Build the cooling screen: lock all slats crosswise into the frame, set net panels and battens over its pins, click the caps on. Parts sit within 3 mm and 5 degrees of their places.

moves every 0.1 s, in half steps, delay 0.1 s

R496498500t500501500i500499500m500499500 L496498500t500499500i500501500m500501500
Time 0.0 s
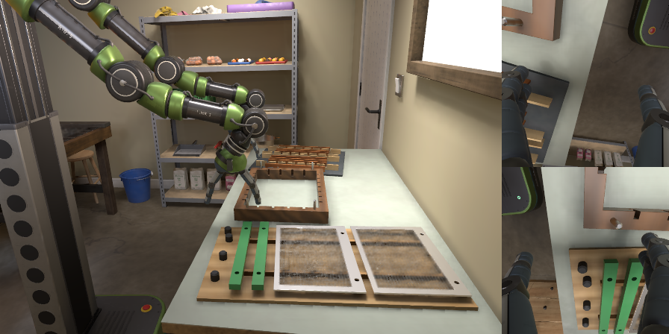C519 R486607489500600500600500499126t500425646i512574647m488574647e422521490 L487607600500600500400500501126t500575645i512426647m488426647e423521600

R502494504502496496500t500509500i500491500m500491500 L503494510500504498500t500491500i500509500m500509500
R513490511503490490500t500512500i500488500m500488500 L512488527498510496500t500488500i500512500m500512500
R522482524505480484500t500511499i500489499m500489499 L524478554495520492500t500489500i500511500m500511500
R529474542504470478500t500510499i500490499m500490499 L530468580493530492500t500489500i500511500m500511500
R526468558504462474500t500511500i500489500m500489500 L533460598493538492500t500489500i500511500m500511500
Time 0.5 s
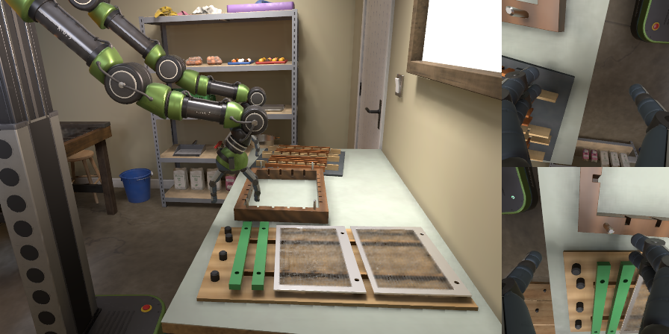C519 R489606491505600502600495505105t500438646i512560647m488560647e421522490 L490605604502600499400502507106t500562646i512439647m488439647e424520601

R519464571502458472500t500512500i500488500m500488500 L530454608496544494500t500489500i500511500m500511500
R502464576500458470500t500512500i500488500m500488500 L527448612498546496500t500489500i500511500m500511500
R481466574498458468500t500512500i500489500m500489500 L520444611498546498500t500489500i500511500m500511500
R458474551496456470500t500509500i500493500m500493500 L514440609500544500500t500489500i500511500m500511500
R433480521498454474500t500503500i500497500m500497500 L510434608502544502500t500489500i500511500m500511500
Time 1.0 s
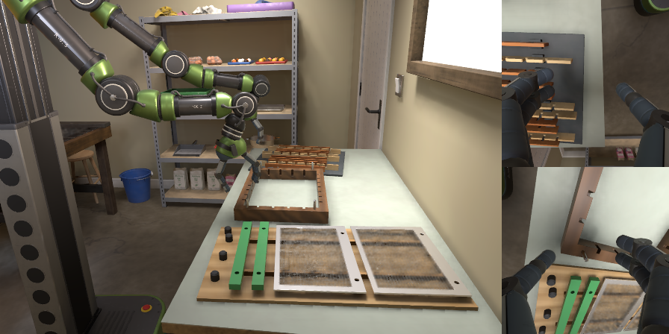C519 R491599505523597506592476532070t500456645i512543647m488543647e410530496 L496596625504600494407506535072t500545646i512456647m488456647e427516610

R414484482501452482500t500508500i500493500m500493500 L502430604504544504500t500489500i500512500m500512500
R402488449501450490500t500501500i500499500m500499500 L497426598504546506500t500488500i500512500m500512500
R396492424504450498500t500499500 L491424587504546506500t500488500i500512500m500512500
R391492408504450506500 L486424577504546504500t500487500i500513500m500513500
R386492402505450512500 L480434558502544502500t500487500i500513500m500513500
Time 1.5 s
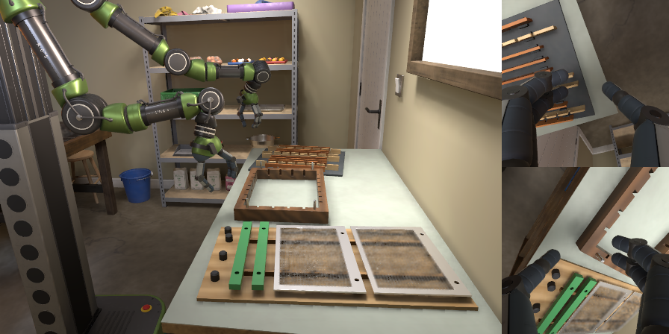C519 R475597499529594516574468559063t500460646i512540647m488540647e387542494 L497583645500600495422503562037t500527646i512473647m488473647e427514617

R382492401503450516500 L473450542500544498500t500497499i500502499m500502499
R381490405503452518500 L466472527498544494500t500489496i500508497m500508497
R377488407505454520500 L459492515495544492500t500495500i500505500m500505500
R385486410503454516500 L455508511491544491500t500491497i500507498m500507498
R401486411501454512500 L451522512491544491500t500484492i500514495m500514495
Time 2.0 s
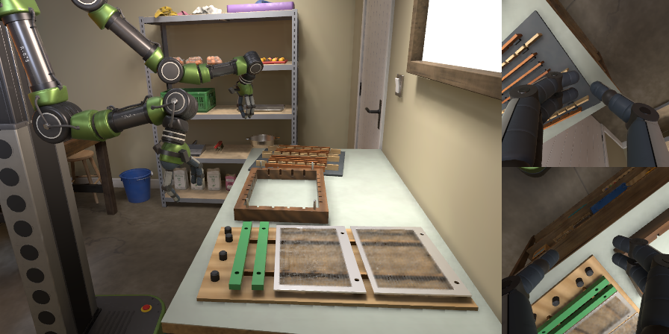C519 R452595481512596526554472579065t500459646i512540647m488540647e370547489 L492576652500600493443506582012t500514644i512485646m488485646e419522618

R425488413496452502500 L449532516491544493500t500502501i500499501m500499501
R447490414492452495500 L445538520491544493500t500498500i500502500m500502500
R461490413485452491500 L444542526492544495500t500509505i500495503m500495503
R467488410481452489500 L442546530494544494500t500506503i500497502m500497502
R467486408479452492500 L440548535496544494500
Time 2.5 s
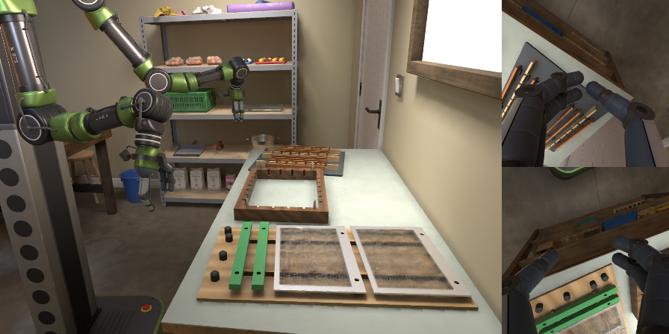C519 R439593464504597525526475593065t500459646i512540647m488540647e360548489 L482583656502599486470514595005t500511644i512489646m488489646e406532617

R465484406475454494500 L439550539498544496500
R463480405474454496500 L435550543500544496500i500499500m500499500
R459478405470456498500 L433552547502544498500
R461478413472462500500 L437548547502540498500
R464480426474468502500 L445540540504534500500
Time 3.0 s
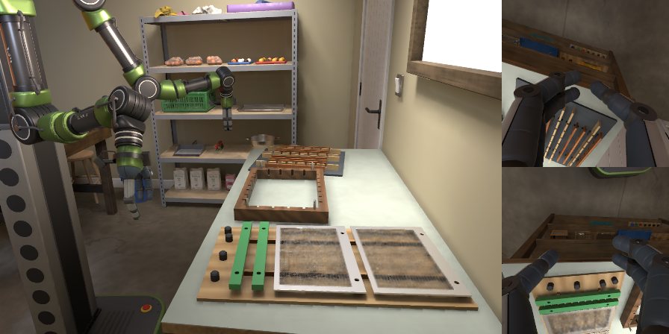C519 R432590445502599510495490599065t500459646i512540647m488540647e353548491 L470593664500599485500515599011t500515646i512486647m488486647e393539618

R474484448480478503500 L460528529504524500500
L477514516
hold
hold
hold
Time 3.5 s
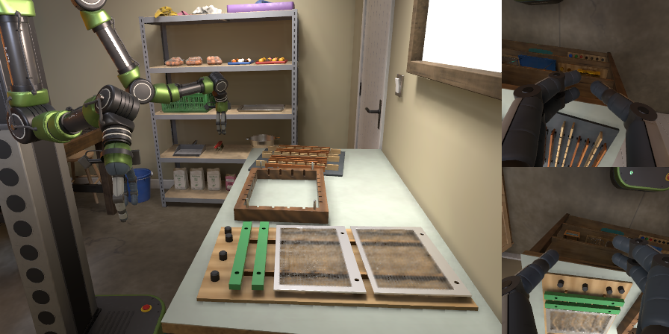C519 R429587437500600500483500599065t500459645i512540647m488540647e350548493 L464597668498599486513514598011t500515646i512486647m488486647e387541617

hold
hold
hold
L496498498
R496498498
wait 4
B503502499
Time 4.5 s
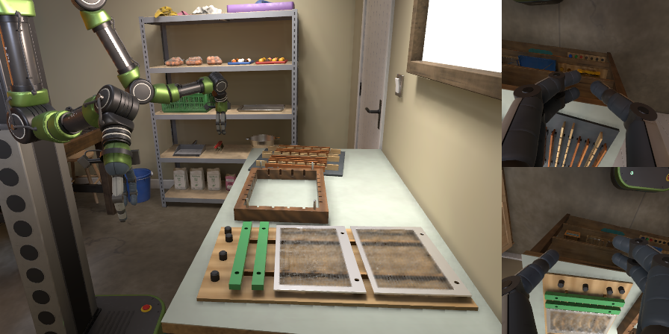C519 R428587437500600500483500599065t500459646i512540647m488540647e350548493 L464597668498599486513514598011t500515646i512486647m488486647e387542617

B512507495
B525515490
L504502504 B536522485
B545527482
B550530480
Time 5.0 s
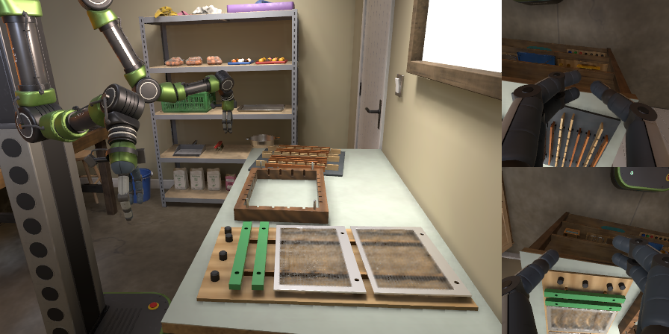C519 R433587439500600500486500599065t500459646i512540647m488540647e358548498 L474596669498599487516513598011t500515646i512486647m488486647e398541621

B553531479
B551530479
R493500497 B546527481
B539523484
L491494496500500498500 B529518488
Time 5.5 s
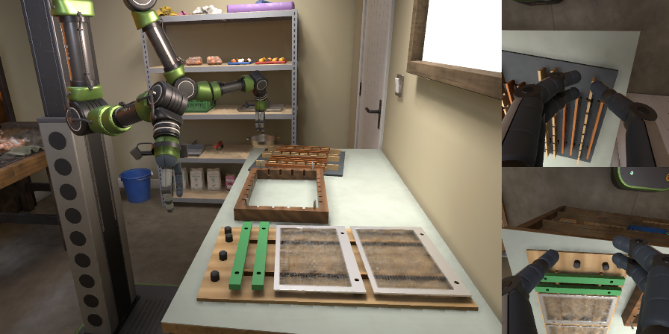C519 R454587448499600500493500600065t500459646i512540647m488540647e382548512 L513598675496599487523514596011t500515646i512486647m488486647e430542631

B518511492
hold
hold
hold
hold
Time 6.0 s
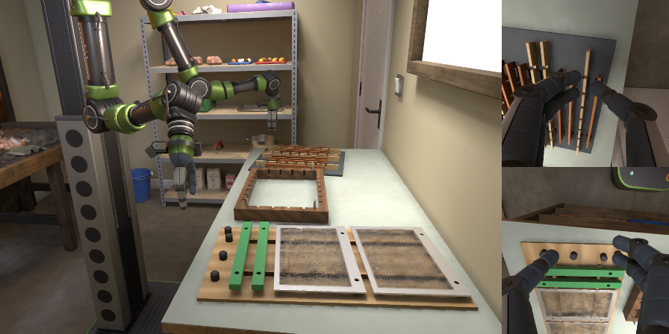C519 R460587450499600500496500600065t500459646i512540647m488540647e389548516 L524598676496599486525514596011t500515646i512486647m488486647e440542634

hold
hold
hold
hold
hold
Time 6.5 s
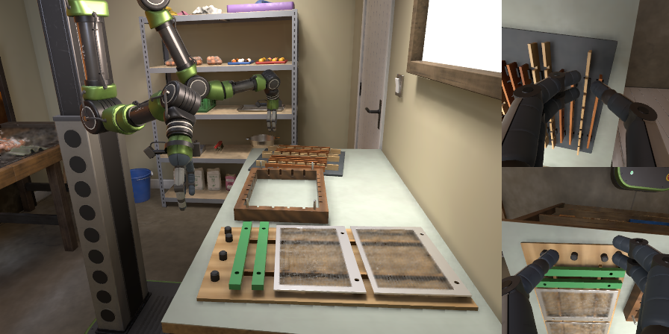C519 R460587450499600500496500600065t500459646i512540647m488540647e389548516 L524598675496599486525514596011t500515646i512486647m488486647e441541634

hold
hold
hold
hold
hold
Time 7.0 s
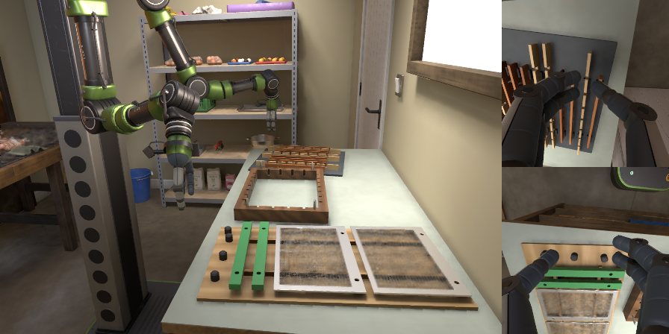C519 R459587450500600500496500600065t500459646i512540647m488540647e389548516 L524597675497599486525514596011t500515646i512486647m488486647e441542634

L500524498
L501550494
L502572491
L504578491
L506582491500502500500
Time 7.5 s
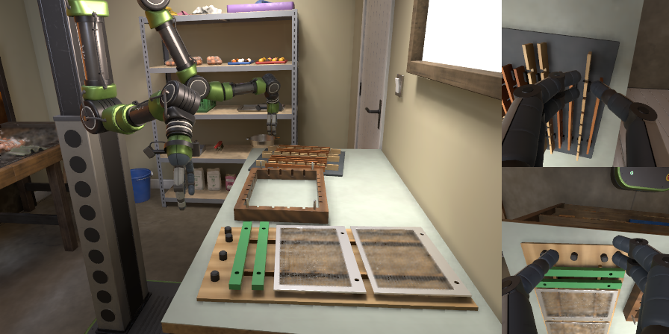C519 R460587450500600500496500600065t500459646i512540647m488540647e389548516 L524603675496599486525514596011t500515646i512486647m488486647e441541634

L504580491
L503566493
L499548496
L498528498
L498516500
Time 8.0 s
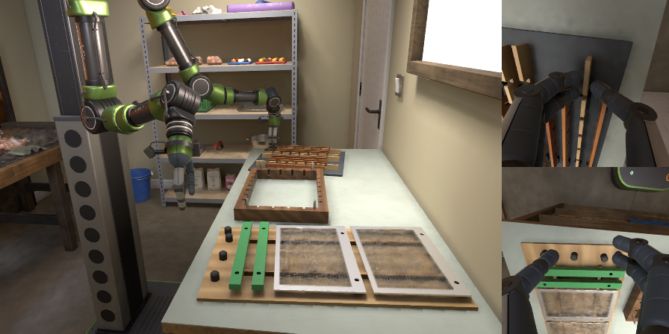C519 R460587450500600500496500600065t500459646i512540647m488540647e389548516 L526618673496599486526514595011t500515646i512486647m488486647e444540635

hold
hold
hold
hold
Lt500495500i500504500m500504500
L498498498i500505500m500505500
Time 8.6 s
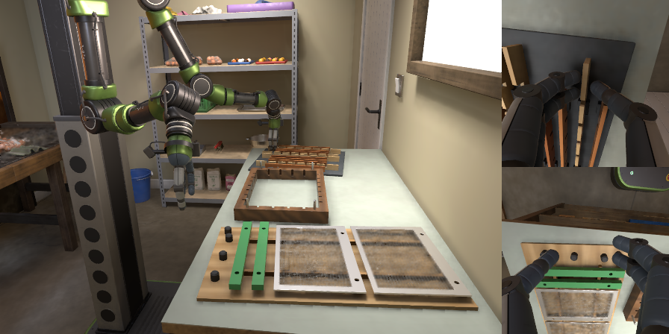C519 R460587450500600500496500600065t500459645i512540647m488540647e389548516 L526620673496599486526514595011t500515646i512486647m488486647e445540635

Lt500494500i500505500m500505500
Lt500494500i500505500m500505500
Lt500495497i500504498m500504498
Lt500484491i500513494m500513494
Lt500475484i500521489m500521489
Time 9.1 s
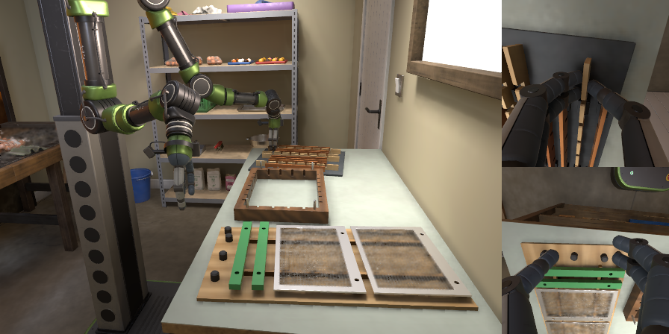C519 R460587450500600500496500600065t500459646i512540647m488540647e389548516 L526620673496599486526514595002t500510646i512490647m488490647e445540635

Lt500472483i500523488m500523488
hold
Lt500474484
hold
Li500523488
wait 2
L498474500
L498448498
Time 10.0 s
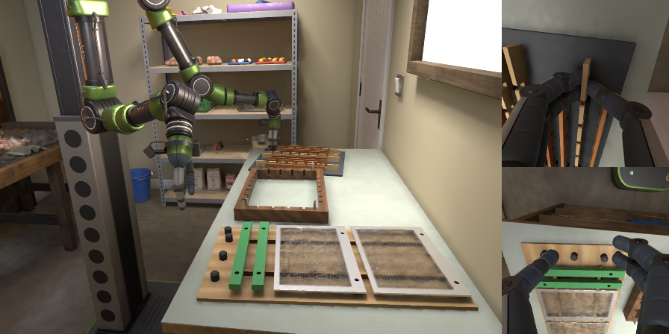C519 R460587450500600500496500600065t500459646i512540647m488540647e389548516 L526620673496599486526514595000t500508644i512491646m488491646e445540635

L499416494
L500398488500502500500
L504396469500508500500
L510408447500518500500
L515432421500532500500
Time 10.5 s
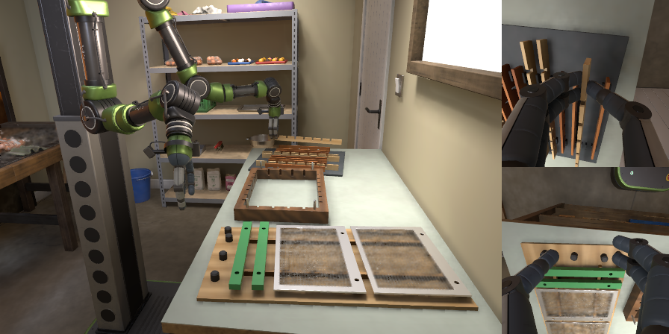C519 R460587450500600500496500600065t500459646i512540647m488540647e389548516 L526604671496599487528514595000t500508644i512491646m488491646e442541633

L519454404500542500500
L522476387498548500500
L526488378498550500500
L527494372498552500500
L528496370498552498500
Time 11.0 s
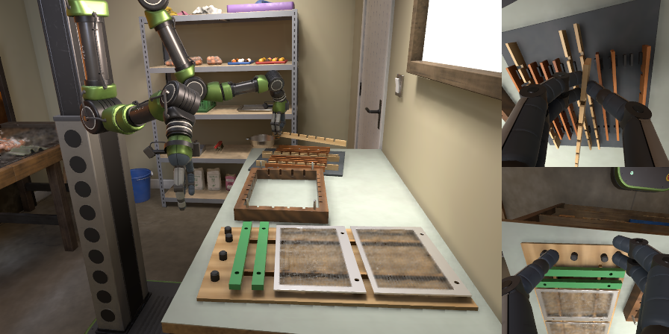C519 R460587450500600500496500600065t500459646i512540647m488540647e389548516 L530597651492599489554514583000t500508644i512491646m488491646e440542628

L526498368498552498500
L526498368498552498500
L526498368498552498500t500475485i500523487m500523487
L528498368498552500500
L528498370498552500500
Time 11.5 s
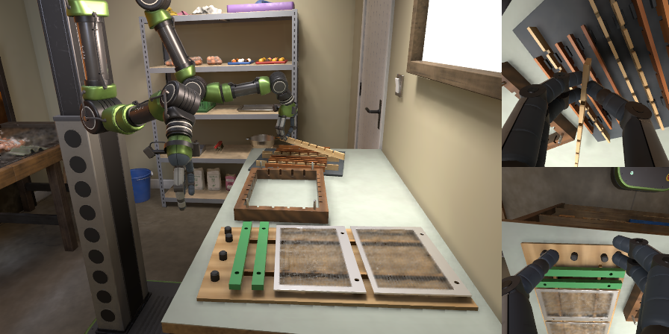C519 R460587450500600500496500600065t500459646i512540647m488540647e389548516 L536597626488599491579514559000t500508644i512492646m488491646e442542622

L526500368498552500500
L526498370498552498500
L526498368498552498500
L526498368498552498500
L526498370498552498500
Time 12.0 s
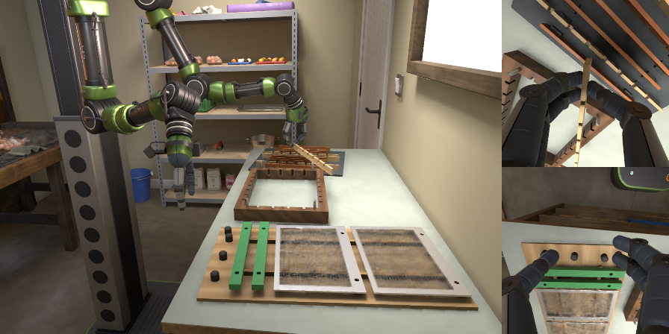C519 R460587450500600500496500600065t500459646i512540647m488540647e389548516 L542597600486599496595515528000t500508644i512492646m488491646e447540615

L525500374498552498500
L523506383498552500500
L520516396498546500500
L517528413498538498500
L511542436498524498500
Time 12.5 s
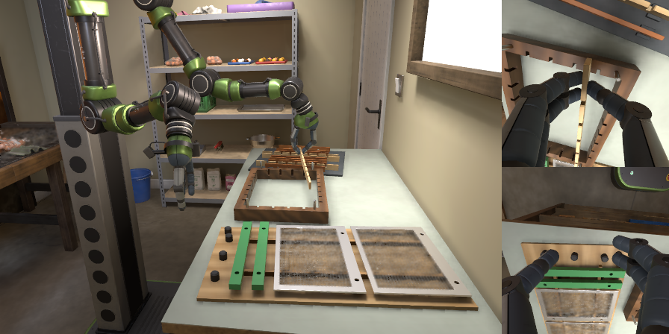C519 R460587450500600500496500600065t500459646i512540647m488540647e389548516 L547598577485599500599515495000t500508644i512492646m488491646e455534606

L506550460
L502542479
hold
hold
hold
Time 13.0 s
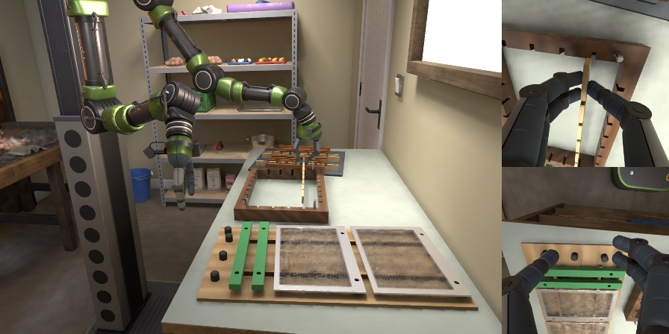C519 R460587450500600500496500600065t500459646i512540647m488540647e389548516 L548606570485599501598515487000t500508644i512492646m488491646e460531602

hold
hold
hold
L498498502
L499498504
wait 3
Lt500475486m500524487
hold
hold
L500500502
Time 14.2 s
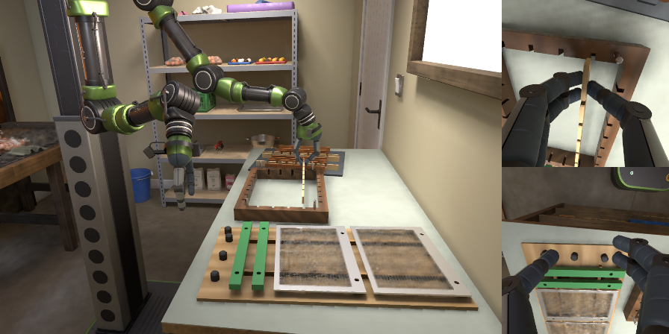C519 R460587450500600500496500600065t500459645i512540647m488540647e389548516 L549606570485599501598515487000t500508644i512492646m488491646e460531602

L502506502
L503510504
L503512504
L503512504
L505512503
L502512502
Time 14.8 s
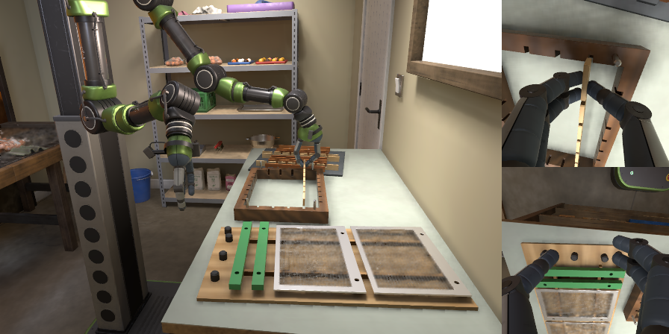C519 R460587450500600500496500600065t500459646i512540647m488540647e389548516 L549608570485599501598515487000t500508644i512492646m488491646e461530602

L498512502
L494512501
L494510501
L494510499
L496510499
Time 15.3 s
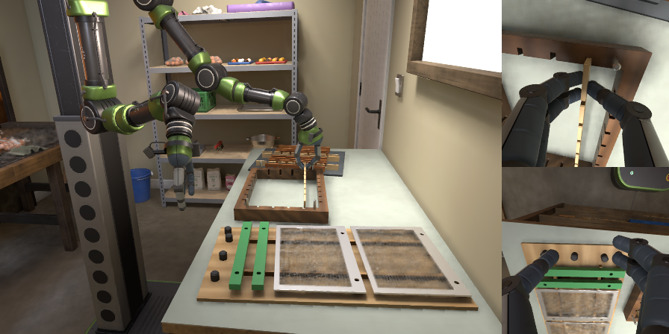C519 R460587450500600500496500600065t500459646i512540647m488540647e389548516 L550611570485599501598515487000t500508644i512492646m488492646e462529602

L496510499
L498512498
L498512500
L498512500
L498512502
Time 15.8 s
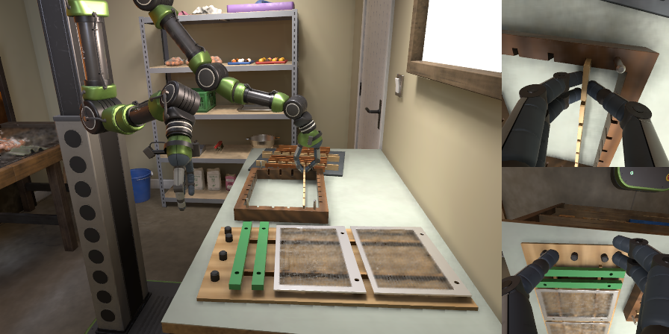C519 R460587450500600500496500600065t500459646i512540647m488540647e389548516 L549613570485599501598515487000t500508644i512492646m488492646e463528601

L498514502
L498514502
L496514503
L496514503
L496510503
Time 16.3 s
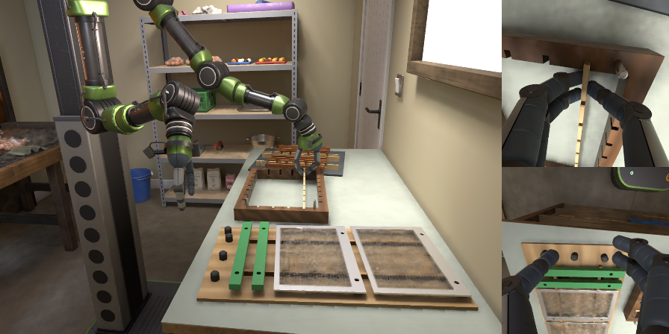C519 R460587450500600500496500600065t500459646i512540647m488540647e389548516 L549616570485599501598515487000t500508644i512492646m488492646e464527601

Lt500476486m500524486
hold
L498500502
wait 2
Lt500479489i500520490m500521489
L498502502t500491496i500509496m500509496
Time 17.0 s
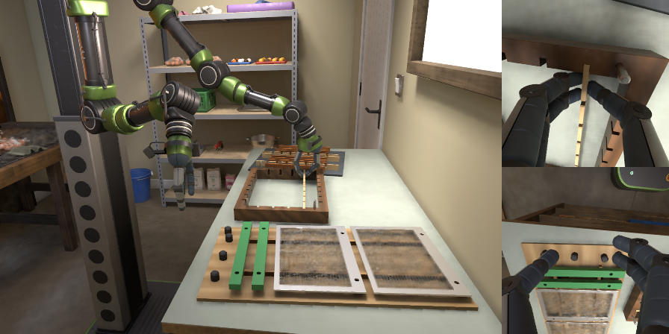C519 R460587450500600500496500600065t500459646i512540647m488540647e389548516 L549618570485599501598515487000t500508644i512492646m488492646e465527601

L498500502t500501500i500499500m500499500
L498496502t500502500i500498500m500498500
L498478502t500503500i500497500m500498500
L497456505m500498500
L491430518500498500500
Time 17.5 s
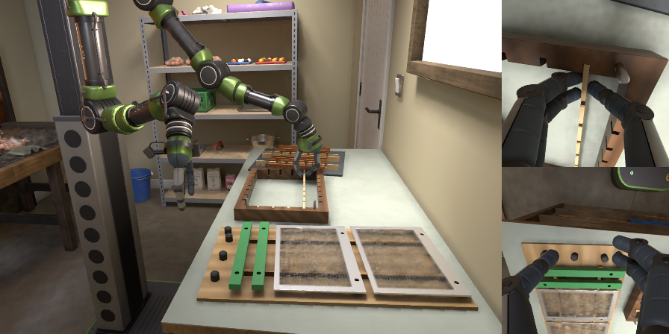C519 R460587450500600500496500600065t500459646i512540647m488540647e389548516 L549617570485599501598515487005t500511645i512489646m488489646e465527601

L483418534500492500500t500501500
L478426551498480502500t500502500i500499500m500499500
L472442563499468504500m500499500
L471464575499458504500i500499500
L467480586499452504500t500501501m500499500
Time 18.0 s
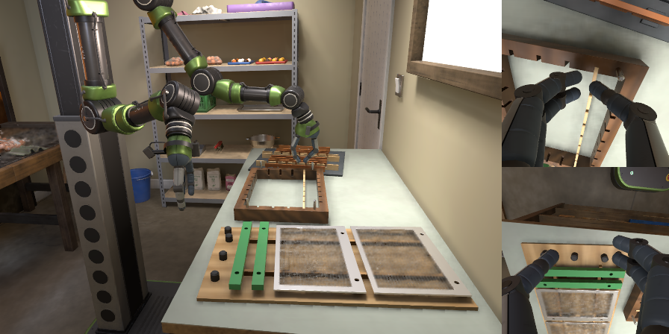C519 R460587450500600500496500600065t500459646i512540647m488540647e389548516 L547604577485599499599515495009t500514645i512487646m488487647e457534606

L464490593499450504500
L461494598497450505500
L461496600497450505500
L460498602497450505500
L460500602499450504500
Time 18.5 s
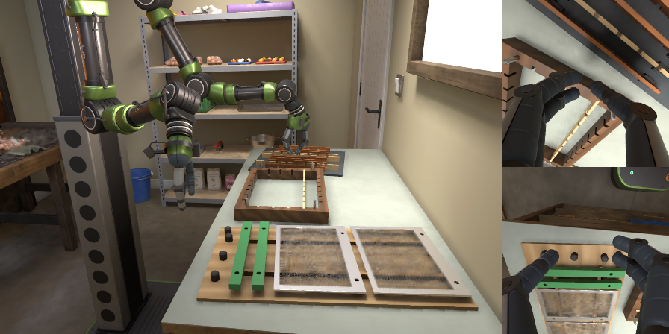C519 R460587450500600500496500600065t500459646i512540647m488540647e389548516 L540602594483598492595518527011t500515646i512487646m488486647e448539613

L460500602499450506500
L462500602499452506500
L462500602499452504500
L460500602499452504500
L460498602499450504500
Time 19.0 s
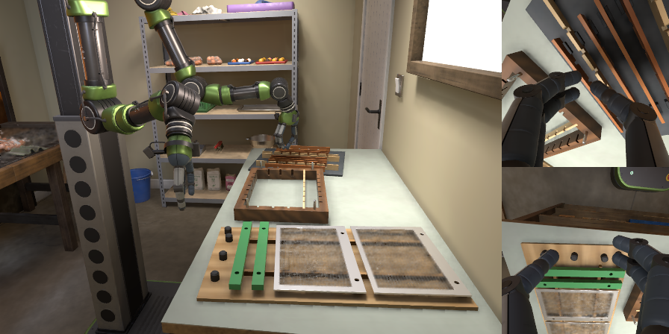C519 R460587450500600500496500600065t500459646i512540647m488540647e389548516 L533602614484598485580522556011t500515646i512487646m488486647e441542619

L460498602499450504500
L459498600497450505500
L459500600497450505500
L461502598499450504500
L462506594499450506500
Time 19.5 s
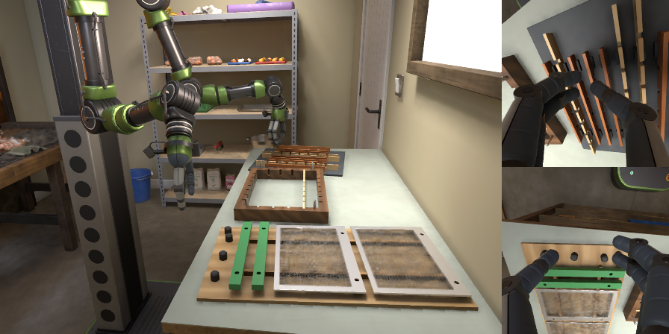C519 R460587450500600500496500600065t500459646i512540647m488540647e389548516 L526602633488597478556525579011t500515646i512487646m488486647e436544624

L466510584499452506500
L470522573499460504500
L474536562498470502500
L479548547500482502500
L486554529
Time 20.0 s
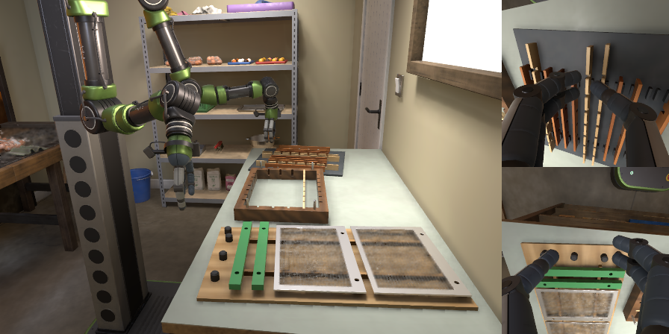C519 R460587450500600500496500600065t500459646i512540647m488540647e389548516 L520605649492596474530528591011t500515646i512487646m488486647e435544628

L491542516
L495524507
hold
hold
hold
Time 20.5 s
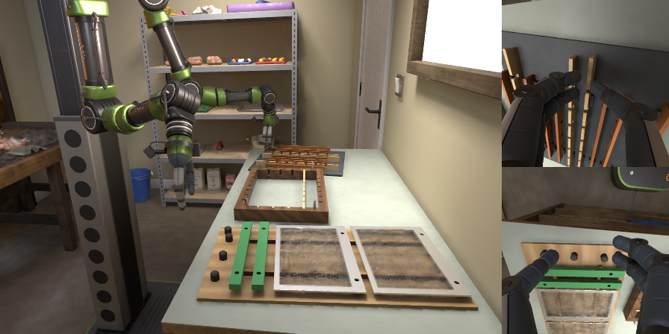C519 R460587450500600500496500600065t500459646i512540647m488540647e389548516 L518612653492596473526528593011t500515646i512487646m488486647e435544629

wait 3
L500498498
hold
hold
L498500498
hold
hold
L498516500
L498532500498498498500
L498540500
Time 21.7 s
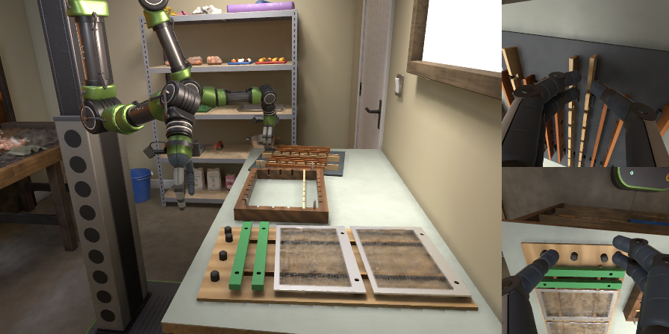C519 R460587450500600500496500600065t500459646i512540647m488540647e389548516 L518613653492596474526527593011t500515646i512487646m488486647e435544628

L498536500
L498524500
L498516500
hold
hold
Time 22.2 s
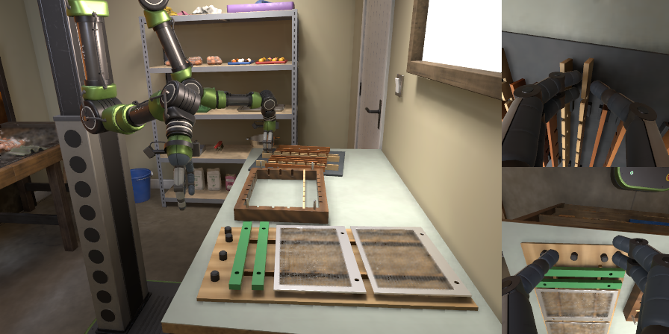C519 R460587450500600500496500600065t500459646i512540647m488540647e389548516 L518619653493596473525528593011t500515646i512487646m488486647e436544629

hold
hold
Lt500494500i500504500m500505500
hold
Lt500494500i500504500m500505500
Lt500499500i500505500m500501500
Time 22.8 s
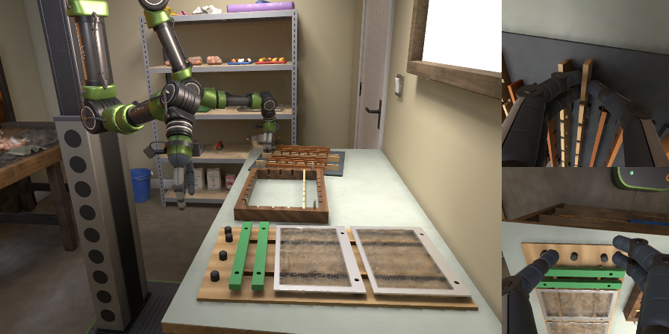C519 R460587450500600500496500600065t500459646i512540647m488540647e389548516 L518620653493596473525528593004t500511646i512489647m488489647e436544629

Lt500489494i500508496m500508496
Lt500478487i500516492m500517491
Lt500471481i500521488m500523488
Li500521489
Lt500473484
Lt500474484
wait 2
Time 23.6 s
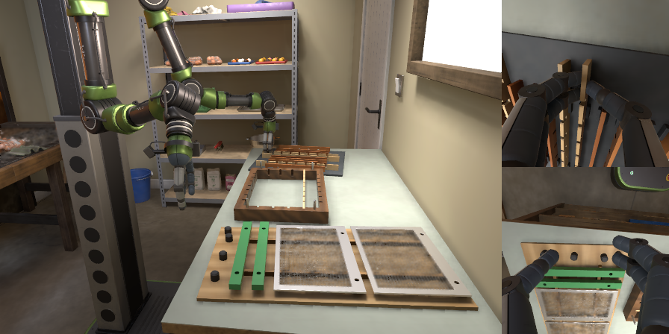C519 R460587450500600500496500600065t500459646i512540647m488540647e389548516 L518620653493596473525528593000t500508644i512491646m488491646e436544629

L498474498
L498448498
L499416494
L502396487500502500500
L505396473502510500500
L509410455502520500500
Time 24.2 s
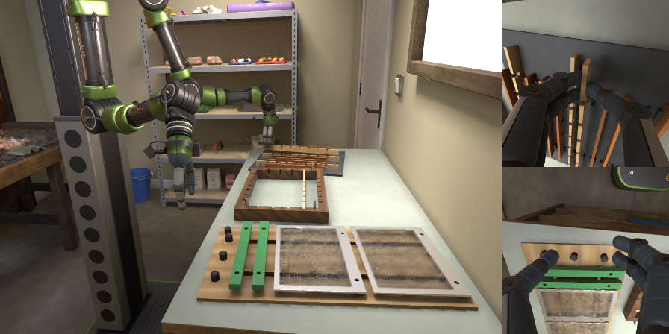C519 R460587450500600500496500600065t500459646i512540647m488540647e389548516 L518610652493596473525528593000t500508644i512491646m488491646e434544628

L512434438502532498500
L517456425502542498500
L519474414501548496500
L522486406501550496500
L522492399501552496500
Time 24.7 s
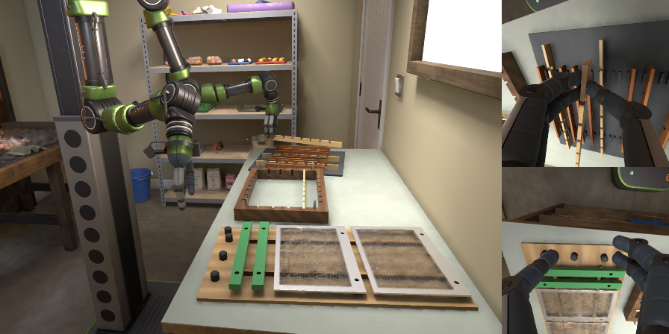C519 R460587450500600500496500600065t500459645i512540647m488540647e389548516 L521597641489597476544526586000t500508644i512491646m488491646e434545625

L522496398501552496500i500522488
L523498395501552496500
L523498395499552496500
L523498395499552496500
L524498397501552496500
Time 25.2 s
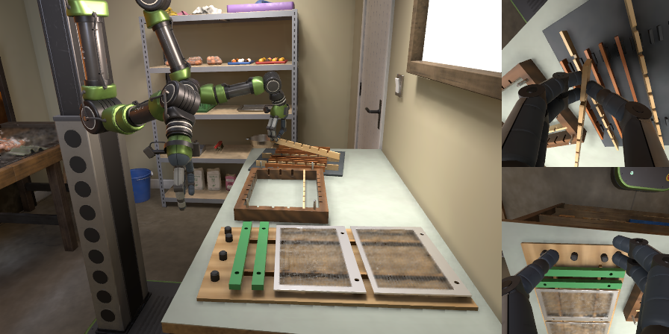C519 R460587450500600500496500600065t500459646i512540647m488540647e389548516 L526597621484597483572524566000t500508644i512491646m488491646e436544621

L524498397501552496500
L523498395501552496500
L523496395501552496500
L521498396501552496500
L522498398501552496500
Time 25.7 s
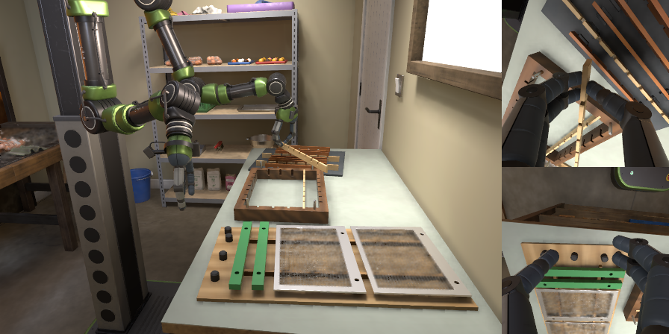C519 R460587450500600500496500600065t500459646i512540647m488540647e389548516 L531596601481598490590521537000t500508644i512491646m488491646e440542616

L522500399501552496500t500475485m500523488
L521504404499552496500
L519510412499552496500
L516520421499544496500
L513534434499534496500
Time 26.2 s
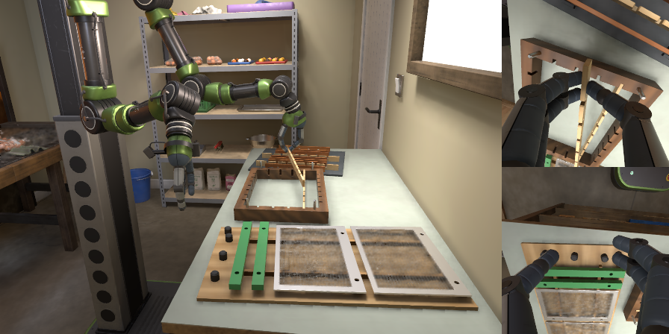C519 R460587450500600500496500600065t500459646i512540647m488540647e389548516 L535597582481598498598519503000t500508644i512491646m488491646e446539609

L510546451499522496500
L506554468
L503542483
L499526494
hold
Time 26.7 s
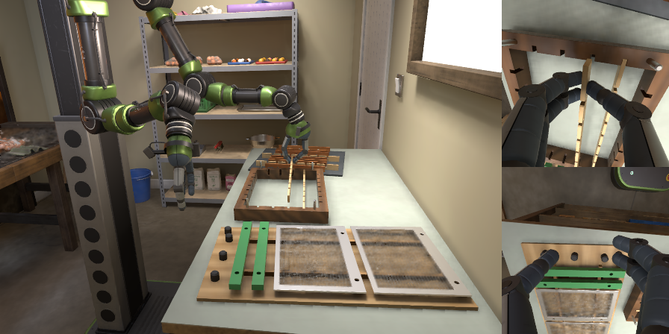C519 R460587450500600500496500600065t500459646i512540647m488540647e389548516 L538605572482598501598518488000t500508644i512491646m488491646e450537605

hold
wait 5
L498498502
hold
hold
L498500502
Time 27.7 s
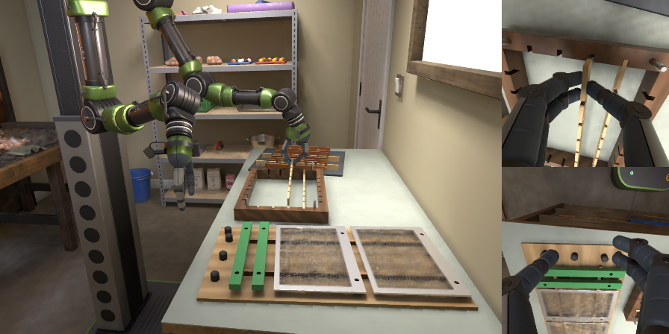C519 R460587450500600500496500600065t500459646i512540647m488540647e389548516 L538607572483599501598517487000t500508644i512491646m488491646e450537605

L499506504
L497510505
L499512504
L501512504
L500512502
L500512500
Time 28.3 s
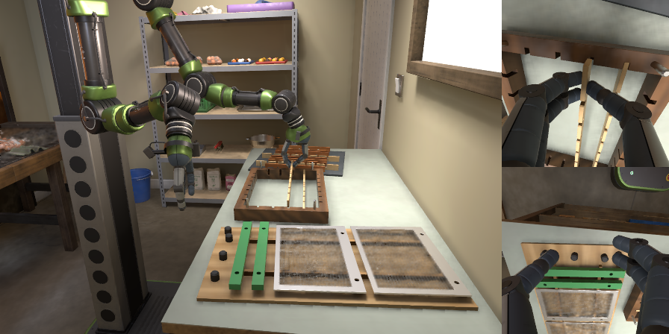C519 R460587450500600500496500600065t500459646i512540647m488540647e389548516 L538609572483598501598517487000t500508644i512491646m488491646e451537605

L498514498
L497514496
L498514498
L498514498
L498514500t500476486i500522488m500523487
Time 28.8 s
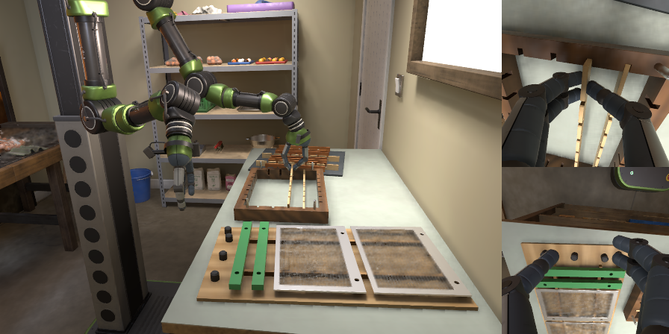C519 R460587450500600500496500600065t500459646i512540647m488540647e389548516 L538612572483598501598517487000t500508644i512491646m488491646e451536605

L498514502
L498514502
L498514502
L498514502
L498514502
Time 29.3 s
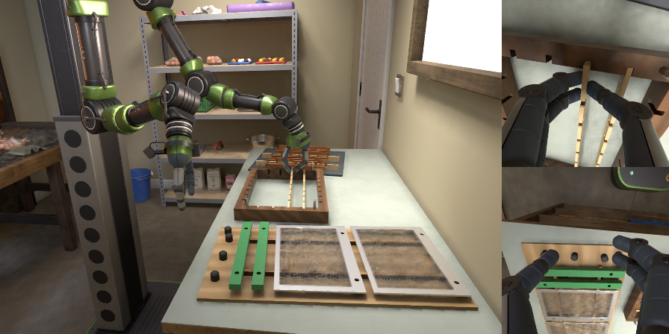C519 R460587450500600500496500600065t500459646i512540647m488540647e389548516 L538615572483598501598517487000t500508644i512491645m488491646e452536605

L498514502
L498510502
hold
hold
hold
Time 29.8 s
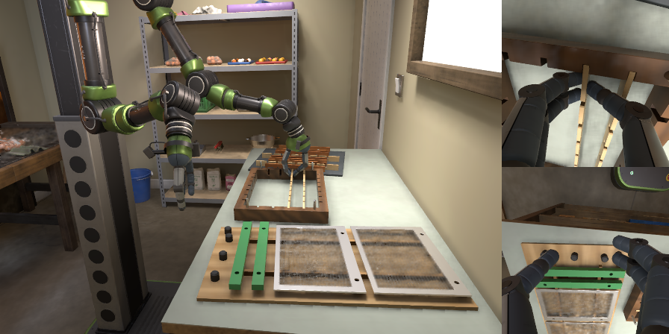C519 R460587450500600500496500600065t500459646i512540647m488540647e389548516 L538618572483598501598517487000t500508644i512491645m488491646e453536604

hold
L498500502t500485492i500514493m500514493
L500502502t500497499i500503499m500503499
L500500502t500501500i500499500m500499500
L500496502t500502500i500498500m500498500
L498478502t500502500i500498500m500498500
L497454507
L493432518500498500500
L488420533500492500500t500501500
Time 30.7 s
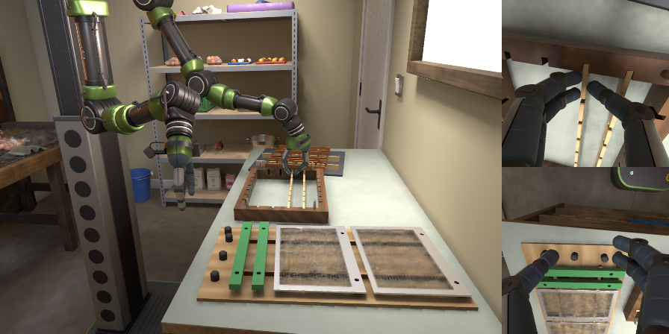C519 R460587450500600500496500600065t500459646i512540647m488540647e389548516 L538615572483599501598517487006t500511645i512488646m488488646e452536605

L483428546500480500500t500502500i500499500m500499500
L481446557500466500500t500503500
L479466566500458500500
L478480574502452500500t500502501
L476488582502452500500i500499501
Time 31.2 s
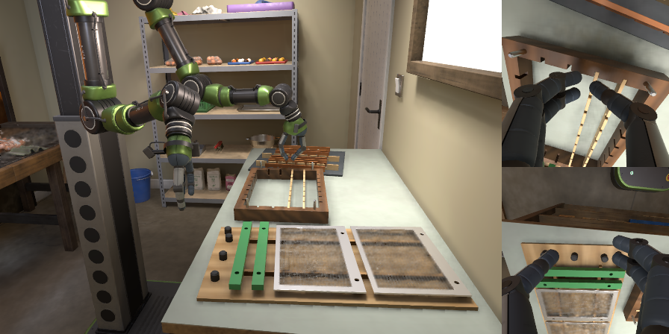C519 R460587450500600500496500600065t500459646i512540647m488540647e389548516 L536603580483599498599517502009t500514645i512487646m488487646e446540609

L475494587502450500500
L473496589502450500500
L473498589502450500500
L473498589502450500500
L471500590502450500500
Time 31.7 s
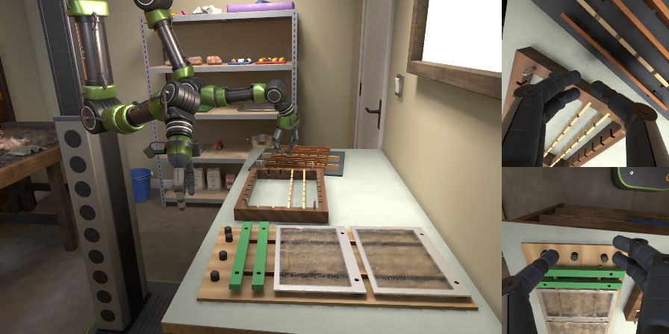C519 R460587450500600500496500600065t500459646i512540647m488540647e389548516 L531602597485599494593516534011t500515646i512486647m488487646e439543614

L471500590502450500500
L473500589502450500500
L472500592502450500500
L473498589502450500500
L471500590502450500500
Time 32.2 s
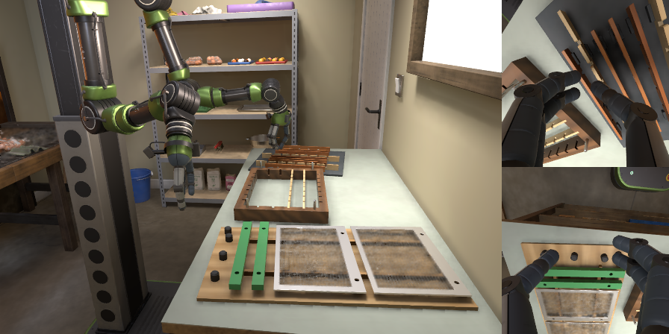C519 R460587450500600500496500600065t500459646i512540647m488540647e389548516 L526602614488599490576516563011t500515646i512486647m488487646e433545619

L473498589502450500500
L473500589502452500500
L473502585502452500500
L475506579502450500500
L476510572502452500500
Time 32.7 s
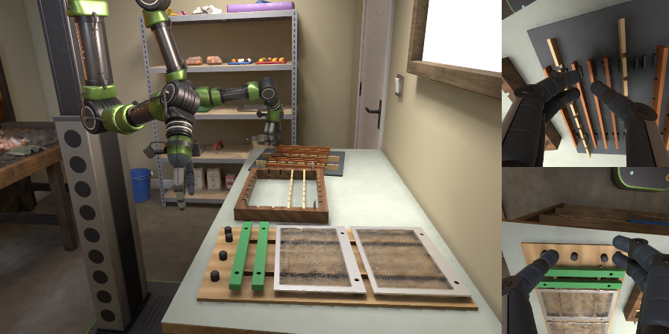C519 R460587450500600500496500600065t500459646i512540647m488540647e389548516 L522602631493599487551515585011t500515646i512486647m488487646e430546622

L481522565502460500500
L481534557502470500500
L486548544500480500500
L490554529
L493542516500496500500
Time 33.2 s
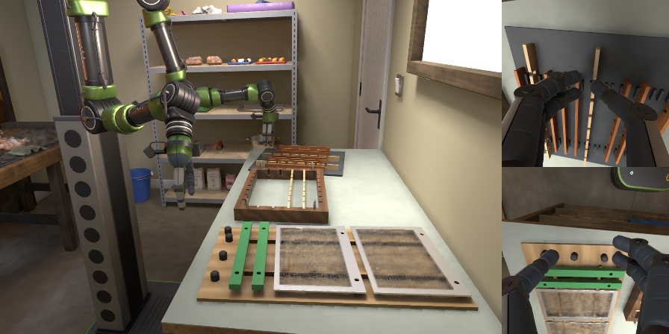C519 R460587450500600500496500600065t500459646i512540647m488540647e389548516 L518607643496599486528514595011t500515646i512486647m488487646e429546624

L495524507
hold
hold
hold
hold
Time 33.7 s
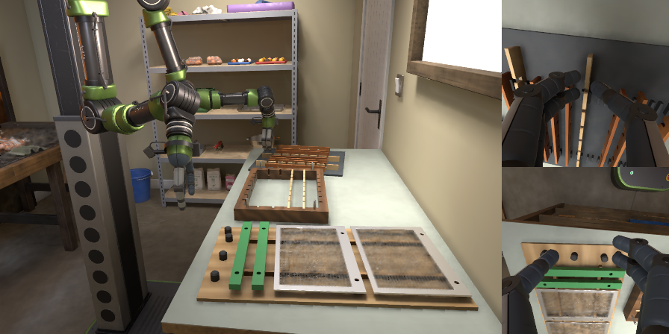C519 R460587450500600500496500600065t500459646i512540647m488540647e389548516 L517613645496599486526514595011t500515646i512486647m488487646e430546624

L498516500
L500532498
L500540498
L500534500
L498524500
L498516500
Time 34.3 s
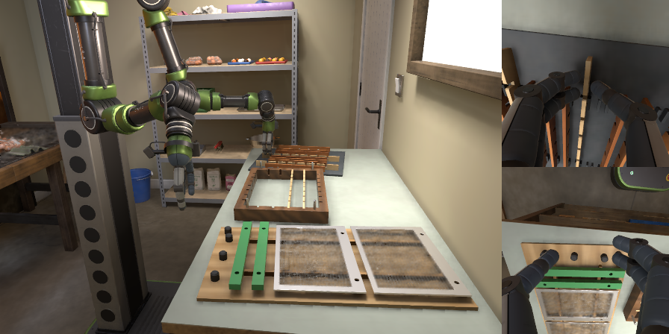C519 R460587450500600500496500600065t500459646i512540647m488540647e389548516 L518618645496599486526514595011t500515646i512486647m488487646e430545624

hold
hold
hold
hold
Lt500494500i500506500m500504501
hold
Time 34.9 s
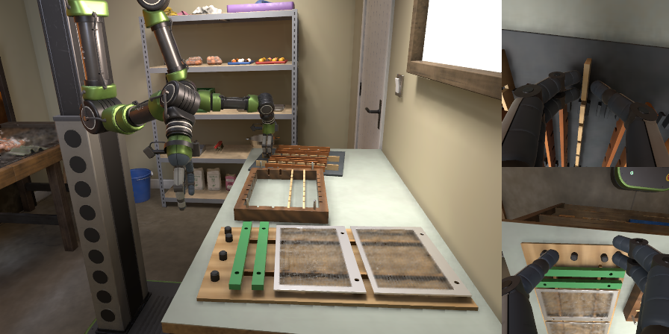C519 R460587450500600500496500600065t500459646i512540647m488540647e389548516 L518620645496599486526514595011t500515646i512486647m488487646e431545624

Lt500494499i500506499m500505500
Lt500499499i500502499m500506499
Lt500494498i500505498m500505498
Lt500483491i500514494m500512494
Lt500473484i500521490m500520490
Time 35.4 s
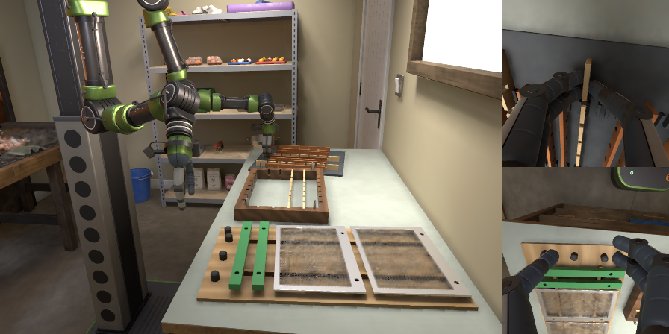C519 R460587450500600500496500600065t500459646i512540647m488540647e389548516 L518620645496599486526514595002t500510646i512491647m488491647e431545624

Lt500471482i500523488m500522488
hold
Lt500473484
hold
Lm500523488
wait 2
L498474500
L498448500
L499416494
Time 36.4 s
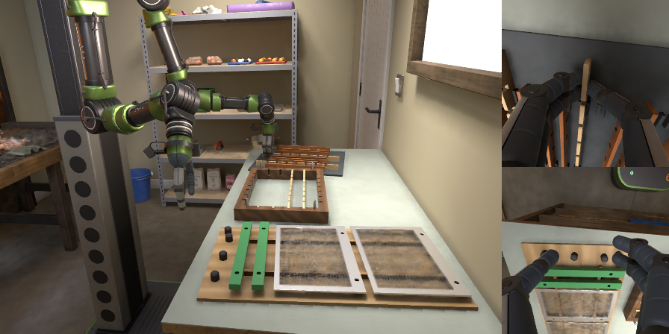C519 R460587450500600500496500600065t500459645i512540647m488540647e389548516 L518619645496599486526514595000t500508644i512492647m488492646e431545624

L500398488502502500500
L500398471502510500500
L503412456500518500500
L505436444498532500500
L505456436498542500500
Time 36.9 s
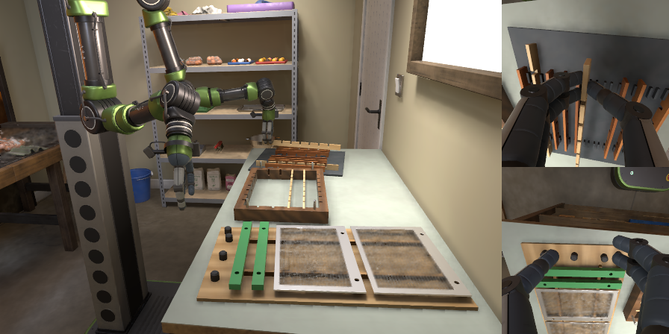C519 R460587450500600500496500600065t500459645i512540647m488540647e389548516 L518602642496599487530513594000t500508644i512492646m488492646e429546624

L507474427500548500500
L508486419500550500500
L509494412500552500500t500474484i500524487
L508496411498552500500
L510498408498554498500
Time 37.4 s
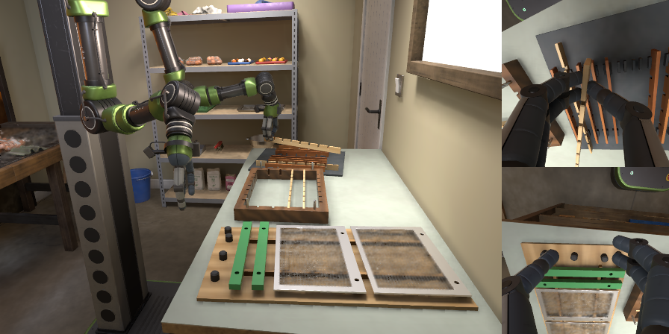C519 R460587450500600500496500600065t500459646i512540647m488540647e389548516 L520597628492599489557514581000t500508644i512492646m488492646e428546621

L510498408498552498500
L510500408498552498500
L510500408498552500500
L510500408498552500500
L510498408498554500500
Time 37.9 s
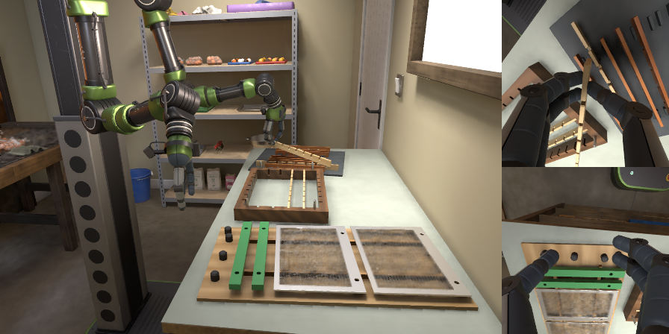C519 R460587450500600500496500600065t500459646i512540647m488540647e389548516 L522597610488599492582514556000t500508644i512492646m488492646e429546618

L510498408498554498500
L510498408498552498500
L508500411498552500500
L509500412498552500500
L507504417498552500500
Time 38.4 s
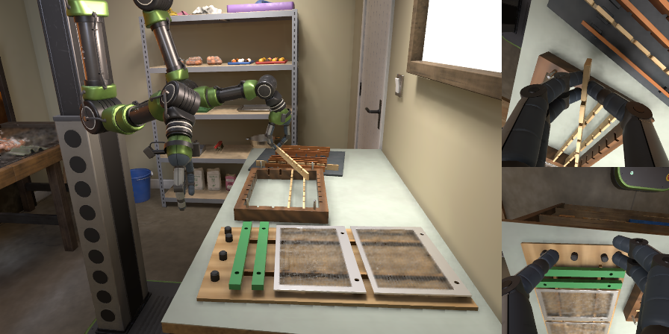C519 R460587450500600500496500600065t500459646i512540647m488540647e389548516 L524597592486599497596515524000t500508644i512492646m488492646e432545615

L507510425498552498500
L506522431498544498500
L506534440498534498500
L503548454498522500500
L502554471
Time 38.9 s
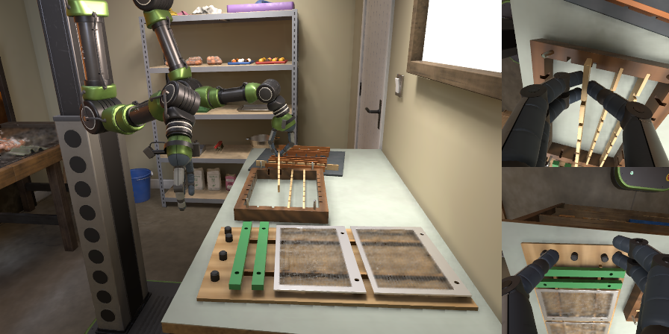C519 R460587450500600500496500600065t500459646i512540647m488540647e389548516 L526600577485599501599515492000t500508644i512492646m488492646e436543611

L499544486t500474485m500524487
hold
L498510498500500498500
L498502500
hold
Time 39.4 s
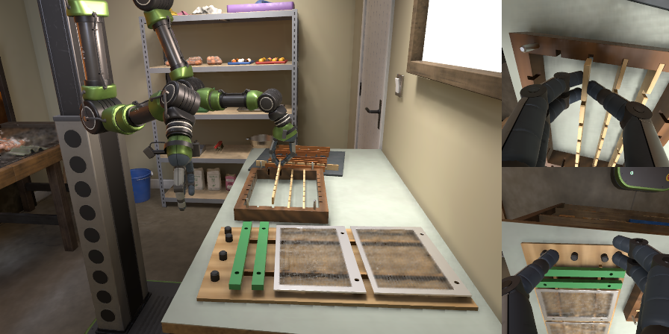C519 R460587450500600500496500600065t500459646i512540647m488540647e389548516 L526607573485599501598515487000t500508644i512492646m488492646e438542609

hold
hold
L500502502
L500508502
L500512502
L498512502
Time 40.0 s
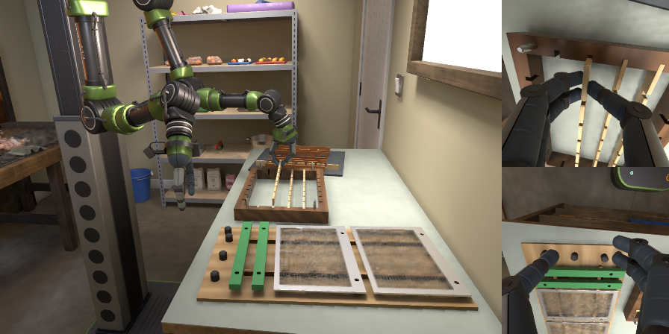C519 R460587450500600500496500600065t500459646i512540647m488540647e389548516 L527608573485599502598515487000t500508644i512492646m488492646e438542609

L496514503
L494512501
L496512499
L498510498
L500512498
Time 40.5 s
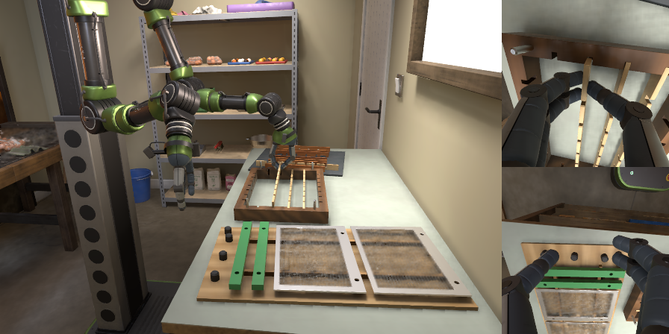C519 R460587450500600500496500600065t500459646i512540647m488540647e389548516 L526611573485599502598515487000t500508644i512492646m488492646e438542609

L500512500
L498514500
L498514500
L498514502
L498514502
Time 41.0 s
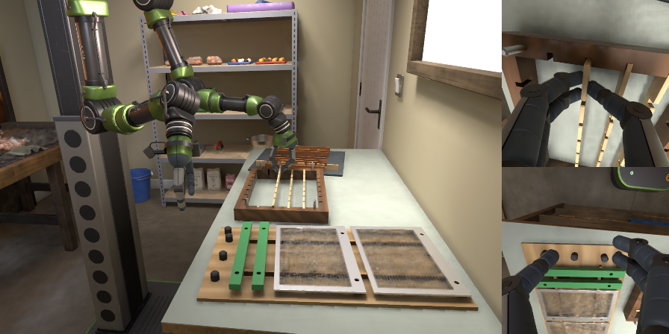C519 R460587450500600500496500600065t500459646i512540647m488540647e389548516 L526614573485599502598515487000t500508644i512492646m488492646e439542609

L498514502
L498514502
L498514502
L498514502
hold
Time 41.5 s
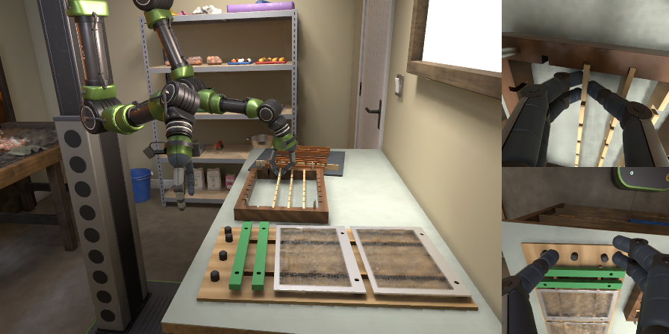C519 R460587450500600500496500600065t500459646i512540647m488540647e389548516 L526617573485599502598515487000t500508644i512492646m488492646e439542609

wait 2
L498502500t500477488i500522489m500522488
Lt500489495i500510495m500511495
Lt500501500i500499500m500499500
L498498502t500502500i500498500m500498500
L496478503t500503500i500498500m500497500
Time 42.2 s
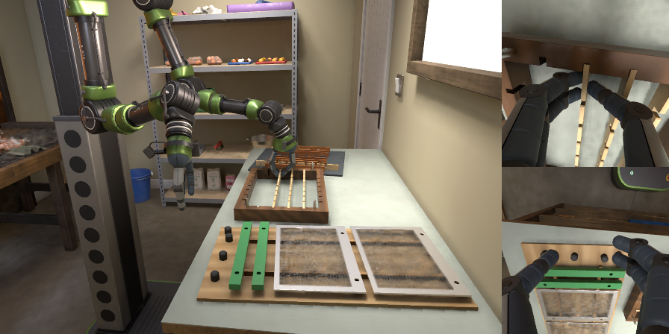C519 R460587450500600500496500600065t500459646i512540647m488540647e389548516 L526618573485599501598515487002t500510645i512490647m488490647e440542608

L495456507i500498500
L491432518500496500500t500502500m500498500
L488422529500492500500t500501500i500498500m500498500
L485432536500480500500t500501500
L483452538500468500500t500501501
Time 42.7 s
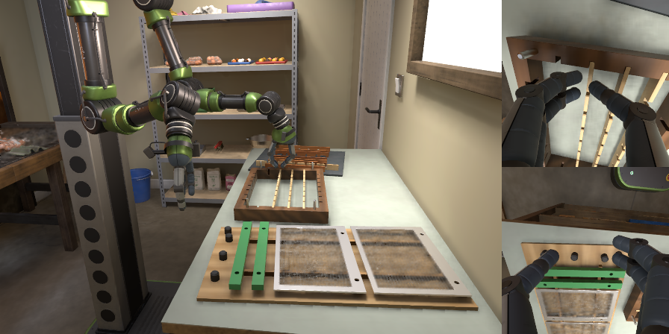C519 R460587450500600500496500600065t500459646i512540647m488540647e389548516 L526608576486599501598514489008t500513645i512488647m488487647e437543610

L486468540500458500500t500502501i500499500
L484480540500452500500
L484486542500450500500
L483490546500450500500
L480494551500450500500
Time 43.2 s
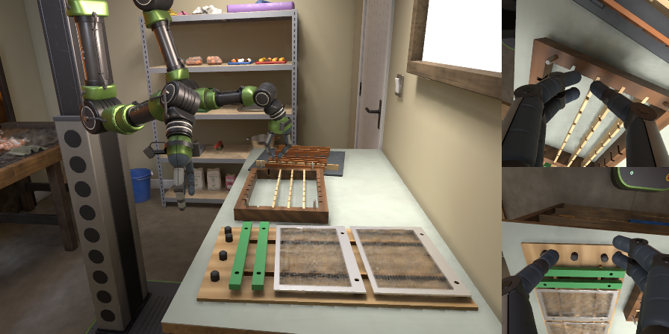C519 R460587450500600500496500600065t500459646i512540647m488540647e389548516 L523603583486599497597514518011t500515646i512486647m488487647e433545613

L478496553500450502500
L478496553502450500500
L478498553502450500500
L477500556502450500500
L477500556500450500500
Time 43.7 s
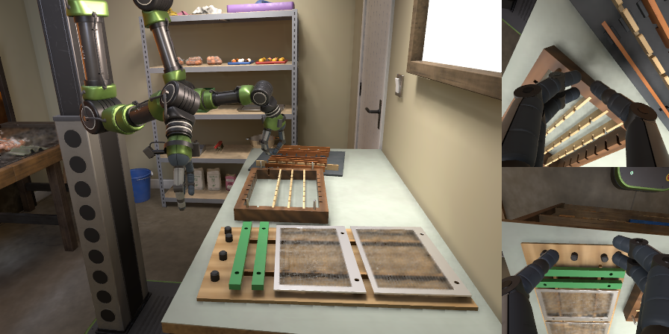C519 R460587450500600500496500600065t500459646i512540647m488540647e389548516 L519602593488599492586514549011t500515646i512486647m488487647e428546615

L477500556500450502500
L479500555500450500500
L478500553500450500500
L478500553500450500500
L479502549502452502500
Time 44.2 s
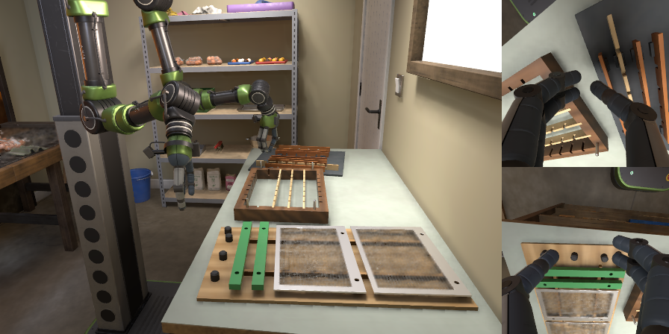C519 R460587450500600500496500600065t500459646i512540647m488540647e389548516 L515602604491599488565515575011t500515646i512486647m488487647e425546618

L481504547502450502500
L482508542502450502500
L484512540500452500500
L484522540500460500500
L482532540500470500500
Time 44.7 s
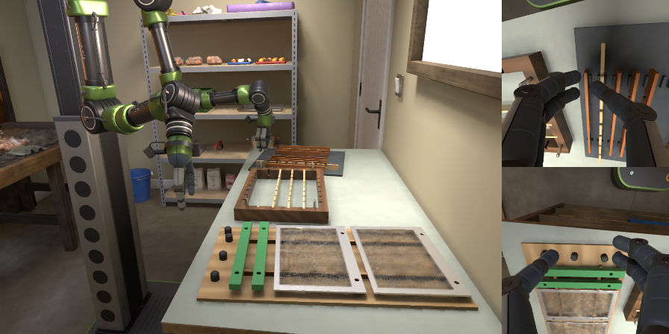C519 R460587450500600500496500600065t500459646i512540647m488540647e389548516 L512604612495599486537514592011t500515646i512486647m488487647e423547619

L484546534500482500500
L488552523500490500500
L493542514
hold
hold
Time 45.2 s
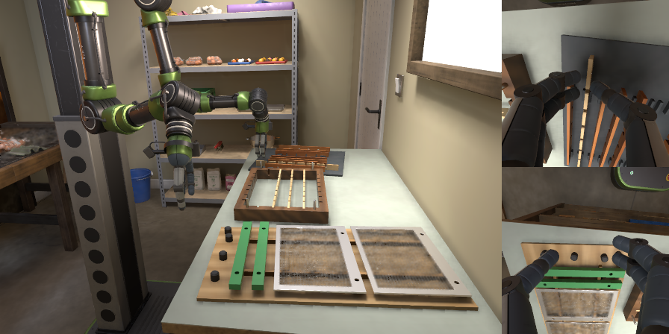C519 R460587450500600500496500600065t500459646i512540647m488540647e389548516 L510612617496599486526515595011t500515646i512486647m488487647e422547620

hold
hold
hold
L502516500
L506532499502500500500
L506538499
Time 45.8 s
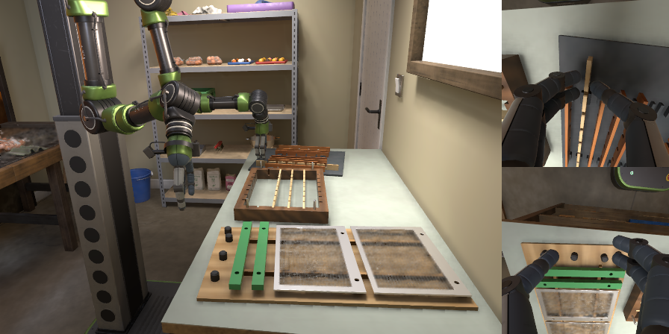C519 R460587450500600500496500600065t500459646i512540647m488540647e389548516 L510614617496599486526515595011t500515646i512486647m488487647e422547620

L504534499
L502524500
L500516500
L498508500
hold
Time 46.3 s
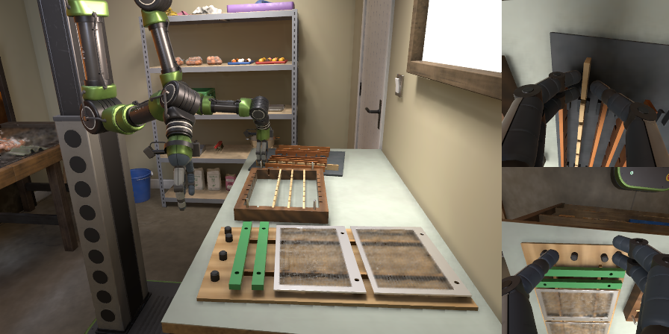C519 R460587450500600500496500600065t500459646i512540647m488540647e389548516 L511620617496599487526514596011t500515646i512486647m488487647e424547620

hold
Lt500495500i500504500m500504500
Li500505500m500505500
Lt500494500i500505500m500505500
Lt500494500i500506500m500506500
Lt500494497i500505498m500505498
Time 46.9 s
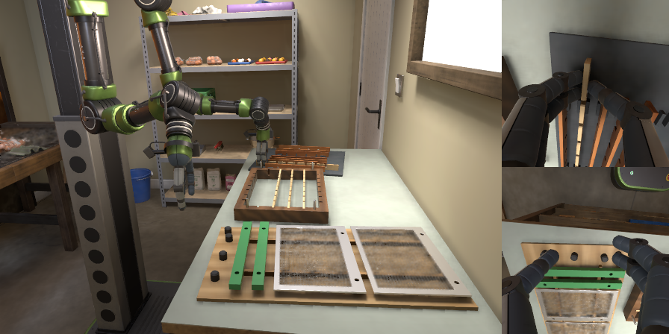C519 R460587450500600500496500600065t500459646i512540647m488540647e389548516 L511620617496599487526514596003t500510646i512490647m488490647e424547620

Lt500484490i500513493m500513493
Lt500474483i500521488m500521488
Lt500472482i500522488m500522488
hold
Lt500474484m500522488
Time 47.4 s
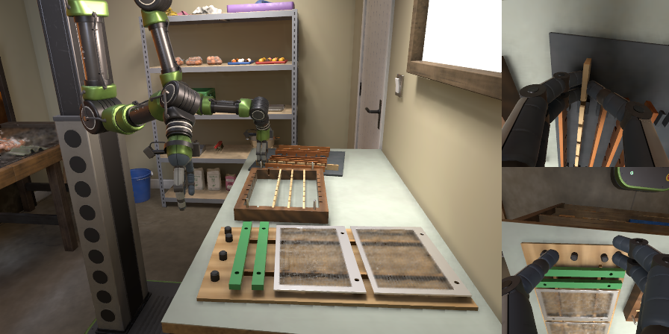C519 R460587450500600500496500600065t500459646i512540647m488540647e389548516 L511620617496599487526514596000t500508644i512491646m488491646e424547620

hold
Li500522488
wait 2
L498474500
L498448500
L499416496
L498398488500502500500
L499402476500510500500
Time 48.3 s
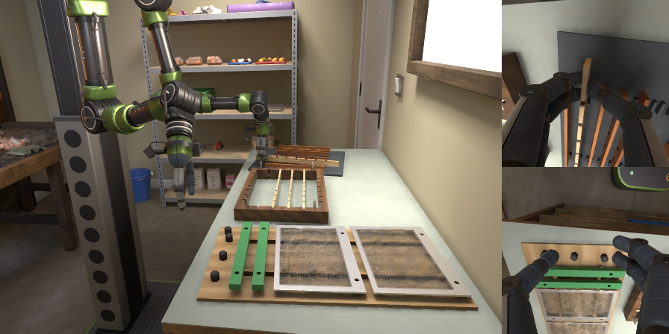C519 R460587450500600500496500600065t500459646i512540647m488540647e389548516 L511612617497599487526514596000t500508644i512492646m488491646e423547620

L499418467500520500500
L500442461500532500500
L502460461500542500500
L502474461500548500500
L504482460498552500500
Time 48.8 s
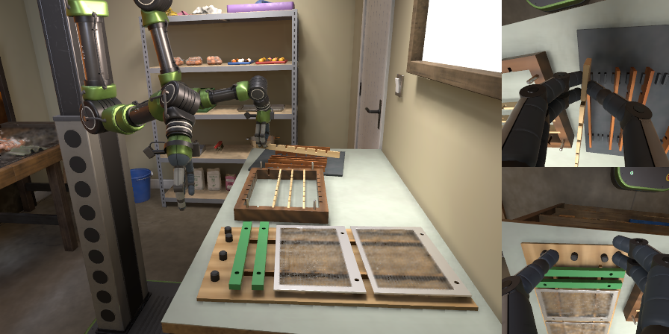C519 R460587450500600500496500600065t500459646i512540647m488540647e389548516 L511598610494599488542513590000t500508644i512492646m488491646e422547619

L503488456498552500500
L503492453498552500500
L504496450500552498500
L504498448500552498500
L503498446500552498500
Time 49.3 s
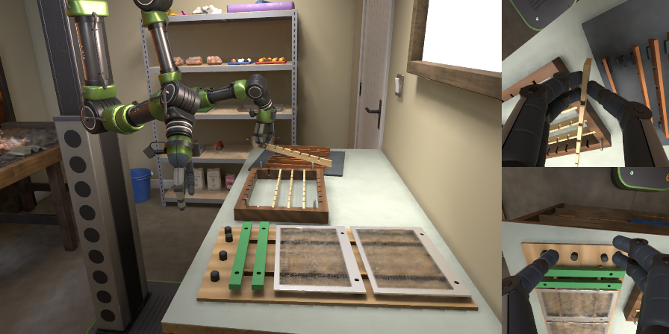C519 R460587450500600500496500600065t500459646i512540647m488540647e389548516 L512597601490599490571514569000t500508644i512492646m488491646e422547618

L503498446498554500500
L503498446498554500500
L503498446498552500500
L503500446498552498500
L504500448498552498500t500475485m500523487
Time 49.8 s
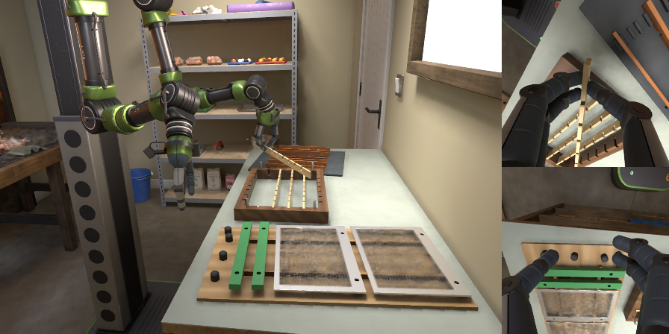C519 R460587450500600500496500600065t500459646i512540647m488540647e389548516 L513597591487599494590514540000t500508644i512492646m488491646e423547617

L502502451498552498500
L503504454500552500500
L502508459500552500500
L503512463500552500500
L502520461498544500500
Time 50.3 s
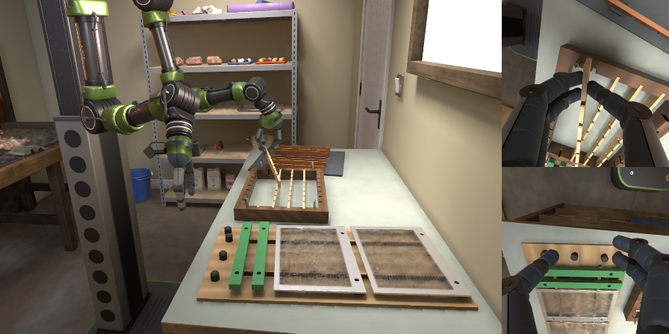C519 R460587450500600500496500600065t500459646i512540647m488540647e389548516 L514598582485599499599515506000t500508644i512492646m488492646e425546615

L504530460498536498500
L501544465
L501552475
L499542486
L499526494
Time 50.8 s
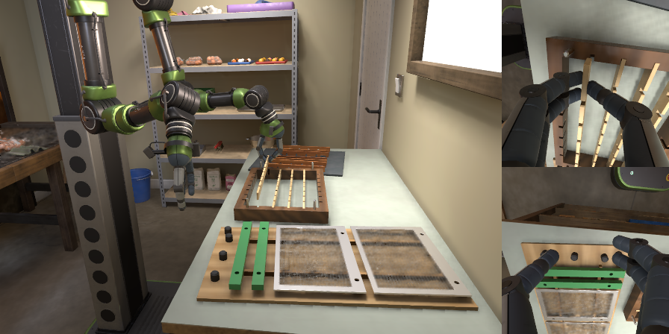C519 R460587450500600500496500600065t500459646i512540647m488540647e389548516 L515605575486599502598514487000t500508644i512492646m488492646e427546613

hold
hold
hold
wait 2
L496502503
L496506503
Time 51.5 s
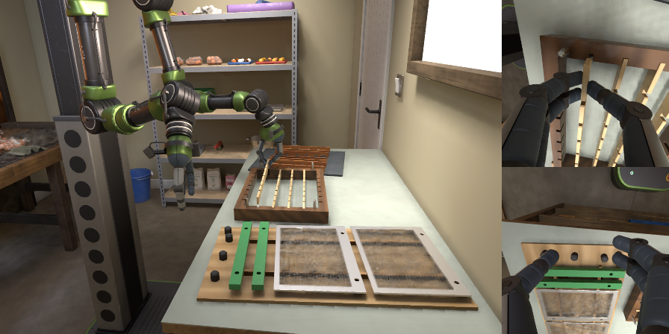C519 R460587450500600500496500600065t500459646i512540647m488540647e389548516 L515608574486599502598514487000t500508644i512492646m488492646e427546613

L495512505
L497514505
L501514504
L502512502
L502510500
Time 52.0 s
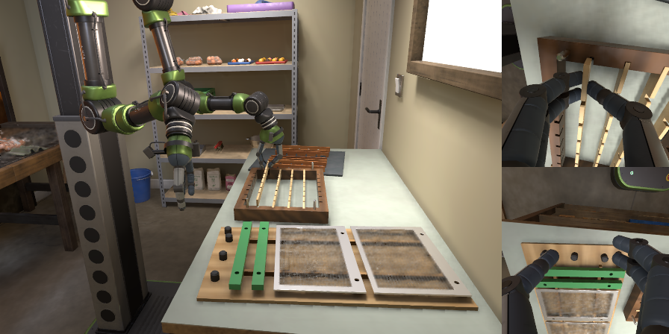C519 R460587450500600500496500600065t500459646i512540647m488540647e389548516 L515610575486599502598514487000t500508644i512492646m488492646e427546613

L500510498
L497510496
L498512498
L498512498
L498514500
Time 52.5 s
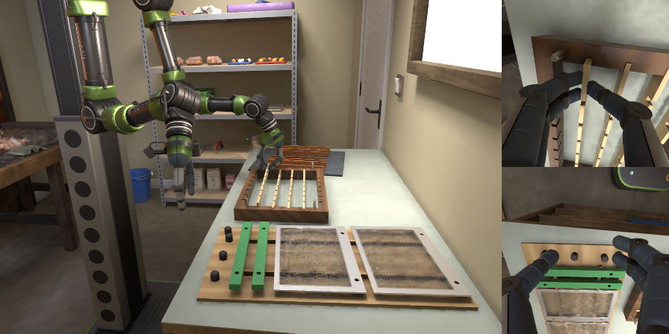C519 R460587450500600500496500600065t500459646i512540647m488540647e389548516 L515612574486599502598514487000t500508644i512492646m488492646e428546613

L498514502
L498514502
L498514502
L498516502t500476486i500523488m500524487
L498516502
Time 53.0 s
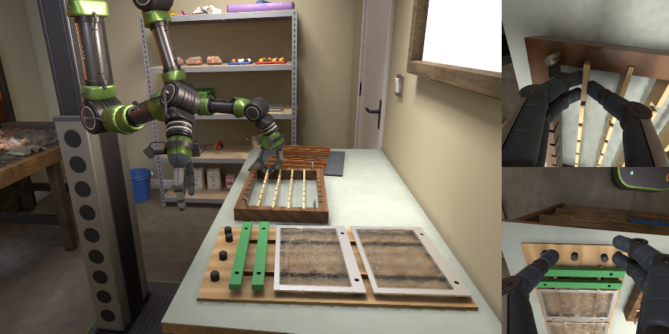C519 R460587450500600500496500600065t500459646i512540647m488540647e389548516 L515615575486599502598514487000t500508644i512492646m488492646e428546613

L498514502
hold
hold
hold
hold
L498502500t500486493i500513494m500514493
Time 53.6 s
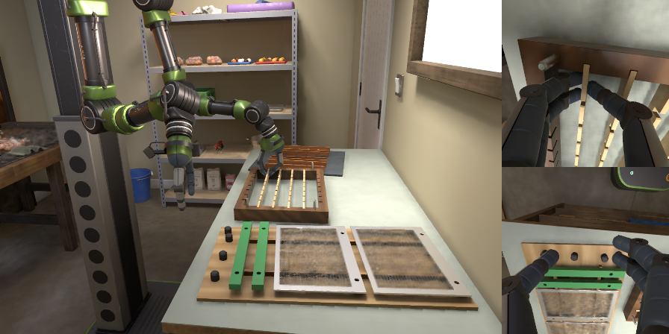C519 R460587450500600500496500600065t500459646i512540647m488540647e389548516 L515618575486599501598514487000t500508644i512492646m488492646e428546613

Lt500499500i500501500m500501500
Lt500501500i500499500m500499500
L498496500t500502500i500498500m500498500
L498478502t500502499i500498499m500497499
L499456506m500498500
L502432520500498500500
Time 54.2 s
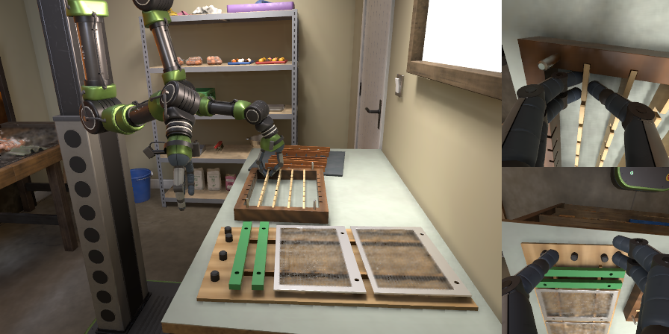C519 R460587450500600500496500600065t500459646i512540647m488540647e389548516 L515617575486599501598514487005t500511645i512489646m488489646e428546613

L506418538500494500500t500501500i500498500m500499500
L512426559500482500500t500502501i500498501m500499500
L516444578500468502500
L522466596500458502500t500502501
L524482609500452502500m500499500
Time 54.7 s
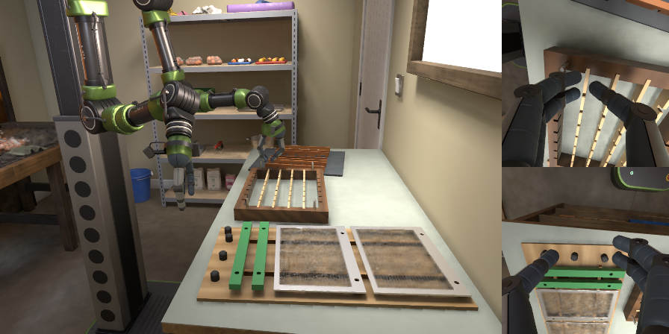C519 R460587450500600500496500600065t500459646i512540647m488540647e389548516 L517604582486599500599514495009t500513645i512487646m488487646e427546615

L526492617502450500500
L527496621502450500500
L527496623502450500500
L528498625502450500500
L528498625502450500500
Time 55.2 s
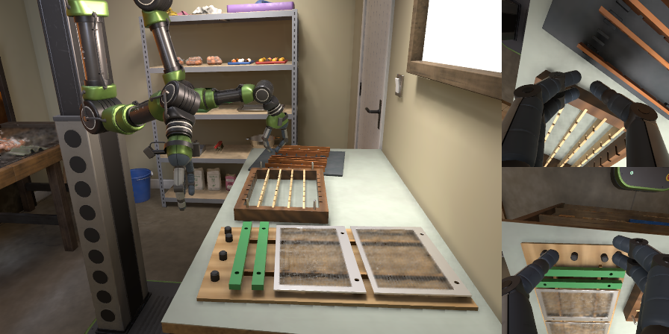C519 R460587450500600500496500600065t500459646i512540647m488540647e389548516 L522602604486599495595515527011t500514645i512486647m488486646e428546618

L528500625502450500500
L530498625502450500500
L528500625502450500500
L528498625502450500500
L528498625500450500500
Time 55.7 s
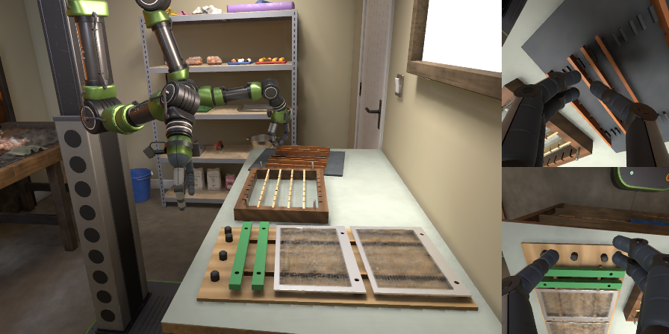C519 R460587450500600500496500600065t500459646i512540647m488540647e389548516 L528602628488599491581515557011t500514645i512486647m488486646e434545622

L528498625502450500500
L526498625502450500500
L528498625502452500500
L527500623502452500500
L526504617502450500500
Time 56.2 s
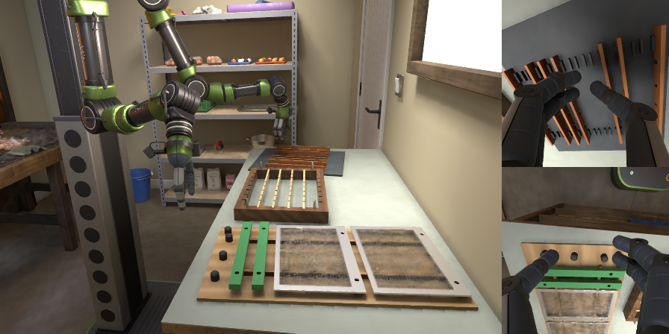C519 R460587450500600500496500600065t500459646i512540647m488540647e389548516 L534602652491599488557515581011t500514645i512486647m488486646e444541628

L522510608502452500500
L519520592502458500500
L516534576502468500500
L509546555
L505552534
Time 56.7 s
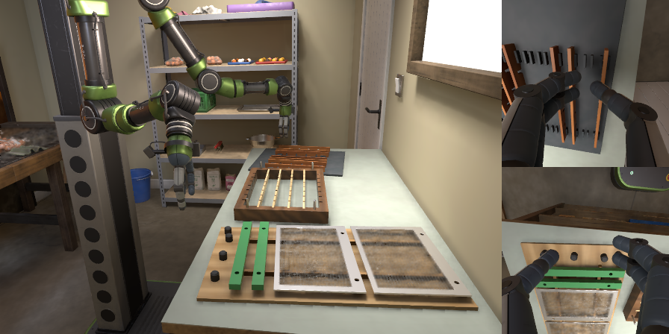C519 R460587450500600500496500600065t500459646i512540647m488540647e389548516 L539605673495599486530514594011t500514645i512486647m488486646e455535636

L501540516500496500500
L499522506
hold
hold
hold
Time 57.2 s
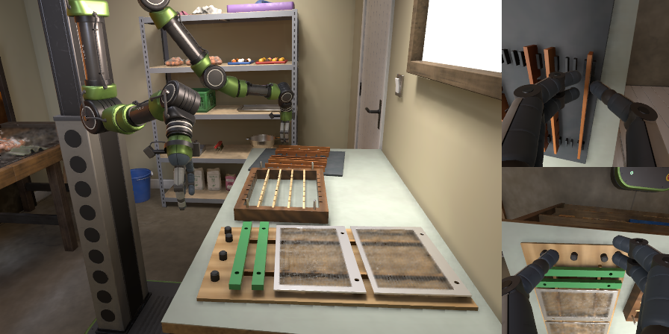C519 R460587450500600500496500600065t500459646i512540647m488540647e389548516 L540613677495599486526514595011t500514645i512486647m488486646e459532639

hold
hold
hold
L498498498
L497498496
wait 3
L496514501500500498500
L494530501
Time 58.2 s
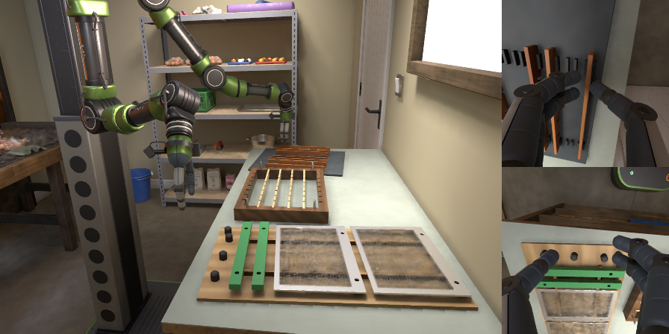C519 R460587450500600500496500600065t500459646i512540647m488540647e389548516 L540613677496599486526514595011t500514645i512486647m488486646e459532639

L494536501502500498500
L496532501
L498522500
L498514500
L498508498
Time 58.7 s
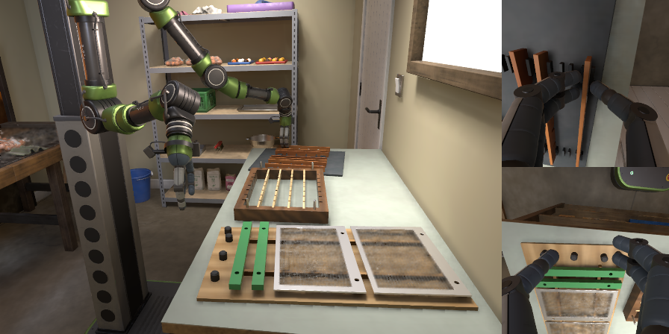C519 R460587450500600500496500600065t500459646i512540647m488540647e389548516 L539619677497599487527514595011t500514645i512486647m488486646e460531640

hold
hold
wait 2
Lt500496500i500505500m500505500
hold
Lt500496500i500505500
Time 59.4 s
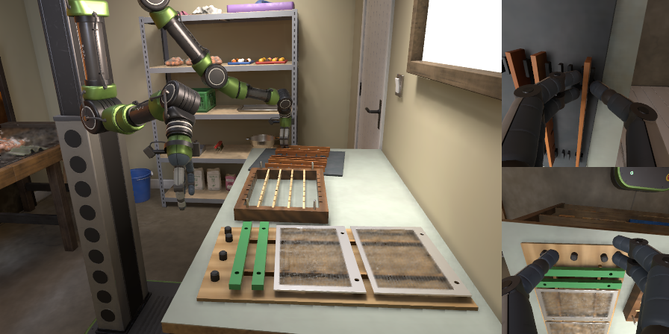C519 R460587450500600500496500600065t500459646i512540647m488540647e389548516 L539620677497599487527513595009t500514645i512487647m488487646e460531640

Lt500496500i500505500m500505500
Lt500501500i500501500m500505500
Lt500494497i500505497m500504498
Lt500483491i500513493m500512494
Lt500473484i500520489m500519489
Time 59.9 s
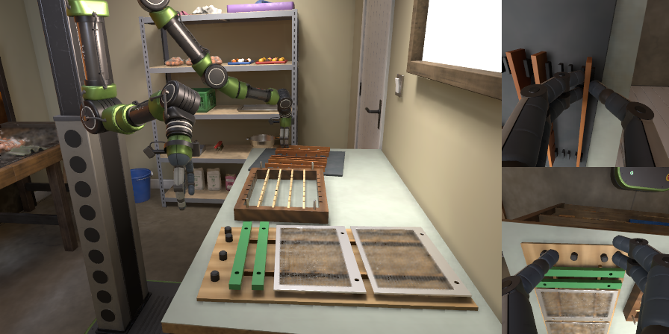C519 R460587450500600500496500600065t500459646i512540647m488540647e389548516 L539619677497599487527513595003t500512646i512492647m488492647e460531640

L498498500t500472483i500522488m500521488
hold
hold
Lt500474484
hold
L498496498
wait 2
L498472498
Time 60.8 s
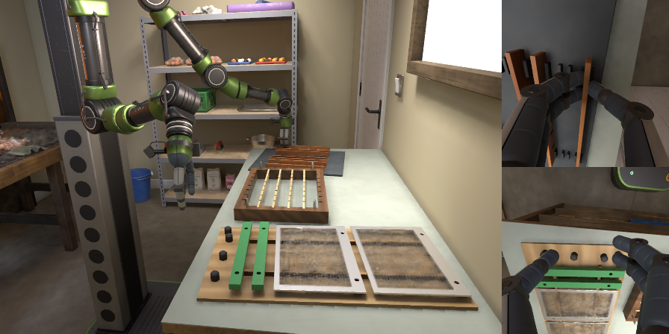C519 R460587450500600500496500600065t500459645i512540647m488540647e389548516 L539620677497599487527513595000t500509644i512493646m488493646e460531640

L497444496
L494414489
L488398474
L480404441500498500500
L471418408500496500500
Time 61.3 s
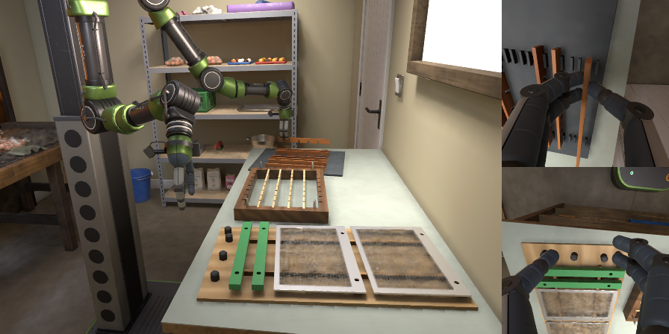C519 R460587450500600500496500600065t500459645i512540647m488540647e389548516 L539607675497599487526513596000t500509644i512492646m488493646e456534638

L461446381
L457470362500496502500
L454488354500494502500
L455496350500494502500
L453498350500494502500
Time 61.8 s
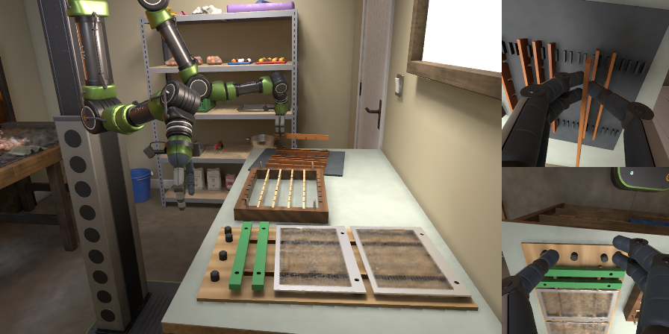C519 R460587450500600500496500600065t500459646i512540647m488540647e389548516 L532599651497599488523512596000t500509644i512492646m488493646e445541628

L453498350500494502500
L453500350
L453500350500494500500
L455500350
L453500350500494502500
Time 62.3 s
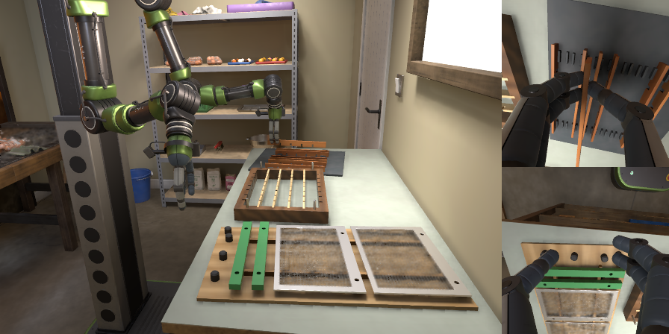C519 R460587450500600500496500600065t500459646i512540647m488540647e389548516 L523599622497599489520511597000t500509644i512492646m488493646e436544620

L455498350500494502500
L453500350
L453500350498494502500
L453502352
L457510360498494502500t500475486m500522488
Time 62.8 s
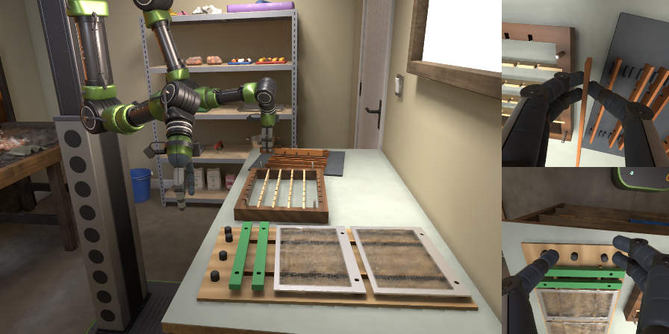C519 R460587450500600500496500600065t500459646i512540647m488540647e389548516 L515599592497599490516511598000t500509644i512492646m488493646e433544613

L462520373
L471536406500496500500
L479546439
L487538468
L493524487
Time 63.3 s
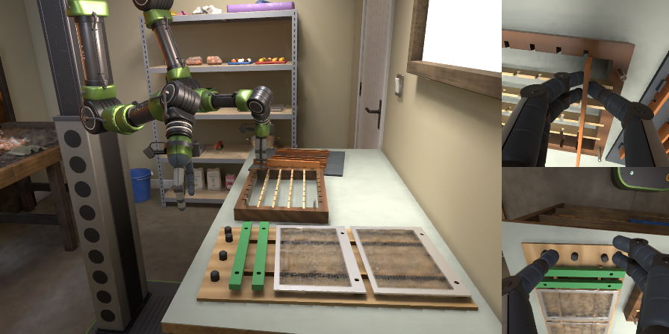C519 R460587450500600500496500600065t500459646i512540647m488540647e389548516 L509605571497599490513510599000t500509644i512492646m488493646e435543606

hold
hold
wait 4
L499500504
hold
hold
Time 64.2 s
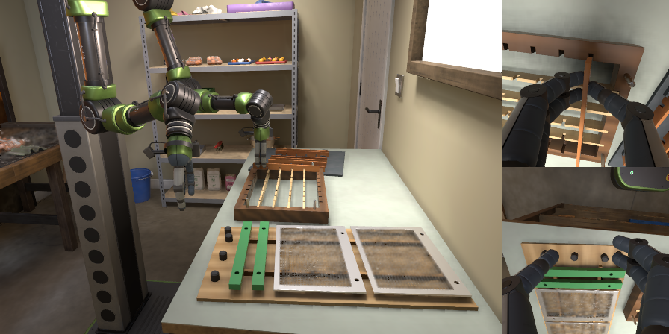C519 R460587450500600500496500600065t500459646i512540647m488540647e389548516 L508607570497599490513511599000t500509644i512492646m488493646e435543605

hold
hold
L496502501
L494506499
L491508498
L491510498
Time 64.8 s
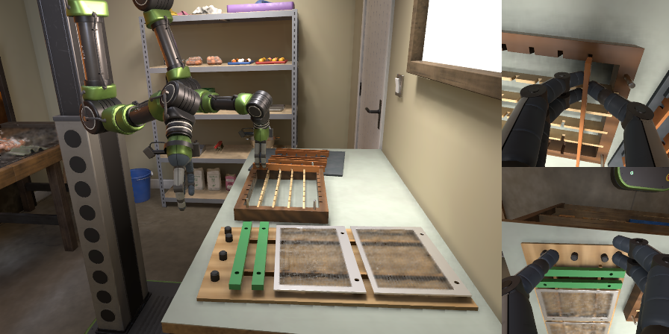C519 R460587450500600500496500600065t500459646i512540647m488540647e389548516 L508608571497599490513511599000t500509644i512492646m488493646e435543605

L494512501
L497512505
L499512506
L501510504
L502508502m500523487
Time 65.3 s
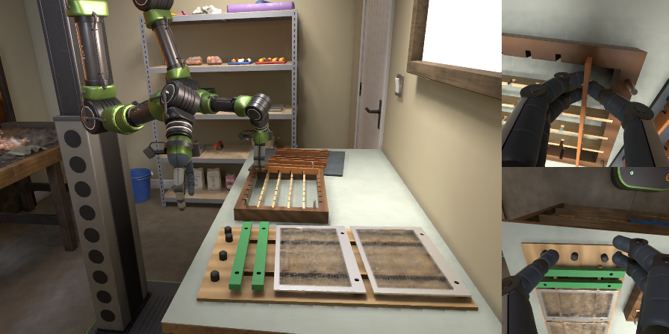C519 R460587450500600500496500600065t500459646i512540647m488540647e389548516 L508610571497599490513511599000t500509644i512493646m488493646e435543606

L502510500
L500512500
L498514500
L498514500504500499500
L496516501510500498500
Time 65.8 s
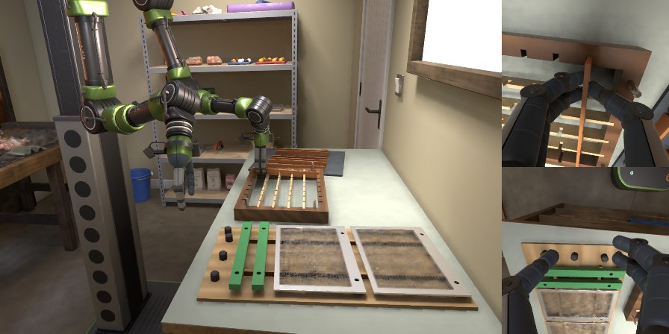C519 R460587450500600500496500600065t500459646i512540647m488540647e389548516 L508612570497599490513511599000t500509644i512493646m488493646e435543605

L496518501514500497500
L496516501514500499500
L496516501514500499500
L496516501514500499500
L496514501514500497500
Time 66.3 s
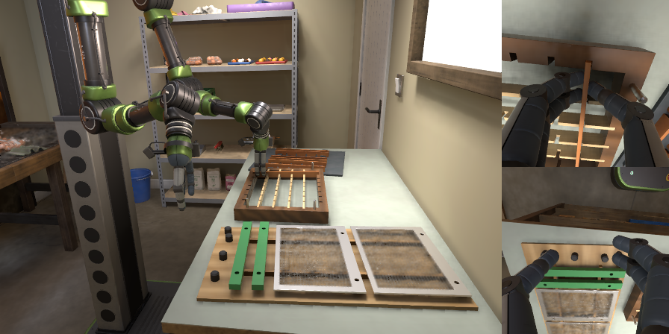C519 R460587450500600500496500600065t500459646i512540647m488540647e389548516 L508616570498600498513502599000t500509644i512493646m488493646e437542603

L496512503510500498500
hold
hold
hold
hold
Lt500487494i500511495m500512494
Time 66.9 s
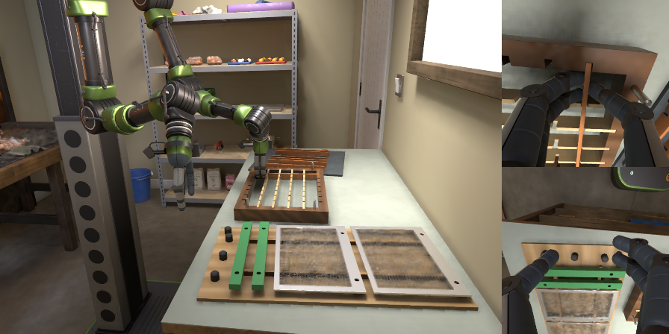C519 R460587450500600500496500600065t500459646i512540647m488540647e389548516 L508617570499600503514497599000t500509644i512493646m488493645e438541601

L496504503t500501500i500501500m500501500
L496502503t500501500i500499500m500499500
L496496503t500502500i500497500m500498500
L497476505i500498500
L500454508
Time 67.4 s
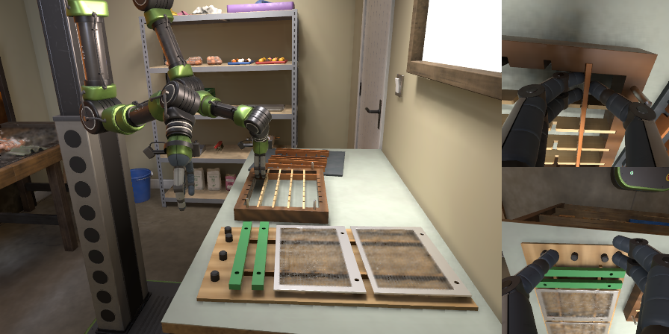C519 R460587450500600500496500600065t500459646i512540647m488540647e389548516 L508617570499600503513497599005t500512645i512490646m488490646e438541601

L505428525
L512416549498502500500t500499500
L521426583494504501500t500501500i500498500m500498500
L529448612492504502500i500497500m500497500
L538470633490506502500t500502501m500497501
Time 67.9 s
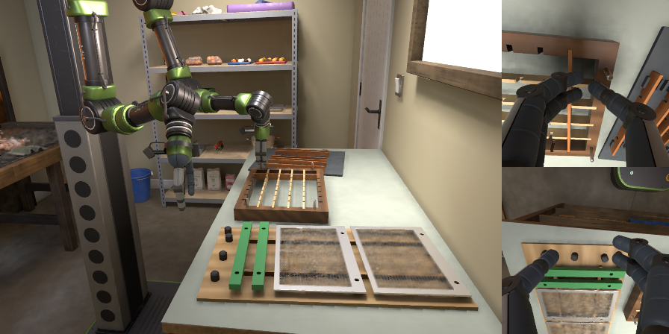C519 R460587450500600500496500600065t500459646i512540647m488540647e389548516 L510605578498600501515499599006t500512644i512489646m488489646e435543605

L540486643490506502500
L540492647490506500500
L541496649490506500500t500501500
L541498649490506500500
L541498649492506500500
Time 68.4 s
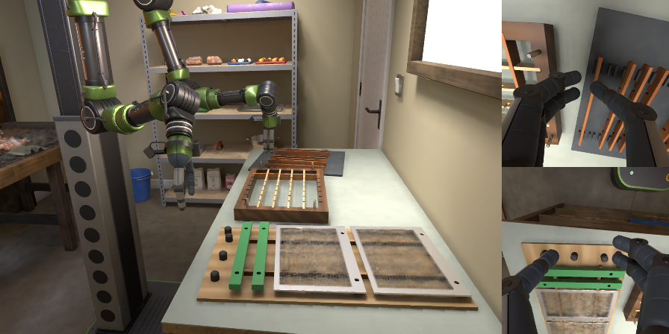C519 R460587450500600500496500600065t500459646i512540647m488540647e389548516 L518602605497600494518507598010t500514645i512487646m488487647e433544614

L540498647492506500500
L540498647492506500500
L540498647490506500500
L541498649490506500500
L541500649490506500500
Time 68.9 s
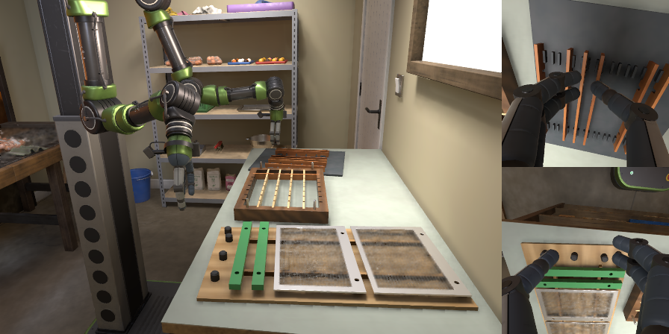C519 R460587450500600500496500600065t500459646i512540647m488540647e389548516 L526602634495599487522514596011t500515645i512487646m488487647e438543621

L540504645490506500500
L535518632492504500500
L529534610494504499500
L518550578
L510554547
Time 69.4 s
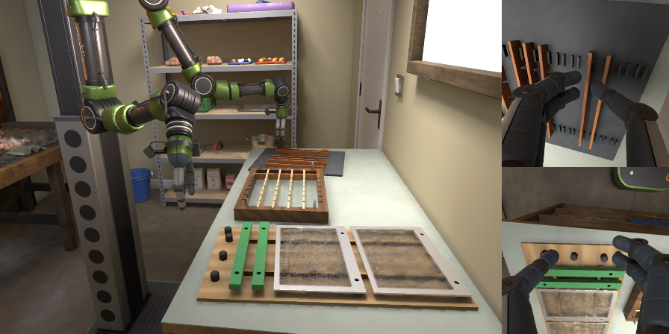C519 R460587450500600500496500600065t500459646i512540647m488540647e389548516 L534605659494598480525520595011t500515645i512487646m488487647e448539631

L502542522
hold
L498510502
L498502500
hold
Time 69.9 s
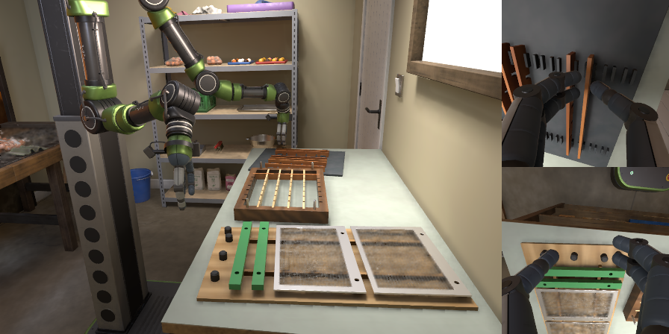C519 R460587450500600500496500600065t500459646i512540647m488540647e389548516 L535612664494598480526521594011t500515645i512487646m488487647e452537634

hold
hold
hold
L498498498
L497498496
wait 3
L500516500
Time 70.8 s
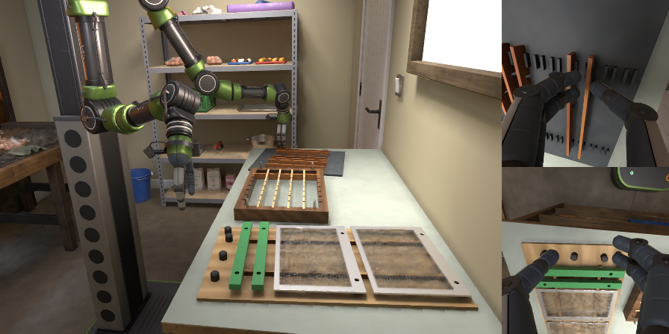C519 R460587450500600500496500600065t500459646i512540647m488540647e389548516 L535612663494598480526520594011t500515645i512487646m488487647e452537634

L502532500498500500500
L502540498
L502534500
L500524500
L498516500
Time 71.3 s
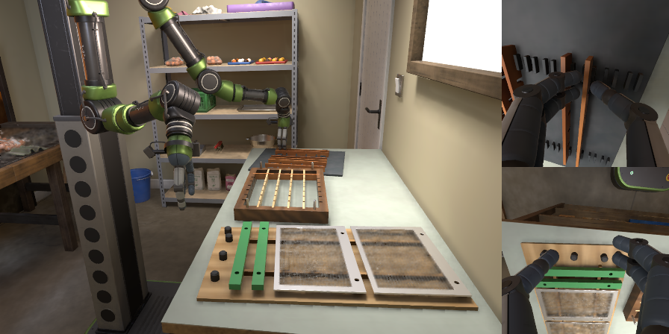C519 R460587450500600500496500600065t500459646i512540647m488540647e389548516 L536618663494598480526521594011t500515645i512487646m488487647e454536635

hold
hold
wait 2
Lt500496501i500504501m500505500
hold
Lt500496500i500505500m500506500
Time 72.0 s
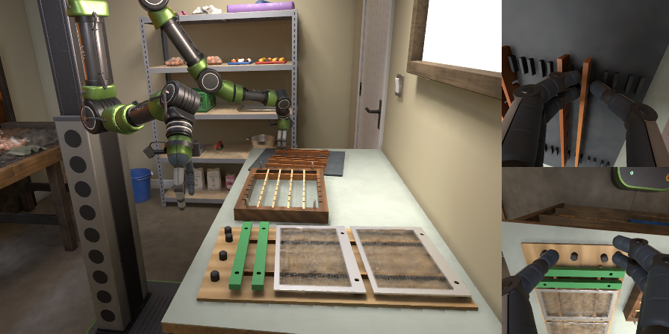C519 R460587450500600500496500600065t500459646i512540647m488540647e389548516 L536620663494598480526521594009t500514645i512487647m488488647e455535635

L498498498t500494500i500506500m500506500
Lt500494497i500505498m500504498
Lt500483491i500512494m500512494
Lt500474484i500520489m500520489
Lt500472482i500522487m500523487
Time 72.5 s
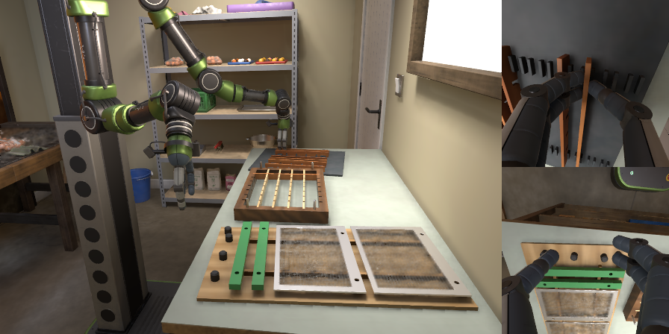C519 R460587450500600500496500600065t500459646i512540647m488540647e389548516 L536619663494598480526521594001t500510645i512492647m488492647e455535635

Lt500473483i500522488
hold
hold
L498474498
L498450498
L496418491
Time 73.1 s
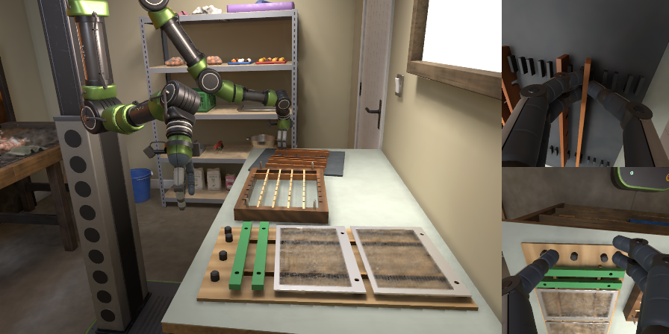C519 R460587450500600500496500600065t500459646i512540647m488540647e389548516 L535619663494598480526521594000t500509644i512492646m488492646e455535635

L491402477
L483402446500498500500
L474416415502498500500
L465444387502496500500
L461468367502496502500
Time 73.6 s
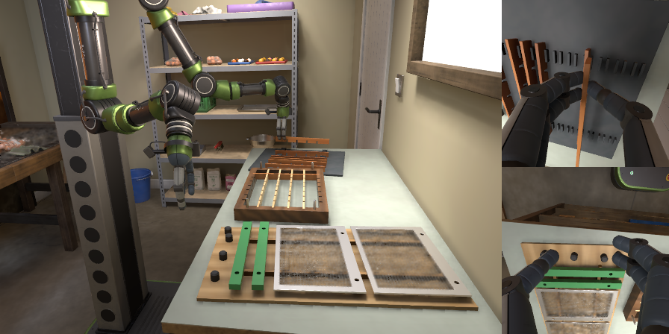C519 R460587450500600500496500600065t500459646i512540647m488540647e389548516 L534603657495598480525520595000t500509644i512492646m488492646e448539631

L457486358502494502500
L456494356502494502500
L456498354502494502500
L456498354502494502500t500474485m500523487
L456498354
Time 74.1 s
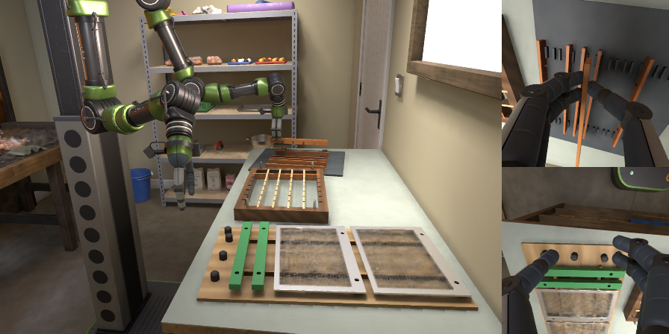C519 R460587450500600500496500600065t500459646i512540647m488540647e389548516 L526599630495598483522518596000t500509644i512492646m488492646e439543622

L458498354502496500500
L456500354502496500500
L456498354502494500500
L456498354502494502500
L456498356502494502500
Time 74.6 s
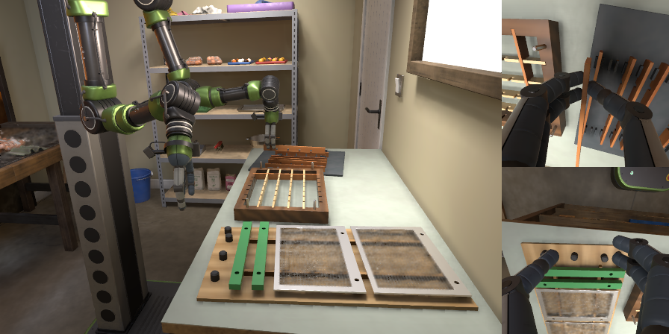C519 R460587450500600500496500600065t500459646i512540647m488540647e389548516 L518599601496599485519516597000t500509644i512492646m488492646e434544615

L458498355502494502500
L458500355
L458510364502496502500
L463522377502496502500
L471536408
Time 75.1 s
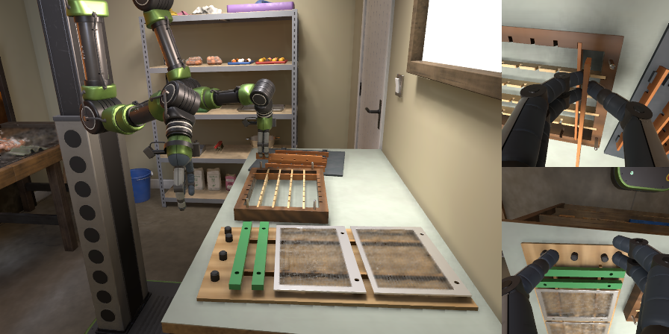C519 R460587450500600500496500600065t500459646i512540647m488540647e389548516 L511599573496599487515514598000t500509644i512492646m488492646e435543607

L480544441
L488536470
hold
L497508496
hold
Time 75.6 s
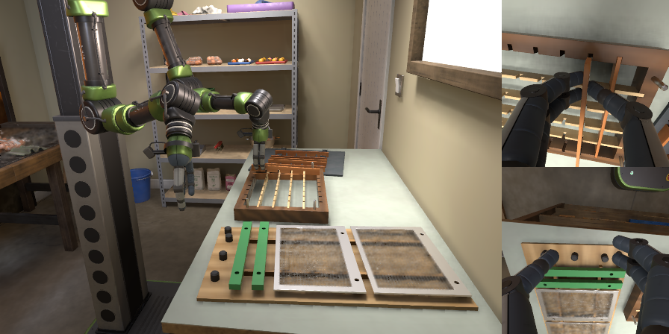C519 R460587450500600500496500600065t500459646i512540647m488540647e389548516 L507606560495599488514513598000t500509644i512492646m488492646e437541601

hold
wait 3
L499500504
hold
Lt500475485i500523487m500524486
hold
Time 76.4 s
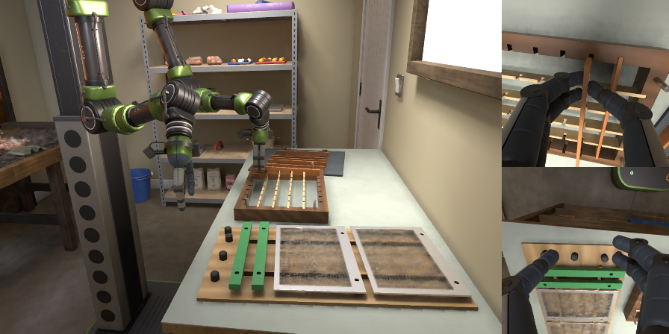C519 R460587450500600500496500600065t500459646i512540647m488540647e389548516 L507607560495599487514513598000t500509644i512492646m488492646e437541601

L498498502
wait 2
L498500502
L497506505
L497510505
L497512505
L498514500
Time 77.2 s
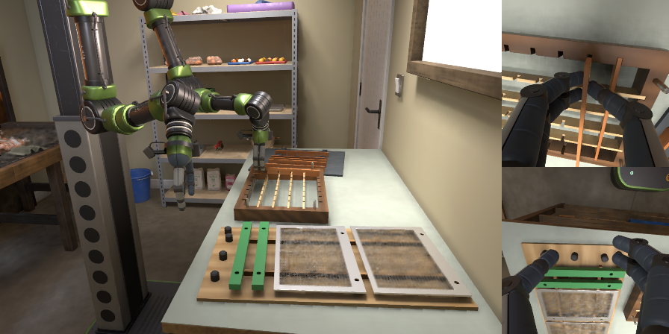C519 R460587450500600500496500600065t500459646i512540647m488540647e389548516 L507608561495599487514513598000t500509644i512492646m488492646e437541601

L498514498
L500514498
L500512498
L500514500
L500514500
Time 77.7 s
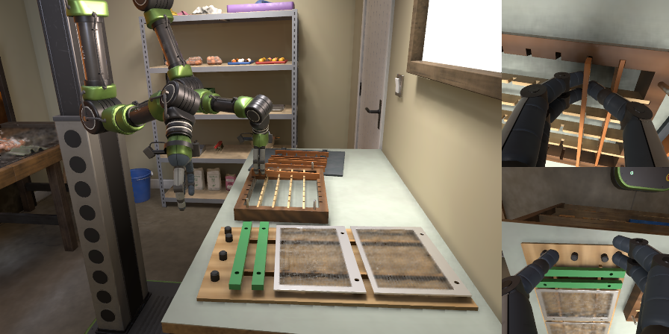C519 R460587450500600500496500600065t500459646i512540647m488540647e389548516 L507611560495599487514513598000t500509644i512492646m488492646e438541601

L500514500
L498514500500498498500
L498514502
L496514503
L496516503
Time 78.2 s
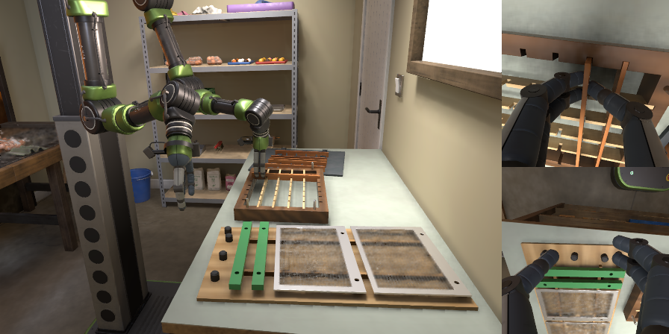C519 R460587450500600500496500600065t500459646i512540647m488540647e389548516 L507613560496599487513513598000t500509644i512492646m488492646e438541600

L496516501t500475486
L496516501
L498514500
L498512502
hold
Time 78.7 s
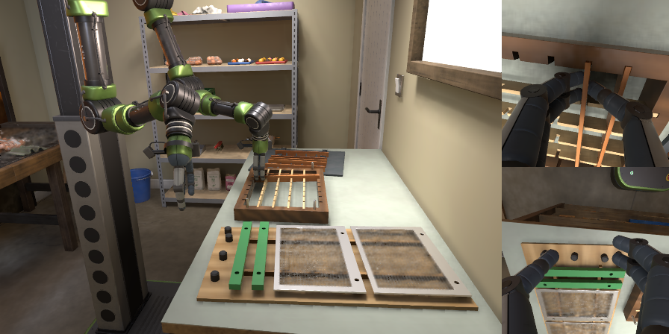C519 R460587450500600500496500600065t500459646i512540647m488540647e389548516 L507617560496599487513513598000t500509644i512492646m488493646e438541600

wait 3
L496500501t500487494i500512494m500513494
L498502500t500501500i500501500m500501500
L498500500t500501500i500499500m500499500
L498496502t500502500i500497500m500497500
L499476504t500502500i500497500m500497500
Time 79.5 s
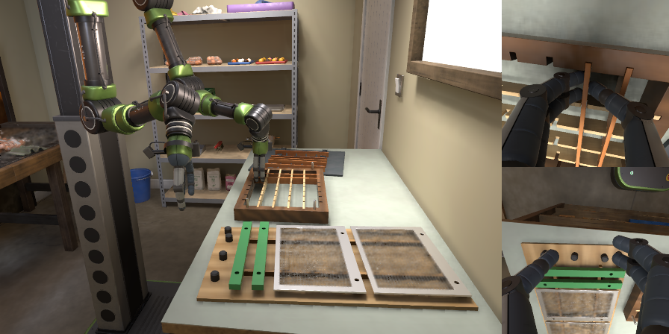C519 R460587450500600500496500600065t500459646i512540647m488540647e389548516 L507617560496599487513513598003t500511645i512491647m488491646e439541600

L500452508
L506428527500502500500i500498500m500498500
L510416551t500501500i500498500m500498500
L522426585500504500500
L530448614500504500500t500501500
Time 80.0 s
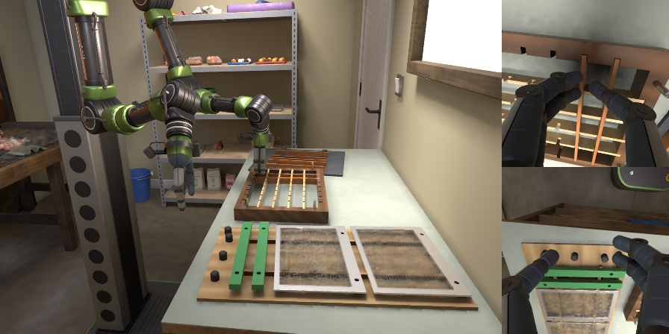C519 R460587450500600500496500600065t500459646i512540647m488540647e389548516 L508609563496599487514513598008t500513645i512488647m488488646e437542602

L536472636500506500500m500499500
L538486645500506500500
L539494649500506498500
L539498651500506498500
L537500652500506498500
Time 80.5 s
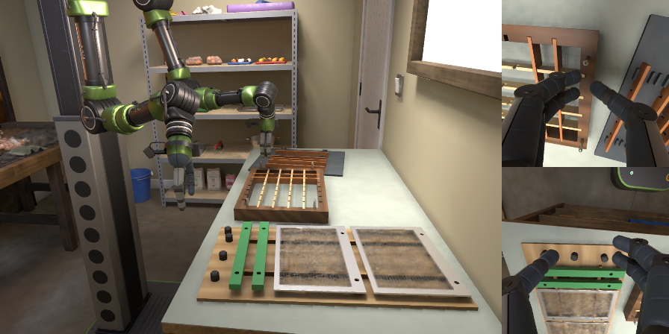C519 R460587450500600500496500600065t500459646i512540647m488540647e389548516 L515602588495599487517514598010t500514645i512487647m488486646e434544611

L539498649500506498500t500501500
L539498649502506498500
L539498649502506498500
L539500651502506498500
L539500651502506498500
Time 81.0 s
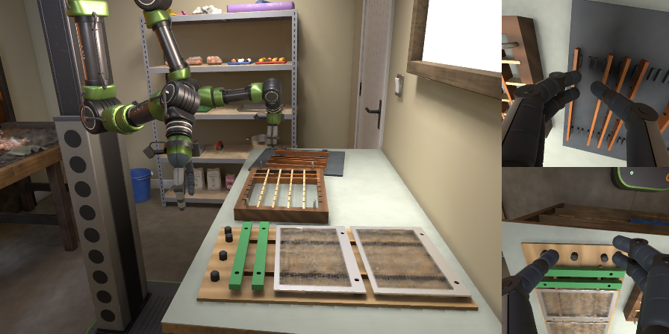C519 R460587450500600500496500600065t500459646i512540647m488540647e389548516 L523602617495599486521515597011t500515645i512487647m488486647e435544618

L539502649502506498500
L538504647502506498500
L536518634
L530534614500504498500
L518550580
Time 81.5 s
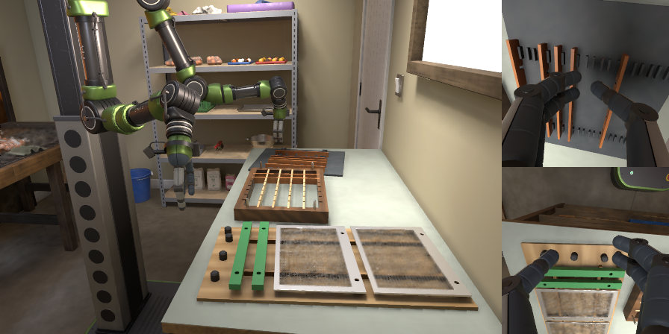C519 R460587450500600500496500600065t500459646i512540647m488540647e389548516 L531603645495599486525515596011t500515645i512487647m488486647e443542626

L510556549
L502544522
hold
L498510502
hold
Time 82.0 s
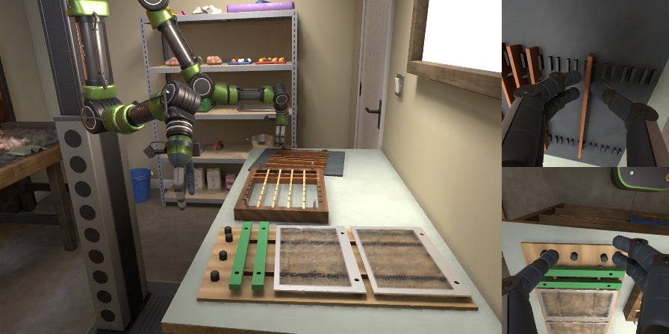C519 R460587450500600500496500600065t500459645i512540647m488540647e389548516 L533612656496599486526515595011t500515645i512487647m488486647e447539629

hold
hold
L498516498502500500500
L498530498
L498538498
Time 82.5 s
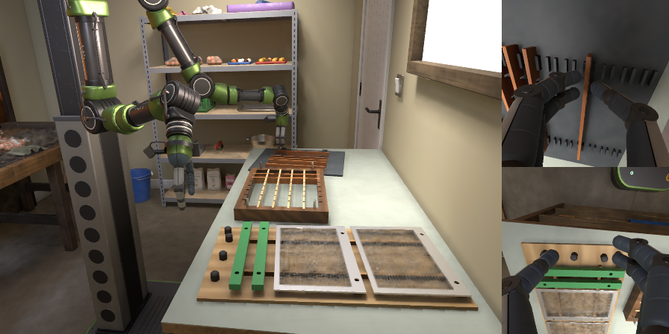C519 R460587450500600500496500600065t500459646i512540647m488540647e389548516 L533614656496599486526514595011t500515645i512487647m488486647e448539630

L500532498
L500524498
L498514500
L498508500
hold
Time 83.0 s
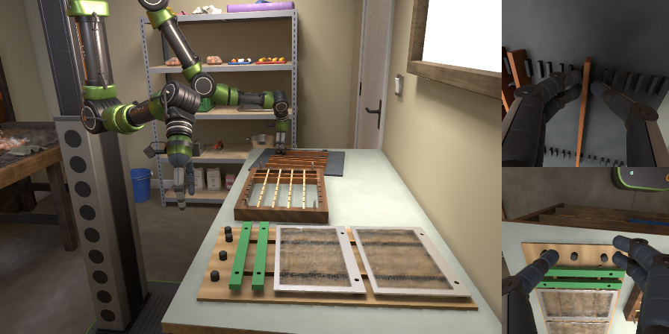C519 R460587450500600500496500600065t500459646i512540647m488540647e389548516 L534619656496599487526514595011t500515645i512487647m488486647e449539630

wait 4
L496498499
hold
hold
L498498498
hold
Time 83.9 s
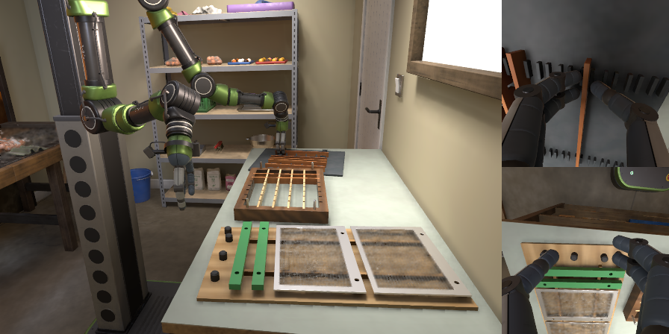C519 R460587450500600500496500600065t500459646i512540647m488540647e389548516 L533620656496599487526514595011t500515645i512487647m488486647e449539630

hold
Lt500496500i500505500m500505500
hold
Lt500496500i500505500m500505500
Lt500496500i500505500m500505500
Lt500501500i500501500m500505500
Lt500495498i500505498m500504498
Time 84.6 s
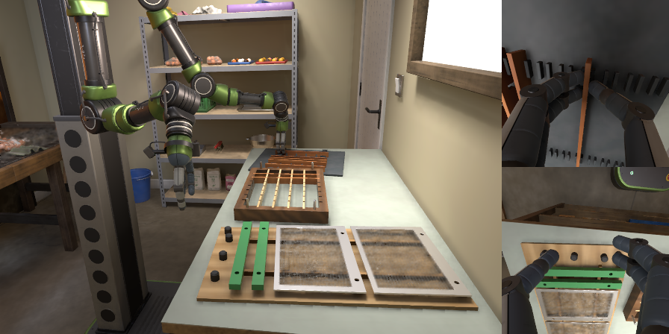C519 R460587450500600500496500600065t500459646i512540647m488540647e389548516 L533620656496599487526514595003t500512646i512491647m488491647e449539630

Lt500483491i500513493m500512493
Lt500473484i500520489m500519489
Lt500472483i500522488m500521488
Lt500473484
hold
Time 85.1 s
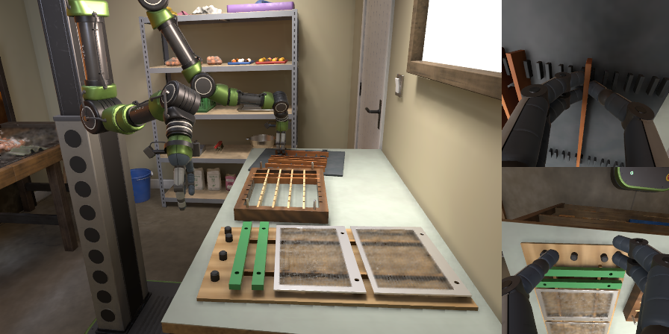C519 R460587450500600500496500600065t500459646i512540647m488540647e389548516 L533620656496599487526514595000t500510644i512493646m488493646e449539630

hold
L498474498
L497448496
L496418489500500498500
L491402475
L482404444500498500500
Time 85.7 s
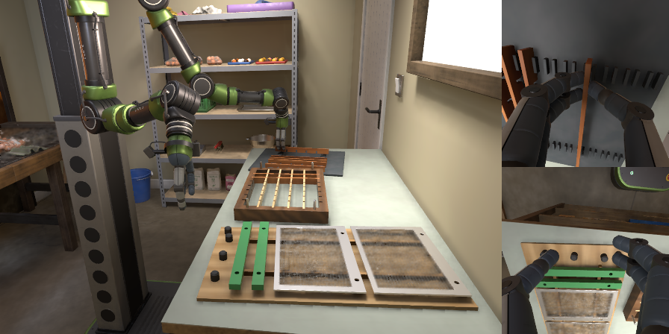C519 R460587450500600500496500600065t500459646i512540647m488540647e389548516 L533614655496599487526514596000t500510644i512493646m488493646e447540629

L474418411502496500500
L466446382502496502500
L462470365500494502500
L458486355500494502500
L457494352
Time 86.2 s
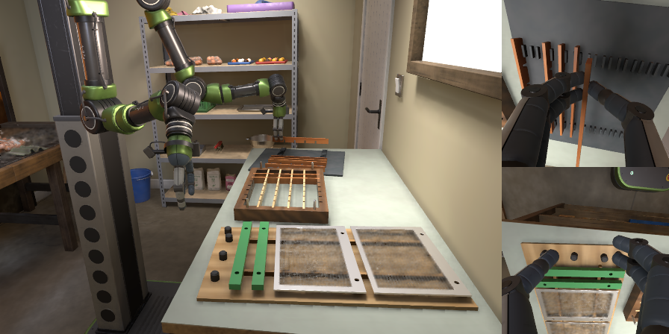C519 R460587450500600500496500600065t500459646i512540647m488540647e389548516 L529600639497599488524512596000t500510644i512493646m488493646e440543623

L457498352500496502500
L457500352500496502500
L457500352500494502500
L457500352
L457500352500494500500
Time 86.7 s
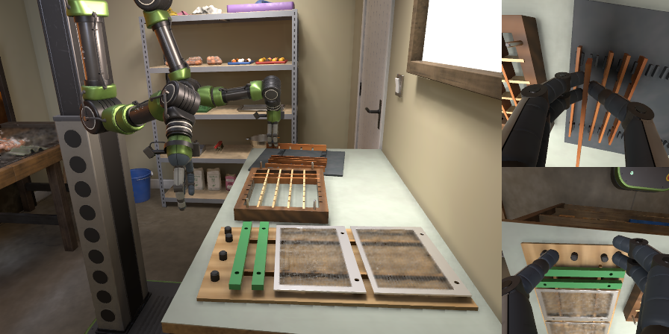C519 R460587450500600500496500600065t500459646i512540647m488540647e389548516 L521599610496599489521511597000t500510644i512493646m488493646e435544616

L457500352500494500500
L457500352500494502500
L457498352500494502500
L457500352
L457500352500496500500
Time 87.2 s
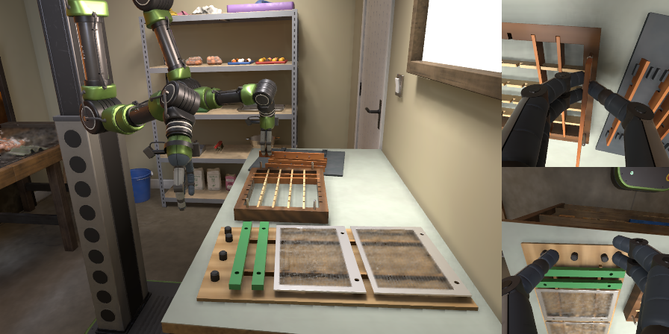C519 R460587450500600500496500600065t500459646i512540647m488540647e389548516 L513599580496599490517510598000t500510644i512493646m488493646e435543608

L459510361500496502500
L464520375500494502500t500475485
L472536406
L481546439500498500500
L488538470
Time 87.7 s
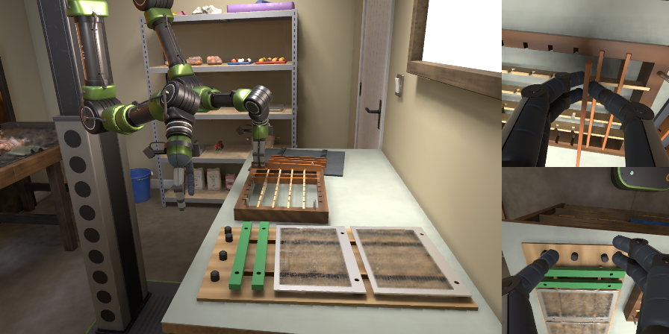C519 R460587450500600500496500600065t500459646i512540647m488540647e389548516 L507602554496600491514509599000t500510644i512493646m488493646e440539597

hold
L496508499
hold
hold
hold
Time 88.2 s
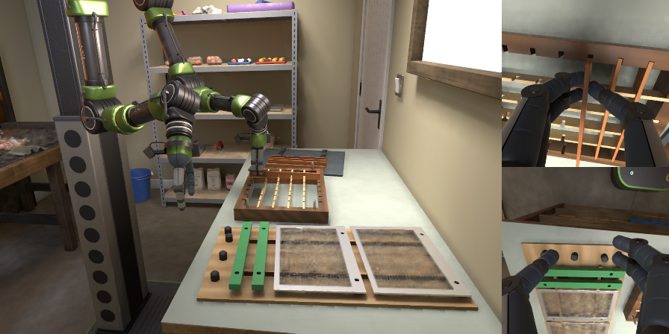C519 R460587450500600500496500600065t500459646i512540647m488540647e389548516 L505607550496600491514509599000t500510644i512493646m488493646e440538594

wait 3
L499500504
hold
hold
L498498502
hold
hold
L498500502
L498506502
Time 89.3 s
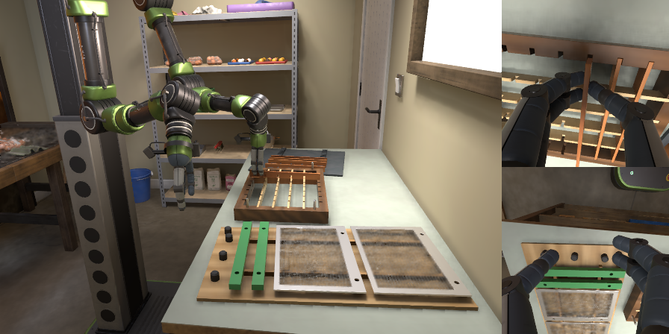C519 R460587450500600500496500600065t500459646i512540647m488540647e389548516 L505607550496600491514510599000t500510644i512493646m488493646e440538594

L496510503
L496512503
L496514501
L498514498
L500510498
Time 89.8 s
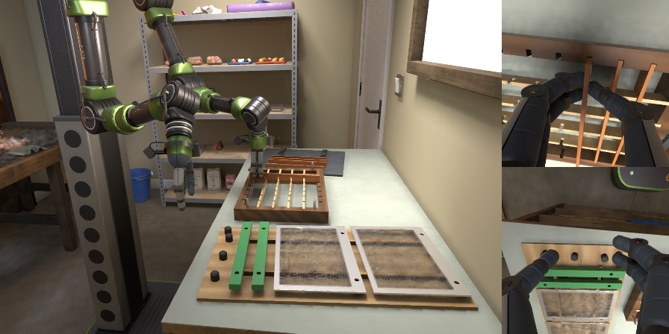C519 R460587450500600500496500600065t500459646i512540647m488540647e389548516 L505610550496600491514509599000t500510644i512493646m488493646e440538594

L502506500
L502506502
L500508502
L500512502
L498514502
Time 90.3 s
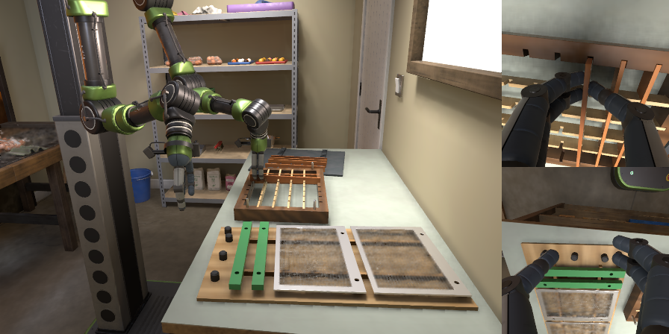C519 R460587450500600500496500600065t500459646i512540647m488540647e389548516 L506612550496600491514510599000t500510644i512493646m488493646e441538594

L498514502
L498514502
L498514502
L496514503
L496514503
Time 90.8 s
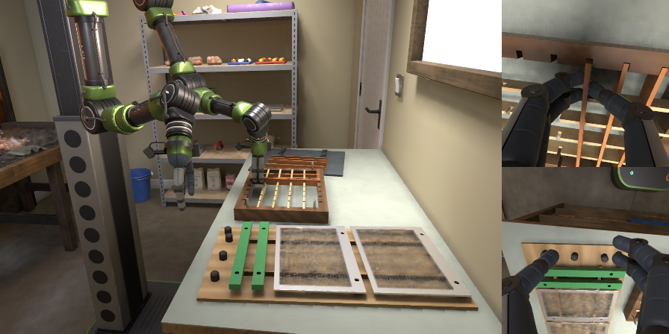C519 R460587450500600500496500600065t500459646i512540647m488540647e389548516 L506615550496600491514510599000t500510644i512493646m488493646e442537593

L498514500
L498514500
L498510502
hold
hold
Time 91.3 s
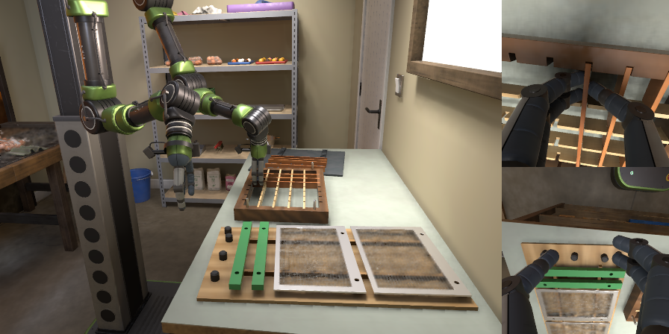C519 R460587450500600500496500600065t500459646i512540647m488540647e389548516 L505617550496600491514510599000t500510644i512493646m488493646e442537593

hold
Lt500477487
L498500502t500488495i500511495m500510496
L498502500t500501500i500500501m500500501
Lt500501500i500498500m500498500
L498496502t500502500i500497500m500497500
L499476504m500498499
L500452508
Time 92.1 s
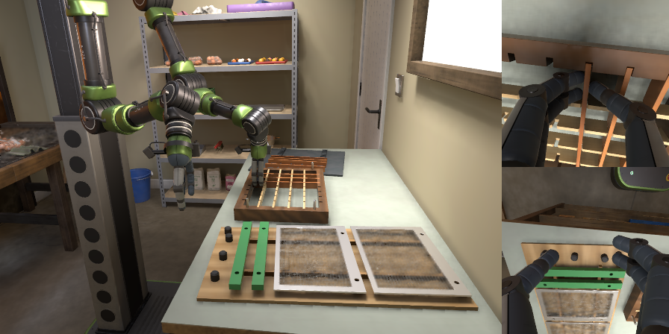C519 R460587450500600500496500600065t500459646i512540647m488540647e389548516 L505617550496600491514510599005t500513644i512490647m488490646e442537593

L504426528
L511414553498502500500i500497500m500498500
L520426588496504501500t500501501m500497501
L528448619494504499500
L534472638494506499500t500501501
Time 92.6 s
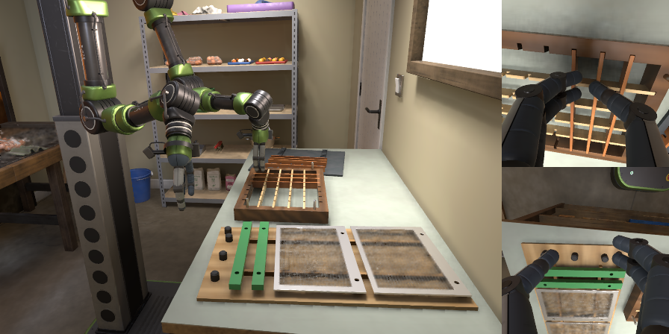C519 R460587449500600500496500600065t500459646i512540647m488540647e389548516 L508604558496599490515511598008t500513645i512487647m488488646e439540598

L536486648494506499500t500501500m500499500
L537494652496506499500t500501500m500499500
L538498654496506499500
L536498654496506499500
L537498652496506499500
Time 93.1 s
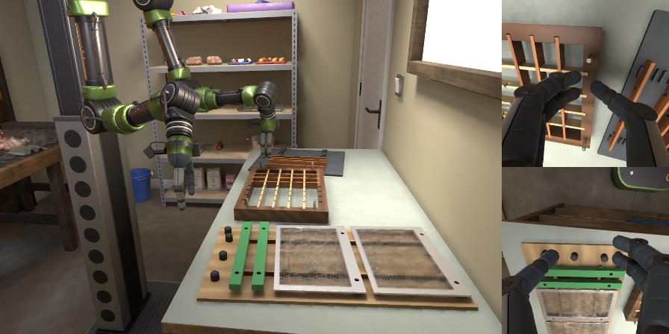C519 R460587450500600500496500600065t500459646i512540647m488540647e389548516 L515602587496599485519515597011t500515645i512487647m488487646e435544610

L535500652496506499500
L537500652496506499500
L537502652496506499500
L537504650496506499500
L534518636496506499500
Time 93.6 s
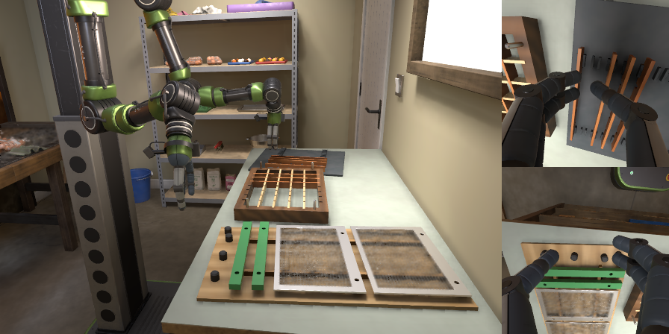C519 R460587450500600500496500600065t500459646i512540647m488540647e389548516 L523602616495598482523519596011t500515645i512487647m488486646e435544618

L528534617498506498500
L519550582
L510556551500502498500
L503546524
hold
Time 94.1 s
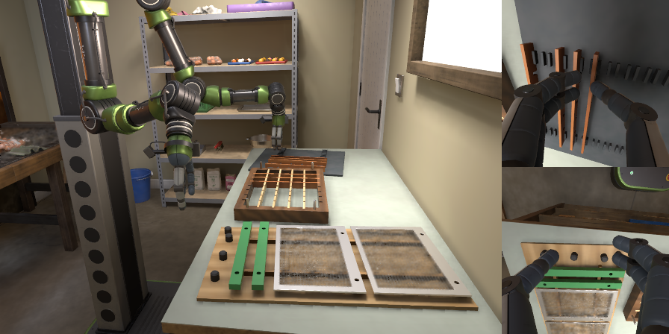C519 R460587450500600500496500600065t500459646i512540647m488540647e389548516 L528610634494598480526521594011t500515645i512487647m488486646e440543623

hold
hold
hold
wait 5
L498516498
L500532498
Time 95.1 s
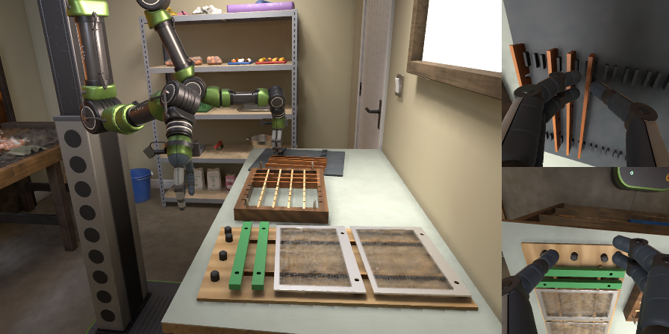C519 R460587450500600500496500600065t500459646i512540647m488540647e389548516 L528612635495598480526521594011t500515645i512487647m488486646e440543624

L500538498
L500534500
L498524500500500500500
L498516500
L498508500
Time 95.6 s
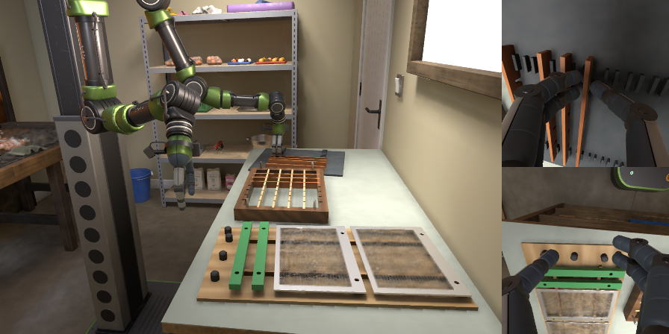C519 R460587450500600500496500600065t500459646i512540647m488540647e389548516 L528619635495598480526521594011t500515645i512487647m488486646e442542624

hold
hold
hold
Lt500496500i500505500m500505500
hold
Lt500496500i500505500m500505500
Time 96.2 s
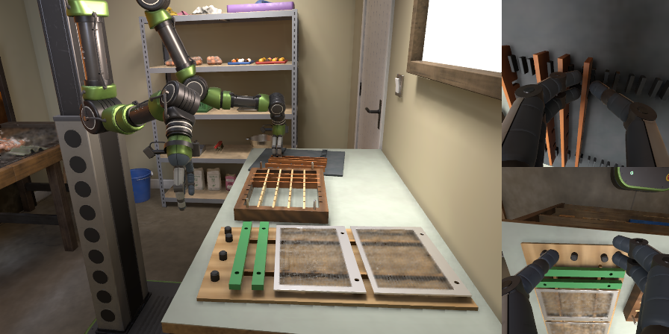C519 R460587450500600500496500600065t500459646i512540647m488540647e389548516 L528620635495598480526521594007t500513645i512489647m488488647e442542624

Lt500495500i500505500m500505500
Lt500500499i500501500m500502500
Lt500489495i500508496m500508496
Lt500479488i500517491m500516491
Lt500471483i500522488m500522488
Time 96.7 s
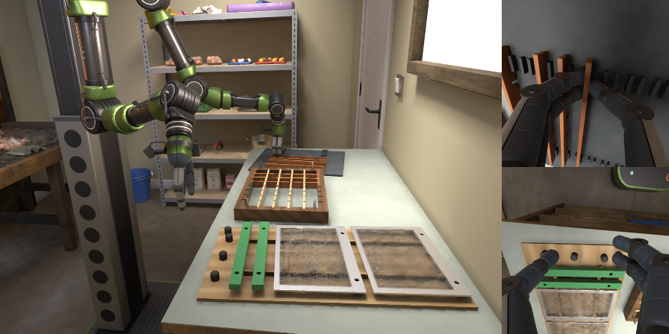C519 R460587450500600500496500600065t500459646i512540647m488540647e389548516 L528620635495598480526521594001t500511645i512492646m488492646e442542624

Lt500473483
Lt500474484
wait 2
L498474498
L498448498
L496416491
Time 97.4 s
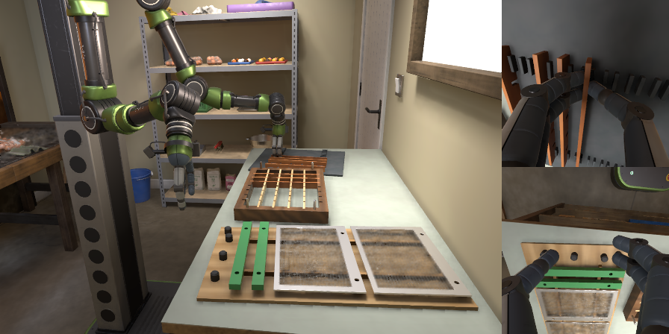C519 R460587450500600500496500600065t500459646i512540647m488540647e389548516 L528619635494598480526521594000t500509644i512493646m488493646e442542624

L491400475
L482402444500498500500
L476418411502496502500
L468446382
L464470363502496502500
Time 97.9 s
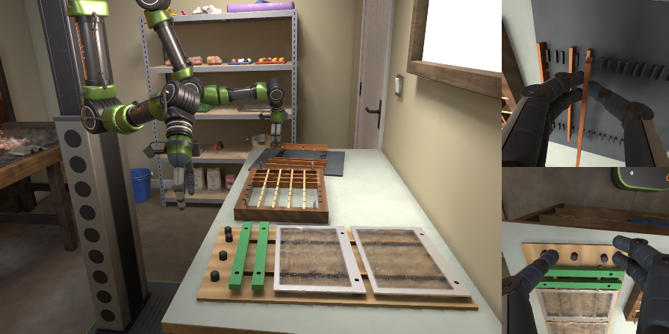C519 R460587450500600500496500600065t500459646i512540647m488540647e389548516 L526603628495598480525520595000t500509644i512493646m488493646e438543622

L460488353502494502500
L459494349502494502500
L459496349502494502500
L459498349502494500500
L459498349502494500500
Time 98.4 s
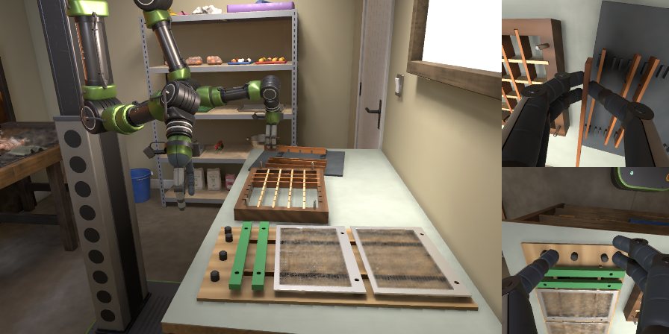C519 R460587450500600500496500600065t500459646i512540647m488540647e389548516 L519599600495598483521518596000t500509644i512493646m488493646e435544615

L459500349502494502500
L459500349502494502500
L459498349502494502500
L459498349502494502500t500475486i500522488
L459500351502494502500
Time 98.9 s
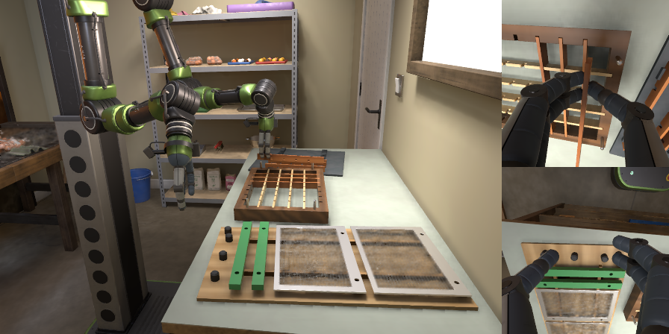C519 R460587450500600500496500600065t500459646i512540647m488540647e389548516 L512599570495599485517516597000t500509644i512493646m488493646e437542606

L461510361
L466520374502494500500
L472536406
L481544439
L487538468
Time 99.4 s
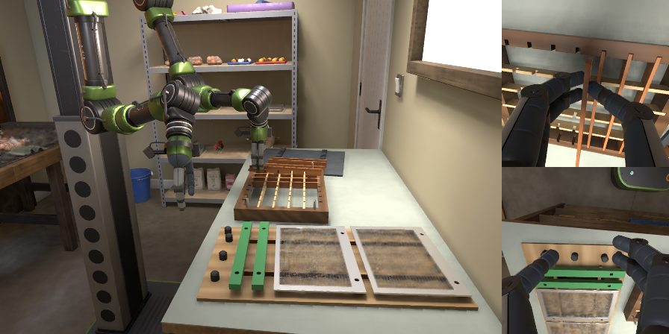C519 R460587450500600500496500600065t500459646i512540647m488540647e389548516 L505602544496599487513513598000t500509644i512493646m488493646e442537592

L493522487498500500500
hold
hold
hold
hold
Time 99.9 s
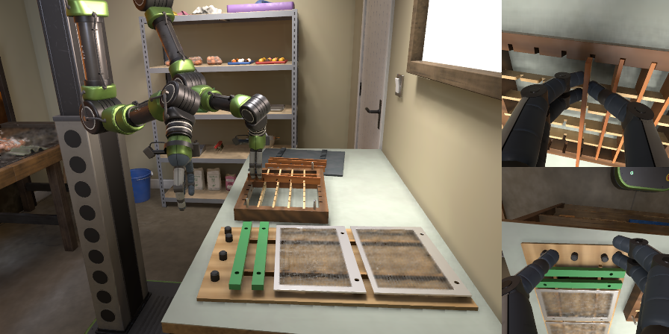C519 R460587450500600500496500600065t500459646i512540647m488540647e389548516 L504607540496599487513514598000t500509644i512493646m488493646e443536589

hold
hold
L499498504
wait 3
Lt500476486m500522487
hold
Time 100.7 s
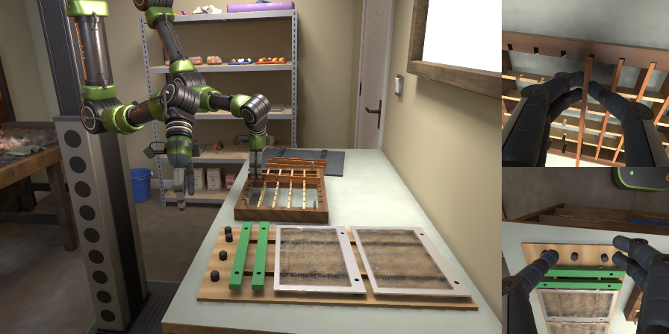C519 R460587450500600500496500600065t500459646i512540647m488540647e389548516 L504607540495599487513514598000t500509644i512493646m488493646e443536590

hold
L497500505
L495504505
L493508507
L491510508
L493512506
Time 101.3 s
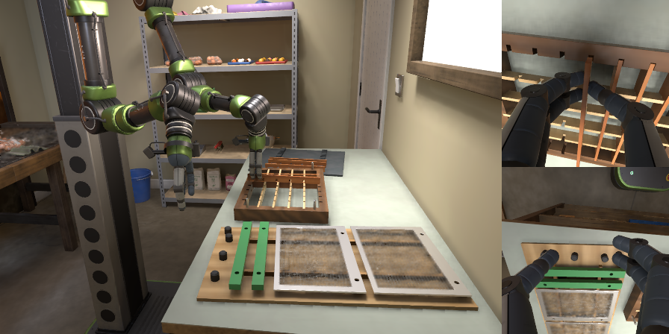C519 R460587450500600500496500600065t500459646i512540647m488540647e389548516 L504607540495599487513514598000t500509644i512493646m488493646e442536590

L494512501
L496512499
L500512498
L502512500
L502512502t500476487i500523487m500522488
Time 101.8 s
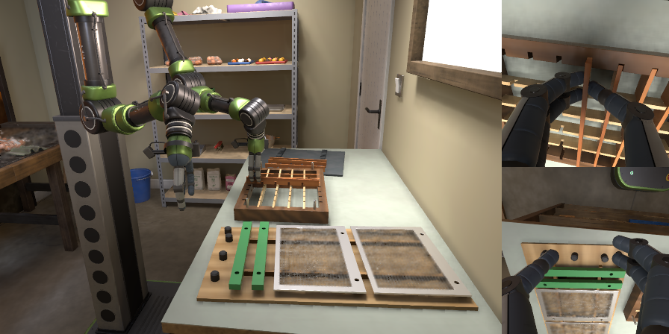C519 R460587450500600500496500600065t500459646i512540647m488540647e389548516 L503610540495599487513514598000t500509644i512493646m488493646e442536590

L500514502
L498514502
L496516503
L498498502
hold
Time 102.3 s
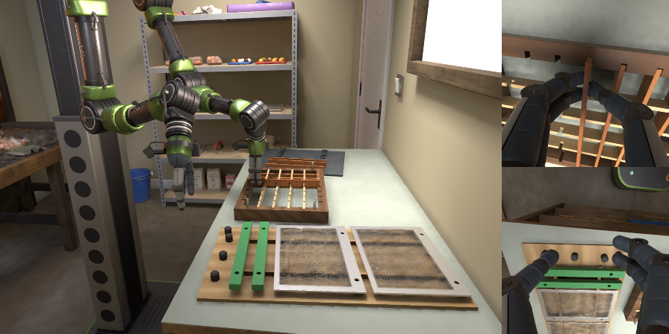C519 R459587450500600500496500600065t500459646i512540647m488540647e389547516 L503612540496599486513514598000t500509644i512493646m488493645e443536589

hold
hold
hold
hold
L495490505502500502500
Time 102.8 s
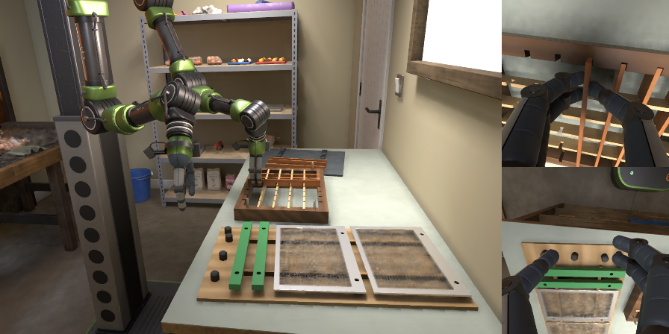C519 R460588449500600500496500600065t500459646i512540647m488540647e389548516 L504612540496599487513514598000t500510644i512493646m488493645e443536589

L495482505
L495474503507502505500
L494472501509502506500
L496478499509502504500
L496486501
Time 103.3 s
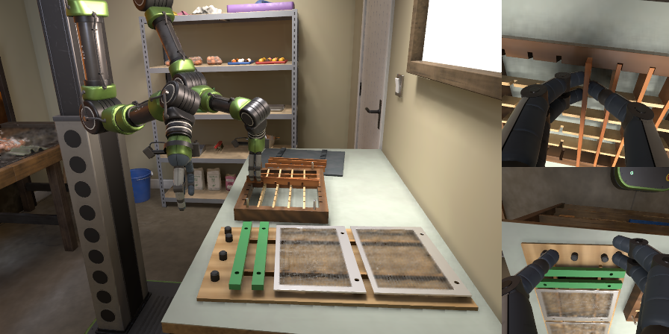C519 R460587450500600500496500600065t500459646i512540647m488540647e389548516 L503609540494599489513511598000t500510644i512493646m488493646e443535589

hold
hold
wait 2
L498498502
L499494504
L499496504
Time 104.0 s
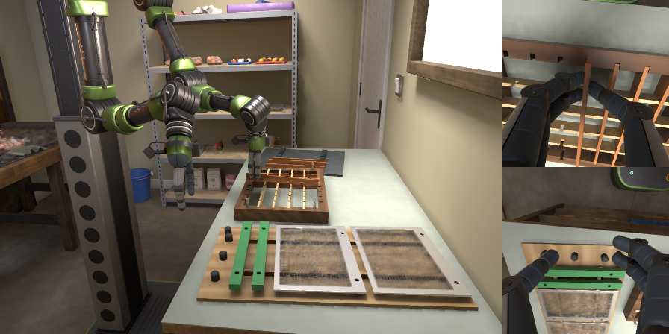C519 R460587450500600500496500600065t500459646i512540647m488540647e389548516 L503607540493599492514509599000t500510644i512493646m488493646e444535588

L499502504
L498508500
L500512500
L500512500
L500514500
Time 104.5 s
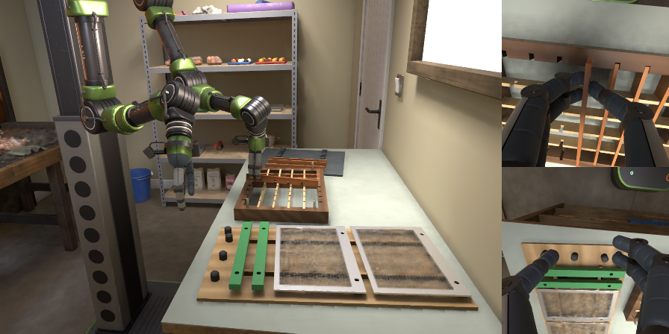C519 R460587450500600500496500600065t500459646i512540647m488540647e389548516 L503608540493599492514509599000t500510644i512493646m488493646e444534587

L500514500
L500514500
L500514502
L500514502
L498514502
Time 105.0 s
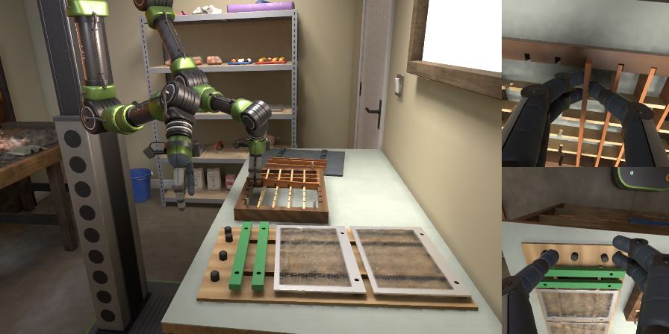C519 R460587450500600500496500600065t500459646i512540647m488540647e389548516 L503611540492599492514509599000t500510644i512493646m488493646e445534586

L498514502
L496514503
L498498502
hold
hold
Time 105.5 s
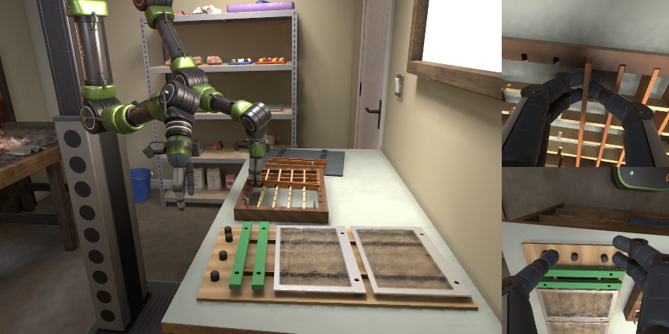C519 R459587450500600500496500600065t500459646i512540647m488540647e389547516 L503612540493599492514509599000t500510644i512493646m488493645e445533586

hold
hold
hold
L498500502
L500498502
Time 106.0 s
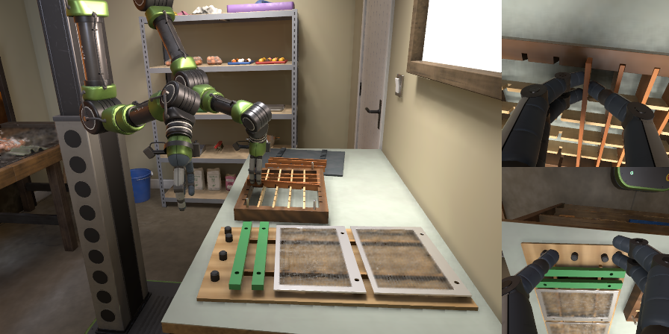C519 R460587450500600500496500600065t500459646i512540647m488540647e389548516 L503612540493599492514509599000t500510644i512493646m488493646e445533586

L500496502
L498496502
L497496505
L497502505
L497506505
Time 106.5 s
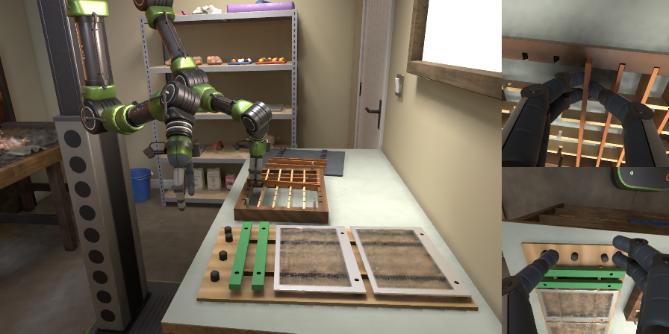C519 R460587450500600500496500600065t500459646i512540647m488540647e389548516 L503612540493599492514509599000t500510644i512493646m488493646e445533586

L496510503
L496514503
L496518503
L500498502
L501498504
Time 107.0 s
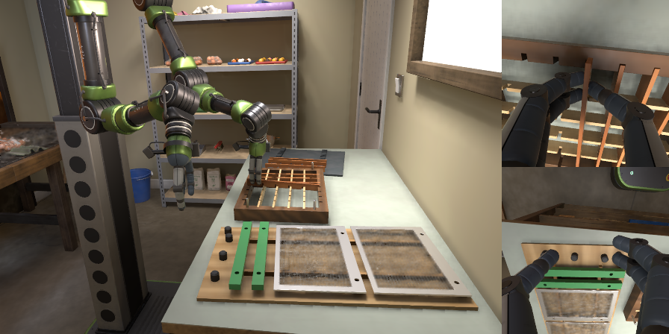C519 R459587450500600500496500600065t500459646i512540647m488540647e389547516 L503612540493599492514509599000t500509644i512493646m488493645e445533586

hold
hold
hold
L496500503
hold
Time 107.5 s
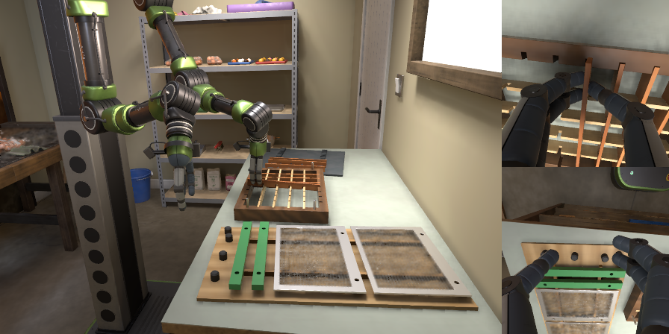C519 R460587450500600500496500600065t500459646i512540647m488540647e389548516 L504612540493599492514509599000t500510644i512493646m488493646e445533586

L498498502
hold
L502498500
L504500499
L504504499
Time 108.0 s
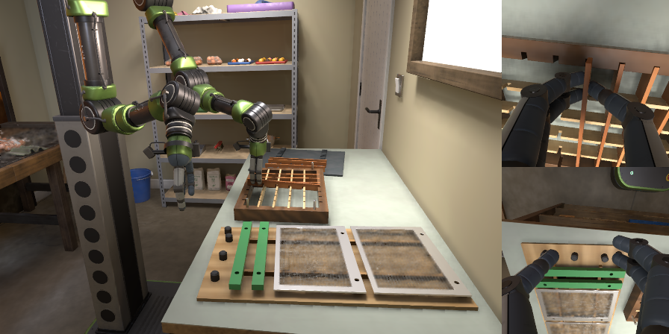C519 R460587450500600500496500600065t500459646i512540647m488540647e389548516 L504612540493599492514509599000t500510644i512493646m488493646e446533586

L500510500
L498512500
L498514502
L498514502
L498514502
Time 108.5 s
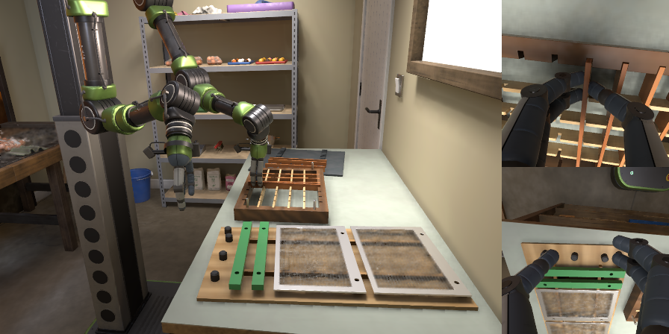C519 R460587450500600500496500600065t500459646i512540647m488540647e389548516 L504614540493599492514509599000t500510644i512493646m488493645e447532585

L496514503
L496514503
L497514505
L497512505
hold
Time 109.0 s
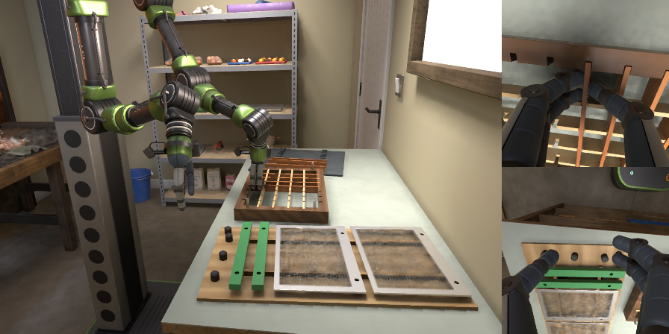C519 R460587450500600500496500600065t500459646i512540647m488540647e389548516 L504617540493599492514509599000t500510644i512493646m488493645e447532584

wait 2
L498502502t500479489i500522488m500520489
Lt500490496i500510495m500509496
Lt500501500i500499500m500500501
L499498504t500501500i500498500m500498500
L499480504t500502500i500497500m500497500
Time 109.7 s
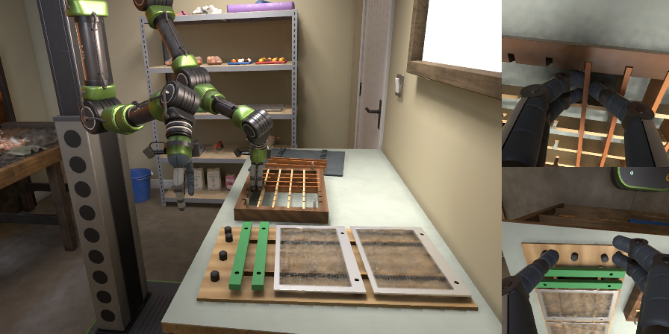C519 R460587450500600500496500600065t500459646i512540647m488540647e389548516 L504618540493599492514509599001t500511644i512492646m488492646e447531584

L500458508
L504432522
L507416544t500499500
L513424575498502498500t500500501i500498500m500498500
L521442604496504499500t500501500
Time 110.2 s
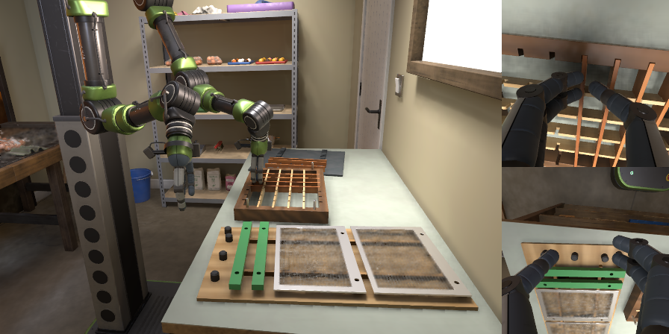C519 R460587449500600500496500600065t500459646i512540647m488540647e389548516 L505609542493599492514509599006t500513644i512489646m488490646e445534588

L528466627494506499500t500502500i500498500m500498500
L532482636494506499500t500502500
L533492642494506499500m500499501
L531496643495506497500t500501501m500499501
L531498643495506497500
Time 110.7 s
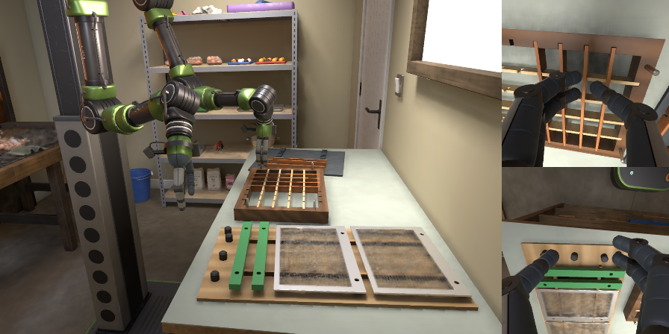C519 R460587450500600500496500600065t500459646i512540647m488540647e389548516 L510602565493599488517513598010t500514645i512487646m488487646e439541602

L531500643495506497500i500499500
L531500643495506497500
L531500643495504497500
L533498642495504497500
L533500642495504497500
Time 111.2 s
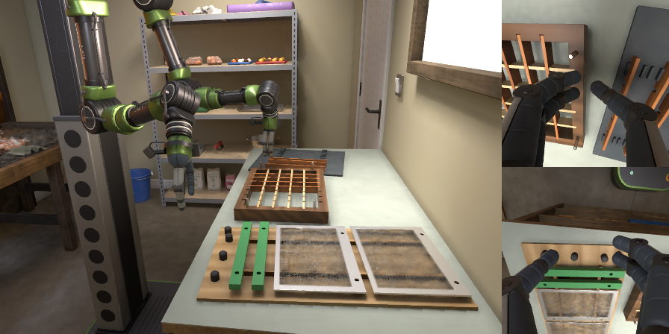C519 R460587450500600500496500600065t500459646i512540647m488540647e389548516 L517602592494599484521516596011t500515646i512486646m488486647e435544613

L531502643495506497500
L530508639495506497500
L527522623496506499500
L523538601
L514550571498502498500
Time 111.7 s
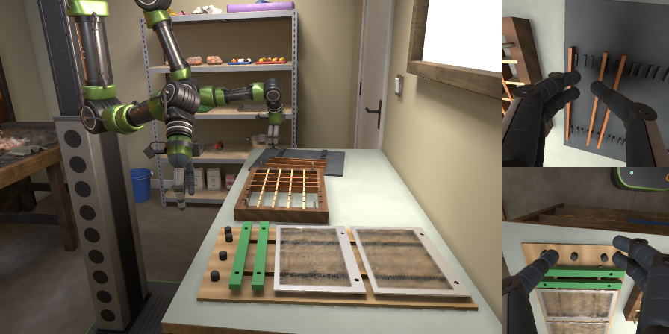C519 R460587450500600500496500600065t500459646i512540647m488540647e389548516 L524603619494598481525520595011t500515646i512486646m488486647e436544620

L507554544
L502540522
L500524508
hold
L498502500
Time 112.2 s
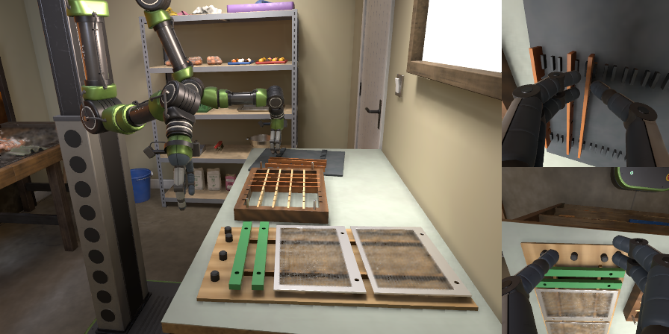C519 R460587450500600500496500600065t500459646i512540647m488540647e389548516 L526612628494598479526521594011t500515646i512486646m488486647e438543622

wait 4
L498498498
hold
hold
L500516498
L500532498
L500538498502500500500
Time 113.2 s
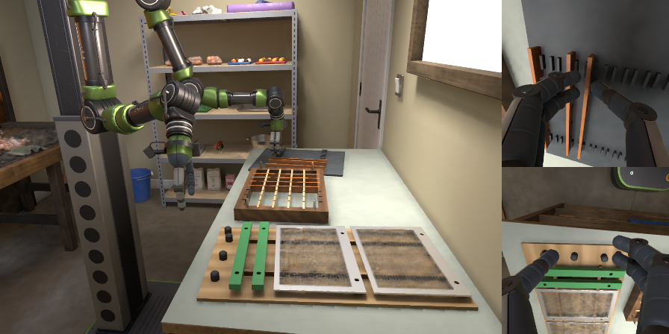C519 R460587450500600500496500600065t500459646i512540647m488540647e389548516 L526613628494598480525521594011t500515646i512486646m488486647e438543622

L500534498
L498524498
L498516500
L498508500
hold
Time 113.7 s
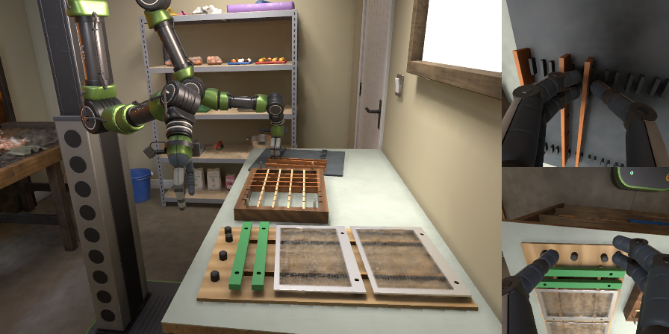C519 R460587450500600500496500600065t500459646i512540647m488540647e389548516 L526619628494598480526520595011t500515646i512486646m488486647e440543622

hold
hold
Lt500495500i500504500m500506500
hold
Lt500494500i500504501m500506500
Lt500494499i500504500m500506499
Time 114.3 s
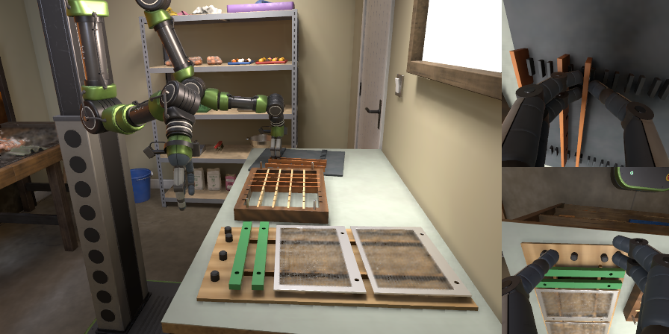C519 R460587450500600500496500600065t500459646i512540647m488540647e389548516 L526620628495598481526520595005t500512646i512489646m488490647e440543622

Lt500499499i500505500m500501499
Lt500497499i500501500m500503499
Lt500486494i500508496m500511495
Lt500476487i500516492m500519491
Lt500470481i500522488m500524487
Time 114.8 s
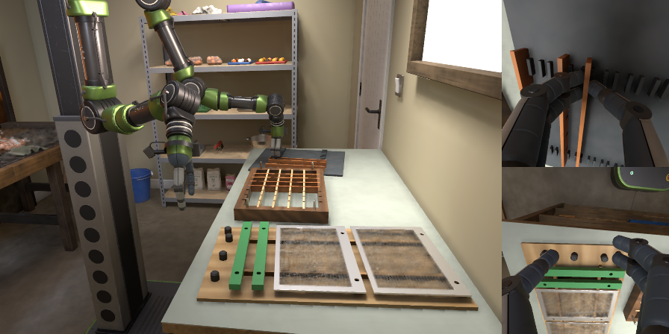C519 R460587450500600500496500600065t500459646i512540647m488540647e389548516 L526619628495598481526520595001t500510646i512492647m488492647e440543622

hold
Lm500525487
Lt500472483
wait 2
L498476500
L498452498
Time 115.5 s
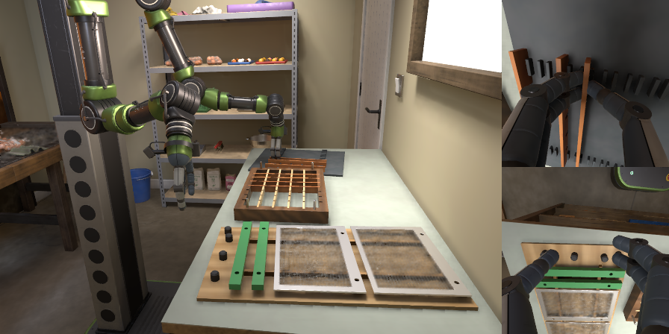C519 R460587450500600500496500600065t500459646i512540647m488540647e389548516 L526620628495598481526520595000t500509645i512492646m488492647e440543622

L496422493
L492406481
L486404454
L480416424500498500500
L472442395502496502500
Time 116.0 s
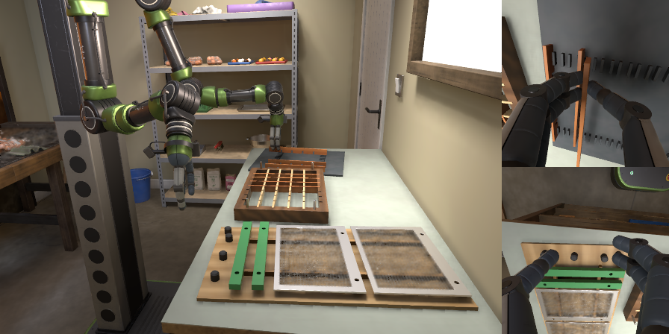C519 R460587450500600500496500600065t500459646i512540647m488540647e389548516 L525605624495598481525520595000t500508645i512492646m488492647e437544621

L468466376502494502500i500523487m500525486
L466484364502494502500
L465492360
L463496361502496502500
L463498361502494502500
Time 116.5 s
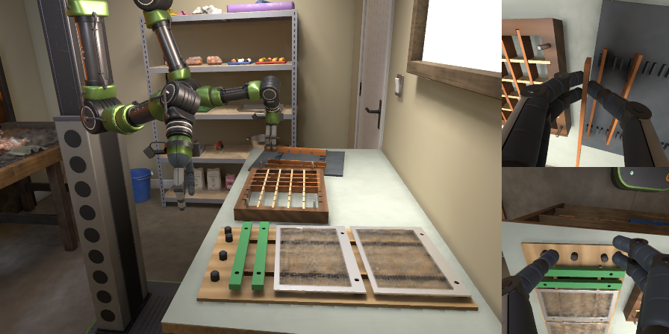C519 R460587450500600500496500600065t500459646i512540647m488540647e389548516 L519599599495598482522518596000t500509645i512492646m488492647e435544615

L463500359
L463500359502494500500
L463500359
L465498358502494500500
L463498359502494502500
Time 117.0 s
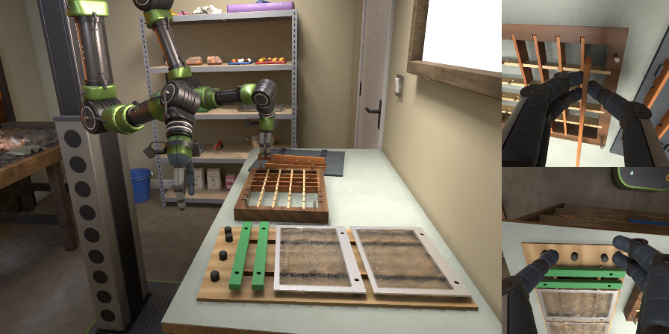C519 R460587450500600500496500600065t500459646i512540647m488540647e389548516 L513599572496599485519516597000t500509645i512492646m488492647e436543607

L465498358
L463500359502494502500
L464502363
L465512370502494502500
L468522386
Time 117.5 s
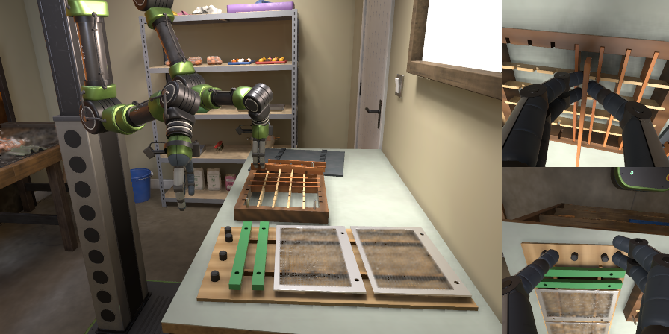C519 R460587450500600500496500600065t500459646i512540647m488540647e389548516 L506600544496599486515514598000t500509645i512492646m488492647e441538594

L476536415
L485544446
L491536475
L494520491
hold
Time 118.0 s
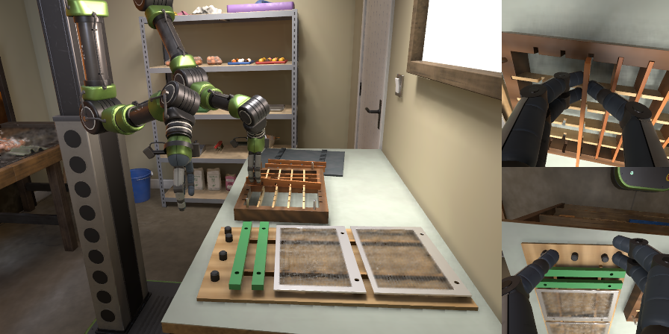C519 R460587449500600500496500600065t500459646i512540647m488540647e389548516 L503607530495599487513513598000t500509645i512492646m488492647e446531582

hold
hold
Lt500473484
hold
hold
L499500504
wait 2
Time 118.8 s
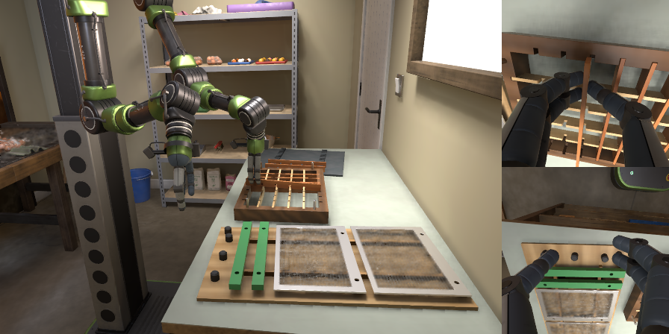C519 R460587450500600500496500600065t500459646i512540647m488540647e389548516 L503607529495599487513514598000t500509645i512492646m488492647e446531582

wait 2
L499500506
L500502508
L500506508
L498508502
L498510500
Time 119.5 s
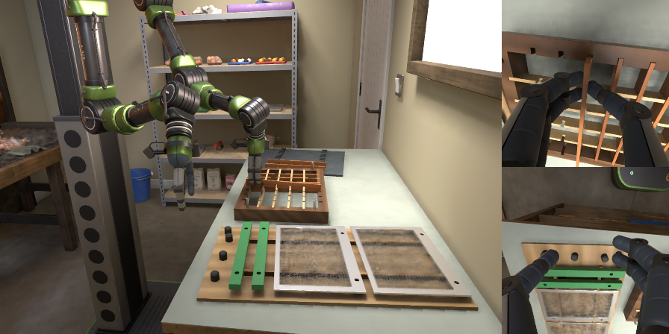C519 R460587450500600500496500600065t500459646i512540647m488540647e389548516 L503608530495599487513514598000t500509645i512492646m488492647e446531582

L500512498
L500512500
L500514502
L501514504
L501514504
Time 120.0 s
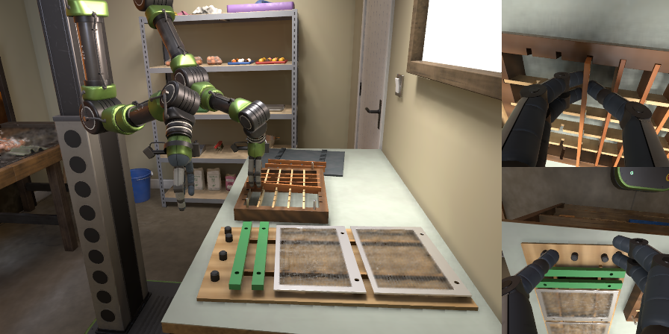C519 R460587450500600500496500600065t500459646i512540647m488540647e389548516 L503610530495599487513513598000t500509645i512492646m488492647e446531582

L500514502
L500512502
L498514502
L498514502
L498514500
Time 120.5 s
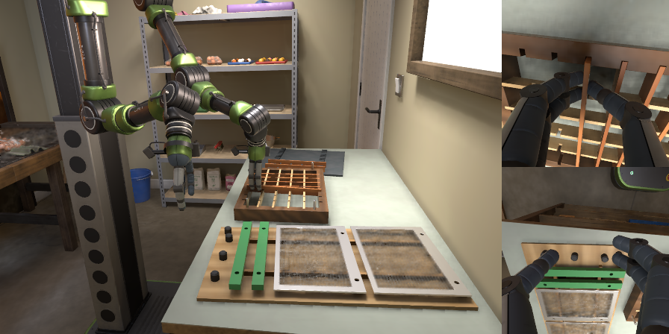C519 R460587450500600500496500600065t500459646i512540647m488540647e389548516 L503613530495599487514514598000t500509645i512492646m488492647e447530581

L496514501
L496516501
L496516503
L496510503
hold
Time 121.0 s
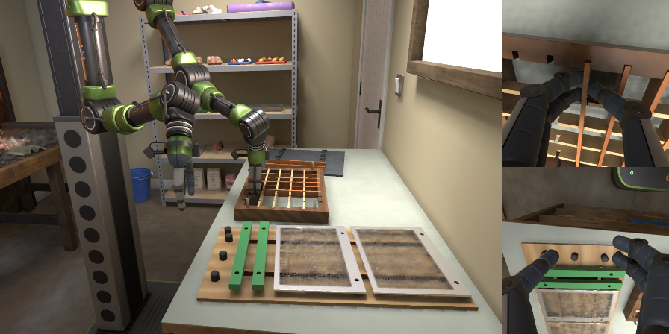C519 R460587450500600500496500600065t500459646i512540647m488540647e389548516 L503617530495599487514514598000t500509645i512492646m488492647e448529580

hold
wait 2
L498500502t500478488i500519490m500521489
L498502502t500491497i500508497m500508497
Lt500501500i500499500m500499500
L498496502t500502500i500498500m500498500
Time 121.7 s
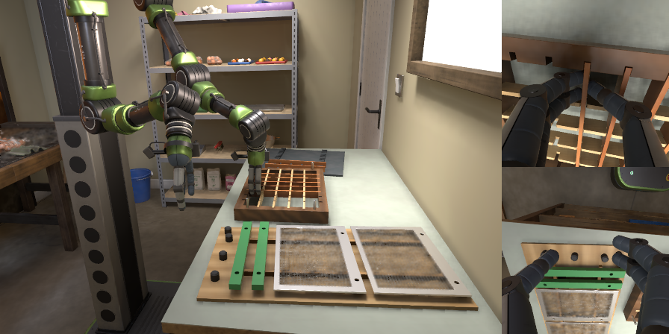C519 R460587450500600500496500600065t500459646i512540647m488540647e389548516 L503617530495599487514514598001t500509645i512491647m488492647e448529579

L498478502t500503500i500497500m500497500
L499456506t500503500i500497500m500497500
L502430522
L505418546m500497500
L512422579500502498500t500501500
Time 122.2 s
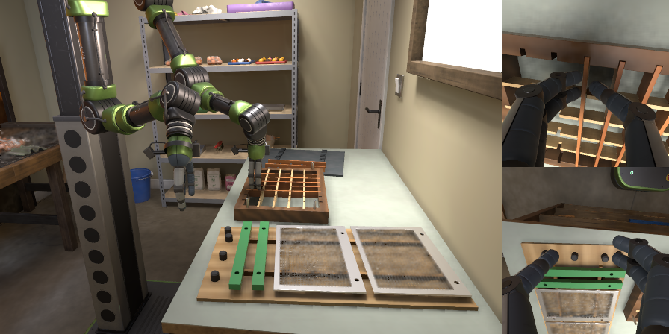C519 R460587449500600500496500600065t500459646i512540647m488540647e389548516 L503611531495599487514514598009t500513645i512487647m488488647e446531582

L516440609t500501500i500499500
L521462631500504498500
L523478640
L523488644500504500500
L524492646500504500500
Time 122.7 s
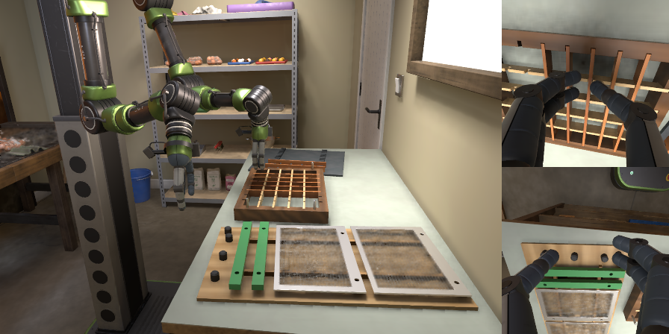C519 R460587450500600500496500600065t500459646i512540647m488540647e389548516 L507601553496599486515514598011t500514645i512486647m488486647e440539596

L524494646500504500500
L524494646502504498500
L526494646502504498500
L524494646502504498500
L526494646502506498500
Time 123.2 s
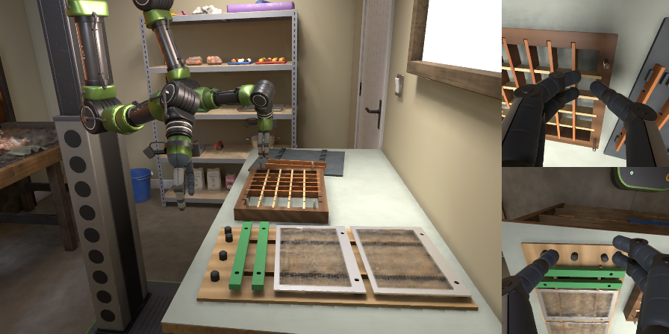C519 R460587450500600500496500600065t500459646i512540647m488540647e389548516 L513600581496599486518514597011t500514645i512486647m488486647e434544609

L524494646
L525494644500504498500
L523494644500504498500
L525494644500504498500
L524494646502504498500
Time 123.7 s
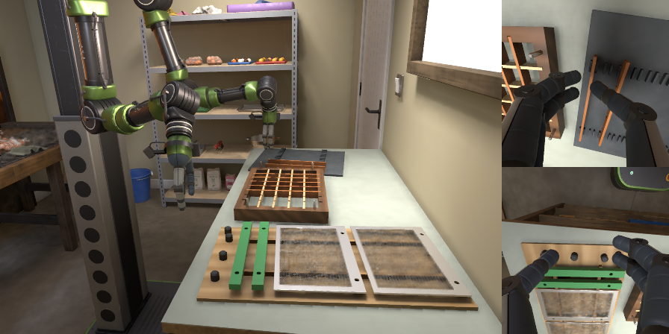C519 R460587450500600500496500600065t500459646i512540647m488540647e389548516 L518599609496599486521515597011t500514645i512486647m488486647e431545616

L523494644502504498500
L523494642502504498500
L523494630502504498500
L519494612
L512496577
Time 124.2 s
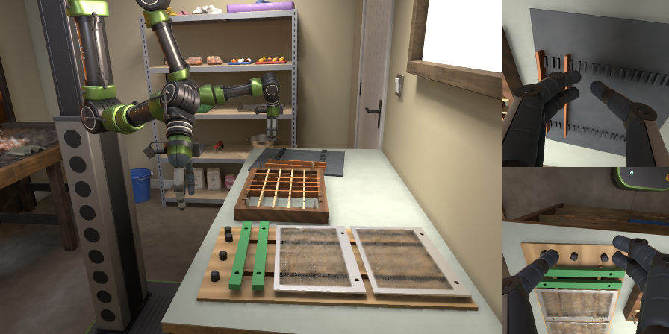C519 R460587450500600500496500600065t500459645i512540647m488540647e389548516 L523598636497599486524515596011t500514645i512486647m488486647e434545622

L505498544
hold
hold
hold
hold
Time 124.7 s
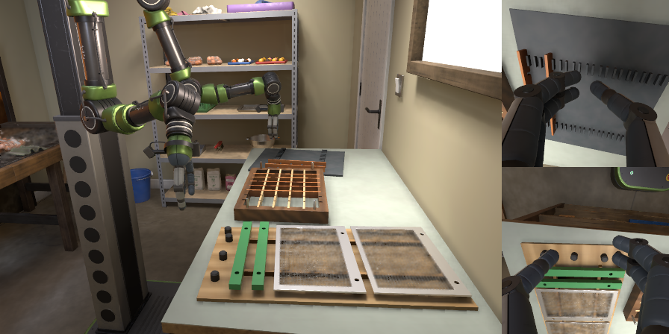C519 R460587450500600500496500600065t500459646i512540647m488540647e389548516 L524598643497599486524514596011t500514645i512486647m488486647e436544625

hold
hold
L498498498
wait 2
B500496500
B501484499
B503468499
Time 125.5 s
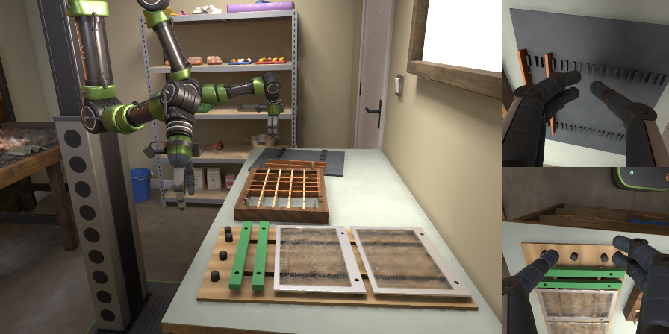C519 R460587450500600500496500600065t500459646i512540647m488540647e389548515 L524598643497599486524514596011t500514645i512486647m488486647e435544624

B504458498
B504456498
L498496488 B503464498
B501480499
hold
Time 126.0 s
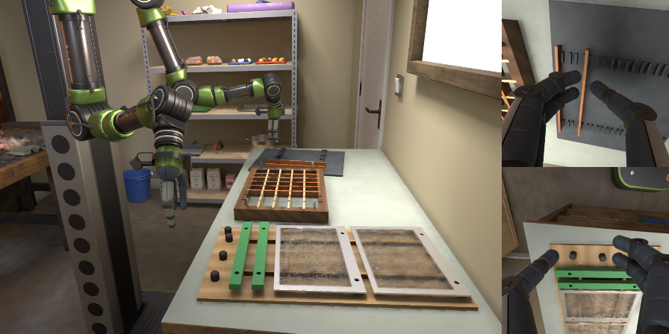C519 R458588427500600501496499600065t500459646i512540647m488540647e388548496 L523597620497599487525513596011t500514645i512486647m488486647e435544604

hold
hold
hold
hold
hold
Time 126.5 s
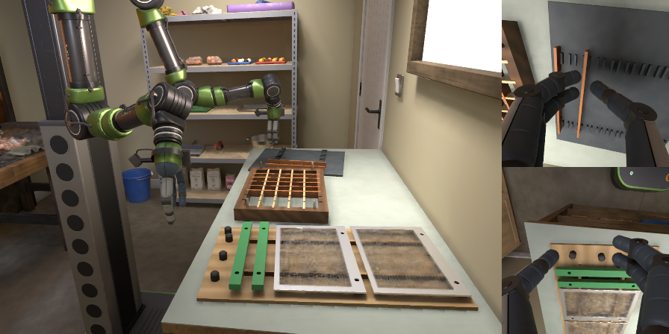C519 R458586431499600499496501600065t500459646i512540647m488540647e388548495 L523599624497599485525515596011t500514645i512486647m488486647e434544604

hold
hold
hold
hold
hold
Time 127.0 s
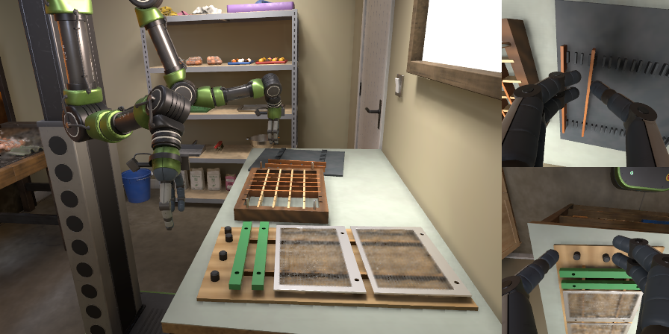C519 R457588428500600500496500600065t500459646i512540647m488540647e388548495 L523598620497599487525514596011t500514645i512486647m488486647e434544603

hold
hold
L497502497
L498522498
L500546498
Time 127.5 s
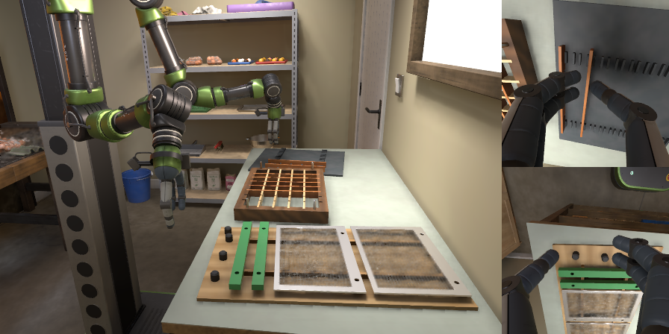C519 R458587428500600500496500600065t500459646i512540647m488540647e388548495 L523598621497599486525514596011t500514645i512486647m488486647e435544603

L501566496
L501574496
L501578494
L501576494
L499562494
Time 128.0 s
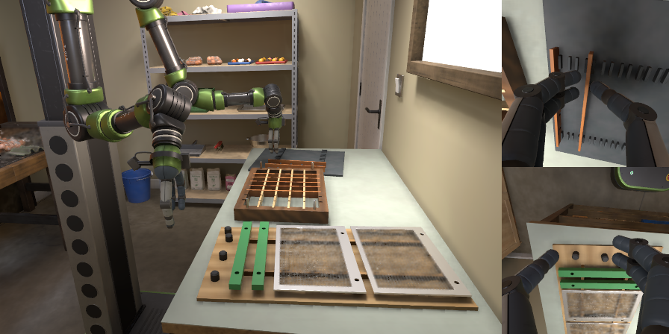C519 R458587428500600500496500600065t500459646i512540647m488540647e388548495 L524610620497599486525514596011t500514645i512486647m488486647e435544603

L497546497
L498528498
L498518500
hold
hold
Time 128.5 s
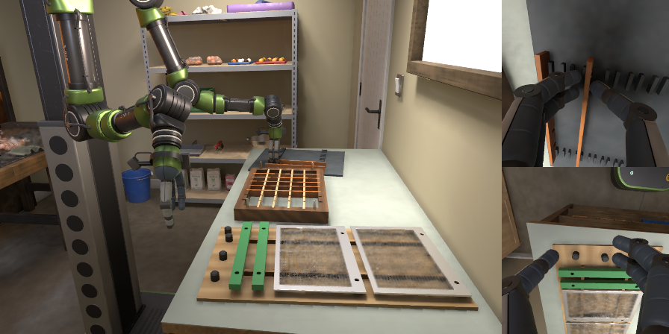C519 R458587428500600500496500600065t500459646i512540647m488540647e388548495 L524619620497599486525514596011t500514645i512486647m488486647e437543603

hold
hold
Lt500495500i500505500m500506500
hold
Lt500495500i500506500m500506500
Li500506500m500507499
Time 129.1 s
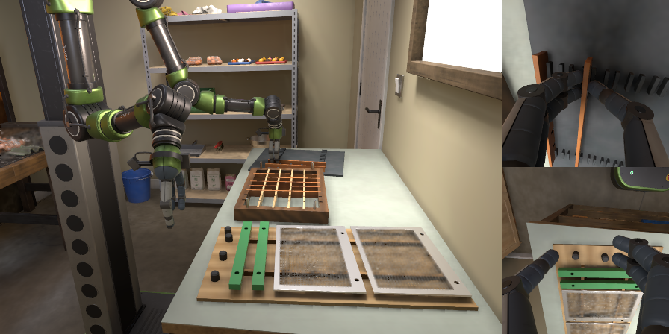C519 R458587428500600500496500600065t500459646i512540647m488540647e388548495 L524619620497599486525514596004t500511646i512490647m488490647e437543603

Lt500494498i500505498m500505498
Lt500483491i500512493m500513493
Lt500473484i500519489m500520489
Lt500471481i500521488m500522487
Lt500472483m500522488
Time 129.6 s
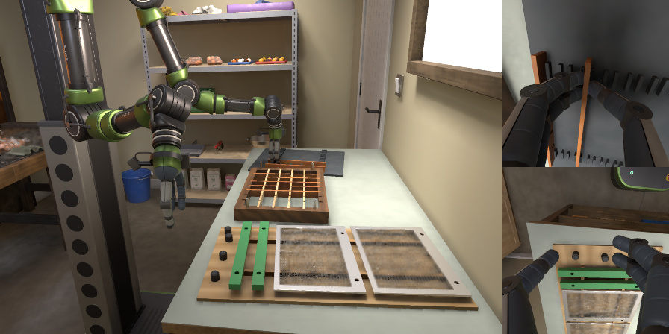C519 R458587428500600500496500600065t500459646i512540647m488540647e388548495 L524620620497599486525514596000t500509645i512492646m488492646e437543603

Lt500473483
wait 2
L498474500
L498450498
L496420493
L493406479
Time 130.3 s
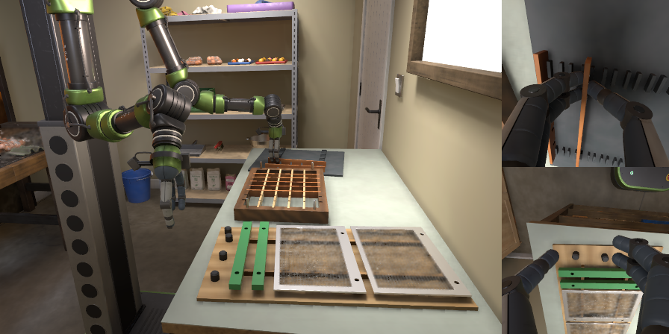C519 R458587428500600500496500600065t500459646i512540647m488540647e388548495 L524617620497599486525514596000t500509644i512492646m488492646e436544603

L485404450
L479416421500498502500
L473442391502496502500
L469468372
L467486362500496502500
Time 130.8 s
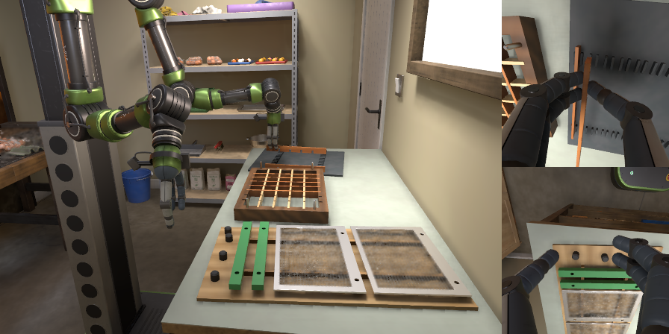C519 R458587428500600500496500600065t500459646i512540647m488540647e388548495 L522601609497599487524513596000t500509644i512492646m488492646e432545600

L466494358500496502500
L465496356500494502500
L463498356500494502500
L465498356
L465500356500496500500
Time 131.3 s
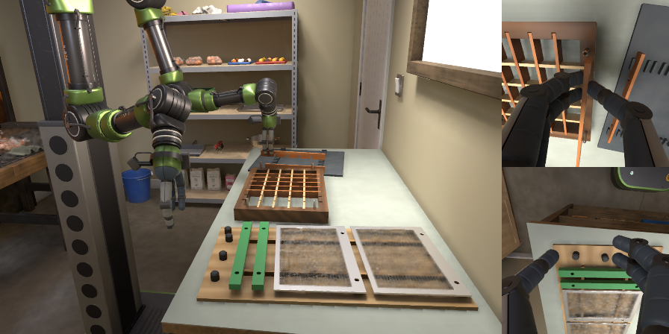C519 R458587428500600500496500600065t500459646i512540647m488540647e388548495 L515599582496599488521512597000t500509644i512492646m488492646e430545594

L465500356500494500500
L465500356
L463498356500494502500
L465498356
L463500356500494502500
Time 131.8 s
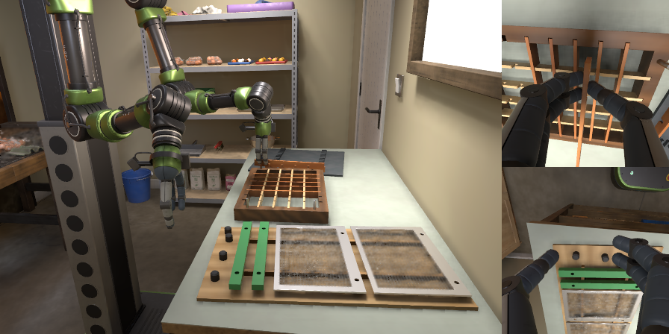C519 R458587428500600500496500600065t500459646i512540647m488540647e388548495 L509599553497599489518511598000t500509644i512492646m488492646e433543586

L464502358
L468510368500494502500
L471522381
L477536413
L484544444
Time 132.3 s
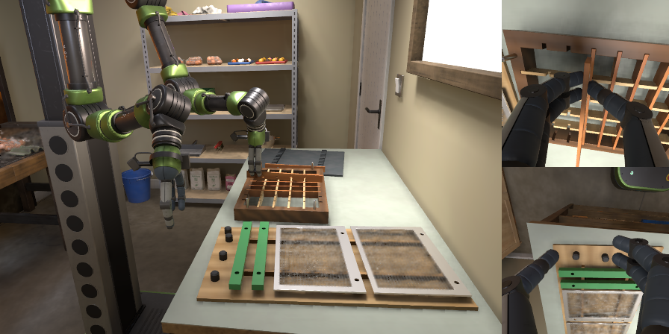C519 R458587428500600500496500600065t500459646i512540647m488540647e388548495 L503601526496599490514510598000t500509644i512492646m488492646e439538573

L490536473
hold
L498508498
hold
hold
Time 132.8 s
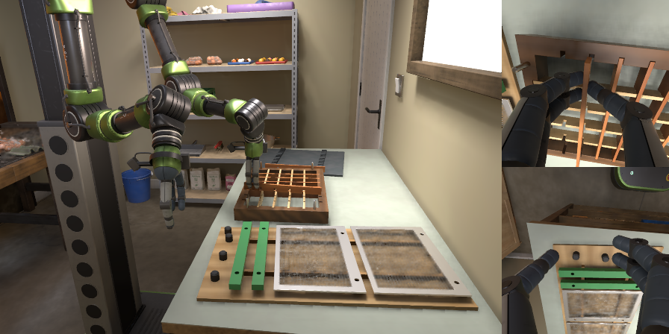C519 R458587428500600500496500600065t500459646i512540647m488540647e388548495 L501607519496599490514510599000t500509644i512492646m488492646e441536568

hold
hold
hold
L499498504t500474484i500522488m500523487
hold
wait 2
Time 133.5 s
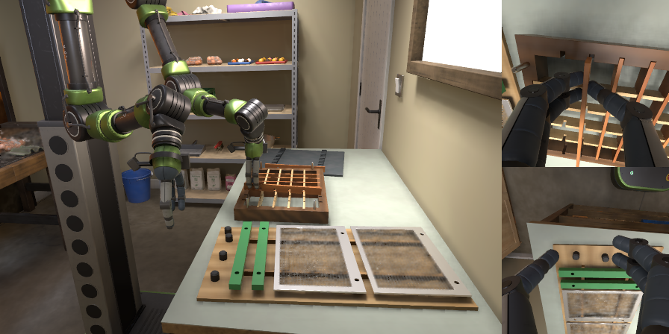C519 R458587428500600500496500600065t500459646i512540647m488540647e388548495 L501607519496599490514511598000t500509644i512492646m488492646e441536568

hold
L498500502
L497506503
L497510505
L497512507
L498512509
L499512506
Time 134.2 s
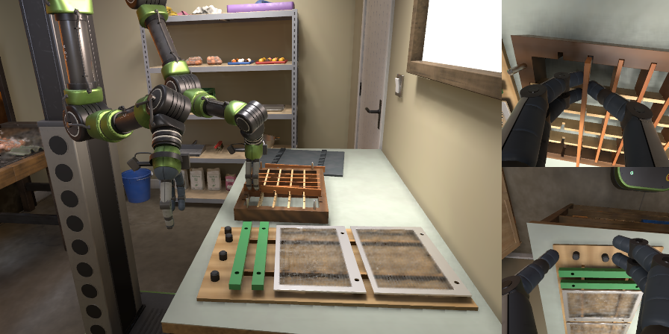C519 R458587428500600500496500600065t500459646i512540647m488540647e388548495 L501609520496599490514511598000t500509644i512492646m488492646e441536568

L501514504
L502514502
L502514500
L500514500
L498514502
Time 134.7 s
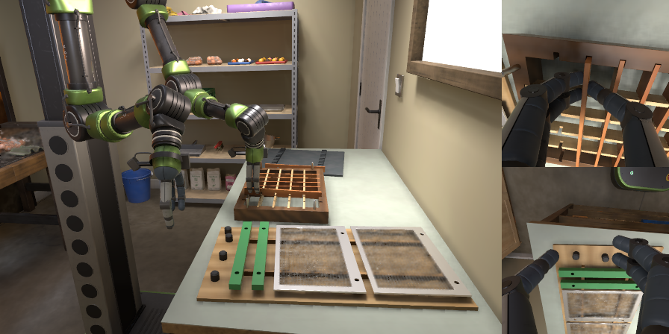C519 R458587428500600500496500600065t500459646i512540647m488540647e388548495 L502612520496599490514511598000t500509644i512492646m488492646e441536568

L498514502
L498514502
L498514502
L497514503
L497514503
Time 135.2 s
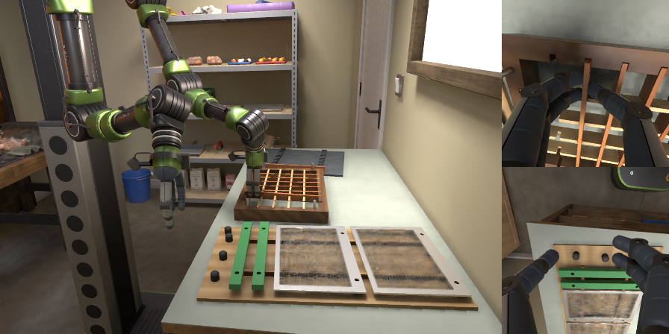C519 R458587428500600500496500600065t500459646i512540647m488540647e388548495 L502615520496599490514511598000t500509644i512492646m488492646e442535567

L497514503
L498512502
hold
hold
hold
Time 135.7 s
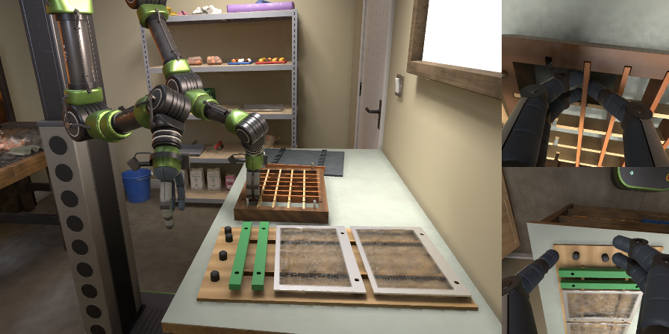C519 R458587428500600500496500600065t500459646i512540647m488540647e388548495 L501617520496599490514511598000t500509644i512492646m488492646e442535567

hold
L498500502t500481490i500516492m500517492
Lt500494498i500505498m500505498
Lt500501500i500499500m500499500
L498494502t500502500i500498500m500498500
L499476504t500503500i500497500m500497500
L500452510
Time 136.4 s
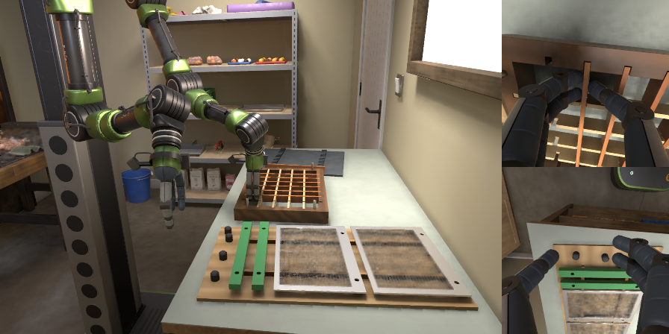C519 R458587428500600500496500600065t500459646i512540647m488540647e388548495 L501617520496599490514511598004t500511645i512490647m488490647e442535567

L504428530
L508416556i500498500m500498500
L515428591498502498500t500501500m500498500
L521448620498504498500
L526472642498506498500t500501500
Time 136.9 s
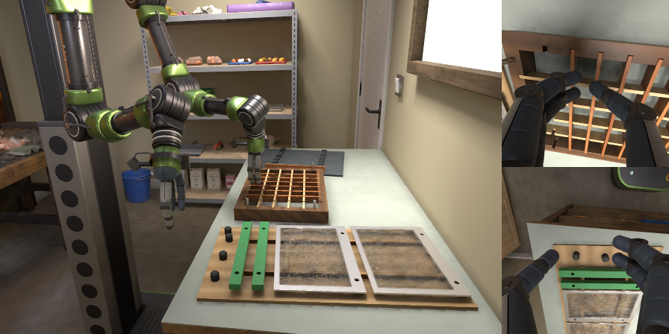C519 R458587428500600500496500600065t500459646i512540647m488540647e388548495 L503604528496599489514511598009t500513645i512487646m488487647e439539573

L528486650500506498500
L528494653500506498500
L528498653500506498500
L529500655500506498500
L530500653500506498500
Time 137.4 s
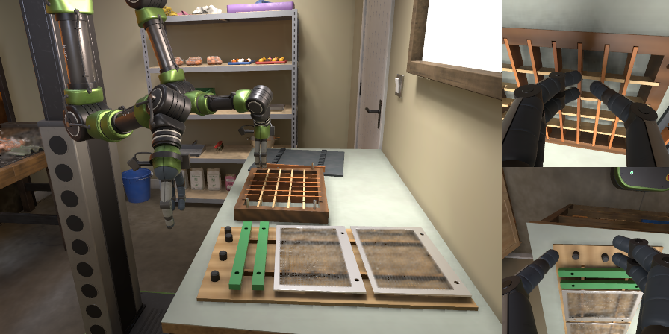C519 R458587428500600500496500600065t500459646i512540647m488540647e388548495 L509602557496599488518513597010t500514645i512487647m488487647e432544587

L530500653500506498500
L528500653500506498500
L530500653500508498500
L528506651
L525520638500506498500
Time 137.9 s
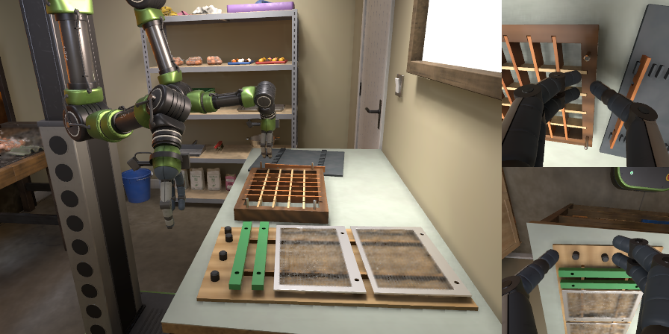C519 R458587428500600500496500600065t500459646i512540647m488540647e388548495 L516602587496599487523514596010t500514645i512487647m488487647e429545595

L521536618500504498500
L514550583
L509556551
L503544524
L500526510
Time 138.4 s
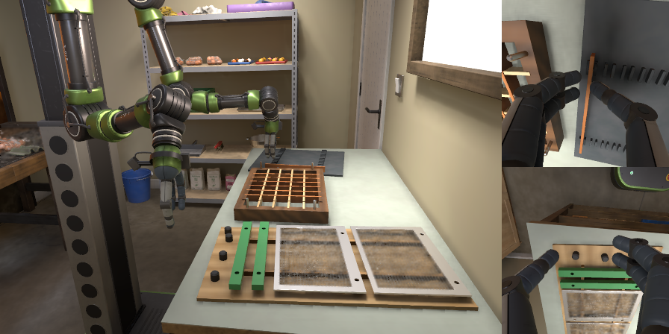C519 R458587428500600500496500600065t500459646i512540647m488540647e388548495 L519610606496599486525515596010t500514645i512487647m488487647e431545600

hold
hold
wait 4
L498498498
hold
hold
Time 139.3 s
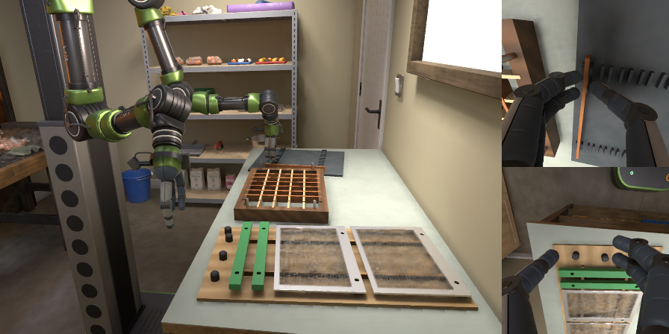C519 R458587428500600500496500600065t500459646i512540647m488540647e388548495 L520612606497599486525514596010t500514645i512487647m488487647e431545600

hold
L502518498
L503534495500502500500
L503540495
L501534496
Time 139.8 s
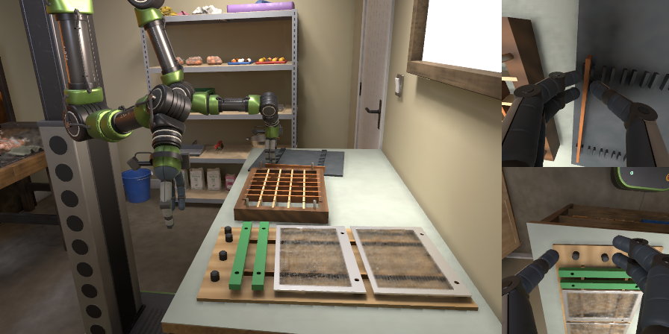C519 R458587428500600500496500600065t500459646i512540647m488540647e388548495 L520615606496599486525514596010t500514645i512487647m488487647e431545600

L500524498
L498516498
hold
L498504500
hold
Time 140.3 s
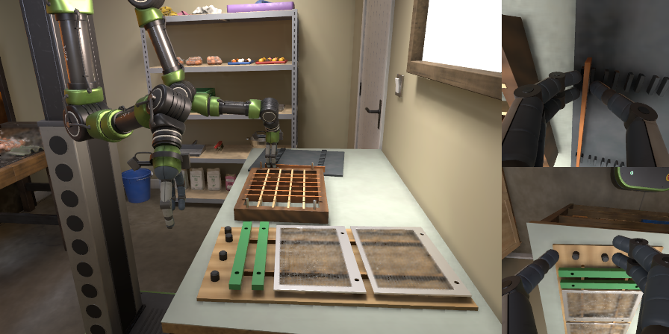C519 R458587428500600500496500600065t500459646i512540647m488540647e388548495 L520620605496599486526514596010t500514645i512487647m488487647e433545599

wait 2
Lt500496501i500505500m500505500
hold
Lt500496500i500505500m500505500
Lt500494500i500505500m500506500
Lt500497499i500501500m500501500
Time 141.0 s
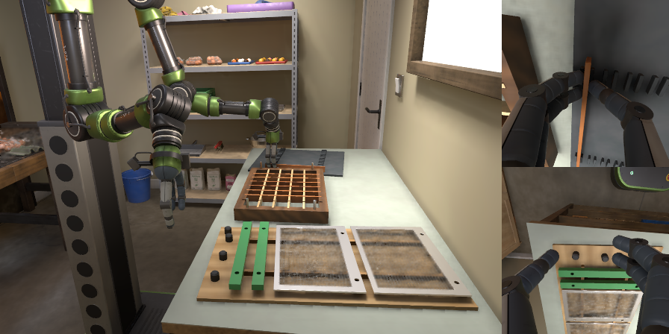C519 R458587428500600500496500600065t500459646i512540647m488540647e388548495 L520620606497599487526514596004t500512646i512490647m488491647e433545599

Lt500487494i500509496m500509496
Lt500477487i500517491m500517491
Lt500471481i500523487m500523487
Lt500473482
Lt500473483i500523487m500523487
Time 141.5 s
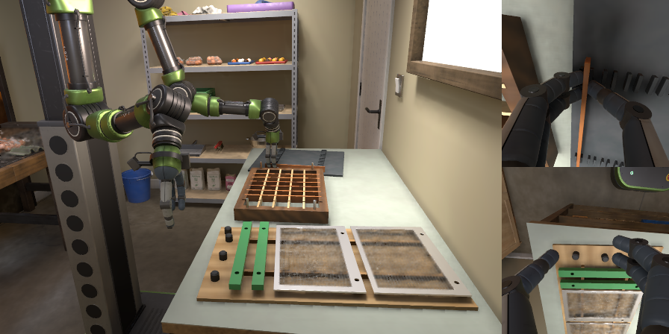C519 R458587428500600500496500600065t500459646i512540647m488540647e388548495 L520620605497599486526514596000t500509645i512492646m488492647e433545599

hold
L498486500
L498462500
L497432495
L495406485
L489400459500498500500
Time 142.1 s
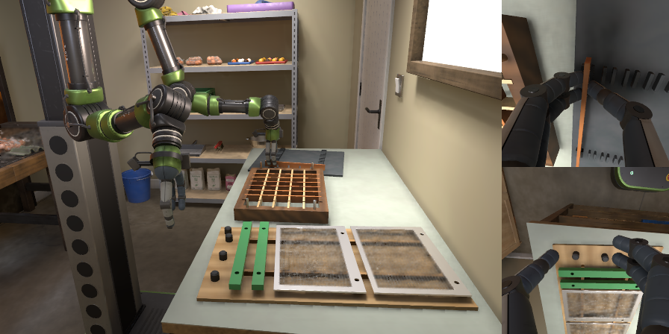C519 R458587428500600500496500600065t500459646i512540647m488540647e388548495 L520616605496599486526514596000t500509644i512492646m488492646e432545599

L483408428
L476432395500496502500
L471460371500496502500
L467480356500494502500
L464492350500494502500
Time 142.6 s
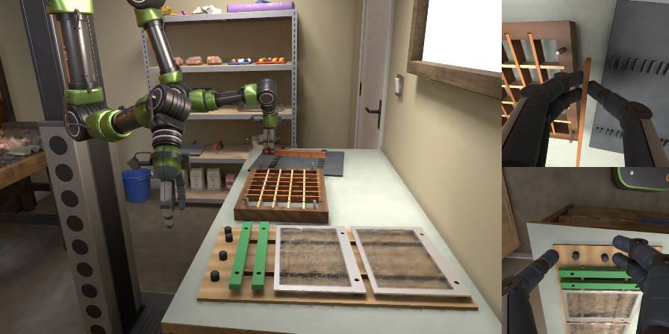C519 R458587428500600500496500600065t500459646i512540647m488540647e388548495 L517600591497599487524513596000t500509644i512492646m488492646e430545597

L464496348500494502500
L464498348500494502500
L466498348
L466500348500494500500t500474485m500524487
L466500348
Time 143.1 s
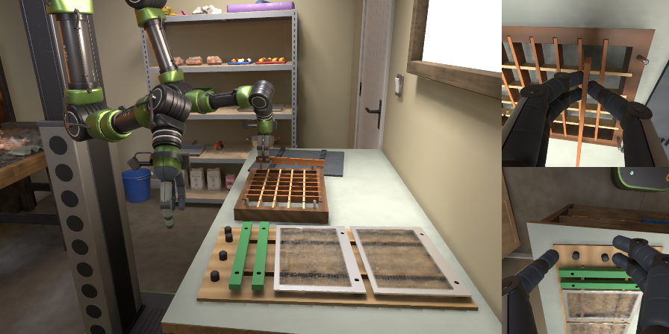C519 R458587428500600500496500600065t500459646i512540647m488540647e388548495 L511599561496599488520512597000t500509644i512492646m488492646e432544589

L464498348500494502500
L464498348
L464498350500494502500
L465504354
L469514363498494500500
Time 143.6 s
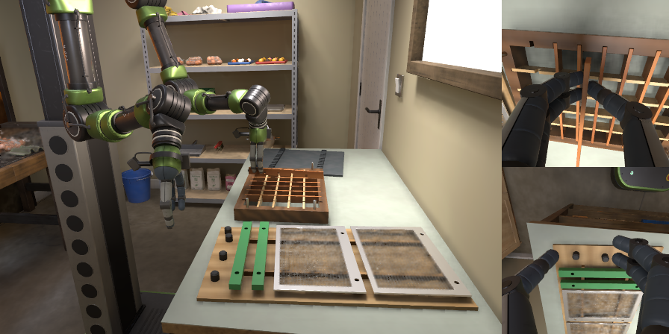C519 R458587428500600500496500600065t500459646i512540647m488540647e388548495 L505599532496599489517511598000t500509644i512492646m488492646e437540576

L474528387
L479542421498496500500
L486542454
hold
hold
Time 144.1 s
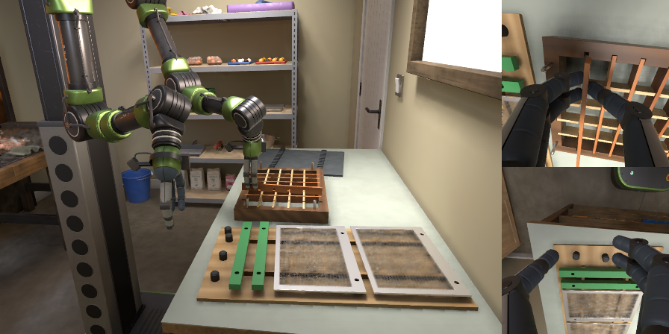C519 R458587428500600500496500600065t500459646i512540647m488540647e388548495 L500605510496599489514512598000t500509644i512492646m488492646e442533563

L498504500
hold
hold
hold
L498502502
L498506502
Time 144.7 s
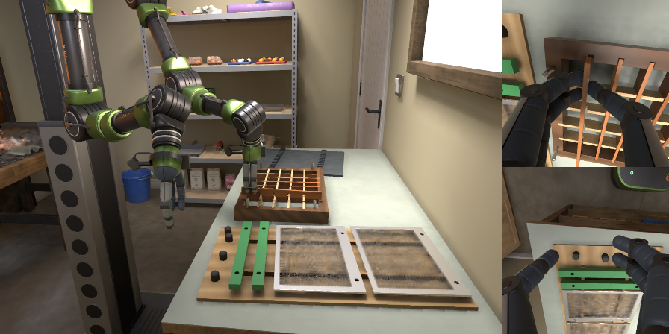C519 R458587428500600500496500600065t500459646i512540647m488540647e388548495 L500607509496599488514512598000t500509644i512492646m488492646e443533562

L498510500
L498512502
L499512504
L499512506
L499512506
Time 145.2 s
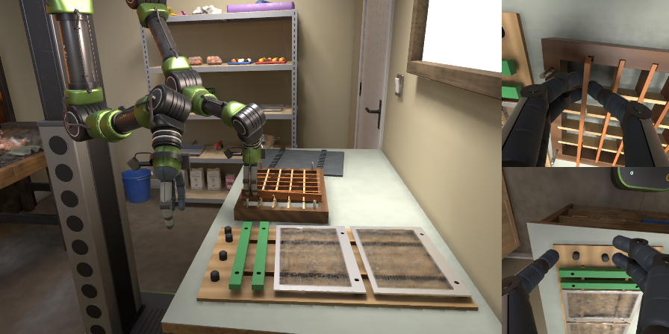C519 R458587428500600500496500600065t500459646i512540647m488540647e388548495 L500609509496599488514512598000t500509644i512492646m488492646e443532562

L501514504
L502514502i500524487m500524486
L502514500
L500512500
L498514502
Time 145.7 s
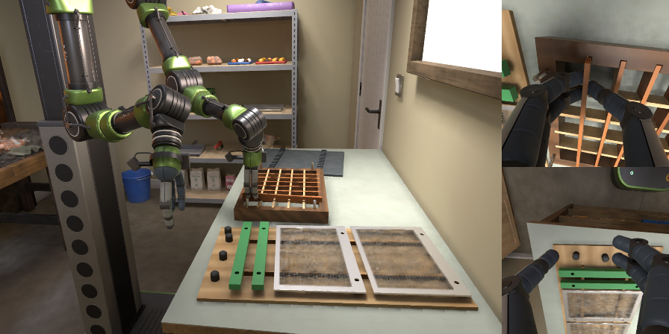C519 R458587428500600500496500600065t500459646i512540647m488540647e388548495 L500612510496599488514512598000t500509645i512492646m488492646e444531561

L498514502
L497514503
L497514503
L497514503
L498514500
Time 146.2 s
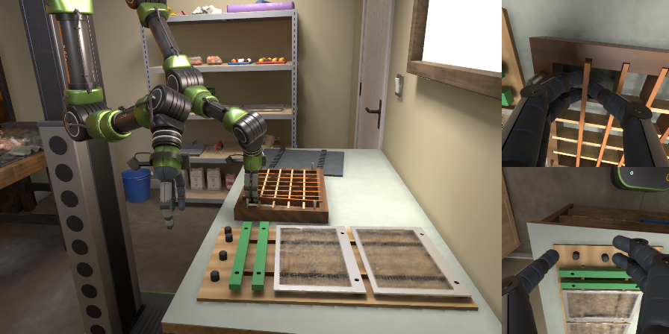C519 R458587428500600500496500600065t500459646i512540647m488540647e388548495 L500615510496599488514512598000t500509645i512492646m488492646e445531560

L498514500
L496512501t500475486m500525486
L498508500500500500500
hold
hold
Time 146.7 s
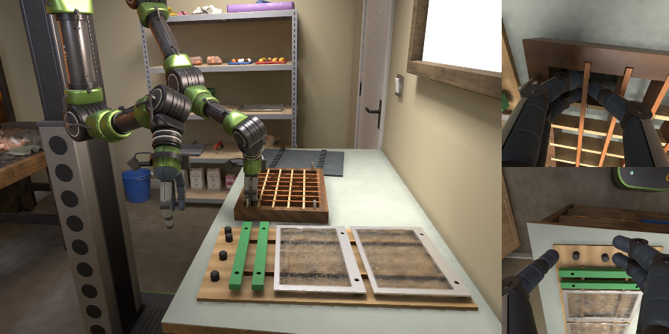C519 R458587428500600500496500600065t500459646i512540647m488540647e388548495 L500618509496599488514512598000t500509645i512492646m488493646e445530559

hold
hold
R523486512502492500500 L498502502t500485493i500514493m500514493
R550474522504484499500 Lt500499500i500501500m500502500
R579460534508476498500 Lt500501500i500499500m500499500
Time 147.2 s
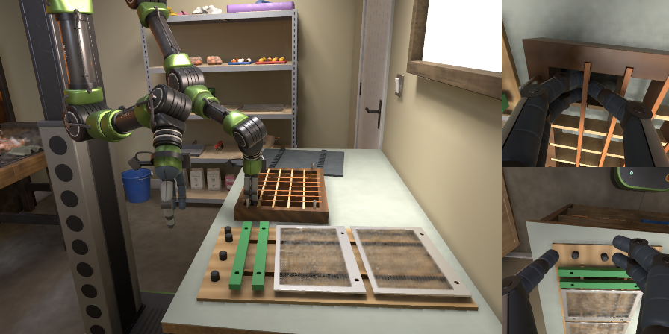C519 R459587429500600500495500600065t500459646i512540647m488540647e388548495 L500618509496599489514512598000t500509645i512492646m488492646e446529559

R595452543510472498500 L498498502t500502500i500497500m500497500
R606446547511468496500 L498478502t500503499i500497499m500497499
R611444550511466496500 L501452504t500507500i500493500m500492500
R613442552511466496500 L510422508t500516500i500485500m500484500
R611442552511466496500 L521400514t500522500i500478500m500478500
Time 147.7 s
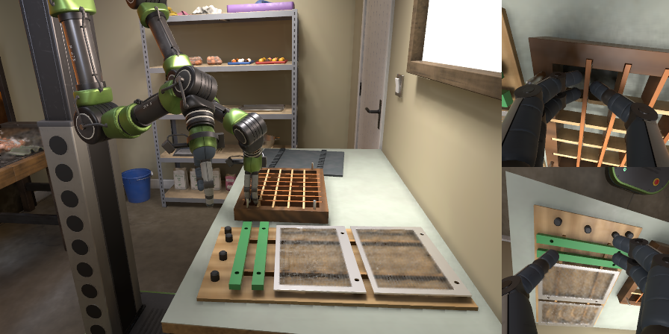C519 R478578437501600507475494597065t500459646i512540647m488540647e399548488 L500614509496599489514512598013t500516645i512486646m488486646e445530560

R613442552511464496500 L541388522499498496500t500525500i500474500m500474500
R613442552512464498500 L563382527498496492500t500526500i500472500m500473500
R615442549512466498500 L581386534498494490500t500521500i500478500m500478500
R613442550511466496500 L594392539498492488500
R613442550511466496500 L603396542495492487500t500505500
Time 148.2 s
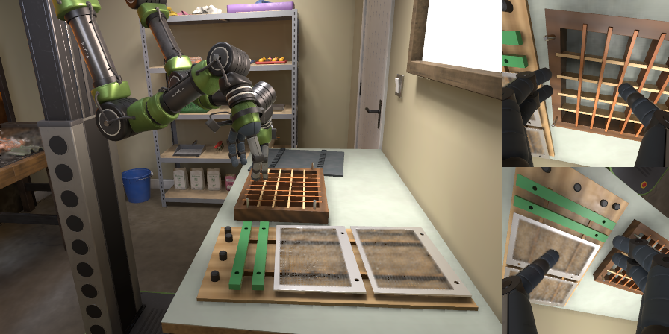C519 R501567446500599514453487587065t500459646i512540647m488540647e417544482 L511593513500599488512512598085t500552646i512450647m488450647e446532563

R613442550511466496500 L607400543495492487500
R613442552511466496500 L608400545495492487500
R613442552511466496500 L608400545497492486500i500499500
R613440552511466496500 L606400545497492486500
R613440550509466496500 L604400547498492488500
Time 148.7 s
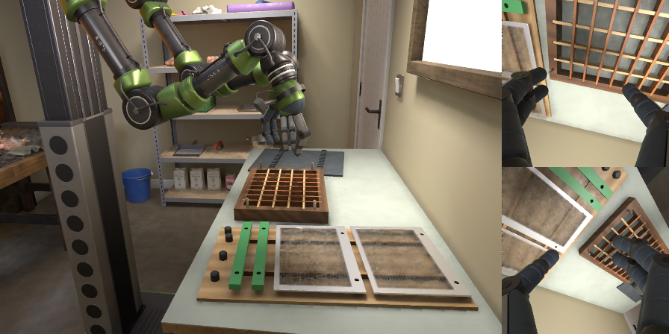C519 R523556456497598522434482573065t500459646i512540647m488540647e436537479 L532573521509598485508514599091t500555645i512447647m488447647e456527564

R613442550511466496500 L602400548498492488500
R613442550511466496500 L602398548498492490500
R613442550511466496500 L602398548498492488500
R611440552511466496500 L604398545498492488500
R611442550511466496500 L604400545498492488500
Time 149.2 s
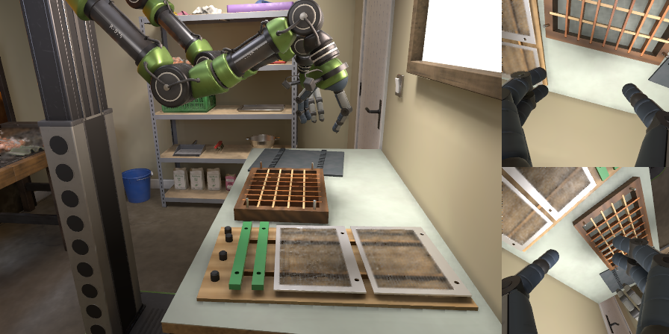C519 R546545465493596528419478554065t500459646i512540647m488540647e455523477 L553554530517597484504516599091t500555646i512446647m488447647e468517564

R609442551511466496500 L604400545498494488500
R602446546509468494500 L595408541498494488500
R586452541507474494500 L581420536498494488500
R557466529505482495500 L552446526
L526468515
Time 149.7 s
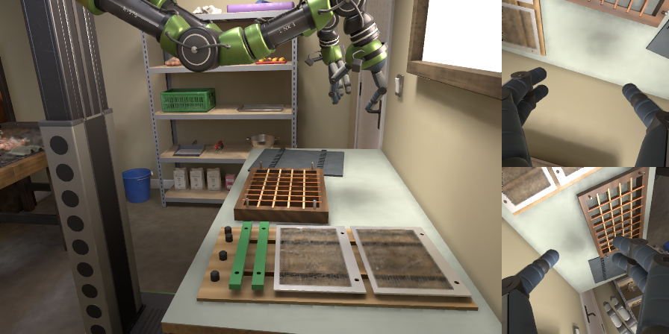C519 R566536474489594532409477534065t500459646i512540647m488540647e472502477 L573537537525595483500517598091t500555646i512446647m488447647e481503565

hold
hold
R498496500
R498498500
hold
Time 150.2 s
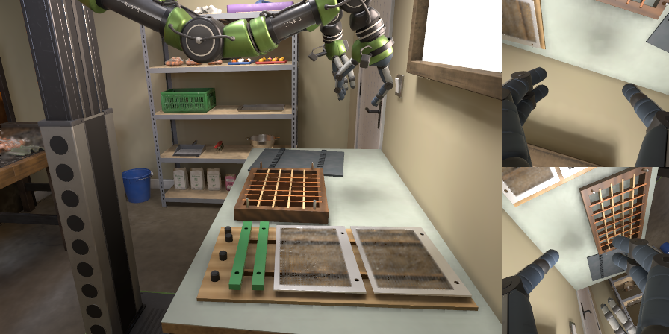C519 R569534475489594533408478531065t500459646i512540647m488540647e475498477 L575534538526595483500517598091t500555646i512446647m488447647e483500566

hold
hold
hold
R495496505 L495498503
hold
hold
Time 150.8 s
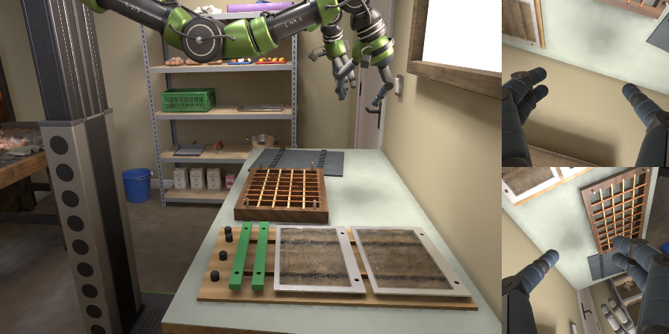C519 R569534475489594533408478532065t500459646i512540647m488540647e475497477 L575534538526595483500517598091t500555646i512446647m488447647e483500566

R497498503
hold
hold
B501497499
B506489496
B512476491
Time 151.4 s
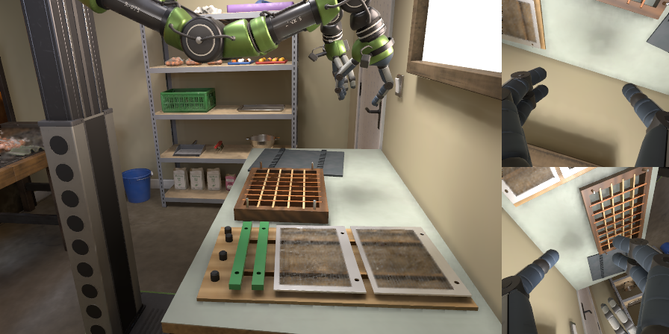C519 R569534475489594533408478532065t500459646i512540647m488540647e475498477 L575534538526595483500518598091t500555646i512446647m488447647e483500565

B518464487
B522454483
B525447480
B527444479
B527444480
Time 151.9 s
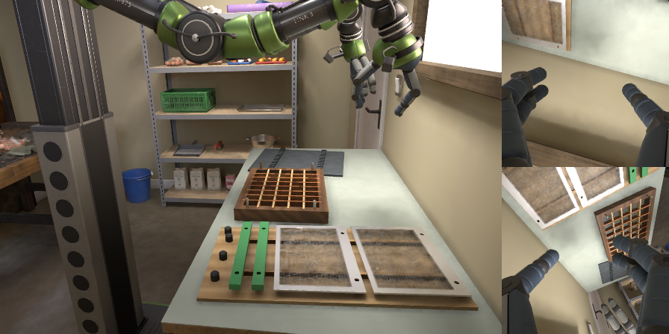C519 R572534439491594533410478537065t500459646i512540647m488540647e478497451 L582535502525595482506517598091t500555646i512446647m488447647e491499539

B525447481
B522454482
B518463485
B513473490
B507485495
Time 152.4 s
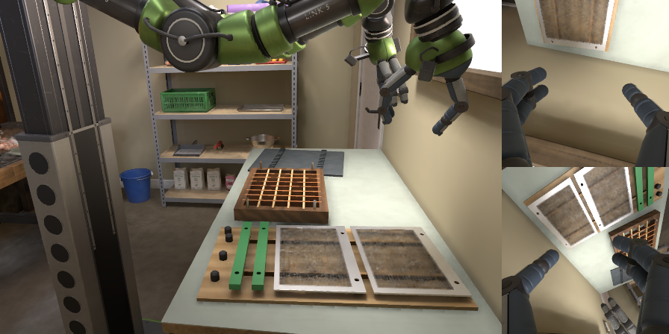C519 R572534400493594534412478543065t500459646i512540647m488540647e479498417 L586534462524595480512517598091t500555646i512446647m488447647e498500504

R497496510
hold
hold
hold
hold
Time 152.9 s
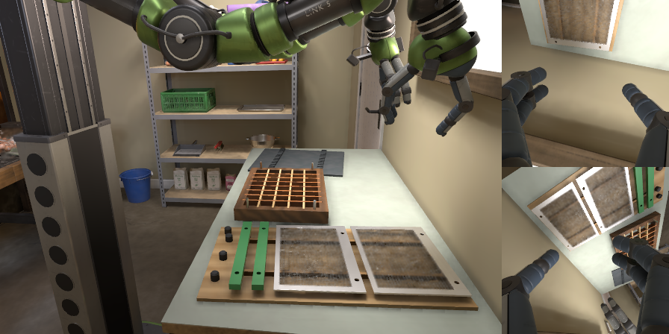C519 R572533399493594534412478543065t500459646i512540647m488540647e479498412 L586534461524595480513518598091t500555646i512446647m488447647e499500499

hold
hold
hold
hold
hold
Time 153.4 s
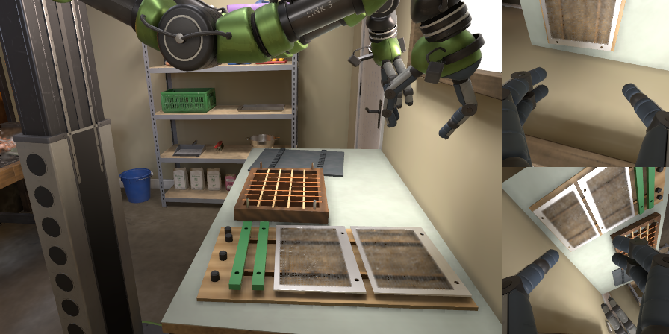C519 R572534397493594534413478543065t500459646i512540647m488540647e479497411 L586534459524595480513517598091t500555646i512446647m488447647e499500499

hold
hold
hold
hold
R496500501 L496500501
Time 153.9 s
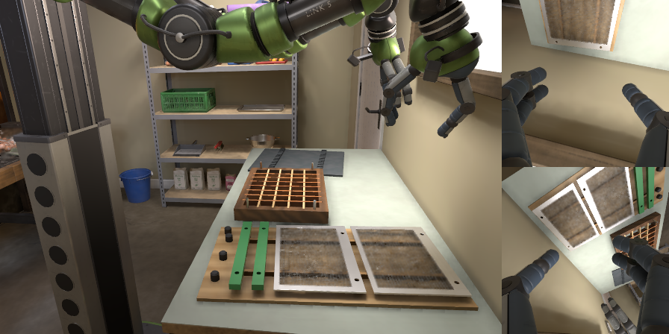C519 R572534398493594534413478543065t500459646i512540647m488540647e479497412 L586534460524595480513517598091t500555646i512446647m488447647e499500499

R497506503e504500499 L497506503e504502499
R495516504e504510499 L495516504e504512499
R497528503e504522499 L497530503e504524499
R497540503e504534499 L497542503e504534499
R496552501e504542499 L499554503e504544499
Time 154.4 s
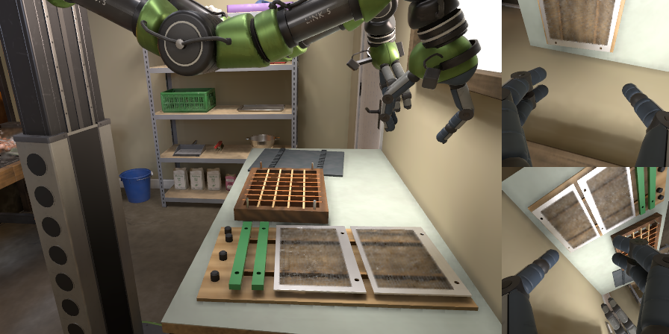C519 R572537398493594534413478543065t500459646i512540647m488540647e479500412 L586537460524595480513517598091t500555646i512446647m488447647e499502499

R496564501e502550499 L499562503e504550499
R496566501e504552499 L497564503e504552499
R497562503e504550499 L497560503e504552499
R497556503e504548499 L497556503e504550499
R497554503e504548499 L497556503e504548499
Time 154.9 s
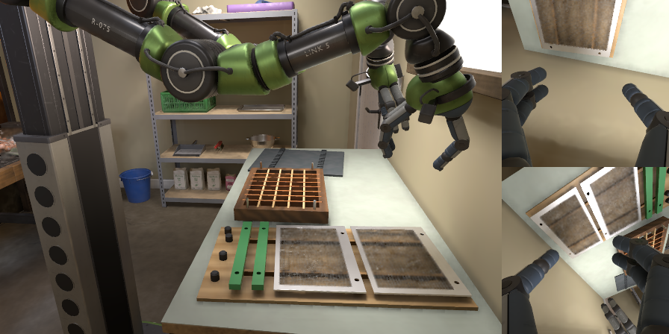C519 R572549398493594534413478543065t500459646i512540647m488540647e479510412 L586549460524595480513517598091t500555646i512446647m488447647e499513499

R497552503e504546499 L496554501e504548499
R497554503e504546499 L496556501e504548499
R496554501e504546499 L496552501e504548499
R496552501e504546499 L497552503e504548499
R496552501e506546498 L497550503e506546498
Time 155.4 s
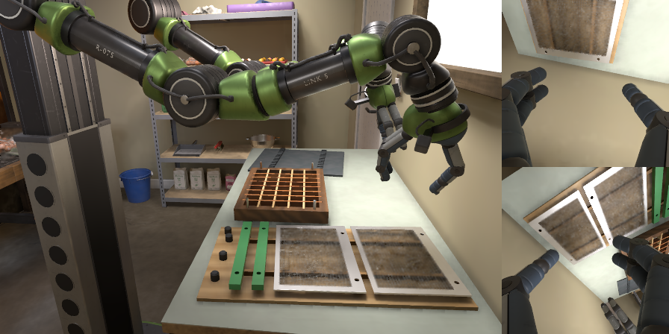C519 R572560398493594534413478543065t500459646i512540647m488540647e479521412 L586560460524595480513517598091t500555646i512446647m488447647e498524499

R497550503e506546498 L497550503e506546498
R497554503e504546499 L499554503e504548499
R499552503e504546499 L499554503e504548499
R498552501e506548498 L499554503e504548499
R498552501e506548498 L497554503e504550499
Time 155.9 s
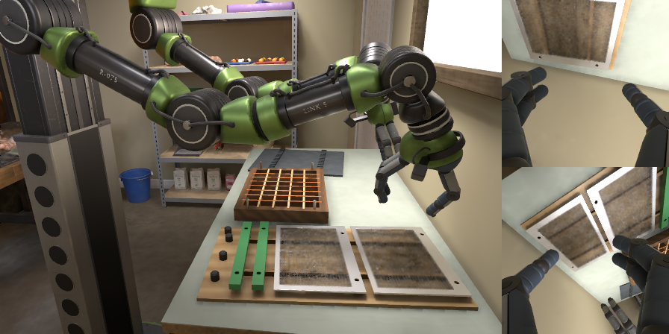C519 R572571398493594534413478543065t500459646i512540647m488540647e479532412 L586571460524595480513517598091t500555646i512446647m488447647e498534499

R496554501e504550499 L496554501e504550499
R497556503e504550499 L496554501e504550499
R497554503e504550499 L496554501e504550499
R497556503e504550499 L497556503e504550499
R496554501e504548499 L499556503e504550499
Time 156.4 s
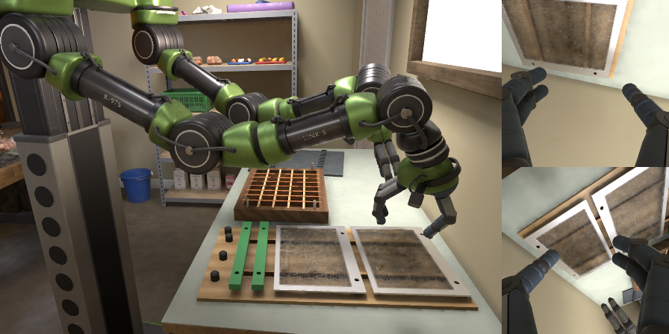C519 R572582398493594534413478543065t500459646i512540647m488540647e479543412 L586582460524595480513517598091t500555646i512446647m488447647e499545499

R496554501e504548499 L499554503e504550499
R496554501e504550499 L499554503e504550499
R497554503e504550499 L497554503e504550499
R499550503e504548499 L497550503e504548499
R499540503e506544498 L496542501e506546498
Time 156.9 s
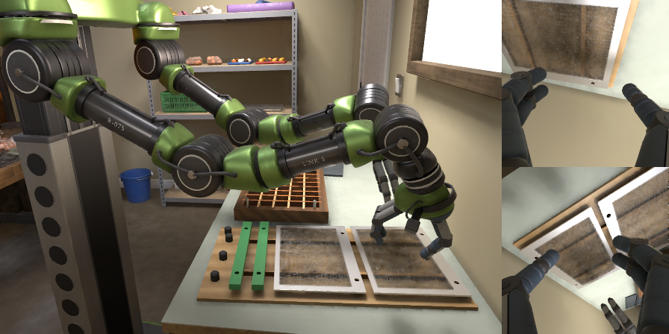C519 R572593398493594534413478543065t500459646i512540647m488540647e479554412 L586593460524595480513517598091t500555646i512446647m488447647e499556499

R498528501e506532498 L496530501e506534498
R496516501
hold
hold
hold
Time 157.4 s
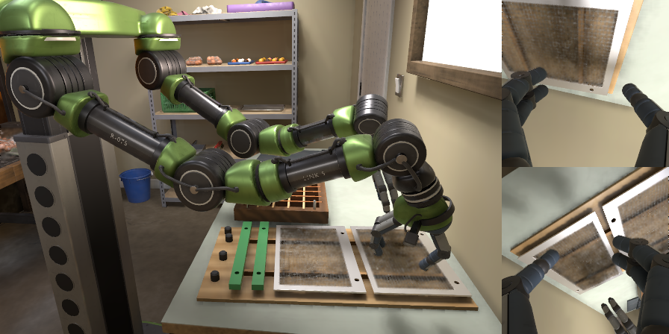C519 R572598398493594534413478543065t500459646i512540647m488540647e479561412 L586598460524595480513517598091t500555646i512446647m488447647e499564499

hold
R501520504 L501520504
R504540505 L504540505
R509564507 L506564506
R510576509 L506576506
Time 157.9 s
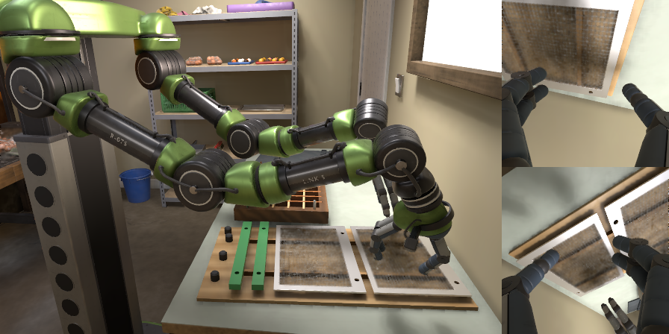C519 R573601398493594534413478543065t500459646i512540647m488540647e479561412 L586601460524595480513517598091t500555646i512446647m488447647e499564499

R510580509 L506578506
R508574510 L506574504
R504562511 L503562501
R500548513 L499548496
R498530513 L497530492
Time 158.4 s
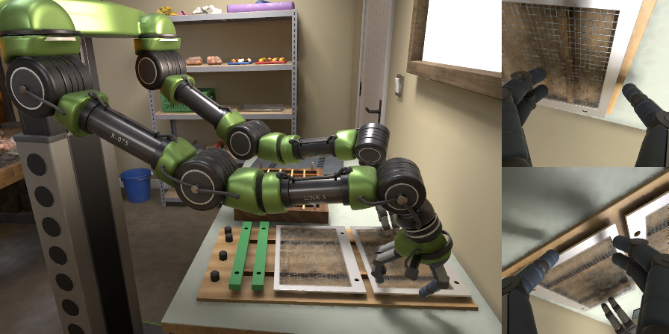C519 R575616400493594534413478543065t500459646i512540647m488540647e479561413 L588616460524595480513517598091t500555646i512446647m488447647e498565500

R498518513 L497516491
R498508511 L497508491
R497504510 L495504493
R497500510 L496502489
R497500510 L494500483
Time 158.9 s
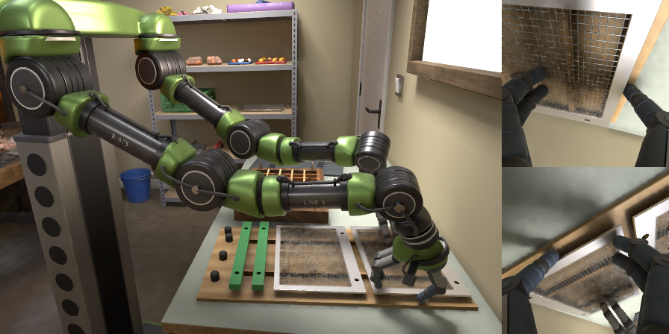C519 R575619401493594534413478543065t500459645i512540647m488540647e479562414 L588619458524595480513517598091t500555645i512446647m488447647e498564499

R496498508500498500500 L495498485
hold
Lt500495501
Lt500493501
Rt500502500 L497498497t500492501
Lt500491501
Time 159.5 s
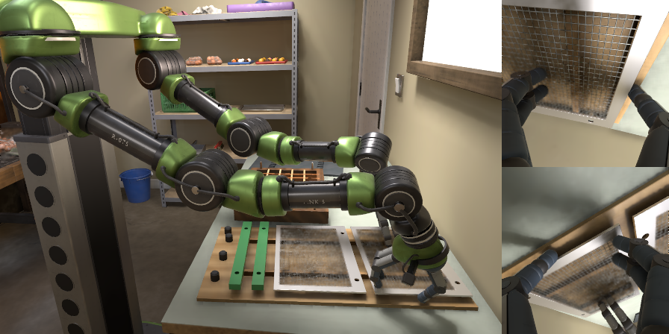C519 R575619402493594533412478543067t500457645i512540647m488540647e479562414 L588619457524595480513517598096t500560645i512446647m488447647e499562497

Rt500503500 Lt500490501
Lt500490501
R496494508 L495492498t500489501
R496484508t500504500e504478501 L495484498e504478499
R496472508e504464501 L497470497t500488502e503464497
R499456509e506448500 L497456497e505446496
R497444510t500505500e506440500 L495442498t500488502e505440496
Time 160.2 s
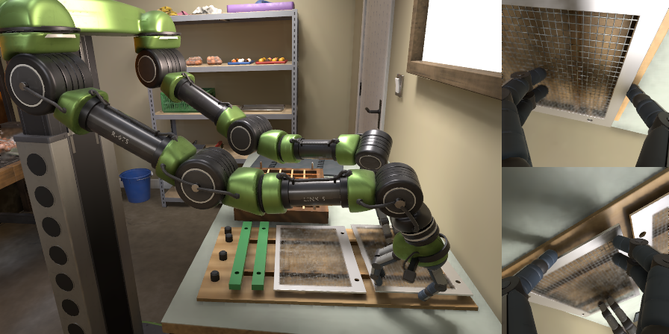C519 R575617401493594533413478543067t500457645i512540647m488540647e479561414 L588617457524595480512517598094t500558645i512446647m488447647e499561497

R497432510e506436500 L495430498t500488501e505436496
R497432510e504434501 L494432496t500487501e505434496
R497434510t500505500e504434501 L494432496e505432496
R497436510t500506500e506432500 L496436495t500487501e505432496
R497440510e506434500 L496440495t500487501e505432496
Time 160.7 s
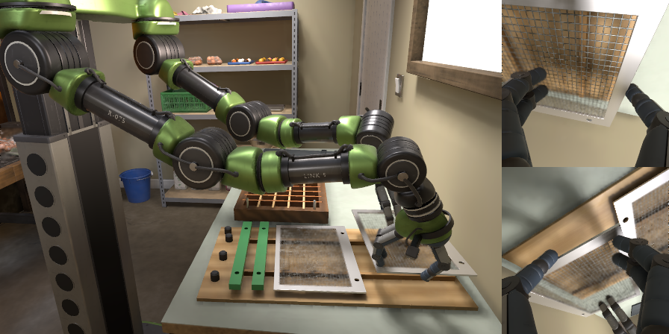C519 R575605401493594533413478544066t500457645i512540647m488540647e479551414 L588605457524595481512517598093t500557645i512446647m488447647e499551498

R497444510e506434500 L496442495e505434496
R498442511e504436501 L494442496t500486501e505434496
R498444511e504434501 L494442496e505434496
R498444511e504434501 L494442496e505432496
R498442511e504434501 L494440496t500486501e505432496
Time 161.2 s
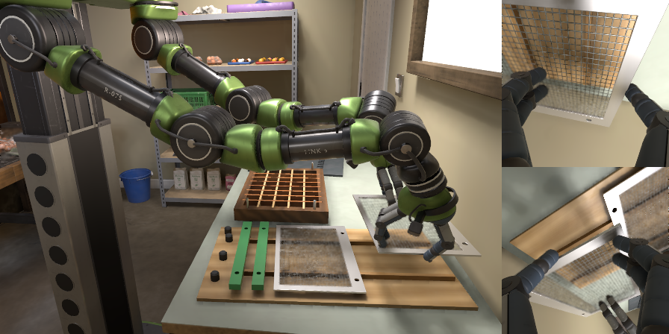C519 R575594401493594533413478544065t500458646i512540647m488540647e479540414 L588594457524595481512517598092t500556645i512446647m488447647e499540498

R498442511e504434501 L494440496e505432496
R498440511e506434500 L496438495e505432496
R496442512e506436500 L496440495t500486500e505434496
R496444512e504436501 L496442495e505434496
R496444512e504436501 L494442496t500486500e505434496
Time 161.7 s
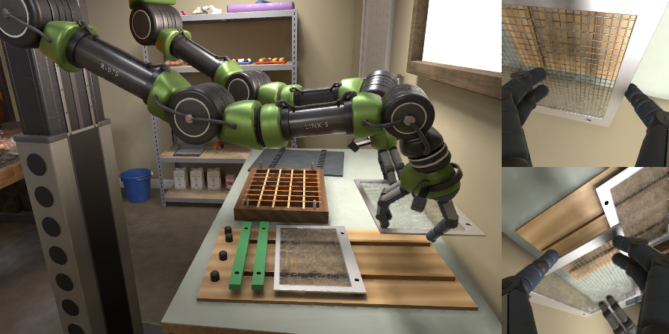C519 R575583401493594533413478544065t500458646i512540647m488540647e479530414 L588584457524595481512517598091t500555645i512446647m488447647e499530498

R498444511e506434500 L494442494t500486501e505432496
R498444511e506434500 L494444494e505432496
R498444511e506434500 L494444494e505432496
R496444512t500506499e506434500 L494442494e505432496
R496442512e506432500 L494440494t500487501e505430496
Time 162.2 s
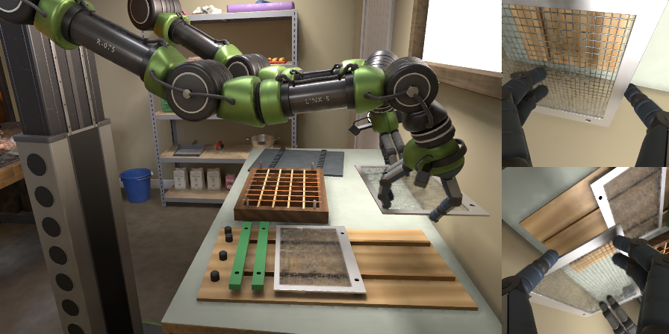C519 R575573401493594533413478544065t500458646i512540647m488540647e479519414 L588573457524595481512517598091t500555645i512446647m488447647e499519498

R496444512e506432500 L495440493e505428496
R496450512t500505500e506432500 L495448493e505430496
R496462512e506442500 L496460495e505440496
Rt500504500e506458500 L494474496e505456496
hold
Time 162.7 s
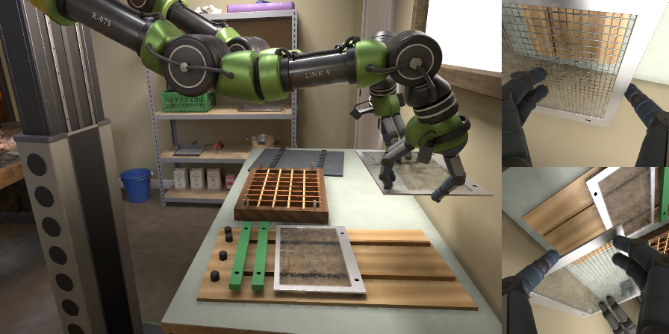C519 R575564401493594533413478544064t500459645i512540647m488540647e479509414 L588564457524595481512517598091t500555645i512446647m488447647e499508498

hold
hold
hold
R469506521502508499500t500504501 L487504498497512499500
R439518532502520499500 L480516503497524499500
R404530547502534499500 L470530506497538499500
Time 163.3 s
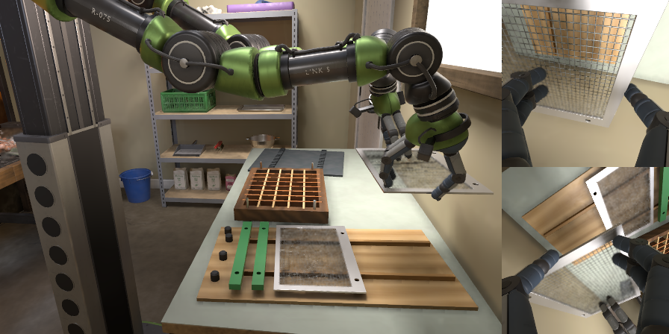C519 R575564401494594533413478545065t500458645i512540647m488540647e478508414 L588564457524595480513517598091t500555645i512446647m488447647e498507498

R382536556502542499500t500505500 L465536508498546501500
R371542562502546499500 L460540508498550501500
R369544567502548499500 L460542506498552501500
R372546571502548499500t500506499 L458546502497554499500
R375546574502550499500 L459546498497554499500
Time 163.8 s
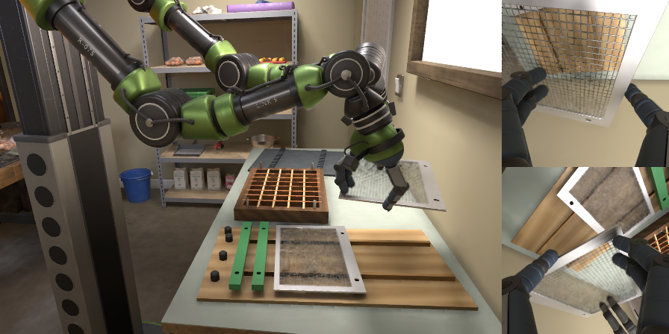C519 R554571409504594533429479567066t500457646i512540647m488540647e457535422 L582571459517595474539517590092t500555645i512446647m488447647e492520503

R380546576504550499500t500506499 L456548496499554498500
R384546579504550499500 L455546493499554498500
R389546582502548499500 L452548491500554500500
R393546582502548499500 L450548490498554501500
R398546585502550499500 L447548489498554501500
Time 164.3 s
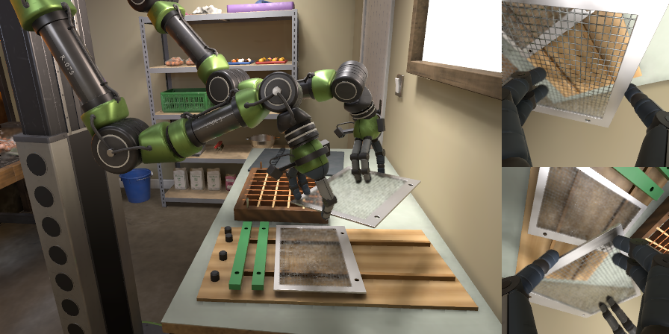C519 R531581423515594531457479588065t500459645i512541647m488540647e432550432 L575580459508595470568517571092t500555645i512446647m488447647e485530509

R403546585502550499500t500505500 L446548485498554501500
R407544586502550499500 L443548484498554501500
R412544586502550499500 L443548482498554501500
R418544586502550499500 L440548481498554501500
R422544585501548497500 L438548480500554500500
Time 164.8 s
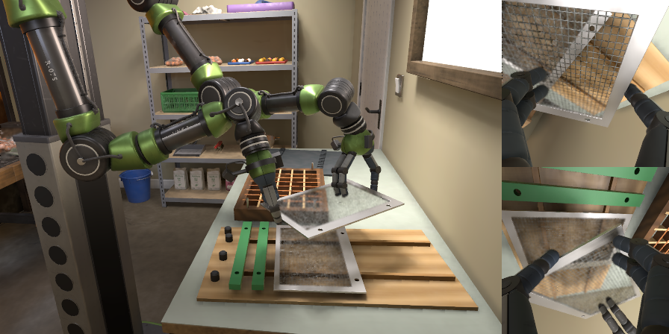C519 R512590438524594524490478597065t500459645i512541647m488540647e412555437 L566590457497595469589517543091t500555645i512446647m488447647e478536512

R432542579501544497500 L440544481500550500500
R444536569499540498500t500504500 L445538483500544500500
R464522549 L460528489498530501500
R482510528500514500500 L472516493
hold
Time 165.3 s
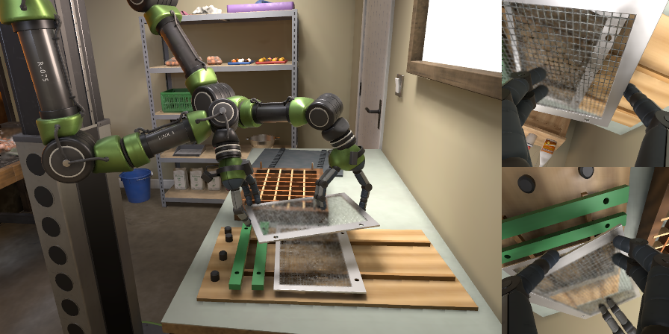C519 R499598452531594515519478596064t500459645i512541647m488540647e403556437 L556598454488595472598517514090t500554646i512446647m488447647e473540514

R502500506 Lt500489501
Lt500490501
Rt500503500
hold
Lt500490500 B500500499
Lt500491500 B500500497
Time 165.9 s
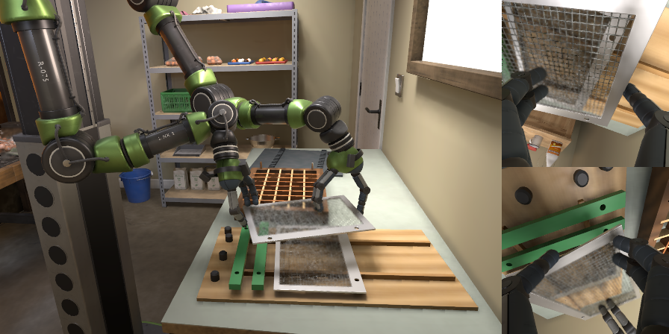C519 R497599453530594515522478595065t500459645i512541647m488540647e402556437 L555599454487595472598517511090t500554646i512446647m488447647e472540514

B499500494
B499500492
Rt500503501 Lt500491501 B499500489
B499500487
Lt500492501 B499499486
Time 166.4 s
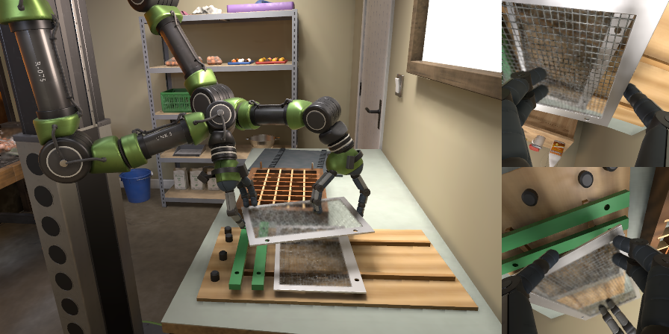C519 R496599451530594514524478595065t500458646i512541647m488540647e401556437 L554599450486595472598517509090t500554646i512446647m488447647e473540513

B499499485
Rt500503499 B499500483
B499500483
Lt500491500 B499500483
B498500484
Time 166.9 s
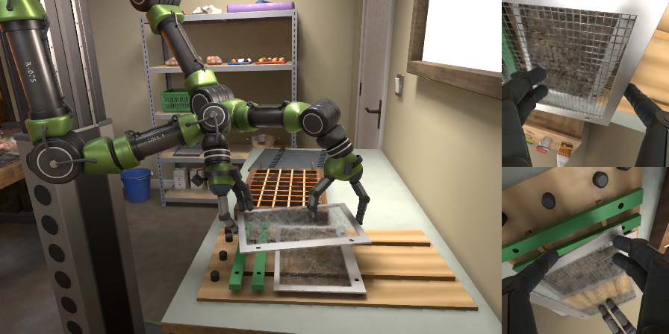C519 R493599445531594512529478593065t500458646i512541647m488540647e397556437 L550599441484595473599517503091t500555646i512446647m488447647e473540508

Rt500504500 B498500484
B499499485
Lt500492501 B499499487
R504496500 B499500489
B500500492
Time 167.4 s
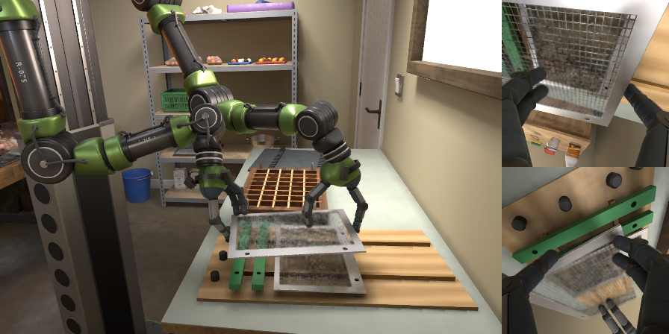C519 R489599439532594510535478591065t500458646i512541647m488540647e393556437 L546599432483595474599517497091t500555645i512446647m488447647e473540504

B500500494
hold
B499500495
B499500483
B497499467
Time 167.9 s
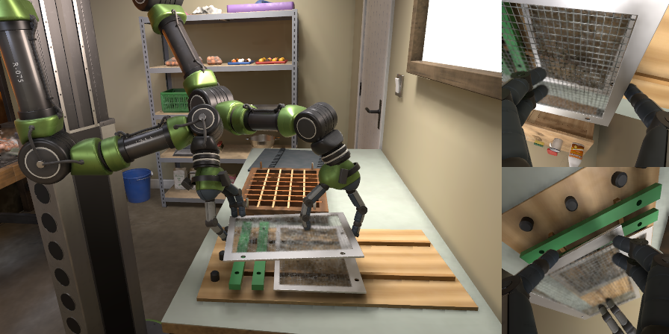C519 R488599437532594510537478591065t500459646i512541647m488540647e391556437 L545599429482595474598517495091t500555645i512446647m488447647e473540502

B497499459
B497499465
B499500482
Rt500503499 B498504496
B495512501
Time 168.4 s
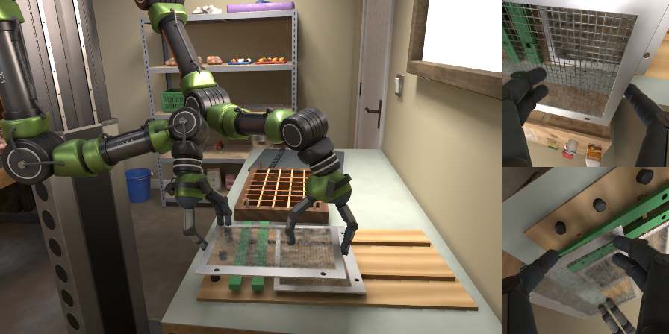C519 R479599427533594506546478586065t500459646i512541647m488540647e383556438 L535599412480595477597517484091t500555645i512446647m488447647e472540493

B490522501
Rt500503500 B486531500
B483538500
B480545500
B477551501
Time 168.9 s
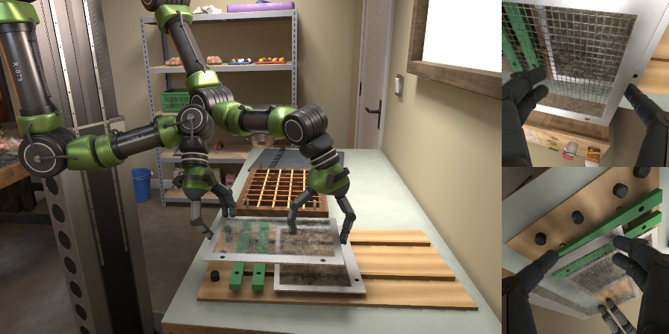C519 R481599441533594506546478586065t500458645i512541647m488540647e385556451 L537599426480595477597517484091t500555645i512446647m488447647e473541508

B475557501
B473560501
Rt500503501 B472563501
B472563501
B472563500
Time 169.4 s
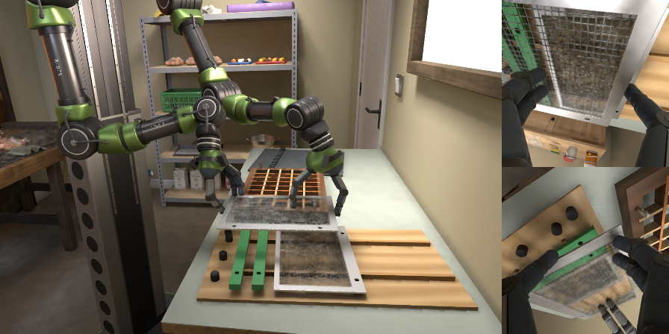C519 R486599475533594506546478586065t500458645i512541647m488540647e390556484 L541599460480595476597517485091t500555645i512446647m488447647e477540541

Rt500504500 B473561500
B474558501
B476553501
B478548500
B482541500
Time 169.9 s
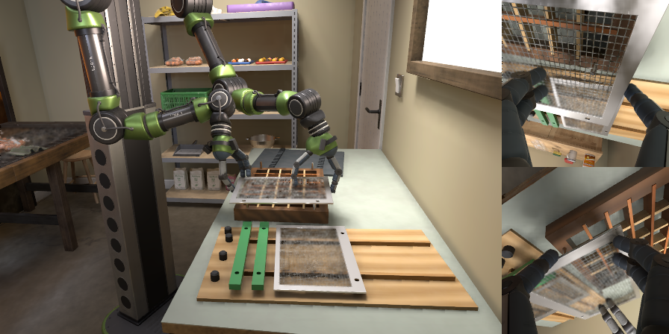C519 R490599510533594506546479586065t500458646i512541647m488540647e394556519 L546599495480595476597517485091t500555646i512446647m488447647e482540575

B485534501
Rt500504499 B489525501
B493516500
B497507500
hold
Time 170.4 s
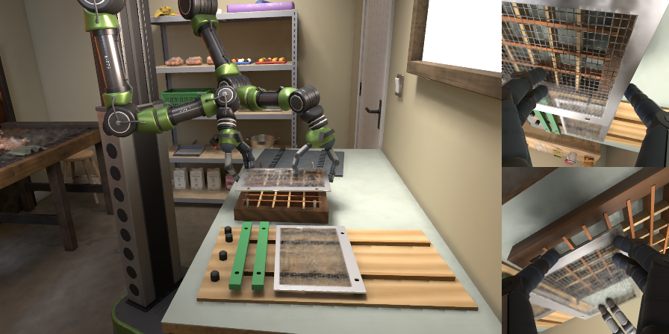C519 R492599528533594506546479586065t500459645i512541647m488540647e396556537 L548599514480595476597517485091t500555646i512446647m488447647e484540593

hold
hold
hold
hold
hold
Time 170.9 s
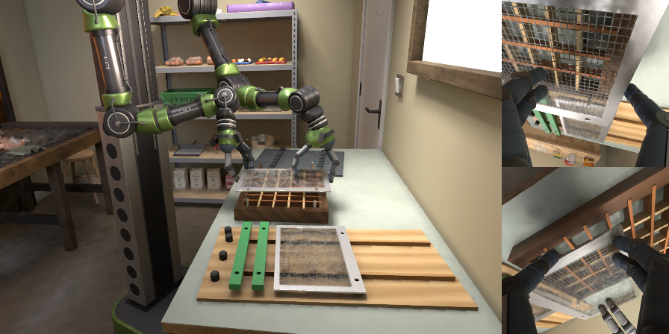C519 R492599527533594506546478586064t500459645i512541647m488540647e396556537 L548599513480595476597517485091t500555646i512446647m488447647e484540594

Rt500502500
hold
hold
R504506499499500498500 L491510497501502502500
R504514499t500503501 L488522496499504503500
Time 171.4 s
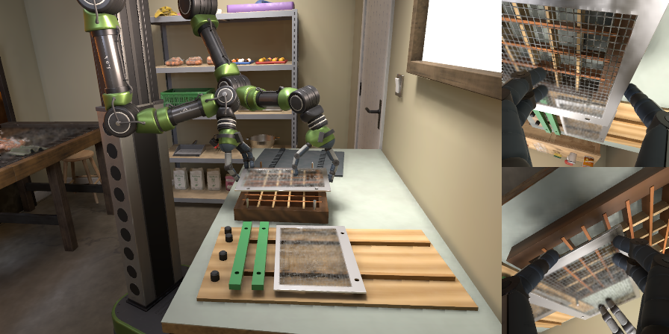C519 R492599528533594506546478586065t500459645i512541647m488540647e396556537 L548599514480595476597517485091t500555646i512446647m488447647e484540594

R503522498499502498500 L487530495
R503524498498502501500 L487532495499504503500
R503518498 L487524495
L489514498499502503500
Rt500504499
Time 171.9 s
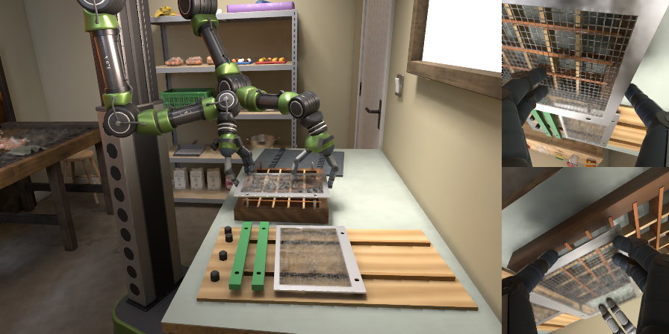C519 R492603528532595505548479585066t500457646i512541647m488540647e397556537 L547604512478595477597518483092t500556646i512446647m488447647e485540593

hold
Rt500505499
Lt500490500
R506496501 Lt500489500
R505496504 L492502503
R506498505 L492506503t500489501
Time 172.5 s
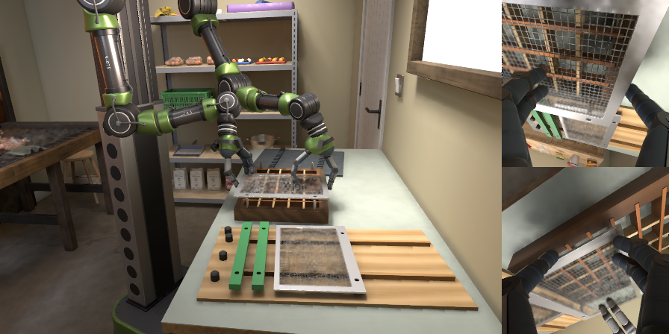C519 R492604528532595505548480585065t500458645i512541647m488540647e397556537 L547604512478595476597519483093t500556645i512446647m488447647e485540593

R505504504 L491512504t500489501
R507510503 L491516504
R506516501 L492520503
R506520501 L491524501t500488501
R506520501 L491524501
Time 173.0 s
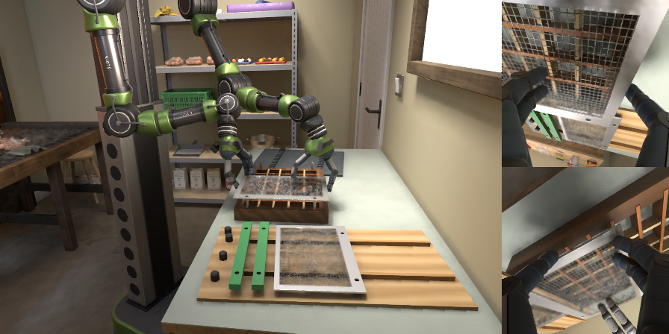C519 R492606528531595505548480585065t500458645i512541647m488540647e397556537 L547606512478595476597519483092t500556645i512446647m488447647e485540593

R506520501t500505500 L491524501
Lt500488502
R507506500 L492510503
Lt500487502
Lt500487501
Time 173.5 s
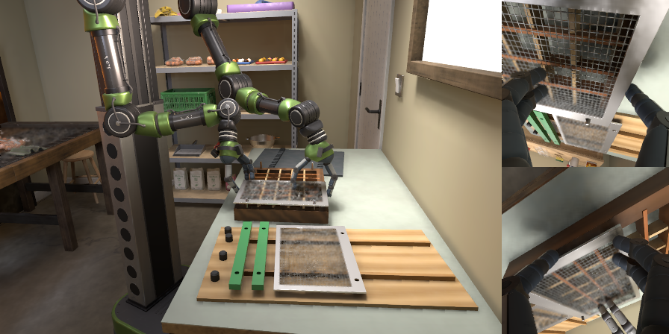C519 R492610528532595505548480585065t500458645i512541647m488540647e396556537 L547610512478595476597519483092t500556646i512446647m488447647e485539592

Rt500504501
hold
R506498501 L489502502
R506504501t500505500 L489510502
R506512501 L489518502
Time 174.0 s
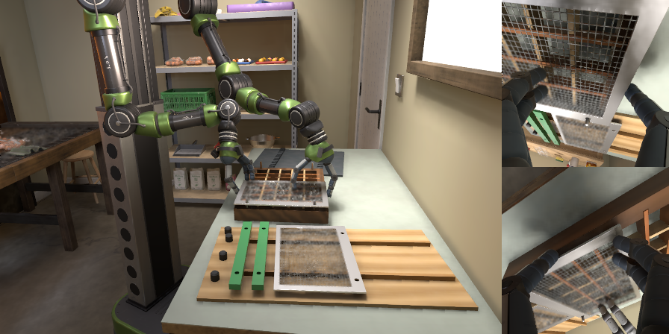C519 R492610528531595505548480585066t500458646i512541647m488540647e396556537 L547610512478595476597518483092t500556646i512446647m488447647e485539592

R507514500 L489522502t500487500
R507514500t500506499 L492522503
R501508502 L498514501
R494502502 L503508501
R485488503 L510492500
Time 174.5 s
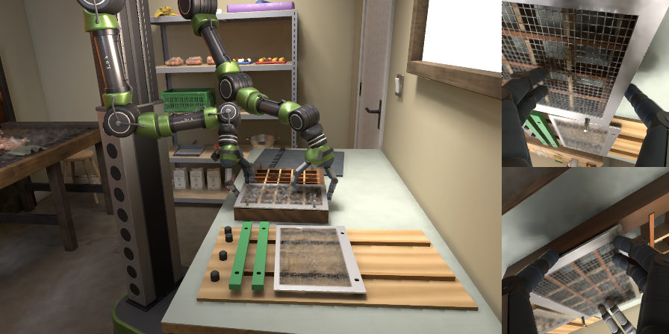C519 R492613528532595505548480585065t500459646i512541647m488540647e396555537 L547613512478595476597518483091t500555645i512446647m488447647e486538592

R481472504 L513476501
R483444504t500502500 L510446500
R487428502t500498500 L506426501t500495501
R492436503t500496500 L501434502t500503500
Rt500496500 Lt500509500
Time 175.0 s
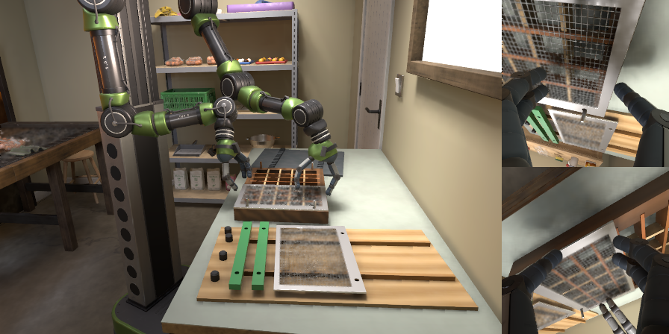C519 R490606529533594505547479586061t500463645i512541647m488540647e393556537 L550608512477595476597519483080t500544646i512446647m488447647e487538591

Lt500510499
hold
hold
hold
hold
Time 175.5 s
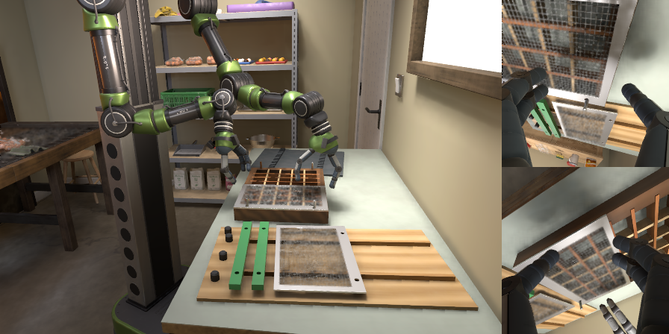C519 R489602529532594505547479586064t500459645i512541647m488540647e394556537 L550603512477595477597519483091t500554645i512446647m488447647e487538592

hold
R497500499
L499498498
hold
hold
hold
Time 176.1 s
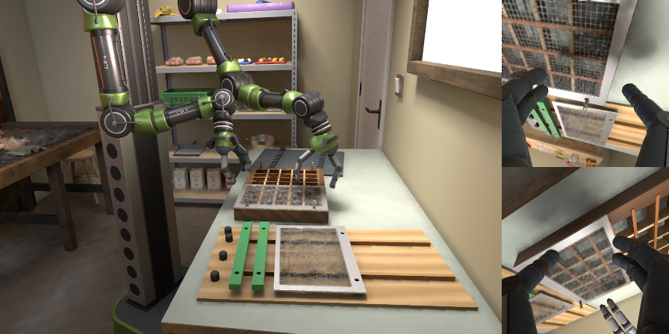C519 R489602528532594505547479586065t500459645i512541647m488540647e393556537 L550603512477594477597519483091t500555645i512446647m488447647e487538591

R498498501
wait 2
R483498473500502500500t500491500i500508500m500508500 L481498494500502500500t500491500i500509500m500508500
R468496442500506500500t500486500i500513500m500514500 L463496484500504500500t500487500i500512500m500512500
R449496409500510500500i500512500m500512500 L439494472500508500500i500512500m500511500
R439494387499512498500 L422492461500510500500t500492500i500506500
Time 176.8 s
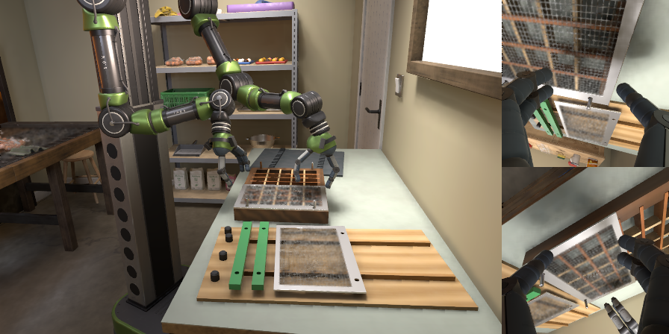C519 R487602523532595505548479585084t500449645i512549647m488550647e392556537 L547603510477594477596519482073t500545645i512455647m488455647e486538591

R430494373497512499500 L411492455500512500500t500498500
R428494367497512499500 L404492452501512502500t500491499i500507499m500507499
R428494367498512501500 L400492450501514502500t500501500i500501500m500501500
R428494367498514501500 L400492450501514502500
R428494367497514502500 L400492450499514503500
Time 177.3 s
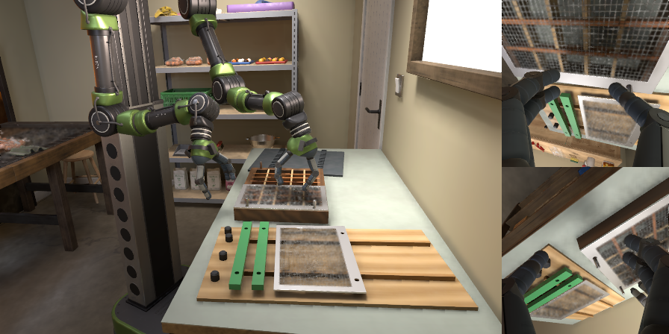C519 R474601499533594502555479581092t500445645i512554647m488554647e385555540 L530601501475595479595520474060t500539645i512461646m488461646e479540589

R427492366496514501500 L401492452498512501500
R427492366496514501500 L399492453498512501500
R427492366496514501500 L399492453498512501500
R427494366497512502500 L398492451501514502500
R427494366497512502500 L400492450501514502500
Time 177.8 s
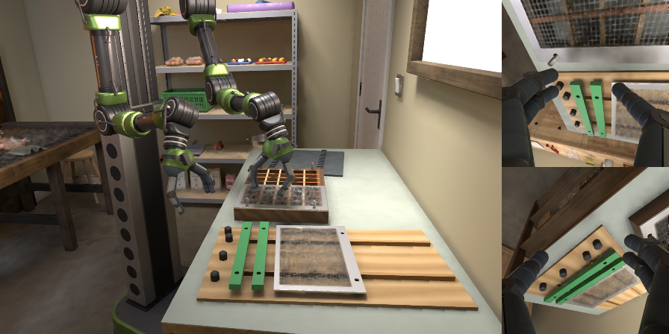C519 R460600472533595499562480576092t500445645i512554647m488554647e387555542 L510600491473594481592520466064t500542645i512460647m488460647e472540586

R429494365497512502500 L400492450499514503500
R429492365498514501500 L401492452499514503500
R430492366498514501500 L403490450498512501500
R429492369497514502500 L406492455498512501500
R434492380497512502500 L417492460500510500500
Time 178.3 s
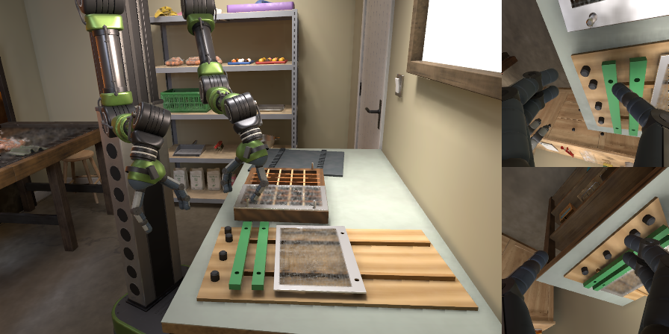C519 R446599446532595496568480571092t500445645i512554647m488554647e395556535 L491599481470594484588521458064t500542645i512460647m488460647e467538581

R443492396497510502500 L431492467500510500500
R461494430 L455494480
R478494461
R491496487
L497498502
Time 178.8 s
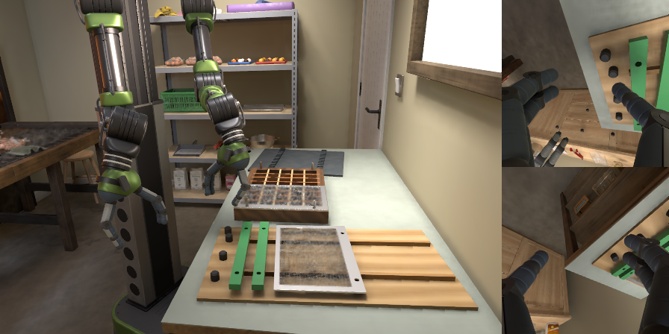C519 R438598429531595493572482567092t500445645i512554647m488554647e399554524 L480598475469594486586521453064t500542645i512460647m488460647e463536576

hold
hold
hold
hold
hold
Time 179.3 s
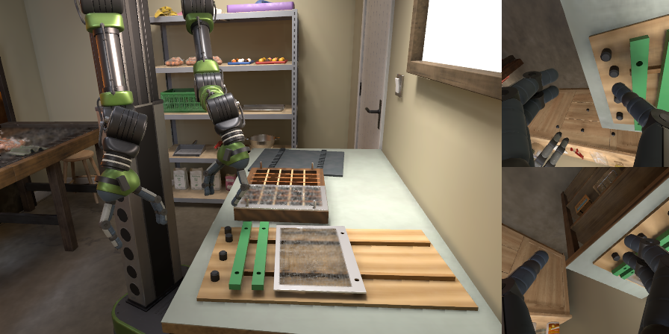C519 R437598429530595493572482567092t500445645i512554647m488554647e399554524 L480598475469594486586521453064t500542645i512460647m488460647e463536576

R501498504
hold
hold
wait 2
B500498502
B500493509
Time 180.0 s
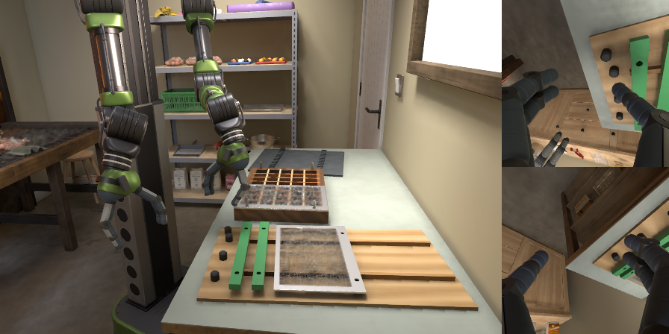C519 R438598429530595493572482567092t500445645i512554647m488554647e399554524 L480598475469594486586521453064t500542645i512460647m488460647e463536576

B500485519
B500476529
B501468539
B502461547
B502455554
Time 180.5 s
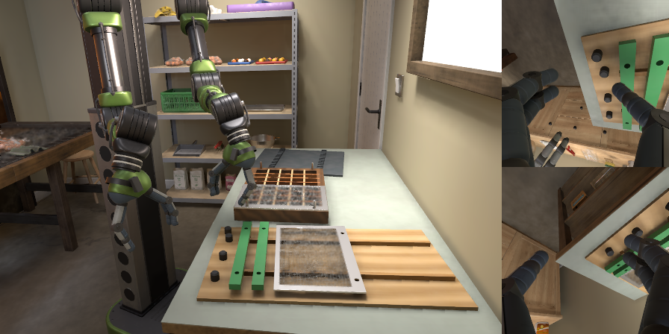C519 R447598425531595495566482573092t500445645i512554647m488554647e400554515 L485598474470594483589521461064t500542645i512460647m488460647e459536573

B502450561
R501498502 B503446567
B504443570
B504441572
B503440573
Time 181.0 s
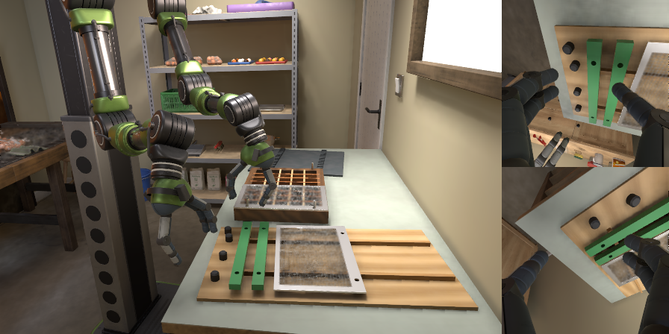C519 R473598414531595502548482586092t500445645i512554647m488554647e408554491 L499598471475594477596521482064t500542645i512460647m488460647e452536561

B503440573
B504442572
B504445569
B503448563
B502453557
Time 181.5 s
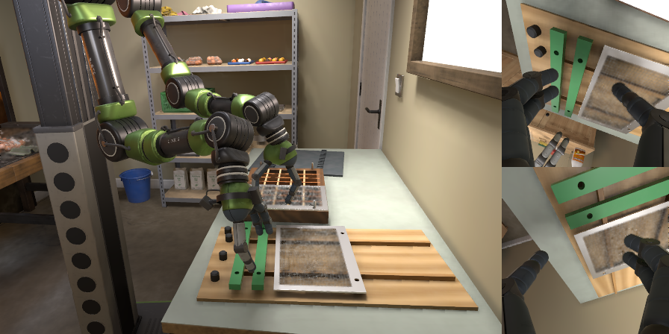C519 R507598409529595511523482596092t500445645i512554647m488554647e423554467 L517598471482594471597521508064t500542645i512460647m488460647e447536546

B502459550
B501466543
B500473534
B500481524
L495496503498500500500 B500489513
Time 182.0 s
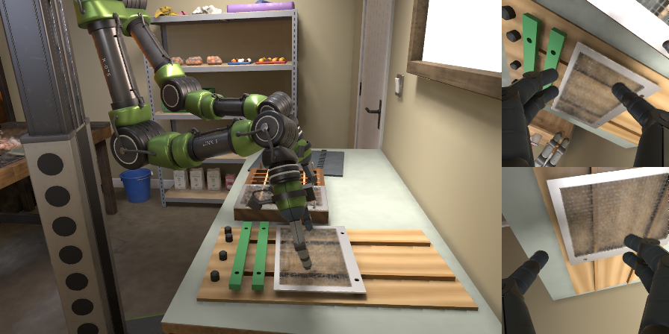C519 R529598412527595516506482598092t500445645i512554647m488554647e436554454 L528598475487594469594521526064t500542645i512460647m488460647e445536536

hold
hold
hold
hold
hold
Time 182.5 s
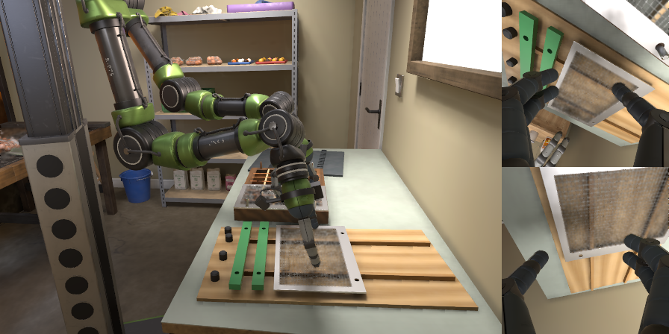C519 R531598413527595516504482598092t500445645i512554647m488554647e437554452 L529598476488594467594521527064t500542645i512460647m488460647e445536535

R500520498 L500518498
R502540500 L500540500
R502562500 L502562500
R504574503 L502574500500498500500
R504576503 L502578498
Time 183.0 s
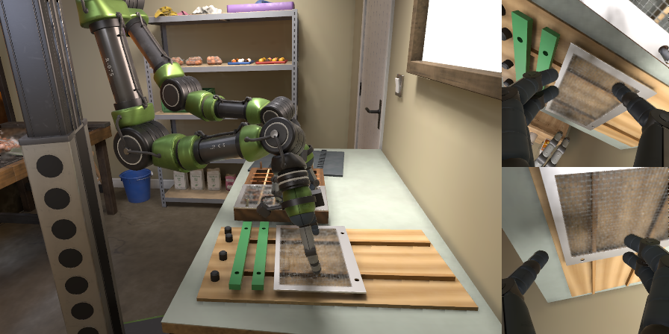C519 R532603412526595516504482598092t500445645i512554647m488554647e438554452 L529603475488594468594521527064t500542645i512460647m488460647e446535534

R502570502500498500500 L502572498
R501560504 L501560494
R499546506 L499546494
R498530512 L496530491
R497516514 L496516491
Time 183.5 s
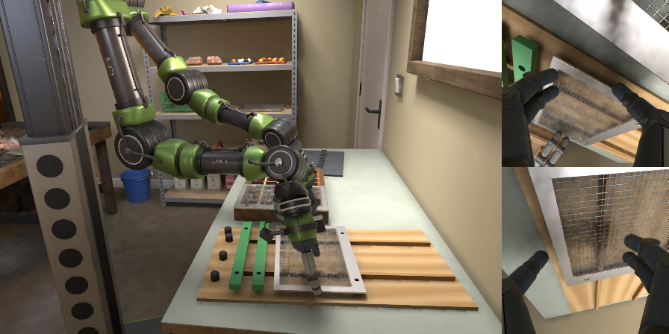C519 R533616413526595517503482598092t500445645i512554647m488554647e438554452 L530617474488594468593522528064t500542645i512460647m488460647e451530530

R497508514 L495508493
R498504512 L495502493
R499502516
R500500520 L497500495
L496498497t500499500
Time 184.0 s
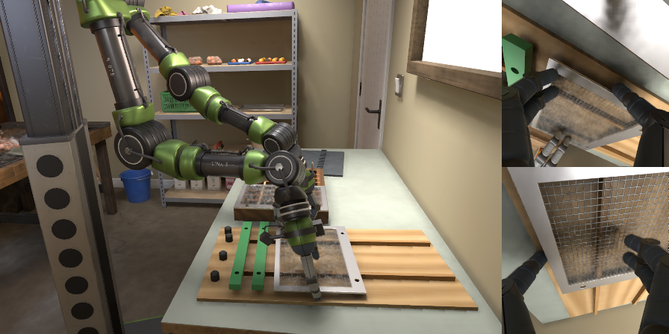C519 R533619415526595517503482598093t500444645i512554647m488554647e438554453 L530619472488594468593522528065t500542645i512460647m488460647e454527528

R499498514 L496498497
Rt500506501
Rt500508502
Rt500510502
Rt500512502 Lt500498501
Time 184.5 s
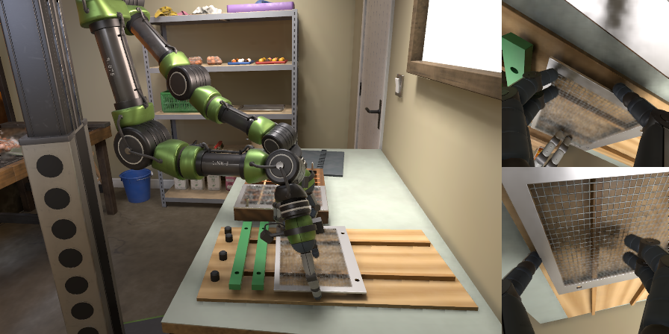C519 R533619417526595516503483598098t500439645i512554647m488554647e438554453 L530619472488594468593521529066t500543645i512460646m488460647e454526528

R497496504t500513502 L496494497
R497476506t500513502 L496476497t500497501
R497454506t500514502 L496452497
R499428508t500514502 L496428497t500495500
R498414512t500515501 L494412501t500498500i500501500m500501500
R501412527500494498500t500515501 L487410514498498500500t500493499i500505500m500505500
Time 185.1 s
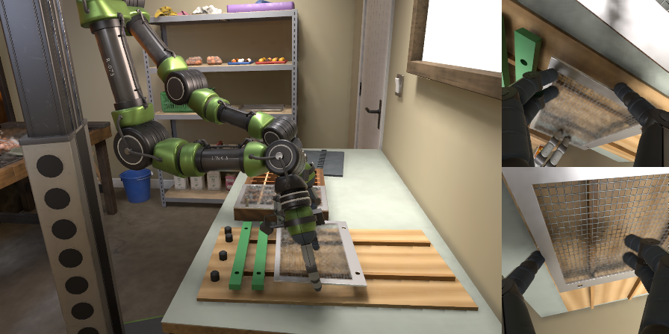C519 R533612416526595516503483598095t500442645i512554647m488554647e437555453 L530613473488594468593521530067t500544646i512460647m488460647e451530530

R504420543500486498500t500515501 L478416531498490500500t500487498i500510499m500510499
R513440574502474498500t500515501 L464436554498480500500t500483498i500511499m500511499
R520460599502464500500 L449458576498468500500t500487498i500505499m500505499
R523478620502458500500t500516501 L439476588496462499500t500494499i500499500m500498500
R525488633502454500500 L436486594496458499500t500498500i500495500m500495500
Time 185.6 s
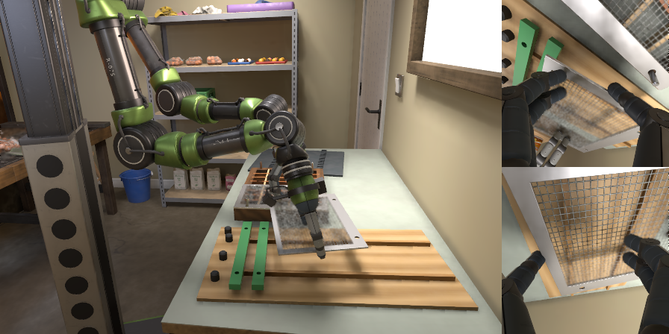C519 R535600427524595519491483598095t500442645i512554647m488554647e437555454 L525600482493594468588521542049t500536644i512469646m488470646e441540537

R523494638502452500500t500517501 L438490594496458499500t500500501i500494501m500494501
R523496640502452500500t500518501 L441494591498458500500t500500501i500495501m500495501
R523498642502452500500 L443494589498458500500t500500501
R522498644502452500500 L446496586498458500500t500499500i500497500m500497500
R522498648502452500500t500518500 L450496584498456500500
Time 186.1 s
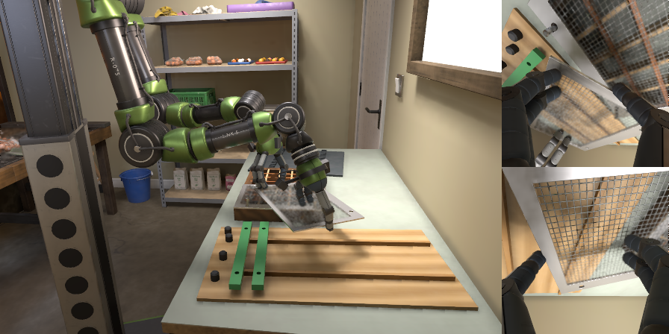C519 R541599451517595525461483591094t500443645i512554647m488554647e438554457 L514600501503594466572521566062t500543646i512463647m488463647e425550549

R521498650504454501500 L452496583498456500500
R519498652504454501500t500518500 L455494581498458500500t500496500
R517498654504452501500 L457494580498458500500t500492500i500501500m500502500
R514500655502452500500t500516501 L462494576498458498500t500489500i500504500m500504500
R514498657502452500500 L466496575500458498500t500488499i500505500m500505500
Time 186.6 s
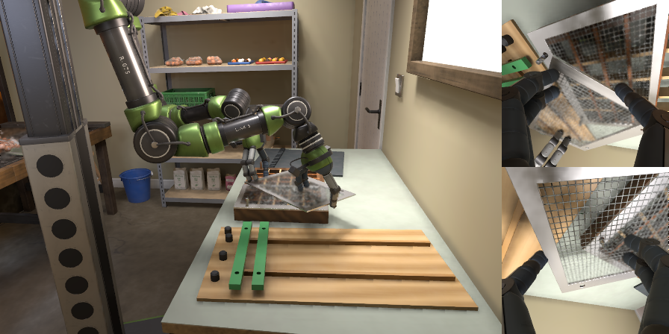C519 R546599479509595529436483575091t500446645i512554647m488554647e444553461 L505600518513594468548522585066t500545646i512462646m488462647e412554557

R511498661502452500500 L468496573500458498500t500490499i500503500m500503500
R511498661502452500500 L473494572498458498500t500494500i500499500m500499500
R509498662502454500500 L477494571498458498500t500496500
R507500662504454501500 L479496569498458498500t500497500i500497500m500497500
R505498664504454501500 L483496568500456498500t500497500m500497500
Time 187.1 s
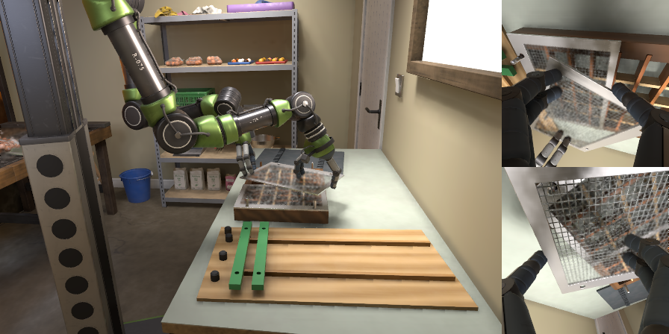C519 R549599508500595530416484552092t500445645i512554647m488554647e453550469 L498600533522594474520522595061t500542645i512464646m488464647e403555562

R503498663502452502500 L487496569500456498500t500497500i500498500
R500498665502452502500 L492494568500456498500t500497500i500498500
R498498664502454502500 L494496568500458498500m500499500
R496498658502456500500 L498494567501460496500t500496500m500499500
R494498643502460500500 L501494559501464496500t500494500
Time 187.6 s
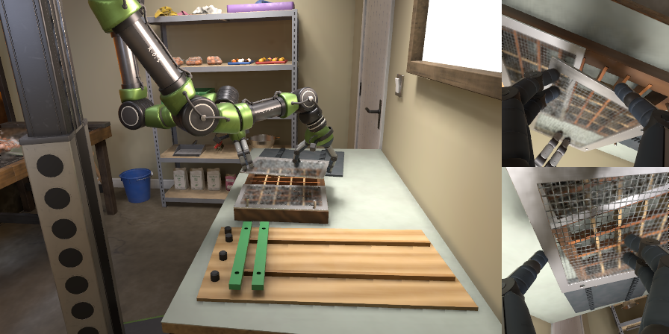C519 R552599539490595529404483524091t500446645i512554647m488554647e464543481 L495600547528594482490521597066t500545645i512461646m488461647e399556564

R491498602502470500500 L503494541501476496500t500492500i500502500m500502500
R489498559 L504496523t500490500i500503500m500503500
Rt500515501
Lt500493500i500501500m500501500
Lt500495500m500499500
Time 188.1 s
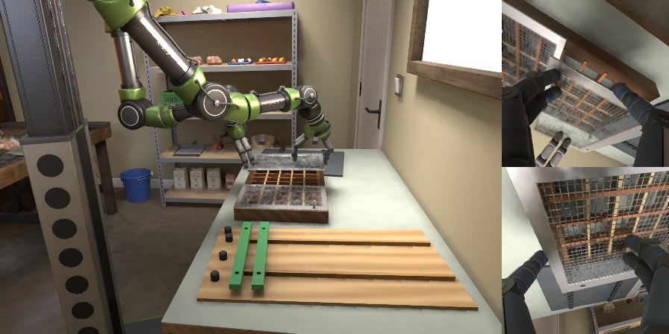C519 R552599554486595528402483509092t500445646i512554647m488554647e471536491 L495600555531594487476521595062t500542646i512463646m488464647e398556565

Lt500496500i500499500
R489504502 L509496498498502498500t500497500i500498500m500498500
R491512502 L509504498500502498500t500497500m500498500
R494522501501500504500 L511512498t500497500i500498500
R496530501 L513518498502504500500
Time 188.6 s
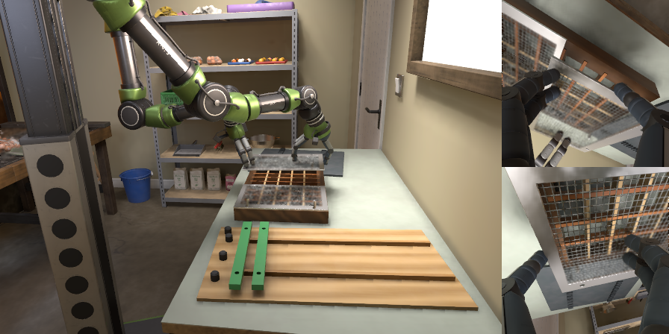C519 R552600555486595528402483509092t500445646i512554647m488554647e471536491 L495600554530594487476521595065t500544646i512462646m488462647e398556565

R496534499503500505500 L513520498t500495500
R494526501t500515501 L511514498t500492500i500502500m500502500
Lt500489499i500504500m500504500
hold
Lt500492500i500502500m500501500
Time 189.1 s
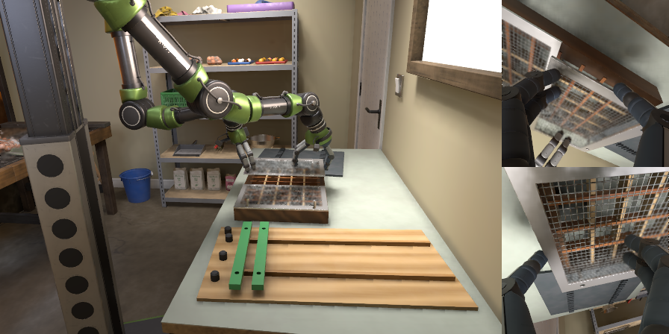C519 R553604555485595529402482509092t500445646i512554647m488554647e473534492 L496604555529595487476520595062t500542645i512463646m488464647e399556564

Lt500495500i500499500m500499500
L509496498t500497500i500498500m500498500
Rt500515500 Lt500497500i500497500m500497500
R490500498 Lt500498500
R492500499 L508498499m500498500
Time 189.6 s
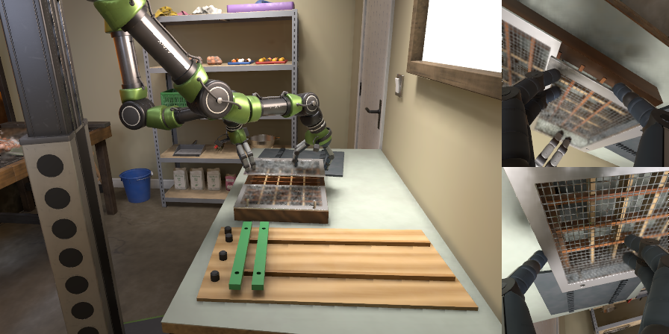C519 R552604555485594529402482509092t500445646i512554647m488554647e473534492 L496604555529595487476520595064t500543645i512462646m488462647e400556564

R490506498 L508504499
R490512498 L508510499i500499500m500499500
R490520500 L509516498t500494500i500501500m500501500
R490524500 L509518498t500492500
R490526500 L507520497t500491500i500502500m500502500
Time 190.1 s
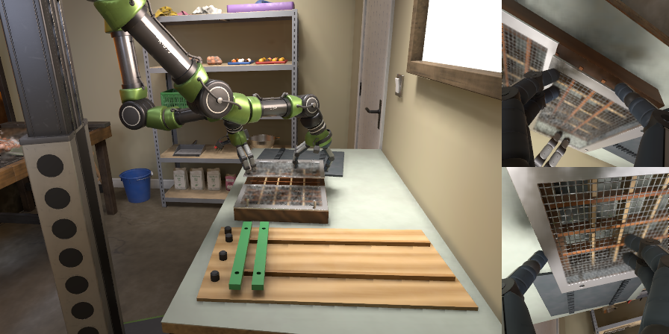C519 R553606555485594529402482509092t500445645i512554647m488554647e473534492 L496606555529595487476520595066t500545645i512462646m488462647e400556564

R490524500t500515501 L507520497t500496500i500498500m500498500
R490518500
Lt500496500
hold
Lt500494500
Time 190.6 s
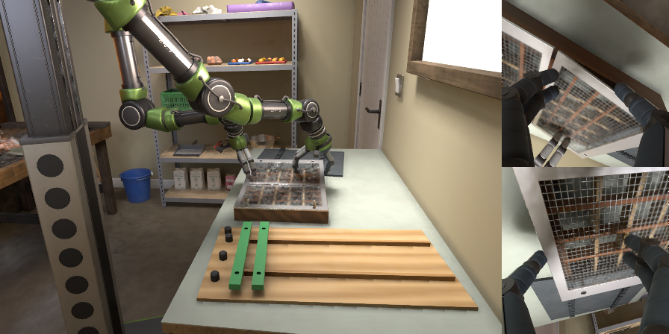C519 R553610555485594529402482509092t500445645i512554647m488554647e474533492 L496610555529595488476520595067t500544645i512460646m488460647e399556564

R498498500500500500500 L498498500500500500500
Lt500494500
Lt500494500
Lt500494500
Rt500511500
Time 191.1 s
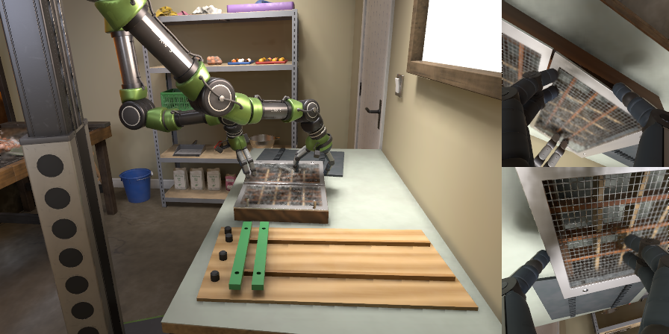C519 R553610555485595529402482509089t500448646i512554647m488554647e474533492 L496610555529595488475520595065t500542645i512460646m488460647e399556564

Rt500510500
R492504499t500509500 L502502498t500495500
R492514499 L502510498
R492520499t500508501 L502516498
R494520499t500508501 L502516498
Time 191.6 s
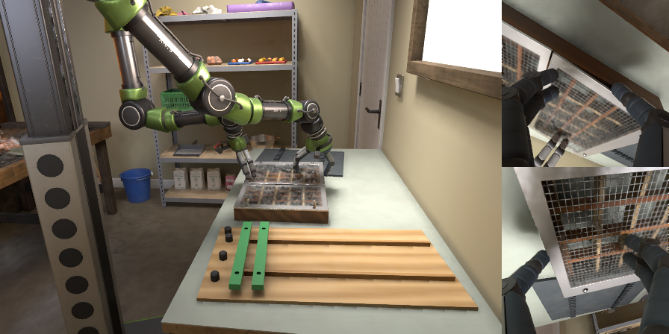C519 R553611555485595529402482509089t500448646i512554647m488554647e474533492 L495611555529595488475520595063t500541646i512460646m488460647e399556564

R498514500t500507501 L498510498
R504506499 L492504499t500497500
R511494496t500507500 L486492501
R515480495t500505500 L479478502t500498500
R515454497t500503500 L479454502
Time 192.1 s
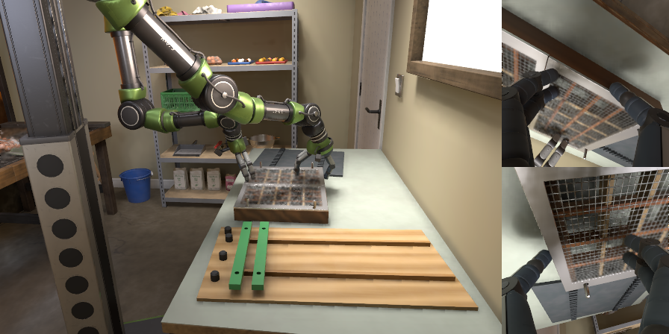C519 R554613554485594529402482509086t500451646i512554647m488554647e476531493 L494612555529595488475520595061t500538646i512460646m488460647e398556565

R511428498t500499500 L484430501t500503500
R504430499t500494499 L492432501
R498452498t500493499 L496454499t500503500
hold
R498490498t500497500
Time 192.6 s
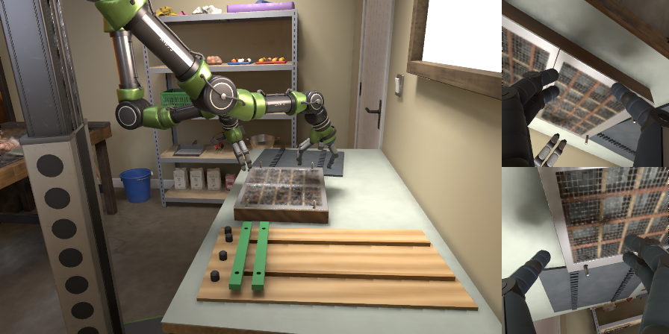C519 R556602554485594529402482509090t500447645i512554647m488554647e476532492 L492602555529595488476520595063t500541646i512460646m488460647e396556565

hold
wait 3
L498498498
R499498496
hold
hold
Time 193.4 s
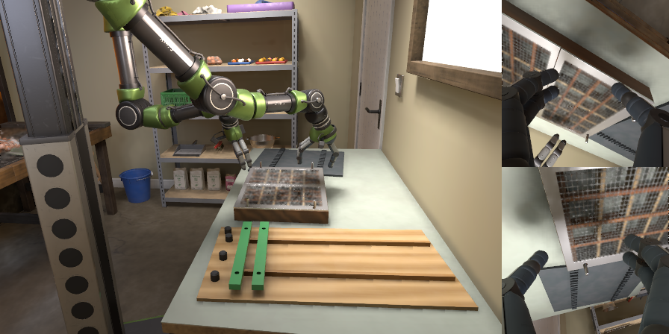C519 R556602554485594529402482509092t500445646i512554647m488554647e476532492 L492602555529595488476520595064t500541646i512460646m488460647e396556565

hold
R492486488t500502500i500498500m500498500 L503498484502512500500t500498500i500502500m500502500
R487476473500502500500t500510500i500490500m500490500 L508498469504522501500t500490500i500510500m500510500
R476470445496510499500t500512500i500488500m500488500 L513496454508536501500t500488500i500512500m500512500
R466470417494520501500t500501500i500499500m500499500 L514496444508542501500t500488500i500512500m500512500
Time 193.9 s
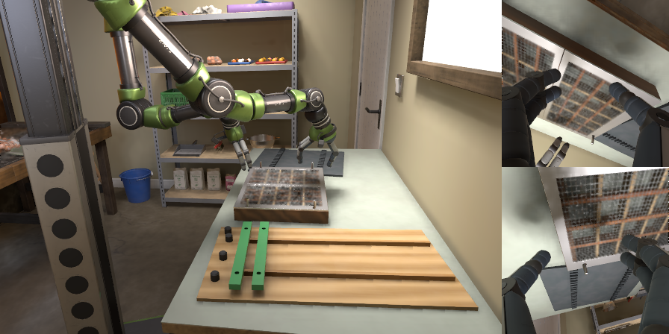C519 R555600552485595529402482509081t500450646i512548647m488548647e474533491 L493602553528595487482519597053t500536646i512465646m488465647e397556565

R457476392492526501500t500509500i500493500m500493500 L515494438509546504500t500497499i500502500m500503500
R451482381490530500500t500504500i500496500m500496500 L518494436509548504500t500487496i500510498m500510498
R448486375490530500500 L518494436509548504500t500498500i500502500m500501500
R448488373489530502500t500509499i500493500m500493500 L517494438508550501500t500489497i500509498m500509498
R448490373489528502500t500501500i500499500m500499500 L517494438508550501500t500502502i500500501m500500501
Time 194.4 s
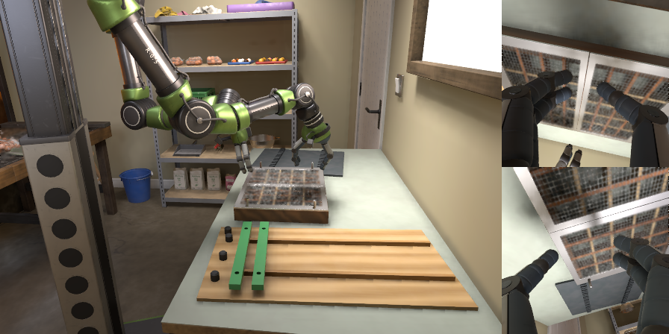C519 R547596531490596526405483527066t500458646i512541647m488541647e462544480 L497601541521597485512513598030t500523644i512476646m488476646e402555563

R448490373489528502500 L518494436508550501500t500494499i500505499m500506499
R448490373490528500500t500496500 L518494436509548504500t500504502i500498501m500498501
R448488373490530500500 L518494436509548504500
R448488373490530500500 L518496436509548504500
R448488373487530502500 L518496436508548501500
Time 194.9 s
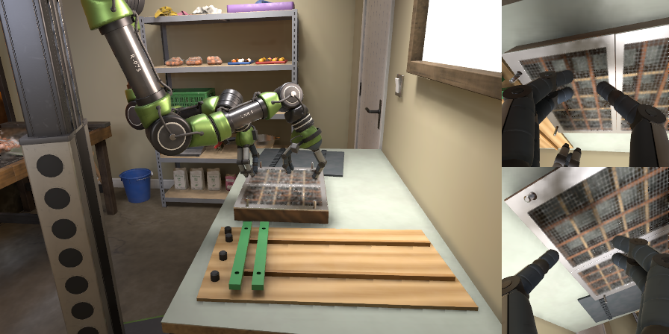C519 R538594506495598521413485546065t500458645i512540647m488540647e449552469 L500600529514598485544507590028t500523645i512477646m488478646e407555560

R448490375487528502500 L517496438508550501500t500501500
R448490375487528502500 L517494438508550501500
R448490375489528502500 L517494438508550503500
R448488375490530500500 L517494438508548503500
R448488375490530500500 L518494436508548501500
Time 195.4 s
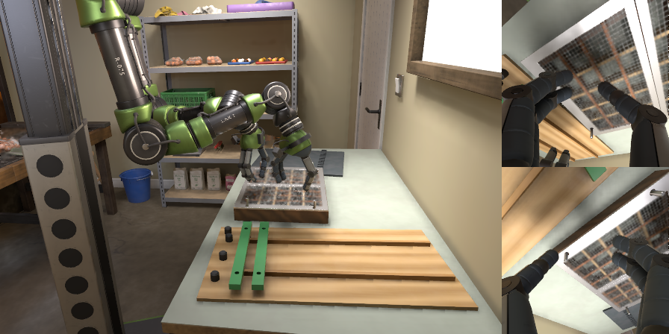C519 R528592481498599515424488563065t500458645i512540647m488540647e436555462 L504600517507599487571504571030t500524645i512477646m488477646e413554555

R448488373490530500500 L518494436508548501500
R448490373489528502500 L516494436508548501500
R448490375487528502500 L517494438508548501500
R448490375487530502500 L517496438509548504500
R448488375488530500500 L517494438509550504500
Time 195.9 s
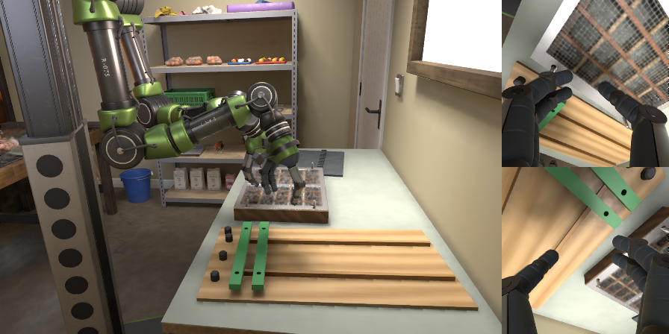C519 R519590456500600509438493578065t500458645i512540647m488540647e426556458 L508599504502600492589502545030t500524645i512477646m488477646e419552550

R446488374488530500500 L517494438508550503500
R447488377490528500500 L515494438508548501500
R451490387490526500500 L515494442508546501500
R459490401490524500500 L511494449506540501500
R469492433 L508496467504528501500
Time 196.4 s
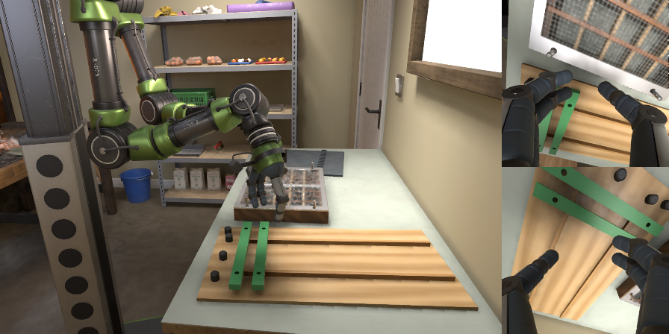C519 R509588432501600503454498589065t500458645i512540647m488540647e419555458 L511598492498600498599502514030t500524645i512477646m488477646e425548543

R482496464
hold
hold
L498498500
hold
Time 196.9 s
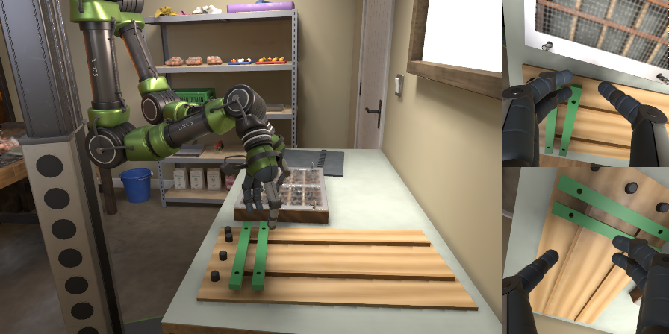C519 R507588425501600500458500591065t500458645i512540647m488540647e418555459 L512598489497600500600503504030t500524645i512477646m488477646e428547541

hold
hold
hold
R497498504 L497498504
hold
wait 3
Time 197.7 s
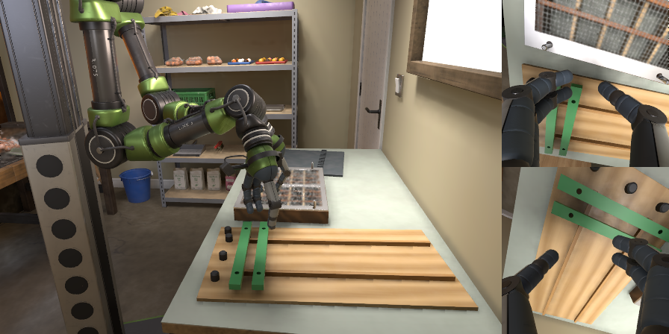C519 R507588425501600500458500591065t500458645i512540647m488540647e418555459 L512598489497600500600503504030t500524645i512477646m488477646e428547541

B497497497
B488489488
B475479476
B466472467
B463470465
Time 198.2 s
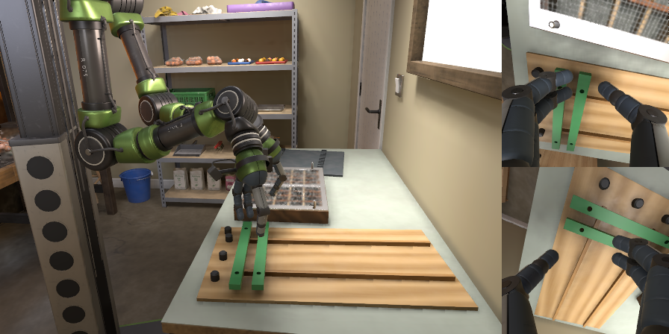C519 R499588414500600499463501593065t500458645i512540647m488540647e412555453 L507598477497600499600503500030t500524645i512477646m488477646e425547534

B468473469
B478481479
B491492491
hold
hold
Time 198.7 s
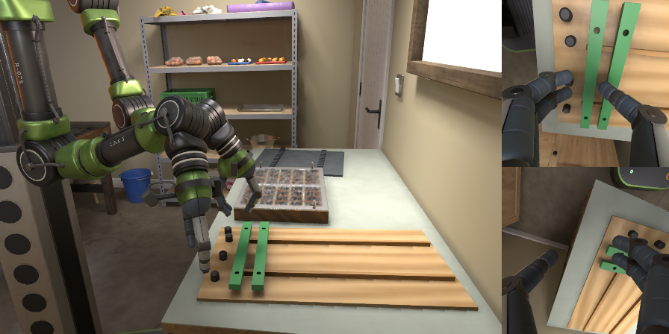C519 R479588390501600501470500596065t500458645i512540647m488540647e396555436 L492597453498600501600502492030t500524645i512477646m488477646e416547517

hold
hold
hold
hold
hold
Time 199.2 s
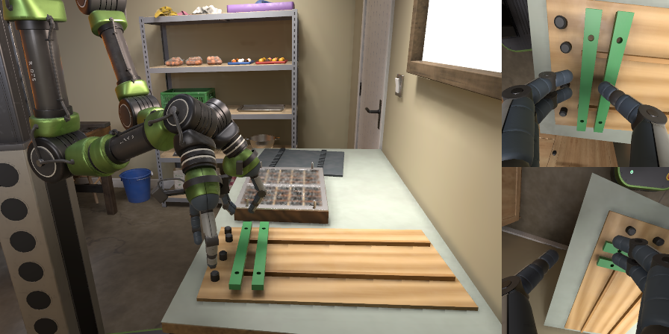C519 R481588392501600500470500595065t500458645i512540647m488540647e397555437 L494598454498600500600503492030t500524645i512477646m488477646e417547517

hold
hold
hold
hold
hold
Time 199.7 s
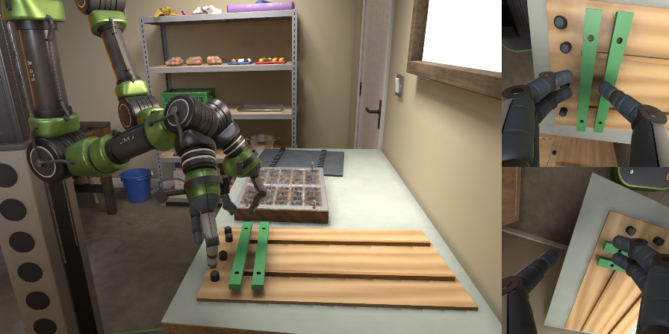C519 R481588393500600500470500595065t500458645i512540647m488540647e397555437 L494598455497600500600503492030t500524645i512477646m488477646e417547517

R496498500 L496520500
L500544502
L502572502
L502584502
L500582500
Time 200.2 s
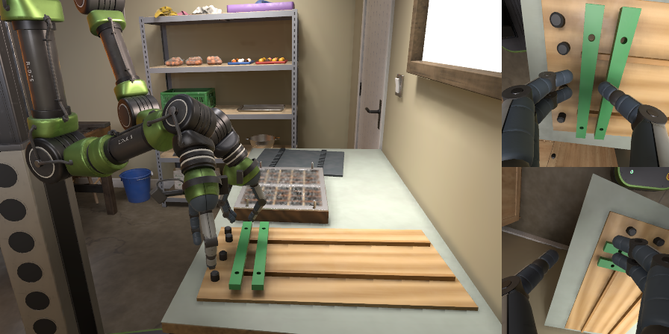C519 R481588392501600500470500595065t500458645i512540647m488540647e397555437 L494605454497600500600503492030t500524645i512477646m488477646e417547517

L498570500
L496556500
L496544500
L498528502
hold
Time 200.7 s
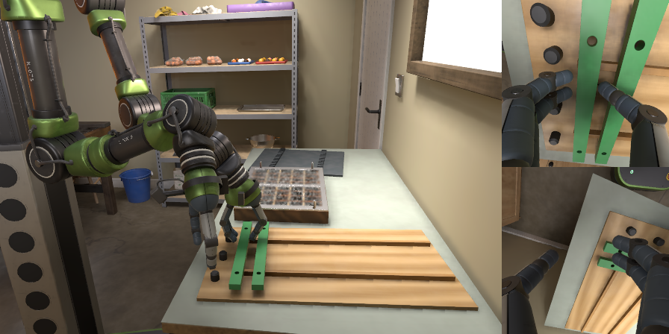C519 R481588392501600500470500595065t500458645i512540647m488540647e397555437 L495618454497600500600503492030t500524645i512477646m488477646e418546516

hold
L498500502
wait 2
Lt500495500i500504500m500505500
hold
Lt500495500i500504500m500505500
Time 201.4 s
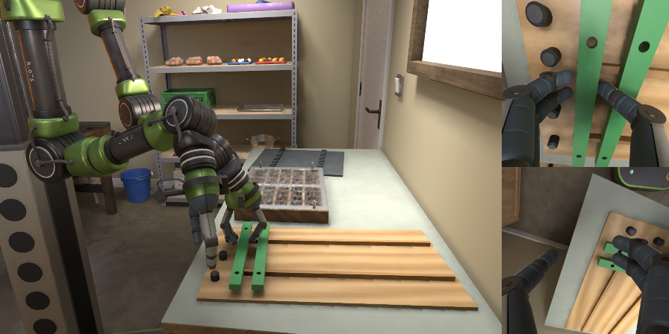C519 R481588392501600500470500595065t500458645i512540647m488540647e397555437 L495619454497600500600503492026t500522645i512478646m488479647e418546516

Lt500495500i500504500m500505500
Lt500499500i500499500m500501500
Lt500489496i500508498m500509497
Lt500478490i500517494m500517493
Lt500471484i500523490m500524489
hold
Lt500473486i500524490m500524489
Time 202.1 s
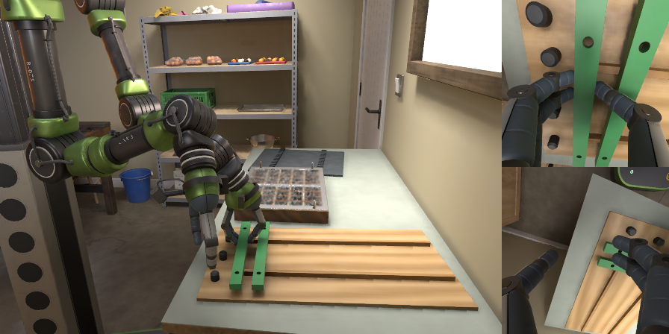C519 R481588392501600500470500595065t500458645i512540647m488540647e397555437 L495619454497600500600503492019t500517644i512481646m488482646e418546516

hold
hold
L498474502
L498450504
L501420514
L504406530500498500500
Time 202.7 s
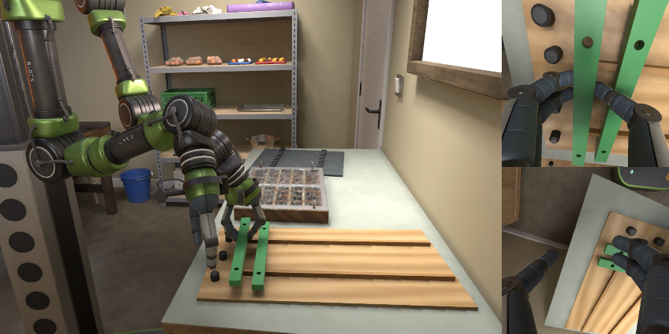C519 R481588392501600500470500595065t500458645i512540647m488540647e397555437 L495615454497600500600503492018t500517644i512481646m488482646e418546516

L509410555500486500500
L512428579500470502500
L518454605498458502500
L523474621498452502500
L525490636498450500500
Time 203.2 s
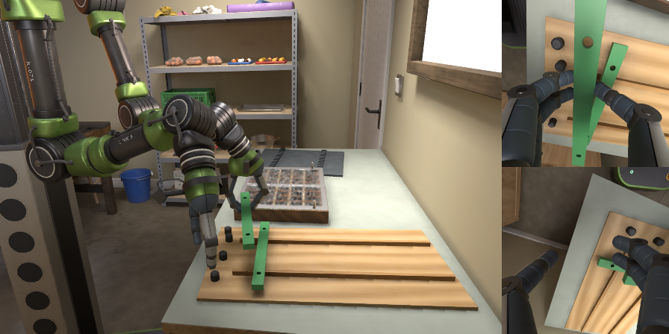C519 R481588392501600500470500595065t500458645i512540647m488540647e397555437 L497601467497600499600503507018t500517644i512481646m488482646e415549521

L526496640500448500500
L526500644500448500500
L526500644500448500500
L526502646498448500500
L526502646500448500500
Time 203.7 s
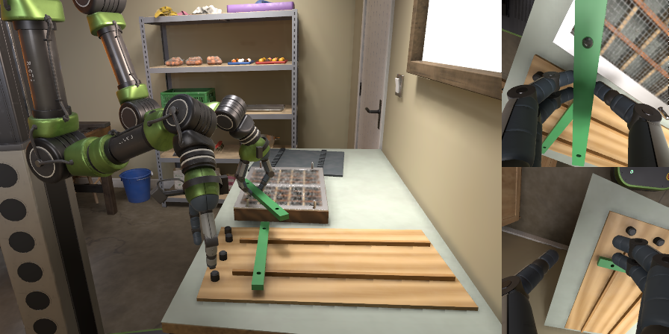C519 R481588392501600500470500595065t500458645i512540647m488540647e397555437 L503600494497600497591504541018t500517644i512481646m488482646e413551530

L526502646500448500500
L526500644500448500500
L528500644498448500500t500474487i500524489m500525488
L528500644498448500500
L528500646500448500500
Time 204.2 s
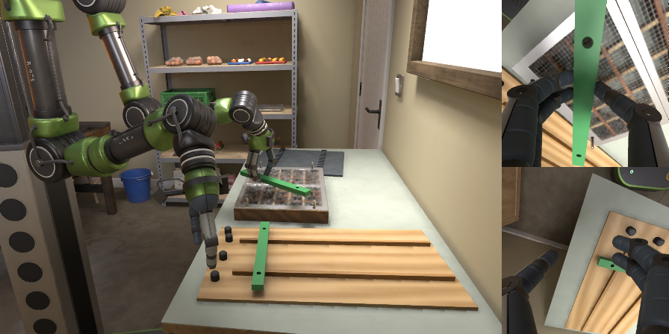C519 R481588392501600500470500595065t500458645i512540647m488540647e397555437 L509601522498600495572505570018t500517644i512481646m488482646e414552537

L526500646500448500500
L526500646500448500500
L526502644500448500500
L526500644500448500500
L524502642500448502500
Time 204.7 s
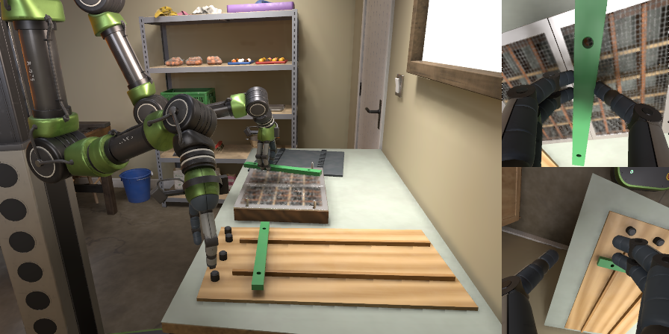C519 R481588392501600500470500595065t500458645i512540647m488540647e397555437 L514601550500600493543506590018t500517644i512481646m488482646e420550542

L525500634498452500500
L522500615500458500500
L514498581500470500500
hold
hold
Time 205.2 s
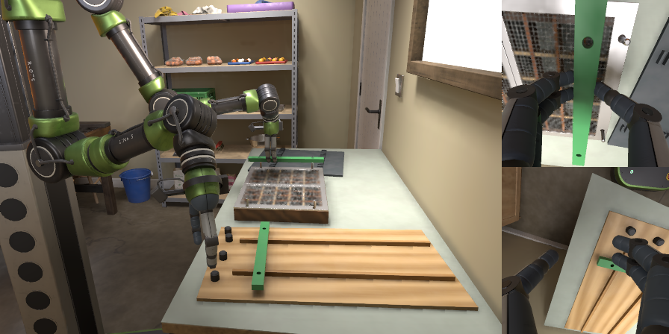C519 R481588392501600500470500595065t500458645i512540647m488540647e397555437 L519602573501600493516507598018t500517644i512481646m488482646e429547549

hold
hold
hold
L501504516
L504508534500502498500t500475488i500524489
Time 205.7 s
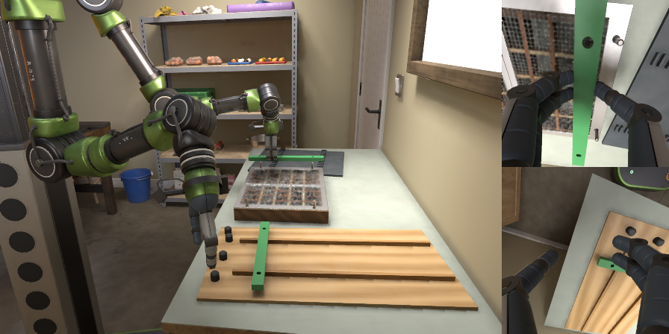C519 R481588392501600500470500595065t500458645i512540647m488540647e397555437 L519602574501600493514507599018t500517644i512481646m488482646e430546550

L505512548
L505512552
L504514540500502500500
L503516524
L499518512
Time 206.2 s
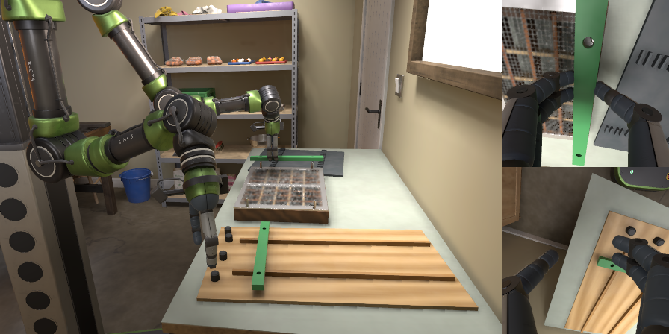C519 R481588392501600500470500595065t500458645i512540647m488540647e397555437 L520604582502600493515507599018t500517644i512482646m488482646e431545552

L498520504
L498524502500500498500
L498528500
L498532500
L498532500
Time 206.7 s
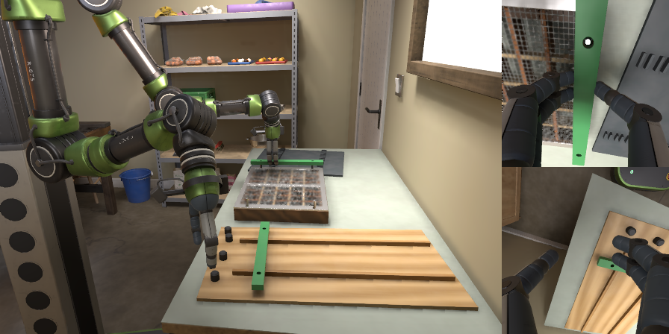C519 R481588392501600500470500595065t500458645i512540647m488540647e397555437 L521609583502600493516507599018t500517644i512482646m488482646e432545553

hold
L498512500
hold
hold
hold
L498502500t500487495i500513495m500513495
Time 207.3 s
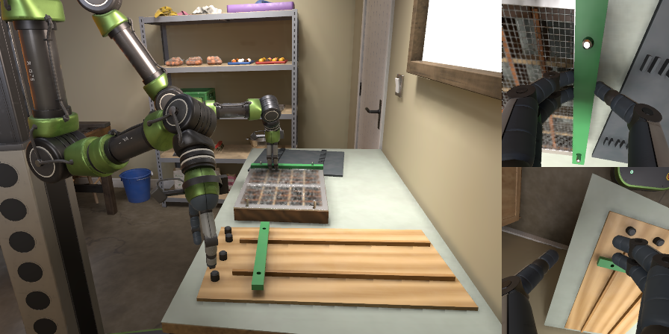C519 R481588392501600500470500595065t500458645i512540647m488540647e397555437 L521613583502600493516507599020t500518645i512481646m488481646e432545553

Lt500500501i500501500m500501500
Lt500501500i500499500m500499500
L498498500t500502500i500497500m500497500
L496480496t500502499i500497500m500497500
L497460490500502500500
L494444468500508500500i500499500
L491442441500518500500
L487452411502528500500t500502501m500499500
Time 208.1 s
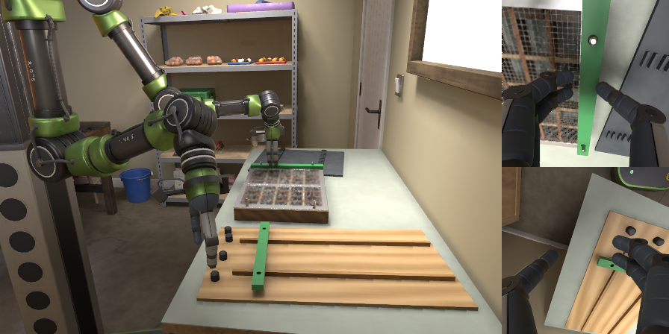C519 R481588392501600500470500595065t500458645i512540647m488540647e397555437 L520607580502600493518507598026t500521644i512478646m488478647e431545552

L486468389502538500500i500499500
L483482373502546500500t500503501
L482492363500548500500
L480496357500550500500
L480498355500550500500
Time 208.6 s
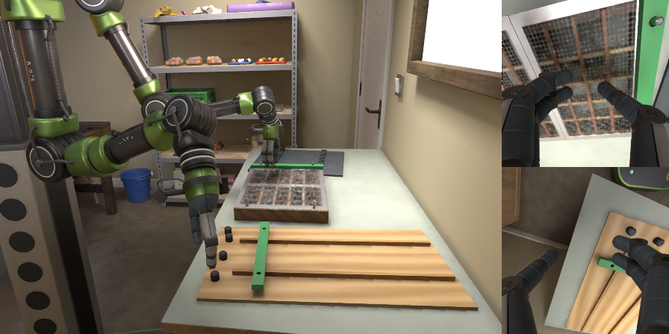C519 R481588392501600500470500595065t500458645i512540647m488540647e397555437 L518602558500600494543505590030t500524645i512477646m488477647e424549545

L482498353500550500500
L480500353500548500500
L480500353500548500500
L480498355500548498500
L480498355500550498500
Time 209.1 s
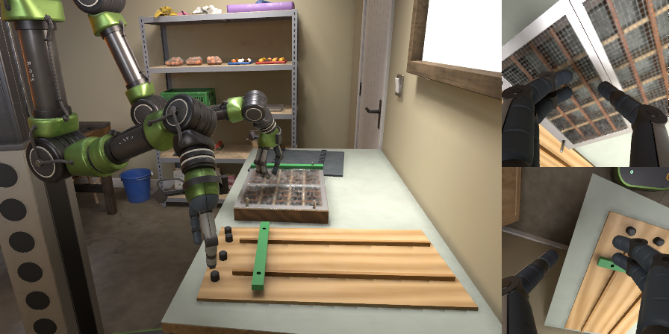C519 R481588392501600500470500595065t500458645i512540647m488540647e397555437 L515602529498600495570505571030t500524645i512477646m488477647e419550539

L480498355500550500500
L480500355500550500500
L480498353500548500500
L482498355500548500500
L482498353500548498500
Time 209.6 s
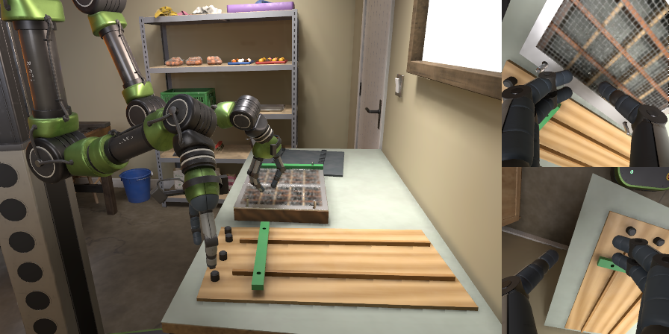C519 R481588392501600500470500595065t500458645i512540647m488540647e397555437 L511602501497600497590504544030t500524645i512477646m488477647e418550532

L480500355500550500500
L480498355500550498500
L480500357500550500500
L482502363500548500500
L483510377500544500500
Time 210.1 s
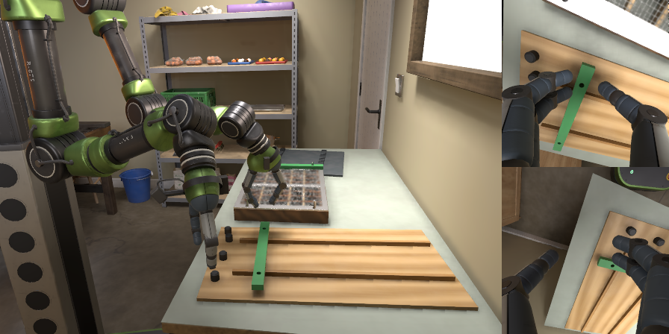C519 R481588392501600500470500595065t500458645i512540647m488540647e397555437 L508602472497600500599503512030t500524645i512477646m488477647e422547522

L484518395500538500500
L488530423500526498500
L491538449
L493534474498506500500
hold
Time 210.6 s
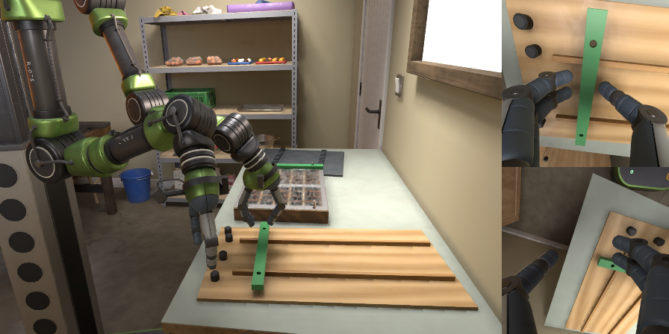C519 R481588392501600500470500595065t500458645i512540647m488540647e397555437 L506607454497600501600503492030t500524645i512477646m488477647e425542513

hold
hold
hold
hold
L502514504500500498500
L504530504
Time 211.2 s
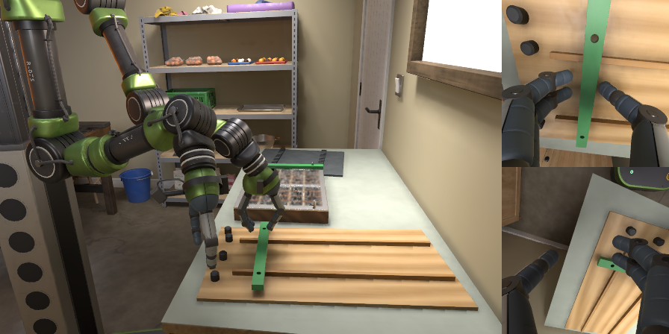C519 R481588392501600500470500595065t500458645i512540647m488540647e397555437 L506609453497600500600503491030t500524645i512477646m488477647e426542512

L506538504
L504540504
L502536502
L500532502
L498522502
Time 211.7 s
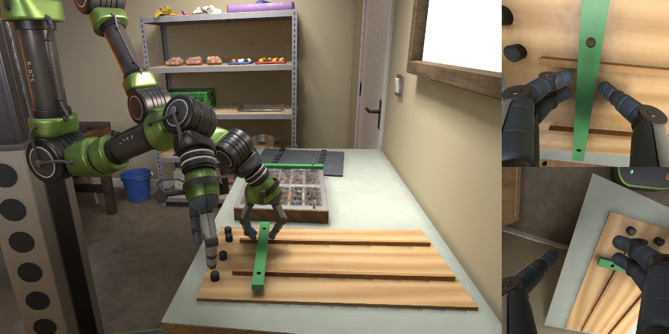C519 R481588392501600500470500595065t500458645i512540647m488540647e397555437 L507617454497600501600503491030t500524645i512477646m488477647e427541511

hold
hold
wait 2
Lt500495500i500504500m500505500
hold
Lt500495500m500505500
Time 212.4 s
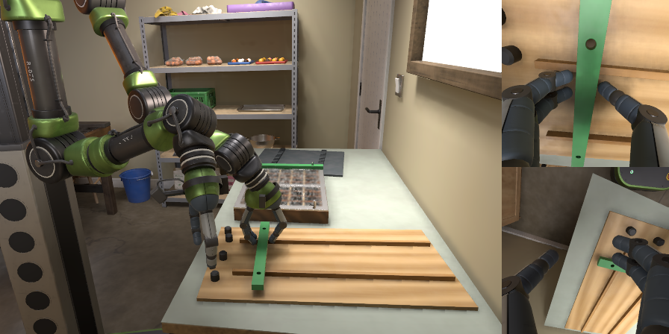C519 R481588392501600500470500595065t500458645i512540647m488540647e397555437 L507619454497600500600503491028t500523645i512477646m488478647e428540510

Lt500495500i500504500m500505500
Lt500501500m500501500
Lt500495498i500503499m500505498
Lt500483493i500511496m500514495
Lt500472486i500519492m500521491
Lt500471485i500521491m500524490
Li500522491
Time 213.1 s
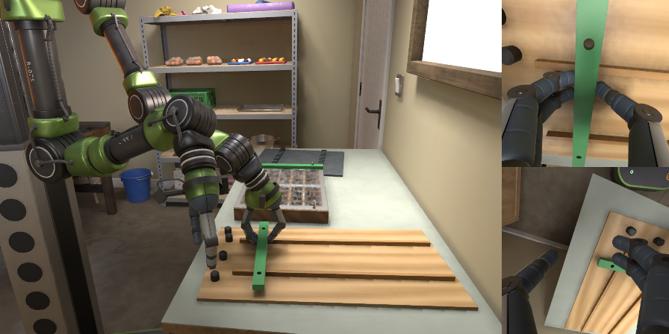C519 R481588392501600500470500595065t500458645i512540647m488540647e397555437 L507619454497600500600503491019t500518644i512481646m488482647e428540510

Lm500524489
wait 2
L498474502
L498450504
L499420516
L496406530500498500500
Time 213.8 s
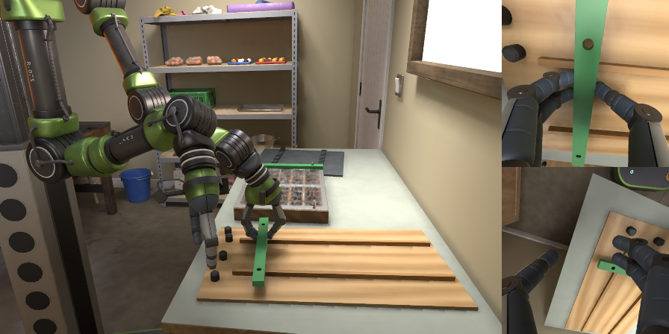C519 R481588392501600500470500595065t500458645i512540647m488540647e397555437 L507615454497600500600503491018t500517644i512481646m488482647e427541511

L498418534498486500500
L496444532498470500500
L498466528498458500500
L498480528498452502500
L498486528498448502500
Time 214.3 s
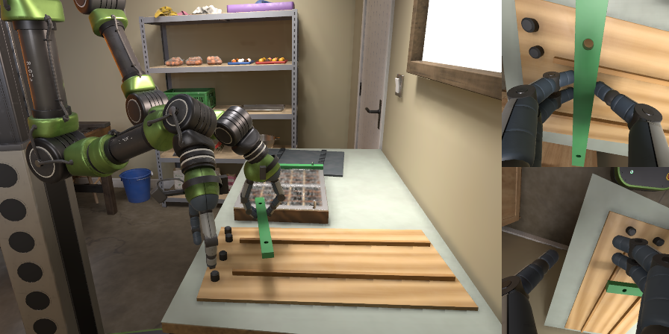C519 R481588392501600500470500595065t500458645i512540647m488540647e397555437 L507603459498600499600502507018t500517644i512481646m488482647e424543515

L498488530498448502500
L498490532500448500500t500474487i500523490m500525489
L498492534500448500500
L498494536500448500500
L498498538498448500500
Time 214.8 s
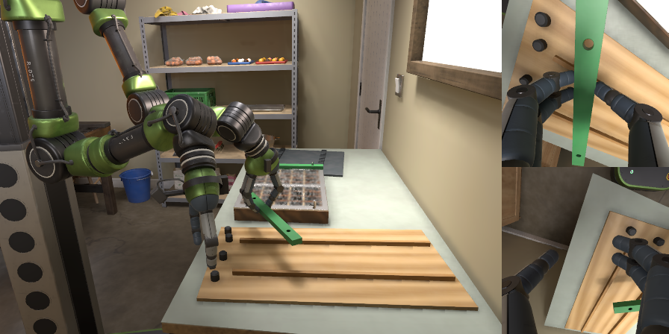C519 R481588392501600500470500595065t500458645i512540647m488540647e397555437 L507601465498600497591503540018t500517644i512482646m488482647e425543515

L498498538498448500500
L498500540498448500500
L498500540498448500500
L498500542498448502500
L498500540498448502500
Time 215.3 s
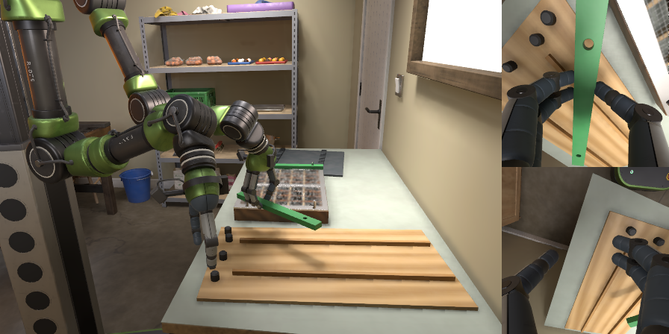C519 R481588392501600500470500595065t500458645i512540647m488540647e397555437 L507601472499600495572504570018t500517644i512482646m488482647e426543516

L498500540498448502500
L498500540500448500500
L498500542500448500500
L498500540500448500500
L498500540498448500500
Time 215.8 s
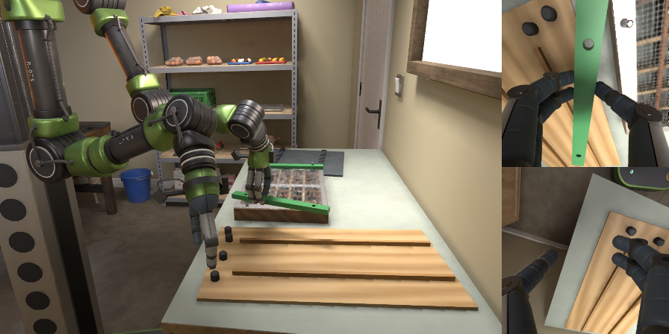C519 R481588392501600500470500595065t500458645i512540647m488540647e397555437 L507601480500600494543506590018t500517644i512482646m488482647e428543517

L498500538498452500500
L496500534498458502500
L497500524500472502500
hold
L498498506500494500500
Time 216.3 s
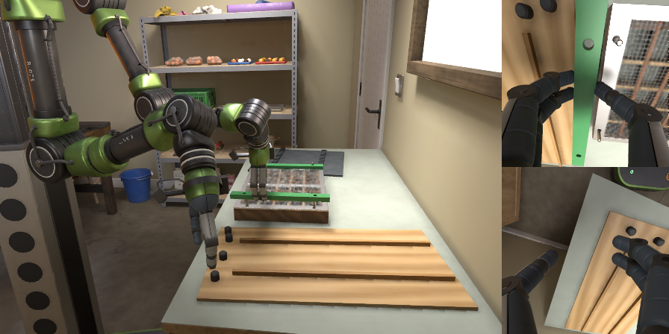C519 R481588392501600500470500595065t500458645i512540647m488540647e397555437 L507602486502600493516507598018t500517644i512482646m488482647e430542519

hold
hold
hold
L499502518
L502506536
L505510548
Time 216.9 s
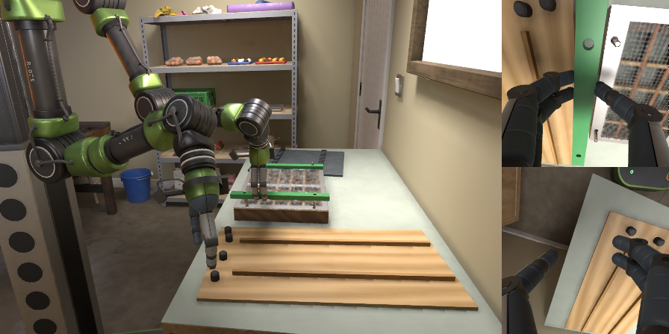C519 R481588392501600500470500595065t500458645i512540647m488540647e397555437 L507602487502600493515507599018t500517644i512482646m488482647e430542519

L507512550
L504514538
L501518524
L499520512
L498520506t500475488
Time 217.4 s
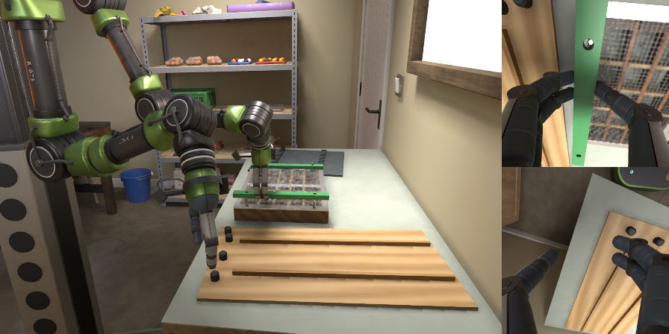C519 R481588392501600500470500595065t500458645i512540647m488540647e397555437 L508605495502600493515507599018t500517644i512482646m488482647e429544523

L498522502
L498526502
L498530502
L498532502
L498524502
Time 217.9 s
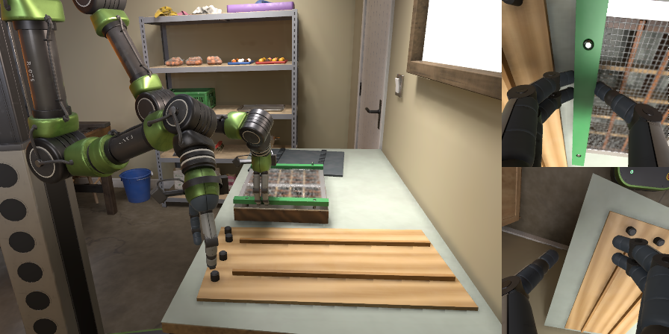C519 R481588392501600500470500595065t500458645i512540647m488540647e397555437 L508610495501600493515507599018t500517644i512482646m488482647e429544523

hold
hold
hold
hold
L498504502t500481492i500518493m500519492
Lt500493498i500506498m500507498
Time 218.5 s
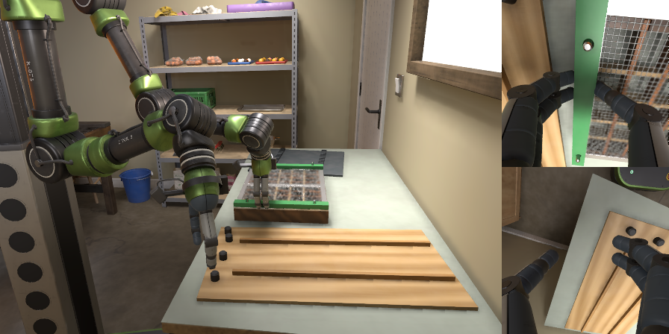C519 R481588392501600500470500595065t500458645i512540647m488540647e397555437 L508612495502600493515506599018t500517644i512482646m488482647e430543522

Lt500501500i500499500m500499500
L498500502t500502500i500498500m500498500
L496484500t500504500i500498500m500498500
L492466496
L479446477500506500500
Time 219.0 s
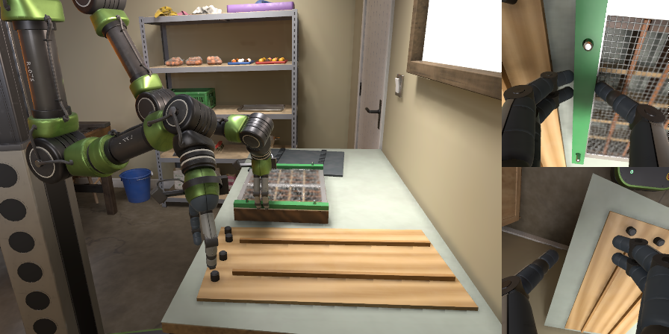C519 R481588392500600500470500595065t500458645i512540647m488540647e397555437 L508612495502600493515507599025t500521644i512478646m488479647e430543522

L462436454502512500500m500498500
L446442429504520500500t500502501i500499500
L433456408506526500500
L426472396506530500500t500502501
L422480392506532500500
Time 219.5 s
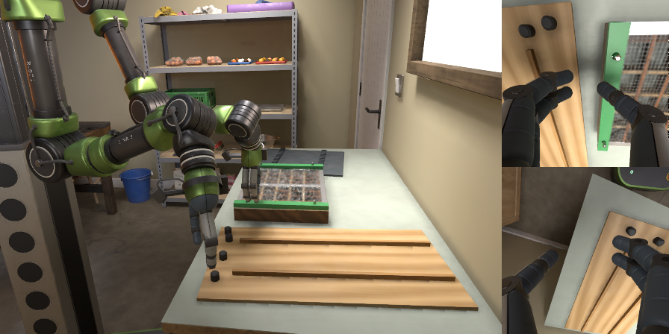C519 R481588392501600500470500595065t500458645i512540647m488540647e397555437 L500601483501600495525504597029t500523645i512477646m488477647e425545520

L422484392506532500500i500499500
L422486396504530502500t500501500
L431488408504528502500
L444490425504522500500
L463492450502514500500
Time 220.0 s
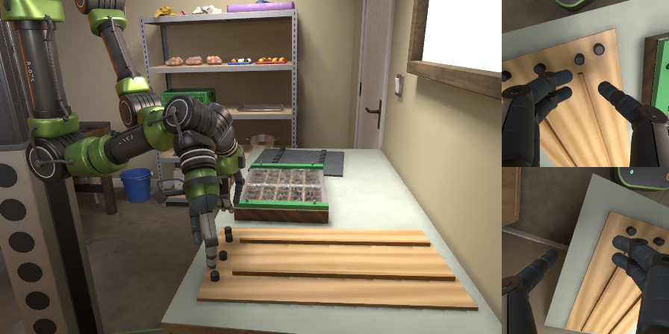C519 R481588392501600500470500595065t500458645i512540647m488540647e397555437 L486599463500600499544501590030t500524645i512476646m488477647e420544512

hold
hold
hold
hold
B500500499
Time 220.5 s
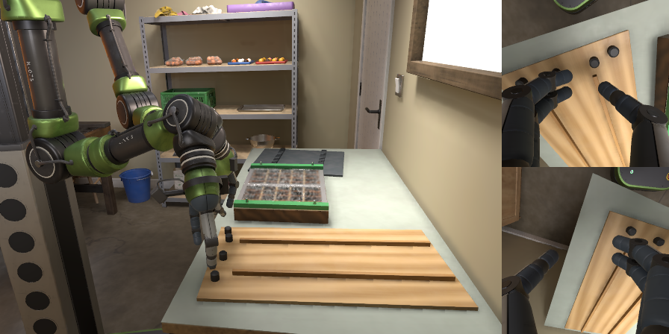C519 R481588392501600500470500595065t500458645i512540647m488540647e397555437 L483598458500600500548500588031t500524645i512476646m488477647e419543509

B502497490
B505492473
B508487455
B510484444
B511483439
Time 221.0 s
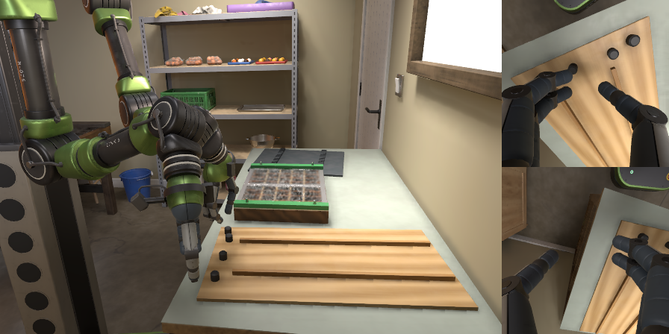C519 R474588380501600499479501598065t500458645i512540647m488540647e395555433 L482598445500600499556501583031t500524645i512476646m488477647e422543503

B510484442
B508487453
B505491469
hold
hold
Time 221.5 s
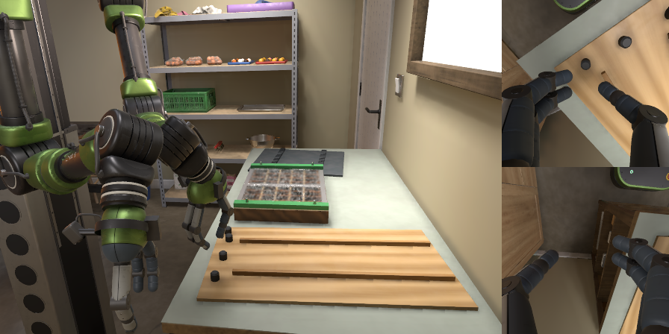C519 R459588357501600500496500600065t500458645i512540647m488540647e390555423 L478598420500600500569500572031t500524645i512476646m488477647e430544487

hold
hold
hold
hold
hold
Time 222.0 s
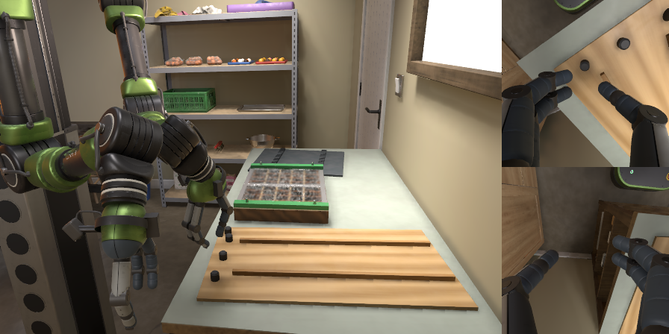C519 R460588358500600500496500600065t500458645i512540647m488540647e390555423 L479598421500600500569500572031t500524645i512476646m488477647e430543487

hold
hold
hold
hold
hold
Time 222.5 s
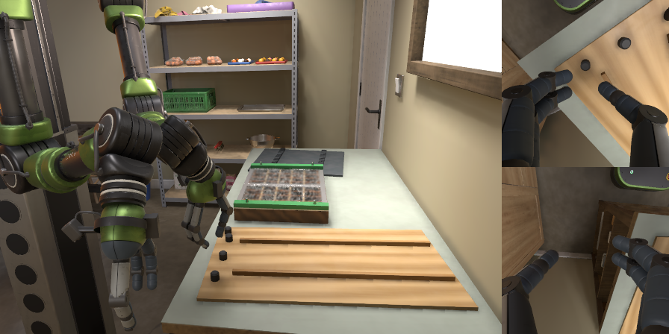C519 R459588358501600500496500600065t500458645i512540647m488540647e390555423 L478598421500600500569500572031t500524645i512476646m488477647e430544487

L498502500m500502499
L498518502t500498500i500501500m500503499
L500536502t500492498i500506499m500507498
L503556504t500498500i500502500m500502500
L504570501t500492497i500507498m500507498
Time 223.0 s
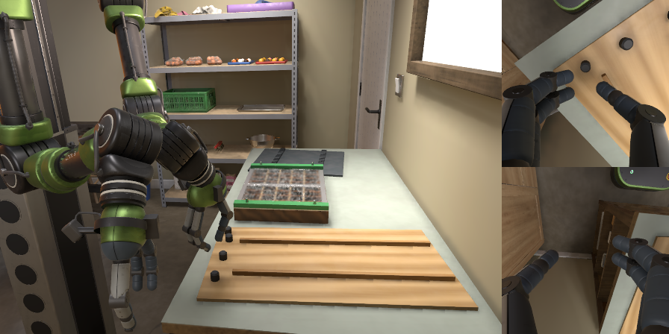C519 R460588358501600500496500600065t500458645i512540647m488540647e390555423 L479601421500600500569500572023t500520644i512479646m488481646e430543487

L504578501t500502501i500499501m500498501
L504578501i500499501m500497501
L502566502
L500552502
L498542502
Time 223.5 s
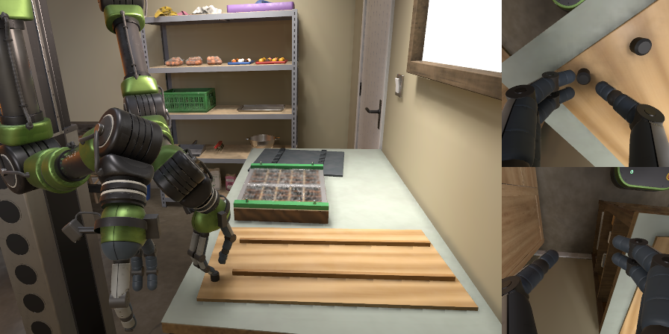C519 R460588358500600500496500600065t500458645i512540647m488540647e390555423 L480616421500600500569500572024t500521645i512480647m488480647e431542485

L498534502
L498522502
hold
L498502502500502500500
L498500502
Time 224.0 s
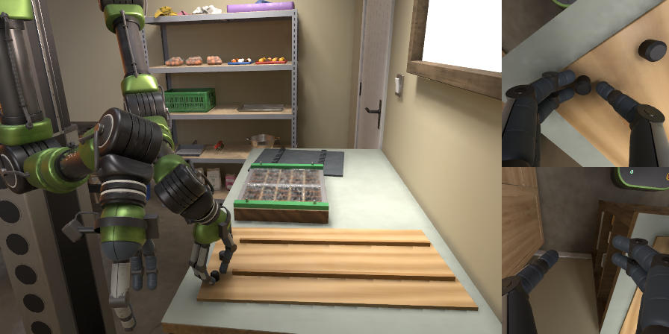C519 R460588358501600500496500600065t500458645i512540647m488540647e390555423 L480621421500600500569500572025t500522645i512480647m488479647e432541483

hold
hold
Lt500496500i500504500m500504500
Li500505500m500505500
Lt500496500i500505500m500505500
Lt500499500i500501500m500501500
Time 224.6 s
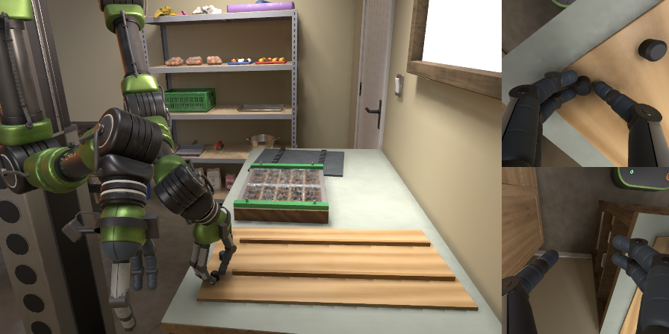C519 R460588358500600500496500600065t500458645i512540647m488540647e390555423 L480621421500600500570500572018t500518645i512483647m488483647e432541483

Lt500493498i500505498m500505498
Lt500498500i500502500m500502500
Lt500495499i500505499m500504499
Lt500490496i500509497m500509497
Lt500487494i500511496m500511496
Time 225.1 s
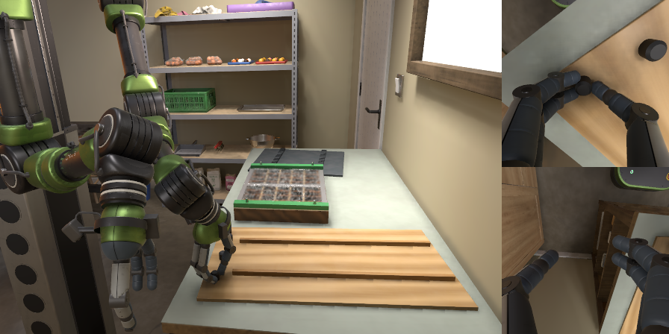C519 R460588358501600500496500600065t500458645i512540647m488540647e390555423 L480621421500600500570500572012t500515645i512486646m488486646e432541483

Lt500491496i500509497m500508497
hold
Lt500493498
Lm500507498
Lt500493498i500508497
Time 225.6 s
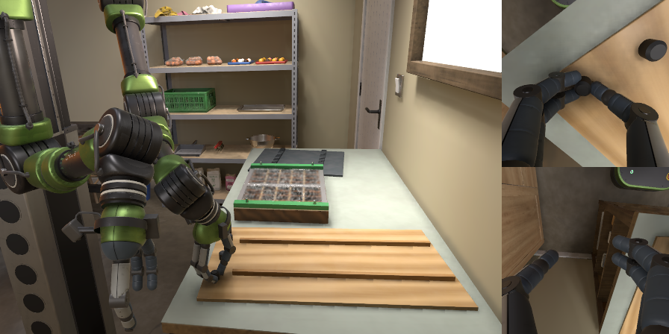C519 R460588358501600500496500600065t500458645i512540647m488540647e390555423 L480621421500600500570500572010t500514644i512487646m488487646e432541483

Li500507497m500505498
L498494502t500495498i500505498m500504499
L498476502m500503499
L498452502t500496499i500504499
L503424505
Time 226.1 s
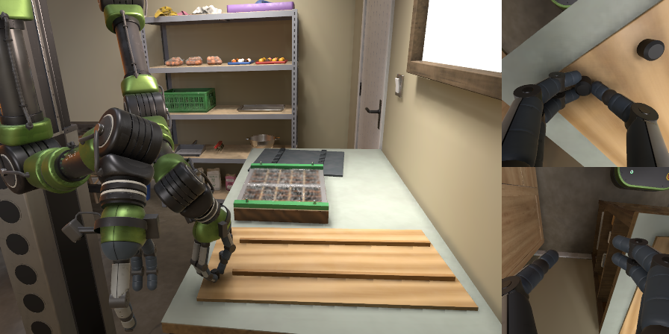C519 R460588358500600500496500600065t500458645i512540647m488540647e390555423 L480620421500600500570500572010t500514645i512487646m488487646e432541484

L509406512
L525400530t500496499m500503499
L545408548t500497499i500503499m500502499
L568432572t500498499
L584458589
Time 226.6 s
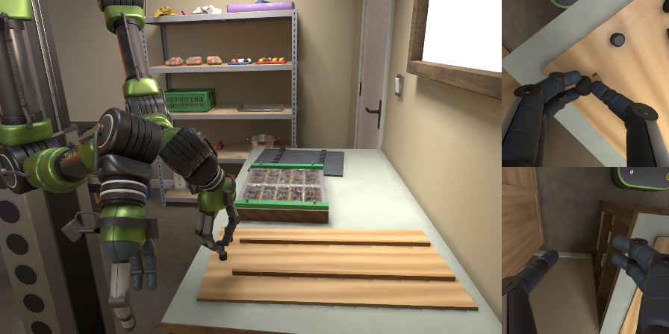C519 R459588358501600500496500600065t500458645i512540647m488540647e390555423 L484603425500600500570500572011t500515645i512487646m488487646e431544488

L594478599i500502499m500501500
L599490604t500496499i500503499m500502500
L602496605i500504498m500503499
L602498605
L600498606i500504499
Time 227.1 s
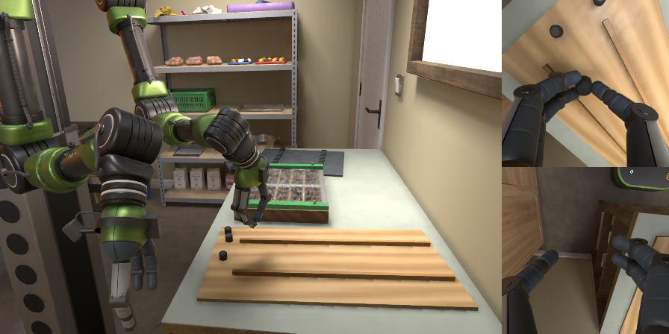C519 R460588358501600500496500600065t500458645i512540647m488540647e390555423 L503599444499600500570501572011t500515645i512487646m488487646e435546497

L602498605i500503499
L602498605m500502499
L602498605t500497499
L602498605
L602498605
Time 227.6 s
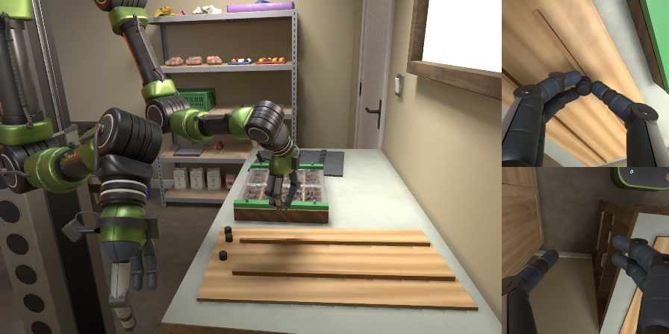C519 R460588358501600500496500600065t500458645i512540647m488540647e390555423 L524599464499600500570501572011t500515645i512487646m488487646e442546504

L602498605
L601498603
L591498595
L578498582
L551498557
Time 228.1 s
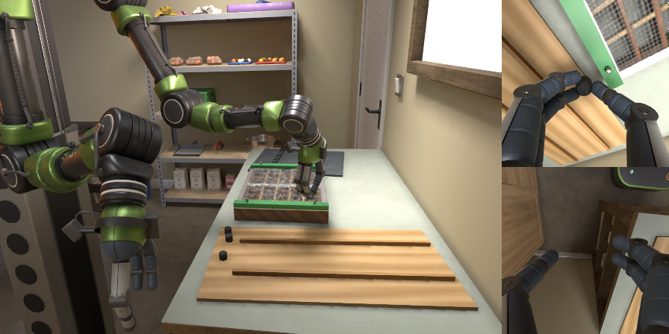C519 R460588358501600500496500600065t500458645i512540647m488540647e390555423 L543599483499600500570501572011t500515645i512487646m488487646e452543508

hold
hold
hold
L498498502500500498500
hold
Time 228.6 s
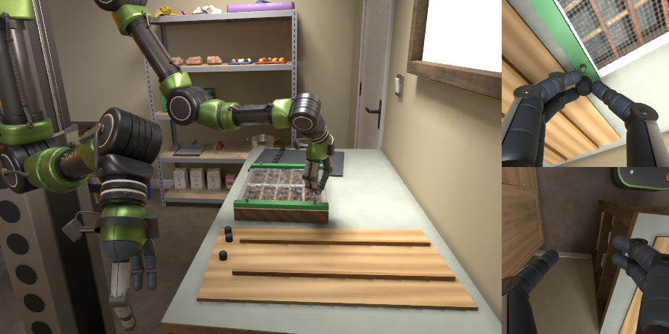C519 R459588358501600500496500600065t500458645i512540647m488540647e390555423 L548599489499600500570501572011t500515645i512487646m488487646e456541510

hold
hold
L496504503
L495508503
L493512504
L493512504
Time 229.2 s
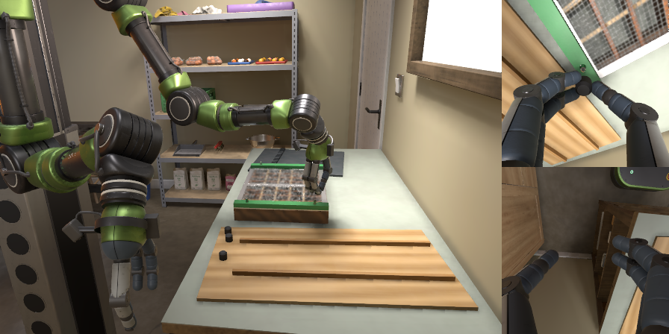C519 R460588358500600500496500600065t500458645i512540647m488540647e390555423 L548600489500600500570500572011t500515645i512487646m488487646e456542510

L493512504
L493514504
L493514506
L493514506
L495512505
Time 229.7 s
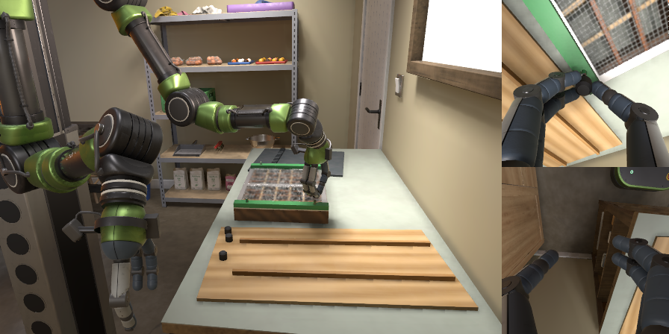C519 R460588358500600500496500600065t500458645i512540647m488540647e390555423 L547603489500600500570500572011t500515645i512487646m488487646e455542510

L495512503
L496514503
L496514501
L498516500
L498514500
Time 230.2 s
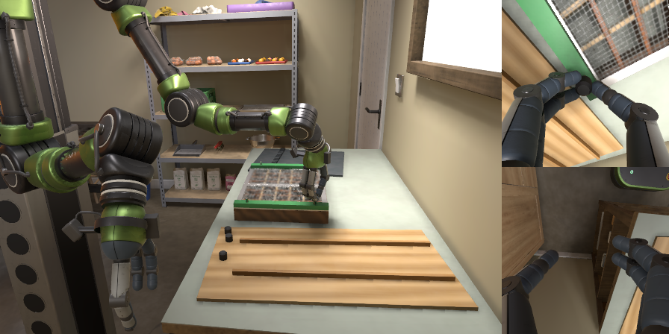C519 R460588358500600500496500600065t500458645i512540647m488540647e390555423 L546606490500600500570500572011t500515645i512487646m488487646e454543511

L498514500
L498514502
hold
hold
L498502500t500496498m500502500
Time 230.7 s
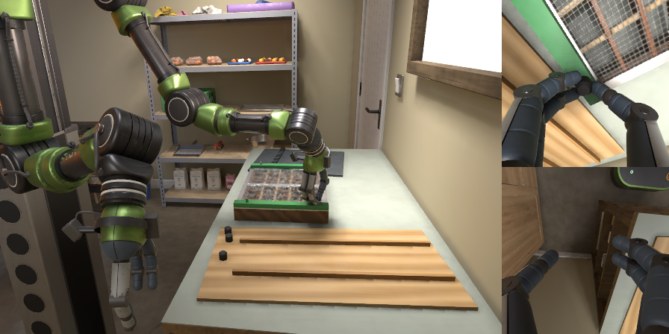C519 R460588358501600500496500600065t500458645i512540647m488540647e390555423 L546608490500600500570500572011t500515645i512487646m488487646e454542510

hold
Lt500495498i500504499
Lt500495498i500505498m500504498
Li500504499m500503499
Lt500498500i500502500m500501500
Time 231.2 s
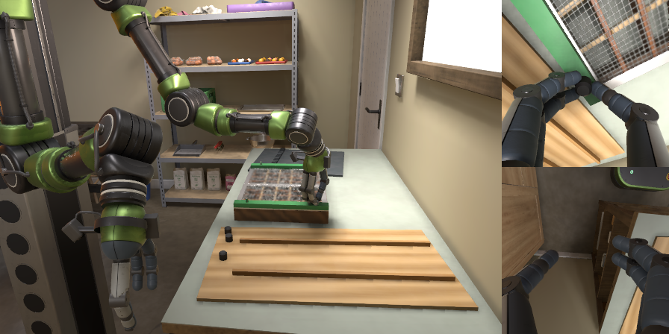C519 R460588358501600500496500600065t500458645i512540647m488540647e390555423 L546608490500600500570500572010t500514644i512487646m488487646e455542510

L498502502t500501500i500499500m500499500
Lt500502500i500498500m500498500
L498500502t500503500i500496500m500496500
L498492500t500504500i500495500m500495500
L498482500t500505500i500494500m500494500
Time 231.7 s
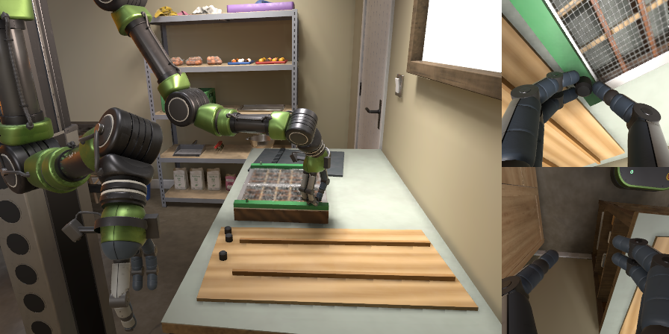C519 R460588358500600500496500600065t500458645i512540647m488540647e390555423 L546609490500600500570500572016t500517645i512484646m488484646e455542510

L498472502
L497466505
L497472505t500501500
Lt500501500
L498492502t500501500
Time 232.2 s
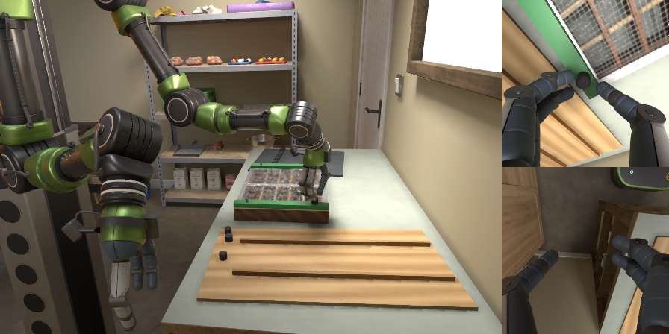C519 R459588358501600500496500600065t500458645i512540647m488540647e390555423 L546604490500600500570500572026t500522645i512479646m488479646e454543511

Lt500501500
Lt500500501
hold
Lt500498500i500503500m500502500
Lt500495500i500504500m500504500
Lt500495500i500504500
Lt500496500i500504500m500504500
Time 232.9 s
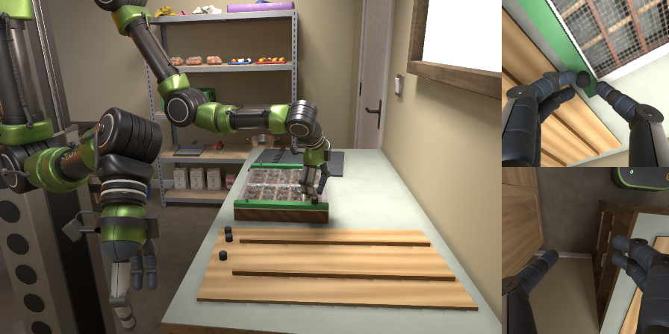C519 R460588358501600500496500600065t500458645i512540647m488540647e390555423 L546603490500600500570500572021t500520645i512481646m488481646e454543511

Lt500495500i500504500m500504500
Lt500495500i500504500m500504500
Lt500495500i500504500m500504500
Lt500496500i500504500m500504500
Li500504500m500504500
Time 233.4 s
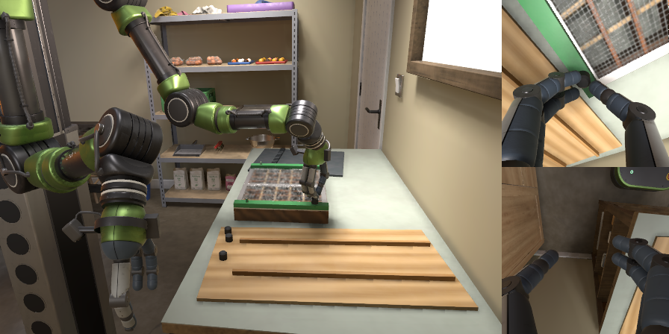C519 R460588358500600500496500600065t500458645i512540647m488540647e390555423 L546603490500600500570500572008t500512645i512487646m488487646e454543511

Lt500495498i500504499m500503499
Lt500499500i500502500m500502500
L498504500t500496499i500502499m500502499
L498512500t500502501i500500501m500501501
L498520502m500500501
L498526502
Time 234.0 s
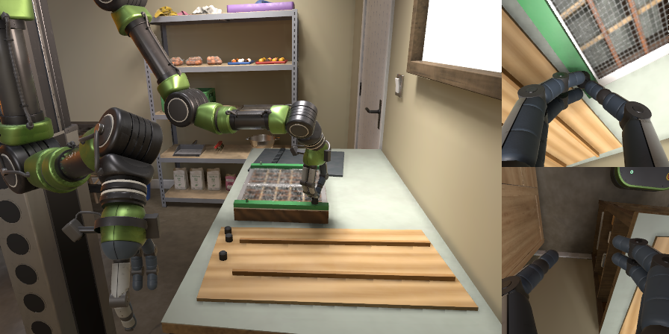C519 R460588358500600500496500600065t500458645i512540647m488540647e390555423 L546604490500600500570500572000t500508645i512491646m488491646e454543511

L498532502
L499538504502498500500
L501538504
L501538506i500498502m500498502
L501528506i500496503m500497502
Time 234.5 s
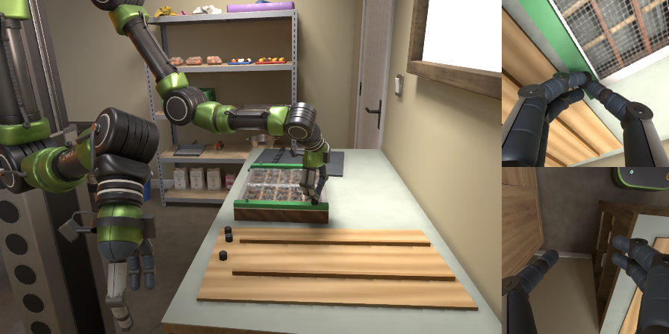C519 R458588358501600500496500600065t500458645i512540647m488540647e390555423 L546605490501600500570500572001t500511645i512492645m488492645e455542510

L502518508t500496499i500499502m500499501
L502506508t500494498i500500501m500501500
L501494506t500495498
L499492504500500500500t500496498i500501500
Lt500497499i500502500m500503500
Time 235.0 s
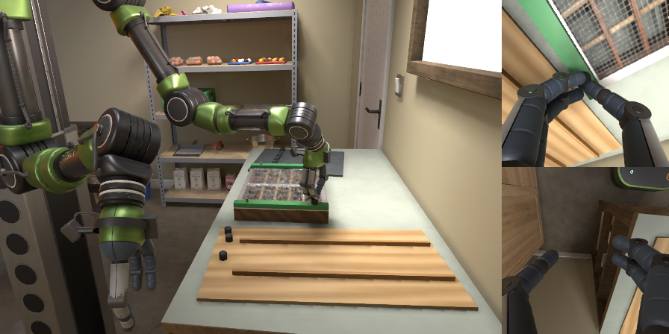C519 R459588358501600500496500600065t500458645i512540647m488540647e390555423 L546605490500600500569500572000t500507644i512491645m488491645e455543510

L498494502t500505502i500500501m500500501
hold
hold
hold
hold
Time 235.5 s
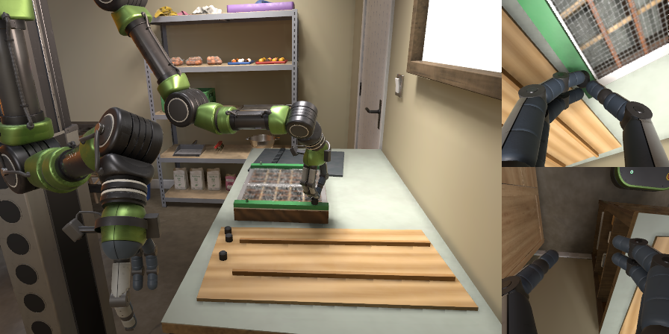C519 R460588358500600500496500600065t500458645i512540647m488540647e390555423 L546604490500600500569500572002t500510645i512491646m488491646e454543511

L498492502t500505500i500495500m500494500
L494484499t500512500i500488500m500488500
L477484486i500489500
L453488469
L426496448t500502500
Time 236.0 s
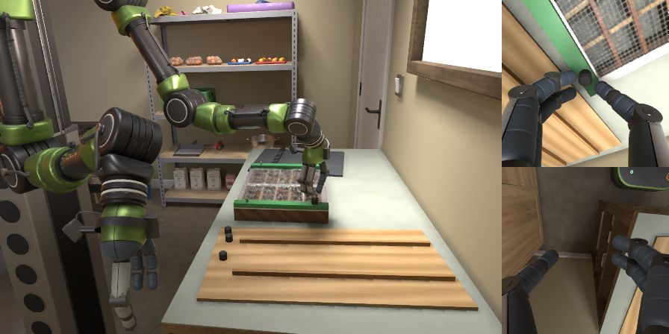C519 R460588358500600500496500600065t500458645i512540647m488540647e390555423 L545602489500600500569500572023t500521646i512481646m488481646e453543511

L404498432
L392498422
L387498419
L385498418
L385500418
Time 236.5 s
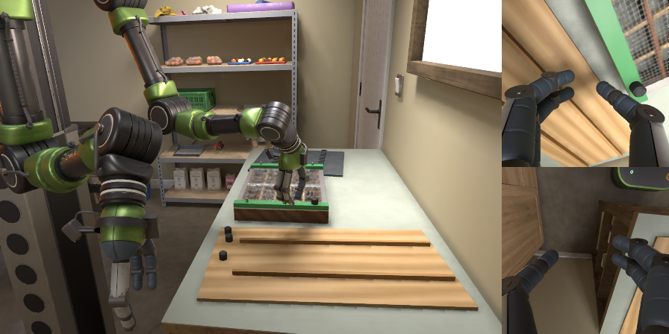C519 R459588358500600500496500600065t500458645i512540647m488540647e390555423 L526602475501600500569499572026t500522646i512479647m488479646e442548509

L385500418
L385500418
L383500418
L385498418
L385500420498502502500
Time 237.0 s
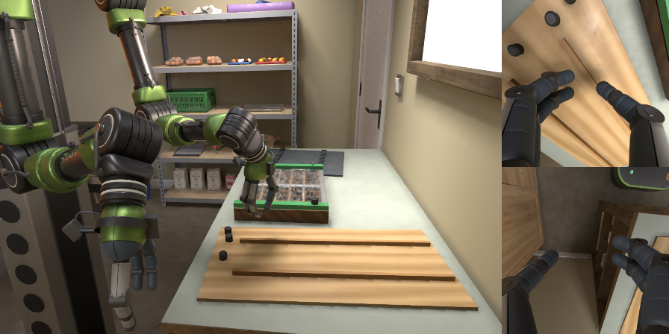C519 R460588358500600500496500600065t500458645i512540647m488540647e390555423 L504602459501600500569499572026t500522646i512479647m488479646e432551508

L388506421
L397520430
L414534440
L438546460
L462550475
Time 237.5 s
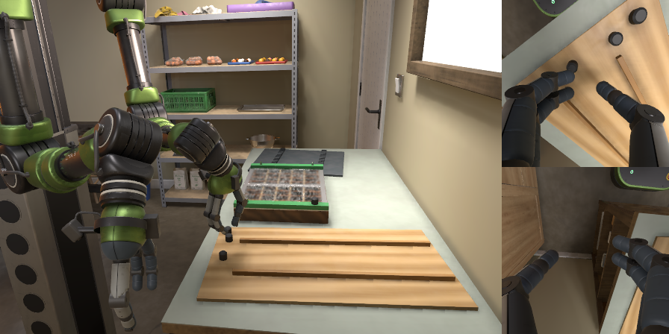C519 R459588358500600500496500600065t500458645i512540647m488540647e390555423 L485605444500600500570500571026t500522646i512479647m488479646e426551505

L481540490
hold
hold
hold
hold
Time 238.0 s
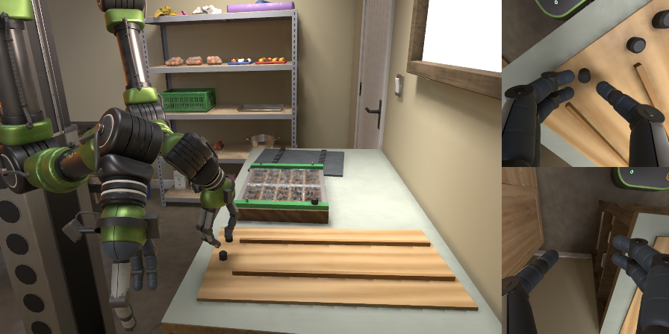C519 R460588358500600500496500600065t500458645i512540647m488540647e390555423 L481611442500600500570500571026t500522646i512479647m488479646e425551504

L500516500
L504532499500498500500
L506542499
R498498502 L504544499
L502540502
L500534502
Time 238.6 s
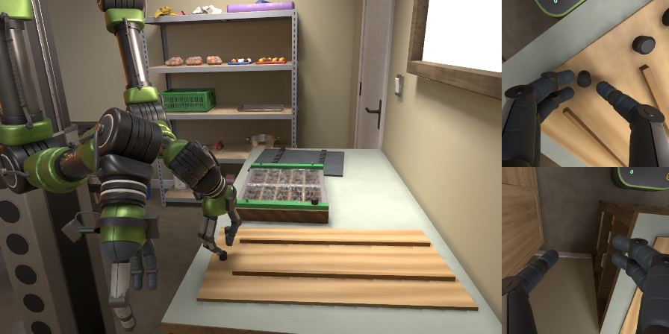C519 R460588358500600500496500600065t500458645i512540647m488540647e390555423 L482617441500600500570500572026t500522646i512479647m488479646e426550503

L498522502
hold
hold
hold
hold
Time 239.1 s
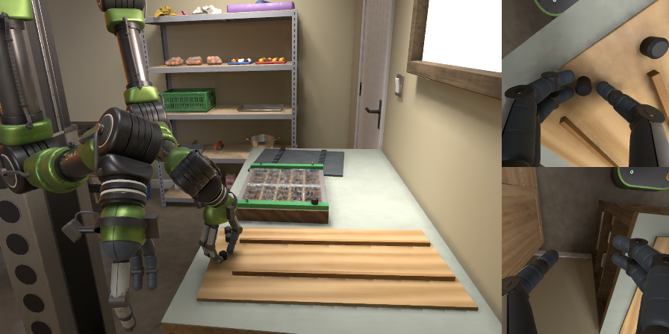C519 R459588358500600500496500600065t500458645i512540647m488540647e390555423 L482621441500600500569500572026t500522646i512479647m488479646e426550502

Lt500495500i500505500m500505500
hold
Lt500495500i500505500m500505500
Lt500497499i500502499m500502499
Lt500490496i500508497m500508497
Lt500497499i500502499m500502499
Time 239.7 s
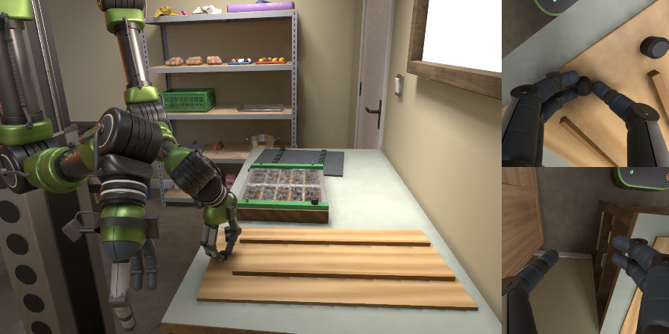C519 R460588358500600500496500600065t500458645i512540647m488540647e390555423 L482621441500600500569500572014t500516645i512484646m488484646e426550502

Lt500494498i500505499m500506499
Lt500489496i500508498m500510497
Lt500487495i500510497m500511496
Lm500511496
Lt500490496i500507498
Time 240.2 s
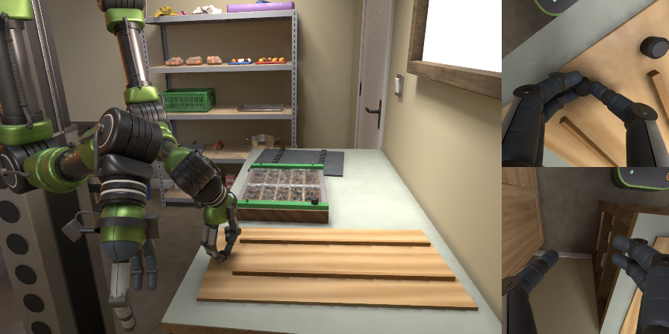C519 R460588358501600500496500600065t500458645i512540647m488540647e390555423 L482621441500600500569500572009t500513644i512488645m488486646e426550502

Lt500491497i500506498m500509497
Lt500492497i500505498m500508497
Lt500493497
Lt500494498i500504499m500507498
L498488502m500506498
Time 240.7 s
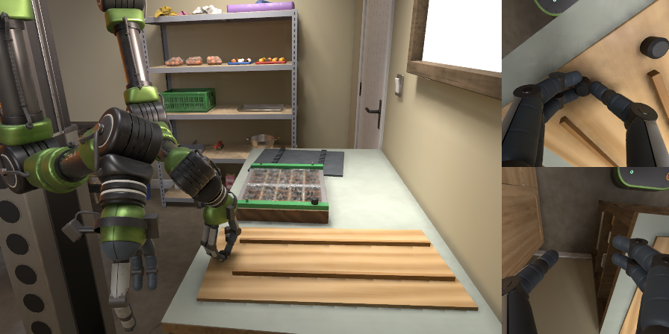C519 R460588358500600500496500600065t500458645i512540647m488540647e390555423 L482621441500600500569500572010t500514644i512487646m488486646e426550502

L498468502t500494498
L501442504t500495498i500504498
L502418508
L505406522t500496499i500503499
L509404543t500495498
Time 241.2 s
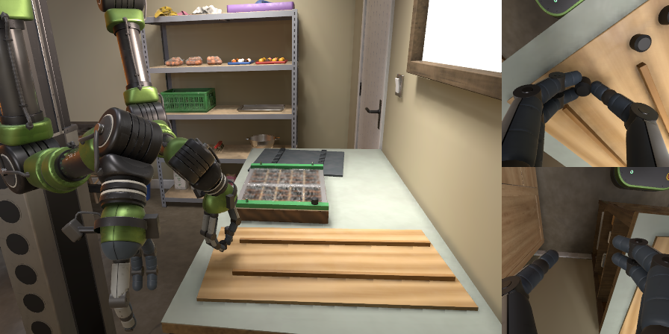C519 R460588358500600500496500600065t500458645i512540647m488540647e390555423 L483612442500600500569500572010t500514645i512487646m488486646e426551503

L517418572t500494498
L525442599
L531466618
L535482630
L536492633
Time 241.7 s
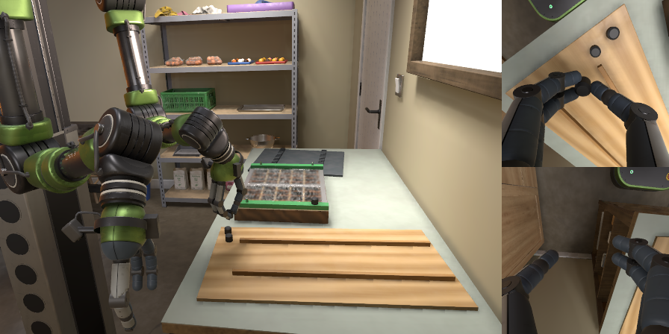C519 R460588358501600500496500600065t500458645i512540647m488540647e390555423 L487600457500600499569501572010t500514645i512487646m488486646e423553512

L536496635t500495498m500505498
L536498635
L536498633
L534500624
L528500606
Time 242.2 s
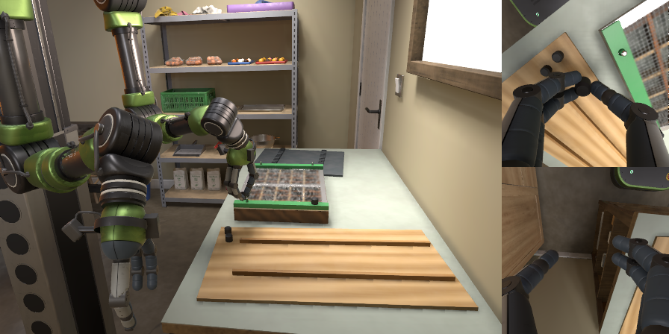C519 R460588358501600500496500600065t500458645i512540647m488540647e390555423 L495599483499600499569501572010t500514645i512487646m488485646e417555524

L521500579
L512498549
hold
Li500504498m500506498
hold
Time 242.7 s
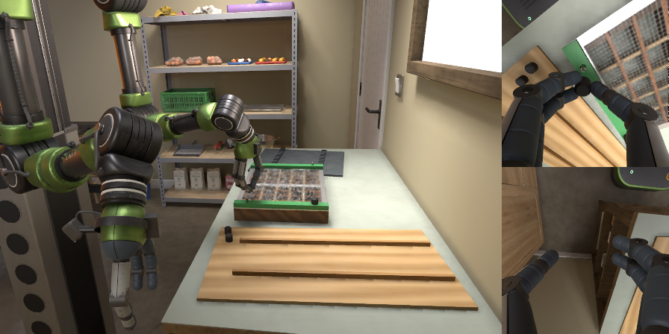C519 R460588358500600500496500600065t500458645i512540647m488540647e390555423 L498599496500600500569501572010t500514645i512487646m488485646e413556527

hold
L496500501t500494498i500504499m500507498
L496504501i500505499
L495508503t500493498
L495512503i500505498
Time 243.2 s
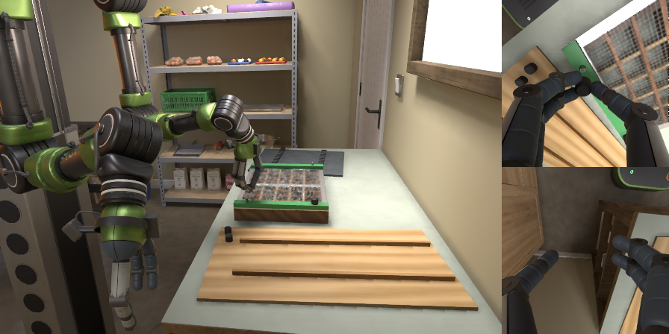C519 R460588358500600500496500600065t500458645i512540647m488540647e390555423 L498599496500600500569500572010t500514645i512487646m488486646e413556527

L493514504t500494498i500504498m500506498
L493514504t500496498i500503498m500505498
L493514504i500502499m500504498
L493514504t500497499
L493514504t500495498i500503499m500506498
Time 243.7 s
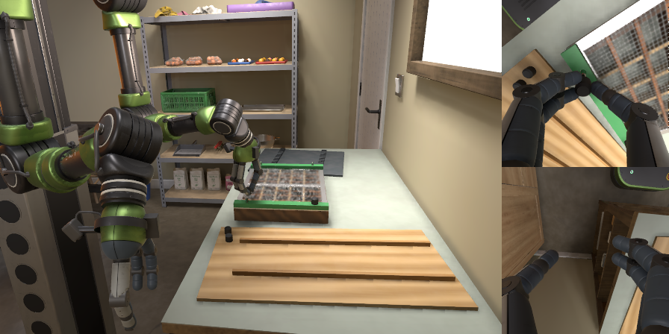C519 R460588358500600500496500600065t500458645i512540647m488540647e390555423 L497602496500600500569500572011t500514645i512487645m488486646e412556528

L493514504t500492497i500506498m500508497
L495514503t500491497
L496514503
L498514502
L498514502t500493497i500505498
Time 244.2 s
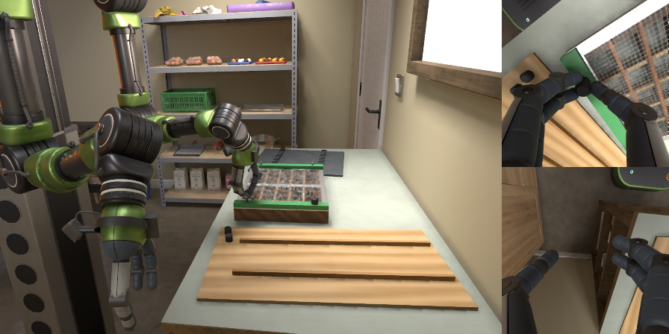C519 R460588358500600500496500600065t500458645i512540647m488540647e390555423 L497605497500600500569500572010t500514645i512488645m488486646e411556529

L498516500t500493498m500507498
L498516500
L498514500
Lt500494498i500503499m500506498
Lt500495498
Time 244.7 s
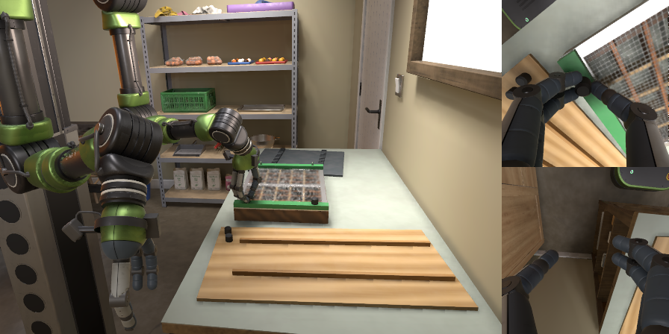C519 R460588358500600500496500600065t500458645i512540647m488540647e390555423 L497608497500600500569500572010t500514645i512488645m488486646e410556529

Lt500496498i500502499m500505498
Lt500496499
hold
Lt500494498i500503499m500506498
Lt500496499m500504499
L498502502t500499500i500501500m500501500
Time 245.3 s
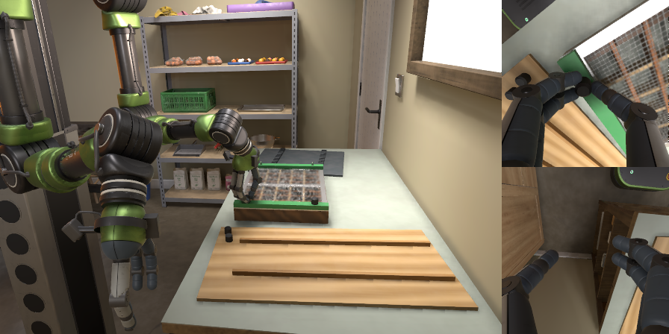C519 R459588358500600500496500600065t500458645i512540647m488540647e390555423 L497608497500600500569500572010t500514645i512487645m488486646e410556529

Lt500501500i500499500m500499500
Lt500503500i500497500m500498500
L498498500t500504500i500496500m500496500
L498490500t500506500i500494500m500495500
L498480500t500505500i500495501
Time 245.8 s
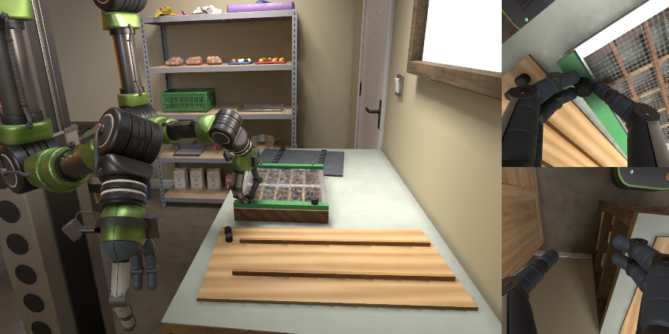C519 R460588358500600500496500600065t500458645i512540647m488540647e390555423 L497609497500600500569500572017t500518645i512484645m488483646e410556529

L500470502i500496501m500497500
L501466504500502498500
Lt500501500
L498486502
Li500499500
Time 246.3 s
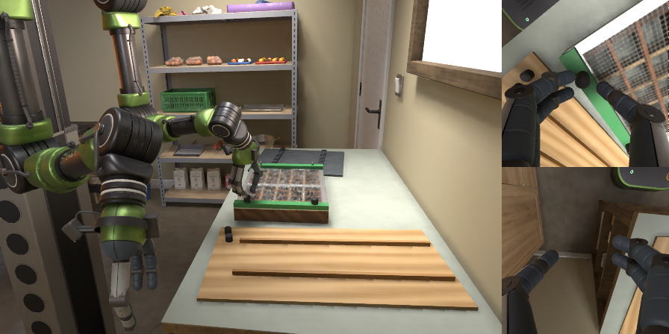C519 R460588358501600500496500600065t500458645i512540647m488540647e390555423 L497604497500600500570500572026t500522645i512480646m488479646e410556529

hold
hold
Lt500495500i500504500m500504500
hold
Lt500495500i500504500
Lt500495500i500504500m500504500
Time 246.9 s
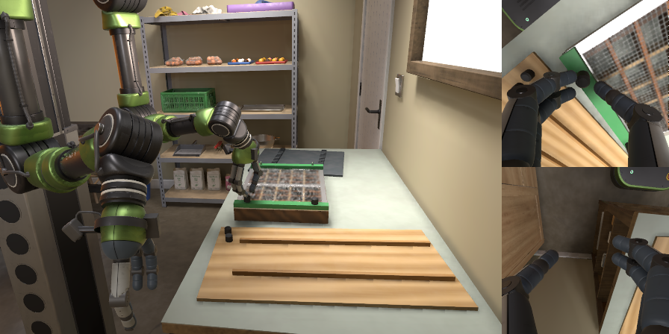C519 R460588358500600500496500600065t500458645i512540647m488540647e390555423 L497603497500600500570500571019t500518645i512482646m488482646e410556529

Lt500495500i500504500m500504500
Lt500495500i500504500m500504500
Lt500496500i500504500m500504500
Li500504500m500504500
Li500501500m500500501
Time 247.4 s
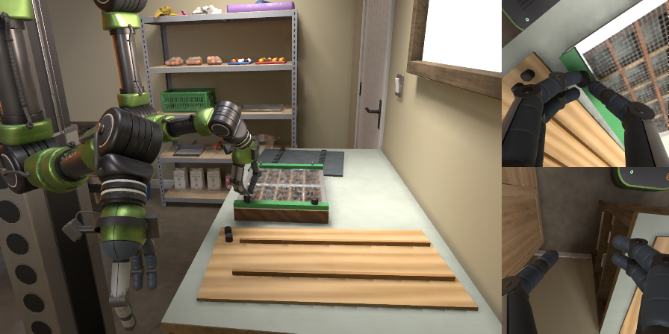C519 R460588358500600500496500600065t500458645i512540647m488540647e390555423 L497603497500600500570500571007t500512645i512487646m488487646e410556529

Lt500493497i500504498m500504498
L498500500t500499500i500499500m500501500
L498508500t500496498i500503499m500504499
L498516500t500493497i500506498m500506498
L498522502t500490495i500509497m500508497
L498526502t500494497i500506498m500506498
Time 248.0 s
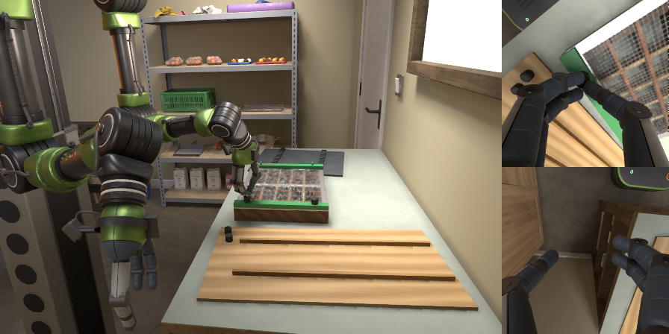C519 R460588358500600500496500600065t500458645i512540647m488540647e390555423 L497604497501600500570500571000t500506643i512491645m488492645e410556529

L498532502t500499500i500502500m500501500
L501534504t500502501i500501501m500499501
L501536506t500501501i500501501m500500501
L501534506t500500501i500502501
L501524506m500501501
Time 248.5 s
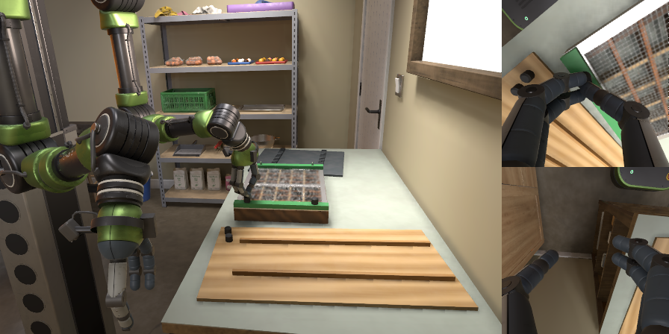C519 R459588358501600500496500600065t500458645i512540647m488540647e390555423 L496605496501600500570499571000t500503641i512493644m488494643e410555529

L501514506t500499500i500503500
L501502506t500498500i500504500m500502500
L501492506t500497499m500503499
Li500505499m500504499
Lt500508504i500498502m500497503
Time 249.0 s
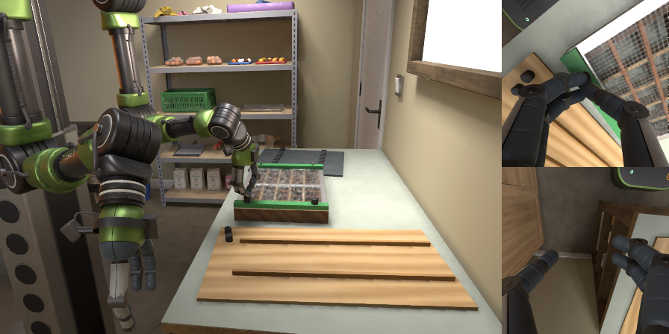C519 R459588358501600500496500600065t500458645i512540647m488540647e390556423 L497605497500600500570500571000t500502642i512493644m488494644e410556529

L498494502
Lm500497502
Lm500498501
hold
Lt500504500i500497500m500497500
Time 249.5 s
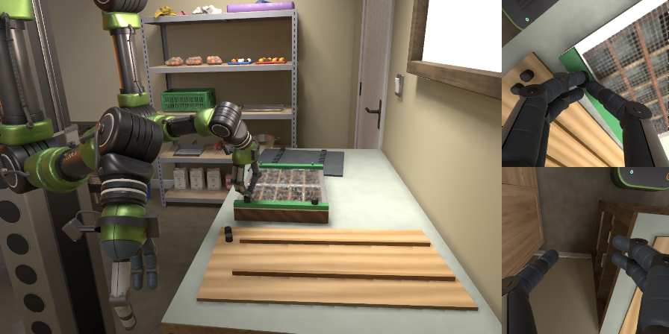C519 R460588358501600500496500600065t500458645i512540647m488540647e390555423 L497604497500600500570500571001t500510646i512491646m488491647e410556529

L498492502t500512500i500488500m500488500
L498486498
L490484482
L481490457
L468494427
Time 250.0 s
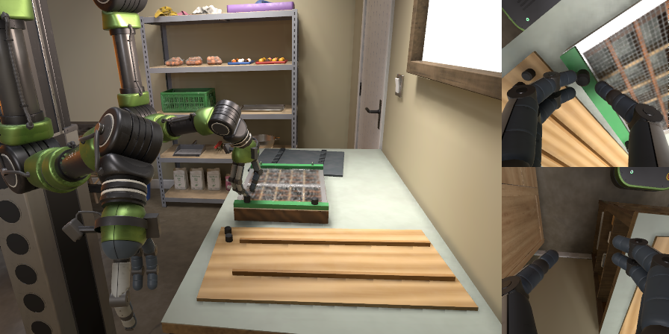C519 R460588358500600500496500600065t500458645i512540647m488540647e390555423 L497602496501600500570500571023t500521646i512480646m488480647e410556529

L461498400
L453500381
L449504374500500502500
L451518382
L456532399
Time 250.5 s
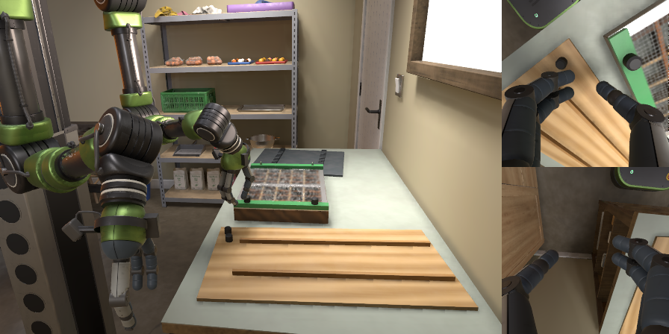C519 R460588358500600500496500600065t500458645i512540647m488540647e390555423 L490602478501600500570499571026t500522646i512479646m488479647e415555525

L469546429
L481552457
L489542478
hold
hold
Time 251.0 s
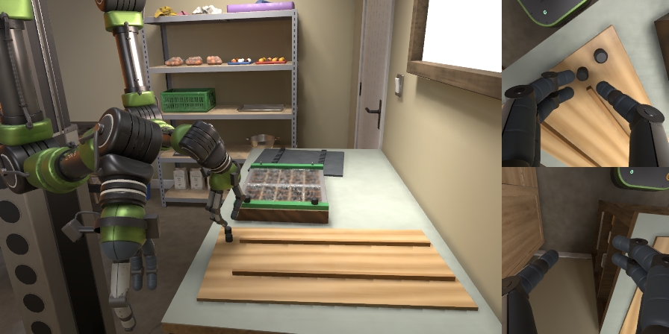C519 R460588358500600500496500600065t500458645i512540647m488540647e390555423 L484610463500600501570500571026t500522646i512479646m488479647e418555519

hold
hold
L500516502
L504532501498498500500
L506542501
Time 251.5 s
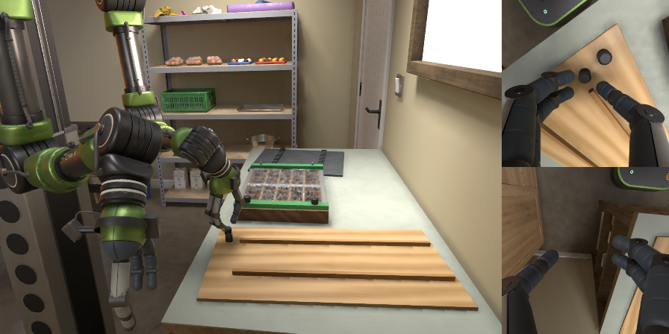C519 R459588358501600500496500600065t500458645i512540647m488540647e390555423 L484612463500600500570500571026t500522646i512479646m488479647e418555519

L504542501
L502538502
L500534502
hold
L498512500
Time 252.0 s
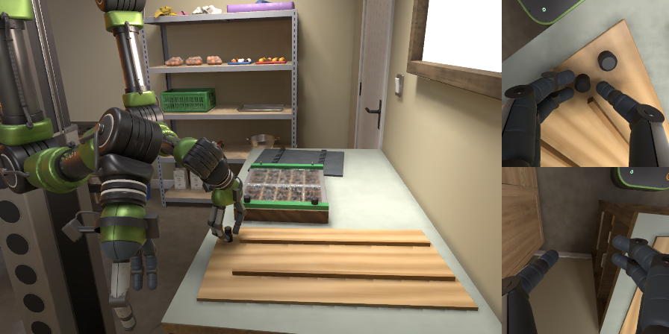C519 R460588358500600500496500600065t500458645i512540647m488540647e390555423 L485620463500600500569501572026t500522646i512479646m488479647e419554518

L498504500
hold
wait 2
Lt500495500i500505500m500505500
hold
Lt500495500m500505500
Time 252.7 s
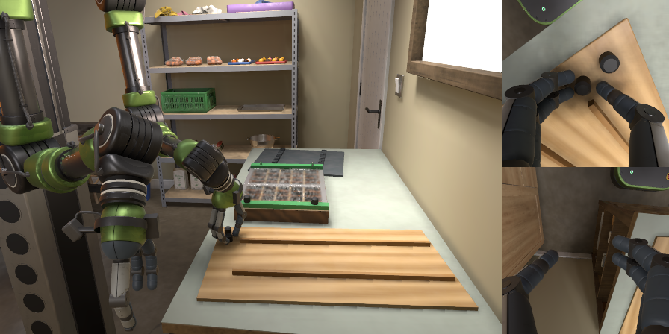C519 R460588358500600500496500600065t500458645i512540647m488540647e390555423 L485621463500600499569501572024t500521646i512480646m488480647e419554518

Lt500498500i500501500m500501500
Lt500493498i500504499m500505499
Lt500498500i500502500m500502500
Lt500496499i500503500m500504499
Lt500493497i500505498m500507497
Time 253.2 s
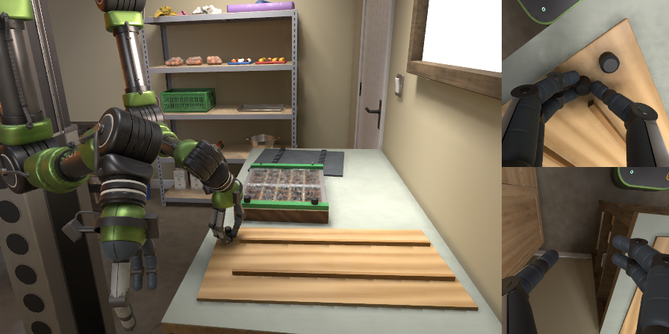C519 R460588358500600500496500600065t500458645i512540647m488540647e390555423 L485621463500600499569501572013t500515645i512485646m488485647e419554518

Lt500491496i500506497
Lt500494497i500504498m500505498
Lt500494498i500504499m500505499
Li500505499m500507498
Lt500492497i500507498
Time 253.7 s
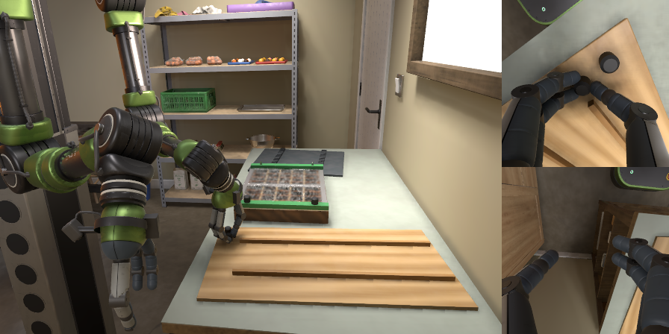C519 R460588358500600500496500600065t500458645i512540647m488540647e390555423 L485621463500600499569501572010t500513644i512485646m488486646e419554518

hold
Lt500493498i500505498m500506498
L498486502t500494498
L498464502t500495499i500504499
L501436506i500503499m500505498
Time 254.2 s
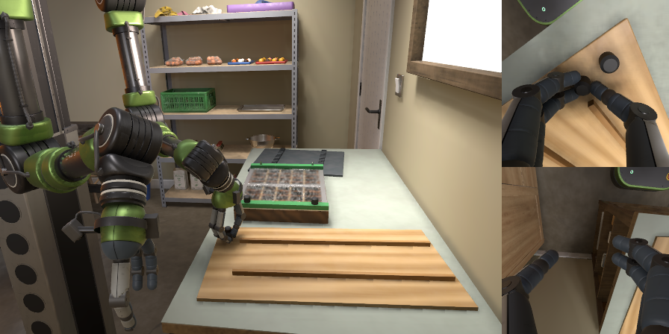C519 R460588358500600500496500600065t500458645i512540647m488540647e390555423 L485621463500600499569501572010t500514645i512486646m488486646e419554518

L504410509t500496498m500504498
L514400526t500496498i500502499m500503499
L529402551t500497499
L547422578t500496499i500503499
L562448603t500494498i500504498m500505498
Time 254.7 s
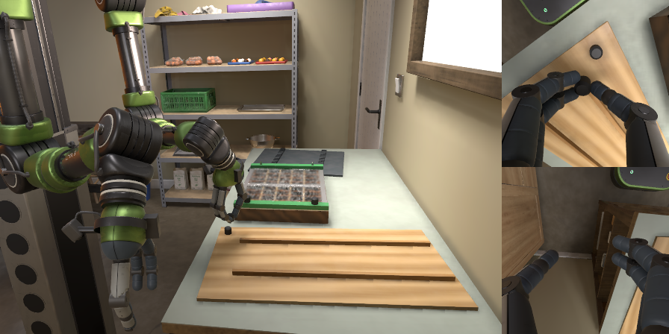C519 R459588358501600500496500600065t500458645i512540647m488540647e390555423 L487606466500600499569501572011t500514645i512485646m488486646e418555519

L574472617i500504499
L577488625t500495498
L580496626502500498500m500505499
L580500628
L580500628
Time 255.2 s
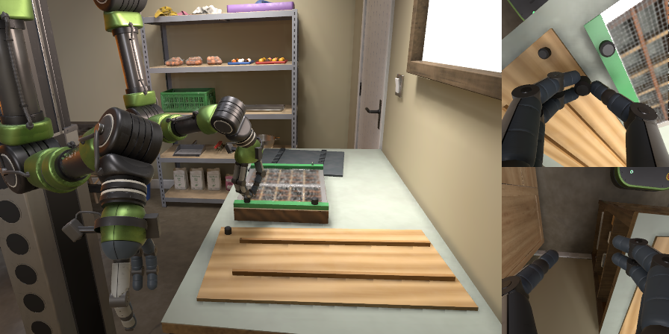C519 R460588358501600500496500600065t500458645i512540647m488540647e390555423 L501599487499600499569501572011t500514645i512486646m488486646e418555523

L580500628t500496499m500504499
L580500628i500503499
L580500630t500497499
L582498628i500502499m500503499
L580500628t500498499
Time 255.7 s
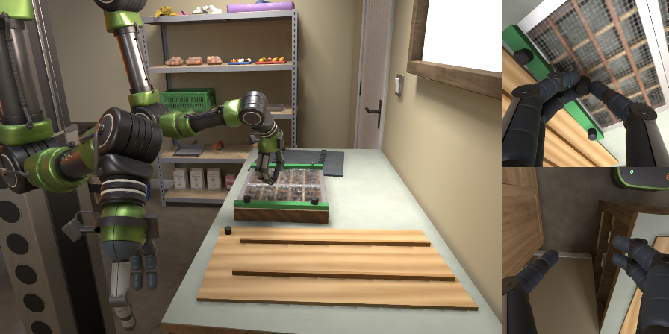C519 R460588358501600500496500600065t500458645i512540647m488540647e390555423 L517599512499600499569501572011t500514645i512486646m488486647e423555525

L582498628m500502499
L580498628
L580498630t500496499m500503499
L580498628t500495498i500503499m500504498
L580498628t500494498m500505498
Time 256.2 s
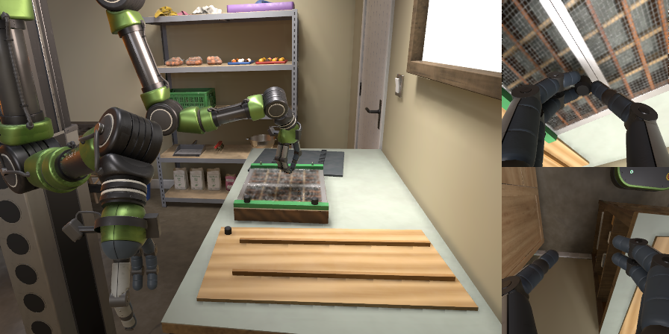C519 R460588358501600500496500600065t500458645i512540647m488540647e390555423 L533599537499600499569501572012t500514645i512486646m488486647e435552528

R498498500 L580498628t500495498
L580498628i500504499
L580498628t500495498
L577498623
L570498612
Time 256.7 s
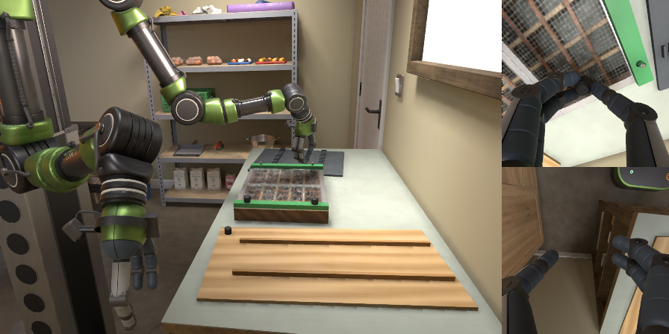C519 R460588358501600500496500600065t500458645i512540647m488540647e390555423 L549600562499600499569501572011t500514645i512486646m488486646e452546536

L553496587
L532496555
hold
hold
hold
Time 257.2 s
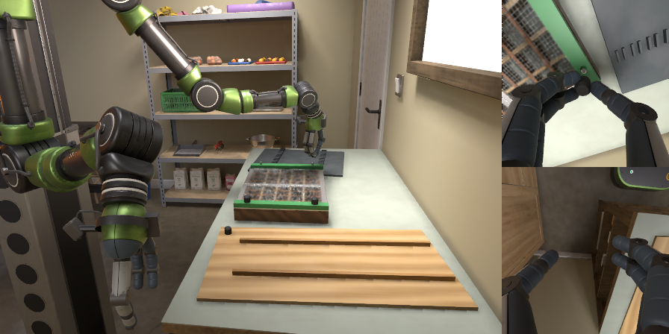C519 R460588358500600500496500600065t500458645i512540647m488540647e390555423 L559600577499600499569501572011t500514645i512486646m488486646e463538543

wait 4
L500498498
hold
hold
L498498498
hold
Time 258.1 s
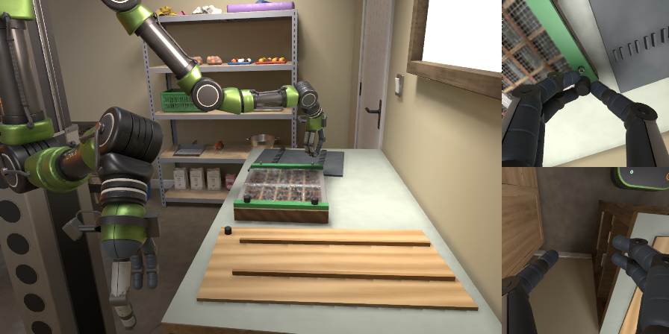C519 R460588358500600500496500600065t500458645i512540647m488540647e390555423 L560600578500600500569500572011t500514645i512486646m488486646e464538543

hold
L496500499
L494504499
L494510501
L492512502
L492512502
L492512502
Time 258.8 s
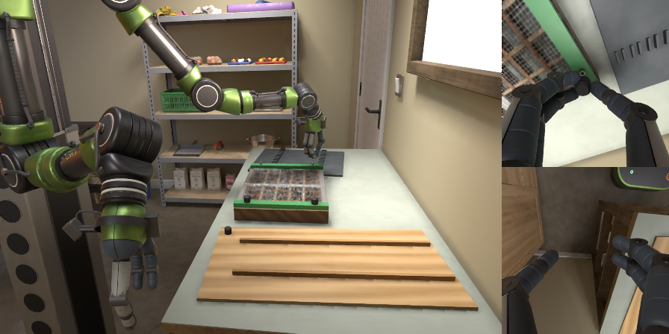C519 R460588358500600500496500600065t500458645i512540647m488540647e390555423 L559601578500600500569500572011t500514645i512486646m488486646e463538543

L492512502
L492514502
L494514499
L494514499
L496514499
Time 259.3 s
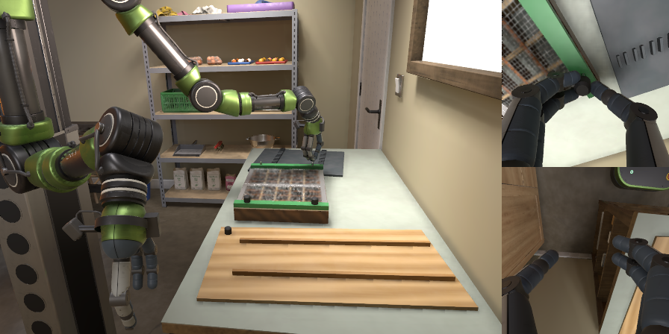C519 R460588358500600500496500600065t500458645i512540647m488540647e390555423 L558604578500600500569500572011t500514645i512486646m488486646e463538543

L496514499
L498514500
L498514500
L498514500i500505499
L498510498
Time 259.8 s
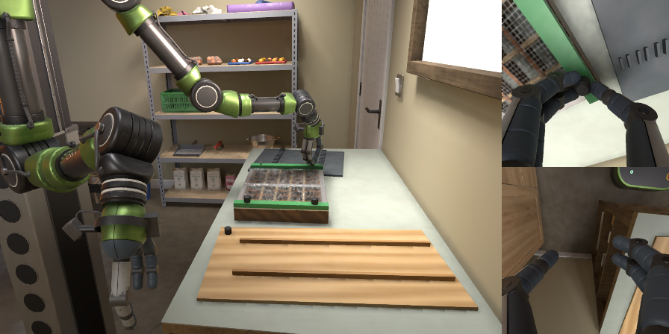C519 R460588358500600500496500600065t500458645i512540647m488540647e390555423 L558607578500600500569500572011t500514645i512486646m488486646e463538543

hold
hold
Lt500496499i500504498m500504499
Lt500497500i500502499m500502500
Lm500503500
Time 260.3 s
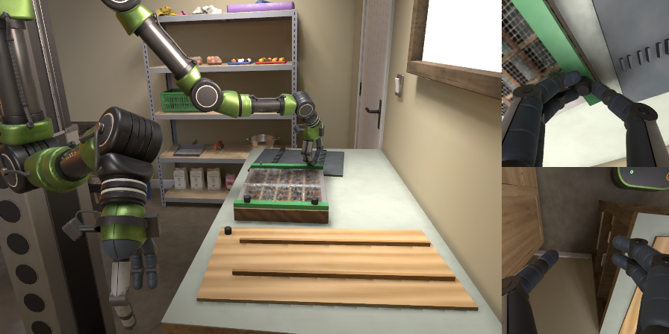C519 R460588358501600500496500600065t500458645i512540647m488540647e390555423 L558608578500600500569500572011t500514645i512487646m488486646e463538543

L498500500t500496499m500502499
Lt500498499i500501499m500501499
L498502500t500500499i500500499m500499500
Lt500502500i500499500m500498500
L498500500t500503500i500497500m500497500
L498492500t500504500i500496501m500496500
L498484500t500506500i500494501m500495500
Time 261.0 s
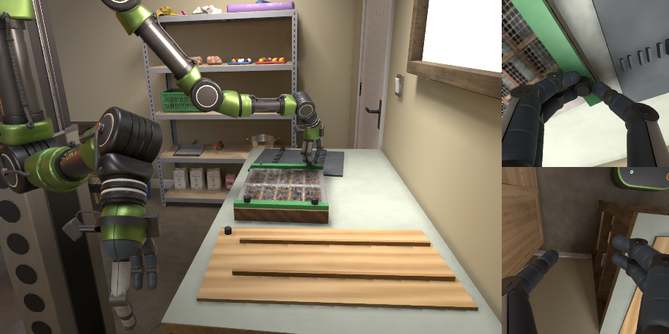C519 R460588358500600500496500600065t500458645i512540647m488540647e390555423 L558609578500600500569500572015t500516645i512485646m488484646e463538543

L498472500
L498466500m500497500
L498468502
L498480500500502500500
hold
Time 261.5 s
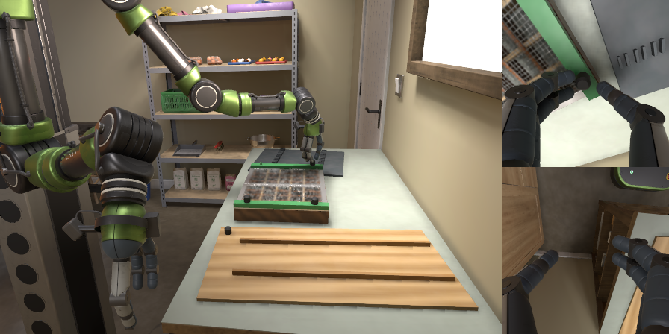C519 R460588358500600500496500600065t500458645i512540647m488540647e390555423 L558604578500600500569500572026t500522645i512479646m488479646e462538543

hold
hold
Lt500499500i500501500m500501500
Lt500495500i500505500m500504500
hold
Lt500495500i500505500m500504500
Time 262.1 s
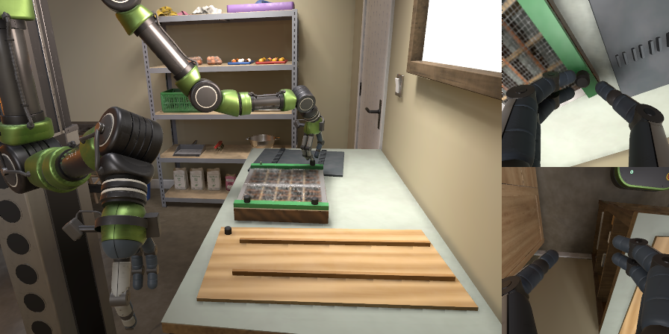C519 R460588358500600500496500600065t500458645i512540647m488540647e390555423 L558603578500600500570500571021t500520645i512482646m488481646e462538543

Lt500495500i500505500m500504500
Lt500495500i500505500m500504500
Lt500495500i500505500m500504500
Lt500496500i500504500m500504500
Lm500504500
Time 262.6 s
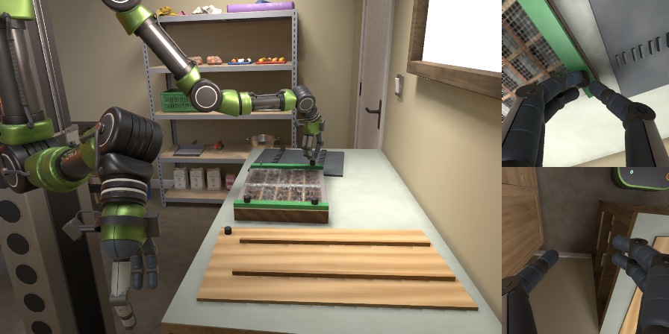C519 R460588358500600500496500600065t500458645i512540647m488540647e390555423 L558603578500600500570500571007t500512645i512489647m488486646e462538543

Lt500497499i500502499m500502499
Lt500499500i500501500m500500501
L498502500t500498500i500502500m500501500
L498510500t500495498i500504499m500504499
L498518500t500501500i500499500m500502500
L498524500
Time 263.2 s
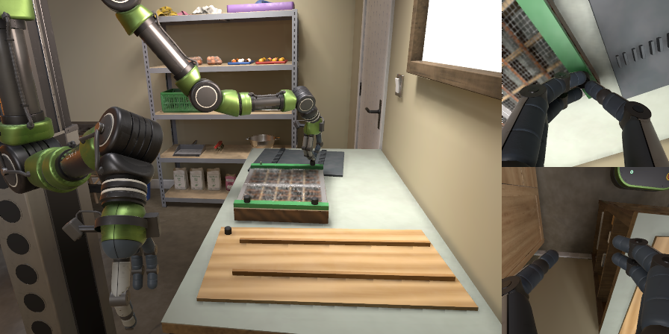C519 R460588358500600500496500600065t500458645i512540647m488540647e390555423 L558604578500600500570500571000t500507644i512493646m488490646e463538543

L498530500
L498534500i500497502
L498536502
L498536502i500496503
L498530502m500501502
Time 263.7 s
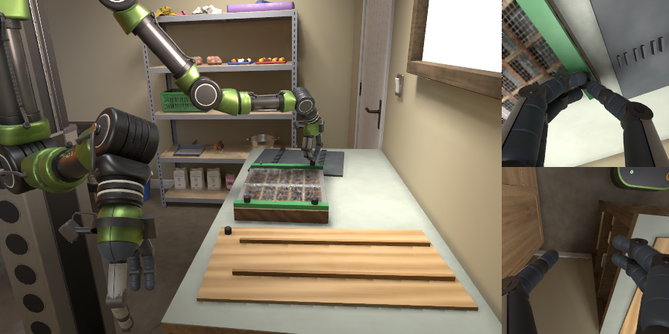C519 R459588358501600500496500600065t500458645i512540647m488540647e390555423 L558605578501600500570500571001t500510645i512493644m488490645e464537544

L498520502i500495504
L498508502i500494504
L498496502i500493504m500500502
L498494502i500493504m500500502
L498494500
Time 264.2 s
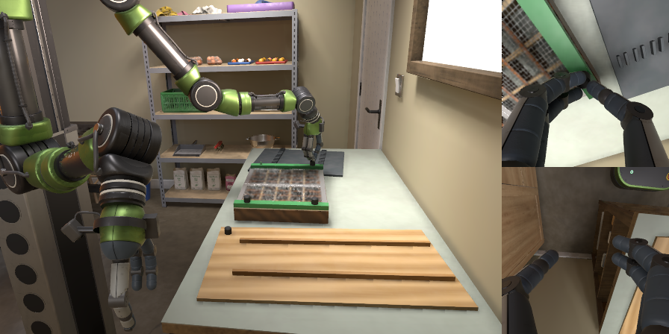C519 R460588358500600500496500600065t500458645i512540647m488540647e390555423 L558604578500600500570500571002t500510645i512491647m488490647e463538543

Li500496502
Li500499500m500502499
Li500503498
Li500504498
Lt500501500i500502498m500499499
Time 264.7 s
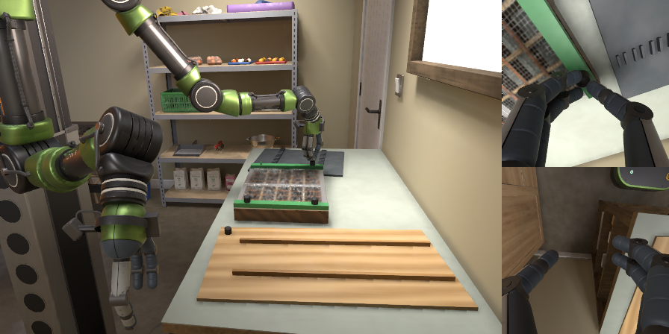C519 R460588358501600500496500600065t500458645i512540647m488540647e390555423 L558604578500600500570500571003t500510645i512488648m488491647e462539543

L498492500t500510500i500492499m500490499
L498486498t500512501i500490500m500488500
L484484481t500509500i500491500m500490500
L463488452t500504500
L440494421
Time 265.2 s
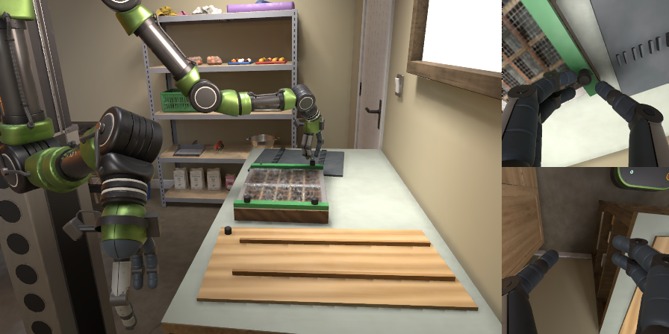C519 R460588358500600500496500600065t500458645i512540647m488540647e390555423 L557602577500600500570500571024t500521645i512480647m488480647e462539543

L423496396
L411498380
L406498375
L406498373
L406500373
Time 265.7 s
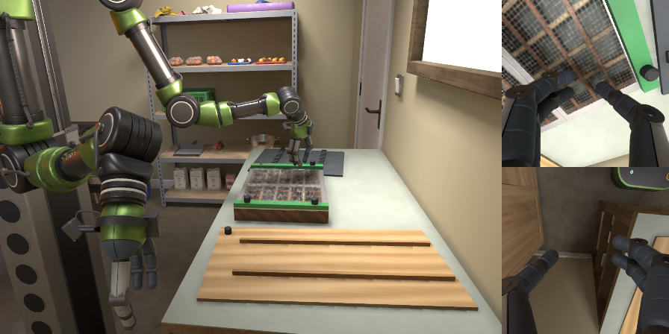C519 R459588358500600500496500600065t500458645i512540647m488540647e390555423 L542602556500600500570500571025t500522645i512479647m488479647e446548534

L406500375
L406500375
L406500375
L406500375
L404500375
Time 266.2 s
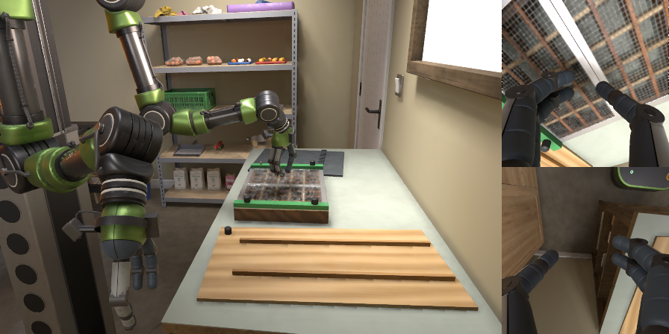C519 R460588358500600500496500600065t500458645i512540647m488540647e390555423 L525602531501600500570499571025t500522645i512479647m488479647e428554528

L404500375
L406500375
L406500375
L406500375
L406500375
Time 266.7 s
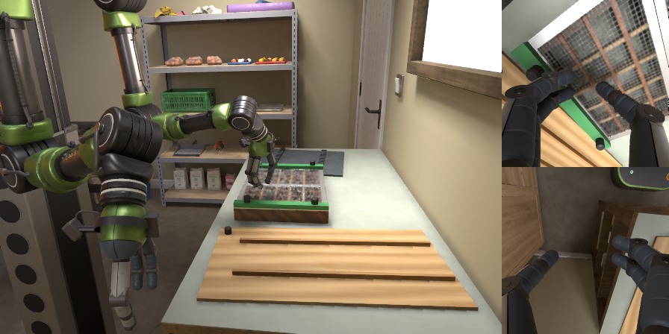C519 R460588358500600500496500600065t500458645i512540647m488540647e390555423 L507602507501600500570499571025t500522645i512479647m488479647e415555527

L406500375
L406502375
L414512381
L422528392
L440544417
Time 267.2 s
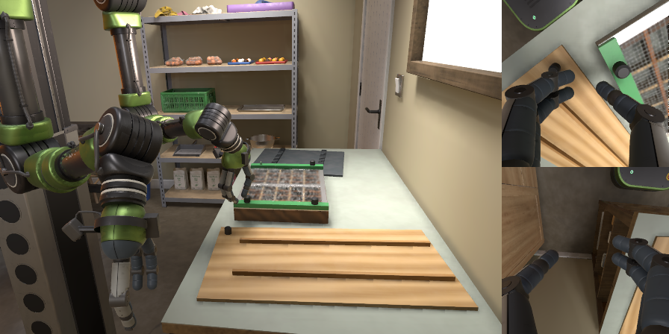C519 R460588358500600500496500600065t500458645i512540647m488540647e390555423 L489603483501600500570499571025t500522645i512479647m488479647e412556527

L460556445
L476548472
L487532488
hold
hold
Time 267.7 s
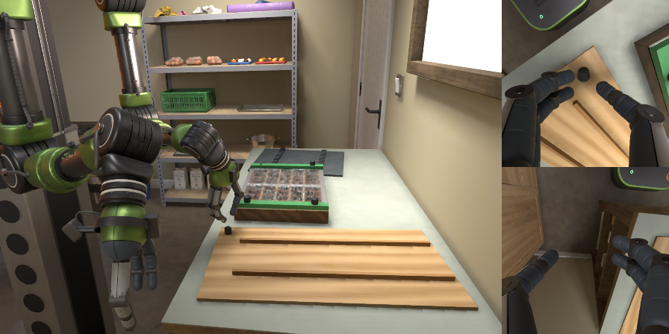C519 R460588358500600500496500600065t500458645i512540647m488540647e390555423 L483611473500600500570500572025t500522645i512479647m488479647e413555526

hold
hold
hold
L500498502
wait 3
L500516502
L502530502500498500500
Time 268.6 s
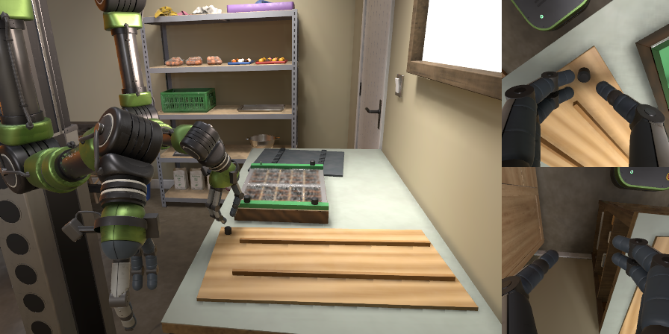C519 R460588358500600500496500600065t500458645i512540647m488540647e390555423 L483612473500600500570500571025t500522645i512479647m488479647e413555526

L502540502
L502542502
L502538500
L500532500
L498522500
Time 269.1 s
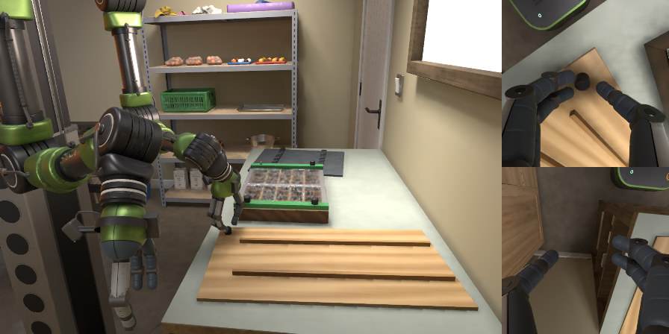C519 R460588358500600500496500600065t500458645i512540647m488540647e390555423 L483619473500600500569500572025t500522645i512479647m488479647e414555525

hold
hold
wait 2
Lt500495500i500505500m500505500
hold
Lt500495500i500505500m500505500
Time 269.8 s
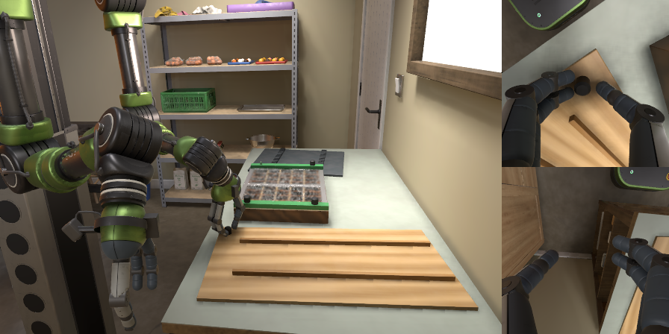C519 R460588358500600500496500600065t500458645i512540647m488540647e390555423 L483621473500600500569500572024t500521645i512480647m488480647e414555525

Lt500497499i500502499m500502499
Lt500490496i500508497m500508497
Lt500498499i500502499m500502499
Lt500495498i500505499m500505499
Lt500491497i500507498m500508498
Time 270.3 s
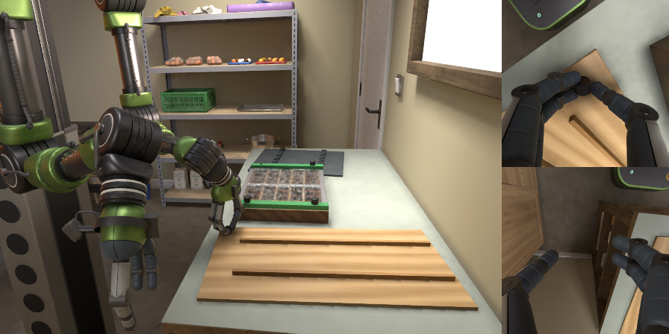C519 R460588358500600500496500600065t500458645i512540647m488540647e390555423 L483621473500600500569500572011t500514644i512486646m488485646e414555525

Lt500489496i500508497m500509497
Li500508497m500509497
Lt500491497
Lt500492497i500507498m500508497
hold
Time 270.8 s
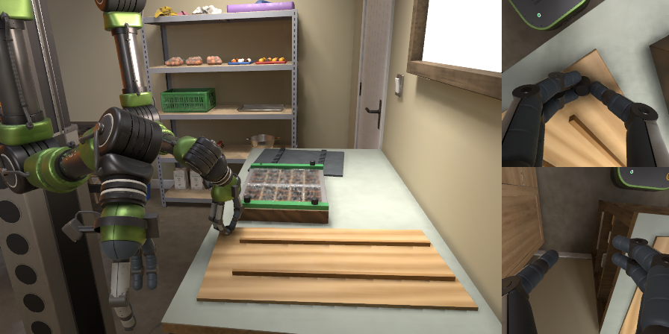C519 R460588358500600500496500600065t500458645i512540647m488540647e390555423 L483621473500600500569500572010t500513644i512487646m488486646e414555525

Lt500492497
Li500506498m500507498
L498486502t500493498
L498464502
L499436504
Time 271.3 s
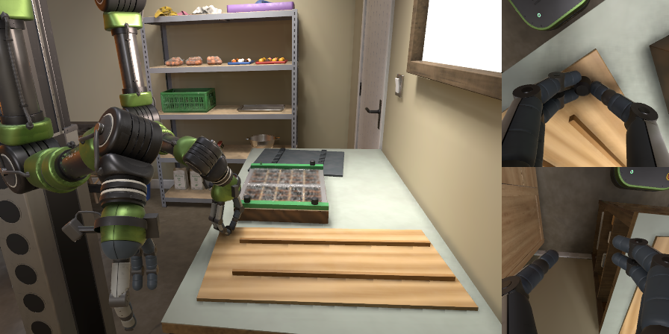C519 R460588358500600500496500600065t500458645i512540647m488540647e390555423 L483621473500600500569500572010t500514644i512487646m488486646e414555525

L502410510t500494498i500505498m500506498
L507398531m500505498
L513402561t500495498i500504499
L519422592m500504498
L525450619t500496498i500503499
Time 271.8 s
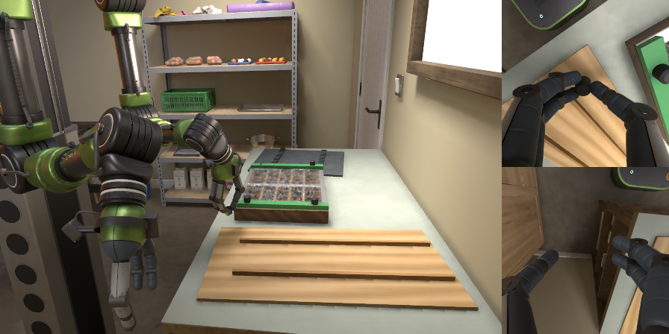C519 R460588358500600500496500600065t500458645i512540647m488540647e390555423 L485605477500600500569500572010t500514645i512487646m488486646e412556527

L529472637
L530488645t500495498i500504498
L533496648t500493498i500506498m500506498
L533498648t500491497i500507498m500507498
L533500650i500507497m500508497
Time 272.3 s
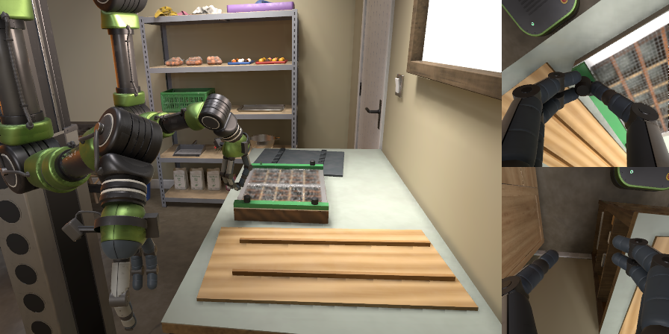C519 R460588358501600500496500600065t500458645i512540647m488540647e390555423 L490599502500600499569501572010t500514644i512487646m488486646e404555532

L533500650
L533500650t500492497
L533500650t500493497i500506498m500507498
L533500650
L533500650
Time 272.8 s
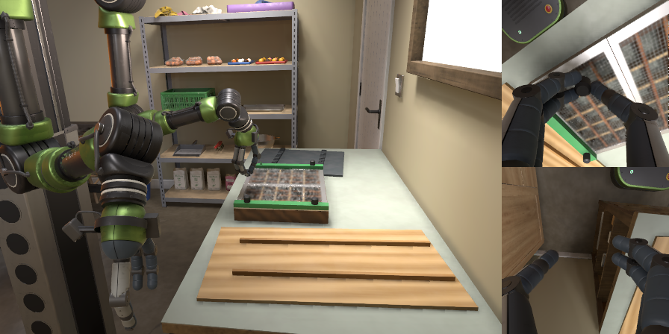C519 R460588358501600500496500600065t500458645i512540647m488540647e390555423 L497599531499600499569501572010t500514644i512487645m488486646e401555530

L533498650
L533500650
L533498650
L533500650
L532498644
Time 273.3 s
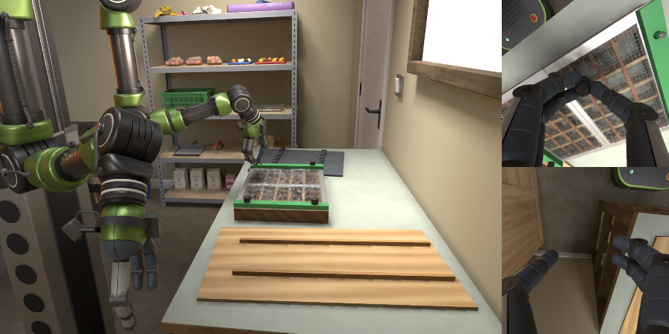C519 R460588358501600500496500600065t500458645i512540647m488540647e390555423 L504599560499600499569501572010t500514644i512487646m488486646e409556529

L529498631
L521498602
L513498563
hold
hold
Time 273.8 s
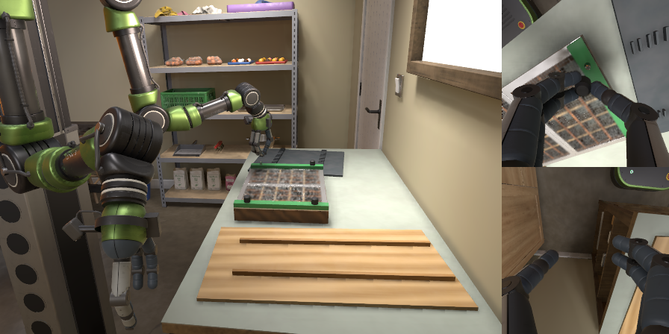C519 R460588358500600500496500600065t500458645i512540647m488540647e390555423 L510599583500600499569501572010t500514644i512487646m488486646e420555534

hold
hold
L498498500
L498500500
L496506501
L494510501
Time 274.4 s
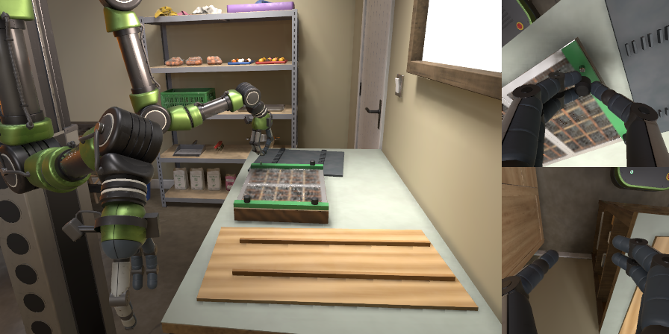C519 R460588358500600500496500600065t500458645i512540647m488540647e390555423 L510599584500600500569500572010t500514644i512487646m488486646e421555534

L492512502
L492514502
L492514502
L494514501
L494514501
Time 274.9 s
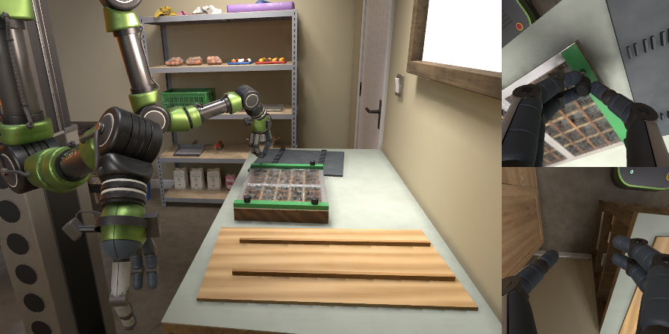C519 R460588358500600500496500600065t500458645i512540647m488540647e390555423 L509602584500600500569500572010t500514644i512487646m488486646e420555534

L494514501
L494514501
L496514501
L496514501
L498514500
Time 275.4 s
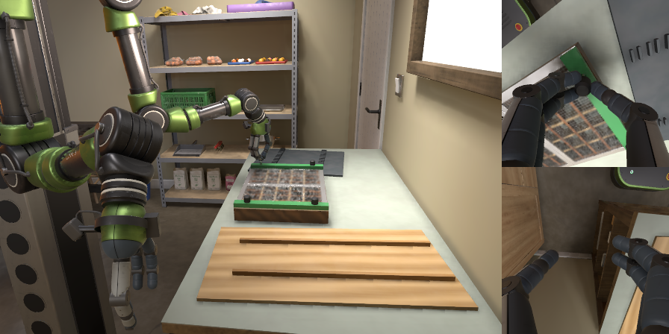C519 R460588358500600500496500600065t500458645i512540647m488540647e390555423 L508604585500600500569500572010t500514644i512487646m488486646e419555533

L498516498
L498516498
L498514498
L498510500
L498506500
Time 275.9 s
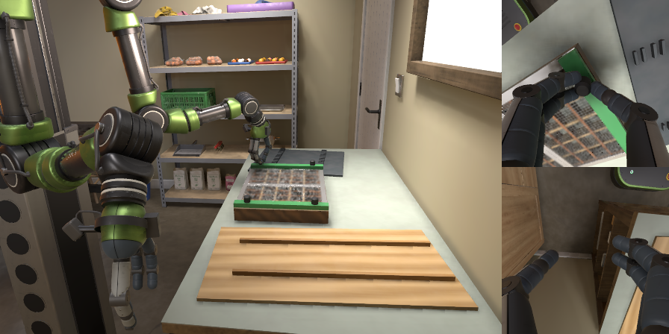C519 R460588358500600500496500600065t500458645i512540647m488540647e390555423 L508608585500600500569500572010t500514644i512487646m488486646e419555533

hold
hold
L498502500t500496499i500504499m500505499
Lt500499500i500501500m500501500
Lt500501500i500499500m500499500
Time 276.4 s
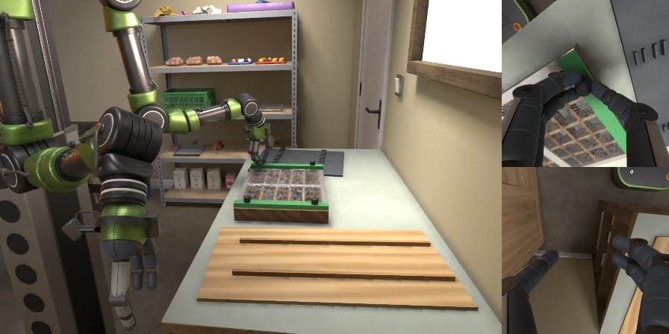C519 R460588358501600500496500600065t500458645i512540647m488540647e390555423 L508608585500600500569500572010t500514645i512487646m488486646e419555533

L498500500t500502500i500497500m500497500
L498492500t500503500i500496500m500496500
L498484500t500505500i500495500m500495500
L498472500t500505500i500495500m500495500
L498468500502502498500
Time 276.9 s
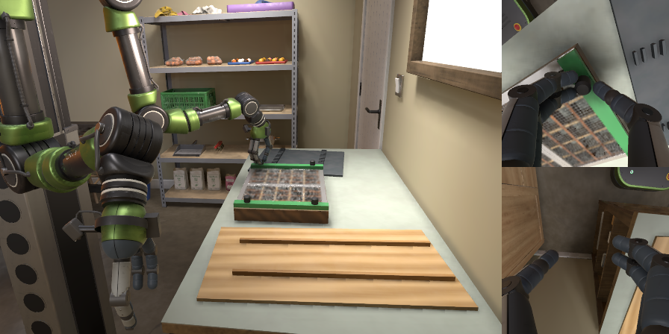C519 R460588358500600500496500600065t500458645i512540647m488540647e390555423 L508607585500600500569500572020t500519645i512482646m488481646e419555533

L498474500t500502501i500498501
Lt500502501i500499501
L498492500500500500500
hold
hold
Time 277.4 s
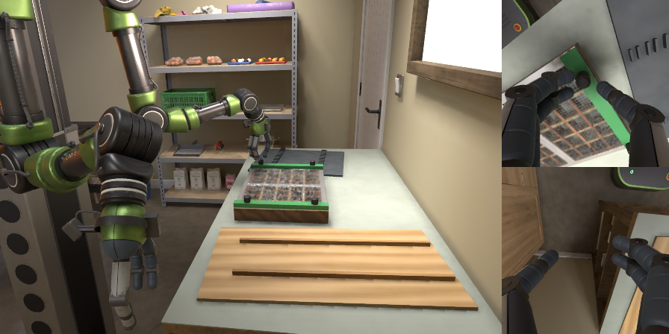C519 R460588358501600500496500600065t500458645i512540647m488540647e390555423 L508604585500600500570499572026t500522646i512479647m488479646e419555533

hold
Lt500495500i500505500m500504500
Lt500494500
Lt500494500i500505500m500504501
Lt500494500i500506500m500504501
Lt500494500i500505500m500505500
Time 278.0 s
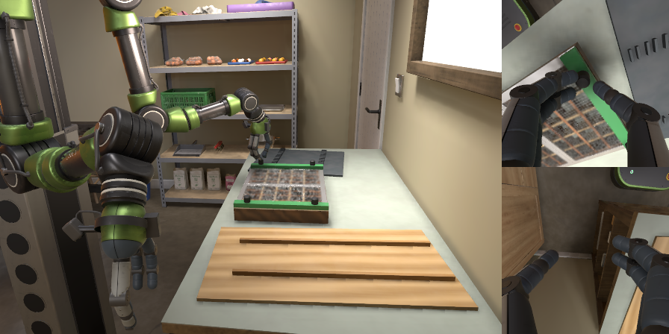C519 R460588358500600500496500600065t500458645i512540647m488540647e390555423 L508603585500600500570500572017t500517646i512483647m488482647e419555533

Lt500495500i500506500m500506500
Lt500499499i500501499m500502499
Lt500494497i500505498m500505498
L498500498t500499500i500501500m500503500
L498506498t500496499i500503499m500503499
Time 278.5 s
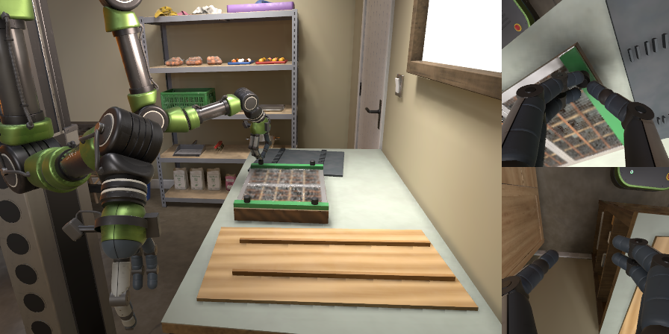C519 R460588358500600500496500600065t500458645i512540647m488540647e390555423 L508603585500600500570500572002t500509644i512490646m488489646e419555533

L498514498t500492497i500506498m500506498
L498522500t500502501i500500501m500500501
L498526500
L500532500i500497502
L500538502
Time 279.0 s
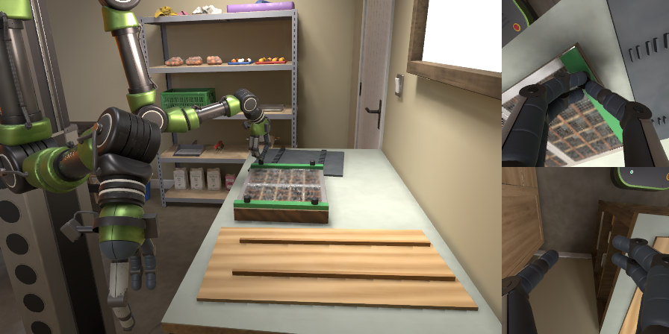C519 R459588358501600500496500600065t500458645i512540647m488540647e390555423 L508604585501600501570499572000t500510645i512493645m488492645e419555533

L500538502i500496502
Li500495503m500497503
L501528504t500499500i500494503m500496503
L501518504t500496498i500498502m500499501
L501506504t500494498i500499501m500500501
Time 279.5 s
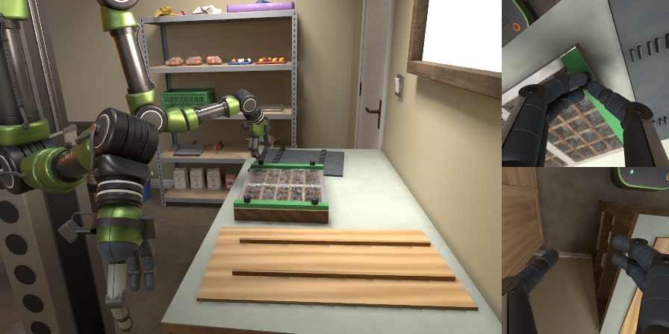C519 R459588358501600500496500600065t500458645i512540647m488540647e390555423 L508605584501600501570499571001t500510645i512493644m488492644e419555533

L500494502t500495498
L500492502i500500501
Lt500497499i500502500m500502500
Lt500505502i500498502m500500501
hold
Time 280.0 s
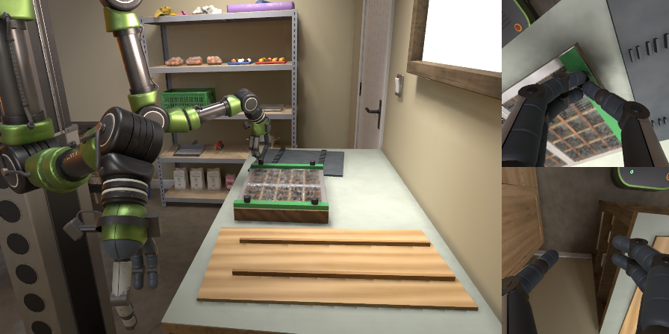C519 R460588358500600500496500600065t500458645i512540647m488540647e390556423 L509604585500600500570500572000t500505643i512492645m488491646e419555533

Lm500499501
hold
Lt500502500i500499500m500498500
L498494500t500510500i500490500m500490500
L498486500t500518500i500482500m500482500
L490470500t500524500i500476500m500476500
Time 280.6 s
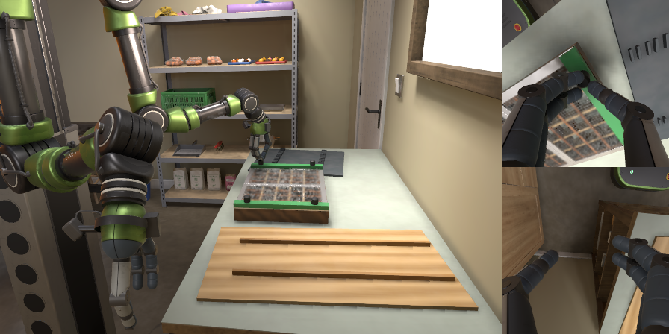C519 R460588358500600500496500600065t500458645i512540647m488540647e390555423 L508604585500600500570500572008t500513645i512488647m488488646e419555533

L478454503t500522500i500477500m500477500
L464436503m500485500
L452420506
L446408507t500503500
L442404508
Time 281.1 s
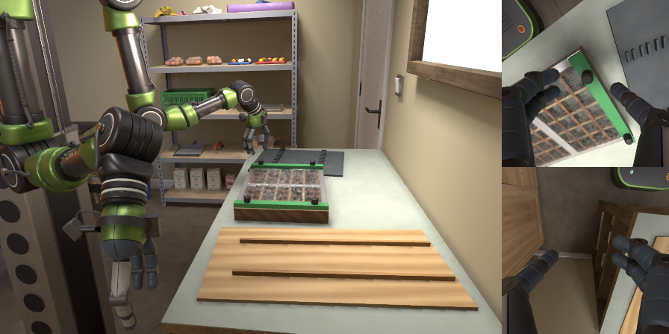C519 R460588358500600500496500600065t500458645i512540647m488540647e390555423 L504595585501600500570499572062t500540646i512460647m488461647e417555532

L444408508
L450420506
L464442505
L478466503
hold
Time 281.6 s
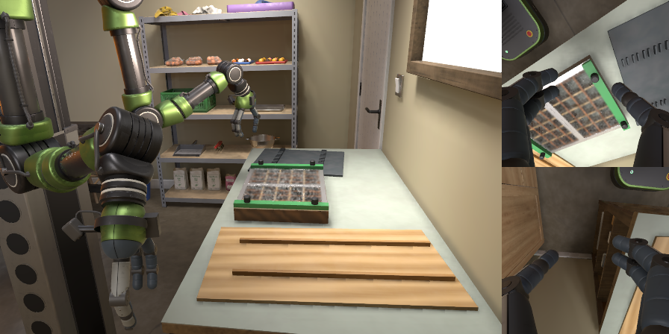C519 R460588358500600500496500600065t500458645i512540647m488540647e390555423 L495578587501600500570499572064t500541646i512459647m488460647e414555531

hold
hold
hold
hold
hold
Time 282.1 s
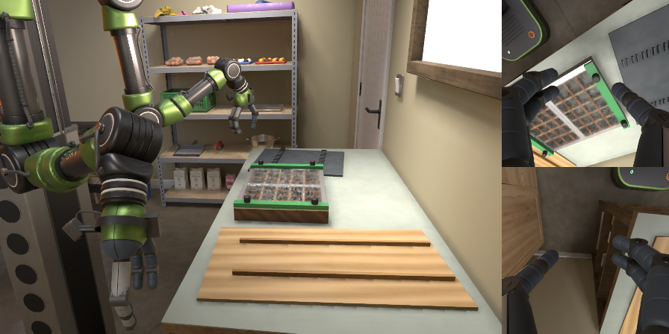C519 R460588358500600500496500600065t500458645i512540647m488540647e390555423 L494576587500600500570500572064t500541646i512459647m488460647e414555532

hold
hold
hold
hold
hold
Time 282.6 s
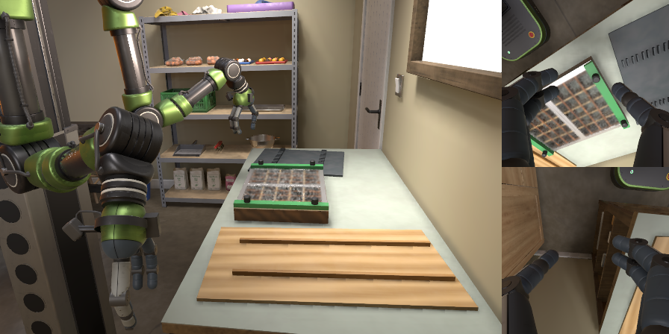C519 R460588358500600500496500600065t500458645i512540647m488540647e390555423 L494576587500600500570500572064t500541646i512459647m488460647e414555532

done
